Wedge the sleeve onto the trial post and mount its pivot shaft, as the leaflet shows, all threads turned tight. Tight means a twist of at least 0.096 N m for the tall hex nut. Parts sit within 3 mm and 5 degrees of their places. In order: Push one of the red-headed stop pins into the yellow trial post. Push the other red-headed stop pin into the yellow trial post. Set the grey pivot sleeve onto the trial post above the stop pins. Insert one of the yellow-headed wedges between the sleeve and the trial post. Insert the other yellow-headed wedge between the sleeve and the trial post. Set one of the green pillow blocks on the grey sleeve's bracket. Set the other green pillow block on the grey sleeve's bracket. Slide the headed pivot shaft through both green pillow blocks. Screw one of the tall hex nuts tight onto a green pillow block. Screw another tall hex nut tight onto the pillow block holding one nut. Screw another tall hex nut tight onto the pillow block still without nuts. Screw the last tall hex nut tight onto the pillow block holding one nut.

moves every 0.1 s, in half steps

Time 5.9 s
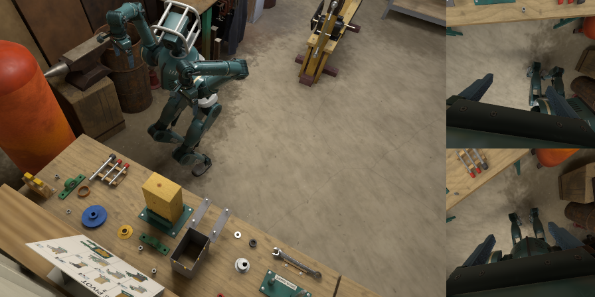C555 R392744549500600499429500570110e395720618 L471763494500600500429500571110e529734533

hold
R500498500 L500498500
R500490500e500490500 L500490500e500490500
R500480500e500478500 L500480500e500478500
R500468500e500466500 L500468500e500468500
R500460500e500462500 L500460500e500460500
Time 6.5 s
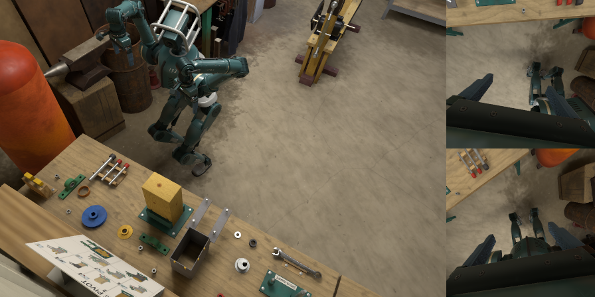C555 R392740549500600499429500570110e395716617 L471759494500600501429500571110e529730533

R500452500e500458497 L500452500e497456500
R500446500e500458494 L500448500e496454501
R500452500e500458497 L500452500e499456501
R500456500e500458497 L500454500e500456500
R500456500e500458500 L500456500e500458500
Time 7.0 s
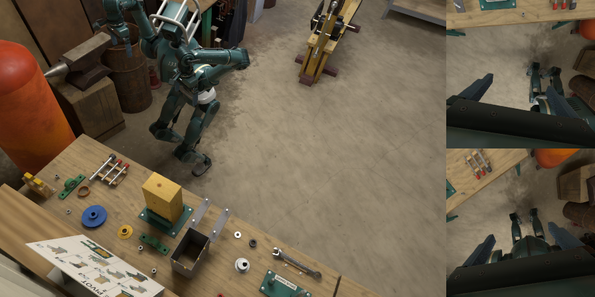C555 R392727549500600499429500570110e395705617 L471746494500600500429500571110e529718533

R500458500e500458500 L500460500e500458500
R500460500e500458500 L500460500e500458500
R500460500e499458501 L500460500e500458500
R500456500e500458500 L500456500e500458500
R500458500e500458500 L500458500e501458499
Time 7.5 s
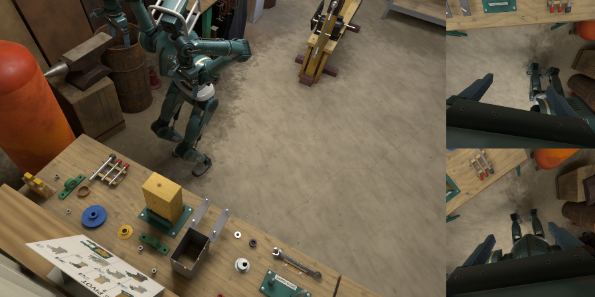C555 R392716549500600499429500570110e395694617 L471735494500600501429500571110e529707533

R500458500e500456500 L500458500e500458500
R500460500e500456503 L500460500e501458499
R500458500e501456501 L500458500e500458500
R500458500e500456500 L500458500e500458500
R500458500e500458500 L500458500e500456500
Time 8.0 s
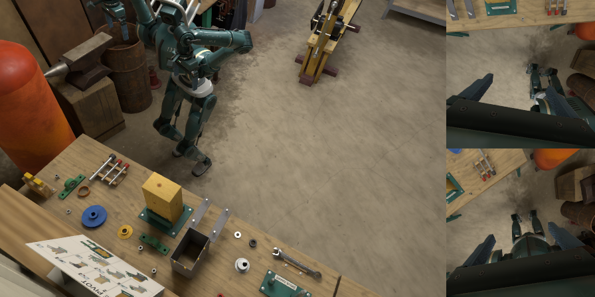C555 R392705549500600499429500570110e395683617 L471724494500600500429500571110e529696533

R500456500e499458499 L500456500e500458500
R500458500e500458500 L500458500e500458500
R500460500e500458500 L500460500e500458500
R500460500e501458501 L500460500e500458500
R500456500e500456500 L500456500e500458500
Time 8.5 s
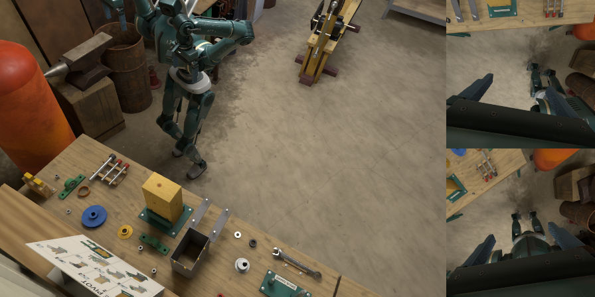C555 R392694549500600499429500570110e395672617 L471713494500600501429500571110e529685533

R500460500e500456503 L500460500e501458499
R500470500e498454507 L500470500e504460499
R500480500e498466507 L500480500e504472499
R500490500e500484503 L500490500e501486499
R500496500
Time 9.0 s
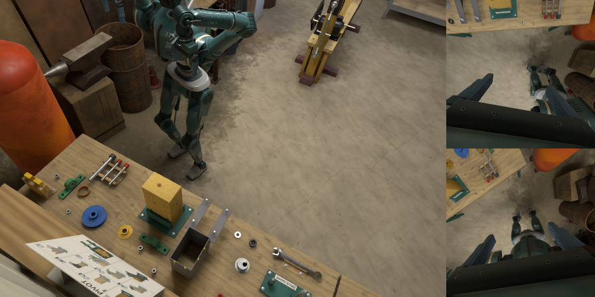C555 R392687549500600499429501570110e395662618 L471706494500600500429500571110e529676533

hold
hold
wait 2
B500502501
B500505501
B500508502
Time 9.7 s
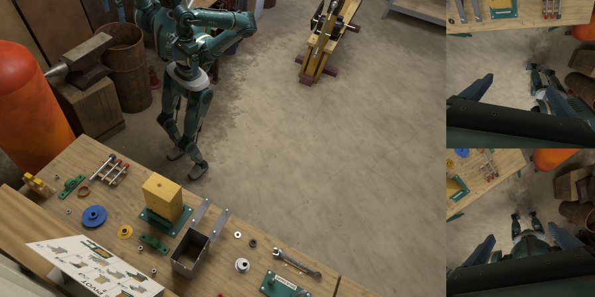C555 R393687548500600499429501570110e396663617 L472706494500600500429500571110e530676532

B500510502
B500512503
B500514504
B500516505
B500518505
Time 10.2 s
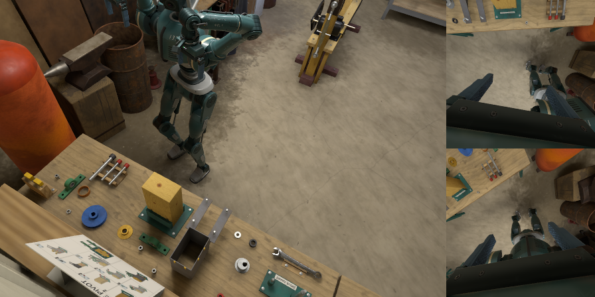C555 R398687543500600499428501569110e400663612 L478706489500600500428500570110e536676529

B500520505
B500522506
B500524507
B500527507
B501528507
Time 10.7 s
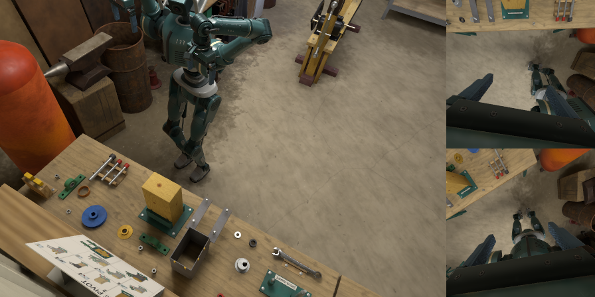C555 R408687533500600499426501568110e409663602 L489706482500600500427500568110e546676522

B501530508
B500531508
B500533509
B500534509
B500535510
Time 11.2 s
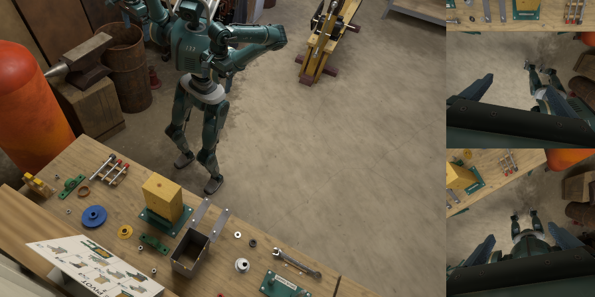C555 R422687520500600499424500565110e421663588 L505706471500600500425500566110e560676513

B500536509
B500538510
B500539510
B500540511
B500541511
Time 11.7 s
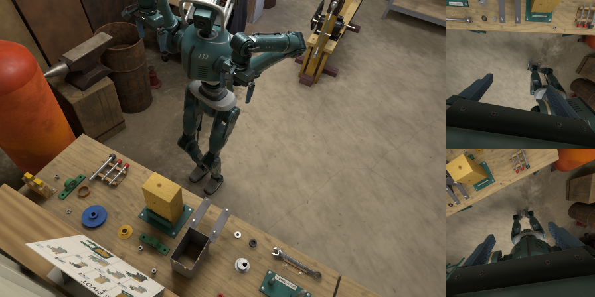C555 R440687505500600499422500563110e436663573 L524706458500600500422500563110e578676503

B500541511
B500541511
B500542511
B500542511
B500542511
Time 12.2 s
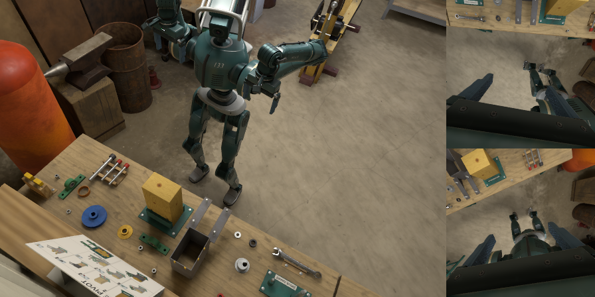C555 R460687489500600499420500559110e453663557 L545706446500600500420500560110e598676493

B500542511
B500542511
B500542511
B500541511
B500540511
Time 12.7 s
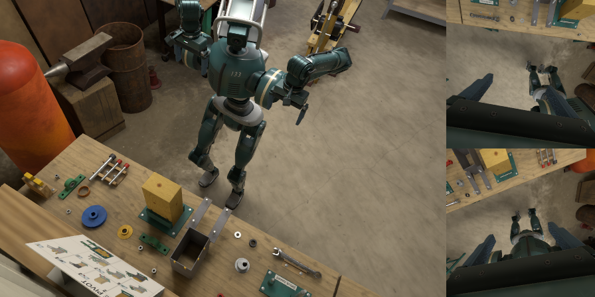C555 R480687474500600499417500556110e470663542 L568706434500600501418500557110e618676483

B500540511
B500539511
B500539510
B500537510
B500536509
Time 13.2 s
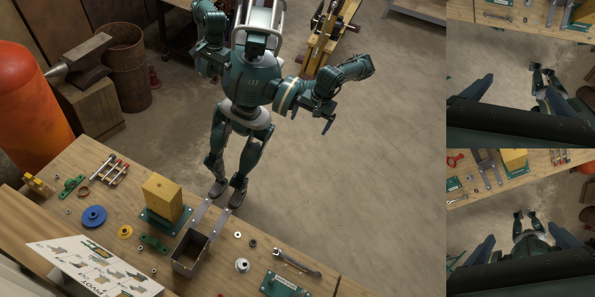C555 R498687461500600499415500553110e487663528 L587706425500600501416500554110e637676475

B500535509
B500533509
B500532509
B500530508
B500529507
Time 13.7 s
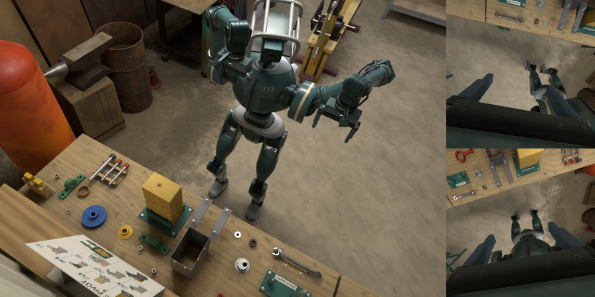C555 R517687450500600499414500550110e502663517 L607706417500600501414500551110e654676469

B500527507
B500525507
B500523507
B500521506
B500519505
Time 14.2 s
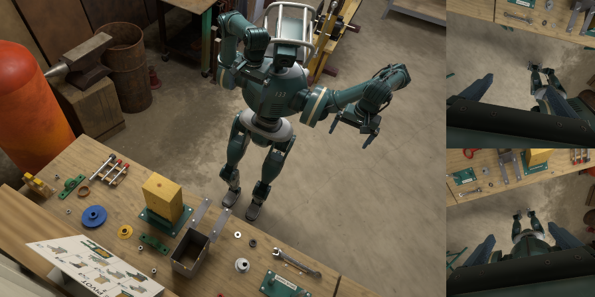C555 R530687442500600499412500548110e514663509 L621706411500600501413500548110e666676464

B500517504
B501515504
B501512503
B500510503
B500508502
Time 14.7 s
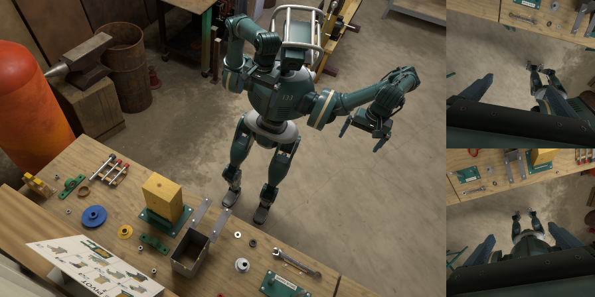C555 R537687438500600500412500547110e520663504 L628706408500600501412500547110e673676462

B500506502
hold
hold
hold
hold
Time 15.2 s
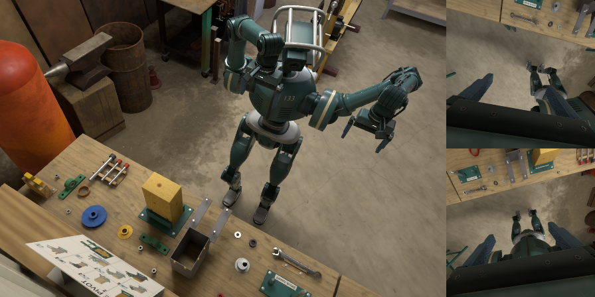C555 R539687437500600499412500547110e521663503 L630706408500600501412500547110e674676461

hold
hold
hold
R503502497499502496500
R509504492498504489500
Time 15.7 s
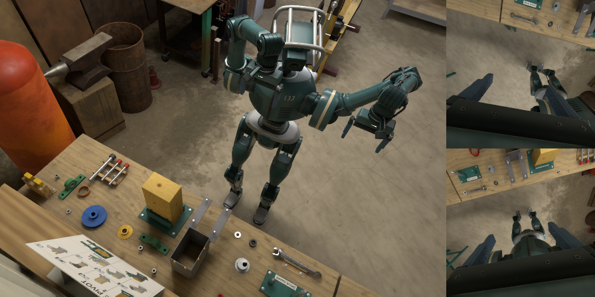C555 R539687437501600499412501547110e521663503 L630706408500600501412500547110e674676461

R513506485495508483500
R518506481492512474500
R522506477491516467500
R529502473491520459500e469502505
R534496469493526452500e466504505
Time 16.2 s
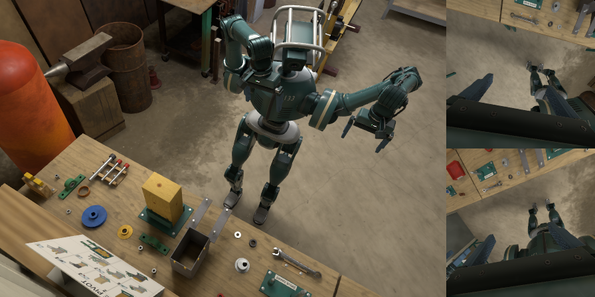C555 R544688431526596492421526556110e515663504 L630706408500600501412500547110e675676461

R536486466496530443500e457506507
R535476462499536435500e449508507
R530466458504542428500e445512508
R523452454510548420500e442514511
R509440451515552414500
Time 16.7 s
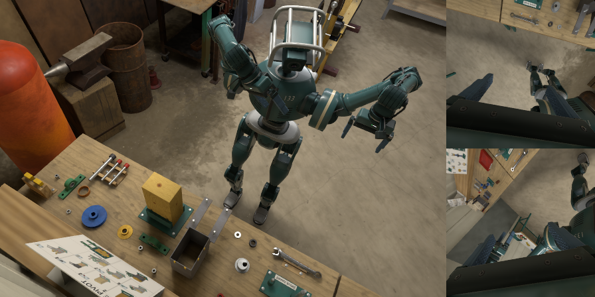C555 R553681421571567476471558577110e502666505 L630706408500600501412500547110e675676461

R488430446526556407500
R464428441536558401500
R437430436544560395500
R409442435552558391500
R382462435557558389500e436536522
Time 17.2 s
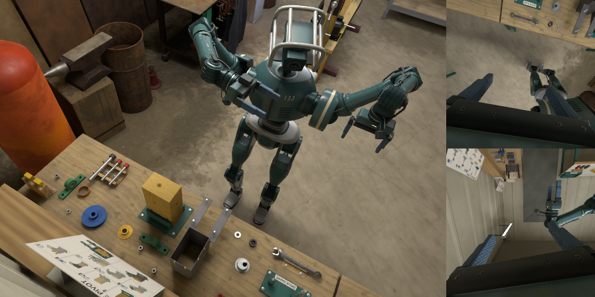C555 R541663406583507445554513583110e484673509 L630706408500600501412500547110e675676461

R359490435565556385500e438538525
R346524441569554383500e440542526
R340562452570550382500e441546528
R343598467575548381500e444548531
R353628484576546385500
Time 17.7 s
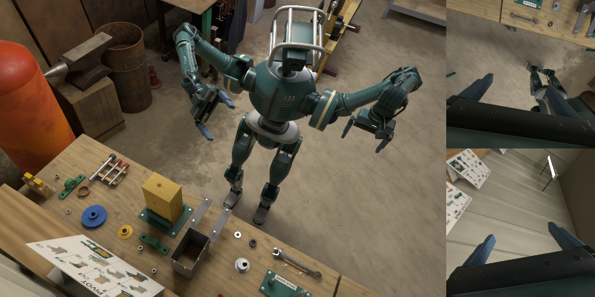C555 R502673391539487409539412529110e469684516 L630706408500600501412500547110e675676461

R347640504573550391500
R307630519561560399500
R260618542550572401500
R243616568540580405500
R262624594534580408500
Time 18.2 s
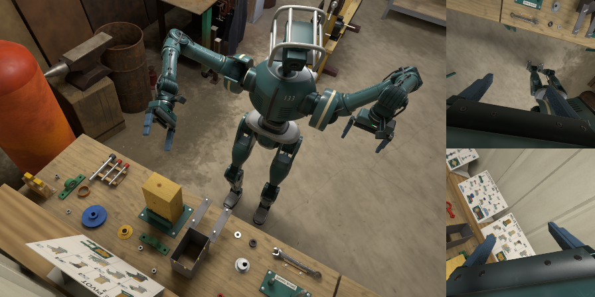C555 R449706398488525404447416485110e457698526 L630706408500600501412500547110e675676461

R298630612530576412500
R333636623525572416500
R360644629522566424500
R386646627520556437500
R413636617519546450500
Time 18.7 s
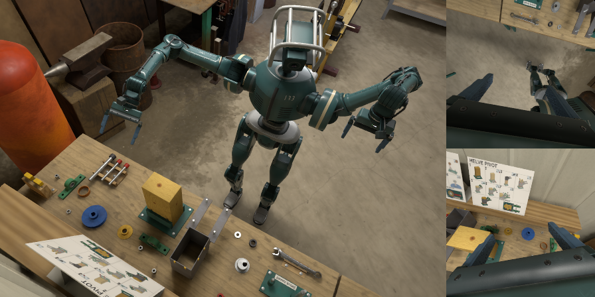C555 R409739426469560426406470516110e451713538 L630706408500600501412500547110e675676461

R436618604518538461500e492550529
R453598593515532469500
R465578580512526475500
R477558563509520480500
R486542543506514486500
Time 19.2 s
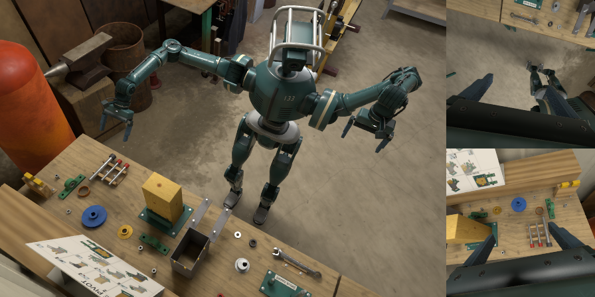C555 R394768452472579446410498543110e450723545 L630706408500600501412500547110e674677461

R494522522503508492500
R497508508
hold
R500500500
hold
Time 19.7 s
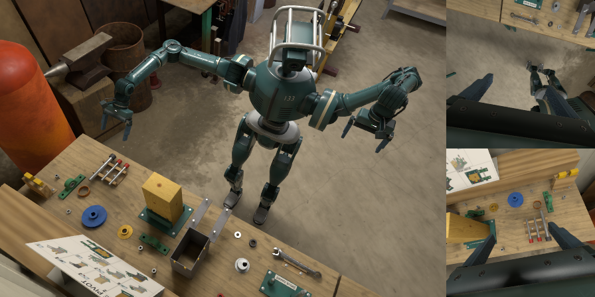C555 R393771455473581448412500547110e450724546 L630706408500600501412500547110e674677461

R503512503501500501460
R507556510500500500460e498530513
R511602520500500500460e498552521
R513626526500500500460
R513624526499500501460
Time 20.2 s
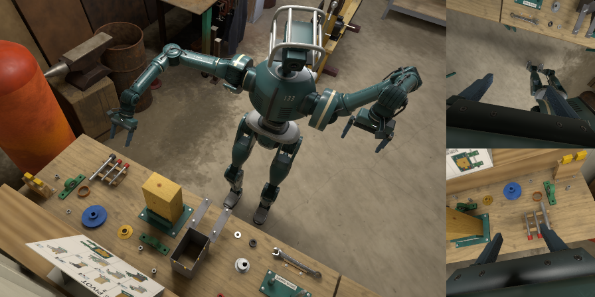C555 R395792459473581448412500547073e450731549 L630706408500600501412500547110e674677461

R515622525499500501460
R515620525500500500467
R513608523
R511600520
R509602516
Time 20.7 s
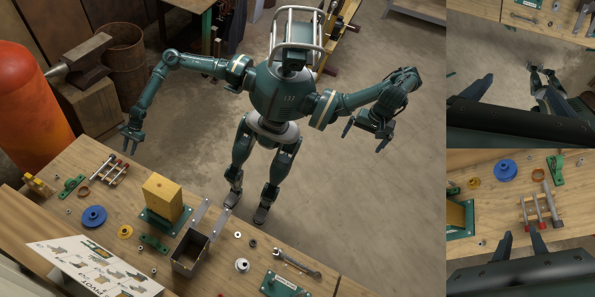C555 R398818465472581448412500547036e450737548 L630706408500600501412500547110e674676461

R508598512
R504564507e498528480
R500522503
hold
hold
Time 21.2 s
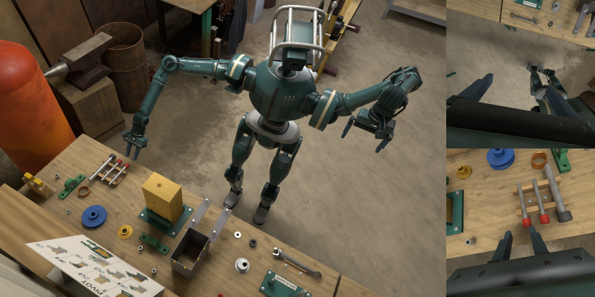C555 R399832466472581448412500547036e449742543 L630706408500600501412500547110e675676461

hold
R499504499
R489520497
R478538494499502499500
R473548489
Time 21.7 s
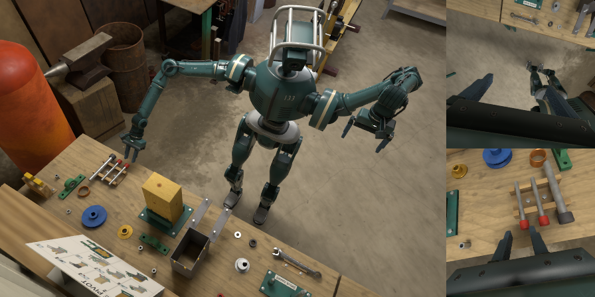C555 R396837465472581448412500547036e449745540 L630706408500600501412500547110e675676462

R474548486499502501500
R478544482
R485538481
R492524486
hold
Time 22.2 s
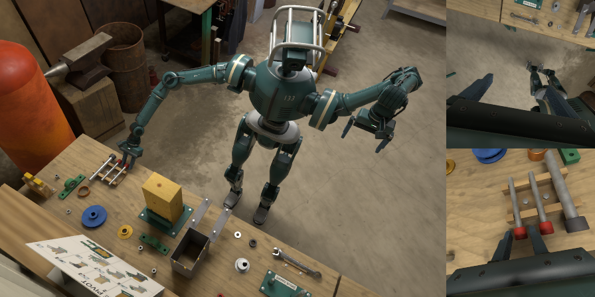C555 R392846461471580448412500548036e450756532 L630706408500600501412500547110e675676462

hold
R501498501500500500474
hold
R500500500
hold
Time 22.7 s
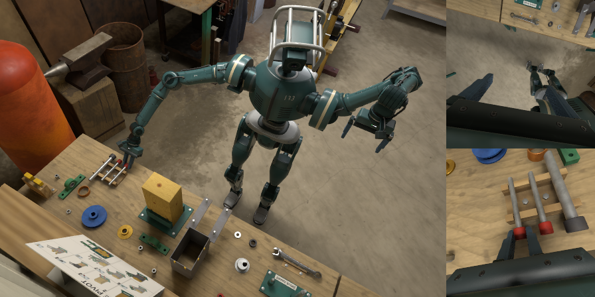C555 R392846462471580448412500548023e450756532 L630706408500600501412500547110e675676461

hold
hold
R500472500
R503448500
R527444505
R559462510500500500500
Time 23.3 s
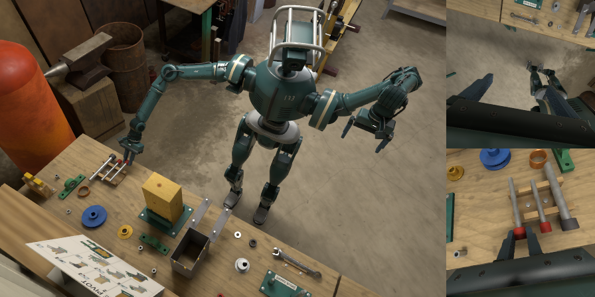C555 R396838462471581448412500548023e449749536 L630706408500600501412500547110e675676461

R570480514
R568492511
R566498509
R575498509e511504550
R589494513e515514560
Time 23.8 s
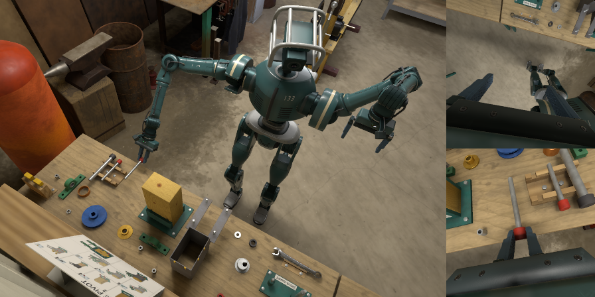C555 R415836466472581448412500548023e449741545 L630706407500600501412500547110e675676461

R596492514
R597490510
R602494509
R612496505
R622496495
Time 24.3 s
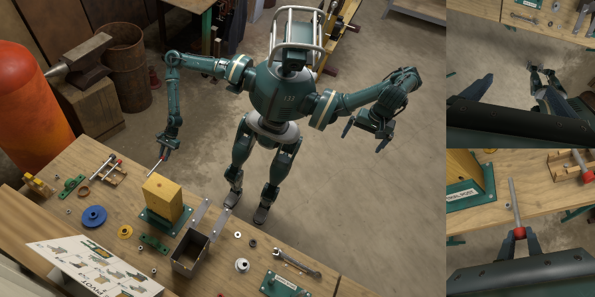C555 R442835468472581448412500548023e452743555 L630706408500600501412500547110e674676461

R625496479
R620498461500498500500
R605500454
R591500448e490536425
R587500443e494538412
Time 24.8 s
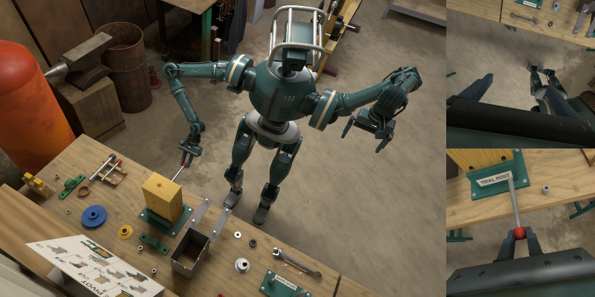C555 R470834458472581449412500547023e450750542 L630706408500600501412500547110e674676461

R583498439e499538411
R577498442e507540414
R564500443e511534421
R549500438497498500500e515526423
R533498442
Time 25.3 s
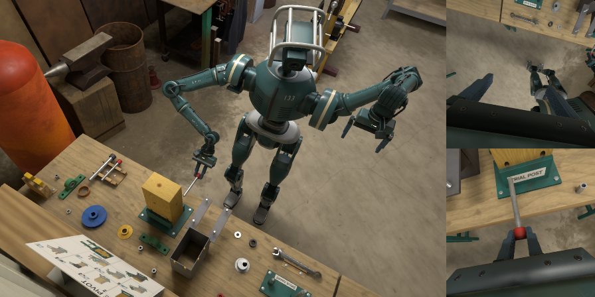C555 R487834442473581448412500547023e452759519 L630706408500600501412500547110e675676462

R515498467
R503498489500500500500
hold
hold
R489498497
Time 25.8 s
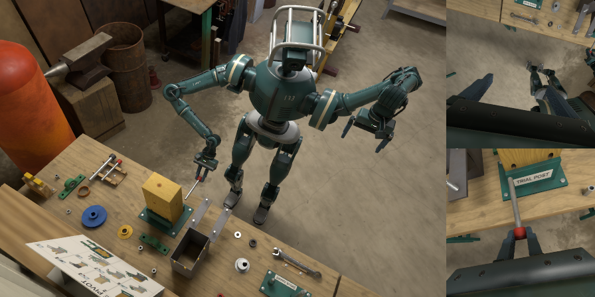C555 R489834439473581448412500547023e453760515 L630706408500600501412500547110e675676461

R479496492
R473494489
R478496488
R483500485499502501500
R489502486
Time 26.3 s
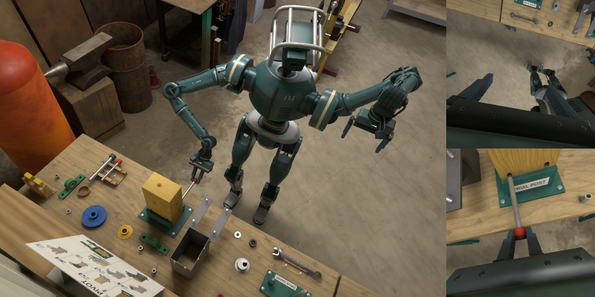C555 R483834436472581448412500547023e452759516 L630706408500600501412500547110e675676461

R493504487
R493504487
R492502483
R491500481
R493498487
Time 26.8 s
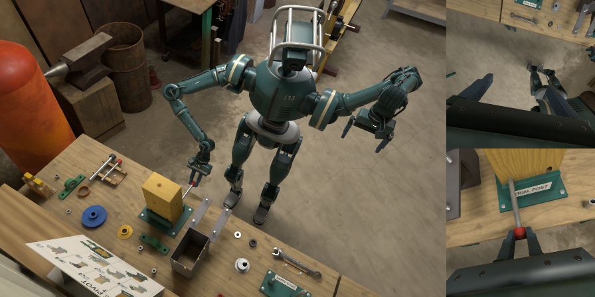C555 R481835432472581448412500547023e453759514 L630706408500600501412500547110e675676461

hold
hold
hold
R484500474
R469500447e505492468
R463500431e507490458
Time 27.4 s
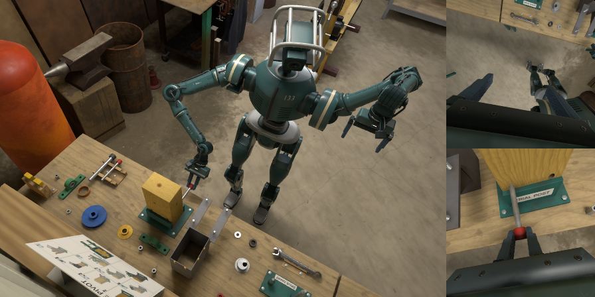C555 R478835426472581448412500547023e454759510 L630706408500600500412500547110e675676461

R464500432e510492458
R465500437
R467500441
R476500454
R484500471
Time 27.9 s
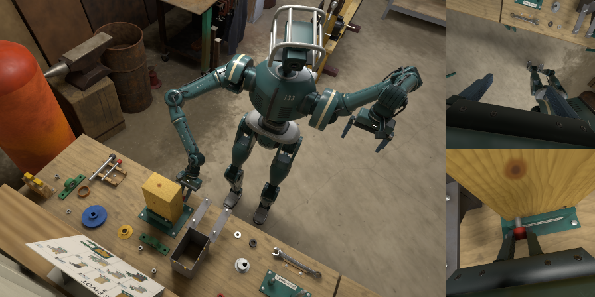C555 R469835411472581448412500548023e457758501 L630706408500600500412500547110e675676462

R493500487
hold
R499500496
hold
R499502496500498500519
hold
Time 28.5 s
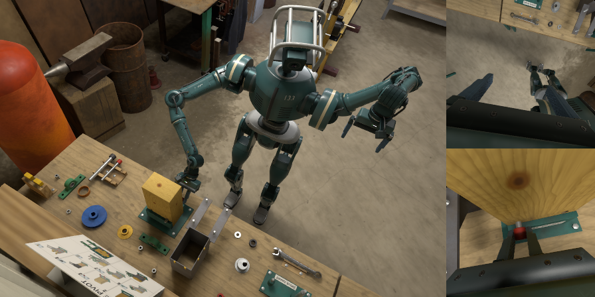C555 R469834409472581448412500547027e457758500 L630706408500600500412500547110e675676461

hold
hold
R501498504
R507480516
R509458527
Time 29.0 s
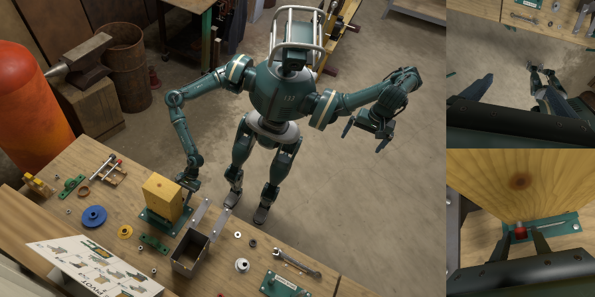C555 R469833410473581448412500547042e456757501 L630706408500600501412500547110e675676461

R493450537
R470452544e474464552
R440458553e472458567
R419464560500500500494
R412474561
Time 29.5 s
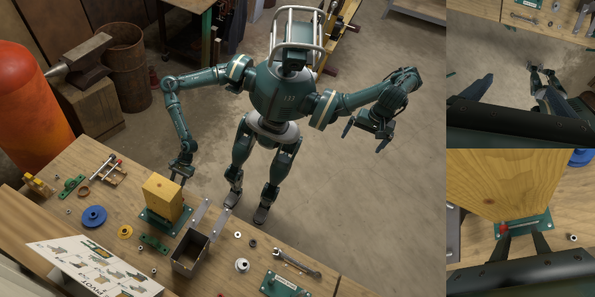C555 R459822422472581448412500547042e450748516 L630706408500600501412500547110e675676461

R416482560
R420490555
R420496555
R419500557
R416502560e502482555
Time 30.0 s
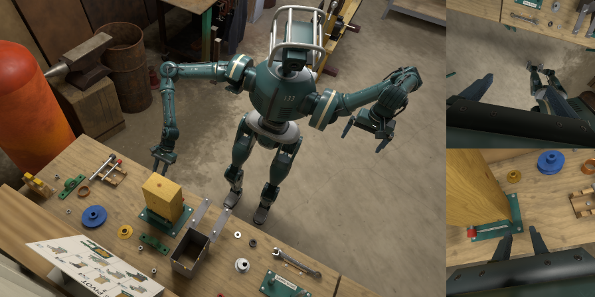C555 R437819437472581448412500547036e448744534 L630706408500600501412500547110e675676461

R413504559e503482544
R415504558
R415506561
R413508562
R415512561501500499500
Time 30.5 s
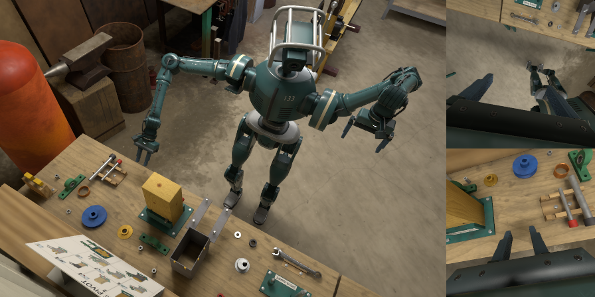C555 R416820451472581448412500547036e449741545 L630706408500600501412500547110e674677461

R416514560
R419516557
R423516553
R432516547
R441520542
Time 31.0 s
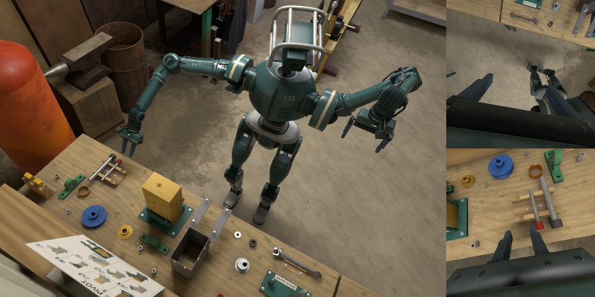C555 R393824467472581448412500547036e450743547 L630706408500600501412500547110e674677461

R452534534
R462544524
R480534514
hold
hold
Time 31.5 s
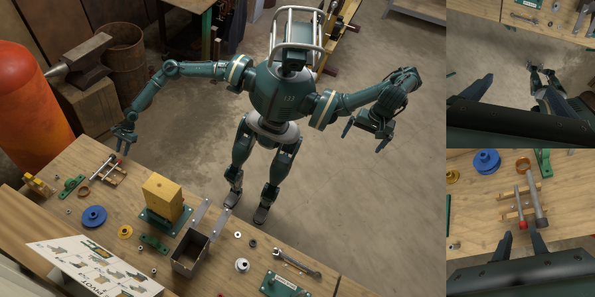C555 R385832473473581448412500547036e450748543 L630706408500600501412500547110e674677461

hold
R492520494
R486542488
R486554485500502500500
R483550485
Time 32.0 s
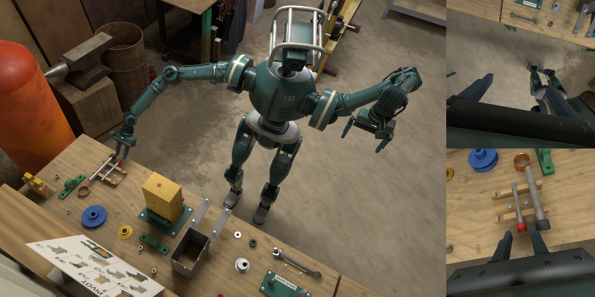C555 R383838471472581448412500547036e450754537 L630706408500600501412500547110e674677461

R485544481499502501500
R486536480
R493524487
R499508496500500500500
R499500501
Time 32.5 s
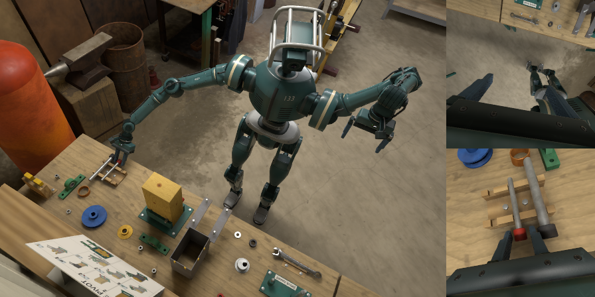C555 R381846467472581448412500548036e453763528 L630706407500600501412500547110e674677461

R499500501500500500474
hold
R501500499
hold
hold
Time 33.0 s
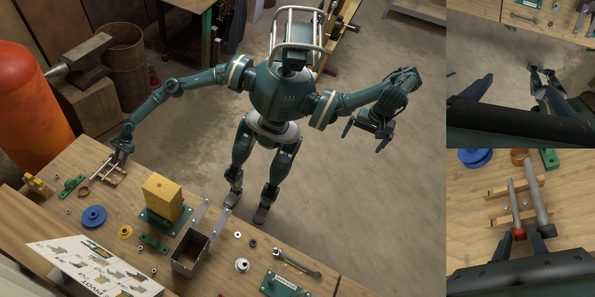C555 R381846467472581448412500548036e453763527 L630706408500600501412500547110e674677461

hold
hold
hold
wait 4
R497500500
hold
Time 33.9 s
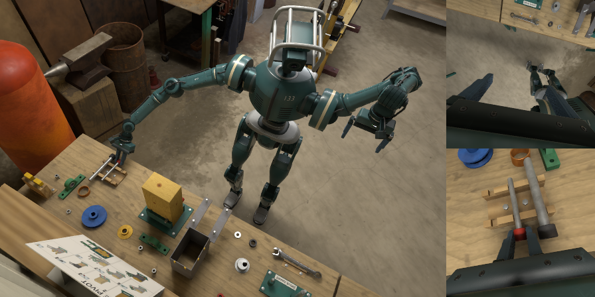C555 R381846467472581448412500548023e453763527 L630706408500600501412500547110e674677461

hold
R497474503
R501450501
R521444496
R551458490e487438551
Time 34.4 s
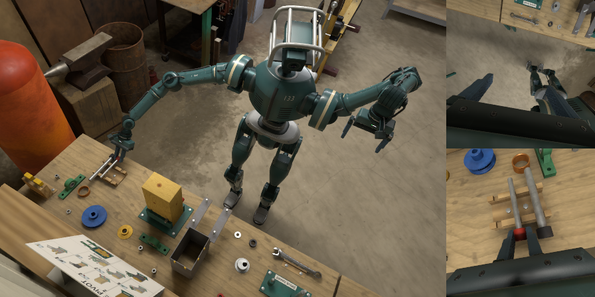C555 R382839467471581449412500548023e450756533 L630706408500600501412500547110e674677461

R580474488500500500500e490432545
R597484486e495438538
R595490485
R584494487
R578496487
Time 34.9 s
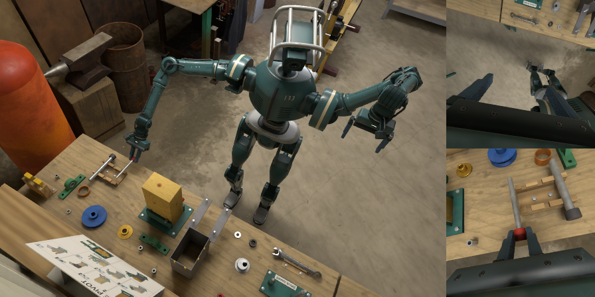C555 R404834464472581448412500548023e449742542 L630706408500600501412500547110e675676461

R584496487
R591494486
R597494483
R598494482
R600496483
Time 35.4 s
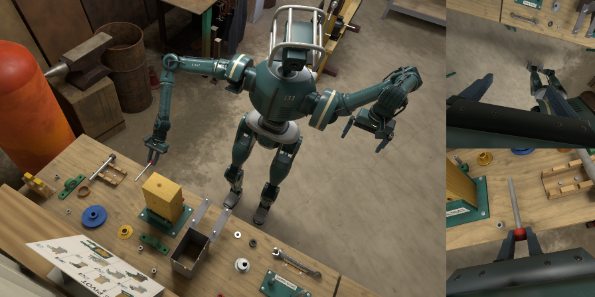C555 R426834461472581449412500548023e450743547 L630706408500600501412500547110e675676461

R600498483
R597498483499498501500
R598498482
R601500482
R602500481
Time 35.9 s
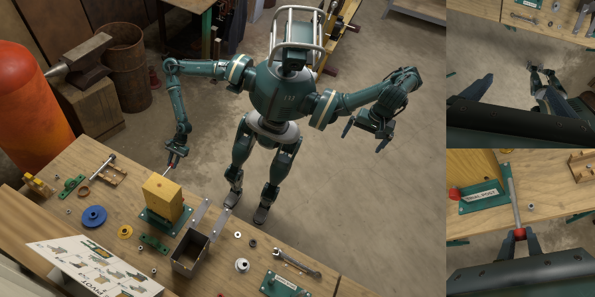C555 R454833456472581448412500547023e450747544 L630706408500600501412500547110e675676461

R574500474
R538498467
R511498473
hold
hold
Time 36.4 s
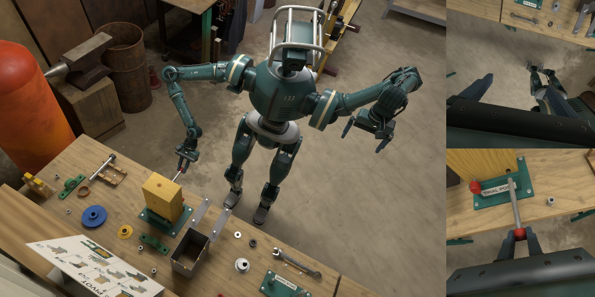C555 R465834450472581448412500547023e450751536 L630706407500600501412500547110e675676461

hold
R496500490
R492500477
R490500474
R491502481e498498483
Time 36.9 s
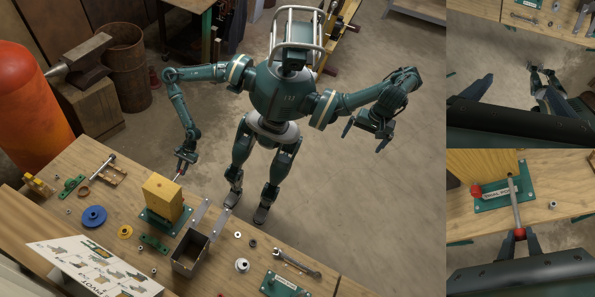C555 R464834447472581448412500547023e449752534 L630706408500600501412500547110e675676461

R491506487499500501500e499498484
R493506487
R492504483
R491500481
R492496488
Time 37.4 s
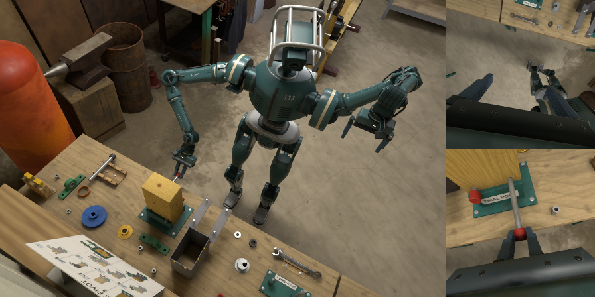C555 R461835443472580448412500548023e449752530 L630706408500600501412500547110e675676461

R497498494
hold
hold
hold
hold
R485500473
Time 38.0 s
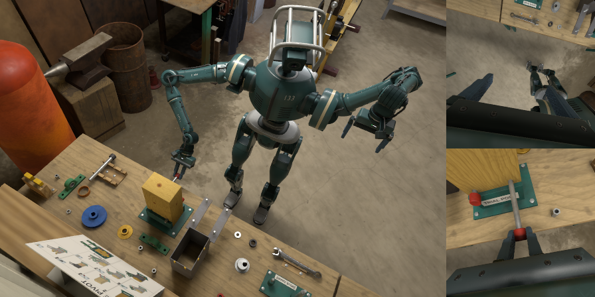C555 R461835442472581448412500547023e449752530 L630706408500600501412500547110e675676461

R471500445
R463498431
R464498432
R467498435e506500445
R468500440e506494448
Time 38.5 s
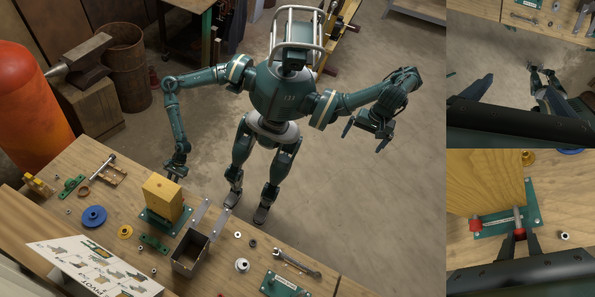C555 R452835426472581448412500547023e450753518 L630706408500600500412500547110e675676461

R476500454e507500461
R487500471e505502479
R495500486
hold
hold
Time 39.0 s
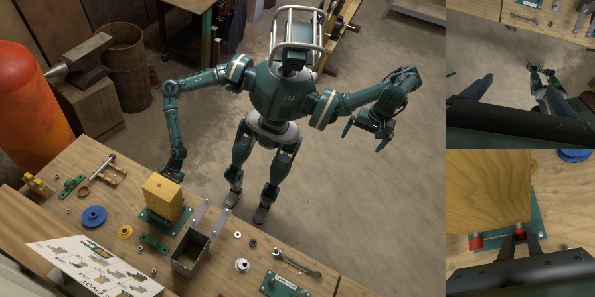C555 R448835420472581448412500548023e452753512 L630706408500600500412500547110e674676461

hold
R500500497499498499519
hold
hold
hold
hold
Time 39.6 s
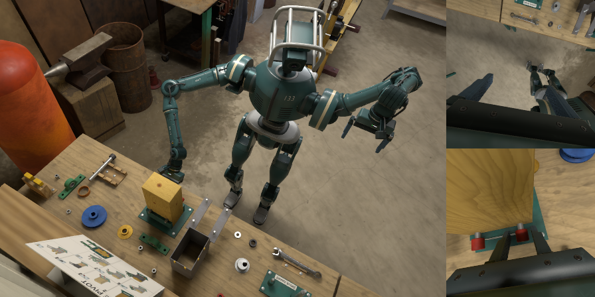C555 R449834419473581447412500547042e452752512 L630706408500600501412500547110e675676461

R499502501
R504488510
R515464525
R537448534499500501540
R571452535497500503540
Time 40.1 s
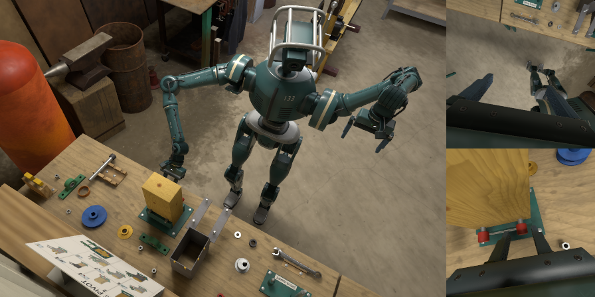C555 R452828423472580447412500547048e450750517 L630706408500600501412500547110e674676461

R600460530494500503540
R614466528493500504540e503506494
R614468516493500504540
R612462496493500504535
R603462475493500504500
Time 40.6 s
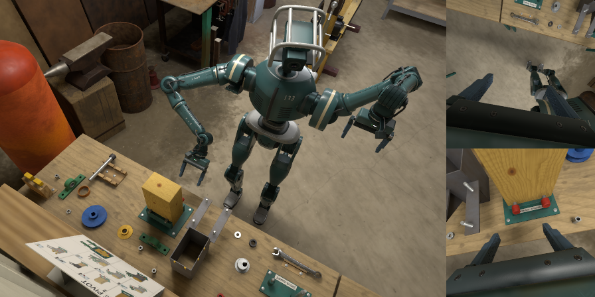C555 R480818429470576443412500547093e451752514 L630706408500600501412500547110e674676461

R592460455493498504500e525512416
R580460436493498504500e533504406
R572458419493500504500e541502401
R565458409493500504500e548498402
R553460404493498504500e549492412
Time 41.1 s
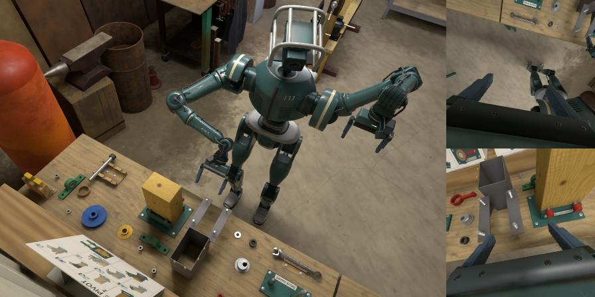C555 R501808412467571438411500546110e461754490 L630706408500600500412500547110e675676462

R534464399493498504500
R516472397493500504500
R495478392491500503500
R472488389491498503500e535494462
R455494394493498504500e532494467
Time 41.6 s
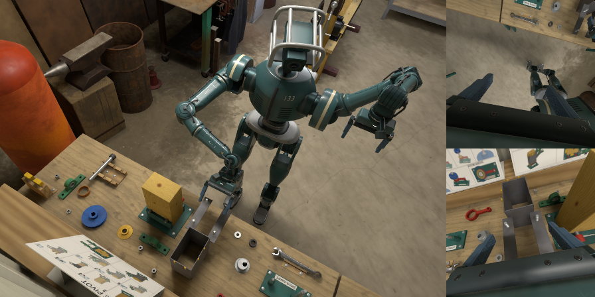C555 R505801387465566434411500546110e472752475 L630706408500600501412500547110e674676461

R451500404493498504500e531496471
R457514422493498504500e531506474
R464534441e530518480
R476540462e524520488
R486524483
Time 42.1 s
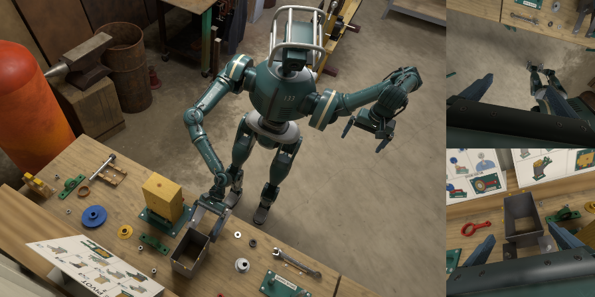C555 R494806365464562430411500545110e481754468 L630706408500600501412500547110e675676462

hold
hold
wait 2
R500502500
hold
hold
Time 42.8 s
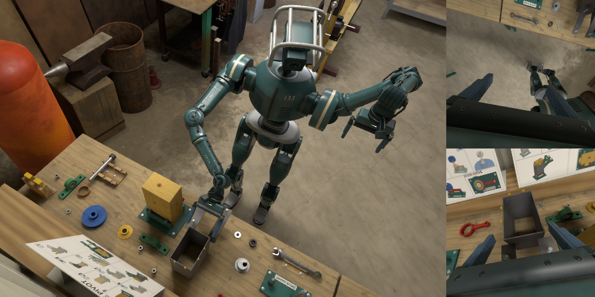C555 R494807365464562430411500545110e481755468 L630706408500600501412500547110e675676461

hold
R495522494497500500500
R489542486497502500500
R484548477
R483536470
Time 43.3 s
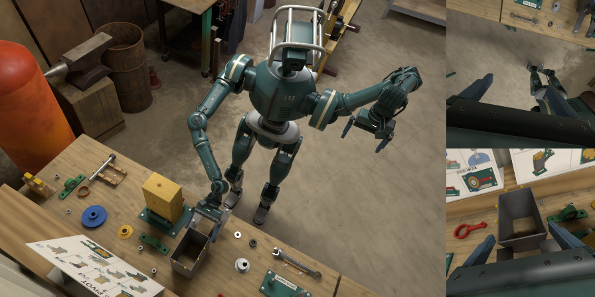C555 R491814361464561430411500546110e485759467 L630706408500600501412500547110e675676461

R483530467
R483530464
R481530463
R483528467
R489518480
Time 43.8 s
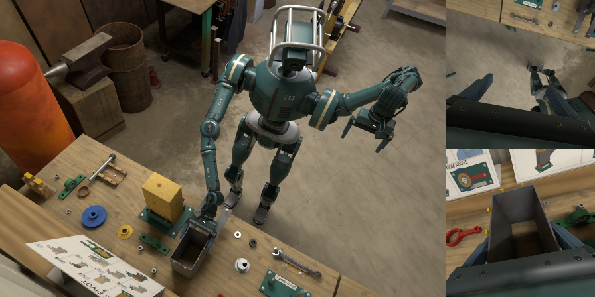C555 R487821353464561430411500546110e499763462 L630706408500600501412500547110e675676461

hold
hold
R499500501500500500460
hold
R500500500
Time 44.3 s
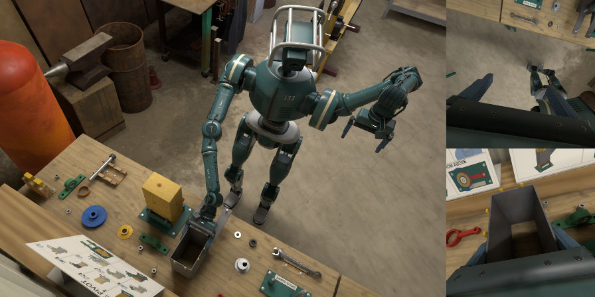C555 R486822352464561430411500546101e501763461 L630706408500600501412500547110e675676461

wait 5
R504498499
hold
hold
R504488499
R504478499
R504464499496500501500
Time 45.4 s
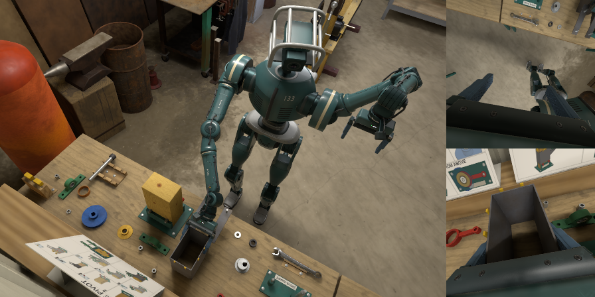C555 R486822352464561430411500546101e500763461 L630706407500600501412500547110e675676461

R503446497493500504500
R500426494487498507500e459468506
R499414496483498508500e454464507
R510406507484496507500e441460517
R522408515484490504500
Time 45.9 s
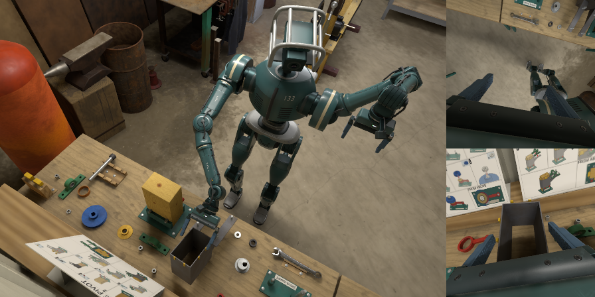C555 R489805352462552423410499544110e491757463 L630706407500600501412500547110e674676462

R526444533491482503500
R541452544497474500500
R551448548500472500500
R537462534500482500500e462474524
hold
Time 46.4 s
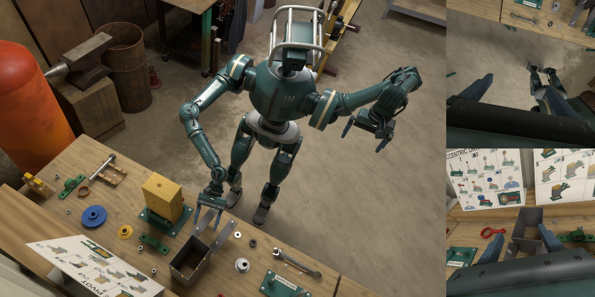C555 R498792361477549416404500527070e476749471 L630705408500600501412500547110e674676461

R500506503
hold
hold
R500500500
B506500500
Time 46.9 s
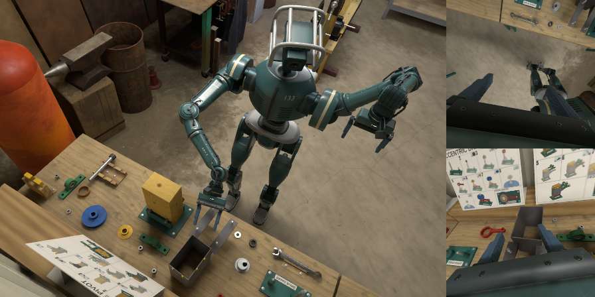C555 R498792361477549416404500527070e475749471 L630706408500600501412500547110e675676461

B519499500
R499502499 B536498500
B548497501
B552497501
B548498501
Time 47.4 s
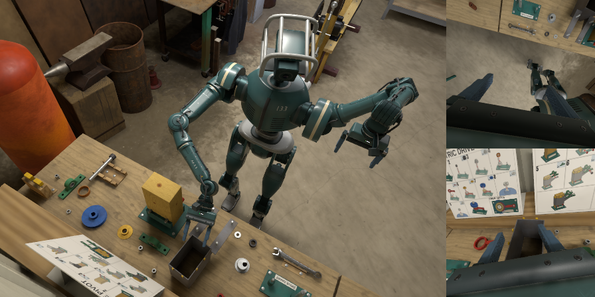C555 R487793343477549416404500527070e466749456 L619706389500600501412500547110e665676446

B537499500
B520499500
hold
hold
hold
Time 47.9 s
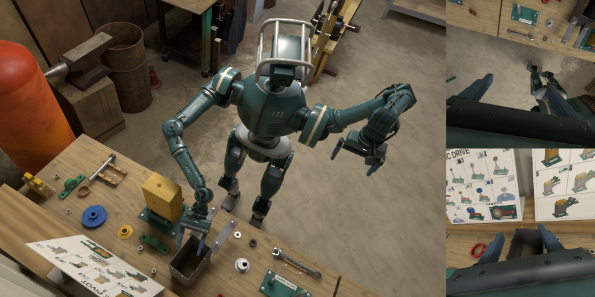C555 R484792337477549416404500527070e461749447 L616705384500600500412500547110e660676437

hold
hold
hold
hold
hold
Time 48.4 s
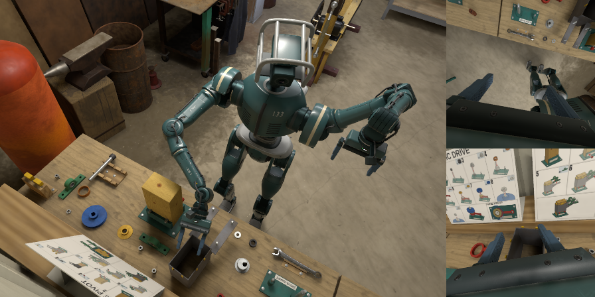C555 R483792337477549416404500527070e461749447 L616706384500600501412500547110e660676438

hold
R523516533507518496540
R547530568516538493500
R557538578519544491500e535518476
R547538568517542492500e540516473
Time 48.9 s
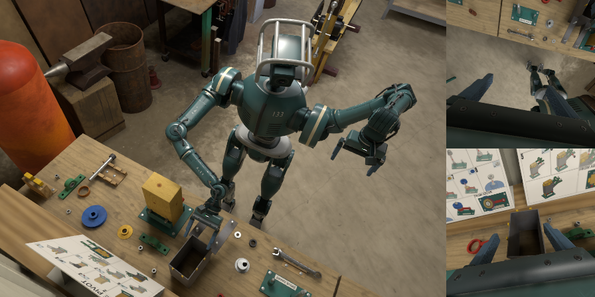C555 R492798349461558429413501549096e465752445 L616706384500600501412500547110e660676437

R534548548511528495500
R522552529
R509536513
R504514504
hold
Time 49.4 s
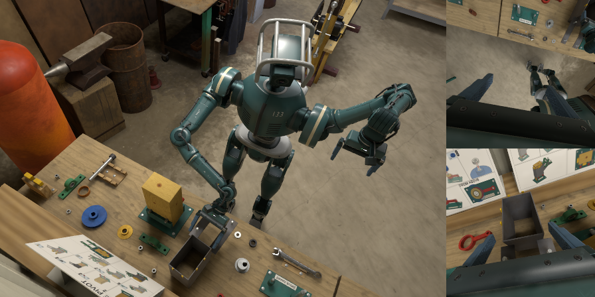C555 R496807354456562435417500556110e469757443 L616706383500600501412500547110e660676437

hold
R496522496501502501500
R493542490
R488548481501502501500
R481536474
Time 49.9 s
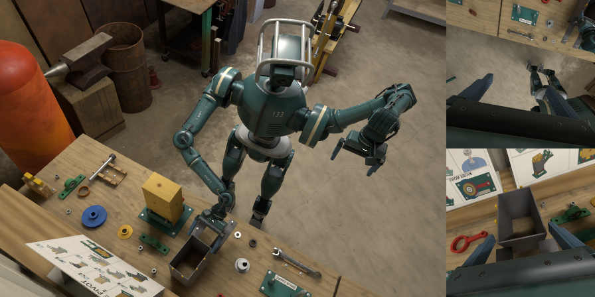C555 R494814351454562436418499557110e472760443 L616706383500600501412500547110e660676437

R480532470e517506492
R477530470
R477528467
R478528471
R486518483
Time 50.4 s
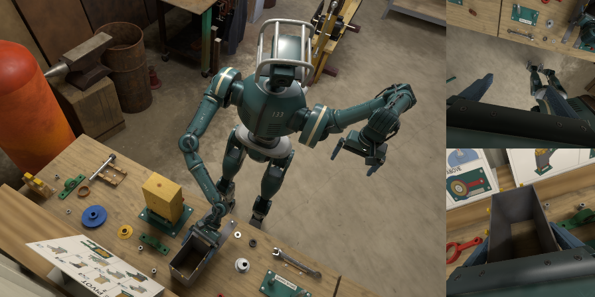C555 R488822343454562436418499558110e478763440 L616706383500600501412500547110e660676437

hold
hold
R500500500500500500460
hold
hold
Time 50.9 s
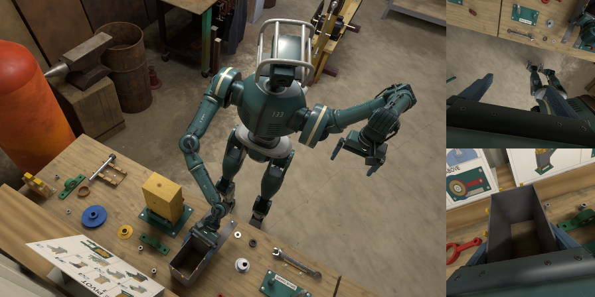C555 R488822343455562436418499557101e478764440 L616706383500600501412500547110e660676437

hold
R500500500
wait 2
R500492500
R500482500
R500470500500502503500
R499458499496500504500
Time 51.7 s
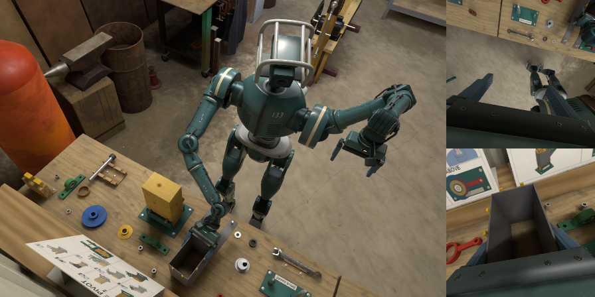C555 R488822343455562436418500557101e477763441 L615706383500600501412500547110e660677437

R499438496491500508500
R502426496487500509500e484468498
R503422497484500509500e483470499
R504422502484498509500e482472498
R503442503e487482498
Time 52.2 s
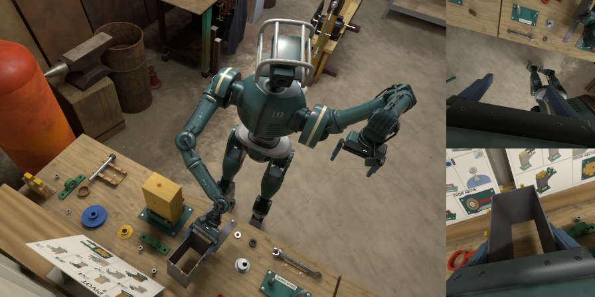C555 R487809343451552430418499557101e474759441 L615706383500600501412500547110e660676437

Re494488497
R501482501
hold
R507476504497498503500
R527444511497482503500
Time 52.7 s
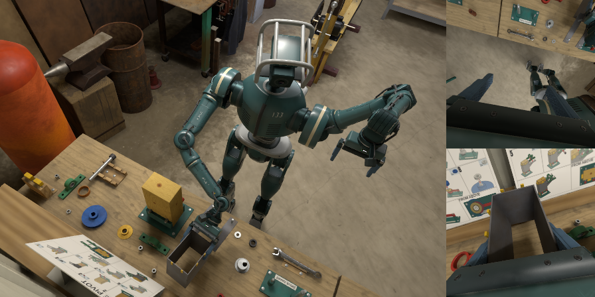C555 R487807343451551429418499557101e473758441 L615706383500600501412500547110e660676437

R548410518497464500500e448452518
R559390527496454498500e437442529
R553396536496456501500e441444533
R546410537496458501500e448450535
R543414534496458501500e454450535
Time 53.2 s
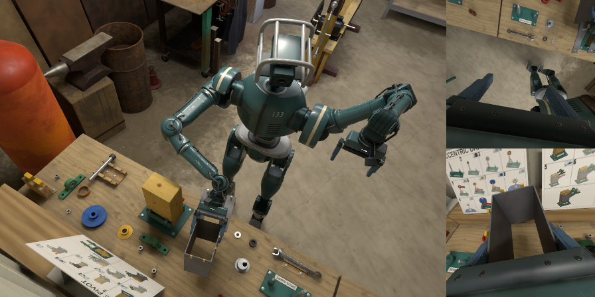C555 R500788350481551416402499522101e458746449 L615706383500600501412500547110e660676437

R544412538494456500500e458448537
R548408543496456498500e462438536
R548406545496456498500e468438536 Le499504499
R548408545494458500500e473438536 Le500502500
R544412547494458500500e480440535
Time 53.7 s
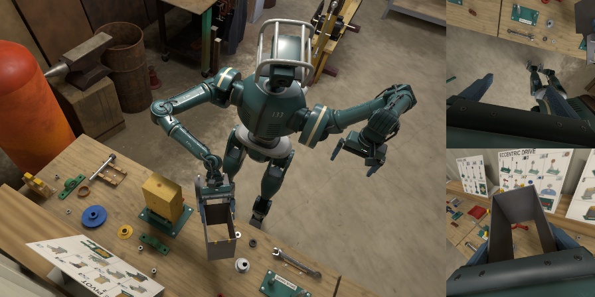C555 R512769360517551416402500480101e449731458 L615706383500600501412500547110e660676437

R545416548496456498500e485432536
R548414554496456498500e492420538
R552410561496456498500e500418535
R552412564496458498500e499440534
R549418564494460497500e492478529
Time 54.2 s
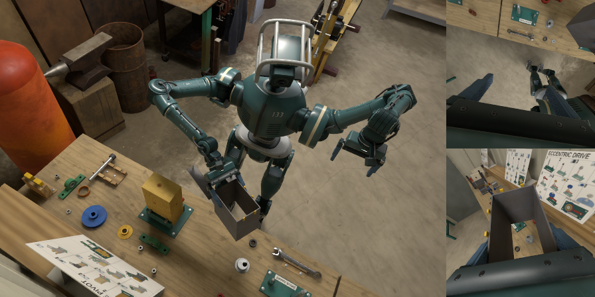C555 R525753375550552431419500441101e446713468 L615706383500600501412500547110e660676437

R548432560493460496500
R542426559495460494500
R527438540495474494500
hold
R499480501496502496500
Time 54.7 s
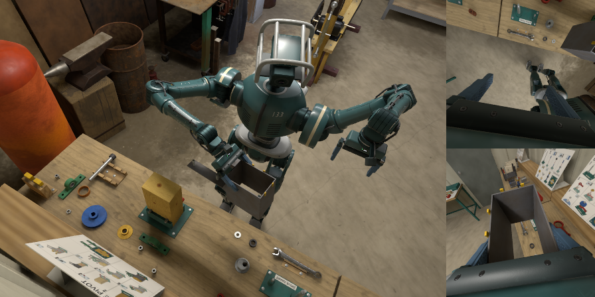C555 R534742387568551447439500421101e444718470 L616706383500600501412500547110e660676437

hold
hold
hold
B500498500
B502495500
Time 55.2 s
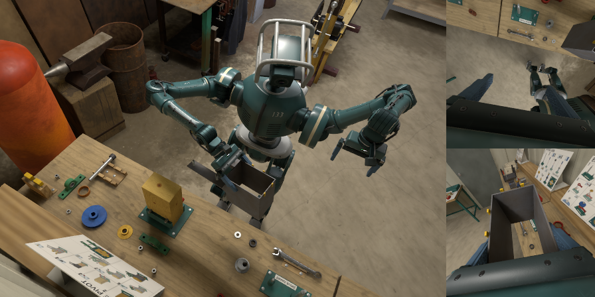C555 R533742387568550447439500421101e443718470 L615706383500600501412500547110e660676437

B503492500
B505488500
B507484500
B508480500
R497484503 B509478500
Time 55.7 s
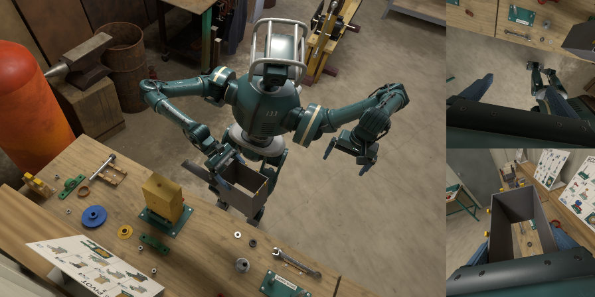C555 R526742387568550447439500421101e436718471 L608706384500600501412500547110e652677438

B510475500
B512472500
B513469500
B514467500
B515465500
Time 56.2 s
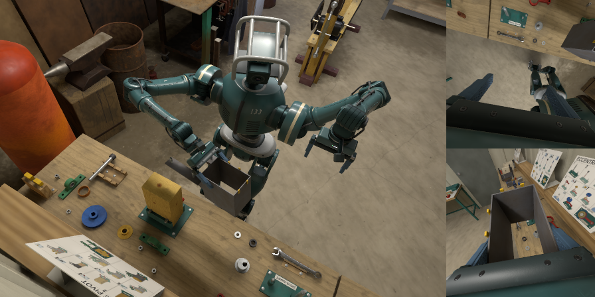C555 R511742389568550447439500421101e420718472 L594706385500600501412500547110e636677440

B515463500
B516461500
B516460500
B516460500
B516460500
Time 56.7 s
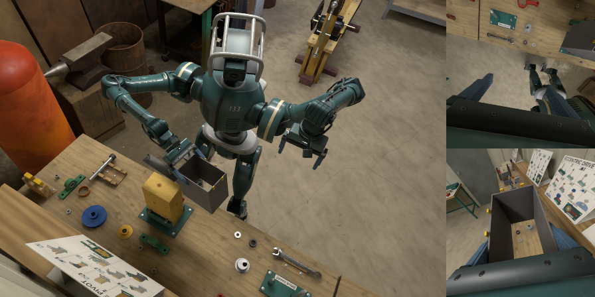C555 R487742391568550447439500421101e398718475 L570706388500600501412500547110e614677442

B517460500
B517460500
B517460500
B516462500
B515463500
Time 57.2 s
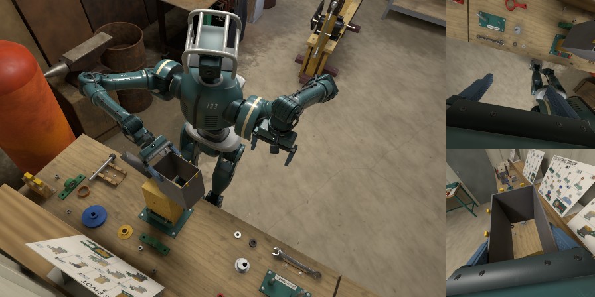C555 R467742393568550447439500421101e375718477 L549706390500600501412500547110e592677444

B514465500
B513467500
B513469500
B512472500
B511475500
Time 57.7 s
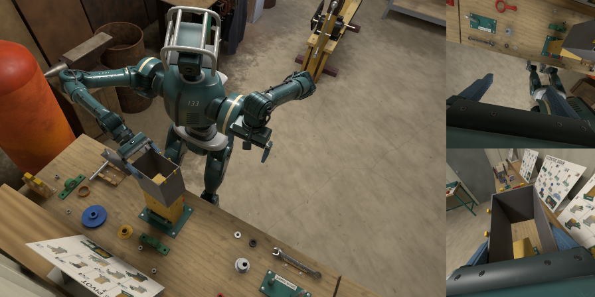C555 R446742395568550447439500421101e357718479 L529706392500600501412500547110e574676446

B509478500
B507481500
B506484500
B505488500
B504491500
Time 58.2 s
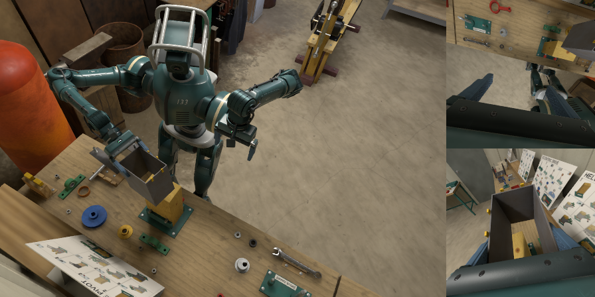C555 R436742396568550447439500421101e347718480 L519706393500600501412500547110e563676447

hold
hold
R504482504
hold
hold
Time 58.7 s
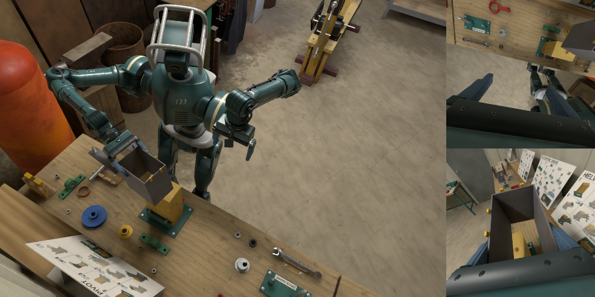C555 R436742396568550447438500421101e346718480 L518706393500600501412500547110e562676447

hold
hold
hold
R520488528500484500500
R538492549500470500500
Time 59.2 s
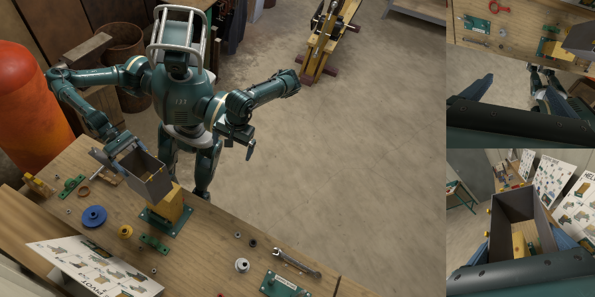C555 R436742398570550450441500419101e346719479 L518706393500600501412500547110e562676447

R540506548499472499500
R523514528496488498500
R509510513
hold
hold
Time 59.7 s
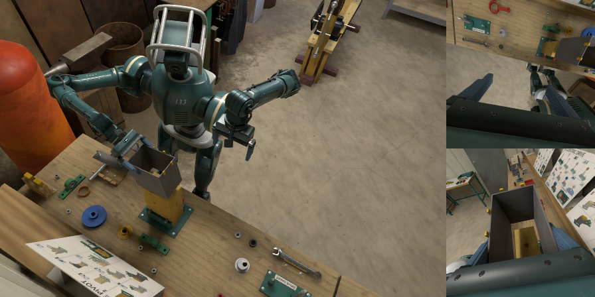C555 R442747404576551459452500412101e346725478 L518706393500600501412500547110e562677447

hold
hold
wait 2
R500480506
hold
hold
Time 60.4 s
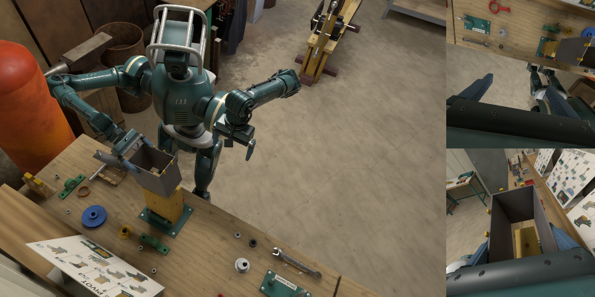C555 R442746405576551459453500412101e346725478 L518706393500600501412500547110e562677447

hold
R494492497503500494500
R490500493505500490500
R489506491506500489500e499524499
R492506494504502493500e500514500
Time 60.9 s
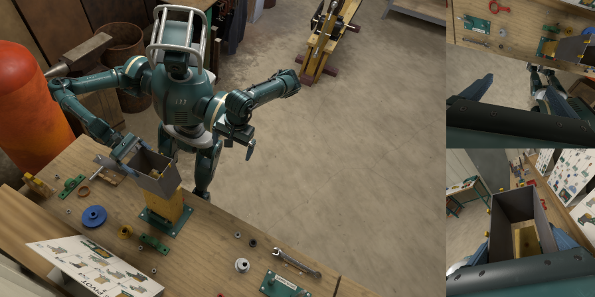C555 R441750402579548462453507412101e345729477 L518706393500600501412500547110e562677447

R494506500e500510500
R500506503e499506501
R505496506500500497500e500498500
R511494509e501494499
R511490509497500500500e501494499
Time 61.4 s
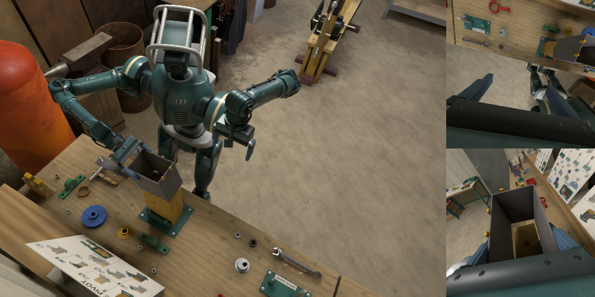C555 R442754403579549462453508412101e345730477 L518706393500600501412500547110e562677447

R507496510e500498500 Le499498501
R505500509494498503500
R507504507
R511502503498498507500
R514502500500498511500e513466485
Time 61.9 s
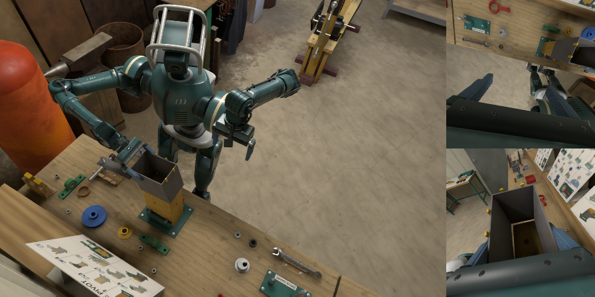C555 R444758404576553461453503412101e346729476 L518706393500600501412500547110e562676447

R517502501500498514500e519460479
R514502500501500513500e519470479
R510496502
R503490503499498501500
hold
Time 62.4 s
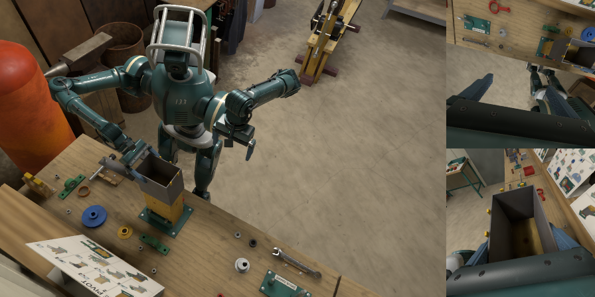C555 R446761403571559462453500412101e349723472 L518706393500600501412500547110e562676447

hold
R503502500500500503500
R507524499503500506500
R507544499503500506500
R504552499e507512488
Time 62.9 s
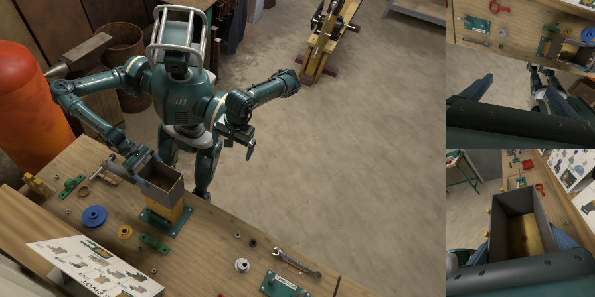C555 R447770402568563462452499412101e351724469 L518706393500600501412500547110e562676447

R501560501500498500500
R501564504
R501564504
R504558504
R505550506e509524489
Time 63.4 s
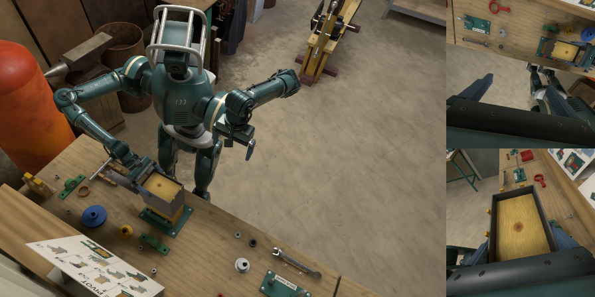C555 R448790402568563462453499412101e352733466 L518706393500600501412500547110e562676447

R507542507
R505530506
R506522503
R506512503
R506504503
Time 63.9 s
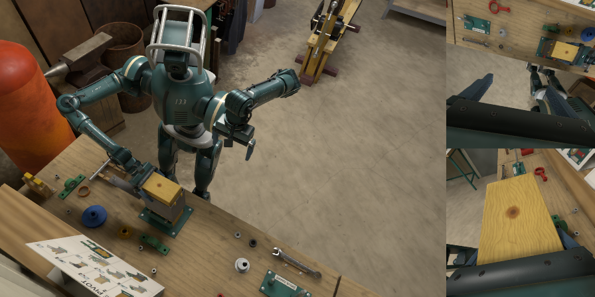C555 R448800403568563463453499412101e354739465 L518706393500600501412500547110e562676447

R507496504
hold
hold
hold
R506498500499498499510
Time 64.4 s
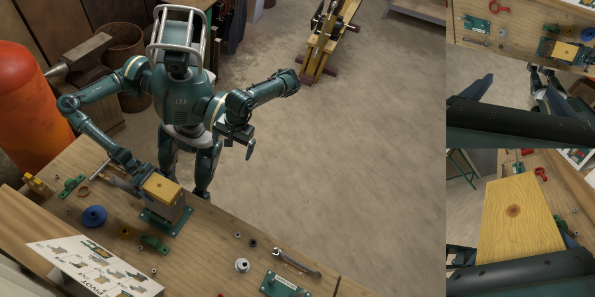C555 R448801403568563462453498412101e354740465 L518706393500600501412500547110e562676447

R500490503
R480472516
R461454531e463478548
R446442536e456474564 Le503498500
R439452541e455482569
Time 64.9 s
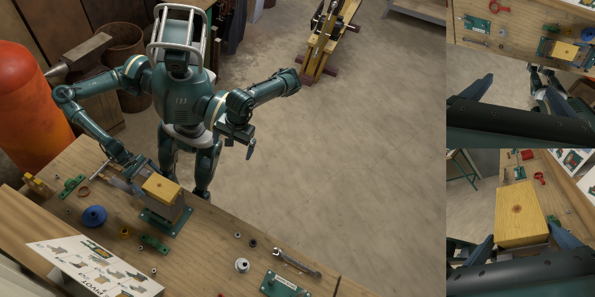C555 R439791408569562462453497412110e348736473 L518706394500600500412500547110e563676447

R439458535e461490572 Le499506499
R434462529506504500500
R419482521514520503500
R401502514525536506460
R391516506529544508460e484468556
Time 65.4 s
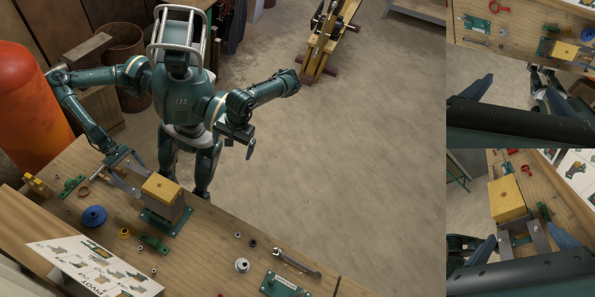C555 R418786413560568458438506421101e339731491 L518706393500600501412500547110e562677447

R389520505529544508460e489470549
R388520504531544509460
R385518506531546509462
R387518508529544508500
R387516508529544508500e499482523
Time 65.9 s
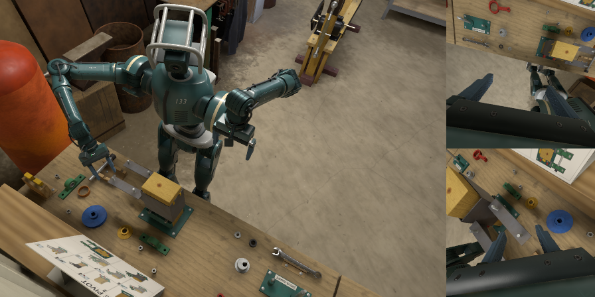C555 R388790414537583459412517455056e337726502 L518706393500600501412500547110e563676447

R388518509531544509500
R389516508529546511500
R388518509529546511500
R388516509531544509500
R389514511529544508500e505486482
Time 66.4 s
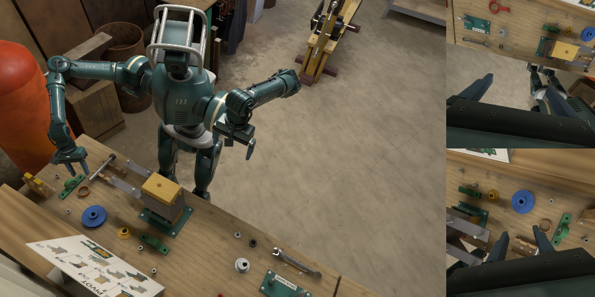C555 R359795416516595472401516498050e337724503 L518706393500600501412500547110e562677447

R389516511528546509500
R393516512528544509500
R399516512529544508500
R402514510529542508500
R402516510525538509500
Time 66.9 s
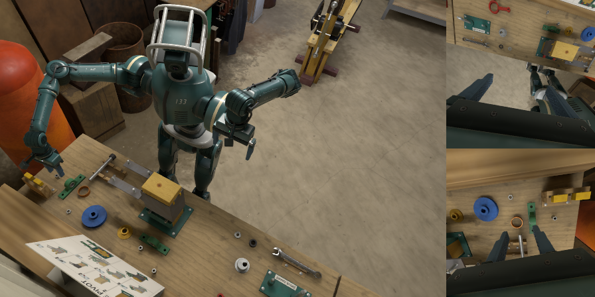C555 R332799419502600494408504540050e339723495 L518706393500600500412500547110e562677447

R395522508517524506500
R387528508
R396532507
R416534504
R445544502
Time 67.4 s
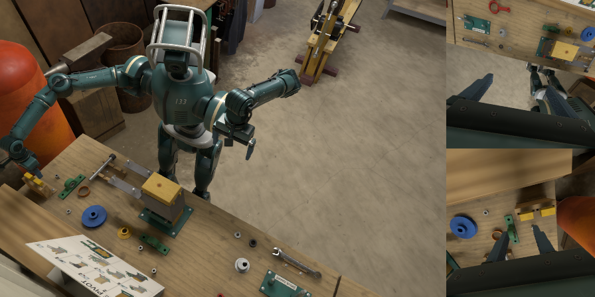C555 R307806421500600500412501547050e341731486 L518706393500600500412500547110e562677447

R467548500
R484534498
hold
hold
hold
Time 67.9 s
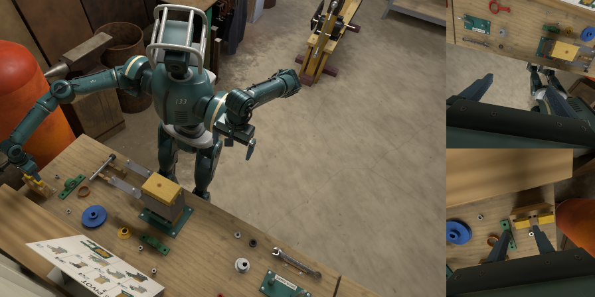C555 R304812421500600499411500547050e342737482 L518706393500600501412500547110e562677447

R500500500
hold
R500502500
R499506499
hold
R499502499
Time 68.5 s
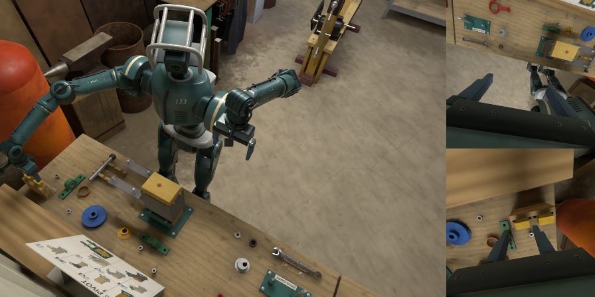C555 R304813421500600499411500547050e343737482 L518706393500600501412500547110e562677447

hold
hold
R500526506500502500500
R498552510
R498564510
R501554504
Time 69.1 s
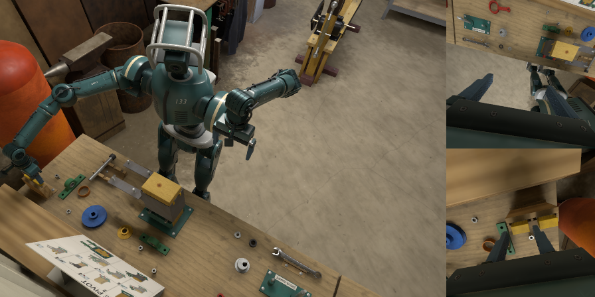C555 R303821422500600499412500547050e343742481 L518706393500600501412500547110e562677447

R501532501
R500512500
hold
R500500500500500500470
hold
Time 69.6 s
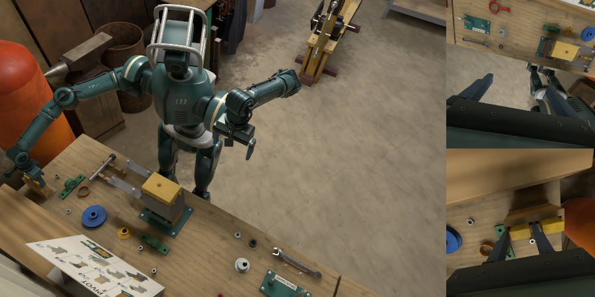C555 R303826422500600499412500547044e344745480 L518706393500600501412500547110e562677447

hold
hold
hold
hold
R500468500
R500436500e488454514
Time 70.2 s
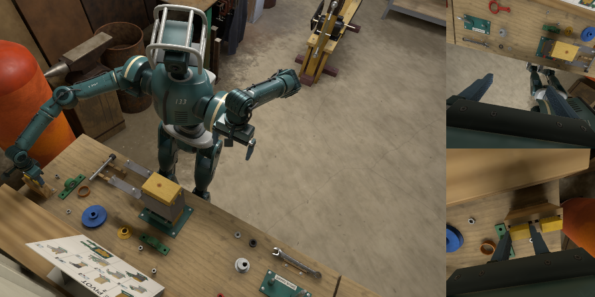C555 R303824422500600499412500547038e343744481 L518706393500600501412500547110e562677447

R499416501
R501418501
R500420500
R506424495500502500500
R537432484500514500500
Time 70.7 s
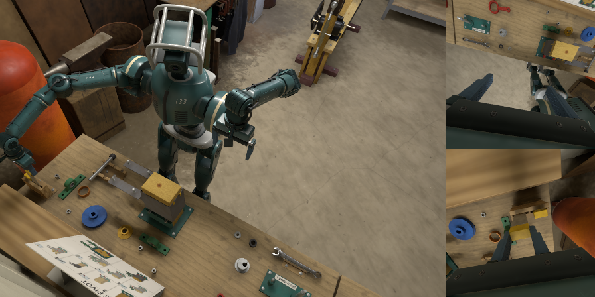C555 R304803422500600499412500548038e341732486 L518706393500600501412500547110e562677447

R572442471501528501500e501454504
R597450461501538501500e506454497
R608454457500542500500e510456488
R613454454499544499500
R612454455500544500500
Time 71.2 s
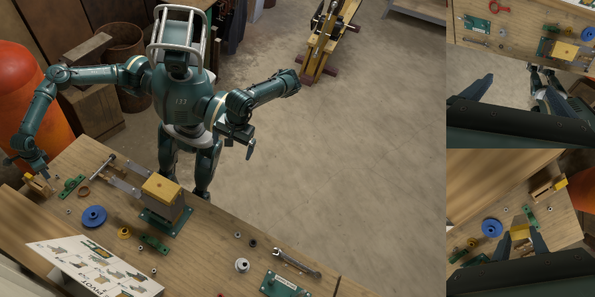C555 R331789411499600499435500576038e343720485 L518706393500600501412500547110e562677447

R612456455501544499500
R610456454500546500500e530464461
R610456454500546500500e535462456
R610454454500544500500e541462453
R612454455499544499500e544466453
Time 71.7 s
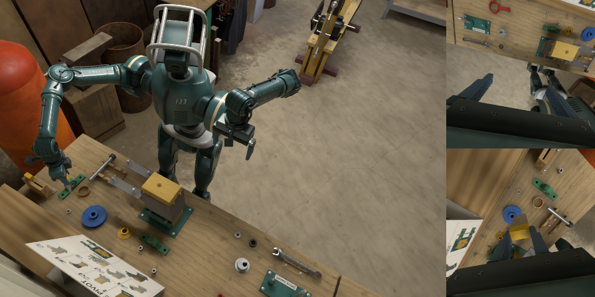C555 R357779401499600500466499594038e351711475 L518706393500600501412500547110e562676447

R610456454500544500500e551468452
R610456454500544500500e557470447
R610454454499544501500e563472447
R612454455499544501500e568474450
R612456455500544500500e577478450
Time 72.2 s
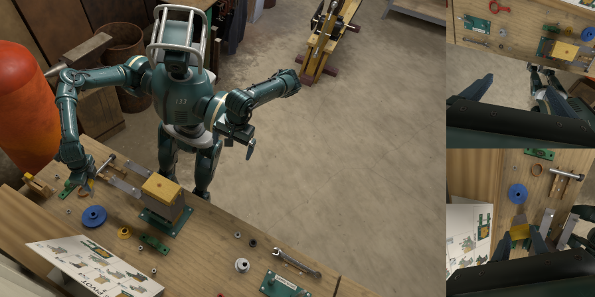C555 R390766388500600500509500600038e367704461 L518706393500600501412500547110e562677447

R610456454500544500500e582482450
R612456453499544501500e589488452
R613456454499544501500e596494454
R603458458499542499500e598500458
R566472474499526499500
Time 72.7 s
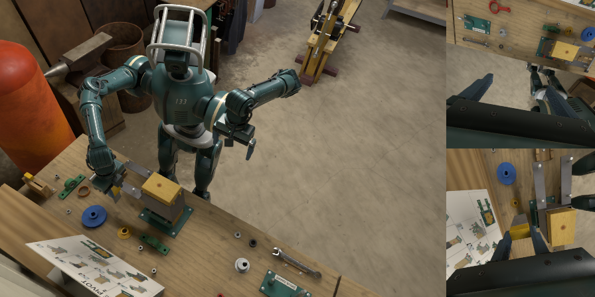C555 R416756378500600501544500590038e391701449 L518706393500600501412500547110e562676447

hold
hold
R496500501500500500500
hold
B497503500
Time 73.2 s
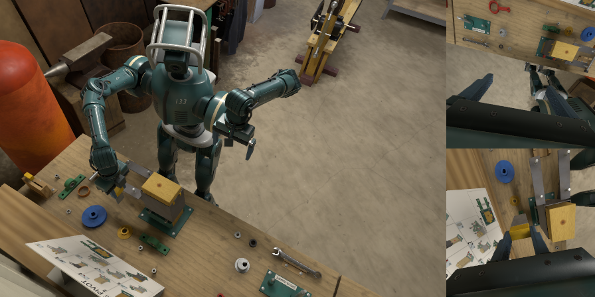C555 R419755377500600500548500588038e394702448 L518706393500600501412500547110e562677447

B492509500
B486516500
R504496502 B481522500
B476527500
B472531499
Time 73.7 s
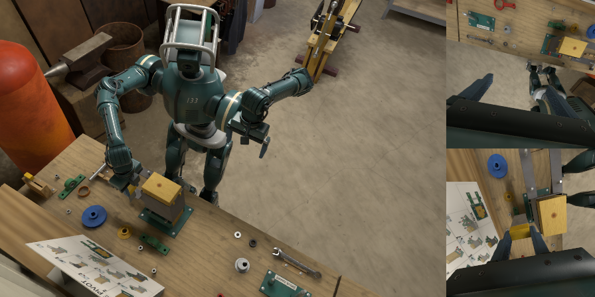C555 R432755380500600500547500588038e405702450 L531706396500600501412500547110e574677450

B470534499
B468536500
B468536500
B468536500
B470534499
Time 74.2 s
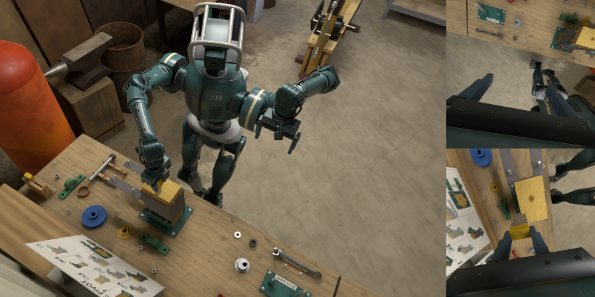C555 R456755386500600500548500588038e429702456 L556706402500600501412500547110e598677455

B473531500
B477526500
B481521500
B486516499
B491510500
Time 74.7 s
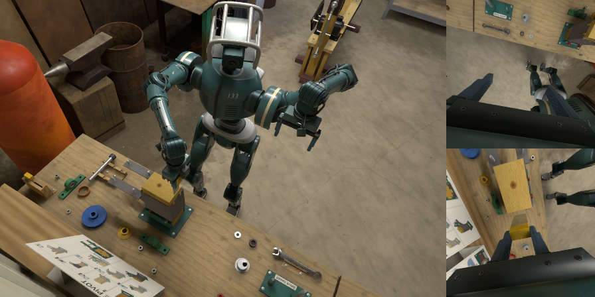C555 R472755390500600500548500588038e446702461 L571706406500600500412500547110e615677459

hold
hold
hold
hold
hold
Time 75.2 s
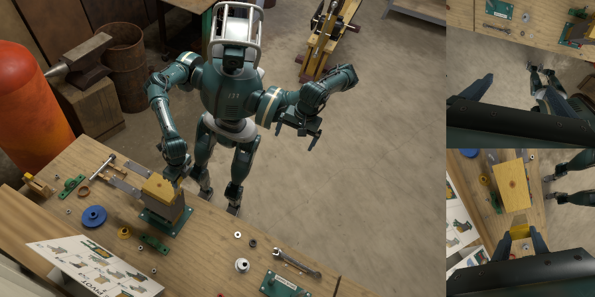C555 R472755390500600500548500588038e447702461 L571706406500600501412500547110e616677460

hold
hold
R500518500
R500534500
R500528500
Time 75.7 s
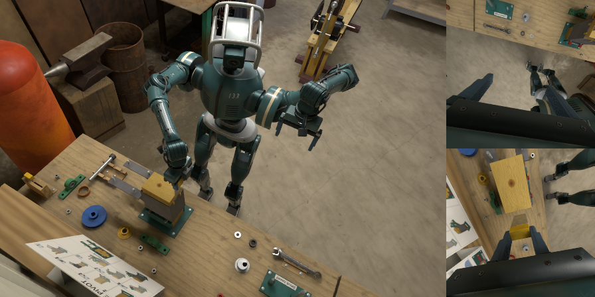C555 R472758390500600500548500588038e447703460 L571706406500600501412500547110e616677460

hold
hold
hold
hold
R497512503501498507500
R493524504504498513500
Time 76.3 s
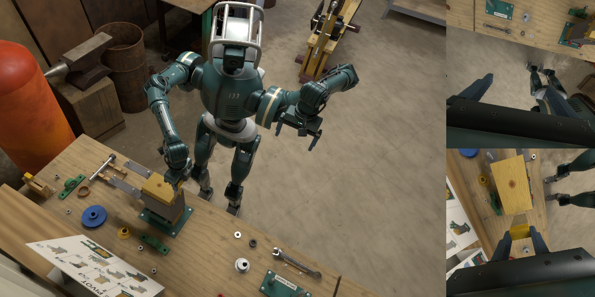C555 R472760390498600500547501588038e447703460 L571706406500600501412500547110e616677460

R496532504505500511500
R496530501
R494528503
R491524505501500501500
R494520505
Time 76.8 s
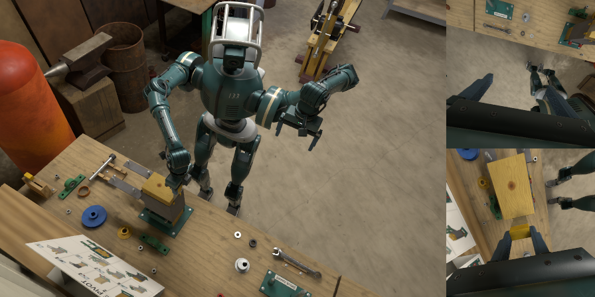C555 R471769391494600502547501588038e447706459 L571706406500600501412500547110e616677460

R496522504
R497524503
R497524503e504506496
R497514500e507500499
hold
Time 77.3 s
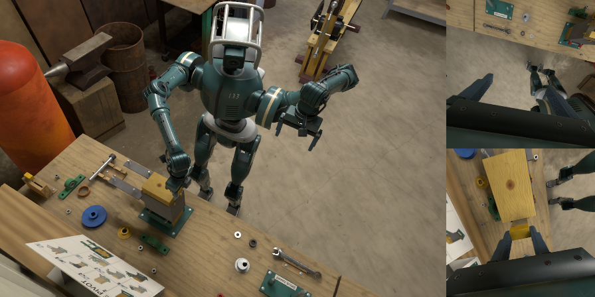C555 R471774391494600503547501588038e446708458 L571706406500600501412500547110e616677460

hold
hold
R499518501
R499536501
R499548501500500500500
R497546500
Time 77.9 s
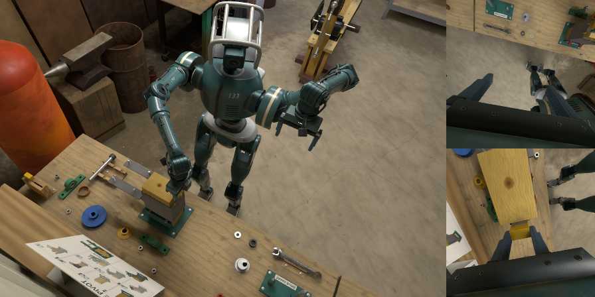C555 R471780391494600502547501588038e446711457 L571706406500600501412500547110e616677460

R497542500
R499534501
R500526500
R501524501
R501524501
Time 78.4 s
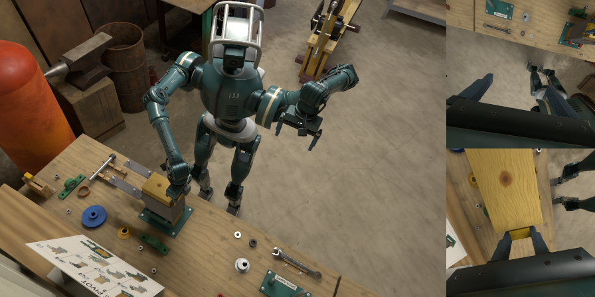C555 R470789390494600502547501588038e445715456 L571706406500600500412500547110e616677460

R503522500
R503514500
R503506500
hold
hold
R503506500500500500513
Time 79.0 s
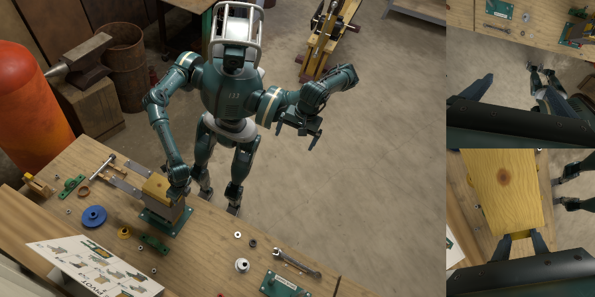C555 R470791391494600502547501588038e445717456 L571706406500600500412500547110e616677460

hold
hold
hold
R500484500e504488502
R499454499e504472507
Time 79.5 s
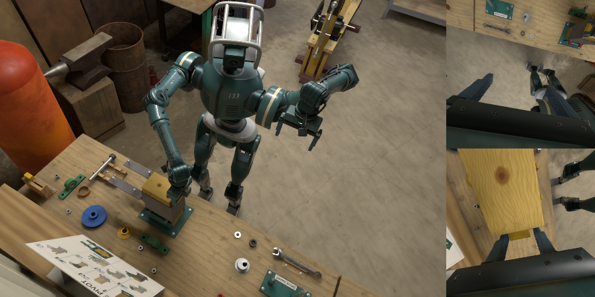C555 R470791391494600502547501588051e445716456 L571706406500600501412500547110e616677460

R493432504500498500500e495462513
R483432514500496500500e481458521
R458454531500490500500e455458534
R425478554500482497500e422462548
R403496572500476497500e400468566
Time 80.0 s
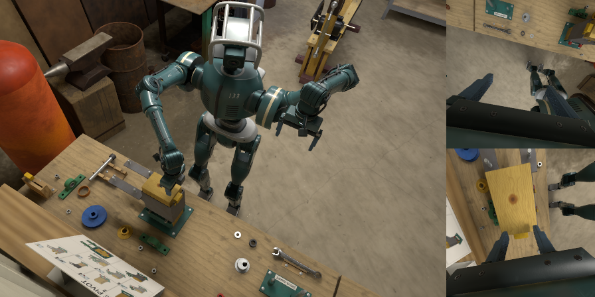C555 R464778395494600502542501591051e436706463 L572706406500600501412500547110e616677460

R397500577500474497500e403474575
R400500577501474499500
R400500577501476499500
R400500577501476499500
R398500579501476499500
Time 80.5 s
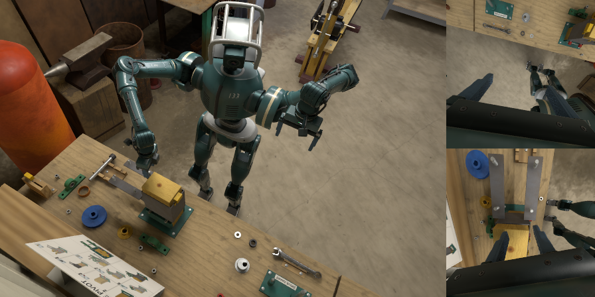C555 R435778417496600500519501598051e412702484 L571706406500600501412500547110e616677460

R420500561501480499500
R462500530
R493500507
R501500499501500501500
hold
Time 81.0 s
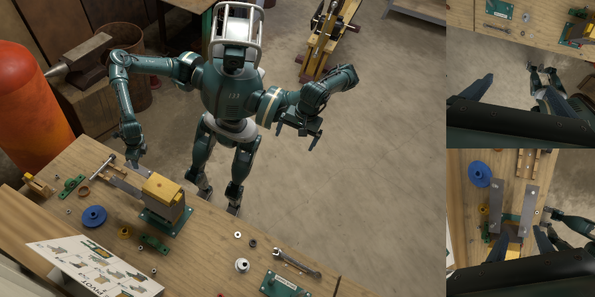C555 R424778425496600500510500600051e404704494 L572706406500600501412500547110e616677460

B501499501
B502495504
B504490509
B505484515
B507479519
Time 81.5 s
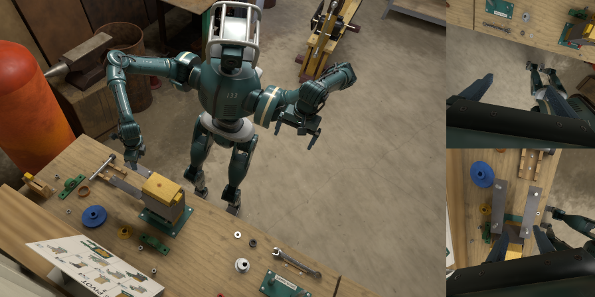C555 R423778423496600500507500600051e401704492 L570706408500600501411500545110e613677462

B509475523
B511472527
B513468530
B514465532
B514464534
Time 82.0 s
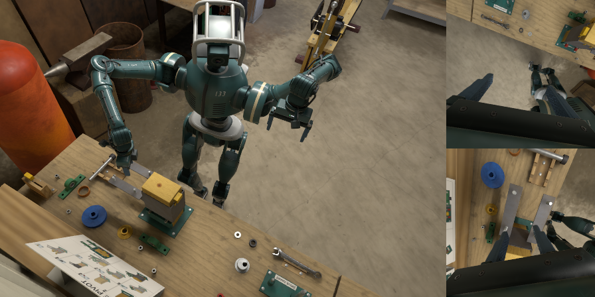C555 R415778415496600500497500600051e387704481 L564706415500600501407500536110e601677473

B514463536
B514463536
B515463535
B514464533
B513466532
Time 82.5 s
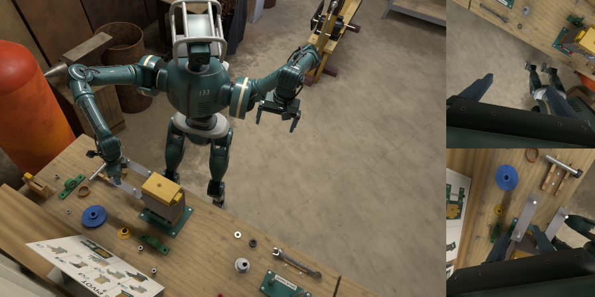C555 R408778404496600499485500599051e372704466 L555706423500600500403500524110e585677486

B512469529
B511472526
B509476522
B507481518
B505486514
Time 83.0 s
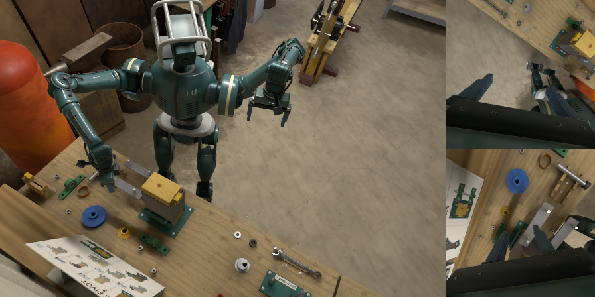C555 R403778396496600499476500597051e362704454 L548706427500600501401500515110e572677493

B503491509
hold
hold
hold
hold
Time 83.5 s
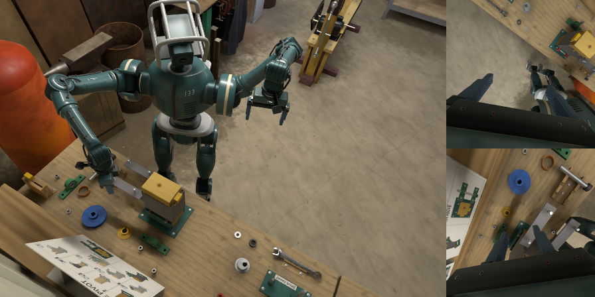C555 R403778394496600499474500597051e360704452 L547706428500600501401500513110e570677494

hold
hold
R453512514500490500500
R406524528501480499500e426540553
R380530536501476499500
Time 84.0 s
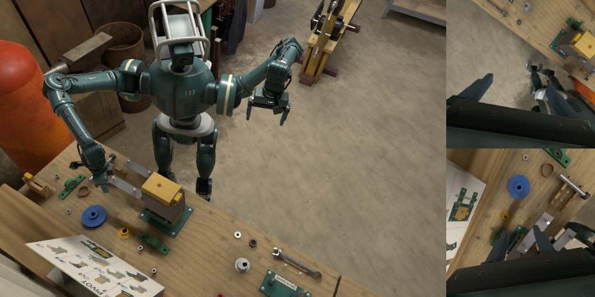C555 R394780397496600498468500595051e353707457 L548706428500600501401500513110e570677494

R379532537501474499500
R384530537501474499500e434552573
R386530536501476499500
R383530536500476500500
R381530537500476500500
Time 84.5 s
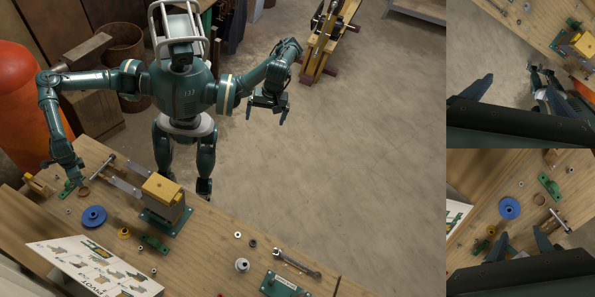C555 R362788406498600498447500585051e337720476 L547706428500600501401500513110e570677494

R383530536501476499500
R384530535501476499500
R384530535501474501500
R383530536501474501500
R384528535501476499500
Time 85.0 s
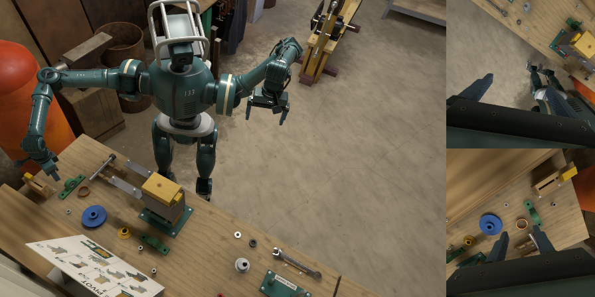C555 R331796415499600499430500571051e331728490 L547706428500600501401500513110e570677494

R384530535501476499500
R384530535500474500500
R391528533500474500500
R401528529500474500500
R416530524500476500500
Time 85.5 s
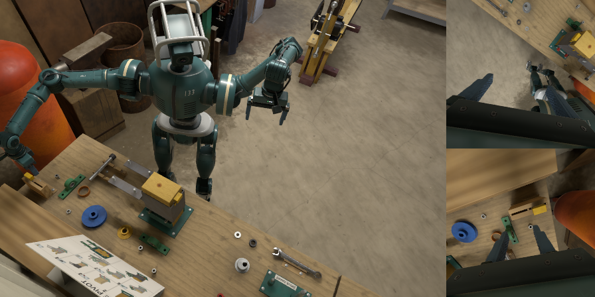C555 R302804424500600500416501553051e330732492 L547706428500600500401500513110e570677494

R430542519500484500500
R441554517e508516465
R467540509501498501500e506510475
Re505504490
R500500500
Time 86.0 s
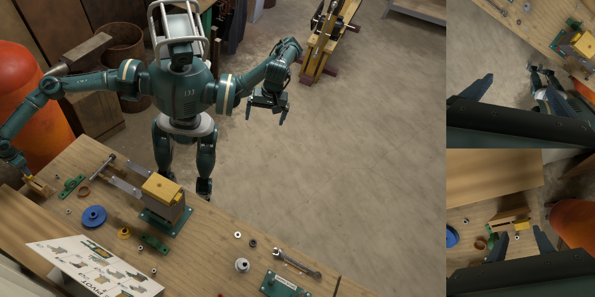C555 R290813428500600500412500547051e331735486 L547706428500600501401500513110e570676494

hold
hold
hold
R501526504
R501552510
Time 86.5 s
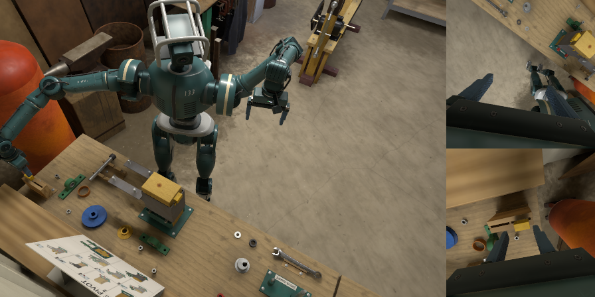C555 R290816428500600500412500547051e331736486 L547706428500600501401500513110e570676494

R501564510
R500556506
R500532503499500501500
R500512500
hold
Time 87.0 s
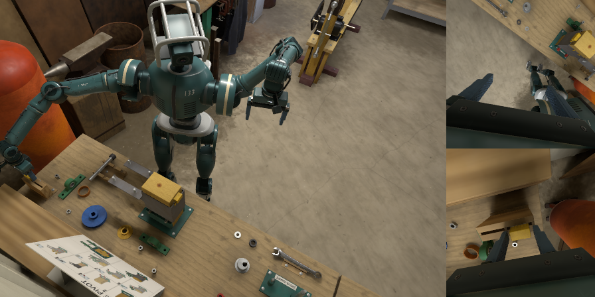C555 R290826429499600500412500547051e332740484 L547706428500600501401500513110e570676494

R500500500500500500469
hold
hold
hold
hold
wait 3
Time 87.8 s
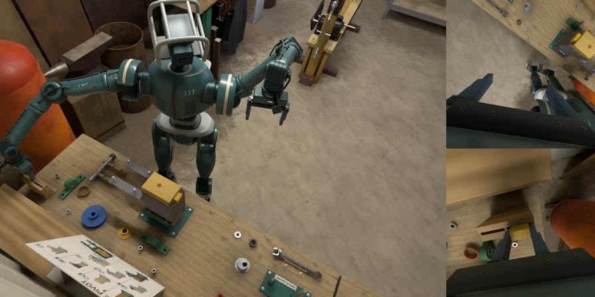C555 R290826429499600500412500547038e332740484 L547706428500600501401500513110e570676494

R500468500
R500438500
R499422499e492468524
R501422499e495470521 Le501500501
R501424499e497474520
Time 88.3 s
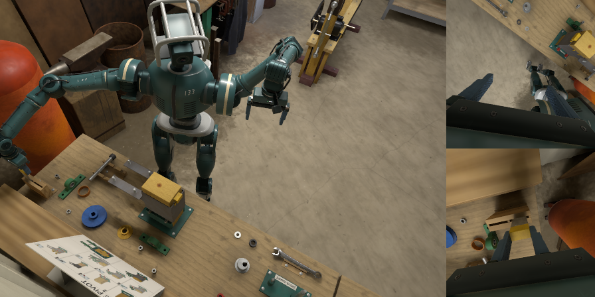C555 R290814429499600500412500547038e331735489 L547705428500600501401500513110e570676494

R504426499e497480520
R527430497e496484531
R557434493e496488542
R585438491e496490542
R601442490
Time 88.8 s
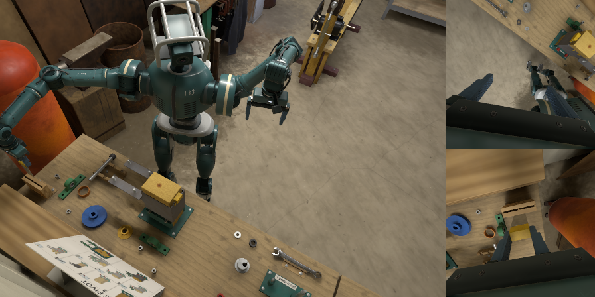C555 R298796429499600500412499547038e329731498 L547705428500600501401500513110e570676494

R614446489
R619448490
R616454490
R611460489
R611466489
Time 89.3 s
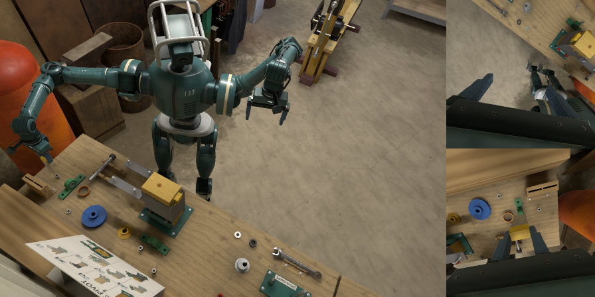C555 R330781426499600500412499547038e329730501 L547706428500600501401500513110e570677494

R615466488
R616468490e505472470
R618468488
R619468487500500500500
R619468487
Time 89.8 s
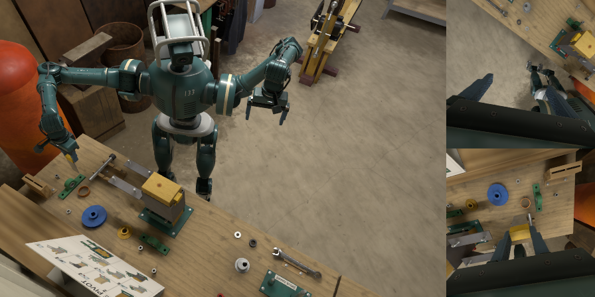C555 R360773423499600500412499547038e331723492 L547706428500600501401500513110e570676494

R619468487e522458438
R618468488e528454436
R616468490e535454432
R618468488e543452429
R618468488e552452427
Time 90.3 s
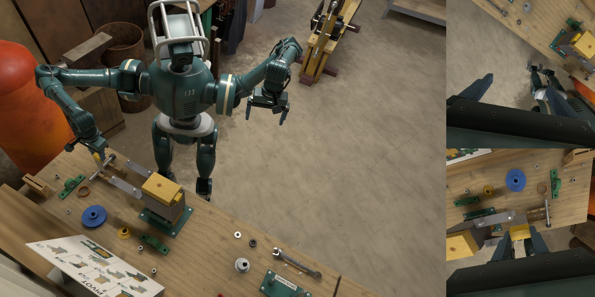C555 R391765421499600500412500547038e339712475 L547706428500600501401500513110e570677494

R621468488e560450427
R618468488
R615470488
R612474488
R612478488
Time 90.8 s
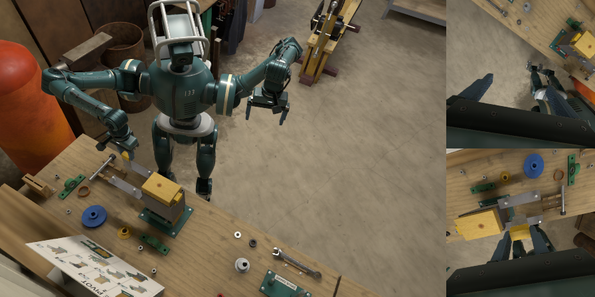C555 R421757418500600500412500547038e357701457 L547706428500600501401500513110e570677494

R619482487e592468444
R626486486e605470445
R621494488e601480452
R604502491e588494462
R581518493e570504470
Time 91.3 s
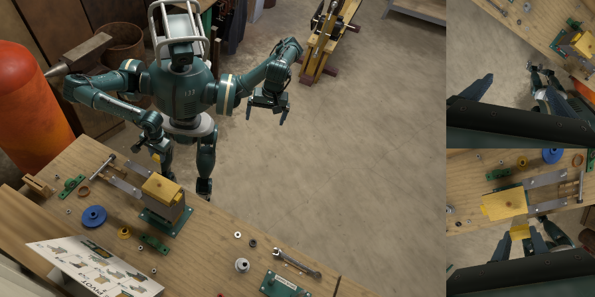C555 R451755416500600500412499547038e382695444 L547706428500600501401500513110e570676494

R560532493e553512475
R531526495e529508487
hold
hold
hold
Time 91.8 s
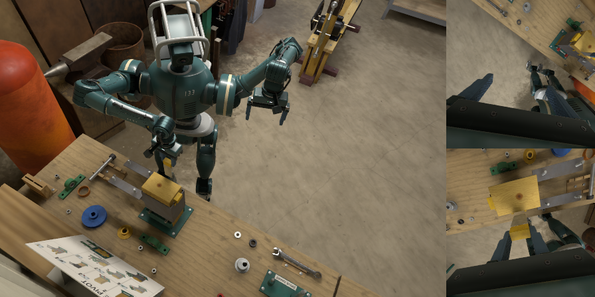C555 R460760415500600500412500547038e390697441 L547706428500600501401500513110e570677494

hold
hold
R501512499499500501500
R502526496496500501500
R502534496
R502534496496500501500
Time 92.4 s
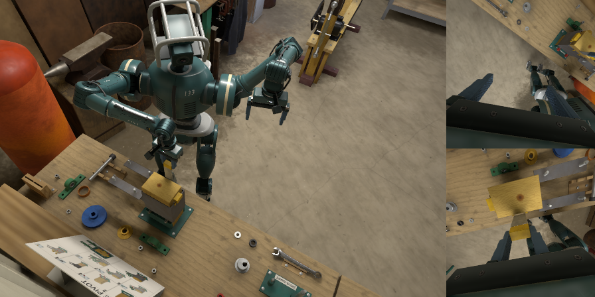C555 R460763414500600498412500547038e390698440 L547706428500600501401500513110e570677494

R499530496
R497524497
R497522497
R497522497
R499524499
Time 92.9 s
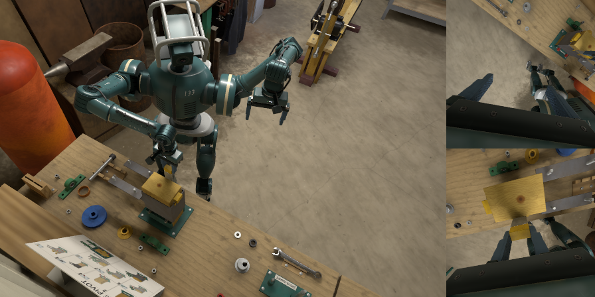C555 R460771413499600498412501547038e390701438 L547706428500600501401500513110e570677494

R499522499
R499514499
hold
hold
hold
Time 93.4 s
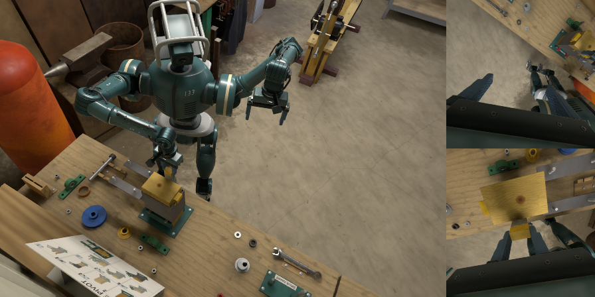C555 R460775413499600498412501547038e390703437 L547706428500600501401500513110e570677494

R500518497
R499538496500500500500e504512493
R497550497
R499546499500500500500
R499542499500498500500
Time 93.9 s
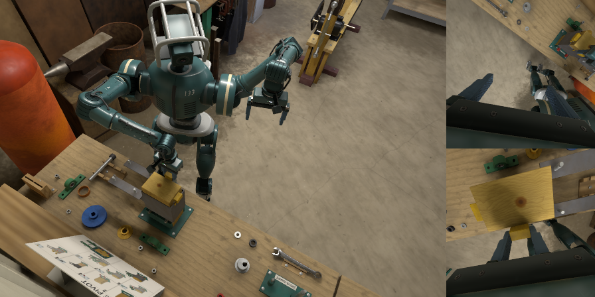C555 R459784413500600498412501547038e391707435 L547706428500600501401500513110e570677494

R499536499
R499530499
R499526499
R499524499
R499522499
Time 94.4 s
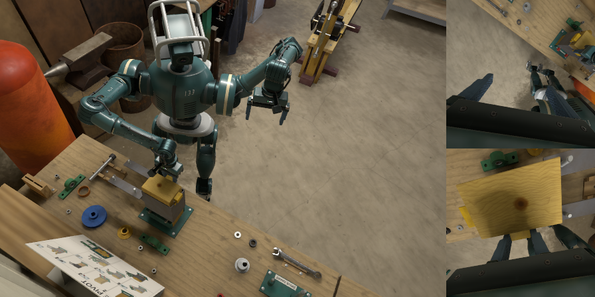C555 R459791413500600498412501547038e392710434 L547706428500600500401500513110e570677494

R499516499
hold
hold
R499512499501500499513
hold
hold
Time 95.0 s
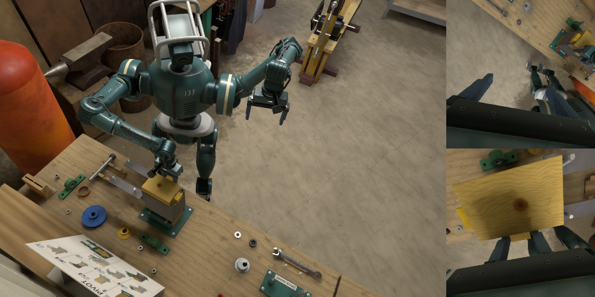C555 R459792413501600498412501547048e391712434 L547706428500600500401500513110e570677494

hold
R499502501
R499476501
R499446499500498500500e495468513
R496428490499494501500
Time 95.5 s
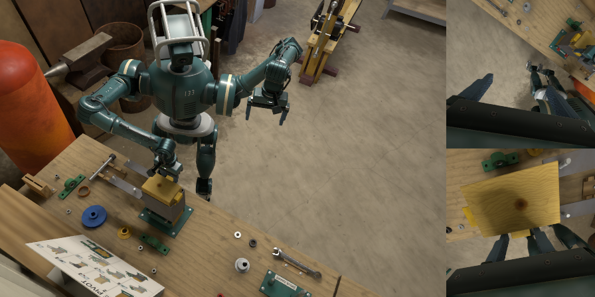C555 R459787412500600499412501547051e391709435 L547706428500600501401500513110e570677494

R491432473496486501500
R477446437491468503500
R465460401489452505493
R458474385487444504500e493514496
R458486383486442502500e495520494
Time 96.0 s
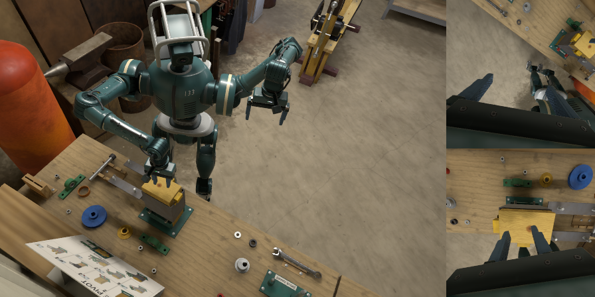C555 R453774394499600491401501517044e388707436 L547706428500600501401500513110e570677494

R461504386483442499500e493532490
R465526393483442499500e493544487
R473552416483440497500e488550487
R483574441485442492500
R493594460485442490500
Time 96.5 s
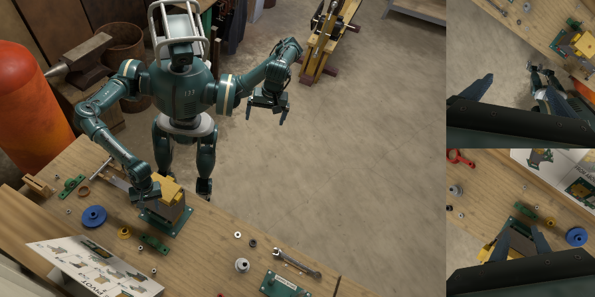C555 R445782370510597479406502465044e386719433 L547706428500600501401500513110e570677494

R497604470485442490500
R499614476485440490500
R501612480485442490500e489586500
R502604484486442488500e497582503 Le500500500
R502594487488444490500e507578504
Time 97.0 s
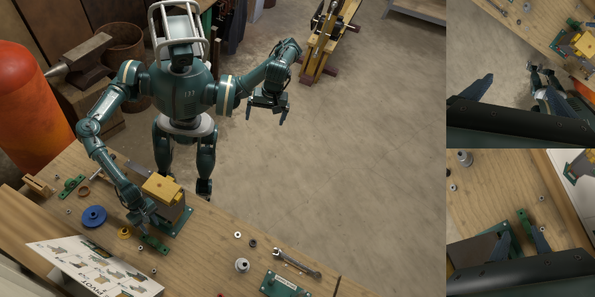C555 R444810364530593478437502422044e382741432 L547706428500600501401500513110e570677494

R500598489490462493500e520576503
R499602493494482497500e528570504
R499564496
R500524497
hold
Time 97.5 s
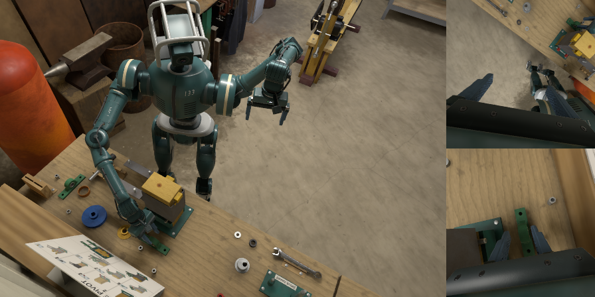C555 R444829362537591480452500412044e386754433 L547706428500600501401500513110e570677494

hold
hold
hold
R497520500
R493542498497498500500
R496552498
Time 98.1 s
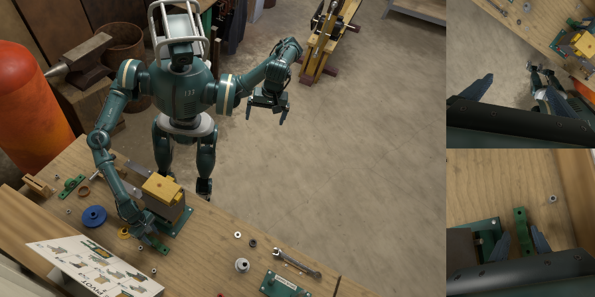C555 R443833362537591479453500412044e388757434 L547706428500600501401500513110e570677494

R497548497
R500546500
R501542501
R500526500
R500510500
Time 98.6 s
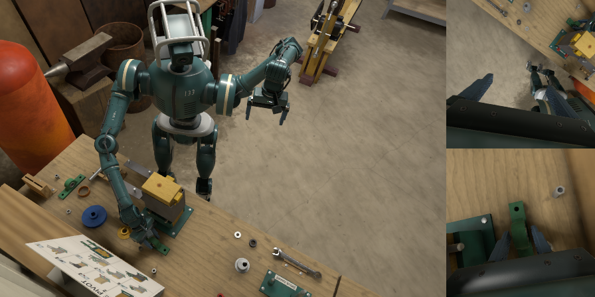C555 R443844361537590479453499412044e393764435 L547706428500600501401500513110e570677494

hold
R499500501500500500466
hold
hold
hold
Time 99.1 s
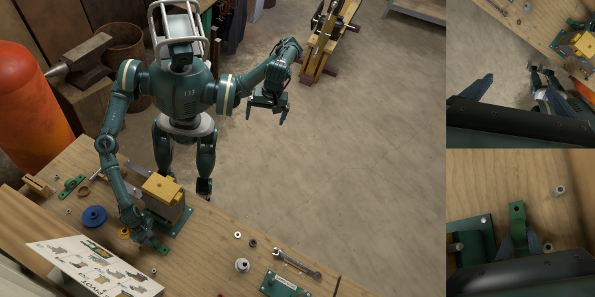C555 R443844361537590479453499412026e393764435 L547706428500600501401500513110e570677494

hold
hold
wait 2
R500470500
R500438500e465456495
R496408504e448440494
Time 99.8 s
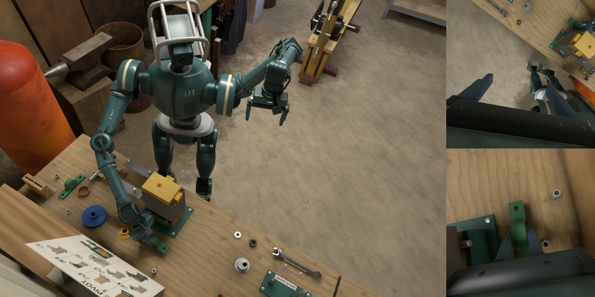C555 R443837362537591479453499412026e389761434 L547706428500600501401500513110e570677494

R488396517e436434499
R479390528e426428509
R473382536e426424512
R470382542e430426519
R472382543e434428529
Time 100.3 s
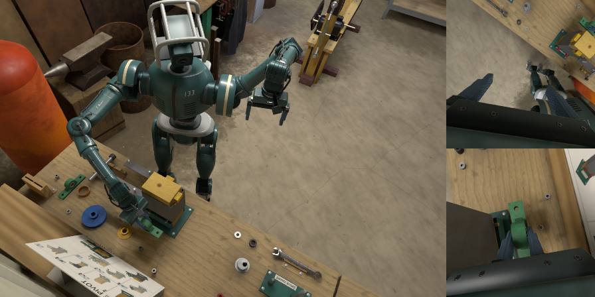C555 R437809370537591479453499412026e371743437 L547706428500600501401500513110e570677494

R470382544
R467388547500500500500
R462398553
R457406557
R450418566e439464560
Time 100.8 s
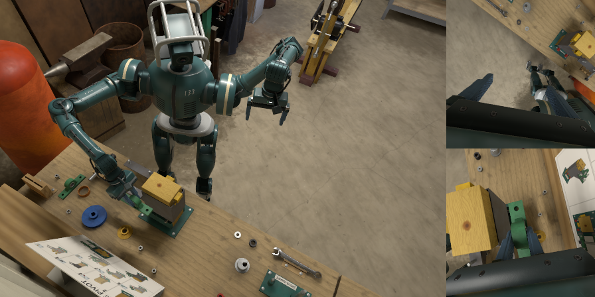C555 R427784384537591479453499412026e356729447 L547706428500600501401500513110e571676494

R444428575e438470569
R437440581501500499500e435476583
R434450584e439486587
R442464576e449498580
R453478564e460504571
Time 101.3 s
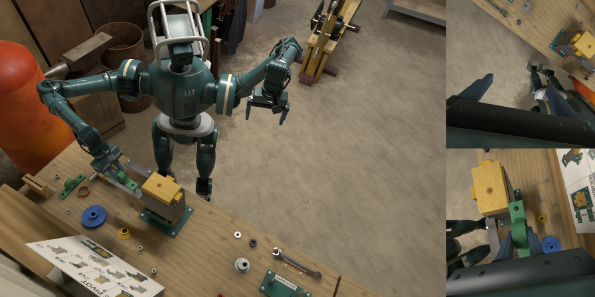C555 R411772404537591480453500412026e340724467 L547705428500600501401500513110e570677494

R472510546e474510549
R491542531
R504564513
R511566500
R509542497
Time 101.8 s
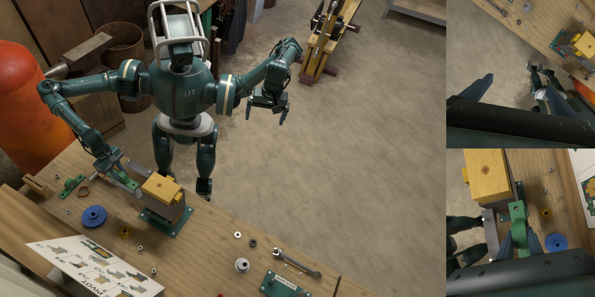C555 R410786409537591480453500412026e336729473 L547706428500600501401500513110e570677494

R504514499
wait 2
R499494501
hold
R499498501
R496506501497500500500
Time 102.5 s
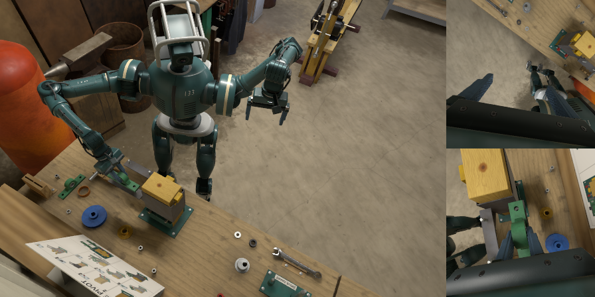C555 R410786409537591480453500412026e337730472 L547706428500600501401500513110e570677494

R494512500497502500500
R497512500
R500512500
R499512501
R497510500
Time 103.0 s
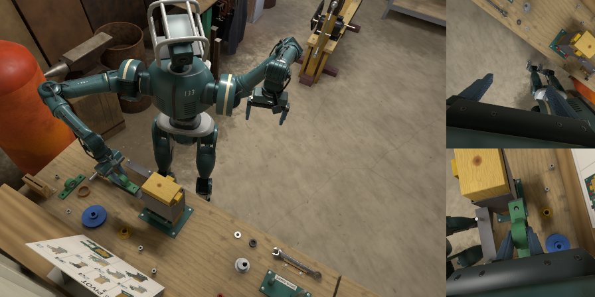C555 R409791409537591479452499412026e336731473 L547706428500600501401500513110e570677494

R500502500
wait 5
R500494500
hold
hold
R500504500
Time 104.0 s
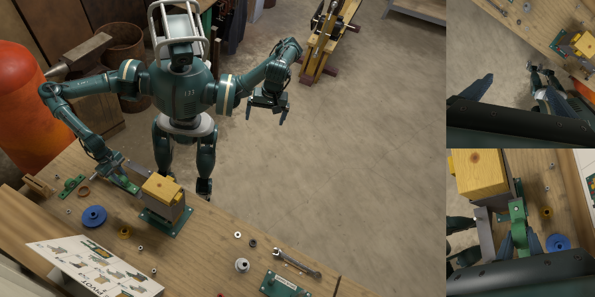C555 R409792409537591479452499412026e336732473 L547706428500600501401500513110e570677494

R500514500
R499522501
R499520501e501502499
R500510500e501498499
R500500500e501498499 Le500498500
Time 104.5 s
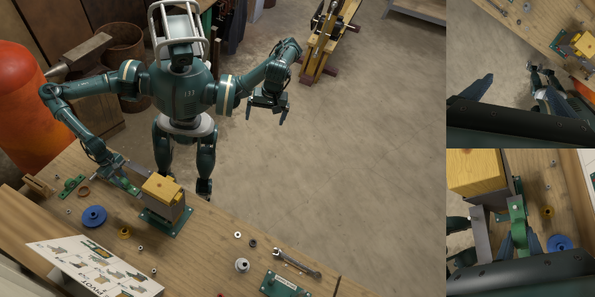C555 R409796409537590479452499412026e337733472 L547706428500600501401500513110e570677494

hold
hold
R500504500500500500518
hold
hold
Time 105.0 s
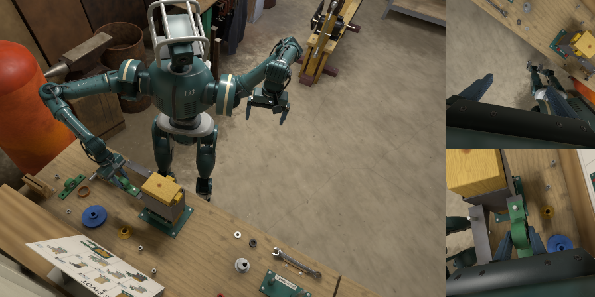C555 R409797409537590479452499412037e337733472 L547706428500600501401500513110e570677494

hold
R501496501
R501470501
R496440501501502501500
R476430506503512503500
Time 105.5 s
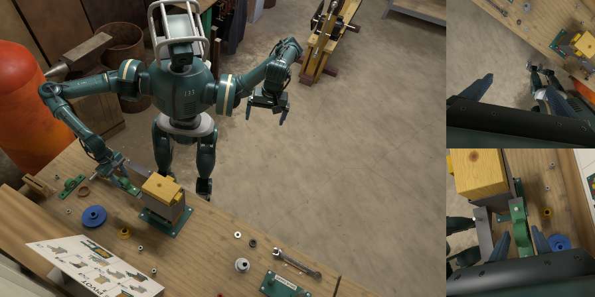C555 R409791409537591479452499412044e336731473 L547706428500600501401500513110e570677494

R449436513504524504500
R413452524508538509500
R386466533511550512500e476492580
R377482536511556512500
R380496536512556510500
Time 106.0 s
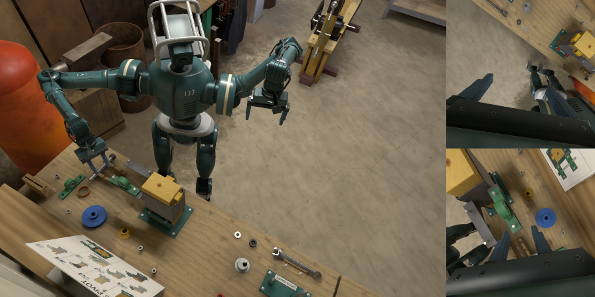C555 R386779415521594474424500435044e331729490 L547706428500600501401500513110e570677494

R381514537514556509500
R383530536515556508500
R394550533517556506500
R407564530517556503500
R420576529517556501500
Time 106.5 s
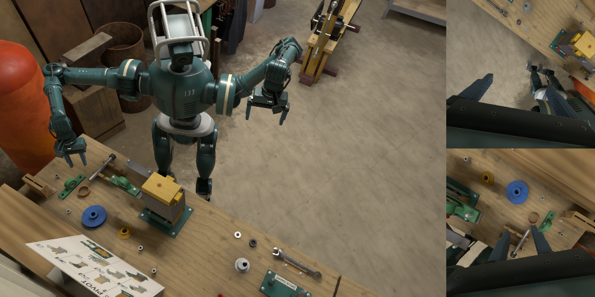C555 R358788424505598481402501480044e329734504 L547706428500600501401500513110e570677494

R424588527516556499500
R428594526516556499500
R431596526516556499500
R440588524516556499500
R448582521516554499500
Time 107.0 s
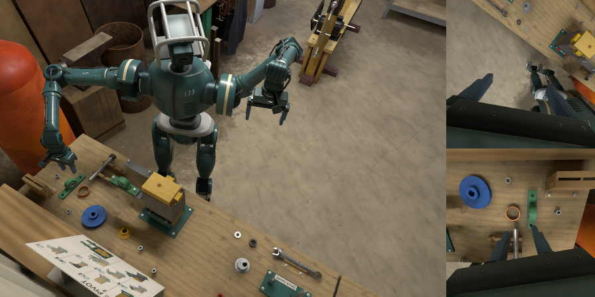C555 R341810430501600494404502526044e329737505 L547706428500600501401500513110e570677494

R459586514511536500500e498504469
R467590512506516500500e501504469
R479558506
R493520504499500501500
R500500500
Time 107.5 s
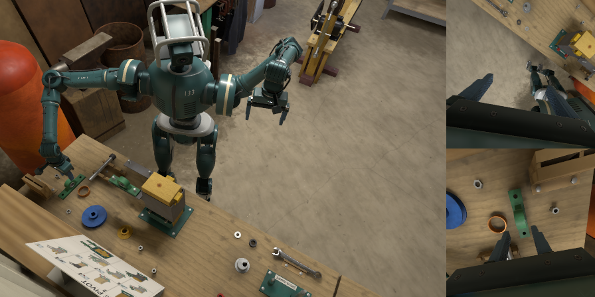C555 R332829433500600500412500547044e329738499 L547706428500600501401500513110e570677494

hold
R499504499
R496522493500502500500
R492540488
R493550490
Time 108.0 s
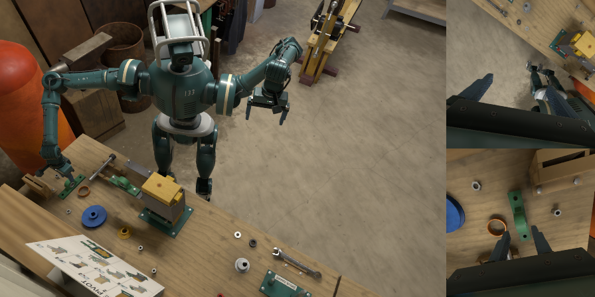C555 R331833432500600500412500548044e329739496 L547706428500600501401500513110e570677494

R495550494
R499548499
R500542500
R500526500
hold
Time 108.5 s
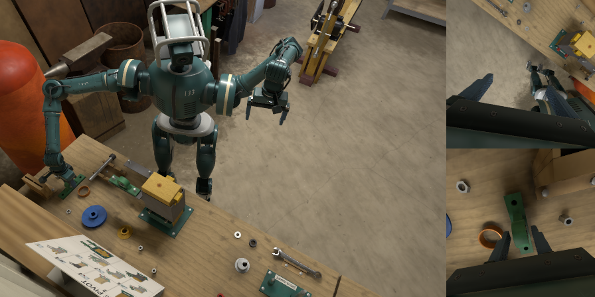C555 R330844431500600500412500548044e331742490 L547706428500600501401500513110e570677494

R500500500
R500500500501500501466
hold
R500500500500500500500
hold
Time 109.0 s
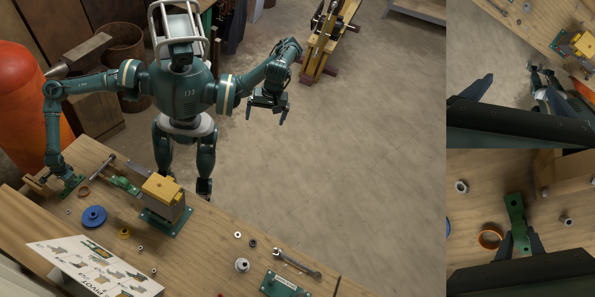C555 R330844431499600501412499548026e331742489 L547706428500600501401500513110e570677494

hold
hold
hold
hold
R501470499
R503440497
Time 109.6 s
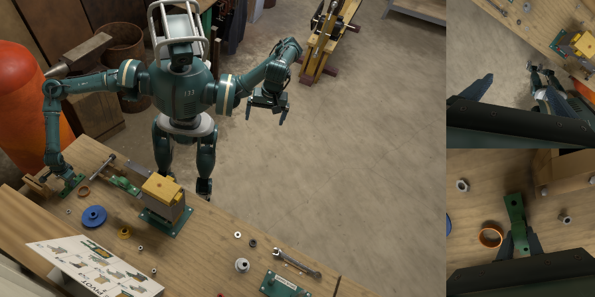C555 R330841431500600501412499548026e331742490 L547706428500600501401500513110e570677494

R512416489499494501500
R527410488500484500500
R547404477499472499500e497476514
R562404469499464499500e497478500
R570404467499458501500e500480489
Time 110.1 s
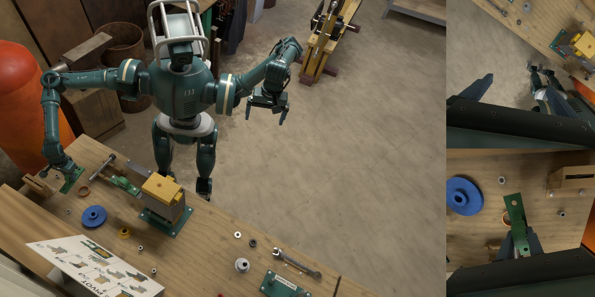C555 R341819426500600500404500528026e329736495 L547706428500600501401500513110e570676494

R572406468500458500500e505482482
R573404467500458500500e505478470
R573406467500458500500e507474466
R573406467499458499500e510470461
R573404467499458499500
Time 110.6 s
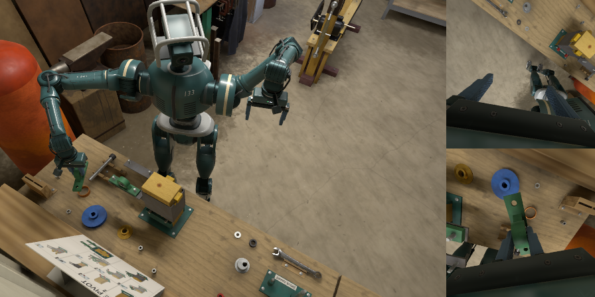C555 R360795418500600500401500490026e331730488 L547706428500600501401500513110e570677494

R573404470500458500500
R566412471500460500500
R543444482500474500500
R516478493
hold
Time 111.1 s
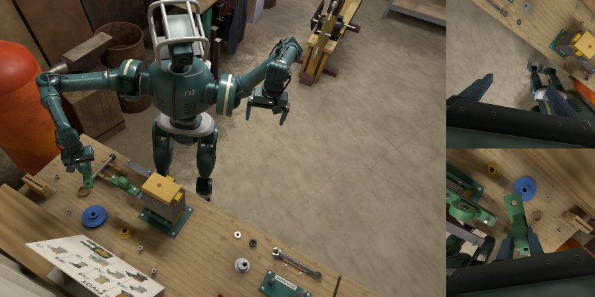C555 R372781414499600500406500467026e334725479 L547706428500600501401500513110e570677494

hold
R500494500
hold
B496500496
B486500484
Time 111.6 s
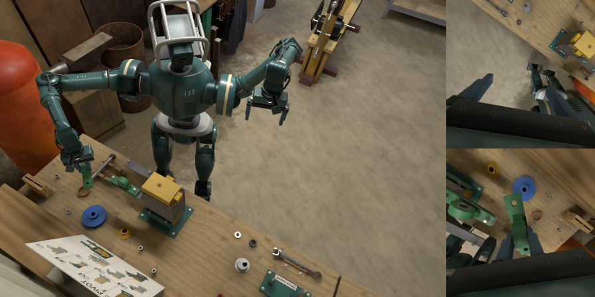C555 R371781415500600500405500468026e334725480 L547706428500600501401500514110e570677494

B471500466
B457500449
B447500438
B442501432
B441501431
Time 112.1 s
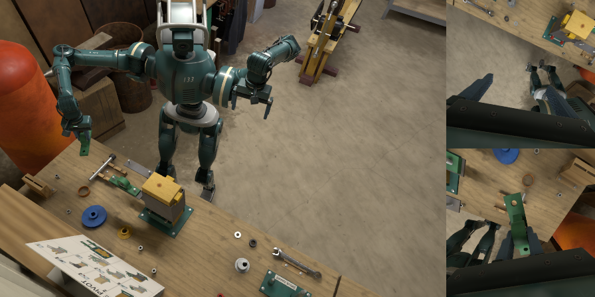C555 R358781461500600500401500488026e335725525 L533705438500600501406500534110e569677497

B446501436
B455500447
B468500462
B483500479
hold
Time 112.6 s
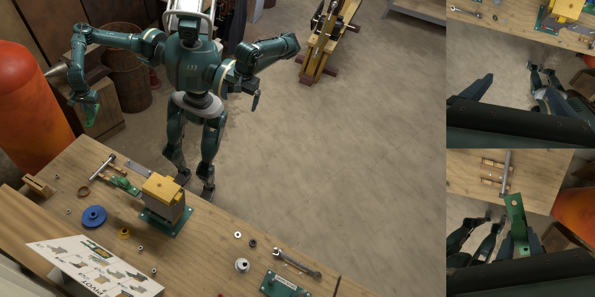C555 R355781495500600500400500503026e343725568 L525705447500600500412500547110e569677500

hold
hold
hold
hold
hold
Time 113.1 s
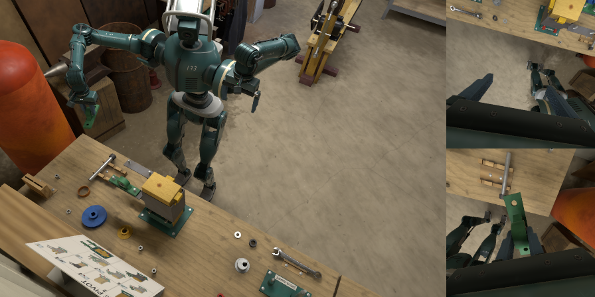C555 R355781494500600500400500502026e343725567 L525706446500600501412500547110e569677500

hold
R535494467500484500500
R570494434500466500500
R590494415500456500500
R589496417500458500500e522484397
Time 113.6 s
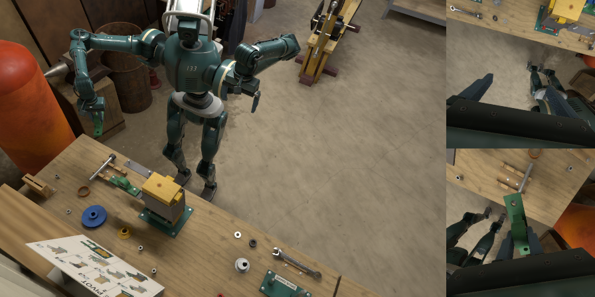C555 R369781480500600501402500479026e344723554 L525706446500600501412500547110e569677500

R587496421499458499500e530482398
R587494421499458499500
R588494418499458499500
R588494418500460500500
R586496419500460500500e558498407
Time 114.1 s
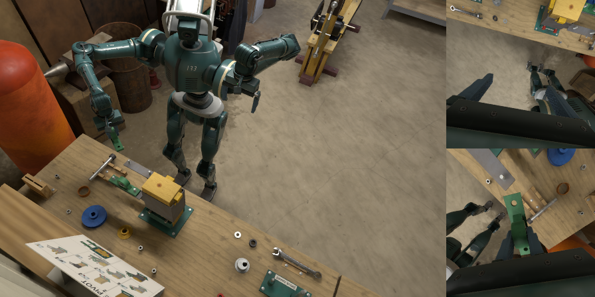C555 R390781462500600501415500448026e355721528 L525706446500600501412500547110e569677500

R586494419499458499500e567498410
R585496421499458499500e572502416
R582494423499458501500e576506423
R573496432499458501500e574510433
R564500440499460499500e570510446
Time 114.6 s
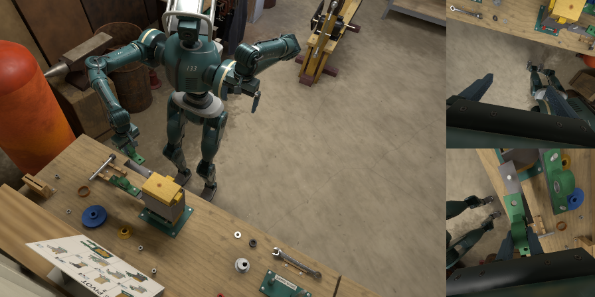C555 R413782440500600501444501417026e374723506 L525706446500600501412500547110e569677500

R556514445499472499500e565514455
R547526453497484500500e558518462
R528520471499494501500
hold
hold
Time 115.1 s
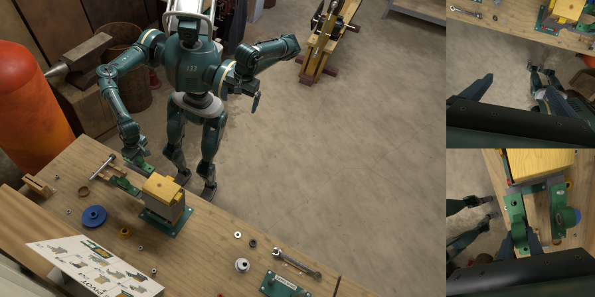C555 R422786432500600500453500412026e387727498 L525706446500600501412500547110e569677500

R497494503500500500500
R499496501
hold
R497502503
R496510501
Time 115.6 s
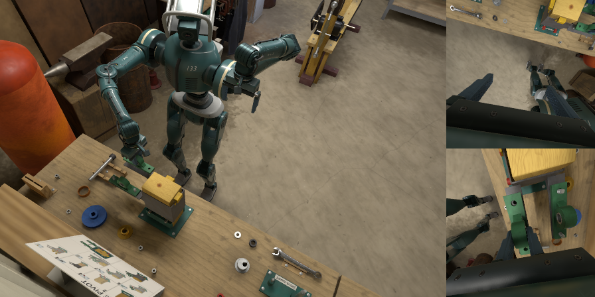C555 R421787432500600500453500412026e386727498 L525706446500600501412500547110e569677500

R496514501
R499512501
R500512500
R500510500
R500506500
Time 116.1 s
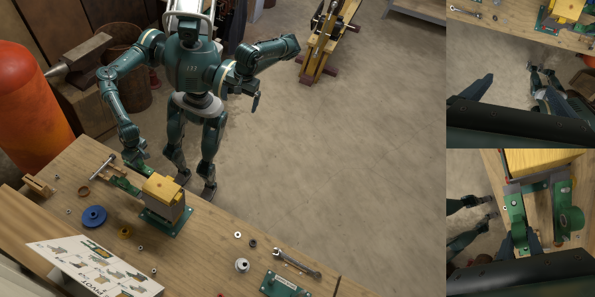C555 R421792432500600500453500412026e386730498 L525706446500600501412500547110e569677500

hold
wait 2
R500504500
R500516500
R499522501
R499518501
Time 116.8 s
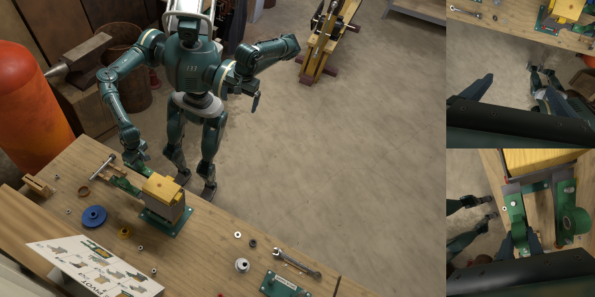C555 R421795432500600500453500412026e386732498 L525706446500600501412500547110e569677500

R500510500
R500500500
hold
R500500500500500500500
R500504500500500500518
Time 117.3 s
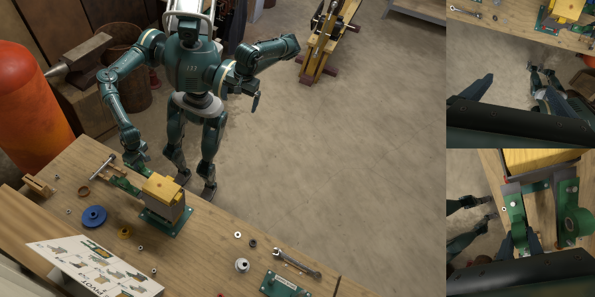C555 R421797432500600500453500412026e386732498 L525706446500600501412500547110e569677500

hold
hold
hold
R501496501
R501472501
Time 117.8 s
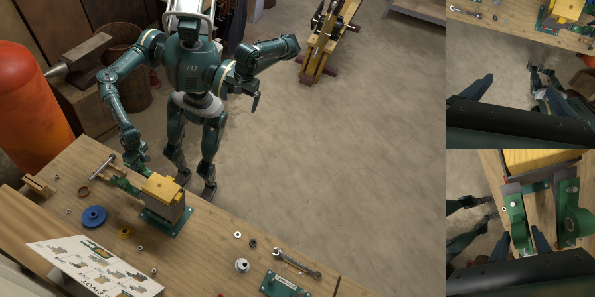C555 R421796432500600500453500412044e386733498 L525706446500600501412500547110e569677500

R497446503499502499500e493464507
R484436509497510497500e477460516
R470444520495520494500
R444456536492536488500
R420468553488550484496
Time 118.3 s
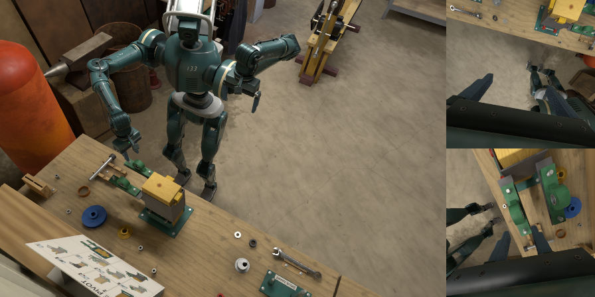C555 R412783438505600494437499423044e376725505 L525706446500600501412500547110e569677500

R410474559485556484500e394486600
R412484561483558485500e408490603
R410512559483558488500e419508606
R410542557482558490500e430524607
R425562543479556495500
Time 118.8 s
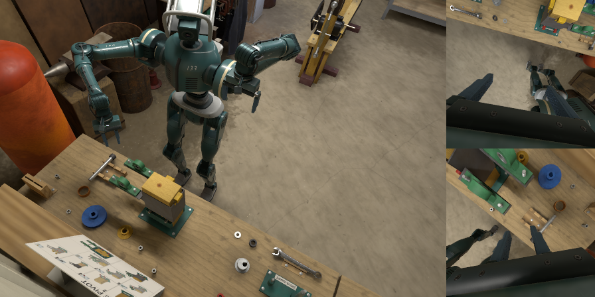C555 R389785453509596473406499465040e352726532 L525706446500600501412500547110e569677500

R444570531477556499500
R454580524479558501500
R453588523479558501500
R450592525476558501500
R451592527476558501500
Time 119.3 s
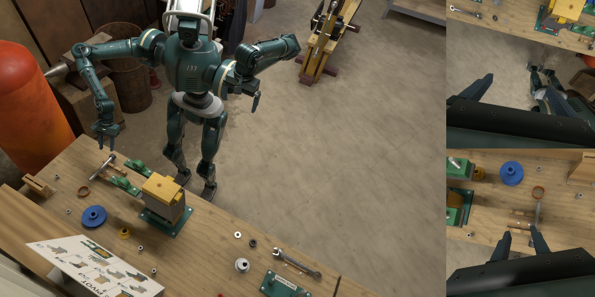C555 R375807459489588454401497517040e345736546 L525706446500600501412500547110e570677500

R457582524476558501500
R461576520477554502500e503550509
R468580516486536502500
R477586513493514501500
R487558509
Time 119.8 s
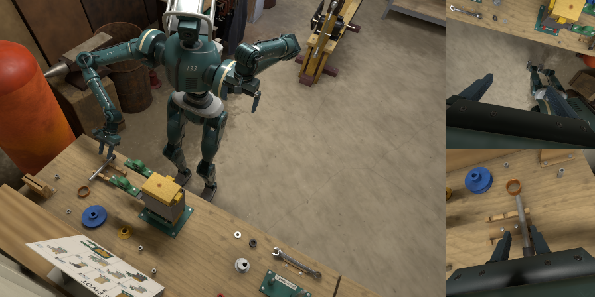C555 R367827464473582450412500547040e346750549 L525706446500600501412500547110e569677500

R493522504
hold
hold
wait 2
R500500500500502500500
R500500497
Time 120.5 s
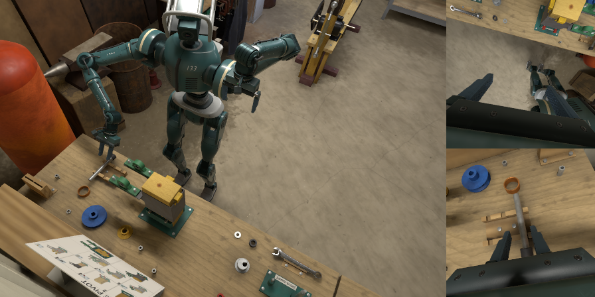C555 R366830464473582449412500547040e346751549 L525706446500600501412500547110e569677500

hold
hold
hold
R497522497
R493546493
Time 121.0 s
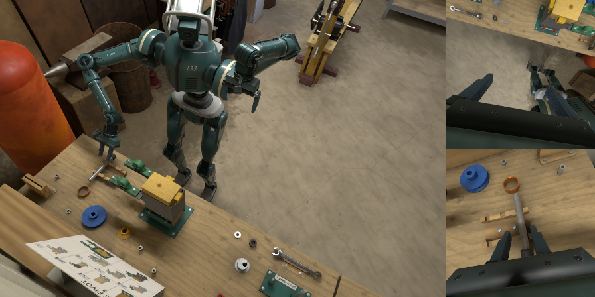C555 R366833463473582449412500547040e347752548 L525706446500600501412500547110e569677500

R492556491
R491552487
R489546483e512520478
R491538481e512514475
R493522487
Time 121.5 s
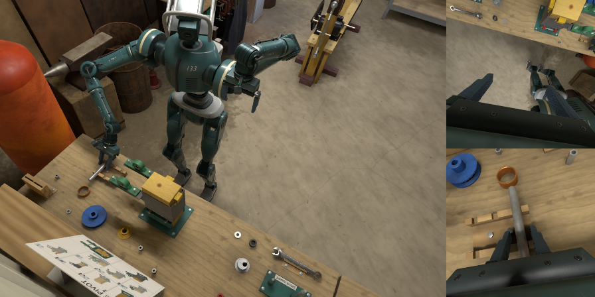C555 R364845459473582449412500547040e350758543 L525706446500600501412500547110e569677500

hold
hold
R500500500500500500468
hold
R500500500
hold
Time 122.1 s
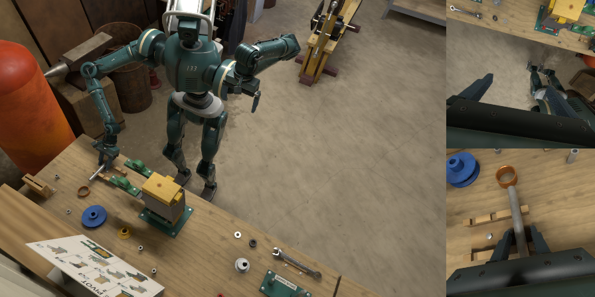C555 R363846459473582449412500547040e350759543 L525706446500600501412500547110e569677500

hold
hold
hold
hold
hold
hold
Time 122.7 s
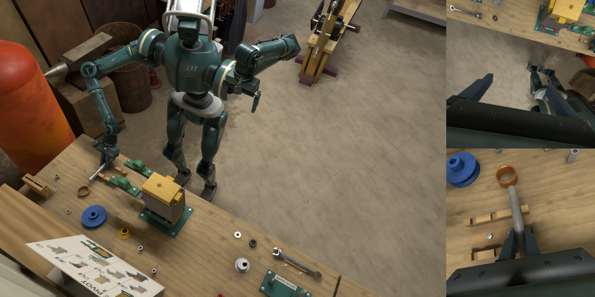C555 R363845459473582449412500547019e350759543 L525706446500600501412500547110e569677500

R500472500
R503444500
R520426506
R545426521
R568430529e491474508
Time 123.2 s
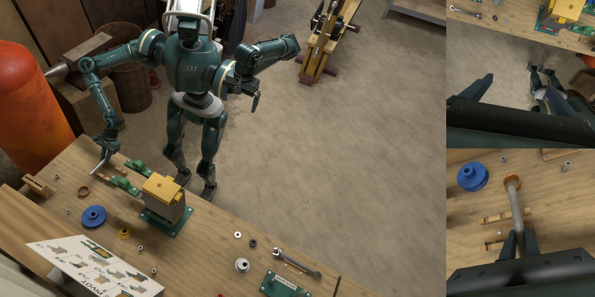C555 R368833462473582450412500547019e348754546 L525706446500600501412500547110e569677500

R582434535e496480498
R588436538e500488492
R588436538e503490483
R582438535
R581440534
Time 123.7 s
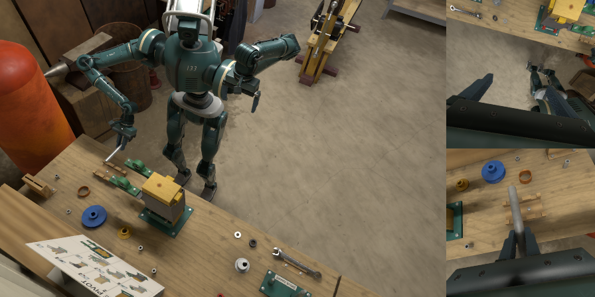C555 R389818472473582450412500547019e348750543 L525706446500600501412500547110e569677500

R587436531
R592434528
R598432517e540490414
R602436503e554490400
R598450485e567498399
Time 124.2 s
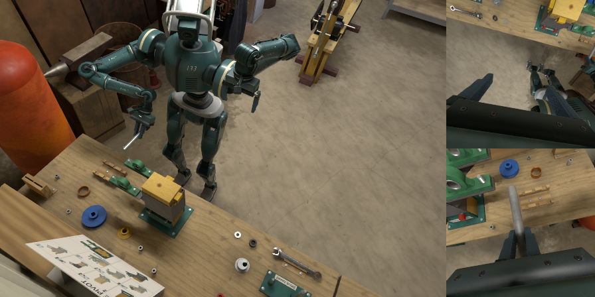C555 R413801478473582450412500547019e356749525 L525706446500600501412500547110e569677500

R596468471e579504403
R590484459e582506415
R584492449e577506430
R561498445e560504452
R536498447e539498472
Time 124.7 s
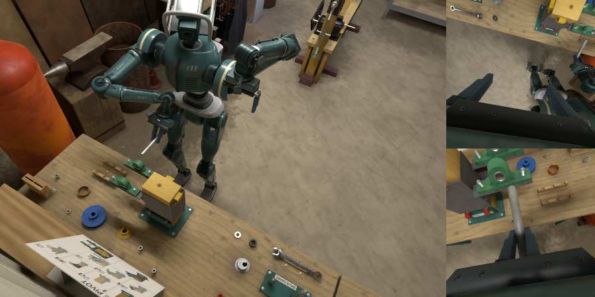C555 R435798467473582450412500548019e376750506 L525706446500600501412500547110e569677500

R515498467
R503496486
hold
hold
hold
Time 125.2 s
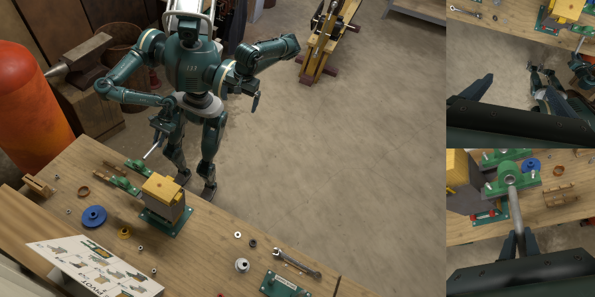C555 R437797462473582450412500547019e378750504 L525706446500600501412500547110e570676500

hold
R501498501
R500500503
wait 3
R496498490499498501500
R491498478
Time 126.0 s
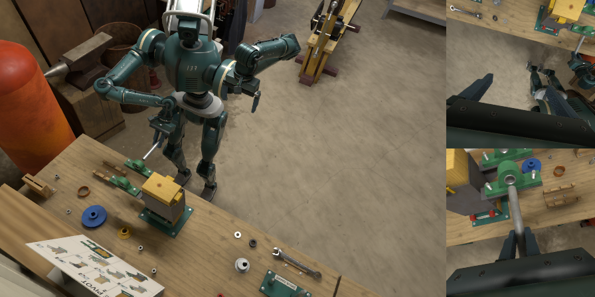C555 R436798461473582449412500547019e378750504 L525706446500600501412500547110e569676500

R488498476
R489496477
R489496480
R489496483
R493498490
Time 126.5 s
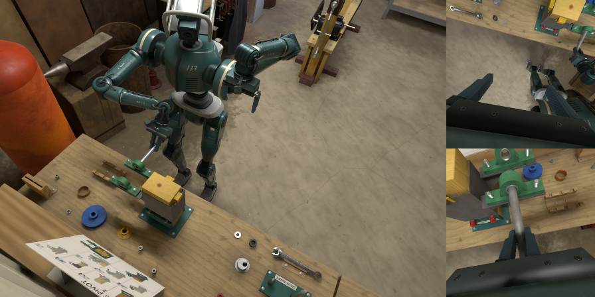C555 R434798456473582449412500547019e377749505 L525706446500600501412500547110e569676500

R499498496
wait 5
R503496500
hold
hold
hold
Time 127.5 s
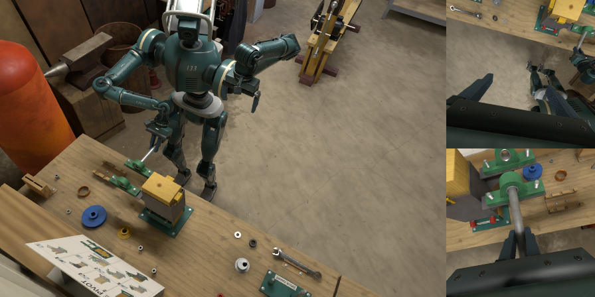C555 R433798455473582450412500547019e377749505 L525706446500600501412500547110e569676500

R489498480
R479498457
R469498444e490488504
R471498445e493484501
R472498447
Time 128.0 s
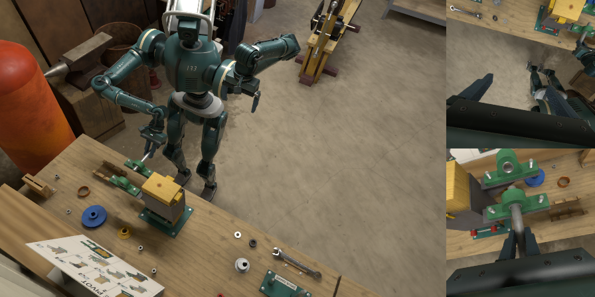C555 R428798445473582449412500547019e375748505 L525706446500600501412500547110e569677500

R476498451
R484498468
hold
R501498499
hold
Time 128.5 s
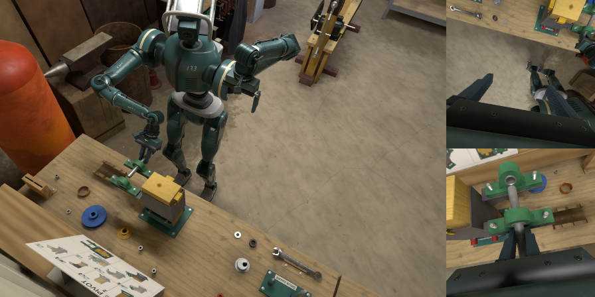C555 R424798438473582449412500547019e375747505 L525706446500600501412500547110e569677500

R501500499500500500528
hold
hold
hold
hold
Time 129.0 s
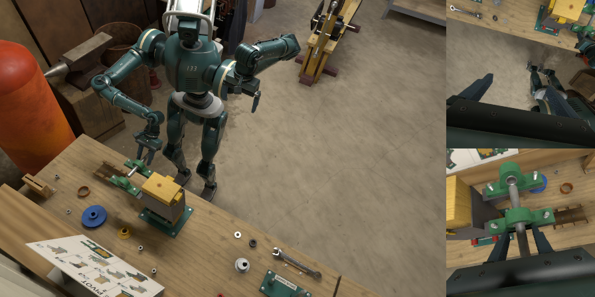C555 R425798438473582449412500547047e375747505 L525706446500600501412500547110e569677500

hold
R501500504
R511502520
R520504539
R525504548
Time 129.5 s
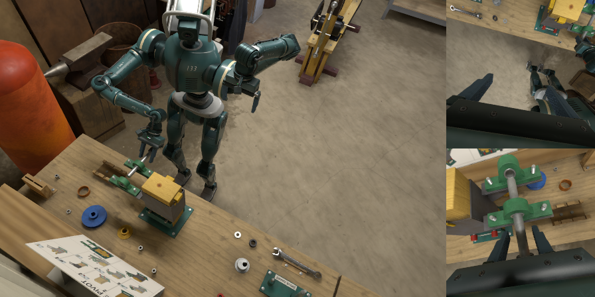C555 R427798444473582449412500547047e375748505 L525706446500600501412500547110e569677500

R525504548
R527504546e507504496
R525504545e507504496
R516502529e503498497
Re501500499
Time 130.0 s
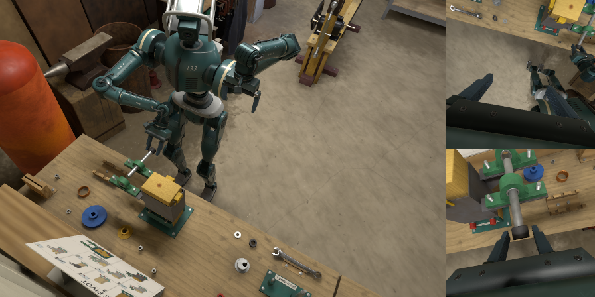C555 R433799453473582449412500547047e376749505 L525706446500600501412500547110e569677500

hold
R499500499500500500496
hold
R500500500500500500496
hold
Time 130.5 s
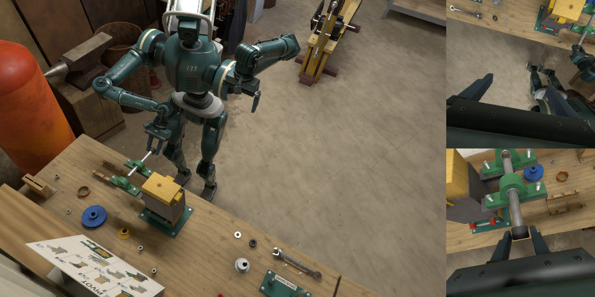C555 R433799453473582449412500547039e376749505 L525706446500600501412500547110e569677500

R500500500500500500496
hold
R500500500500500500496
hold
R500500500500500500496
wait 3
R499498496
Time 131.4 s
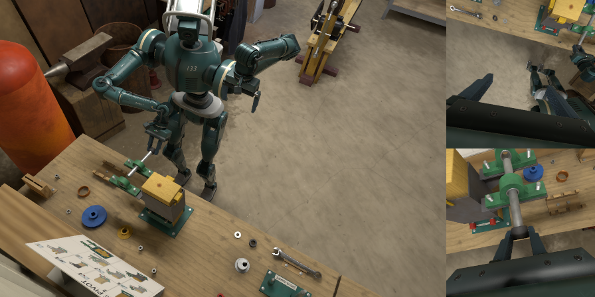C555 R432799453473582449412500547032e376749505 L525706446500600501412500547110e569677500

R496496493
R495494489500500500500
R495494489
hold
R500496497
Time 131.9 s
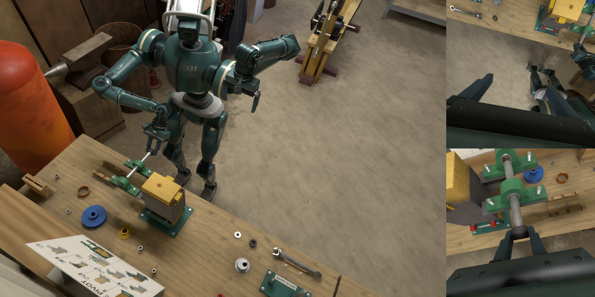C555 R431798451473582449412500547032e376749505 L525706446500600501412500547110e569677500

hold
hold
R497500494
R493500490
R493500487
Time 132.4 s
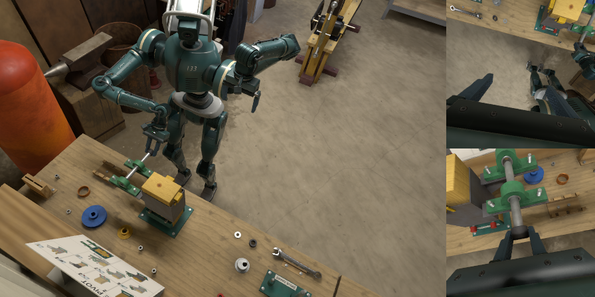C555 R431798450473582449412500547032e376749505 L525706446500600501412500547110e569677500

R492500486
R492500483
R488500478
R483498470
R481498465
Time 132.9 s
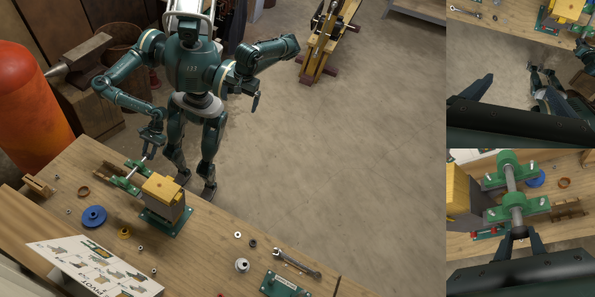C555 R427798444473582449412500547032e375748506 L525706446500600501412500547110e569677500

R481498465
R484498468e503492497
R487498474e503492497
R491498481e503496497
Re501500499
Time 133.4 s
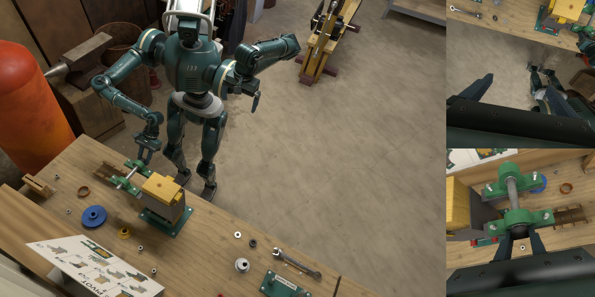C555 R424798437473582449412500547032e375747505 L525706446500600501412500547110e570677500

R500498497
hold
hold
R501500499500500500516
hold
R500500500
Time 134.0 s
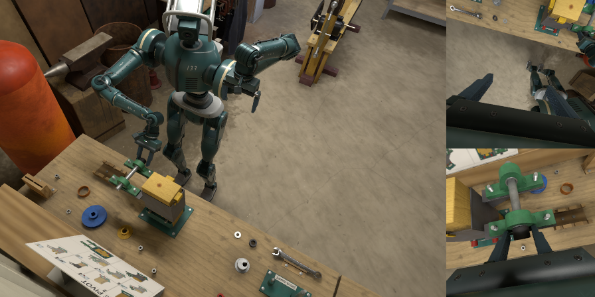C555 R424798437473582449412500547044e376747505 L525706446500600501412500547110e569677500

hold
R501490507
R509472519
R513454526501496499500
R515444525504486499500
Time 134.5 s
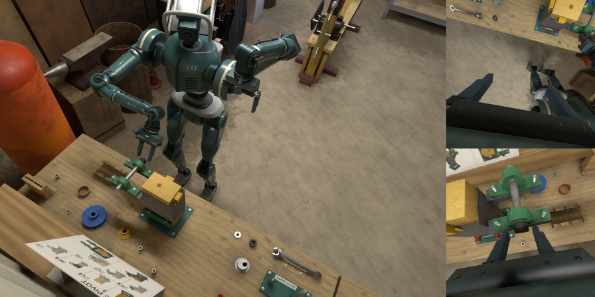C555 R426791441475582449411500545048e375745505 L525706446500600501412500547110e569677500

R514436517511470498483e480460511
R511424509517450495500e471448519
R508434503516452493500
R504464502509474495500
hold
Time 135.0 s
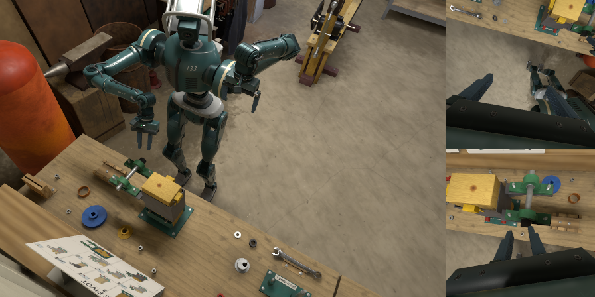C555 R428777443493588453401501516031e369736509 L525706446500600501412500547110e569677500

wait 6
R499502499
hold
hold
hold
B501501501
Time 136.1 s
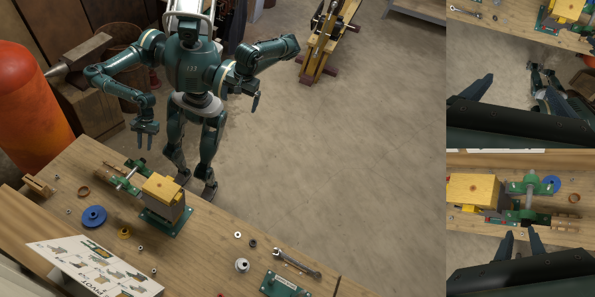C555 R428778443493588453401501516031e369736509 L525706446500600501412500547110e569677500

B503504503
B507508506
B510513509
R501502499501498501500 B513518512
B516522515
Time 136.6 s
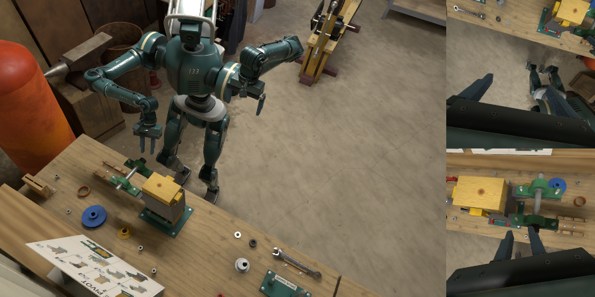C555 R433778436494588453401500513031e373736501 L530705442500600500410500545110e573677497

R501500499 B519526518
B521529520
B523532522
B525534524
B527536526
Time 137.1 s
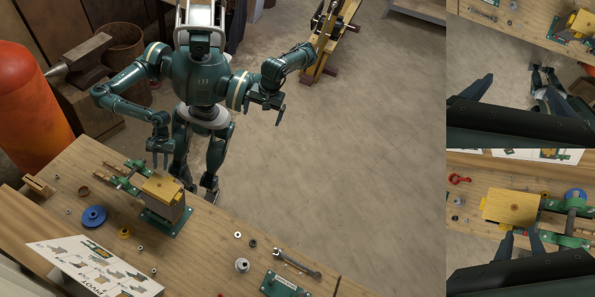C555 R451778416497588453400500505031e386736476 L547706429500600500407500538110e586677487

B528538527
B529540528
B529541528
B529541528
B528539528
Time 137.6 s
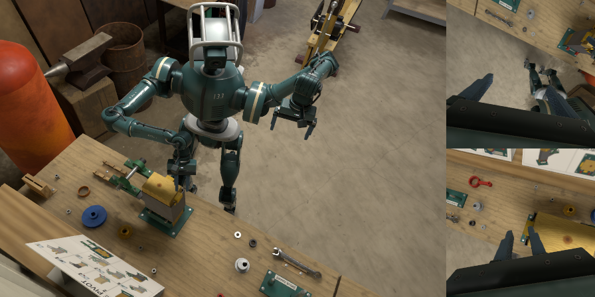C555 R477778391502588453400500495031e406736444 L571706414500600501404500528110e604677475

B527538527
B526536525
B525535524
B524532523
B522529521
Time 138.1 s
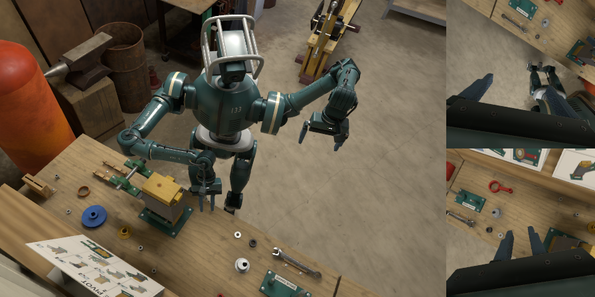C555 R502778371506588453401500486031e427736418 L594706402500600501402500519110e621677467

B519526518
B516522515
B513518512
B510513509
B507509507
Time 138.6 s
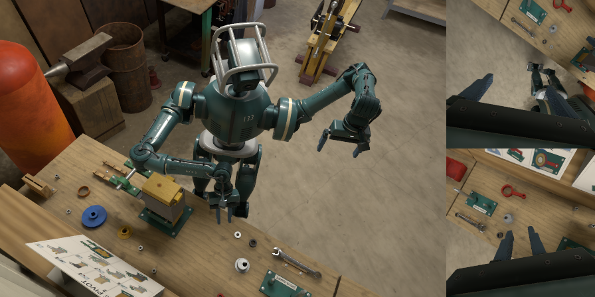C555 R517778361509588454402500481031e440736403 L608706397500600501401500514110e631677462

hold
hold
hold
hold
hold
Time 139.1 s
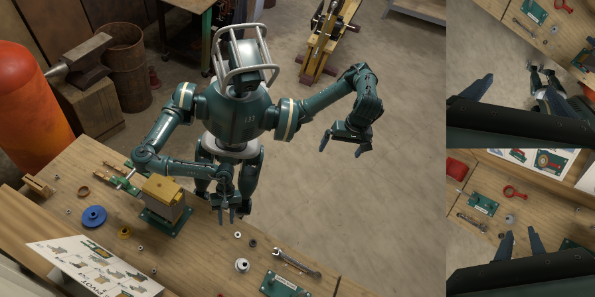C555 R519778360509588453402500480031e441736402 L608705397500600501401500514110e632677462

R464530485502464517500
R424560472506430536500
R404574464509414541500
R405572463509412541500
R406572464507412543500
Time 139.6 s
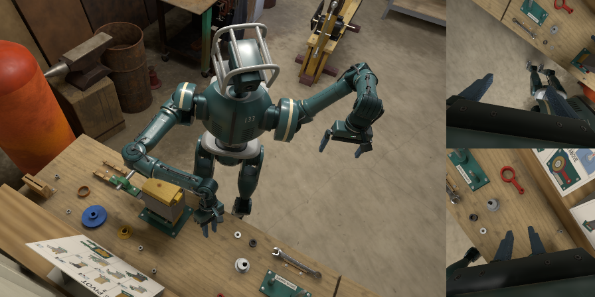C555 R502791353508592463430478432031e430739407 L608706396500600501401500514110e632677462

R406572464506412544500e474506516
R405572463507412543500e481502512
R404570462507412543500e488506508
R404570462507412543500e494512505
R405570463507410543500e497516503
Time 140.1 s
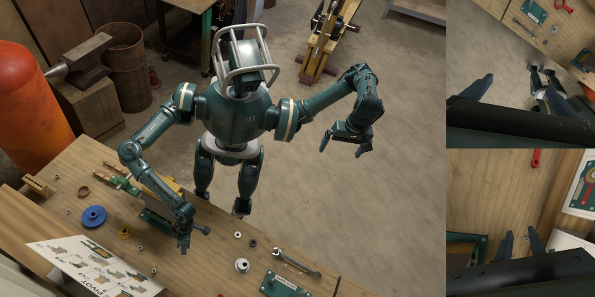C555 R476810342497596471510471405031e425741410 L609706396500600501401500514110e632677462

R408570463506412541500e501516501
R409568462506412541500e506518497
R419560463504410543500
R432560471506416541500
R443566474505442528500
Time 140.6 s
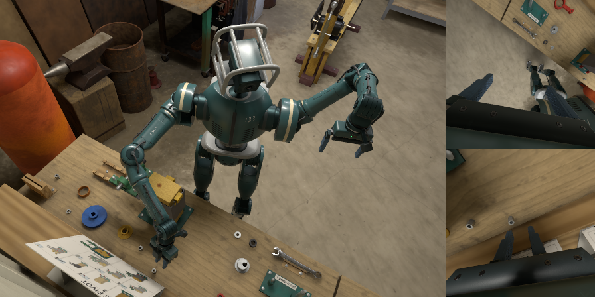C555 R454827333485594468581494442031e427746409 L609706396500600501401500513110e632677462

R453574479502470514500
R473552489
R492518497499498501500
hold
hold
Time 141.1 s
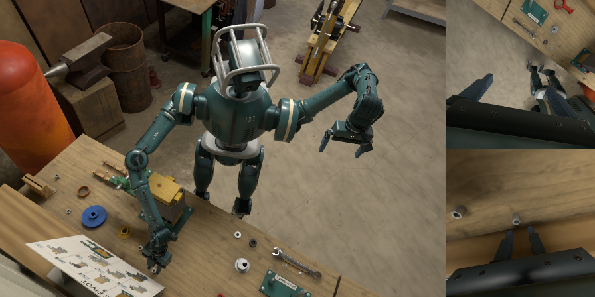C555 R448837330483593467589500454031e429752409 L609706396500600501401500514110e632677462

hold
hold
hold
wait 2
R494520505500478500500
R490542507500462500500
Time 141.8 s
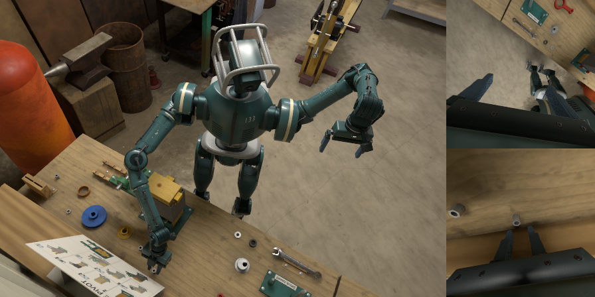C555 R447840331486593466593500462031e429753410 L609706396500600501401500513110e632677462

R490554507500470500500
R497548503499488499477
R501530501
R501510499500500500500
hold
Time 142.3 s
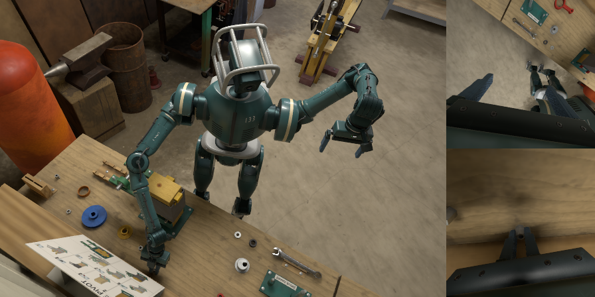C555 R446848331489593464596500471017e429758411 L609706396500600501401500513110e632677462

hold
hold
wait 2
R500468500e489472500
R499432501
R495406510500498500500
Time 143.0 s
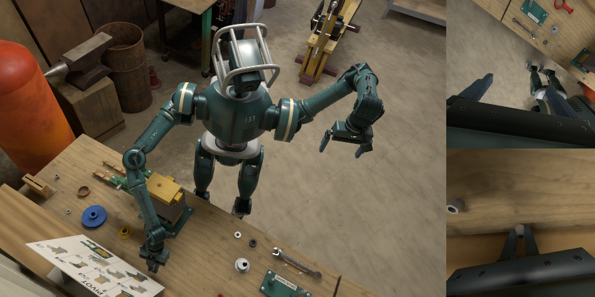C555 R446839331489593464596500471016e427753411 L609706396500600501401500513110e632677462

R494398522500494500500
R488386534500490500500
R486380543501490499500e439426546
R484384556501490499500
R481392567503488500500
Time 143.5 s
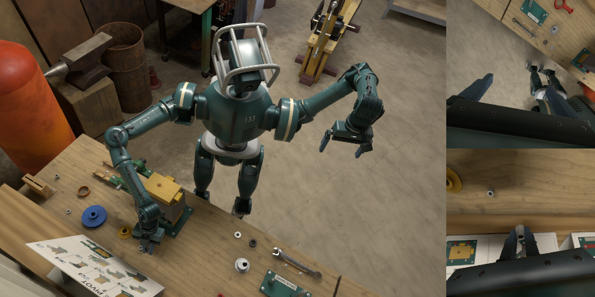C555 R443809343492592463598500479016e411736422 L609706396500600501401500513110e632677462

R476406577503488500500
R473418585500488500500
R471434598500488500500
R468440607501488499500
R467444614503488500500
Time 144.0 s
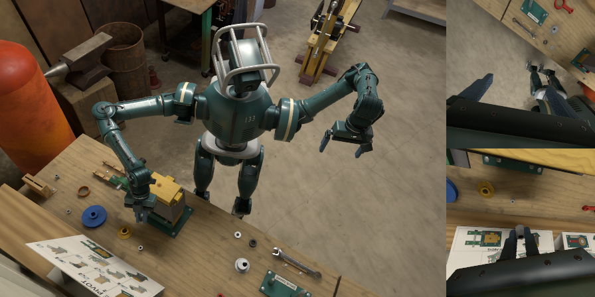C555 R435790367496592462599500490016e396729446 L609706396500600501401500514110e632677462

R465446615503488500500
R467448616501488499500
R467450614501488499500
R468460604501488501500
R472474587501488501500
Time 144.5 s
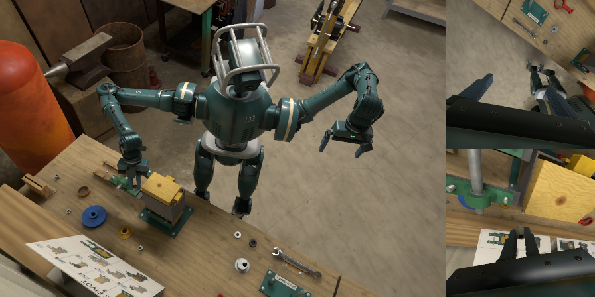C555 R427778393500592462600500499016e391735480 L609706397500600501401500514110e632677462

R477504563503492500500e513536578
R482534539501496499500
R490564512
R496576496
R500552492
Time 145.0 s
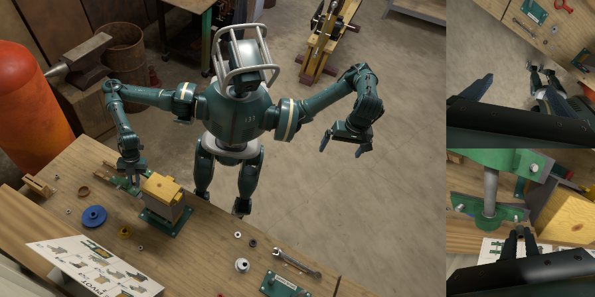C555 R423790401501593463600500503016e392740491 L609706396500600501401500514110e632677462

R502520496500498500500
hold
hold
R491506503500502500500
R486514505497502500500
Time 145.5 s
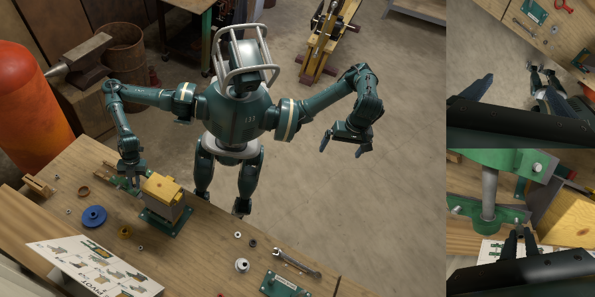C555 R423791401501593462600500504016e392740491 L609706396500600501401500513110e632677462

R489520505
R496520504
R499520501
R500520500
R500512500
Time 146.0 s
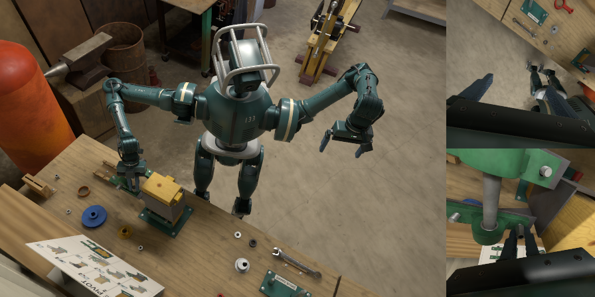C555 R421796402501592461600500503016e393740493 L609706397500600500401500514110e632677462

hold
hold
R500508500501500499512
hold
hold
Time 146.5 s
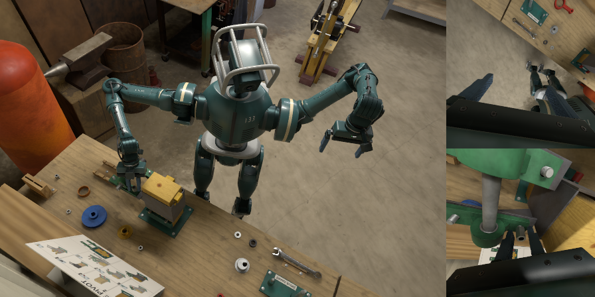C555 R421797402502592462600499503028e393740493 L609706396500600501401500513110e632677462

hold
R500500500504500502500
R499502501521500502500
R499502501542500501500
R500502503552500500500
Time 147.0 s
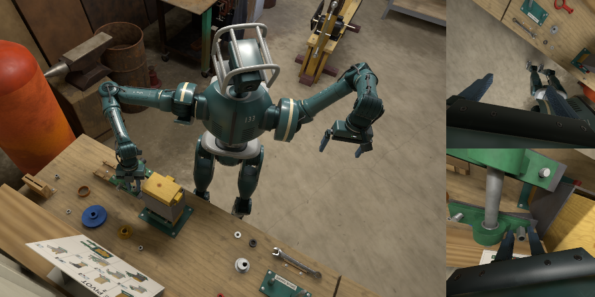C555 R421798402501598481600500503028e391738484 L609706397500600501401500513110e632677462

R501500501551500502500
R501498501532500502500
hold
R500500503
R500500503500500500500
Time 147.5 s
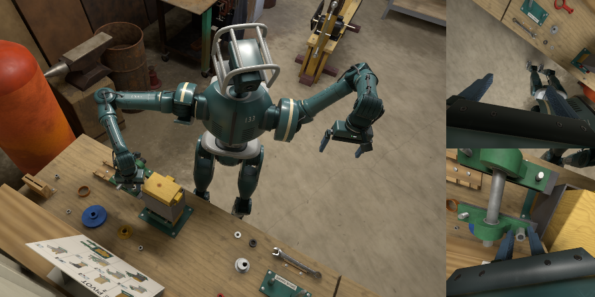C555 R421798403500600500600500503028e391734471 L609706397500600501401500514110e632677462

R500500500500500500479
hold
hold
hold
R500500500500508500500
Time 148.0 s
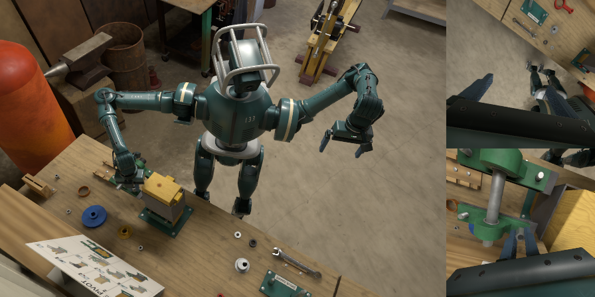C555 R421798403500600500600500503016e391734471 L609706396500600501401500513110e632677462

R500500500500550500500
R500500500500594500500
R500500500500618500500e501496501
R500500500500622500500
R500500500500622503500
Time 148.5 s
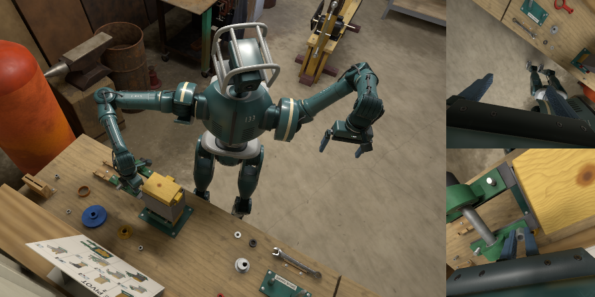C555 R421798403501600500566499425016e391734471 L609706396500600501401500514110e632676462

R500500500500622503500
R500500500500622503500
R500500500501622501500
R500500500501622501500
R500500500501624501500e500494497 Le500502500
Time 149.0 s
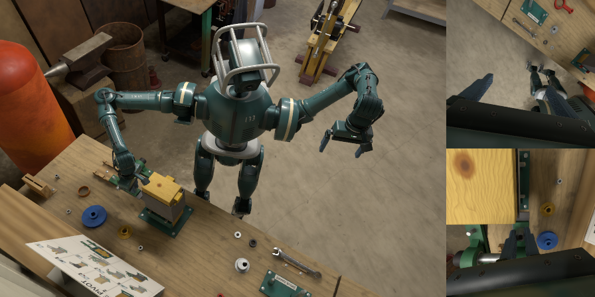C555 R421798403501600499462500407016e391735471 L609706396500600501401500514110e632677462

R500500500501622501500
R500500500501622501500
R500500500501622501500
R500500500501624501500
R500500500501622501500
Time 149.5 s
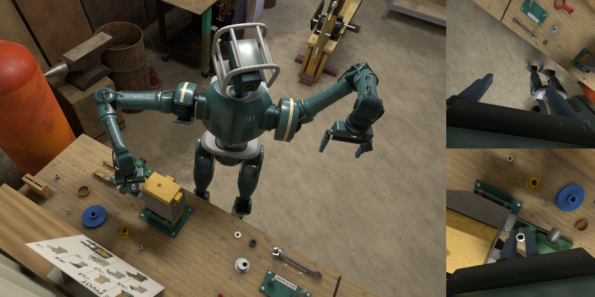C555 R421798403500600499400500492016e391734471 L609706396500600501401500513110e632677462

R500500500501624501500
R500500500501624501500e500494497 Le500502500
R500500500501622501500
R499500499501622501500
R500502500501622501500
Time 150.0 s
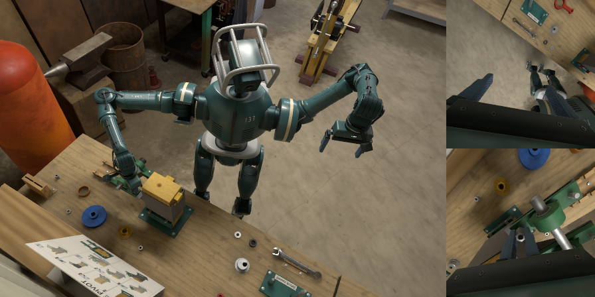C555 R421798403501600500439501579016e391734471 L609706396500600501401500513110e632677462

R500502500501622501500
R500502500501622501500
R500502500501622501500
R500502500501614501500
R500500500501574501500
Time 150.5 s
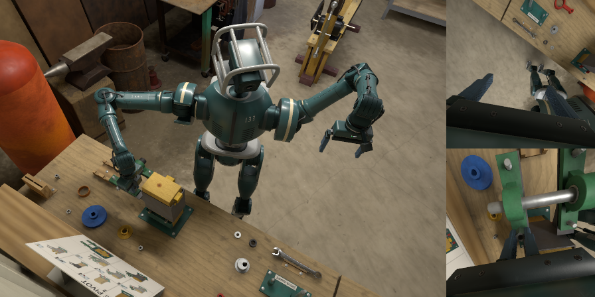C555 R421798403501600499548500588016e391735471 L609706397500600501401500513110e632677462

R500500500501530501500
hold
hold
R500500500501450501510e500492494 Le500500500
R500500500501402501509
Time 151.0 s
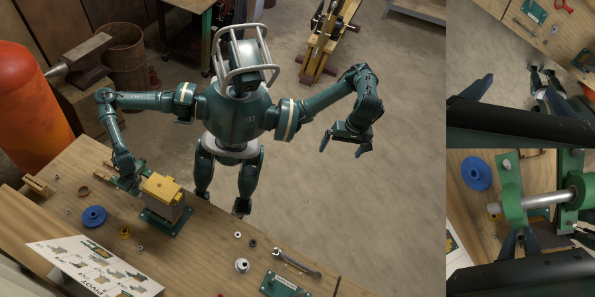C555 R421798403500600500532500595026e391734471 L609706396500600501401500513110e632677462

R499500499500380500500
R499502501500380500500
R499500501500380500500
R500500500500378500500
R500500500501380499500
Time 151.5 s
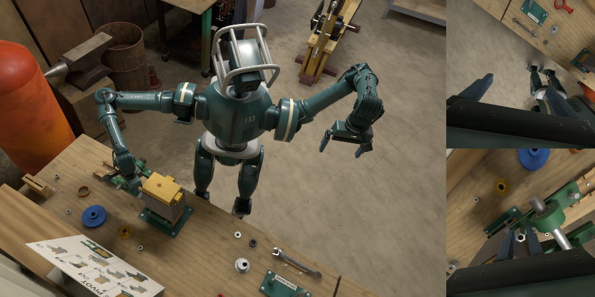C555 R421798403500600500431500573025e391734471 L609706396500600501401500513110e632677462

R500500500501380499500e501496499
R500500500500380500500
R501500499500380500500
R500500500500380500500
R499498499500378500500
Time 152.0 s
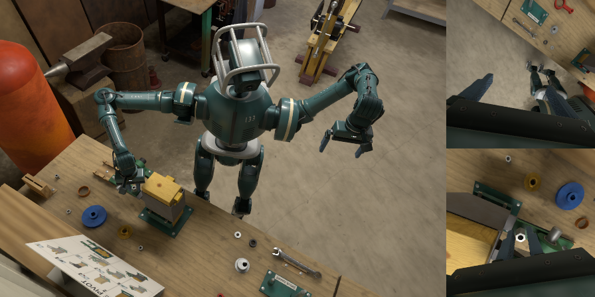C555 R421798403500600500401500484025e391734471 L609706396500600501401500513110e632677462

R499500501500378500500
R500500500501378499500e500494500 Le500502500
R500500500501378499500
R501500499499380499500
R501502501500380500500
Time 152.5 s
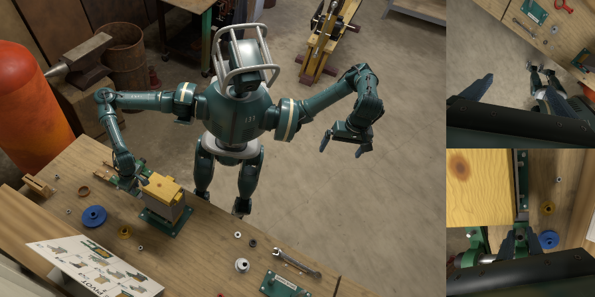C555 R421798403500600500469500405025e391734471 L609706396500600501401500513110e632677462

R500500500500380500500
R499498499500378500500
R500500500501378499500
R500500500501378499500
R500500500499380499500e500494500 Le499500499
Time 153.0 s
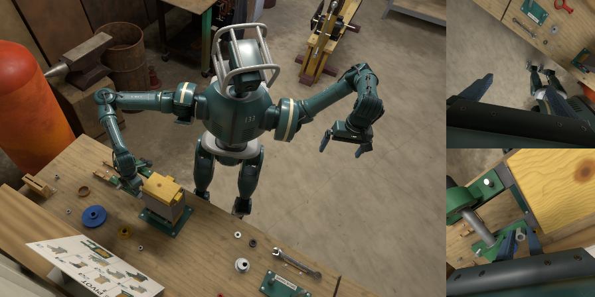C555 R421798403500600500577500437025e391734471 L609706396500600501401500513110e632677462

R500500500499380499500
R500500500499394499482
R501502501500476500500
R500500500500566500500
R500500500500612500500
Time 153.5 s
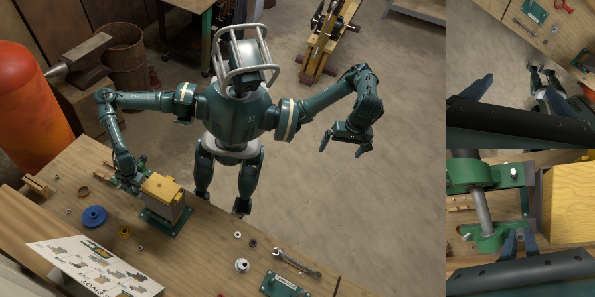C555 R421798403500600500593499464017e391734471 L609706396500600501401500514110e632677462

R500500500501620501500
R500500500501620501500
R500500500501620501500
R500500500500622503500e500494497
R500500500500622503500
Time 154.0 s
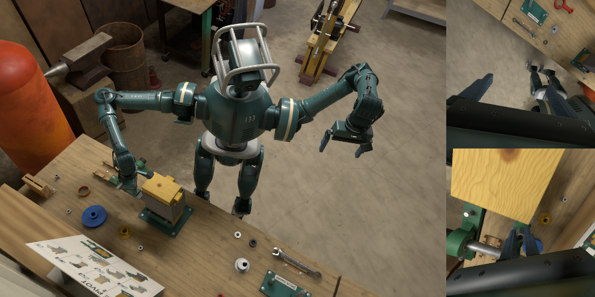C555 R421798403500600499501499400016e391734471 L609705396500600501401500514110e632677462

R500500500501622501500
R500500500500620500500
R500500500500620500500
R500500500501620501500
R500500500501620501500
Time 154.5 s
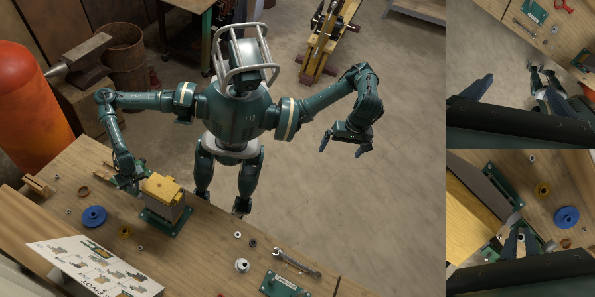C555 R421798403500600500412500453016e391734471 L609706396500600501401500514110e632676462

R500500500501622501500
R500500500501622501500e501494499 Le500502500
R500500500500620503500
R499500499500620503500
R500500500501622501500
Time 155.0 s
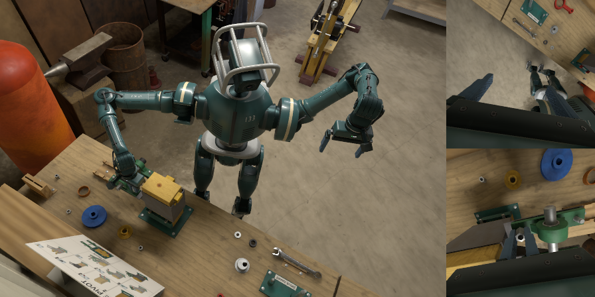C555 R421798403500600500418500557016e391734471 L609706396500600501401500513110e632677462

R500500500500622503500
R500500500500622503500
R500500500501620501500
R500500500501620501500
R500500500501620501500e500494497 Le500502500
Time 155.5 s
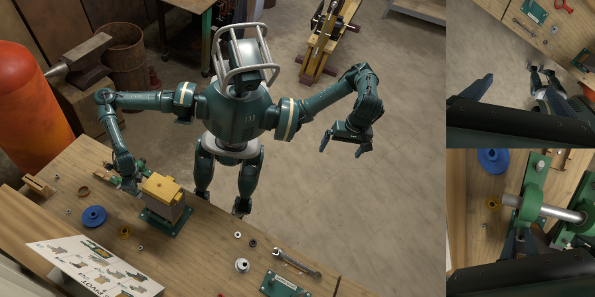C555 R421798403501600500512500599016e391735471 L609706396500600501401500514110e632677462

R500500500501614501500
R500500500501574501500
R500500500501530501500
hold
hold
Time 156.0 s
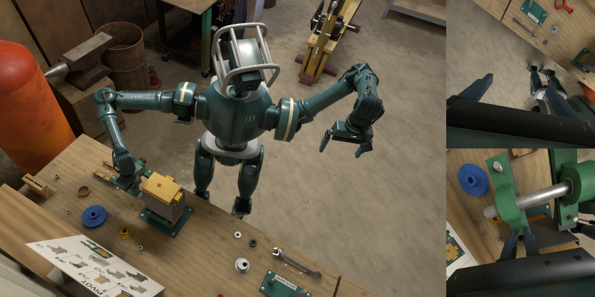C555 R421798403501600500553500585016e391734471 L609706396500600501401500514110e632677462

R500500500501450501510
R500500500501402501509
R500500500500382500500
R499500499500380500500
R499500501500378500500
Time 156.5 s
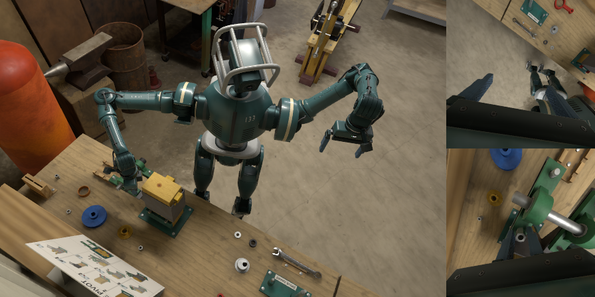C555 R421798403500600500480500598025e391734471 L609706396500600501401500514110e632677462

R500500500501378499500
R500500500501378499500e501494499 Le500502500
R500500500500380500500
R500498500500380500500
R499500501501380499500
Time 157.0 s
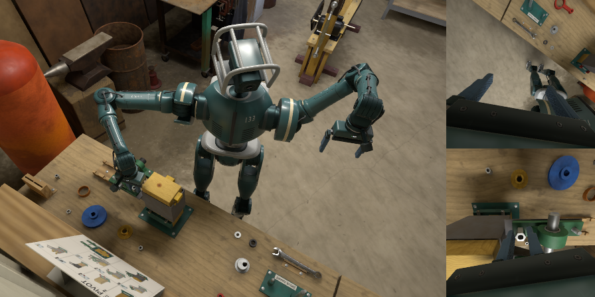C555 R421798403500600500401500516025e391734471 L609706396500600501401500513110e632677462

R499500499501378499500
R500500500500378500500
R501500501499380499500
R500500500499380499500e500494500 Le500502500
R500500500500378500500
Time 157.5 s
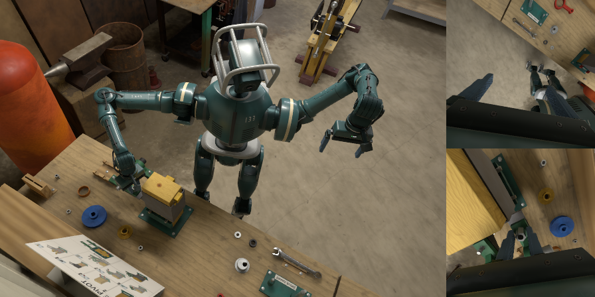C555 R421798403500600499440500420025e391734471 L609706397500600500401500514110e632677462

R500498497500380500500
R500502500501378499500
R500500500500378500500
R500500500500380500500
R500500500500380500500
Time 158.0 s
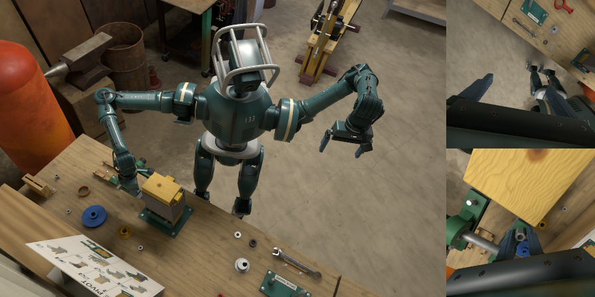C555 R421798403500600500543500410025e391734471 L609706396500600501401500513110e632677462

R500500500501378499500
R500500500499378499500
R500500500499380499500e503496503
R500500500500396500482
R500500500500474500500
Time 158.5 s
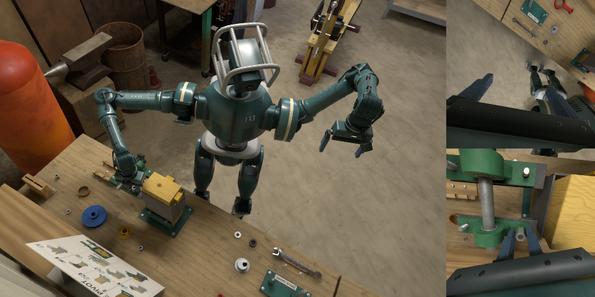C555 R421798403500600500599500486019e391734471 L609706397500600501401500514110e632677462

R500502500500562500500
R500500500500612500500
R500500500500622500500
R500500500501622501500
R500500500501620501500
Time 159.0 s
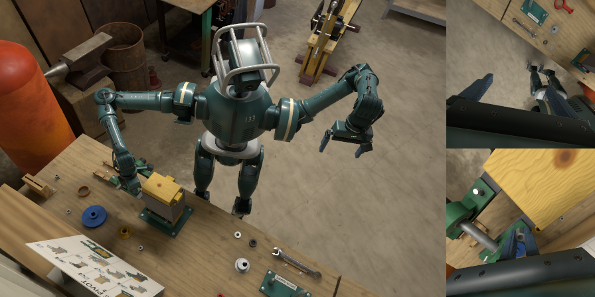C555 R421798403500600500553500415016e391734471 L609706396500600501401500514110e632677462

R500500500500622503500e500494500 Le500502500
R500500500500622503500
R500500500501622501500
R500500500501620501500
R500500500501620501500
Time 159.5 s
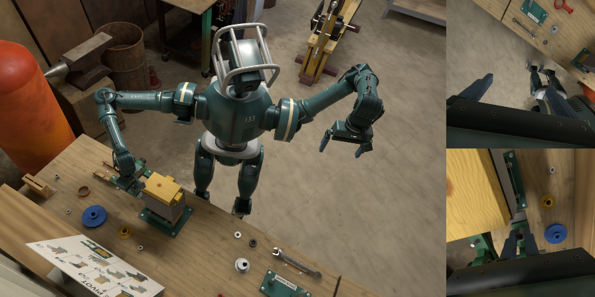C555 R421798403500600500449500414016e391734471 L609706396500600501401500513110e632677462

R500500500501622501500
R500500500500622500500
R500500500501620501500e501496499
R499500499501620501500
R499500499500622503500
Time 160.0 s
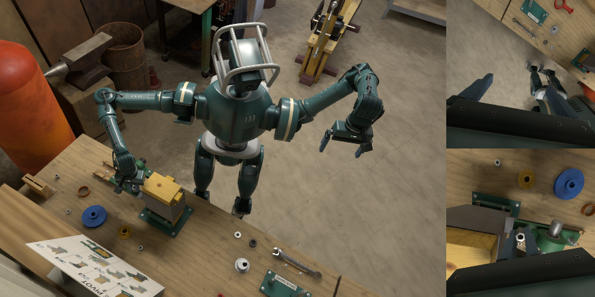C555 R421798403500600500401500516016e391734471 L609706397500600501401500514110e633677462

R499500499500622503500
R499500499500622503500
R499500499500620503500
R499500499500620503500e501494499 Le500502500
R499500499500620503500
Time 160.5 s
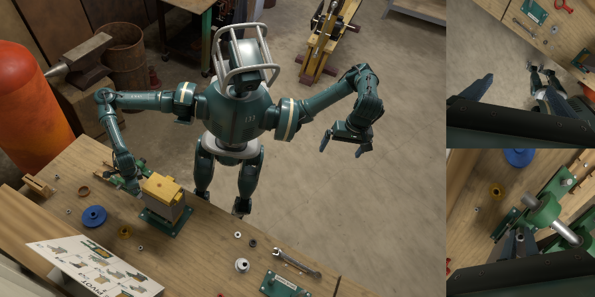C555 R421799403501600500469500595016e391734471 L609706397500600500401500513110e633677462

R499500499500620503500
R497500500500622503500
R497500500501614501500
R497500500501574501500
hold
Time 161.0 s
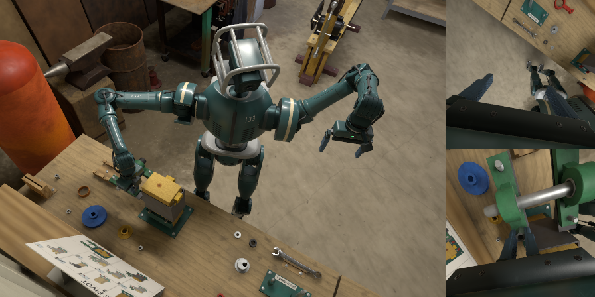C555 R421799403501600499553500585016e391734471 L609706396500600501401500513110e633677462

R499500501501504501500
hold
hold
R499500501501452501510
R499500501501402501509
R497500500501380501500
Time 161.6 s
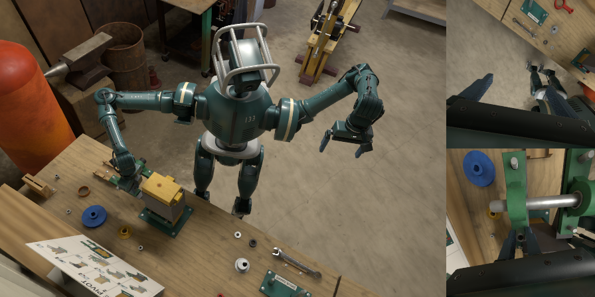C555 R421799403500600500523500597025e391735471 L609706396500600501401500514110e632677462

R500500500500378500500e500494497 Le500502500
R500500500500378500500
R501498499500380500500
R500500500501378499500
R500502500501380499500
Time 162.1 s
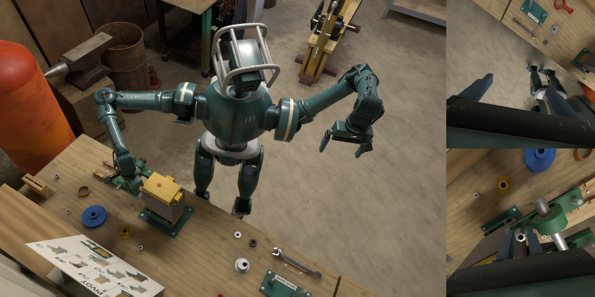C555 R421798403500600500424500565025e391734471 L609706396500600501401500514110e632677462

R500500500501380499500
R500500500500380500500
R500500500499378499500
R500500500500378500500e501496501
R500500500500380500500 Le494496503
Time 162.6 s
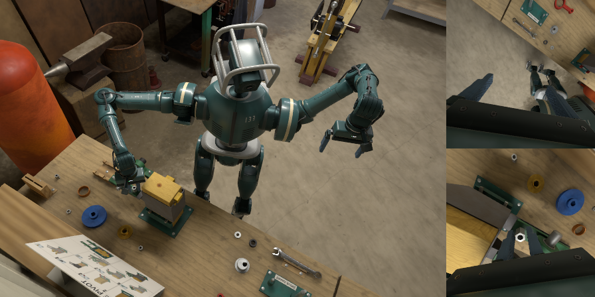C555 R421799403500600500407500463025e391734471 L609706396500600501401500514110e633677462

R500500500500378500500
R500500500501378499500e501498499
R500500500501380499500
R500500500500380500500
R500500500500380500500
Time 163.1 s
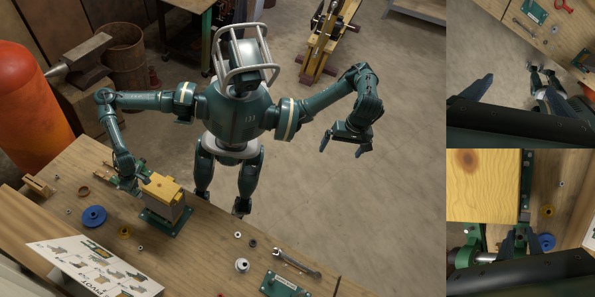C555 R421799403500600500490500401025e391734471 L609706396500600501401500514110e632676462

R500500500500378500500
R500500500499380499500
R500500500500378497500e500494500 Le500502500
R500500500501378499500
R500498500500378500500
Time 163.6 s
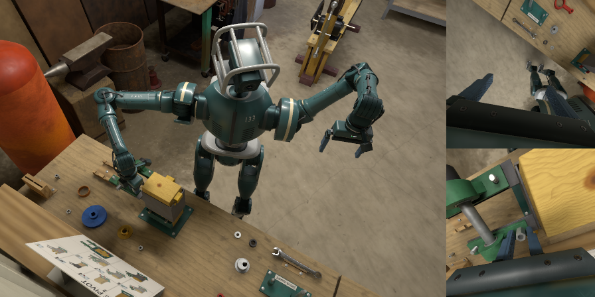C555 R421798403500600500584500445025e391734471 L609706397500600501401500513110e632677462

R501502501500394500482
R500500500500476500500
R499500499500564500500
R499500499499612501500
R500500500499622501500
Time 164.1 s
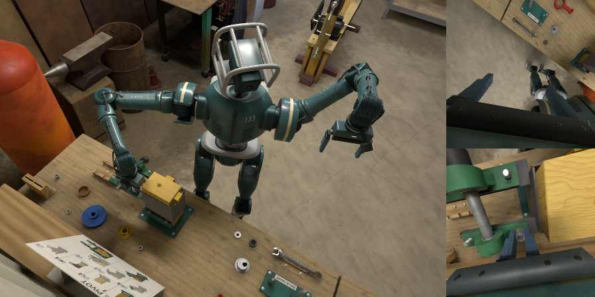C555 R421799403500600500583500445017e391734471 L609706396500600501401500514110e632677462

R500500500500620500500
R500500500501620501500e500494497 Le500502500
R500500500501622501500
R500500500501622501500
R500500500500622503500
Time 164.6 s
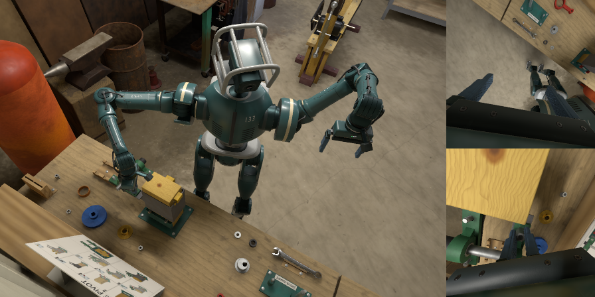C555 R421799403501600500490500401016e391734471 L609706396500600501401500513110e632677462

R500500500501622501500
R500500500501622501500
R500500500501622501500
R500500500501620501500e502496496
R500500500501620501500
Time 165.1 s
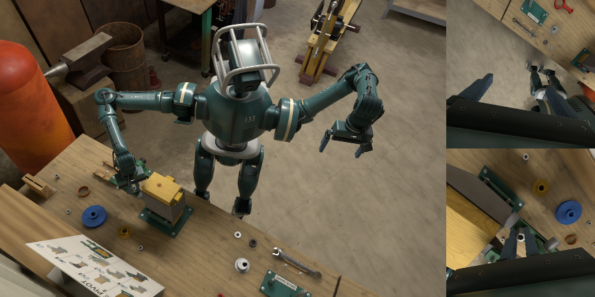C555 R421799403500600500407500463016e391734471 L609706396500600501401500514110e632677462

R500500500501620501500
R500500500501622501500
R500500500501620501500
R499500499501620501500
R499500499500622503500e500494497 Le500502500
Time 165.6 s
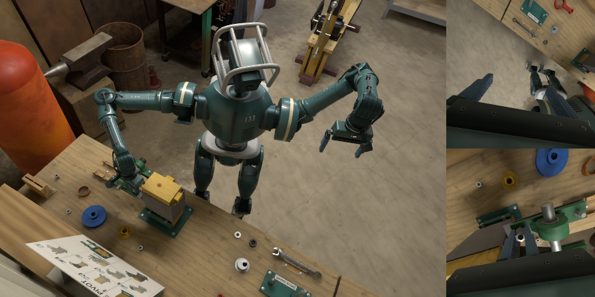C555 R421799403501600500418501557016e391735471 L609706396500600501401500514110e632677462

R499500499500622503500
R499500499500622503500
R500500500501620501500
R500500500501620501500
R500500500501614501500
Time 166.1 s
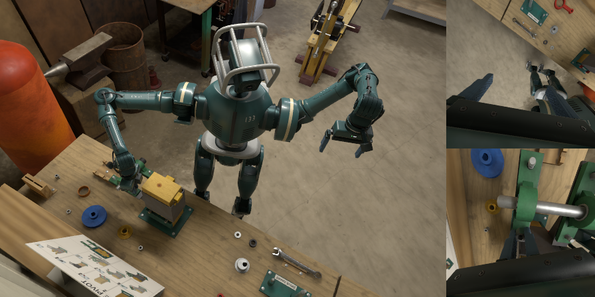C555 R421799403501600500523500597016e391734471 L609706396500600501401500514110e632677462

R500500500501572501500
R500500500501528501500
hold
hold
R500500500501452501510
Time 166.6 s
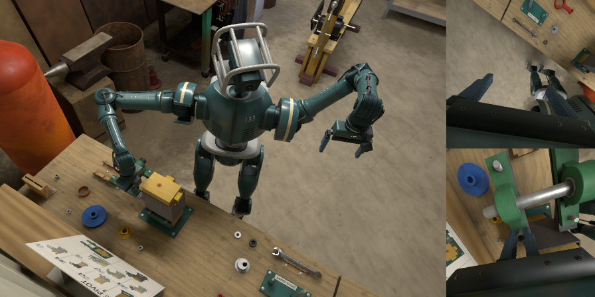C555 R421799403501600499553500585016e391735471 L609706396500600501401500514110e632677462

R500500500501404501509
R500500500500380500500e500494497 Le500502500
R499500501500378500500
R499498499500380500500
R499500501501378499500
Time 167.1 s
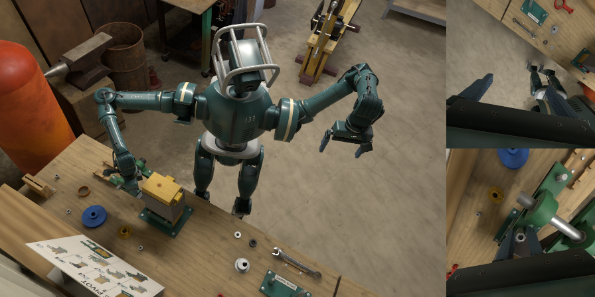C555 R421799403500600500459500591025e391734471 L609706396500600501401500513110e632677462

R500500500501378499500
R500500500500380500500
R500500500500380500500
R500500500500380500500
R500500500500378500500e500494500 Le499500499
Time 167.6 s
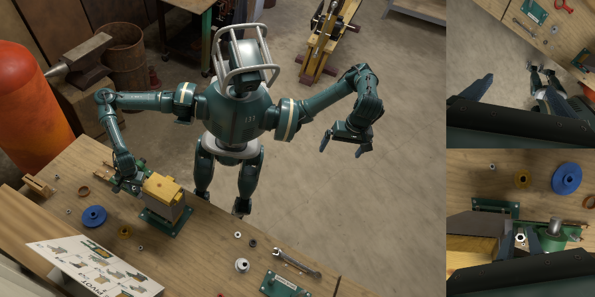C555 R421799403500600500400500505025e391735471 L609706396500600501401500513110e632677462

R500500500500380500500
R501500499500380500500
R501502501501378499500
R500500500501378499500
R497500500501378499500
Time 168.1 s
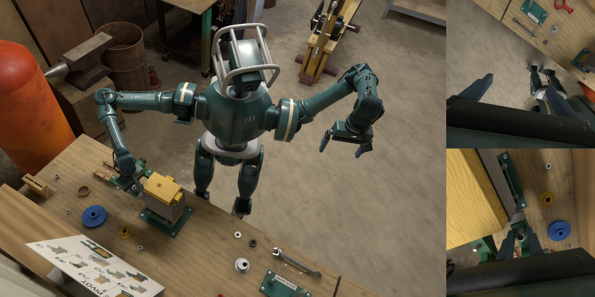C555 R421799403500600500449500414025e391734471 L609706396500600501401500514110e632677462

R500500500500380500500
R500500500499380499500
R500500500499378499500e500494500 Le500500500
R500500500500378500500
R500498500500380500500
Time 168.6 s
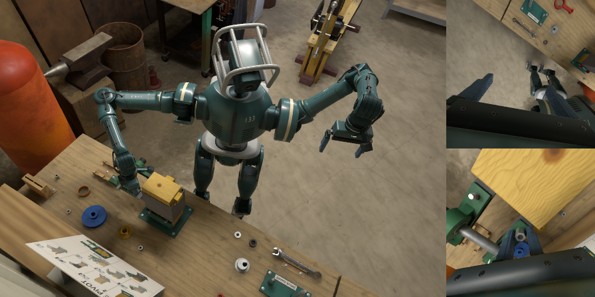C555 R421799403500600499553500415025e391734471 L609706396500600501401500513110e632677462

R500500500501380499500
R500500500501380499500
R500500500499396499482
R500500500500478500500
R500500500500566500500
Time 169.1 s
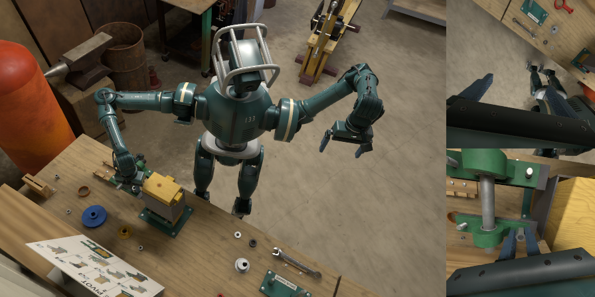C555 R421799403500600500598500481018e391734471 L609706396500600501401500513110e632677462

R500500500499614501500
R500500500499624501500e501496501
R500500500501622501500
R500500500501624501500
R500500500501622501500
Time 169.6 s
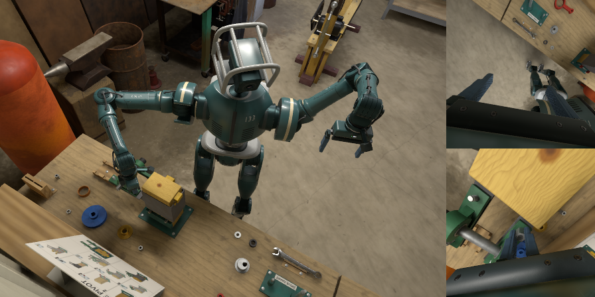C555 R421799403500600500530499405016e391734471 L609706397500600501401500514110e632677462

R500500500501622501500
R500500500500624503500
R500500500501624501500
R500500500501622501500e500494497 Le500502500
R500500500501624501500
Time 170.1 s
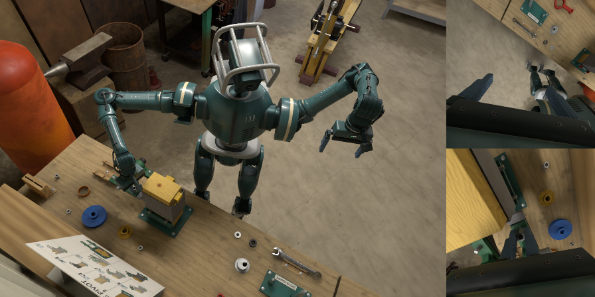C555 R421799403500600499428500430016e391734471 L609706396500600501401500514110e632677462

R500500500501624501500
R500500500501622501500
R500500500501622501500
R499500499501622501500
R499500499501624501500
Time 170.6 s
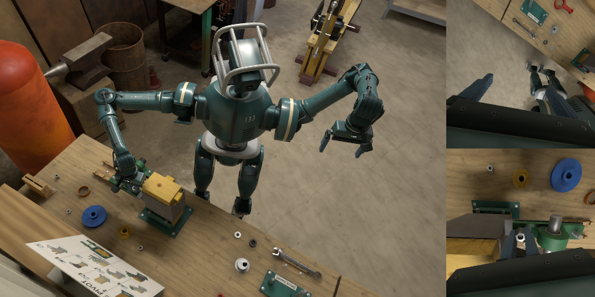C555 R421799403500600500405500533016e391734471 L609706396500600501401500513110e632677462

R499500499501624501500e500494497 Le500502500
R499500499500624503500
R499500499500616503500
R499500499500576503500
R501500501500532500500
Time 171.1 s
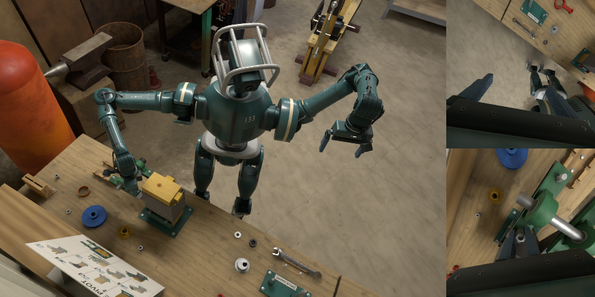C555 R421799403500600500473500596018e391734471 L609706396500600501401500514110e632677462

hold
hold
R501500501500500500510
R501500501500500500508
hold
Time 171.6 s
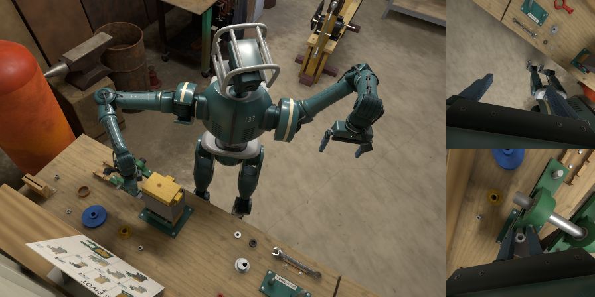C555 R421799403500600499476501597026e391734471 L609706396500600501401500513110e632677462

hold
R499496499
R500470497
R500444489500498500504
R506440453500486500500
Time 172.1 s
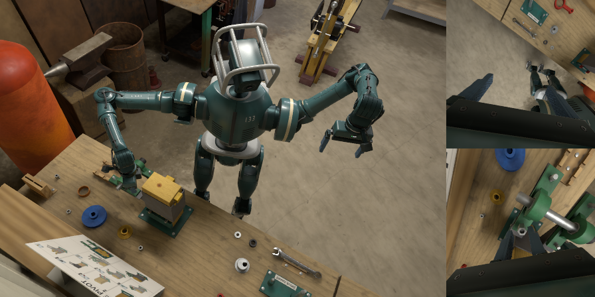C555 R421792401500600499475501597030e391733471 L609706397500600501401500514110e632677462

R513452414503472500500e511464413
R516466386503464500500e522456389
R515482382500462500500
R515528399500462500500
R511574421499462499500
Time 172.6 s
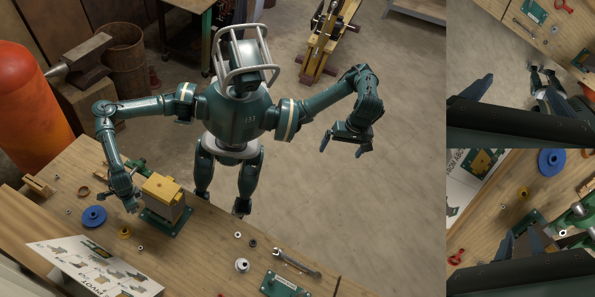C555 R426790374500600501445499583030e397726445 L609706396500600500401500513110e632677462

R508602441499462499500
R506606451497462500500
R506610456499462501500e530534444
R506610459500462500500
R504604463499462499500
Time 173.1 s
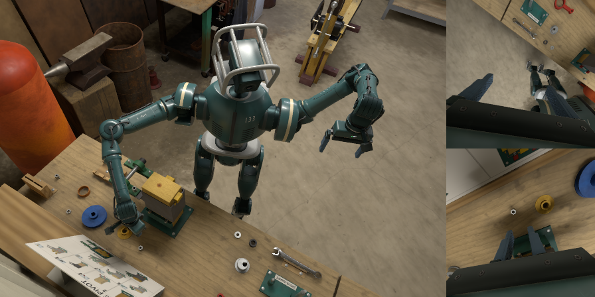C555 R428817361500600501420499560030e405735429 L609706396500600500401500513110e632677462

R504598469497464500500
R504600475497476500500
R503600480500488500500
R500568489
hold
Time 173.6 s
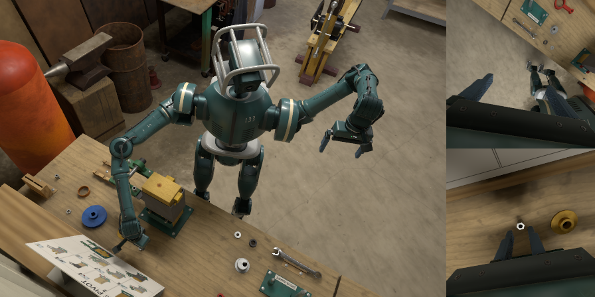C555 R428838356500600501412500547030e414749421 L609706396500600501401500513110e632677462

R497502500
hold
R499504501499504501500
R501512501500526500500e503500497
R501522501500550500500e509504492
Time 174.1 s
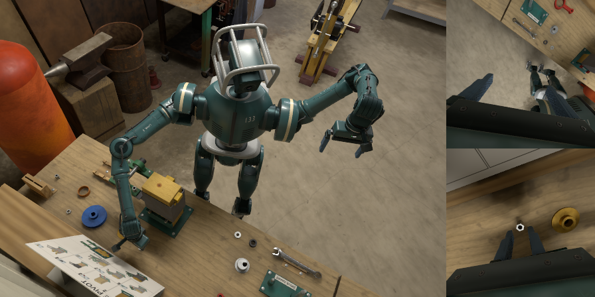C555 R428839356500600500415500553030e414749420 L609706396500600501401500513110e632677462

R500526500500554500500
R501532501500546500500
R501538501500528500500
R500538500499510501478
R500526500
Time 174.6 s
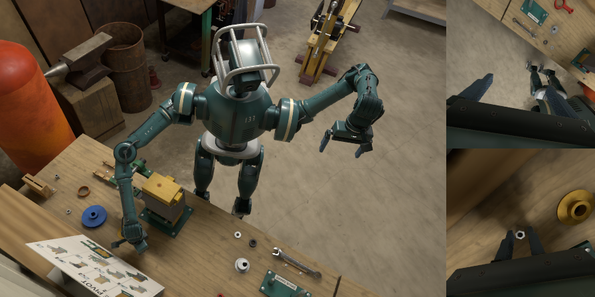C555 R428848356500600500437500578024e417753419 L609706396500600501401500513110e632677462

R500510500
hold
hold
hold
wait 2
R500468500
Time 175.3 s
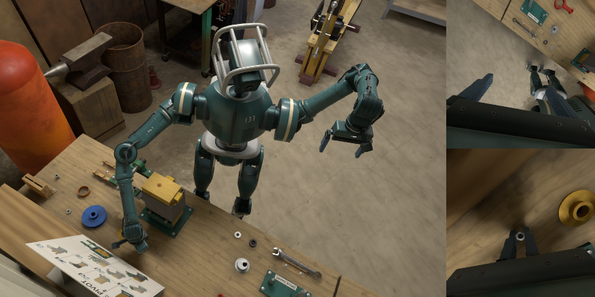C555 R429849356500600500437500578016e417754419 L609706396500600501401500513110e632677462

R501438499500496500500
R510424499500480500500
R523432501501458499500
R535438500501432499500e494464497
R545442499501414499500e500462494
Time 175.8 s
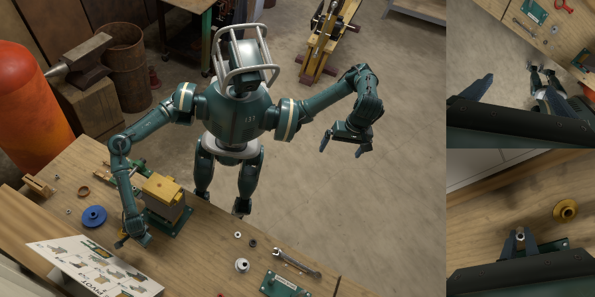C555 R434831356500600500413500550016e413745421 L609706396500600501401500513110e632677462

R550442500500404500500
R550444500500402500500
R548444499501402499500
R550444497501402499500e509474489
R551444499500402500500e510472488
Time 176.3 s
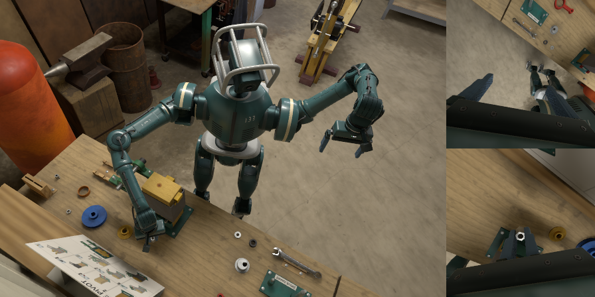C555 R447816356500600500407500464016e414738419 L609706396500600501401500513110e632677462

R550444500500404500500e510474490
R550444500501404499500e515474486
R550444500501404499500
R551444499500402500500
R550444500500402500500
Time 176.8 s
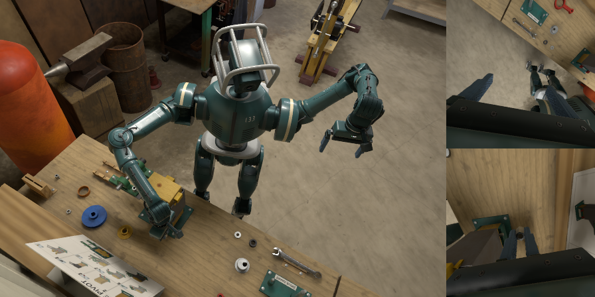C555 R460801356500600500468500405016e417731416 L609706396500600501401500513110e632677462

R548444499501404499500e520478484
R548444499501402499500e522474485
R550444497500402500500e525474485
R550446500500404500500e523478487
R551442499501402499500e526480484
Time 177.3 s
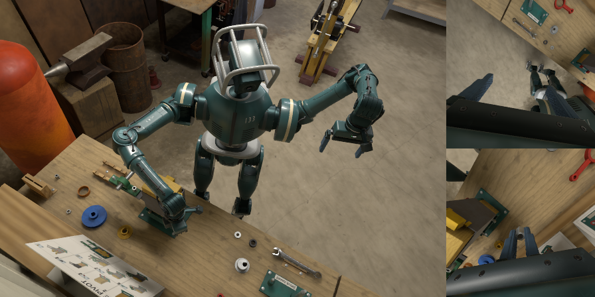C555 R472788356500600500545500411016e423725412 L609706396500600501401500514110e632677462

R545448499501410499500e525484485
R530468500500442500500e516492491
Re506494497
hold
hold
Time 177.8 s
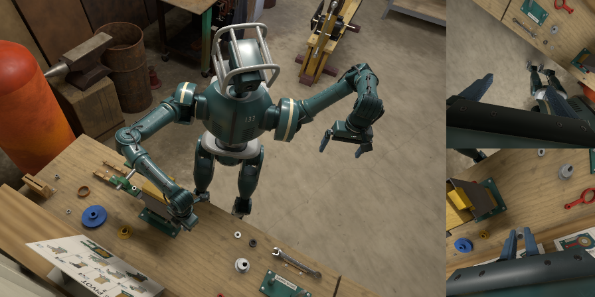C555 R478781356500600500579500438016e426723410 L609706396500600501401500513110e632677462

hold
hold
B499499499
B499496498
B498492495
B497488492
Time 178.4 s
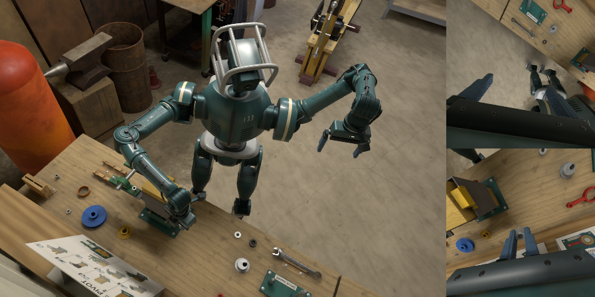C555 R475781357499600500578500437016e425723412 L606706396500600501401500514110e631677462

B495484489
B494480487
B493476485
B492473483
B491470481
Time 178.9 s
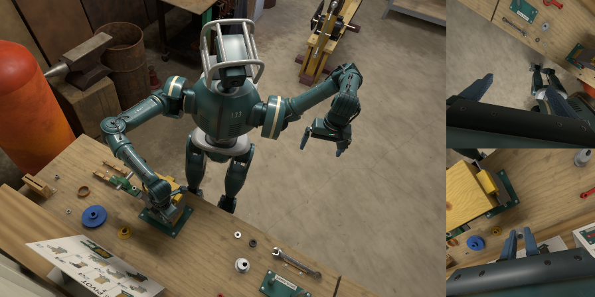C555 R457781366500600500574500433016e411723422 L590706398500600501402500520110e619677462

B490468479
B490466478
B489464476
B489462475
B488461475
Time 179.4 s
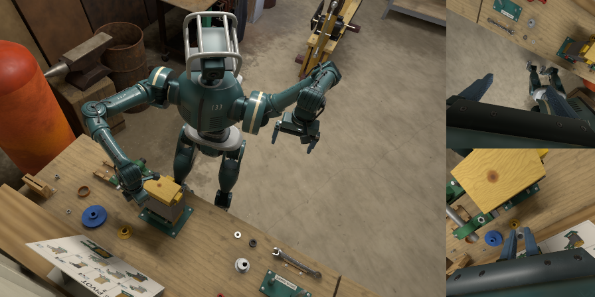C555 R430781381500600500568500427016e389723440 L565706401500600501404500528110e600677462

B488461475
R501500499500498500500 B488460474
B488460474
B488461475
B489463476
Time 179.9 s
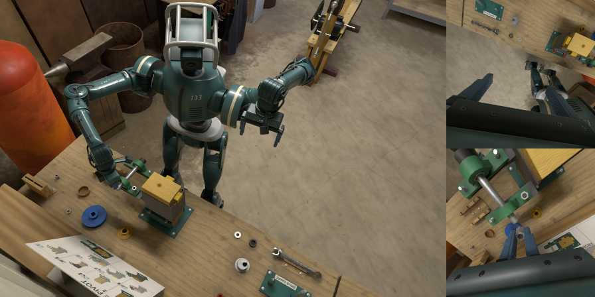C555 R402781399500600500562500421016e367723462 L538706407500600501407500537110e579677465

B490465477
B490467479
R500500500 B490470480
B491472482
B493475484
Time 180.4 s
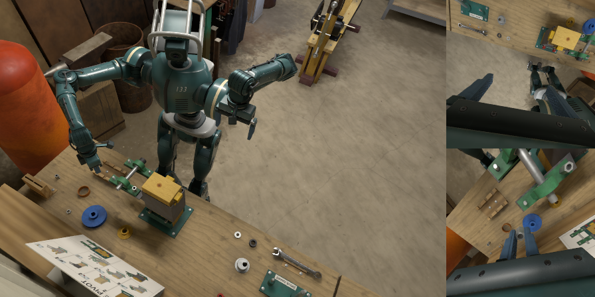C555 R383781415500600500556500417016e350723482 L520705414500600501410500543110e562677469

B494478486
B495483488
B496487491
B498491494
B499494497
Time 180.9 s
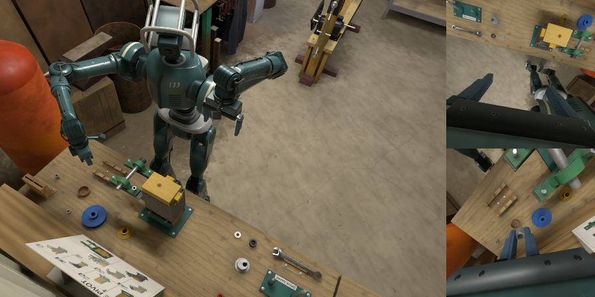C555 R373781424500600500553500415016e342723493 L509705418500600500411500546110e554677471

hold
hold
hold
R529506490500462500500
R553514480500424500500
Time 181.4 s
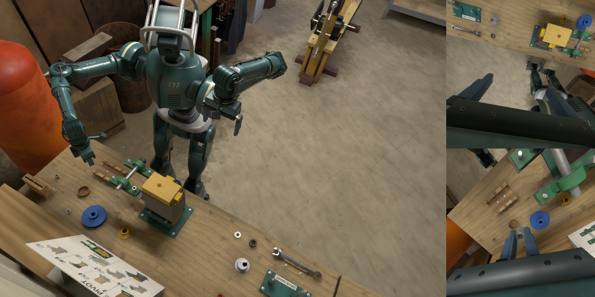C555 R376782423500600500567500426016e343723492 L508706418500600500412500547110e553677471

R567520475500406500500e532512459
R567518475499406499500e532510461
R563518479500406497500e532512464
R554518482501410499500e531512468
R546532484500432500500
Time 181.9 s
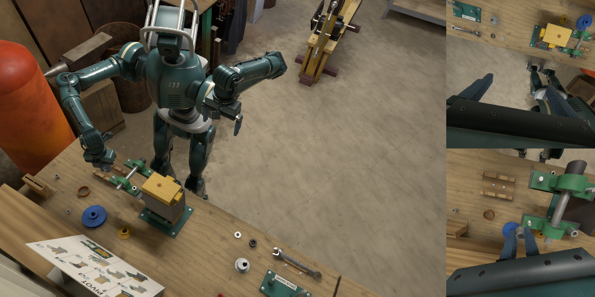C555 R392787418500600500600500499016e351727482 L508705418500600501412500547110e553677471

R539542486499458499500
R523532492499480499500
hold
hold
hold
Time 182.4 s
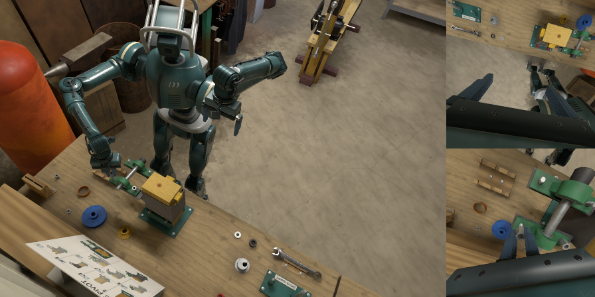C555 R396792416500600500599500512016e354730479 L508706418500600501412500547110e553677471

R500508500500504500500
R501518501
R501522501500504500500
R501520501
R500518500
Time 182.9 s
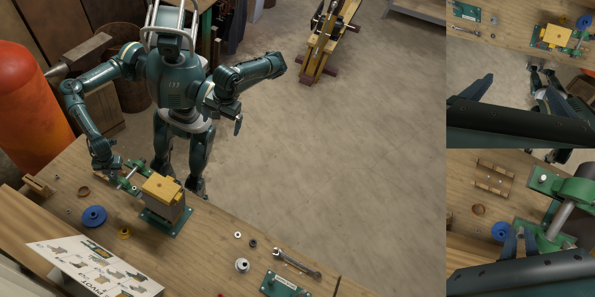C555 R396796416500600499600500510016e354732479 L508706418500600501412500547110e553677471

R500516500500508500500
R499510501500548500500
R499510501500592500500e500498500
R499510501500616500500e500496500
R500510503501620501500e503498497
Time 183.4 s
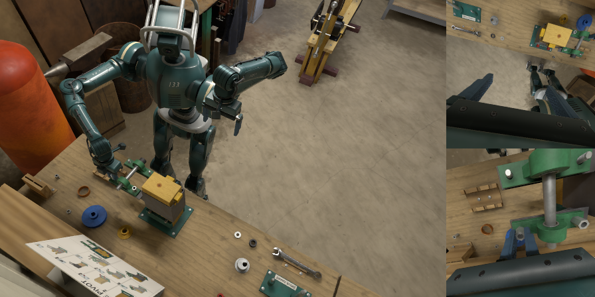C555 R396797416500600499590499457016e354732479 L509706418500600500412500547110e553677471

R500510503501622501500e503500497
R500510503501622501500e503500497
R500510503501622501500e503500497
R500510503501624501500e504496496
R501510501501622501500e504498496
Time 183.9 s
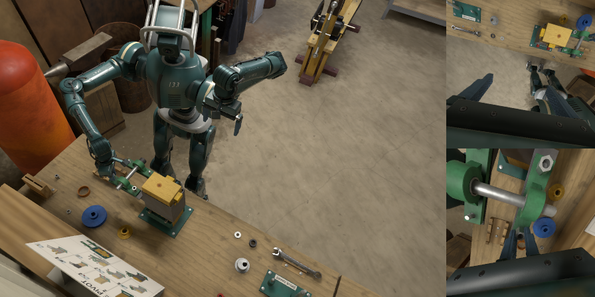C555 R396797417500600499493499400016e355731479 L509706418500600500412500547110e553677471

R501510501501622501500e504498496
R501510501501622501500e504498496
R501510501501624501500e504498496
R501510501501622501500e504498496
R501510501501622501500e504494499
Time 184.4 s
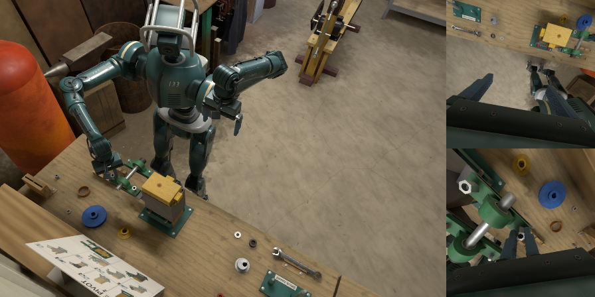C555 R396797417500600500408500460016e355729478 L508706418500600500412500547110e553677471

R501510501501622501500e504494499
R501510501501622501500e504500496
R500510500501622501500e503498497
R500510500501622501500e506496495
R500510500501624501500e503492500
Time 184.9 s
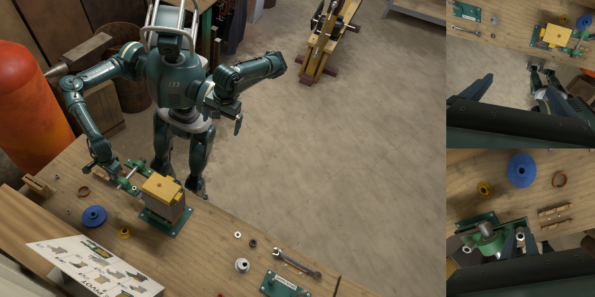C555 R396797417500600500422500563016e356727478 L509705418500600500412500547110e553677471

R500510500501622501500e503492500
R500510500501622501500e503492500
R500510500501622501500e503492500
R500510500501622501500e503492500
R500510500501616501500e504492499
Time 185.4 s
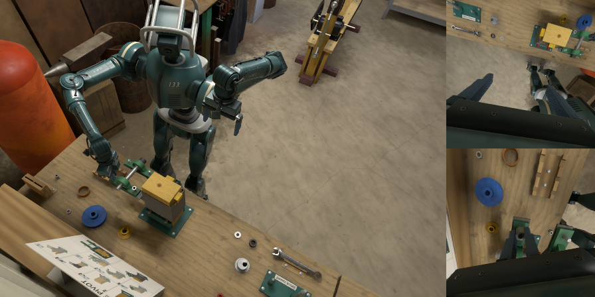C555 R396797416501600500508500600016e356725478 L509706418500600500412500547110e553677471

R499510501501576501500
hold
hold
hold
R500504500501452501510
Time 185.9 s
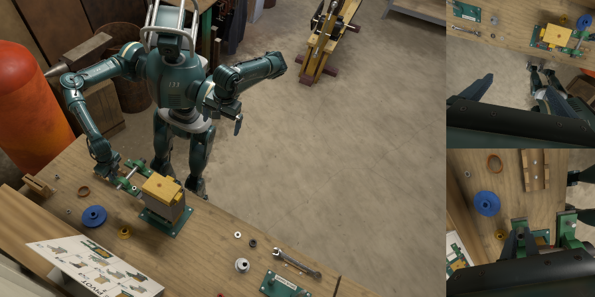C555 R396797416501600499540500591016e357724478 L509706418500600500412500547110e553677471

R501500501501404501509
R500498500500382500500e499510499
R500498500500380500500
R500498500500378500500
R500500500500380500500e499510499
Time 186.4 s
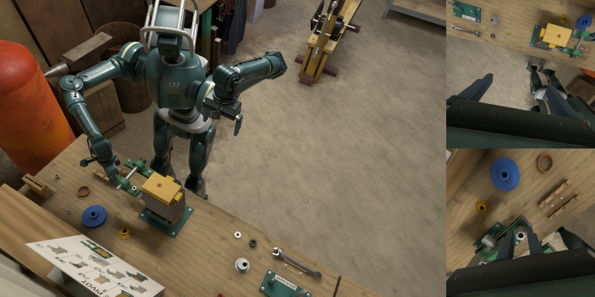C555 R396797417500600500438500578025e356727478 L509706418500600501412500547110e553677471

R500500500501378499500
R500500500501378499500e499504501
R500500500501380499500
R500500500499380499500
R500500500499380499500e497504503
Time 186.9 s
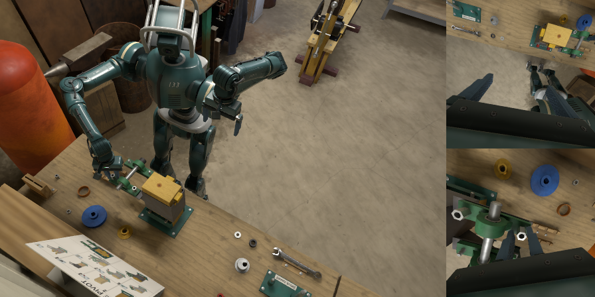C555 R396797417500600500402500481025e355729478 L509706418500600501412500547110e553677471

R499500499500378500500
R500500500500378500500
R500500500500378500500e500508497
R500502500500378500500
R501500499500380500500e501502499
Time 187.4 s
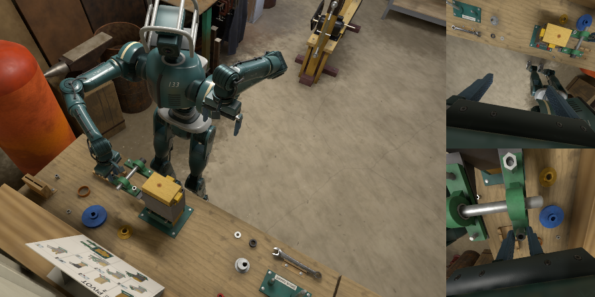C555 R396797416500600500472500404025e355731478 L508706418500600501412500547110e553677471

R500502500501380499500
R500500500501380499500
R500500500500378500500e499504501
R500500500499380499500
R500500500499378499500e497498503
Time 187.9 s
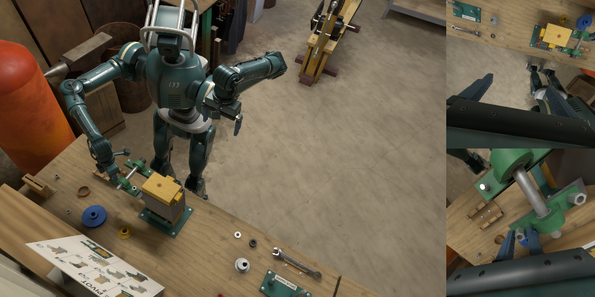C555 R396797416500600500572500431025e355732478 L509706418500600501412500547110e553677471

R500500500500378500500
R500498500500380500500
R500500500501396499482
R500502500500476500500e501498499
R500502500500564500500
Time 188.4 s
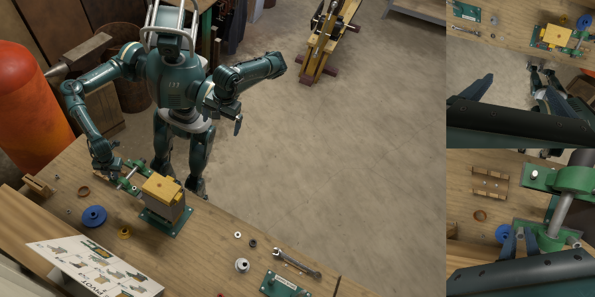C555 R396797416500600500600500495019e355733479 L508706418500600501412500547110e553677471

R503500500500610500500
R503500500500622500500e503492497
R503500500499622501500
R503500500499622501500
R503500500500622500500
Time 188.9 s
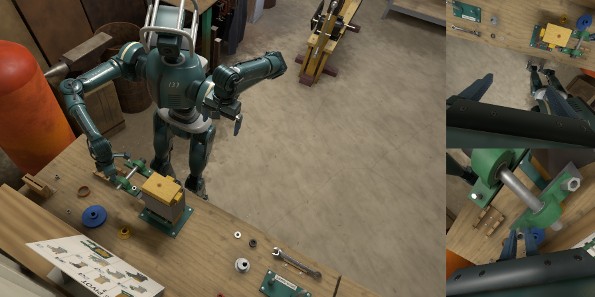C555 R396797417500600500545500411016e355732479 L508706418500600501412500547110e553677471

R503500500500620500500e504492496
R503500500501620501500
R503500500501620501500
R503500500501620501500e504496496
R503500500500622500500
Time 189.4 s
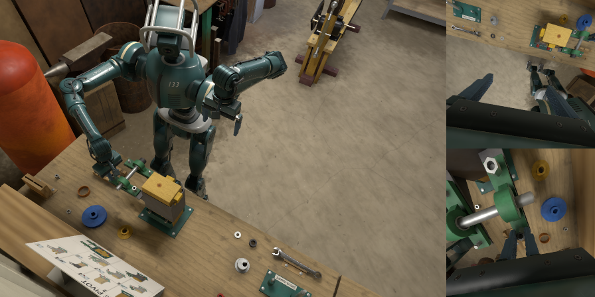C555 R396797417500600500442500418016e355731478 L508706418500600501412500547110e553677471

R503500500500622500500e504490496
R503500500501622501500
R503500500501622501500
R503500500499620501500e504492496
R503500500499620501500
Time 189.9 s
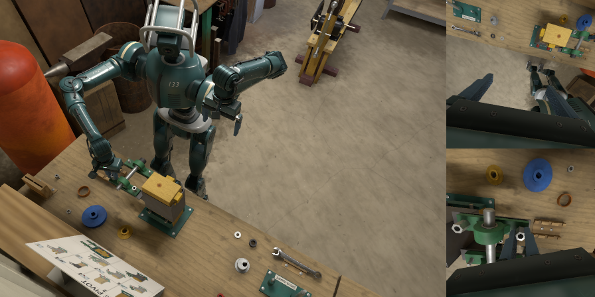C555 R396797417500600500403500525016e355729478 L508706418500600501412500547110e553677471

R503500500499620501500e503486500
R503500500500622500500
R503500500501620501500
R503500500501622501500e506490497
R503500500500620503500
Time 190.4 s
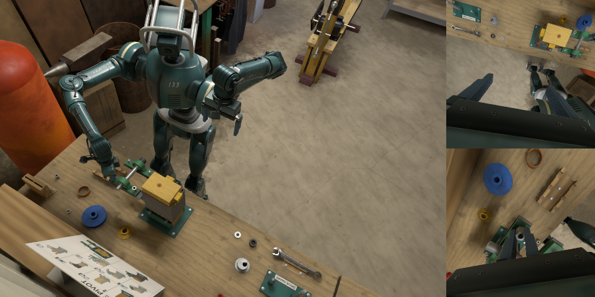C555 R396797417501600500477500597016e356726478 L508706418500600501412500547110e553677471

R503500500500622503500
R503500500501612501500e507488496
R503500500500574500500
hold
hold
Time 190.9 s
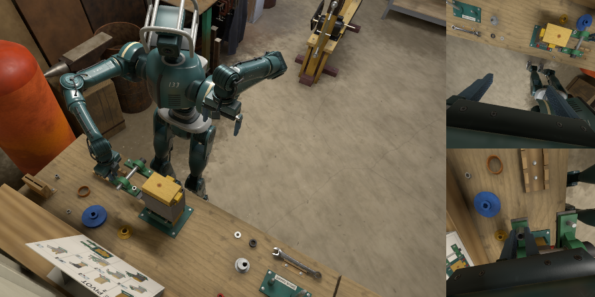C555 R396797416500600500541500591016e357724478 L508706418500600501412500547110e553677471

hold
R503500500500450500510
R503500500500402500509
R503500500500380500500e499512499
R499502499500378500500
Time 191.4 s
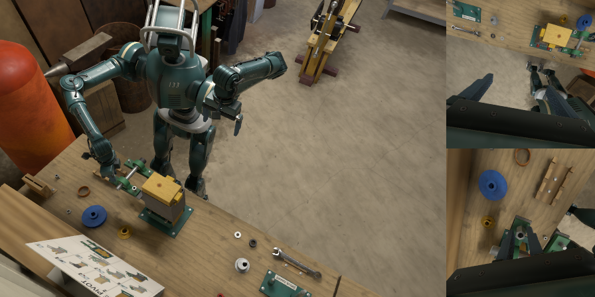C555 R397797416500600500477500597025e356726478 L509706418500600501412500547110e553677471

R497500500501378499500e497504503
R499500501501380499500
R500500500500380500500
R500500500500378500500e499510499
R500500500501378499500
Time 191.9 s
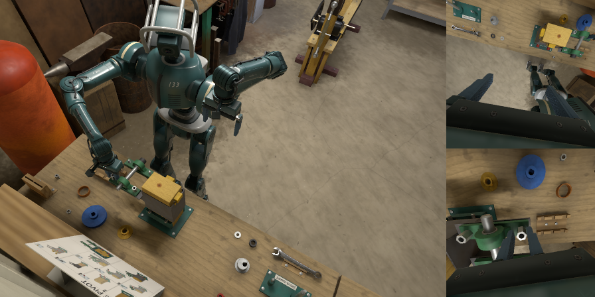C555 R396797416500600500403500524025e356728478 L508705418500600501412500547110e553677471

R499500499501380499500e500504500
R500502500500380500500
R500498500499378499500
R500500500500380497500e497504503
R500500500500380500500
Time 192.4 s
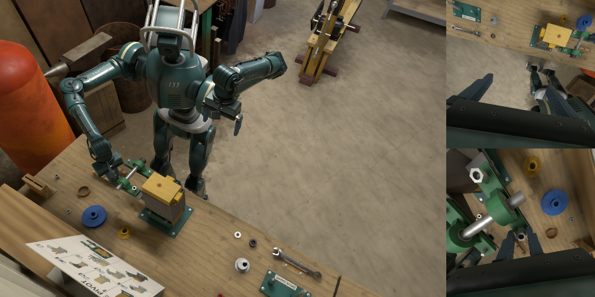C555 R396798416501600500434500425025e355730478 L508706418500600501412500547110e553677471

R500500500500378500500
R500500500500378500500
R499500499500380500500e500502500
R500500500500380500500
R500500500500378500500
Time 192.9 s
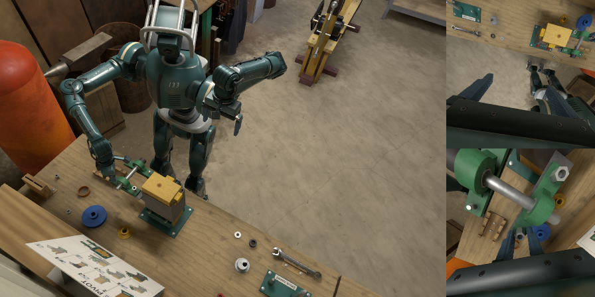C555 R396797416500600500536500407025e355732478 L508706418500600501412500547110e553677471

R500500500501380499500e499506501
R500500500501380499500
R500500500500378500500e500500500
R500500500499378499500
R500500500499394499482
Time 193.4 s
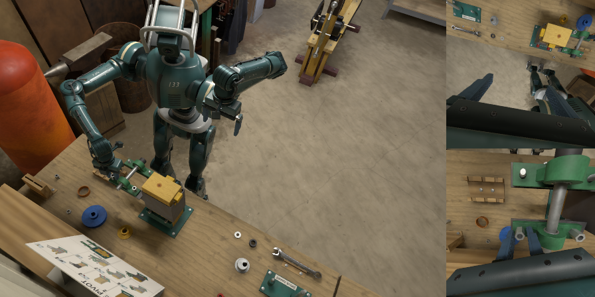C555 R396797416500600500599500488025e355733478 L509706418500600501412500547110e553677471

R500502500500476500500e501500499
R500500500500564500500
R503500500500612500500
R503500500500622500500e503492497
R503500500500622500500
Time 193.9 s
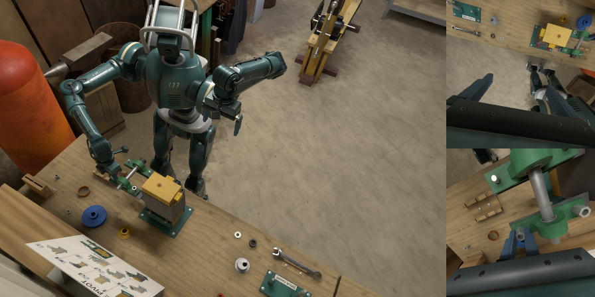C555 R396797417500600500571500430016e355733479 L508706418500600501412500547110e553677471

R503500500501620501500
R503500500501620501500e504496496
R503500500501622501500
R503500500501620501500e503490500
R503500500501620501500
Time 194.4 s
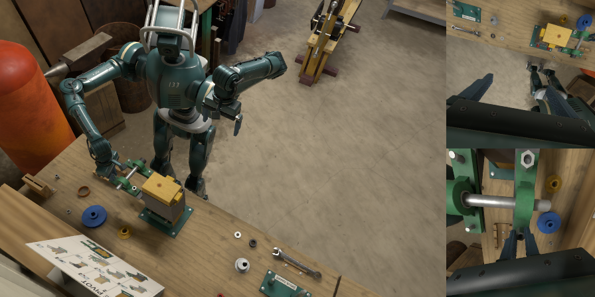C555 R396798417501600500471500404016e355731479 L508706418500600501412500547110e553677471

R503500500501620501500
R503500500501622501500e504494496
R503500500501622501500
R503500500501620501500e503490500
R503500500500622500500
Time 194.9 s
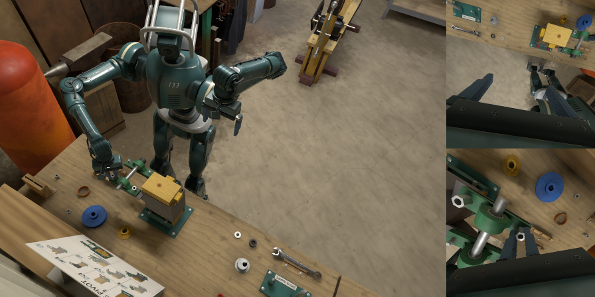C555 R396798416500600500402500481016e355730478 L508706418500600501412500547110e553677471

R503500500500622500500
R503500500500620500500e503490497
R503500500500620503500
R503500500500622503500
R503500500500622500500e503488500
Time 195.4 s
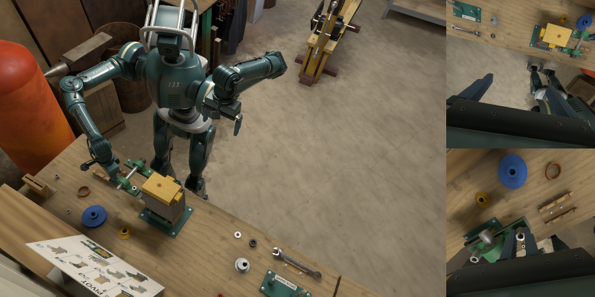C555 R396798416500600500438500579016e356728478 L508706418500600501412500547110e553677471

R503500500500620500500
R503500500499620501500
R503500500499620501500e503486500
R503500500501612501500
R503500500500574500500
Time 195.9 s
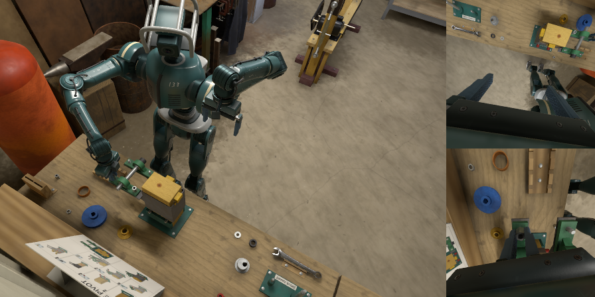C555 R396798417500600500536500593016e357725478 L508706418500600501412500547110e553677471

hold
hold
hold
R503500500500452500510
R503500500500402500509e500510497
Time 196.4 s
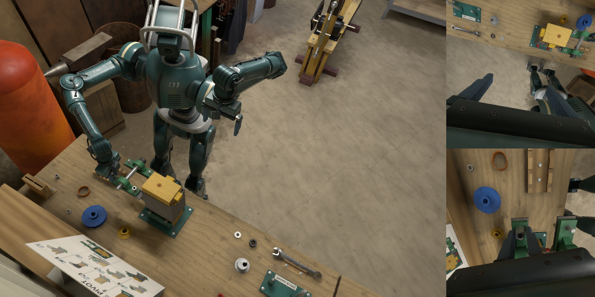C555 R396798417500600500520500598026e357725478 L509706418500600501412500547110e553677471

R500500500500380500500
R499500499500380500500e499506501
R500500500501380499500
R500500500501378499500
R500500500499380499500e496508501
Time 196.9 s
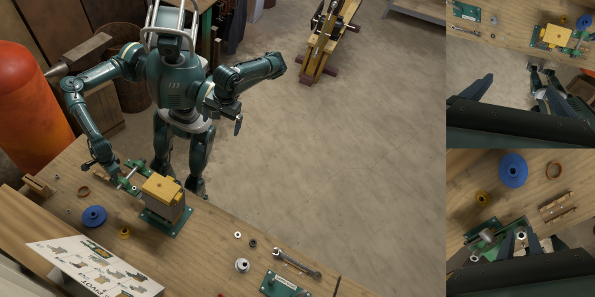C555 R396798416500600500422500563025e356728478 L509706418500600501412500547110e553677471

R499500499499380499500
R499500501500378500500
R499502501500378500500e499504501
R500500500500378500500
R501498499500378500500
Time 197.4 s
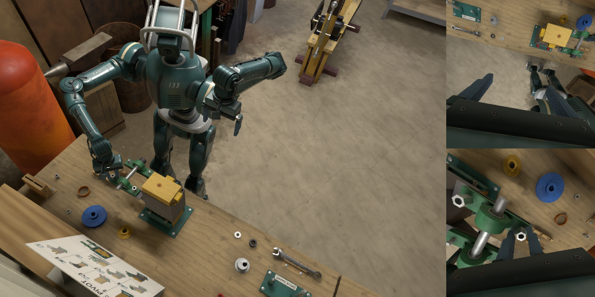C555 R396798417500600500405500470025e355729478 L509706418500600501412500547110e553677471

R500500500500380500500e502508496
R500502500501380499500
R499500499500380500500
R500500500500378500500e500504500
R500500500500378500500
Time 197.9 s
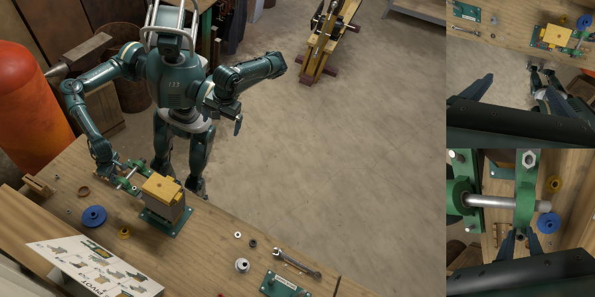C555 R396798416500600500494500400025e355732478 L508706418500600501412500547110e553677471

R500500500500380500500
R500500500501380499500e501502499
R500500500501380499500
R500500500499380499500
R500500500499380499500e496502504
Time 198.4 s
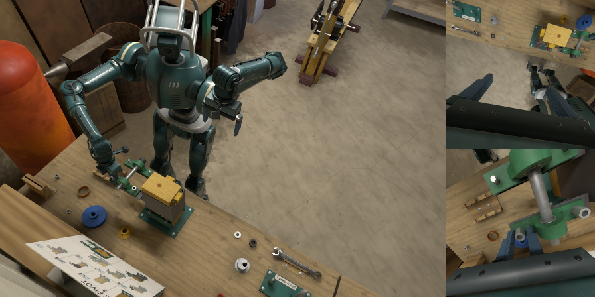C555 R396798416500600500585500448025e355733478 L509706418500600501412500547110e553677471

R500500500500378500500
R500500500500394500482
R500500500500474500500
R500500500500564500500e501496499
R503500500500612500500
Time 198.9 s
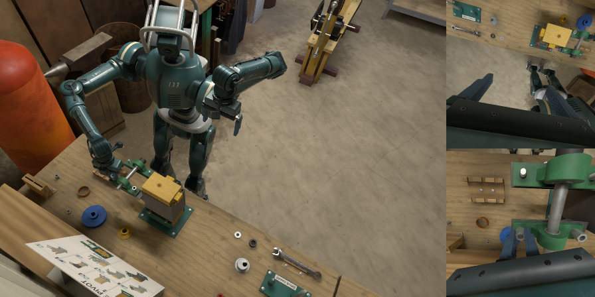C555 R396798417500600500594500467016e355733479 L508706418500600501412500547110e553677471

R503500500500620500500e503492497
R503500500500620500500
R503500500500622503500
R503500500500622503500e504496496
R503500500501622501500
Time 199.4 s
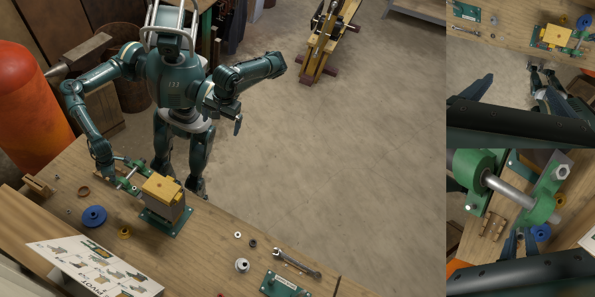C555 R396798417500600500514500401016e355732479 L508705418500600501412500547110e553677471

R503500500500620500500e504492496
R503500500500620500500
R503500500501622501500e503490500
R503500500501622501500
R503500500501620501500
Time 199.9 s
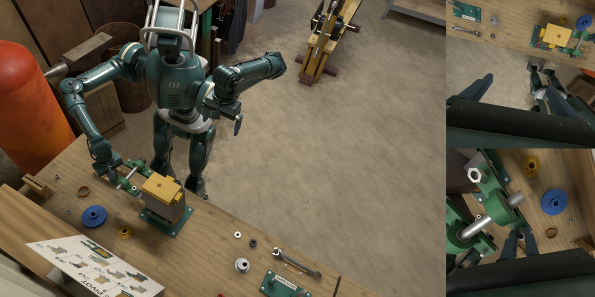C555 R396798417500600500419500442016e355731478 L508706418500600501412500547110e553677471

R503500500500620500500e503492497
R503500500500620500500
R503500500501622501500
R503500500500622503500e503490500
R503500500500622503500
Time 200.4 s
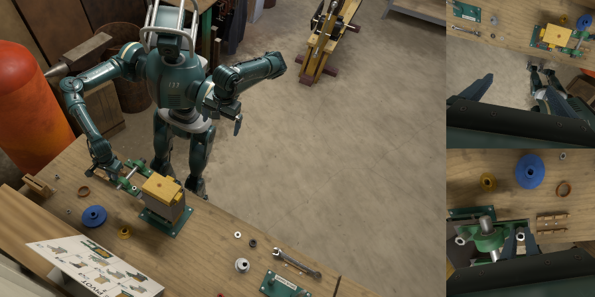C555 R396798417500600500411500545016e356729478 L508706418500600501412500547110e553677471

R503500500499620501500
R503500500500620500500e503486500
R503500500500620500500
R503500500500622503500
R503500500501622501500
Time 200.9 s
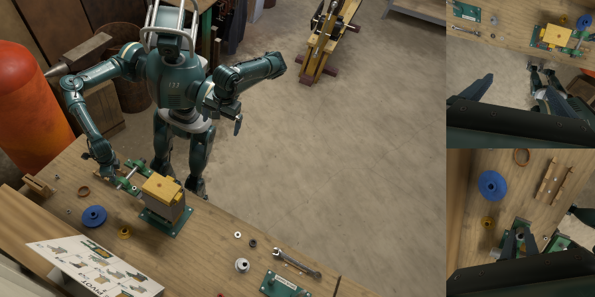C555 R396798417500600500488500599016e356726478 L508706418500600501412500547110e553677471

R503500500500612500500e504486499
R503500500500572500500
hold
R503500500500506500500
hold
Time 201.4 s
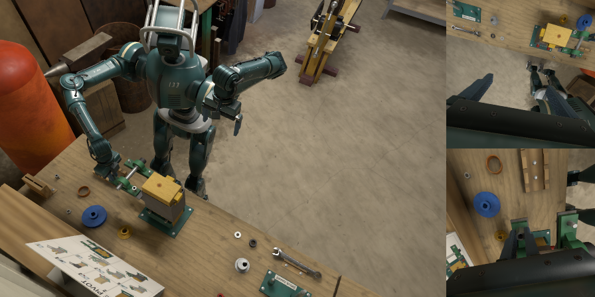C555 R396798416500600500542500591016e357725478 L508706418500600501412500547110e553677471

hold
R503500500500450500510
R503500500500400500509
R500500500500378500500
R497500500500380500500e499510499
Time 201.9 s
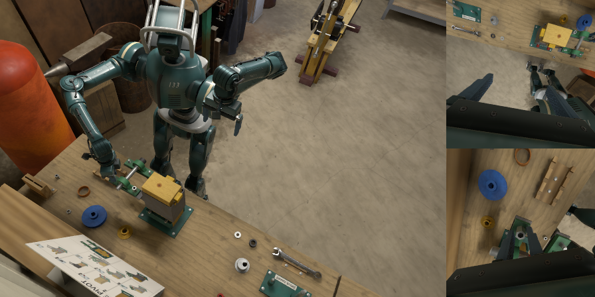C555 R396798416500600500477500597025e356727478 L509706418500600501412500547110e553677471

R497500500500380500500
R500500500500378500500e499504501
R500500500501378499500
R500500500501380499500
R500500500501380499500e497506503
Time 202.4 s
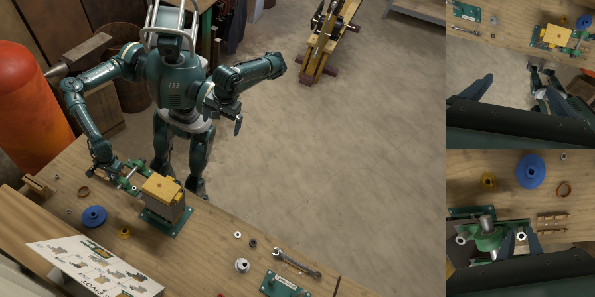C555 R396798417500600500403500524025e356729478 L509706418500600501412500547110e553677471

R500500500500380500500
R501500499500380500500
R500502500500380500500e497504503
R497500500501378499500
R500498500501378499500
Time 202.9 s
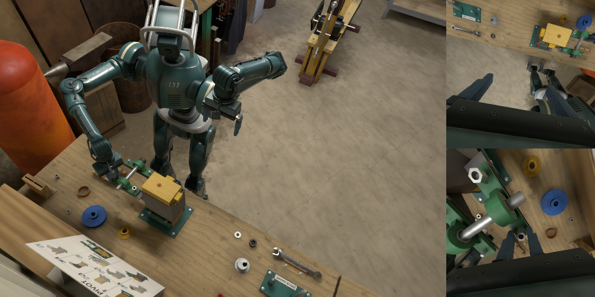C555 R396798417500600500434500425025e355731478 L508706418500600501412500547110e553677471

R500500500500378500500e497506503
R500500500499380499500
R500500500500380500500e499502501
R500502500501378499500
R501500499500378500500e501502499
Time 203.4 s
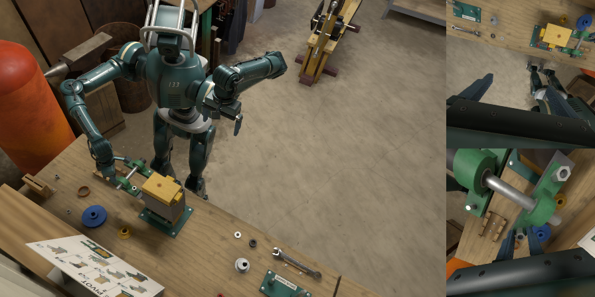C555 R396798417500600500536500407025e355732478 L508706418500600501412500547110e553677471

R500500500499380499500
R500498500499380499500
R500500500501378499500e501502499
R500502500500380500500
R500500500500394500482
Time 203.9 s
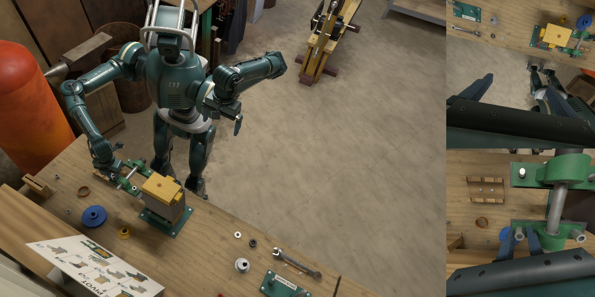C555 R396798416500600500599500488025e355733478 L509706418500600501412500547110e553677471

R499500501500472500500
R500500500500558500500e503492497
R503500500500604500500
R503500500500614500500
R503500500500614500500
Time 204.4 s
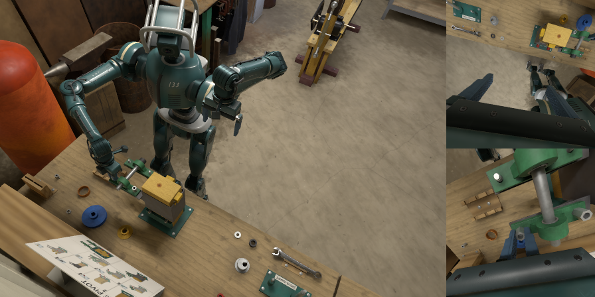C555 R396798417500600500575500434016e355733479 L508706418500600501412500547110e553677471

R503500500500614503500e504494496
R503500500501614501500 Le500500500
R503500500501612501500e503490500
R503500500500614500500
R503500500500614500500
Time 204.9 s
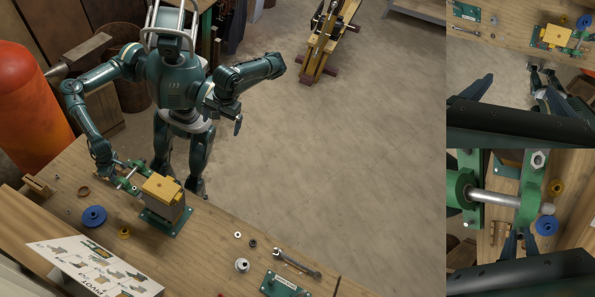C555 R396798417500600500483500402016e355732479 L508706418500600501412500547110e553678471

R503500500501614501500e504496496
R503500500501614501500
R503500500500612500500e503492497
R503500500500612500500
R503500500500612500500e504492496
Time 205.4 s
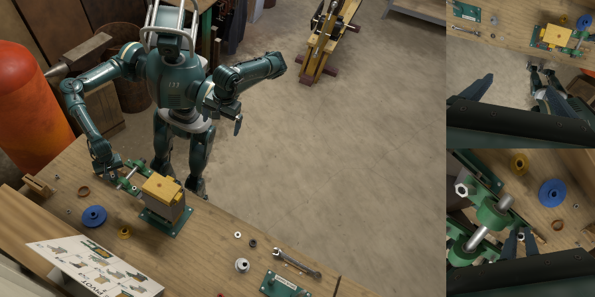C555 R396798417500600500407500463016e355731478 L508706418500600501412500547110e553677471

R503500500500614500500
R503500500500614500500
R503500500501614501500e503490500
R503500500500614503500
R503500500500614503500
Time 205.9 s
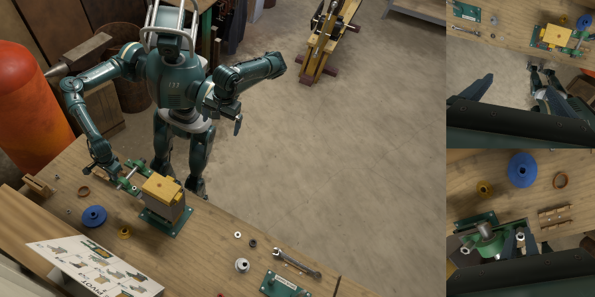C555 R396798417500600500421500561016e356729478 L508706418500600501412500547110e553677471

R503500500499612501500e504492496
R503500500500606500500
R503500500500570500500
hold
hold
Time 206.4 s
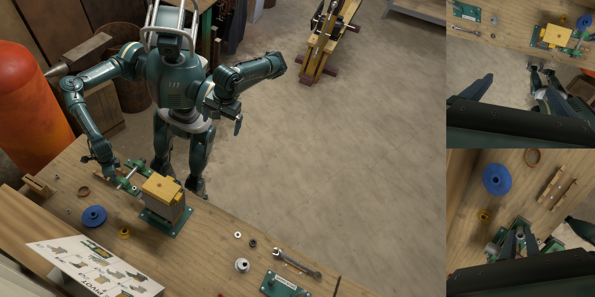C555 R396798417500600500469500595018e356728478 L509706418500600501412500547110e553677471

hold
R499500499500502500510
R499500499500502500508
hold
hold
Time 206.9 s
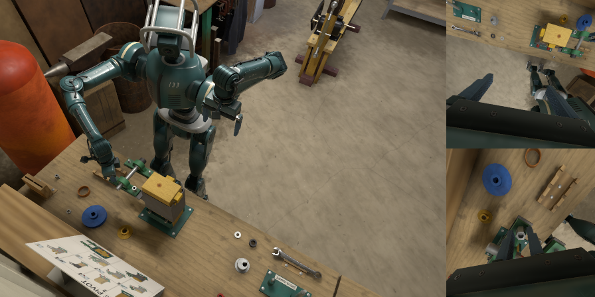C555 R396798416501600500470500595026e356728478 L508706418500600501412500547110e553677471

R500486500
R499458501
R474448508500494500504e485470517
R433468522500486500500e461476540
R401502532500478500500
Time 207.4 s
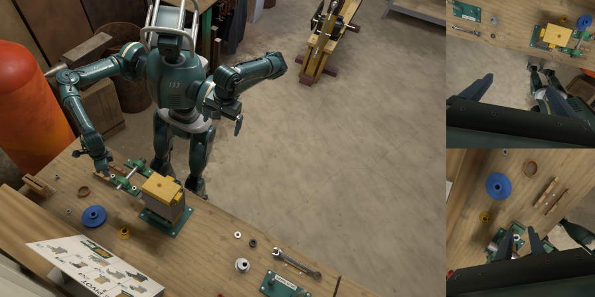C555 R387791419500600499464501593030e352723482 L509706418500600501412500547110e553677471

R391532533500474500500
R396550532501474499500
R406558531501474499500
R411560528500474500500e466530543
R410564530501474501500e473528536
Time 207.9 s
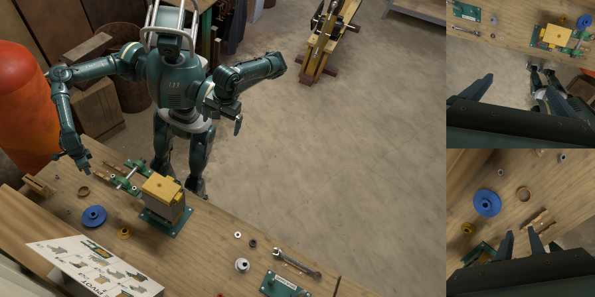C555 R364802426501600500444501583030e339730495 L508706418500600501412500547110e553677471

R407564530501474501500e476530536
R406564531500474500500e478528537
R401562529499474499500
R397558531500474500500
R394556533499474501500
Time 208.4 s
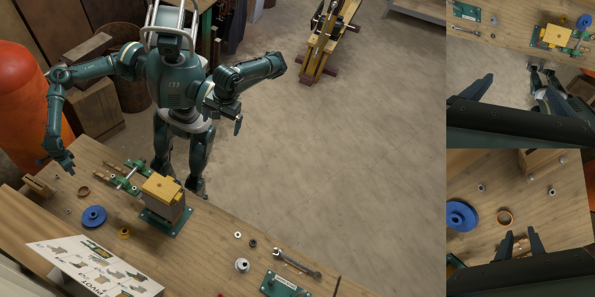C555 R335820435501600500425500566030e334739504 L508706418500600501412500547110e553677471

R396550532499474501500
R403544531500472500500
R414540526500472500500e501522504
R429546523500478500500
R443558518
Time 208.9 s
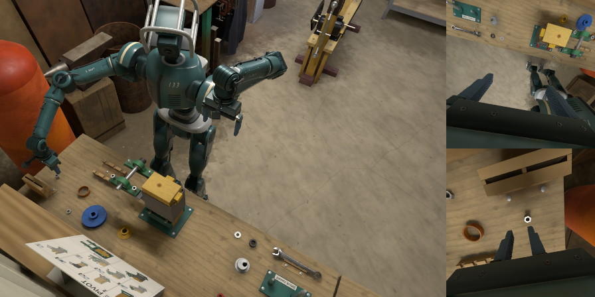C555 R312833442501600500412501548030e333746507 L509706418500600501412500547110e553677471

R461554512499496501500
R483528505
hold
hold
R500500500
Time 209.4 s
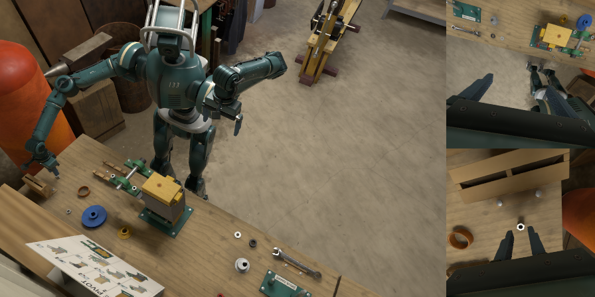C555 R309838443500600500412500547030e335751506 L509706418500600501412500547110e553677471

R500508500500514500500
R500518500500536500500
R501526499501548501500
R501530499501546501500
R503536500500532500500
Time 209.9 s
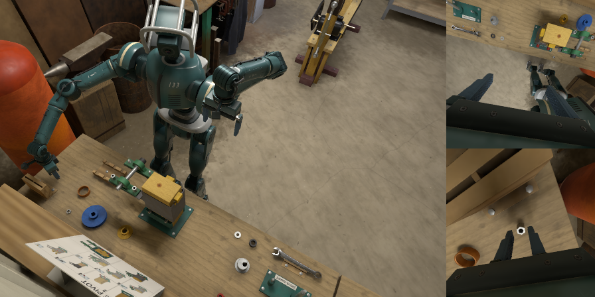C555 R309844443500600500431500573030e336754504 L509706418500600501412500547110e553677471

R500540500
R501534501500504500478
R500516500500500500500
hold
hold
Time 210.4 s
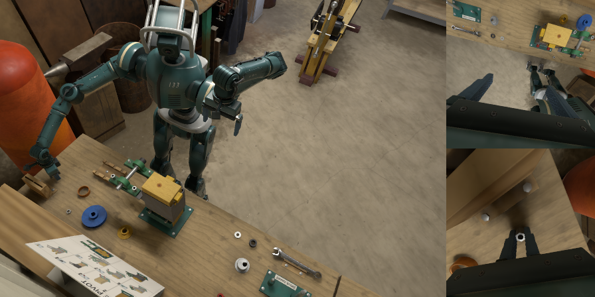C555 R309849443500600500434500575017e339759502 L509706418500600501412500547110e553677471

hold
hold
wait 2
R500468500e487472509
R503436500500496500500e474450522
R514414498500480500500e469438529
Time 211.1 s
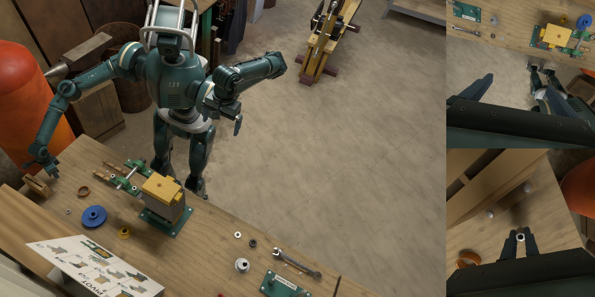C555 R309843443500600500433500574016e336754504 L508706418500600501412500547110e553677471

R535414497501458499500
R555408492501432499500
R570404489501414499500
R577402488499404499500e488444519
R577402488500404497500
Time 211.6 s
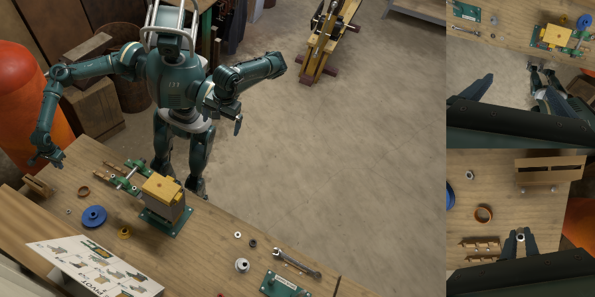C555 R321821441500600500405500530016e331739512 L508706418500600501412500547110e553677471

R577402488501404499500
R578404487501402499500
R578402487500402500500e504458496
R580402488501402499500e509458486
R582410488501404499500e512462481
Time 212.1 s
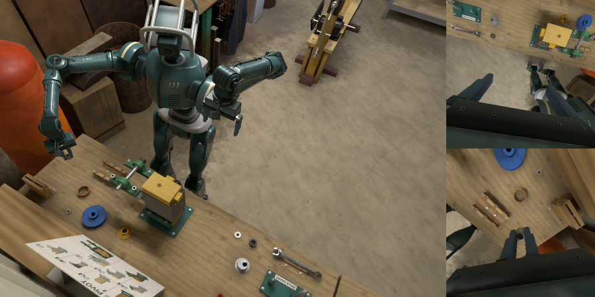C555 R344793438499600500421499439016e331728512 L509706418500600501412500547110e553677471

R585418486501404499500e515464475
R592432485501402499500e519466468
R597446483501404499500
R605460484500404497500
R611472484499404499500
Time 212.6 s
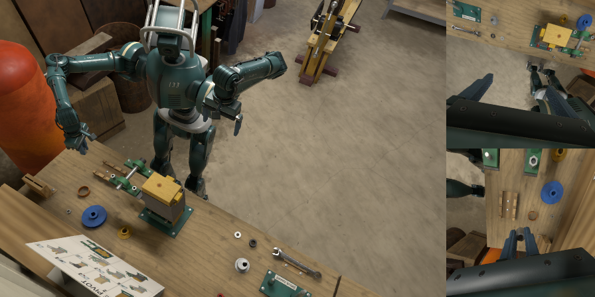C555 R369776435500600500496500400016e336720502 L509706418500600501412500547110e553677471

R615486482500404500500e539490442
R619496481500404500500e547492434
R624498480501404499500e555500430
R622500481500404497500e560504430
R622500481500404497500e567500434
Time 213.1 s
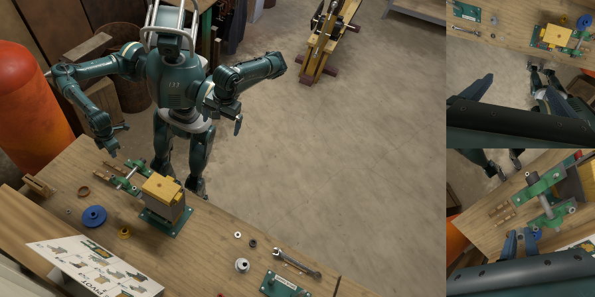C555 R400775430499600501575501433016e350719485 L508706418500600501412500547110e553677471

R619502481499404499500
R611504484499404499500
R598512485500404497500
R587534487500404497500e564522457
R575558490500408500500
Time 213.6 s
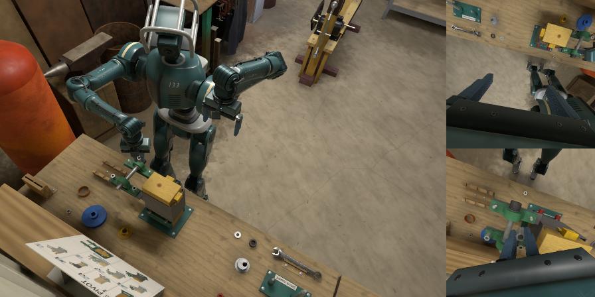C555 R428778427500600501599500514016e368723471 L508706418500600501412500547110e553677471

R544574494499430499500
R517578498499456499500
R500552500499480499500
hold
hold
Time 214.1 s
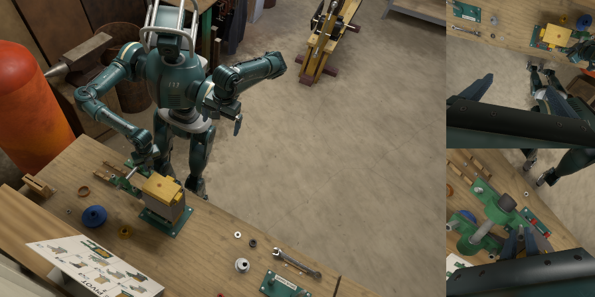C555 R434792426500600500587500549016e372731468 L508706418500600501412500547110e553677471

hold
R499508499
R497518497
R499522499
R501518499499502499500
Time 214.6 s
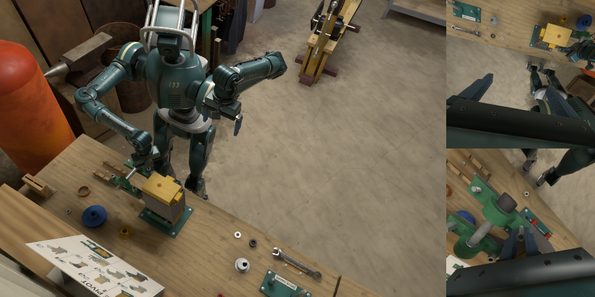C555 R434795425500600500587500549016e372733468 L508706418500600501412500547110e553677471

R500518500
R500516500500508500500
R500510500500548500500e500500500
R499506499500592500500e500496500
R499506499500616500500
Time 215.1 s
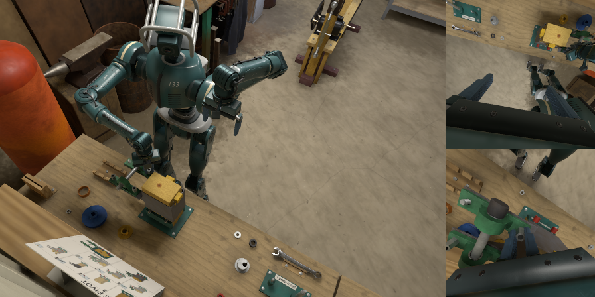C555 R434797426501600499596500527016e372733468 L508705418500600500412500547110e553677471

R497506500500622500500e500500500
R497506500501622501500
R497506500501622501500e506496497
R497506500501622501500
R497506500501622501500e506494497
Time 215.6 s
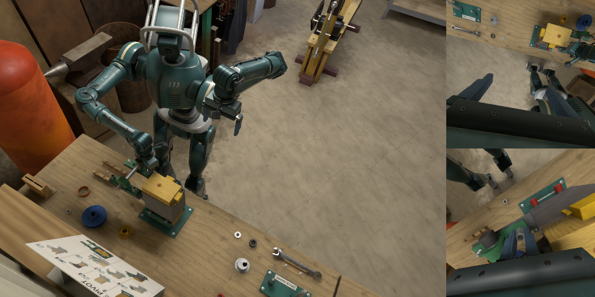C555 R434797426500600499561499421016e372733468 L509706418500600500412500547110e553677471

R497506500500622503500
R497506500500624503500
R497506500501622501500e506494497
R499506501501622501500
R499506501501622501500
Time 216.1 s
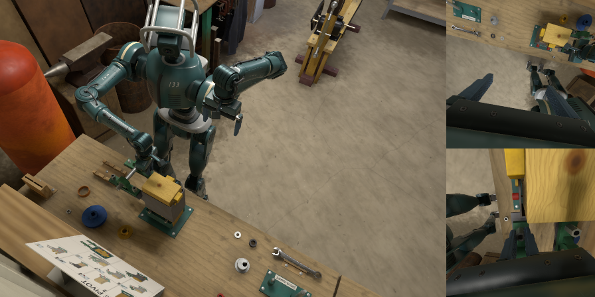C555 R434797426500600500459500409016e373731468 L509706418500600500412500547110e553677471

R499506501501622501500
R499508501501622501500e504492499
R499508501501622501500
R499508501501624501500
R499508501501622501500
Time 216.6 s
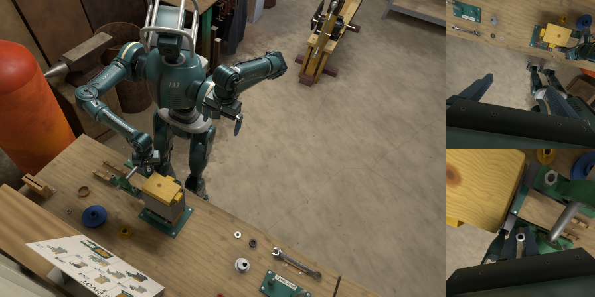C555 R434798425501600500400501495016e373730468 L509706418500600500412500547110e553677471

R499508501501622501500e506494497
R499508501501622501500e504490499
R500508500501624501500e504494499
R500508500501624501500e504494499
R500508500501622501500e503492500
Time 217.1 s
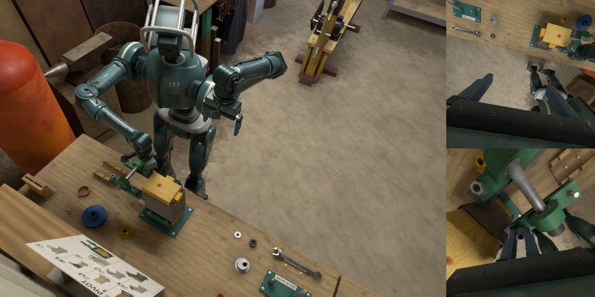C555 R434798425501600500450501587016e373728468 L508706418500600500412500547110e553677471

R500508500501612501500e503492500
R500508500501574501500
R500506500501530501500
hold
hold
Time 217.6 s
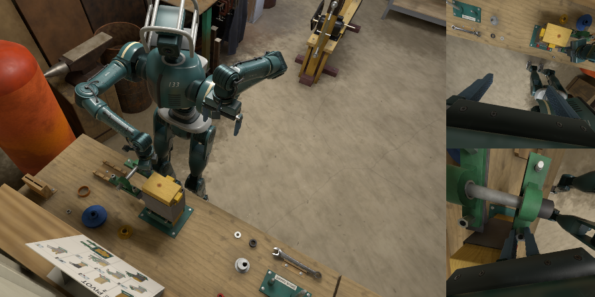C555 R434798425501600500502500600016e374726468 L508706418500600500412500547110e553677471

R500504500501452501510
R501500499501404501509
R501498499500380500500e501506499
R501498501500378500500
R500498503500378500500
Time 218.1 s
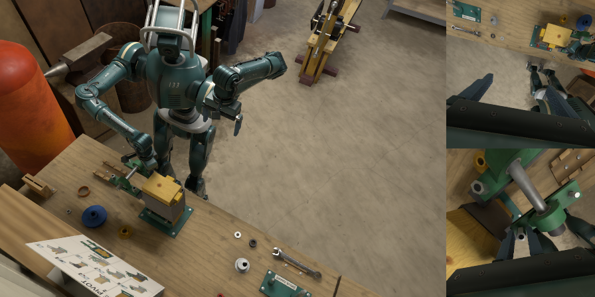C555 R434798425500600500432500573025e374728468 L509706418500600501412500547110e553677471

R500500500500378500500e501506499
R500500500500380500500
R500500500500380500500
R500500500501380499500e497510500
R500500500500380500500
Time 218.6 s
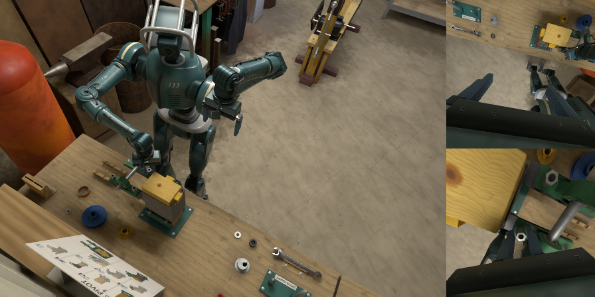C555 R434797426500600500404500473025e373730468 L508705418500600501412500547110e553677471

R500500500500380500500
R500502500500378500500e500506500
R499500499500378500500
R500500500500378500500e499498501
R500500500501380499500
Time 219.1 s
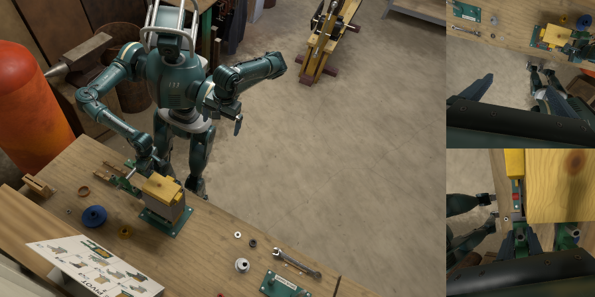C555 R434797425500600500479500402025e373732468 L508706418500600501412500547110e553677471

R500500500501378499500
R500500500500378500500
R500500500500380500500e500502500
R500500500500380500500
R500500500500380500500
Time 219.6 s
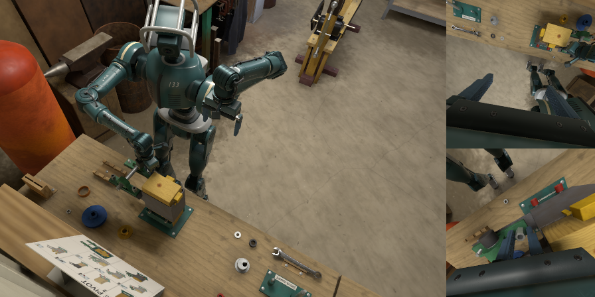C555 R434797425500600500577500436025e373733468 L508706418500600501412500547110e553677471

R500500500500378500500e500502500
R500500500501380499500
R500500500501380499500
R500502500499396499482e500498500
R500500500499476499500
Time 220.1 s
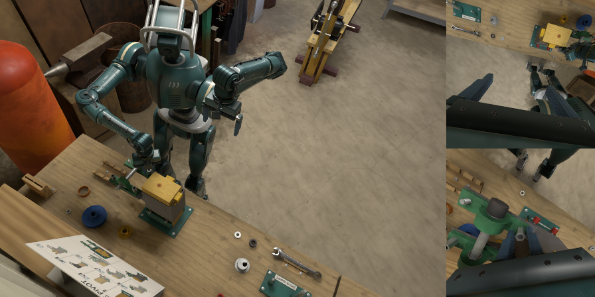C555 R434798426500600500594500535022e373734468 L509706418500600500412500547110e553677471

R500498500500564500500
R501498499500610500500
R501498499500620500500
R501500499500622500500e500494500
R501500499499622501500
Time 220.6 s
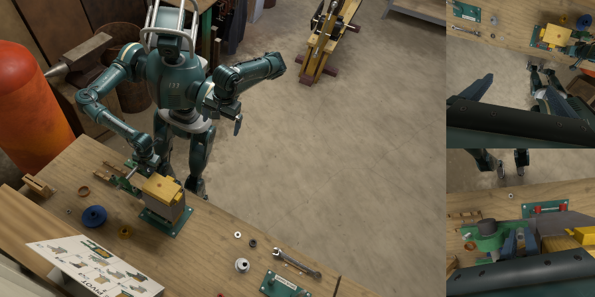C555 R434798426501600500589500454016e372734468 L508705418500600501412500547110e553677471

R501500499500622503500
R501500499501620501500e504494499
R503500500500620500500
R503500500500620503500
R501500499501622501500e504490499
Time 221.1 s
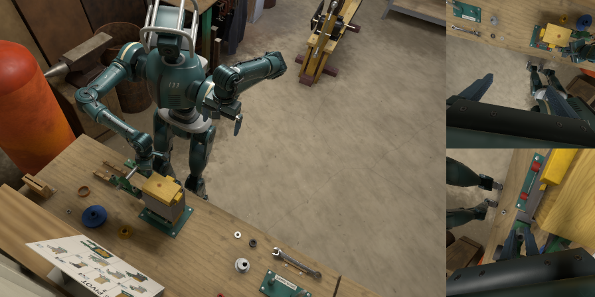C555 R434798426500600500501500400016e373733468 L508706418500600501412500547110e553677471

R501500499500622500500
R501500499500620500500
R501500499500620500500
R501500499499622501500e504490499
R501500499499622501500
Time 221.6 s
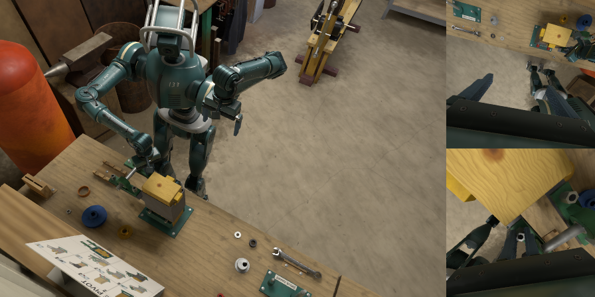C555 R434798426500600500411500454016e373731468 L508706418500600501412500547110e553677471

R501500499500622500500
R501500499500620500500e504490499
R501500499499620501500
R501500499500620503500
R501500499501622501500
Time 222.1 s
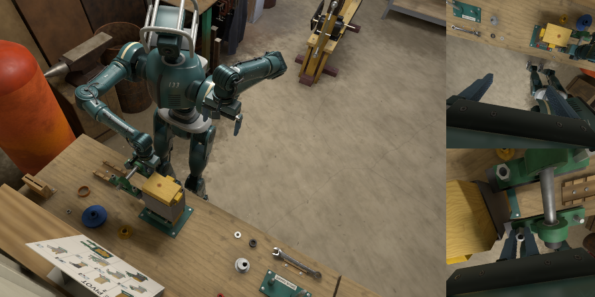C555 R434798426501600500412501548016e373729468 L508706418500600501412500547110e553677471

R501500499499622501500e503488500
R501500499499620501500
R500500500501612501500e507484499
R500500500501572501500
hold
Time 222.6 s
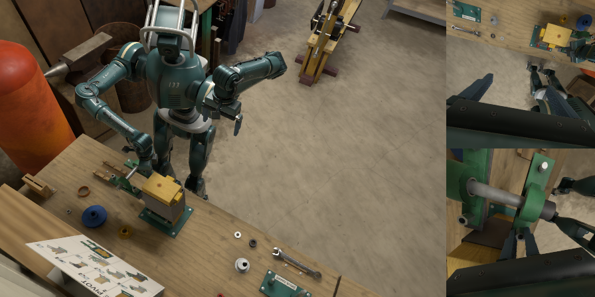C555 R434798425501600500500500600016e374726468 L508706418500600500412500547110e553677471

hold
hold
R501500499500452500510
R501500499500404500509
R500500500501382501500
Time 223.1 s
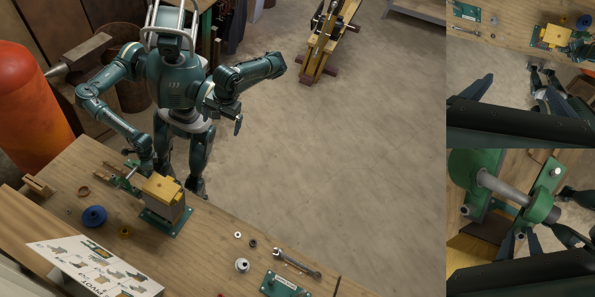C555 R434798425501600500469501595025e374728468 L509706418500600501412500547110e553677471

R499500501501380501500e501506499
R501500501500378500500
R500500500500378500500
R500500500500378500500e496508501
R500500500501380499500
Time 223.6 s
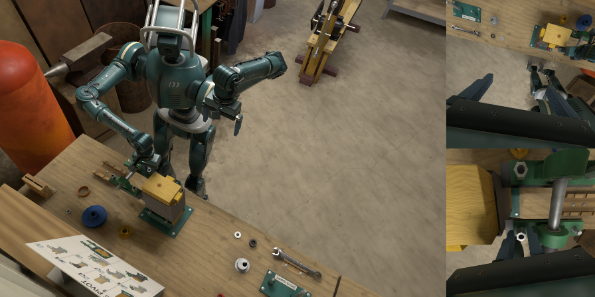C555 R434798425500600500404500527025e373730468 L509706418500600501412500547110e553677471

R500500500501380499500e501506499
R500500500500380500500
R500500500500378500500e499500501
R500500500500378500500
R500500500500378500500
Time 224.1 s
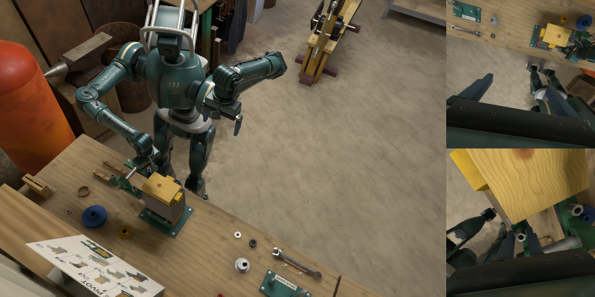C555 R434798425500600500440500420025e373731468 L508706418500600501412500547110e553677471

R500500500501380499500
R500500500501380499500e500502500
R500500500500380500500
R500500500500380500500
R500500500500378500500e500504500
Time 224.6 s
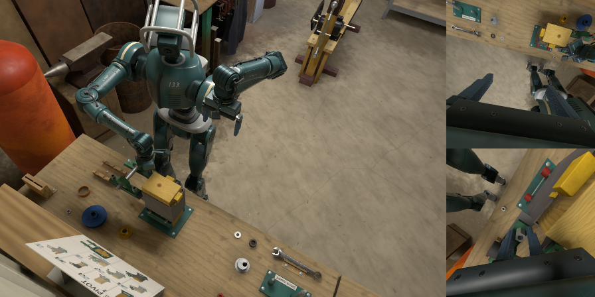C555 R434798425500600500533500405025e373733468 L508706418500600501412500547110e553677471

R500500500499378499500
R500500500499378499500
R500500500501378499500e500500500
R500500500500380500500
R500500500500380500500
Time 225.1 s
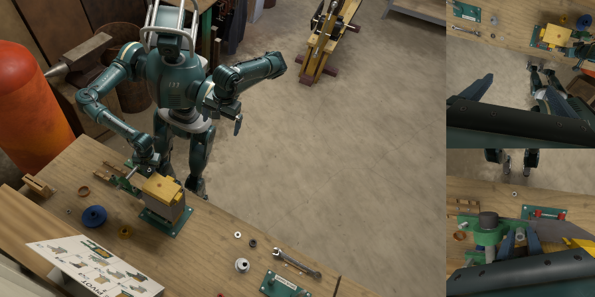C555 R434798425500600500600500496025e373734468 L508706418500600501412500547110e553677471

R500502500500394500482
R499500499500474500500e500500500
R500500500500564500500
R501498501500612500500e499492501
R501500501500620500500
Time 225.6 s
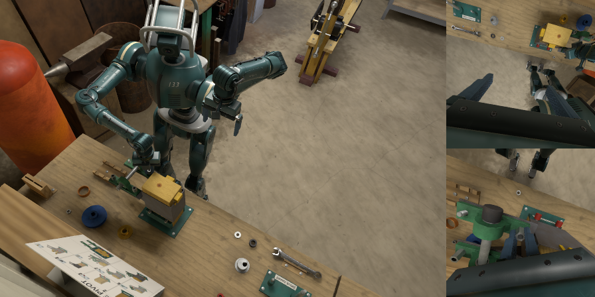C555 R434798425500600500600500496016e373734468 L508706418500600501412500547110e553677471

R501500501500622500500
R501500501499622501500e500496500
R501500501500622503500
R503500500501620501500e503488500
R503500500500620500500
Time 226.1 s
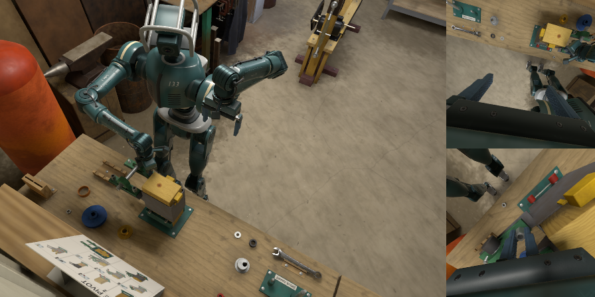C555 R434798425500600500542500409016e373733468 L508706418500600500412500547110e553677471

R503500500500620500500
R503500500501622501500
R503500500501622501500e504492499
R503500500500620500500
R503500500500622500500
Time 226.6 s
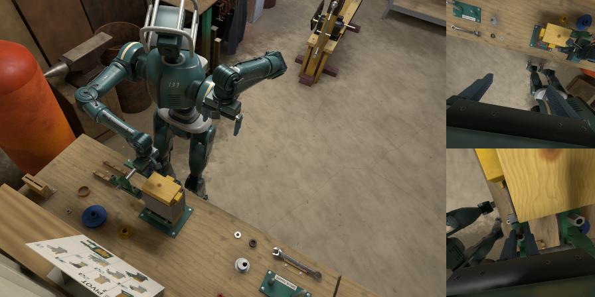C555 R434798426500600500439500421016e373732468 L508706418500600501412500547110e553677471

R501500499501620501500e504492499
R501500499501622501500
R501500499500622503500
R501500499499622501500e504490499
R501500499499620501500
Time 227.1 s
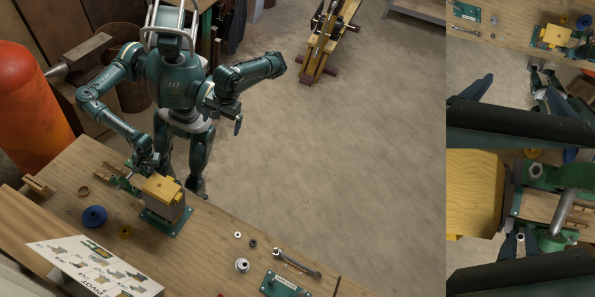C555 R434798426500600500402500517016e373730468 L508706418500600501412500547110e553677471

R501500499499620501500
R501500499499622501500e504490499
R501500499500622503500
R501500499500620503500
R500500500500614503500e503490500
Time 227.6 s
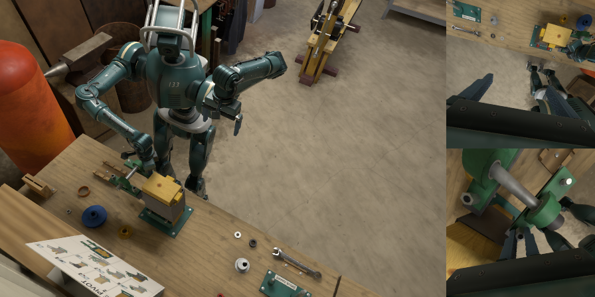C555 R434798426501600500470500595016e374728468 L508706418500600501412500547110e553677471

R500500500499572501500
R500500500499528501500
hold
hold
R500498500501452501510
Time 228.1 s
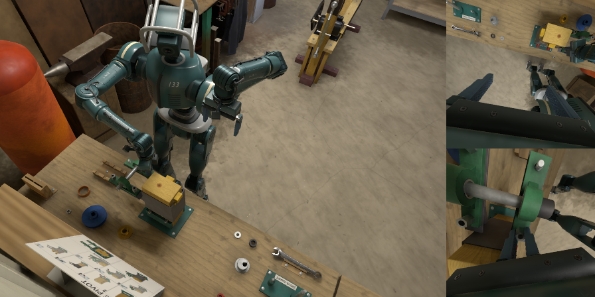C555 R434798425501600499501501600016e374727468 L508706418500600501412500547110e553677471

R500498500500404500509e500502500
R500500500500382500500
R499500499500380500500
R500500500500380500500
R500500500501378499500e501504499
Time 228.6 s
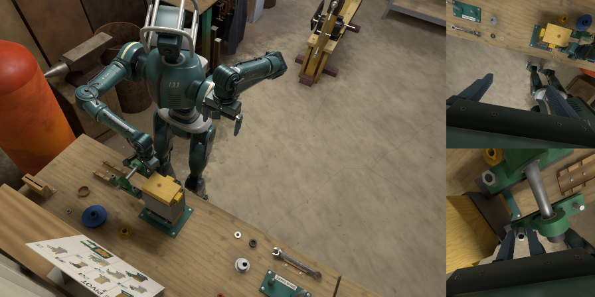C555 R434798425500600500418500557025e373730468 L508706418500600501412500547110e553677471

R500502500500378500500
R500500500500380500500
R500500500500378500500
R500500500501378499500e500504500
R500500500500378500500
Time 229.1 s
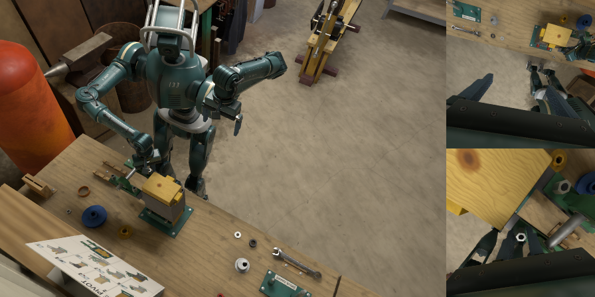C555 R434798425500600500412500453025e373731468 L508706418500600501412500547110e553677471

R500500500500378500500
R500500500500380500500e500502500
R499500499500380500500
R500500500500378500500
R500500500501378499500
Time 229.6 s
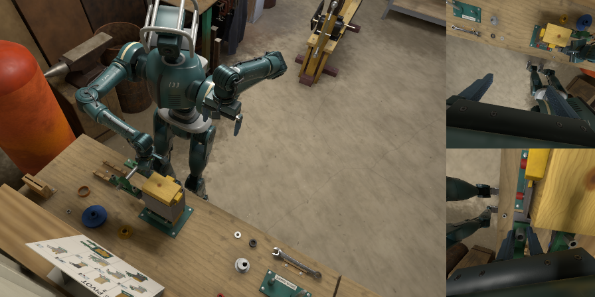C555 R434798425500600500501500400025e373733468 L508706418500600501412500547110e553677471

R500500500501378499500e500502500
R500500500500380500500
R500500500500380500500
R500500500500380500500e500504500
R500500500499380499500
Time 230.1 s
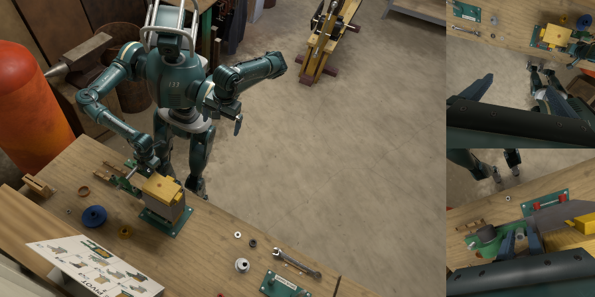C555 R434798425500600500589500455025e373734468 L509706418500600501412500547110e553677471

R500500500499380499500
R500500500501380499500e499500501
R500500500500394500482
R500500500500474500500
R500500500500564500500
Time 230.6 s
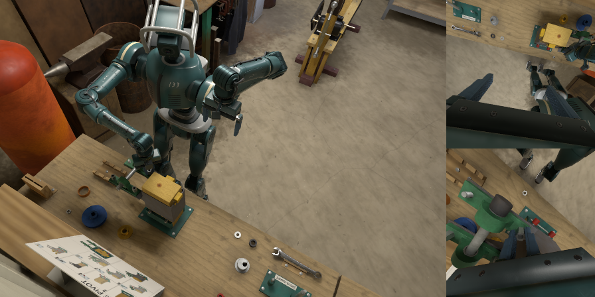C555 R434798425500600500594500535017e372734468 L508706418500600501412500547110e553677471

R500500500500612500500e500496500
R501500501500622500500
R501500501500622500500e500492500
R501500501501622501500
R503500500501620501500
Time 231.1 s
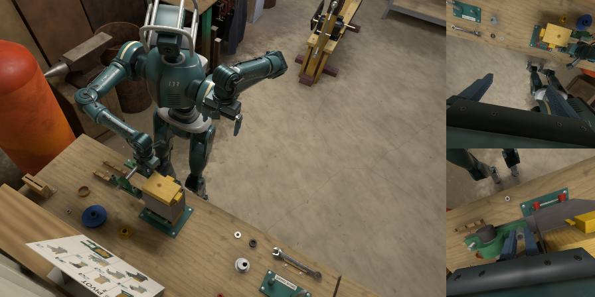C555 R434798425501600500577500436016e372734468 L508706418500600501412500547110e553676471

R503500500500620503500e503494500
R503500500500620503500
R503500500500620503500
R503500500500620500500e504490499
R503500500500620500500
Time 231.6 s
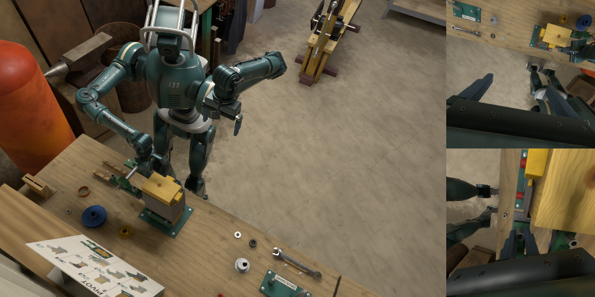C555 R434798426500600500489500401016e373732468 L508705418500600501412500547110e553677471

R503500500500620500500
R501500499500622500500
R501500499500622500500e501496499
R501500499500622500500
R501500499499622501500e504488499
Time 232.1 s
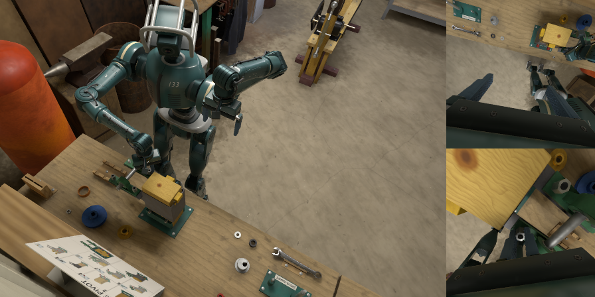C555 R434798426501600500404501474016e373731468 L508705418500600500412500547110e553676471

R501500499500622503500
R501500499501620501500
R501500499500620500500e504490499
R501500499499620501500
R501500499499622501500
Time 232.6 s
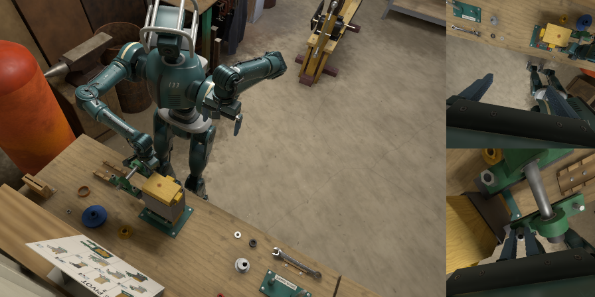C555 R434798426500600500432500573016e374729468 L508706418500600500412500547110e553677471

R501500499499622501500
R500500500499614501500e504488499
R500500500499572501500
hold
R500500500500504500500
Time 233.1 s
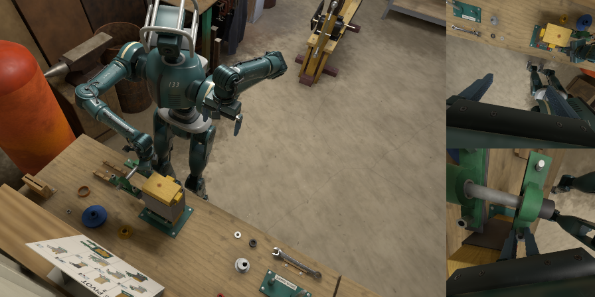C555 R434798425501600500501500600016e374727468 L508706418500600501412500547110e553677471

hold
R500500500500492500510
R500500500500452500509
R500500500500408500500
R500500500500384500500e501506499
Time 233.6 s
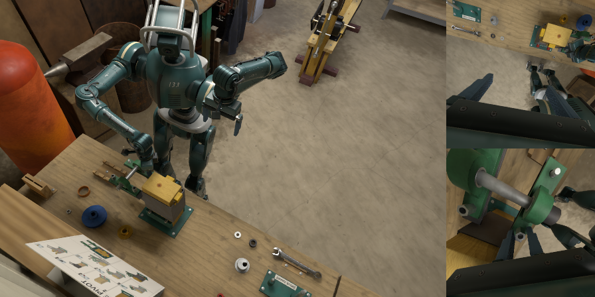C555 R434798426501600500479500598025e373729468 L509706418500600501412500547110e553677471

R500500500500380500500
R500500500500380500500
R500500500500378500500e501504499
R500500500500378500500
R500500500500380500500
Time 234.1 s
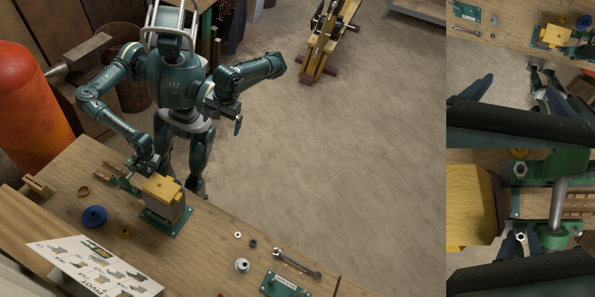C555 R434798425500600500404500527025e373730468 L508706418500600501412500547110e553677471

R500502500501380499500
R500500500501378499500e501504499
R500500500500380500500
R500500500500380500500
R500500500500380500500e500504500
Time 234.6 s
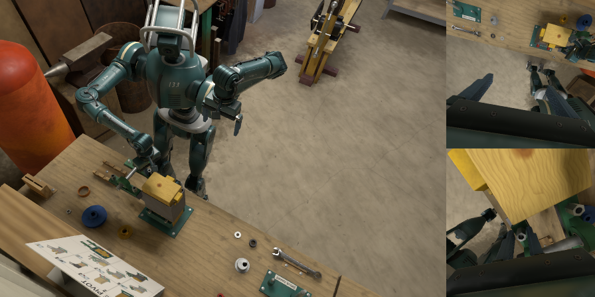C555 R434798426500600500439500420025e373732468 L509706418500600501412500547110e553677471

R499500499500378500500
R500500500500378500500
R500500500500380500500e500504500
R500500500500380500500
R500500500500378500500
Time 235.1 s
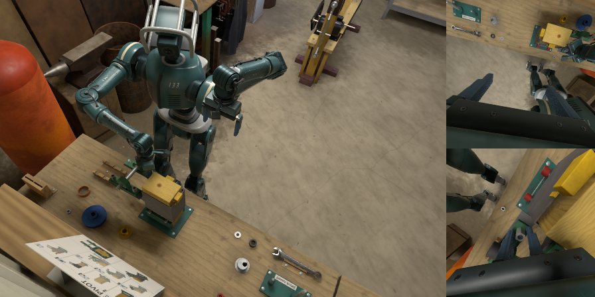C555 R434798425500600500533500405025e373733468 L509706418500600501412500547110e553677471

R500500500501378499500e500500500
R500500500501380499500
R500500500500380500500
R500500500499380499500
R500500500499380499500e500498500
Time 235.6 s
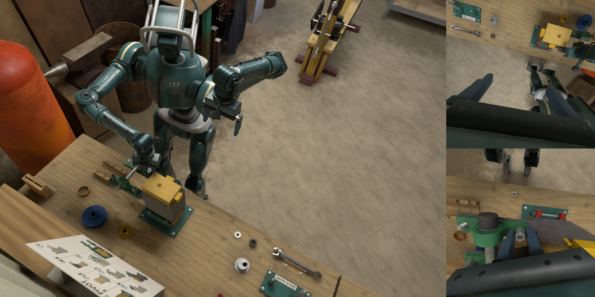C555 R434798425500600500600500496025e373735468 L509706418500600501412500547110e553677471

R500500500500394500482
R500500500500472500500
R500500500500558500500
R501500499500604500500e500498500
R501500499500614500500
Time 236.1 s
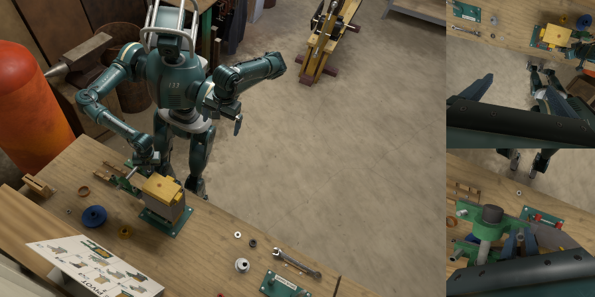C555 R434798426500600500600500499016e373735468 L508706418500600501412500547110e553677471

R501500499500614500500e500494500
R501500499500614500500
R501500499499612501500
R501500499499612501500e504492499
R501500499501614501500
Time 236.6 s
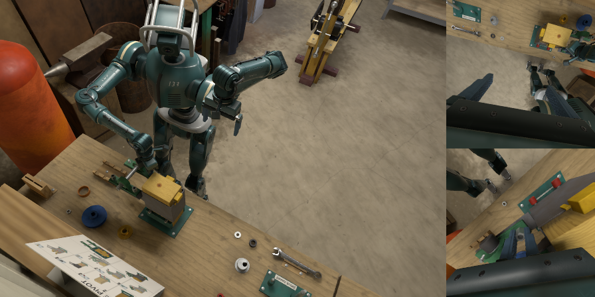C555 R434799426500600500551499414016e373734468 L508706418500600500412500547110e553677471

R501500499501614501500
R501500499500614503500
R500500500500614503500e506492497
R500500500501612501500
R500500500500612500500
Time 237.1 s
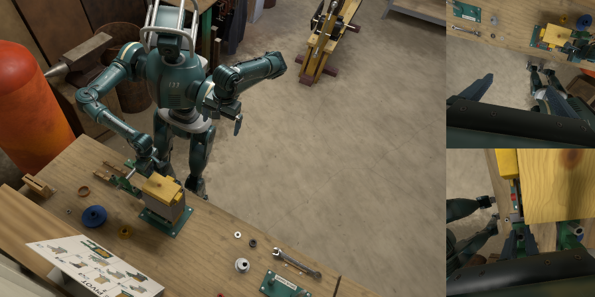C555 R434799425500600500453500412016e373733468 L508706418500600501412500547110e553677471

R501500499500612500500e504490499
R501500499500614500500
R501500499500614503500
R500500500501614501500
R501500501500614500500
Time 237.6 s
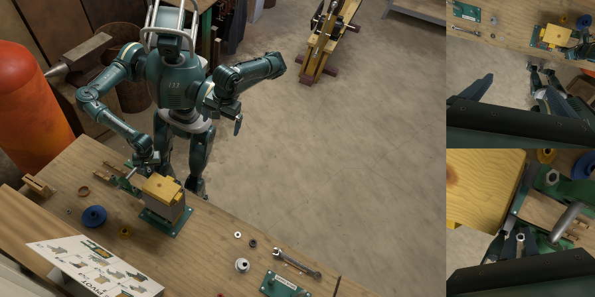C555 R434799425500600500400500494016e373731468 L508706418500600501412500547110e553677471

R501500501499614501500e504488499
R503500500499612501500
R503500500499606501500
R501500499500568500500
R501500499500530500500
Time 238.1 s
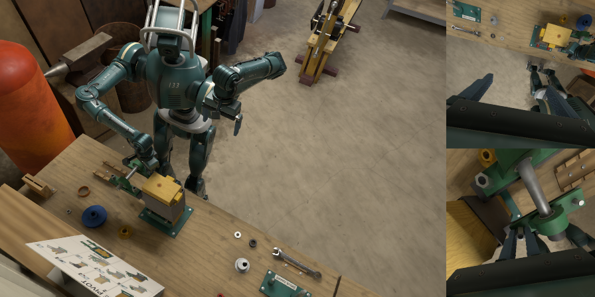C555 R434799426500600500432500573018e373730468 L508706418500600501412500547110e553677471

hold
hold
R501500499500500500510
R501500499500500500508
hold
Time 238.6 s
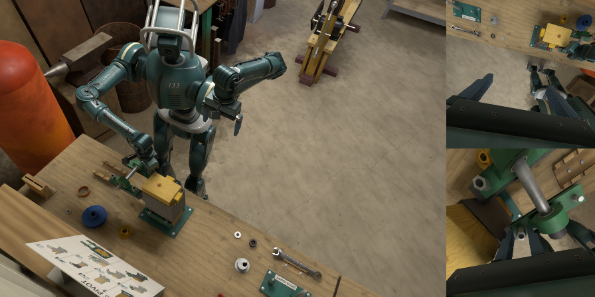C555 R434799425501600500435501576028e374730468 L509706418500600501412500547110e553677471

hold
R499496501
R499472501
R505446506500500500504
R533446527499498501500e513462499
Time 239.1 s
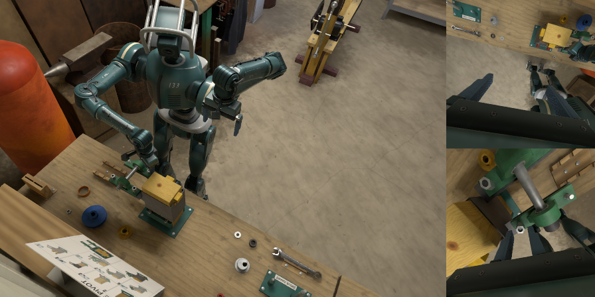C555 R435791426501600500435501576030e373727468 L508706418500600501412500547110e553677471

R558470553499496501500e524468494
R561518568498490504500
R546562569496482507500
R525590553493476507500
R513598532490472507500
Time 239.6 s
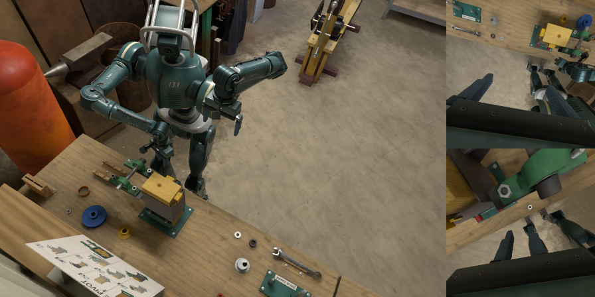C555 R447803442496600495424500566030e379727466 L509706418500600501412500547110e553677471

R504604516490468507500
R498604510488466508500e522542491
R484596507483456508500e507528496
R467580503477444508500e490514501
R450560500471430508500e467500509
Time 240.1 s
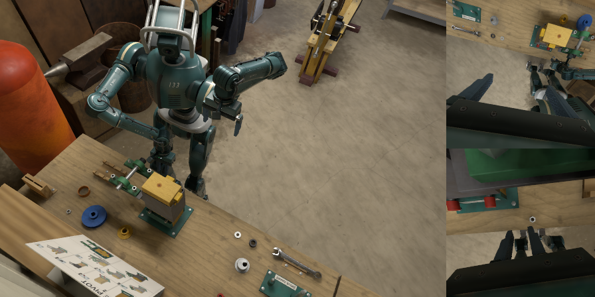C555 R444826444493598480406501535030e382736464 L509706418500600501412500547110e553677471

R445542497469426507500e456494514
R456542500477448505500e463508513 Le500500500
R472548502489474502500e480524508
R487534501
R494514500
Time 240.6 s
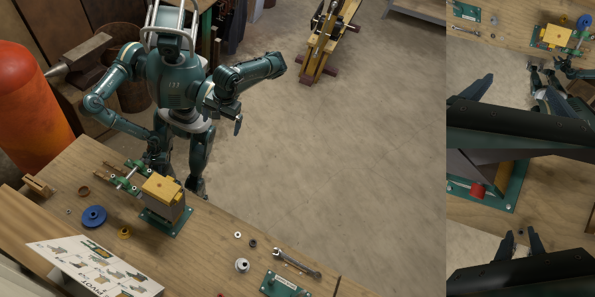C555 R434837443501593462400500497030e375739467 L508706418500600501412500547110e553677471

hold
hold
R501508499500536500500
R503518500500570500500e526552495
R503524503500584500500e531568498
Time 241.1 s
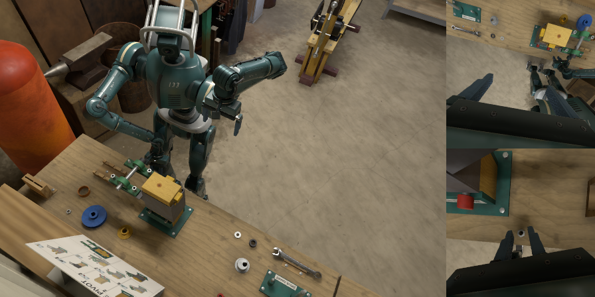C555 R434839443492593464402500521030e378745466 L508706418500600501412500547110e553677471

R503526503500580500500e521578508
R501538504500552500500
R500548503500520500478
R500534500
hold
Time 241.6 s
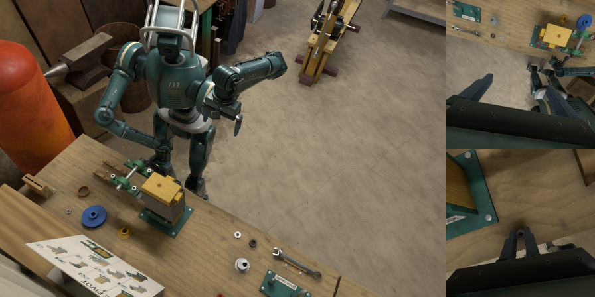C555 R434848444479593469418500557017e382759468 L508706418500600501412500547110e553677471

hold
hold
hold
R500468500
R500434500
R500408497e483444491
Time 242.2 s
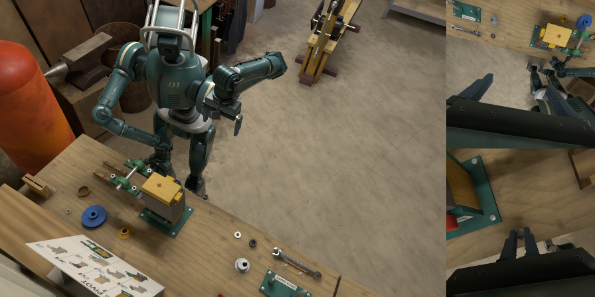C555 R434842444479593469417500556016e380755468 L508706418500600501412500547110e553677471

R499398499e483432491
R499384499e479426495
R500374500e480426499
R500370500e484426501
R499370499e484424507
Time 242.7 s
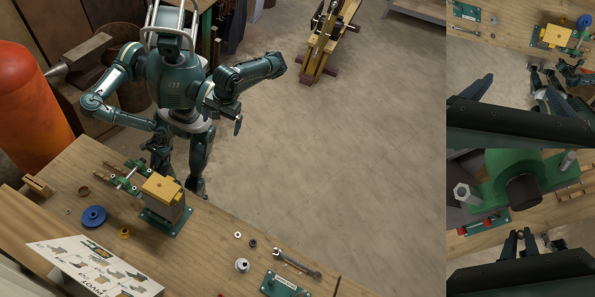C555 R435811444480593469417501556016e375737467 L508706418500600501412500547110e553677471

R499370499e487428509
R499374499e490430512
R499372499
R496378498
R489390497
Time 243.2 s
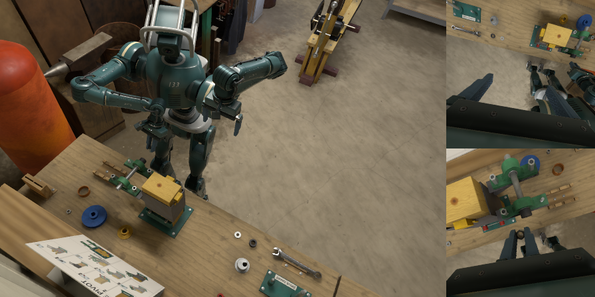C555 R434778444480593469417501556016e371718471 L509706418500600501412500547110e553677471

R483408494500496503500
R480432491499466501500
R482454490500434500500
R482472492501412499500
R482480492501404499500
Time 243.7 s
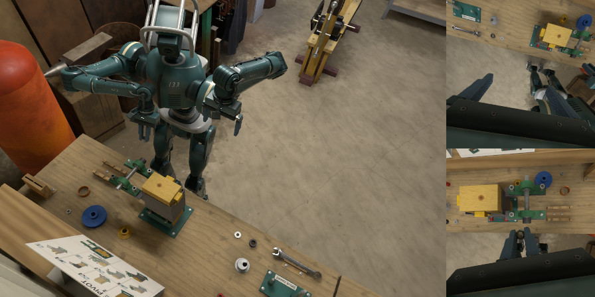C555 R430761442493593464402500519016e360714478 L508706418500600501412500547110e553677471

R480486494500400500500
R478492494500400500500e439538546
R476498495500402500500
R472502496500402500500
R473506498500400500500
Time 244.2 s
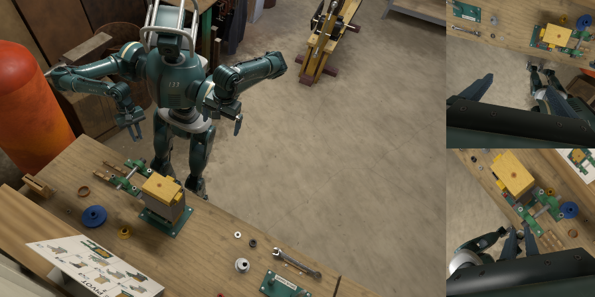C555 R423759441524593472423500436016e345726489 L508706418500600501412500547110e553677471

R475508499500400500500
R476512501500402500500
R474518502500406500500
R467538500500428500500
R461560496499456501500
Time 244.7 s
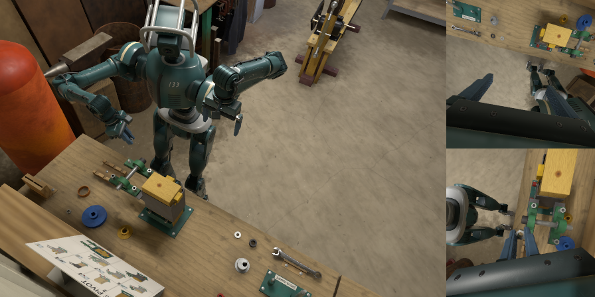C555 R416764441538593498494501400016e343736490 L509706418500600501412500547110e553677471

R462586495499480501500
R473600495e487546524
R483608497500500500500e489548524
R489596497e495546518
R493560498e498526510
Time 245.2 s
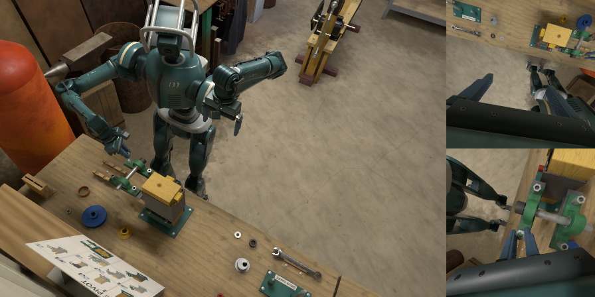C555 R410789439537593502503501400016e341749495 L508706418500600501412500547110e553677471

hold
hold
R501498501
R500502500
R499510501499498499500
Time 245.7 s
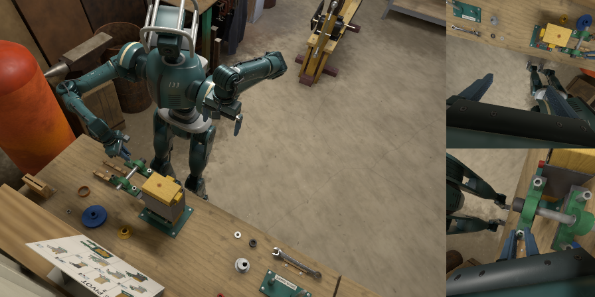C555 R409791439537593501503500400016e340750496 L509706418500600501412500547110e553677471

R499518501497498497500
R500520503
R500518500
R500520500
R500518500
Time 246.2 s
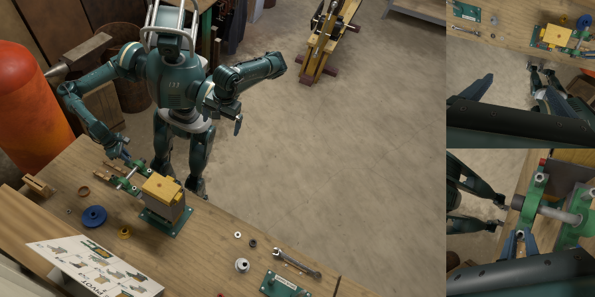C555 R409796439538592500503499400016e340753497 L509706418500600501412500547110e553677471

R500512500
hold
hold
R499510501500500500512
hold
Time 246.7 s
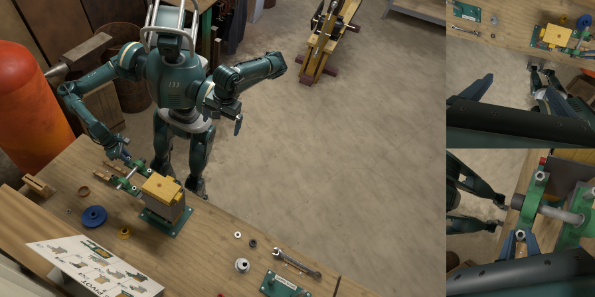C555 R409797440538592500503499400020e340753497 L509706418500600500412500547110e553677471

hold
hold
R500500500500500506500
R499500499500500530500
R499500499500498555500
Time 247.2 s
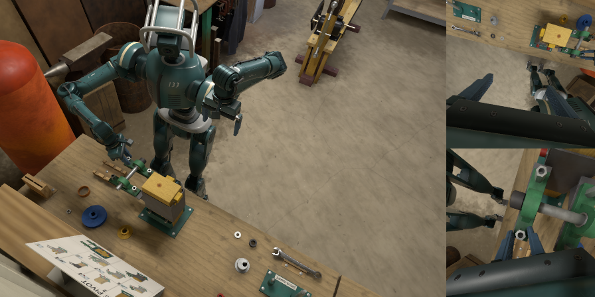C555 R409798440526597500504499400028e341752495 L508705418500600500412500547110e553677471

R500498497495478556500
R499498499494454541500
R497500500496426523500
R499500501498408507500
R500500500500398500500e499486499
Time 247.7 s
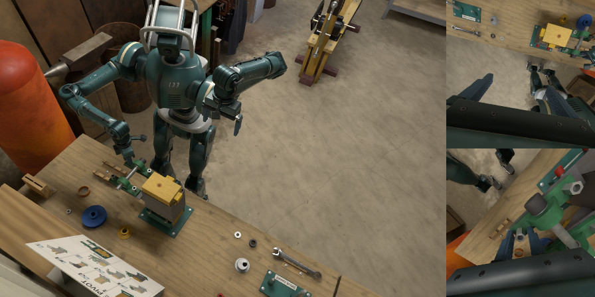C555 R409798439500600500558500418028e349744485 L508706418500600501412500547110e553677471

R500500500500396500500
R500500500500396500500
R500500500501396499500
R500500500501396499500
R500500500500396500500
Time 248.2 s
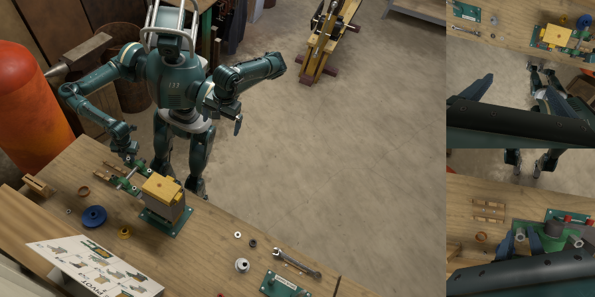C555 R409798439500600500600500499028e348743484 L508706418500600501412500547110e553677471

R500500500499396499500e499492501
R500500500499402499500
R500500500500436500500
R500500500
hold
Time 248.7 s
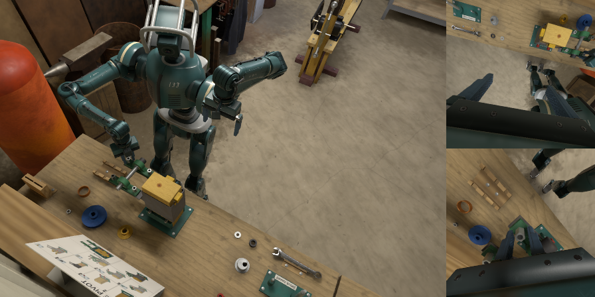C555 R409798439500600500585500552028e348741484 L509706418500600501412500547110e553677471

hold
R500500500500500500479
hold
hold
hold
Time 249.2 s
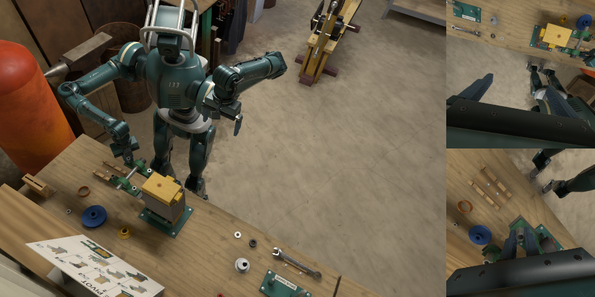C555 R408798439500600500585500552017e348741484 L508706418500600501412500547110e553677471

R500500500500508500500
R500500500500550500500
R500500500500594500500
R500500500500616500500e500500500
R500500500500622500500
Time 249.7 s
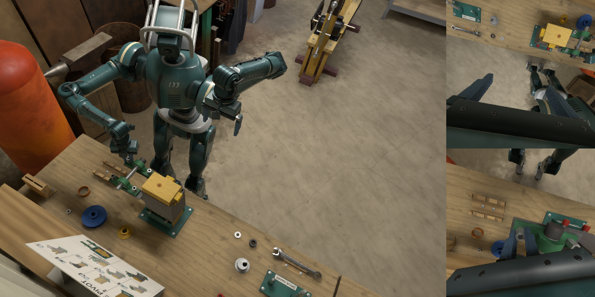C555 R408798439500600500600500500016e348742485 L508706418500600501412500547110e553677471

R500500500499624501500
R501500501499622501500
R501500501500622500500
R503500500500624500500
R503500500501622501500e501502499
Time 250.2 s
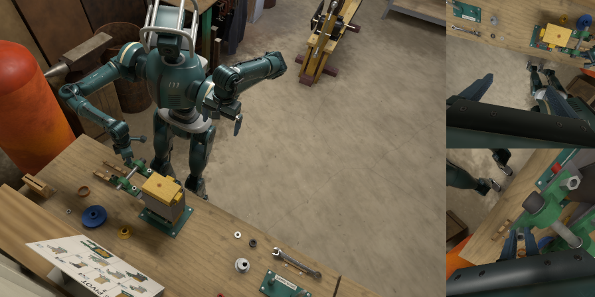C555 R408798439500600500533500406016e348745485 L508706418500600501412500547110e553677471

R503500500501622501500
R501500499501622501500
R501500499501622501500
R501500499499624501500
R501500499499624501500e501502499
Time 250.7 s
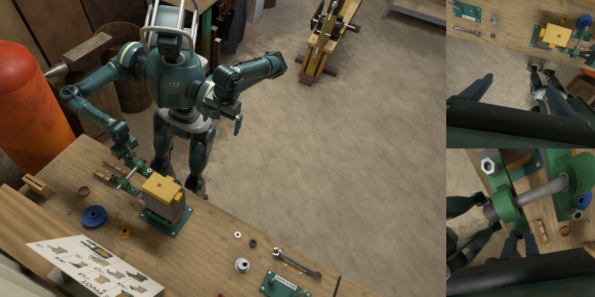C555 R408798440500600500431500428016e349747485 L508706418500600501412500547110e553677471

R501500499500622500500
R501500499500622500500
R501500499500624500500
R501500499500624500500
R501500499500624500500
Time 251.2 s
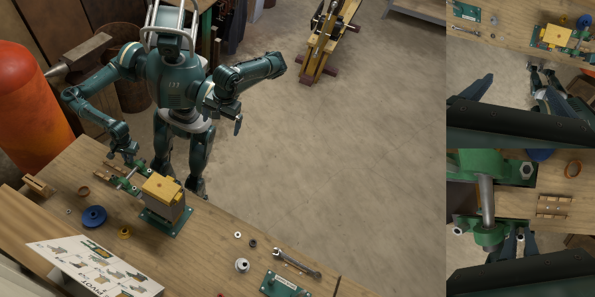C555 R408798440501600500404501529016e349749485 L508706418500600501412500547110e553677471

R501500499500622500500e503508500
R501500499501622501500
R501500499501624501500
R500500497499624501500
R500500497499614501500e503510500
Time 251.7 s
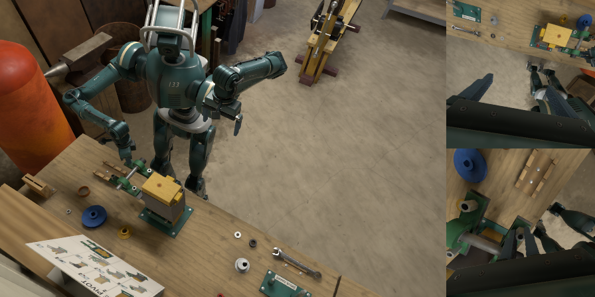C555 R409798439501600500483500598016e350753486 L508706418500600501412500547110e553677471

R500500500500574500500
hold
hold
hold
R500500500500452500510
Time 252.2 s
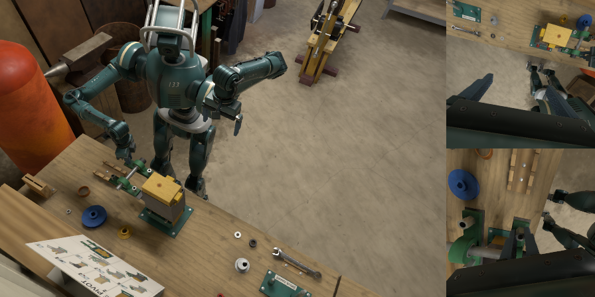C555 R409798439501600500505500600016e350754486 L508706418500600501412500547110e553677471

R500500500500404500509
R500500500500382500500
R500500500500380500500e497482497
R500500500500378500500
R499500499500378500500
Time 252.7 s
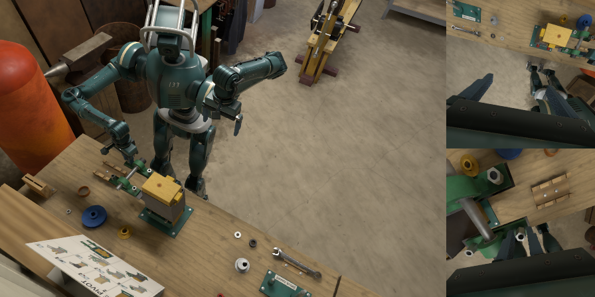C555 R409798439500600500414501550025e349750485 L509706418500600501412500547110e553677471

R500500500500378500500
R500500500500378500500
R500500500500380500500e500486497
R500500500500380500500
R500500500500380500500
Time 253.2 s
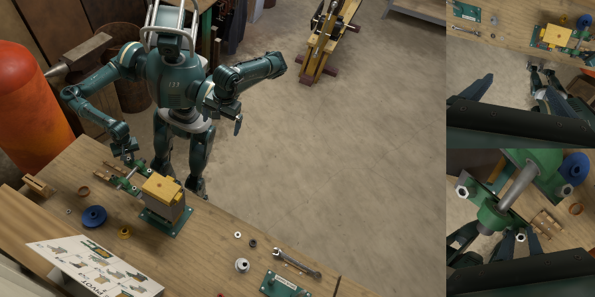C555 R409798439500600500415500447025e349747485 L508706418500600501412500547110e553677471

R500500500500378500500
R500500500500378500500e499486499
R500500500500380500500
R500500500500380500500
R500500500500378500500
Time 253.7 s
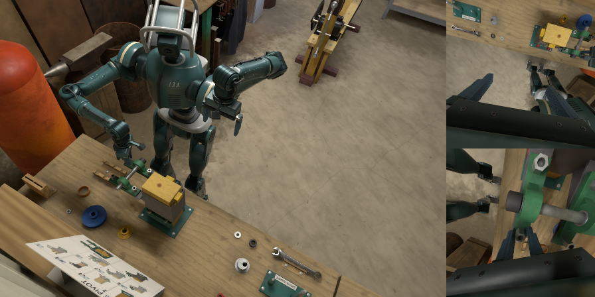C555 R409798439500600500508500400025e349745485 L509706418500600501412500547110e553677471

R500500500500378500500
R500500500500380500500
R500500500500380500500e497486500
R500500500500378500500
R500500500500378500500
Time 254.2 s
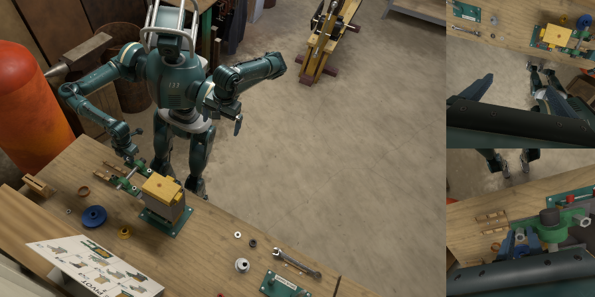C555 R409798439500600499592500461025e348743484 L509706418500600501412500547110e553677471

R500500500501378499500
R500500500500378500500
R500500500500396500482
R500500500500476500500e500494500
R500500500500564500500
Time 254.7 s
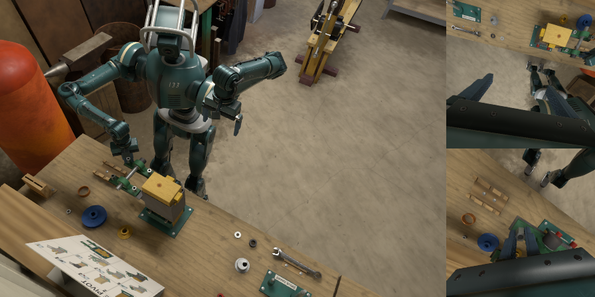C555 R408798439500600500597500524017e348742484 L508705418500600501412500547110e553677471

R500500500500612500500
R500500500500622500500
R500500500500622500500e499502501
R500500500499620501500
R503500500499622501500
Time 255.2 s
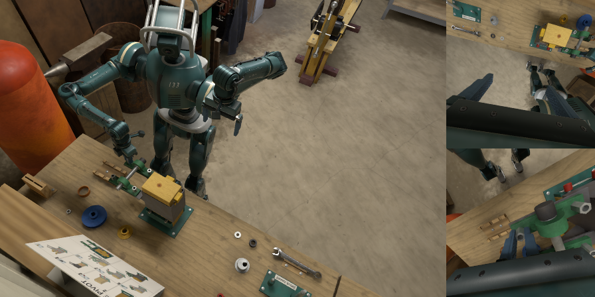C555 R408798439500600500567500426016e348743485 L508706418500600501412500547110e553677471

R503500500500622500500
R503500500500620500500
R501500499501620501500e501504499
R501500499501620501500
R501500499500620500500
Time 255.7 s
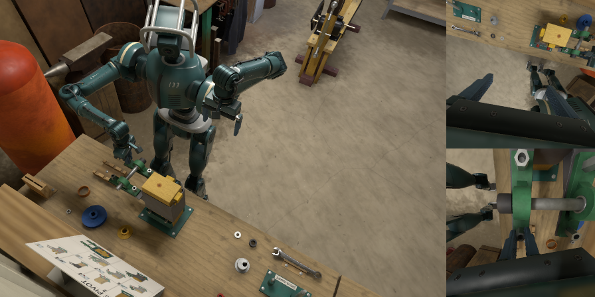C555 R408798439500600500465500406016e348745485 L508706418500600500412500547110e553677471

R501500499500620500500
R501500499501622501500
R501500499500620500500e503508500
R501500499499622501500
R501500499500620500500
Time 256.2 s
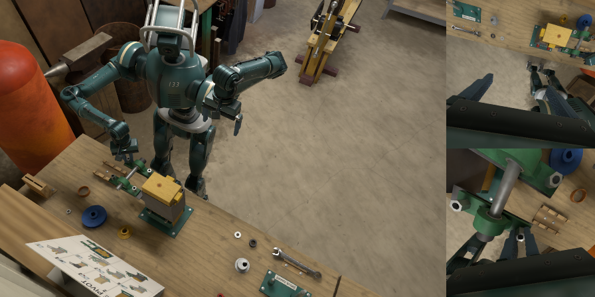C555 R408798440500600500401500488016e349748485 L508706418500600501412500547110e553677471

R501500499500622500500e500506500
R501500499500622500500
R501500499500622500500
R501500499499620501500
R501500499499620501500
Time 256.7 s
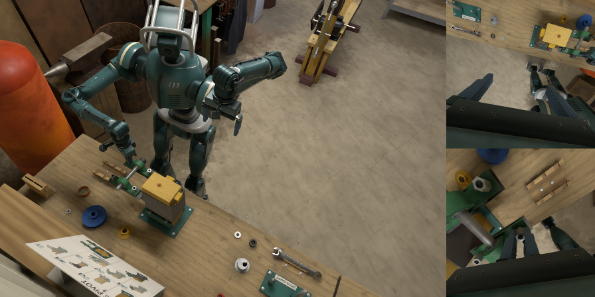C555 R409798440501600500435501576016e349751485 L508706418500600501412500547110e553677471

R501500499500620500500
R501500499500612500500e504508499
R501500499501574501500
hold
hold
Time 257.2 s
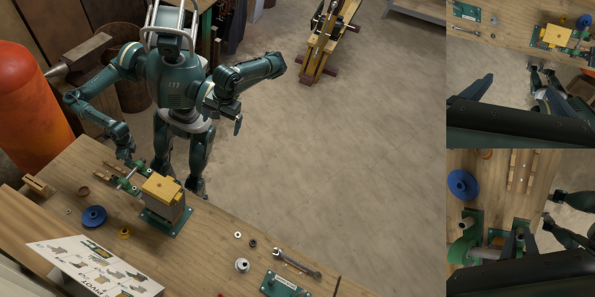C555 R409798439501600500505500600016e350753486 L508706418500600501412500547110e553677471

R500500500500500500500
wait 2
R501500499500450500510
R501500499500402500509
R500500500500380500500
R500500500500380500500
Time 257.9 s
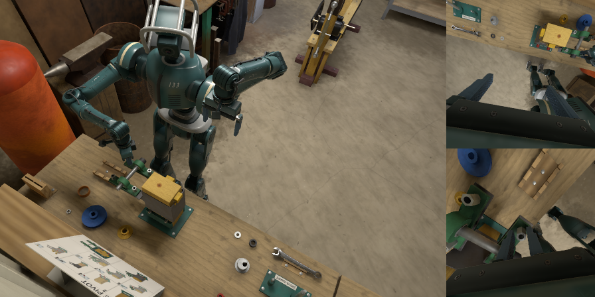C555 R409798439501600500452500588025e350752485 L509706418500600501412500547110e553677471

R499500501500380500500e494480500
R500500500500380500500
R500500500500378500500
R500500500500378500500
R499500501500380500500
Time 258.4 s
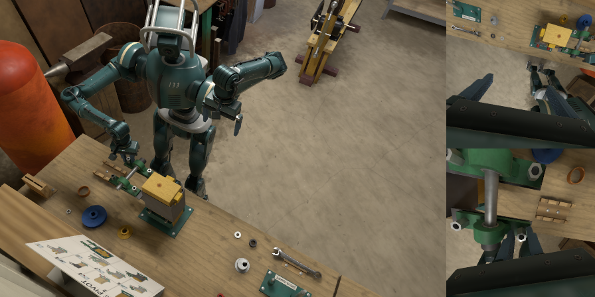C555 R409798439500600500400500498025e349748485 L509706418500600501412500547110e553677471

R500500500500380500500
R500500500500378500500e499484499
R500500500500378500500
R499498499500380500500
R500500500500380500500
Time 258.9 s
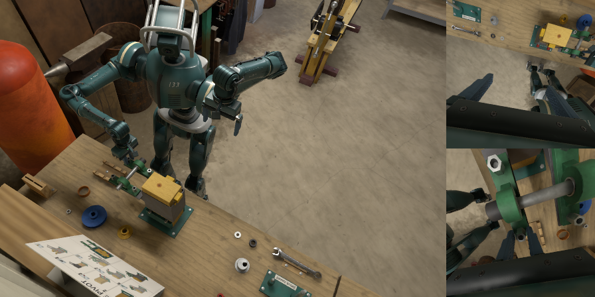C555 R409798439500600500446500416025e349746485 L509706418500600501412500547110e553677471

R500500500500380500500
R500500500500380500500
R500500500500378500500e499486499
R500500500500378500500
R500500500500378500500
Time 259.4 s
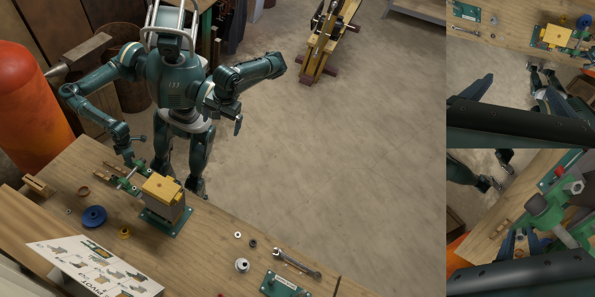C555 R409798439500600500559500419025e348743485 L509706418500600501412500547110e553677471

R500500500500378500500
R500500500500378500500
R500500500500378500500
R500500500500380500500e501490499
R500500500500396500482
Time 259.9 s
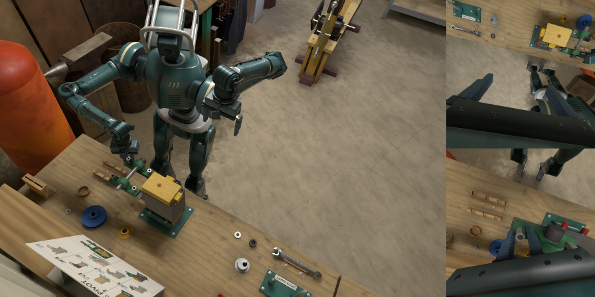C555 R409798439500600499599500515025e348742484 L508706418500600501412500547110e553677471

R500500500500476500500
R500502500500564500500
R500500500500612500500e501506499
R500500500500620500500
R501500501500620500500
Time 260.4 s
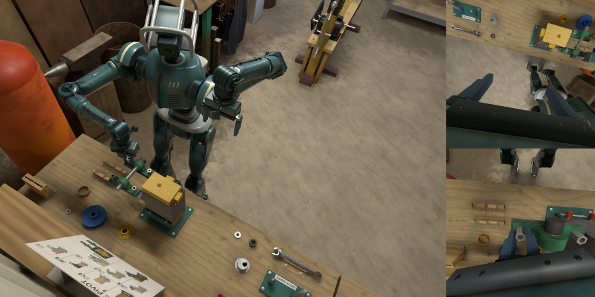C555 R408798439500600499598500481019e348743485 L508706418500600501412500547110e553677471

R501500501500620500500e500500500
R501500501500620500500
R503500500500620500500
R503500500500622500500
R503500500500622500500
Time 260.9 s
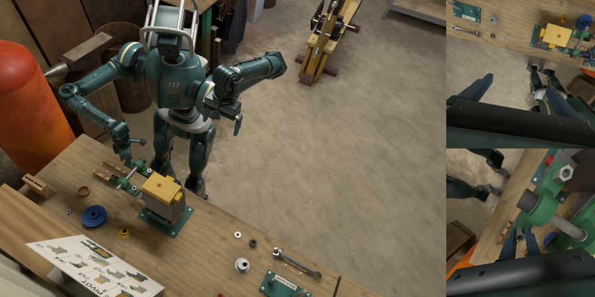C555 R408798439500600500518500402019e348744485 L508706418500600501412500547110e553677471

R503500500500620500500
R503500500500620500500e500502500
R503500500500620500500
R501500499500620500500
R503500497500620500500
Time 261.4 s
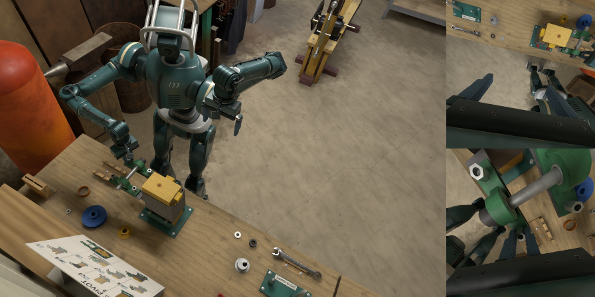C555 R408799440501600500421500438019e348747485 L508706418500600501412500547110e553677471

R503500497500622500500
R501500499500620500500
R501500499500622500500
R500500497500620500500e504506499
R500500497500622503500
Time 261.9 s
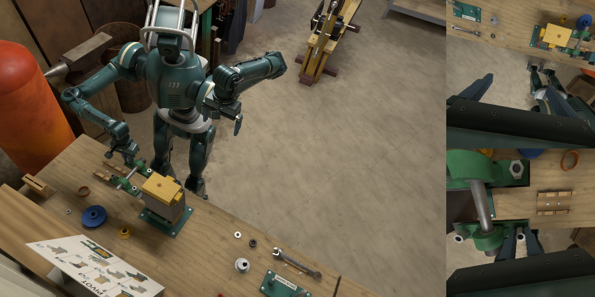C555 R409799440501600500409501541019e349750485 L508706418500600501412500547110e553677471

R500500497500622503500
R500500497500620500500
R500498497500620500500
R500498497499614501500e504510499
R499498499499574501500
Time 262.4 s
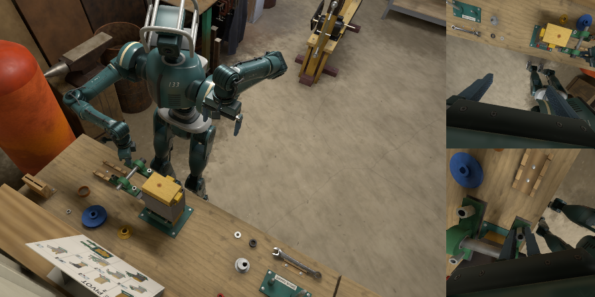C555 R409799439501600500493500600019e350754486 L508706418500600501412500547110e553677471

R499498499500528500500
hold
hold
R500498500500452500510
R500498500500402500507
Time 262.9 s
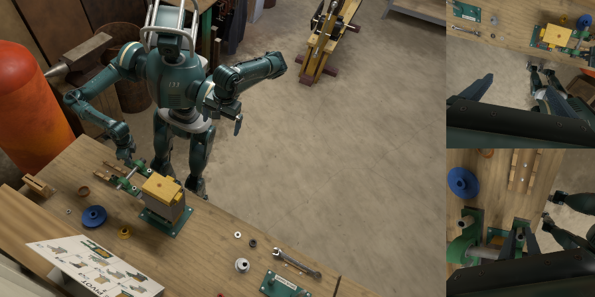C555 R409798439501600500493500600025e350753486 L509706418500600501412500547110e553677471

R500500500500380500500e497482497
R500502500500380500500
R500502500500380500500
R500500500500378500500
R500500500500378500500
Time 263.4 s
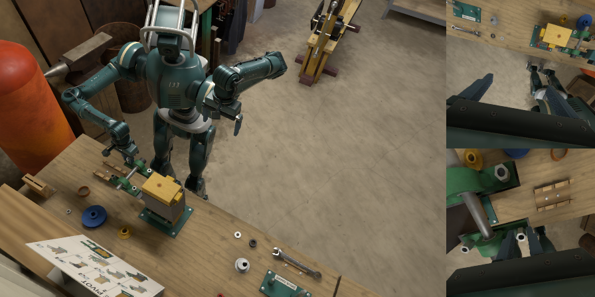C555 R409799439500600500409500541026e349750485 L508706418500600501412500547110e553677471

R500500500500380500500e496480498
R500500500500380500500
R500500500500378500500
R500500500500378500500
R499500501501378501500
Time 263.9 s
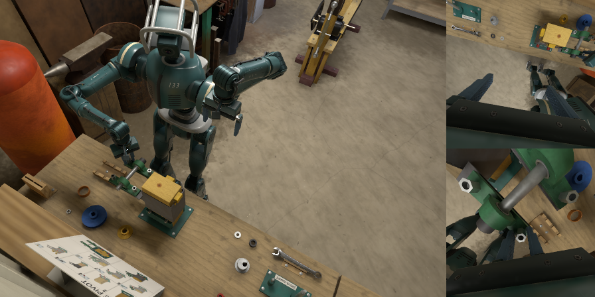C555 R409799439500600499422500438026e349747485 L508706418500600501412500547110e553677471

R499500501501380501500
R500500500501378499500e497484500
R500500500501378499500
R500500500500380500500
R501500501500380500500
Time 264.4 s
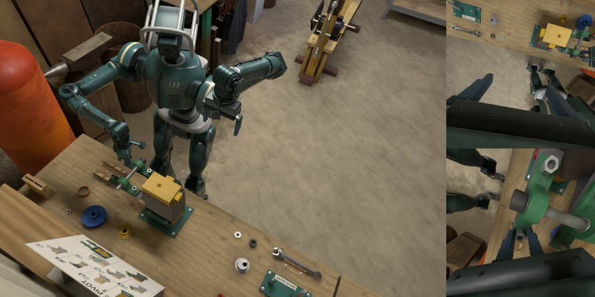C555 R408799439500600500519500402026e349744485 L508706418500600501412500547110e553677471

R500500500499380499500
R500500500500380500500
R500500500500378500500e501490499
R501498499500378500500
R499500499500380500500
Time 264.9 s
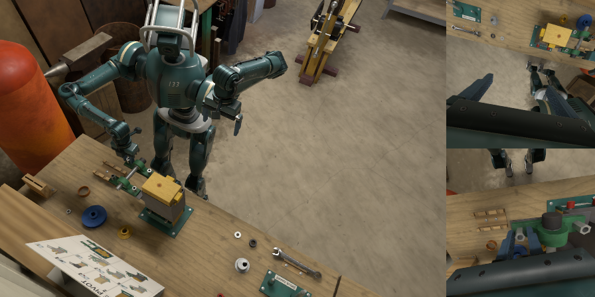C555 R409798439500600500596500472026e349742484 L508705418500600501412500547110e553676471

R500502500500380500500
R500500500501396499482
R500500500501476499500
R500500500500564500500e499500501
R500500500499612501500
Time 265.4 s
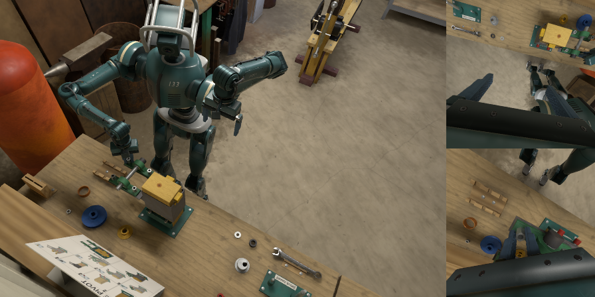C555 R408799439500600500599500514019e349742484 L508706418500600501412500547110e553676471

R501500501499620501500
R501500501500620500500e501506499
R501500501500620500500
R501500501500622500500
R503500500500622500500
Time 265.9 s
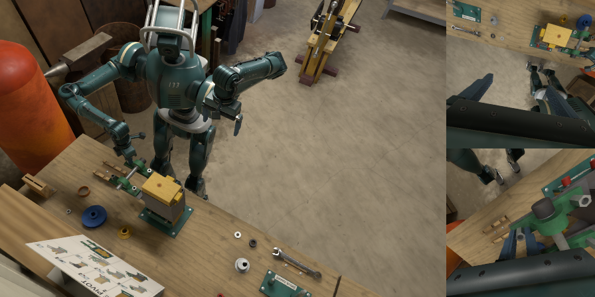C555 R408799439500600500558500419018e348744485 L508706418500600501412500547110e553677471

R503500500500622500500e501500499
R503500500500620500500
R500500500501620501500
R500500500500622500500
R500500500500622500500
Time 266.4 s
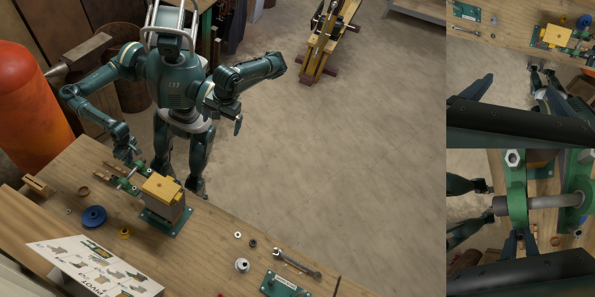C555 R409799439500600500455500411016e349746485 L508706418500600501412500547110e553677471

R500500500500622500500
R500500500501622501500e500504500
R500500500500622500500
R500500500500620500500
R500500500500620500500
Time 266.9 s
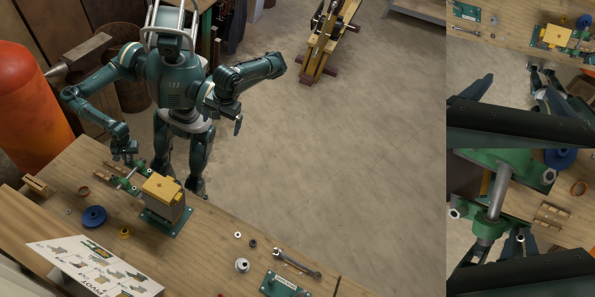C555 R408799439501600500401501488016e349748485 L508706418500600501412500547110e553677471

R500500500500622500500
R501500499500620500500
R501500499501622501500e504510499
R501500499501622501500
R501500499499620501500
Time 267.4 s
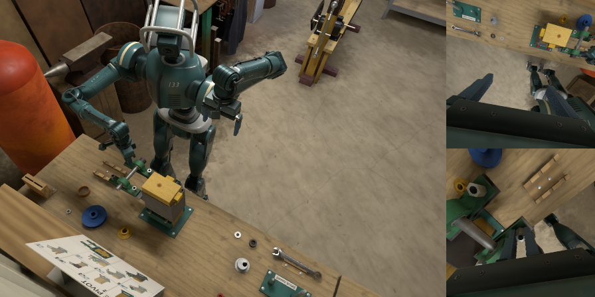C555 R408799439501600500453500588016e349752486 L508705418500600501412500547110e553677471

R501500499499612501500
R501500499500574500500e500502500
hold
hold
hold
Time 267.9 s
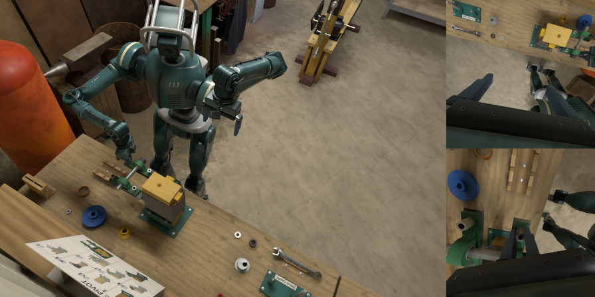C555 R408799439500600500505500600016e350753486 L508706418500600501412500547110e553677471

R501500499500452500510
R501500499500402500509
R501500499500380500500
R500500500500378500500
R499500501500380500500
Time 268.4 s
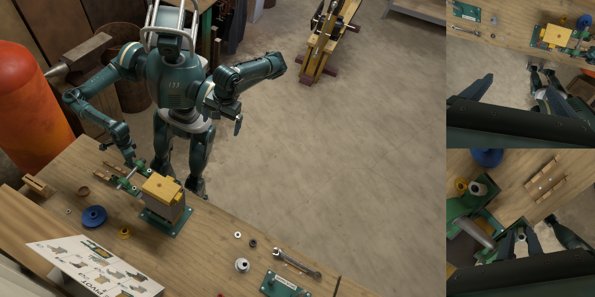C555 R409799439500600500434500575025e349751485 L509706418500600501412500547110e553677471

R499500501500380500500e494480500
R500500500500378500500
R500498500500380500500
R501500501501380499500
R500500500500378500500
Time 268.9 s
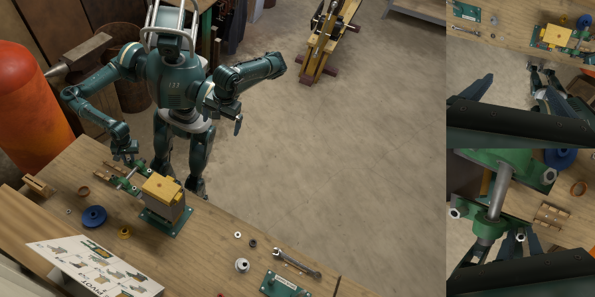C555 R409799439501600500403500477025e349748485 L509706418500600501412500547110e553677471

R499500499500378500500
R500500500500380500500e499484499
R500500500500380500500
R500500500500378500500
R500500500500378500500
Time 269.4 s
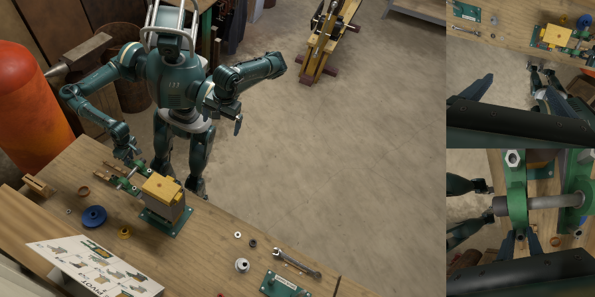C555 R409799439500600500476500403025e348745485 L509706418500600501412500547110e553677471

R500500500500380500500
R500500500500380500500
R500500500500380500500e499486499
R500500500500380500500
R500500500500378500500
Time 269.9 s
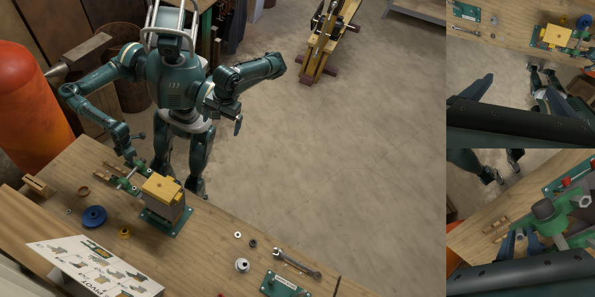C555 R409799439500600500575500433025e348743484 L509706418500600501412500547110e553678471

R500500500500378500500
R500500500500378500500
R500500500500380500500e500490500
R500500500500396500482
R500500500500476500500
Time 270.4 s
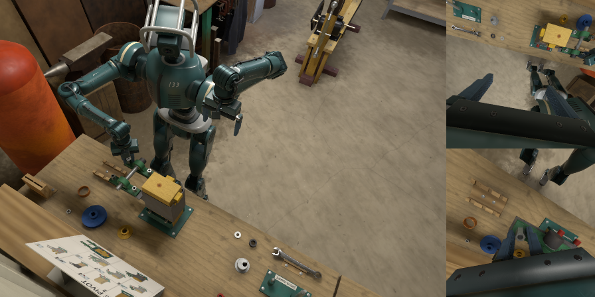C555 R409799439500600500597500525025e348741484 L508705418500600501412500547110e553677471

R500502500500566500500
R500500500500614500500
R500500500500622500500e500502500
R500500500500622500500
R501500499499624501500
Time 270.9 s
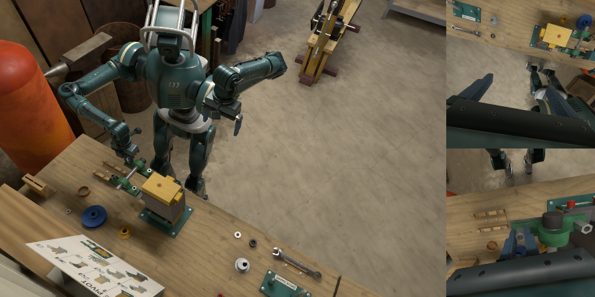C555 R408799439500600500587500450016e348743485 L508706418500600501412500547110e553677471

R501500499499624501500
R501500499499624501500
R501500499500622500500e499502501
R501500499500622500500
R501500499501622501500
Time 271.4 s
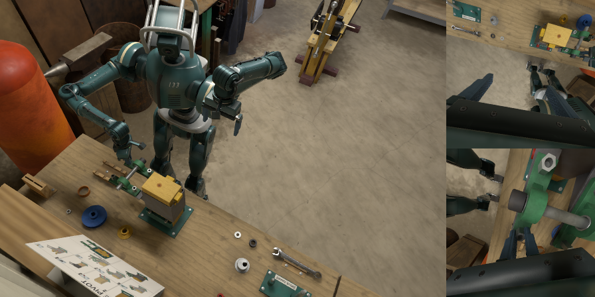C555 R408799439500600500494500400016e348745485 L508706418500600501412500547110e553677471

R501500499501622501500
R501500499500622500500
R501500499500622500500
R501500499500622500500e503508500
R501500499500622500500
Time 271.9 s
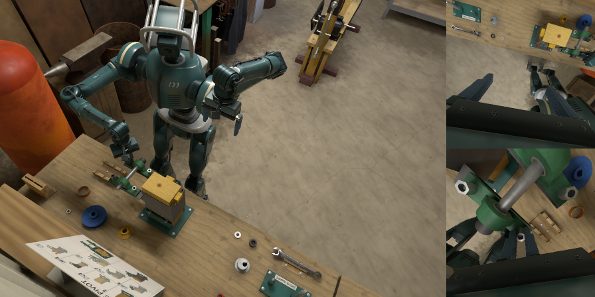C555 R408799439501600500408501461016e349748485 L508705418500600501412500547110e553677471

R501500499500624500500
R501500499501622501500e500508500
R501500499501622501500
R501500499500614500500
R501500499499576501500
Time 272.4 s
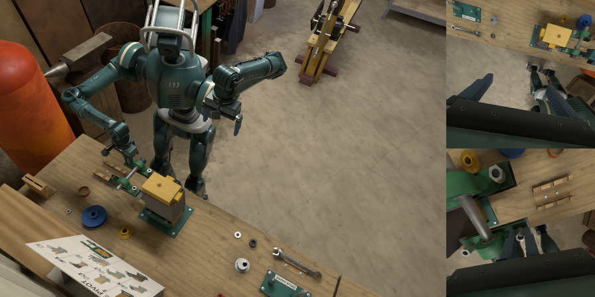C555 R408799439501600500422501563016e349751485 L508706418500600500412500547110e553677471

hold
hold
R501500499500500500500
hold
R501500499500492500510
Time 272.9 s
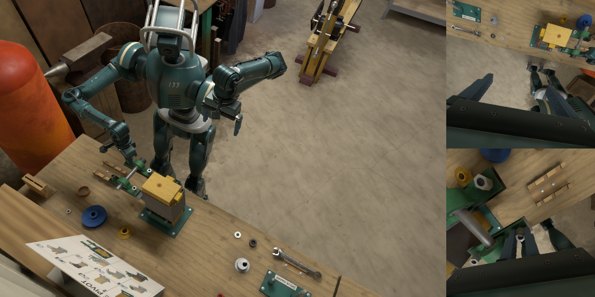C555 R408799439500600500432500573016e349751485 L508706418500600501412500547110e553677471

R501500499500460500509
R500500500500424500500
R500500500500406500500
R499500501500404500500e497486500
R500500500500404500500
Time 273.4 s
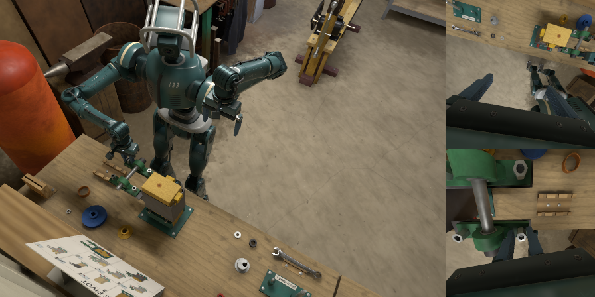C555 R409799439500600500402500519025e349749485 L508706418500600501412500547110e553677471

R500500500500416500482
R500502500500480500500
R500500500500550500500
R500500500500590500500e499504501
R501500501500596500500
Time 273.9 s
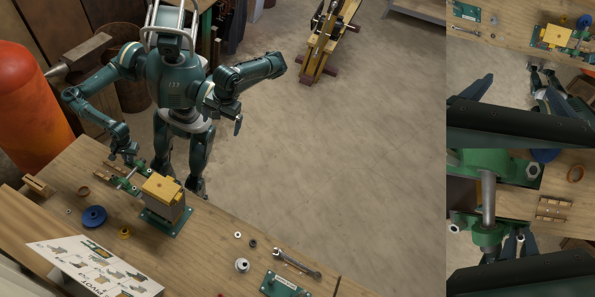C555 R408799439500600500402500520016e349749485 L508706418500600501412500547110e553677471

R501500501500598500500
R503500500500592500500
R501500499500560500500
hold
R501500499500506500500
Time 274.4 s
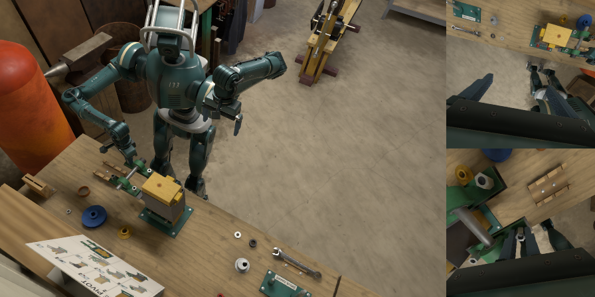C555 R408799440501600500430500572018e349751485 L508706418500600501412500547110e553677471

hold
hold
R501500499500500500510
R501500499500500500508
hold
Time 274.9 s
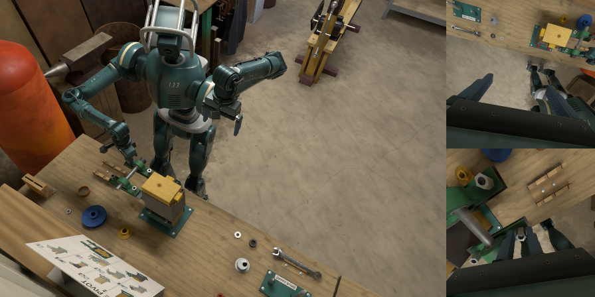C555 R409799439501600500431500572026e349751485 L509706418500600501412500547110e553677471

hold
R500496500
R500474500
R500450503499500501534
R505436523
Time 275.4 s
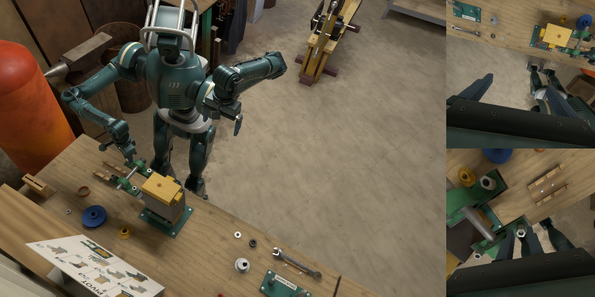C555 R409794440500600500431501572031e349749485 L508706418500600501412500547110e553677471

R513434546e490464504
R518434563e486444508
R519434573e483430511
R520436577e485424514
R520440574e490436512
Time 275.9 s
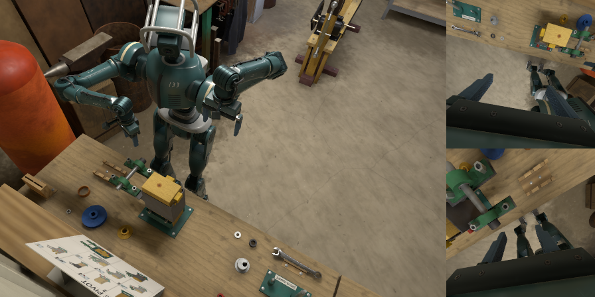C555 R413777456500600499431501572060e346734487 L509706418500600501412500547110e553677471

R514460547
hold
hold
hold
hold
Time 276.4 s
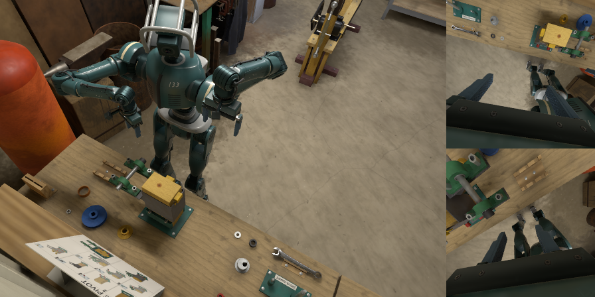C555 R415772461500600499431501572060e345729488 L508706418500600501412500547110e553677471

hold
hold
R500500500
hold
hold
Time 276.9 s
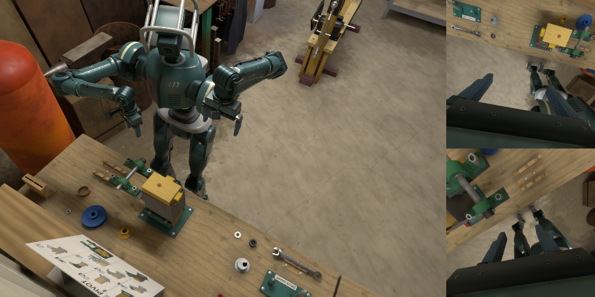C555 R415772462500600499431501572060e345729488 L508706418500600501412500547110e553677471

hold
hold
hold
hold
hold
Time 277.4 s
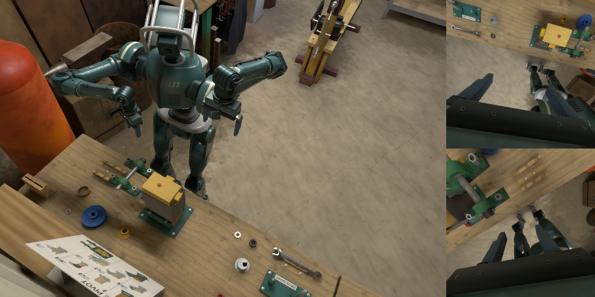C555 R415772462500600499431501572060e345729488 L508706418500600501412500547110e553677471

done
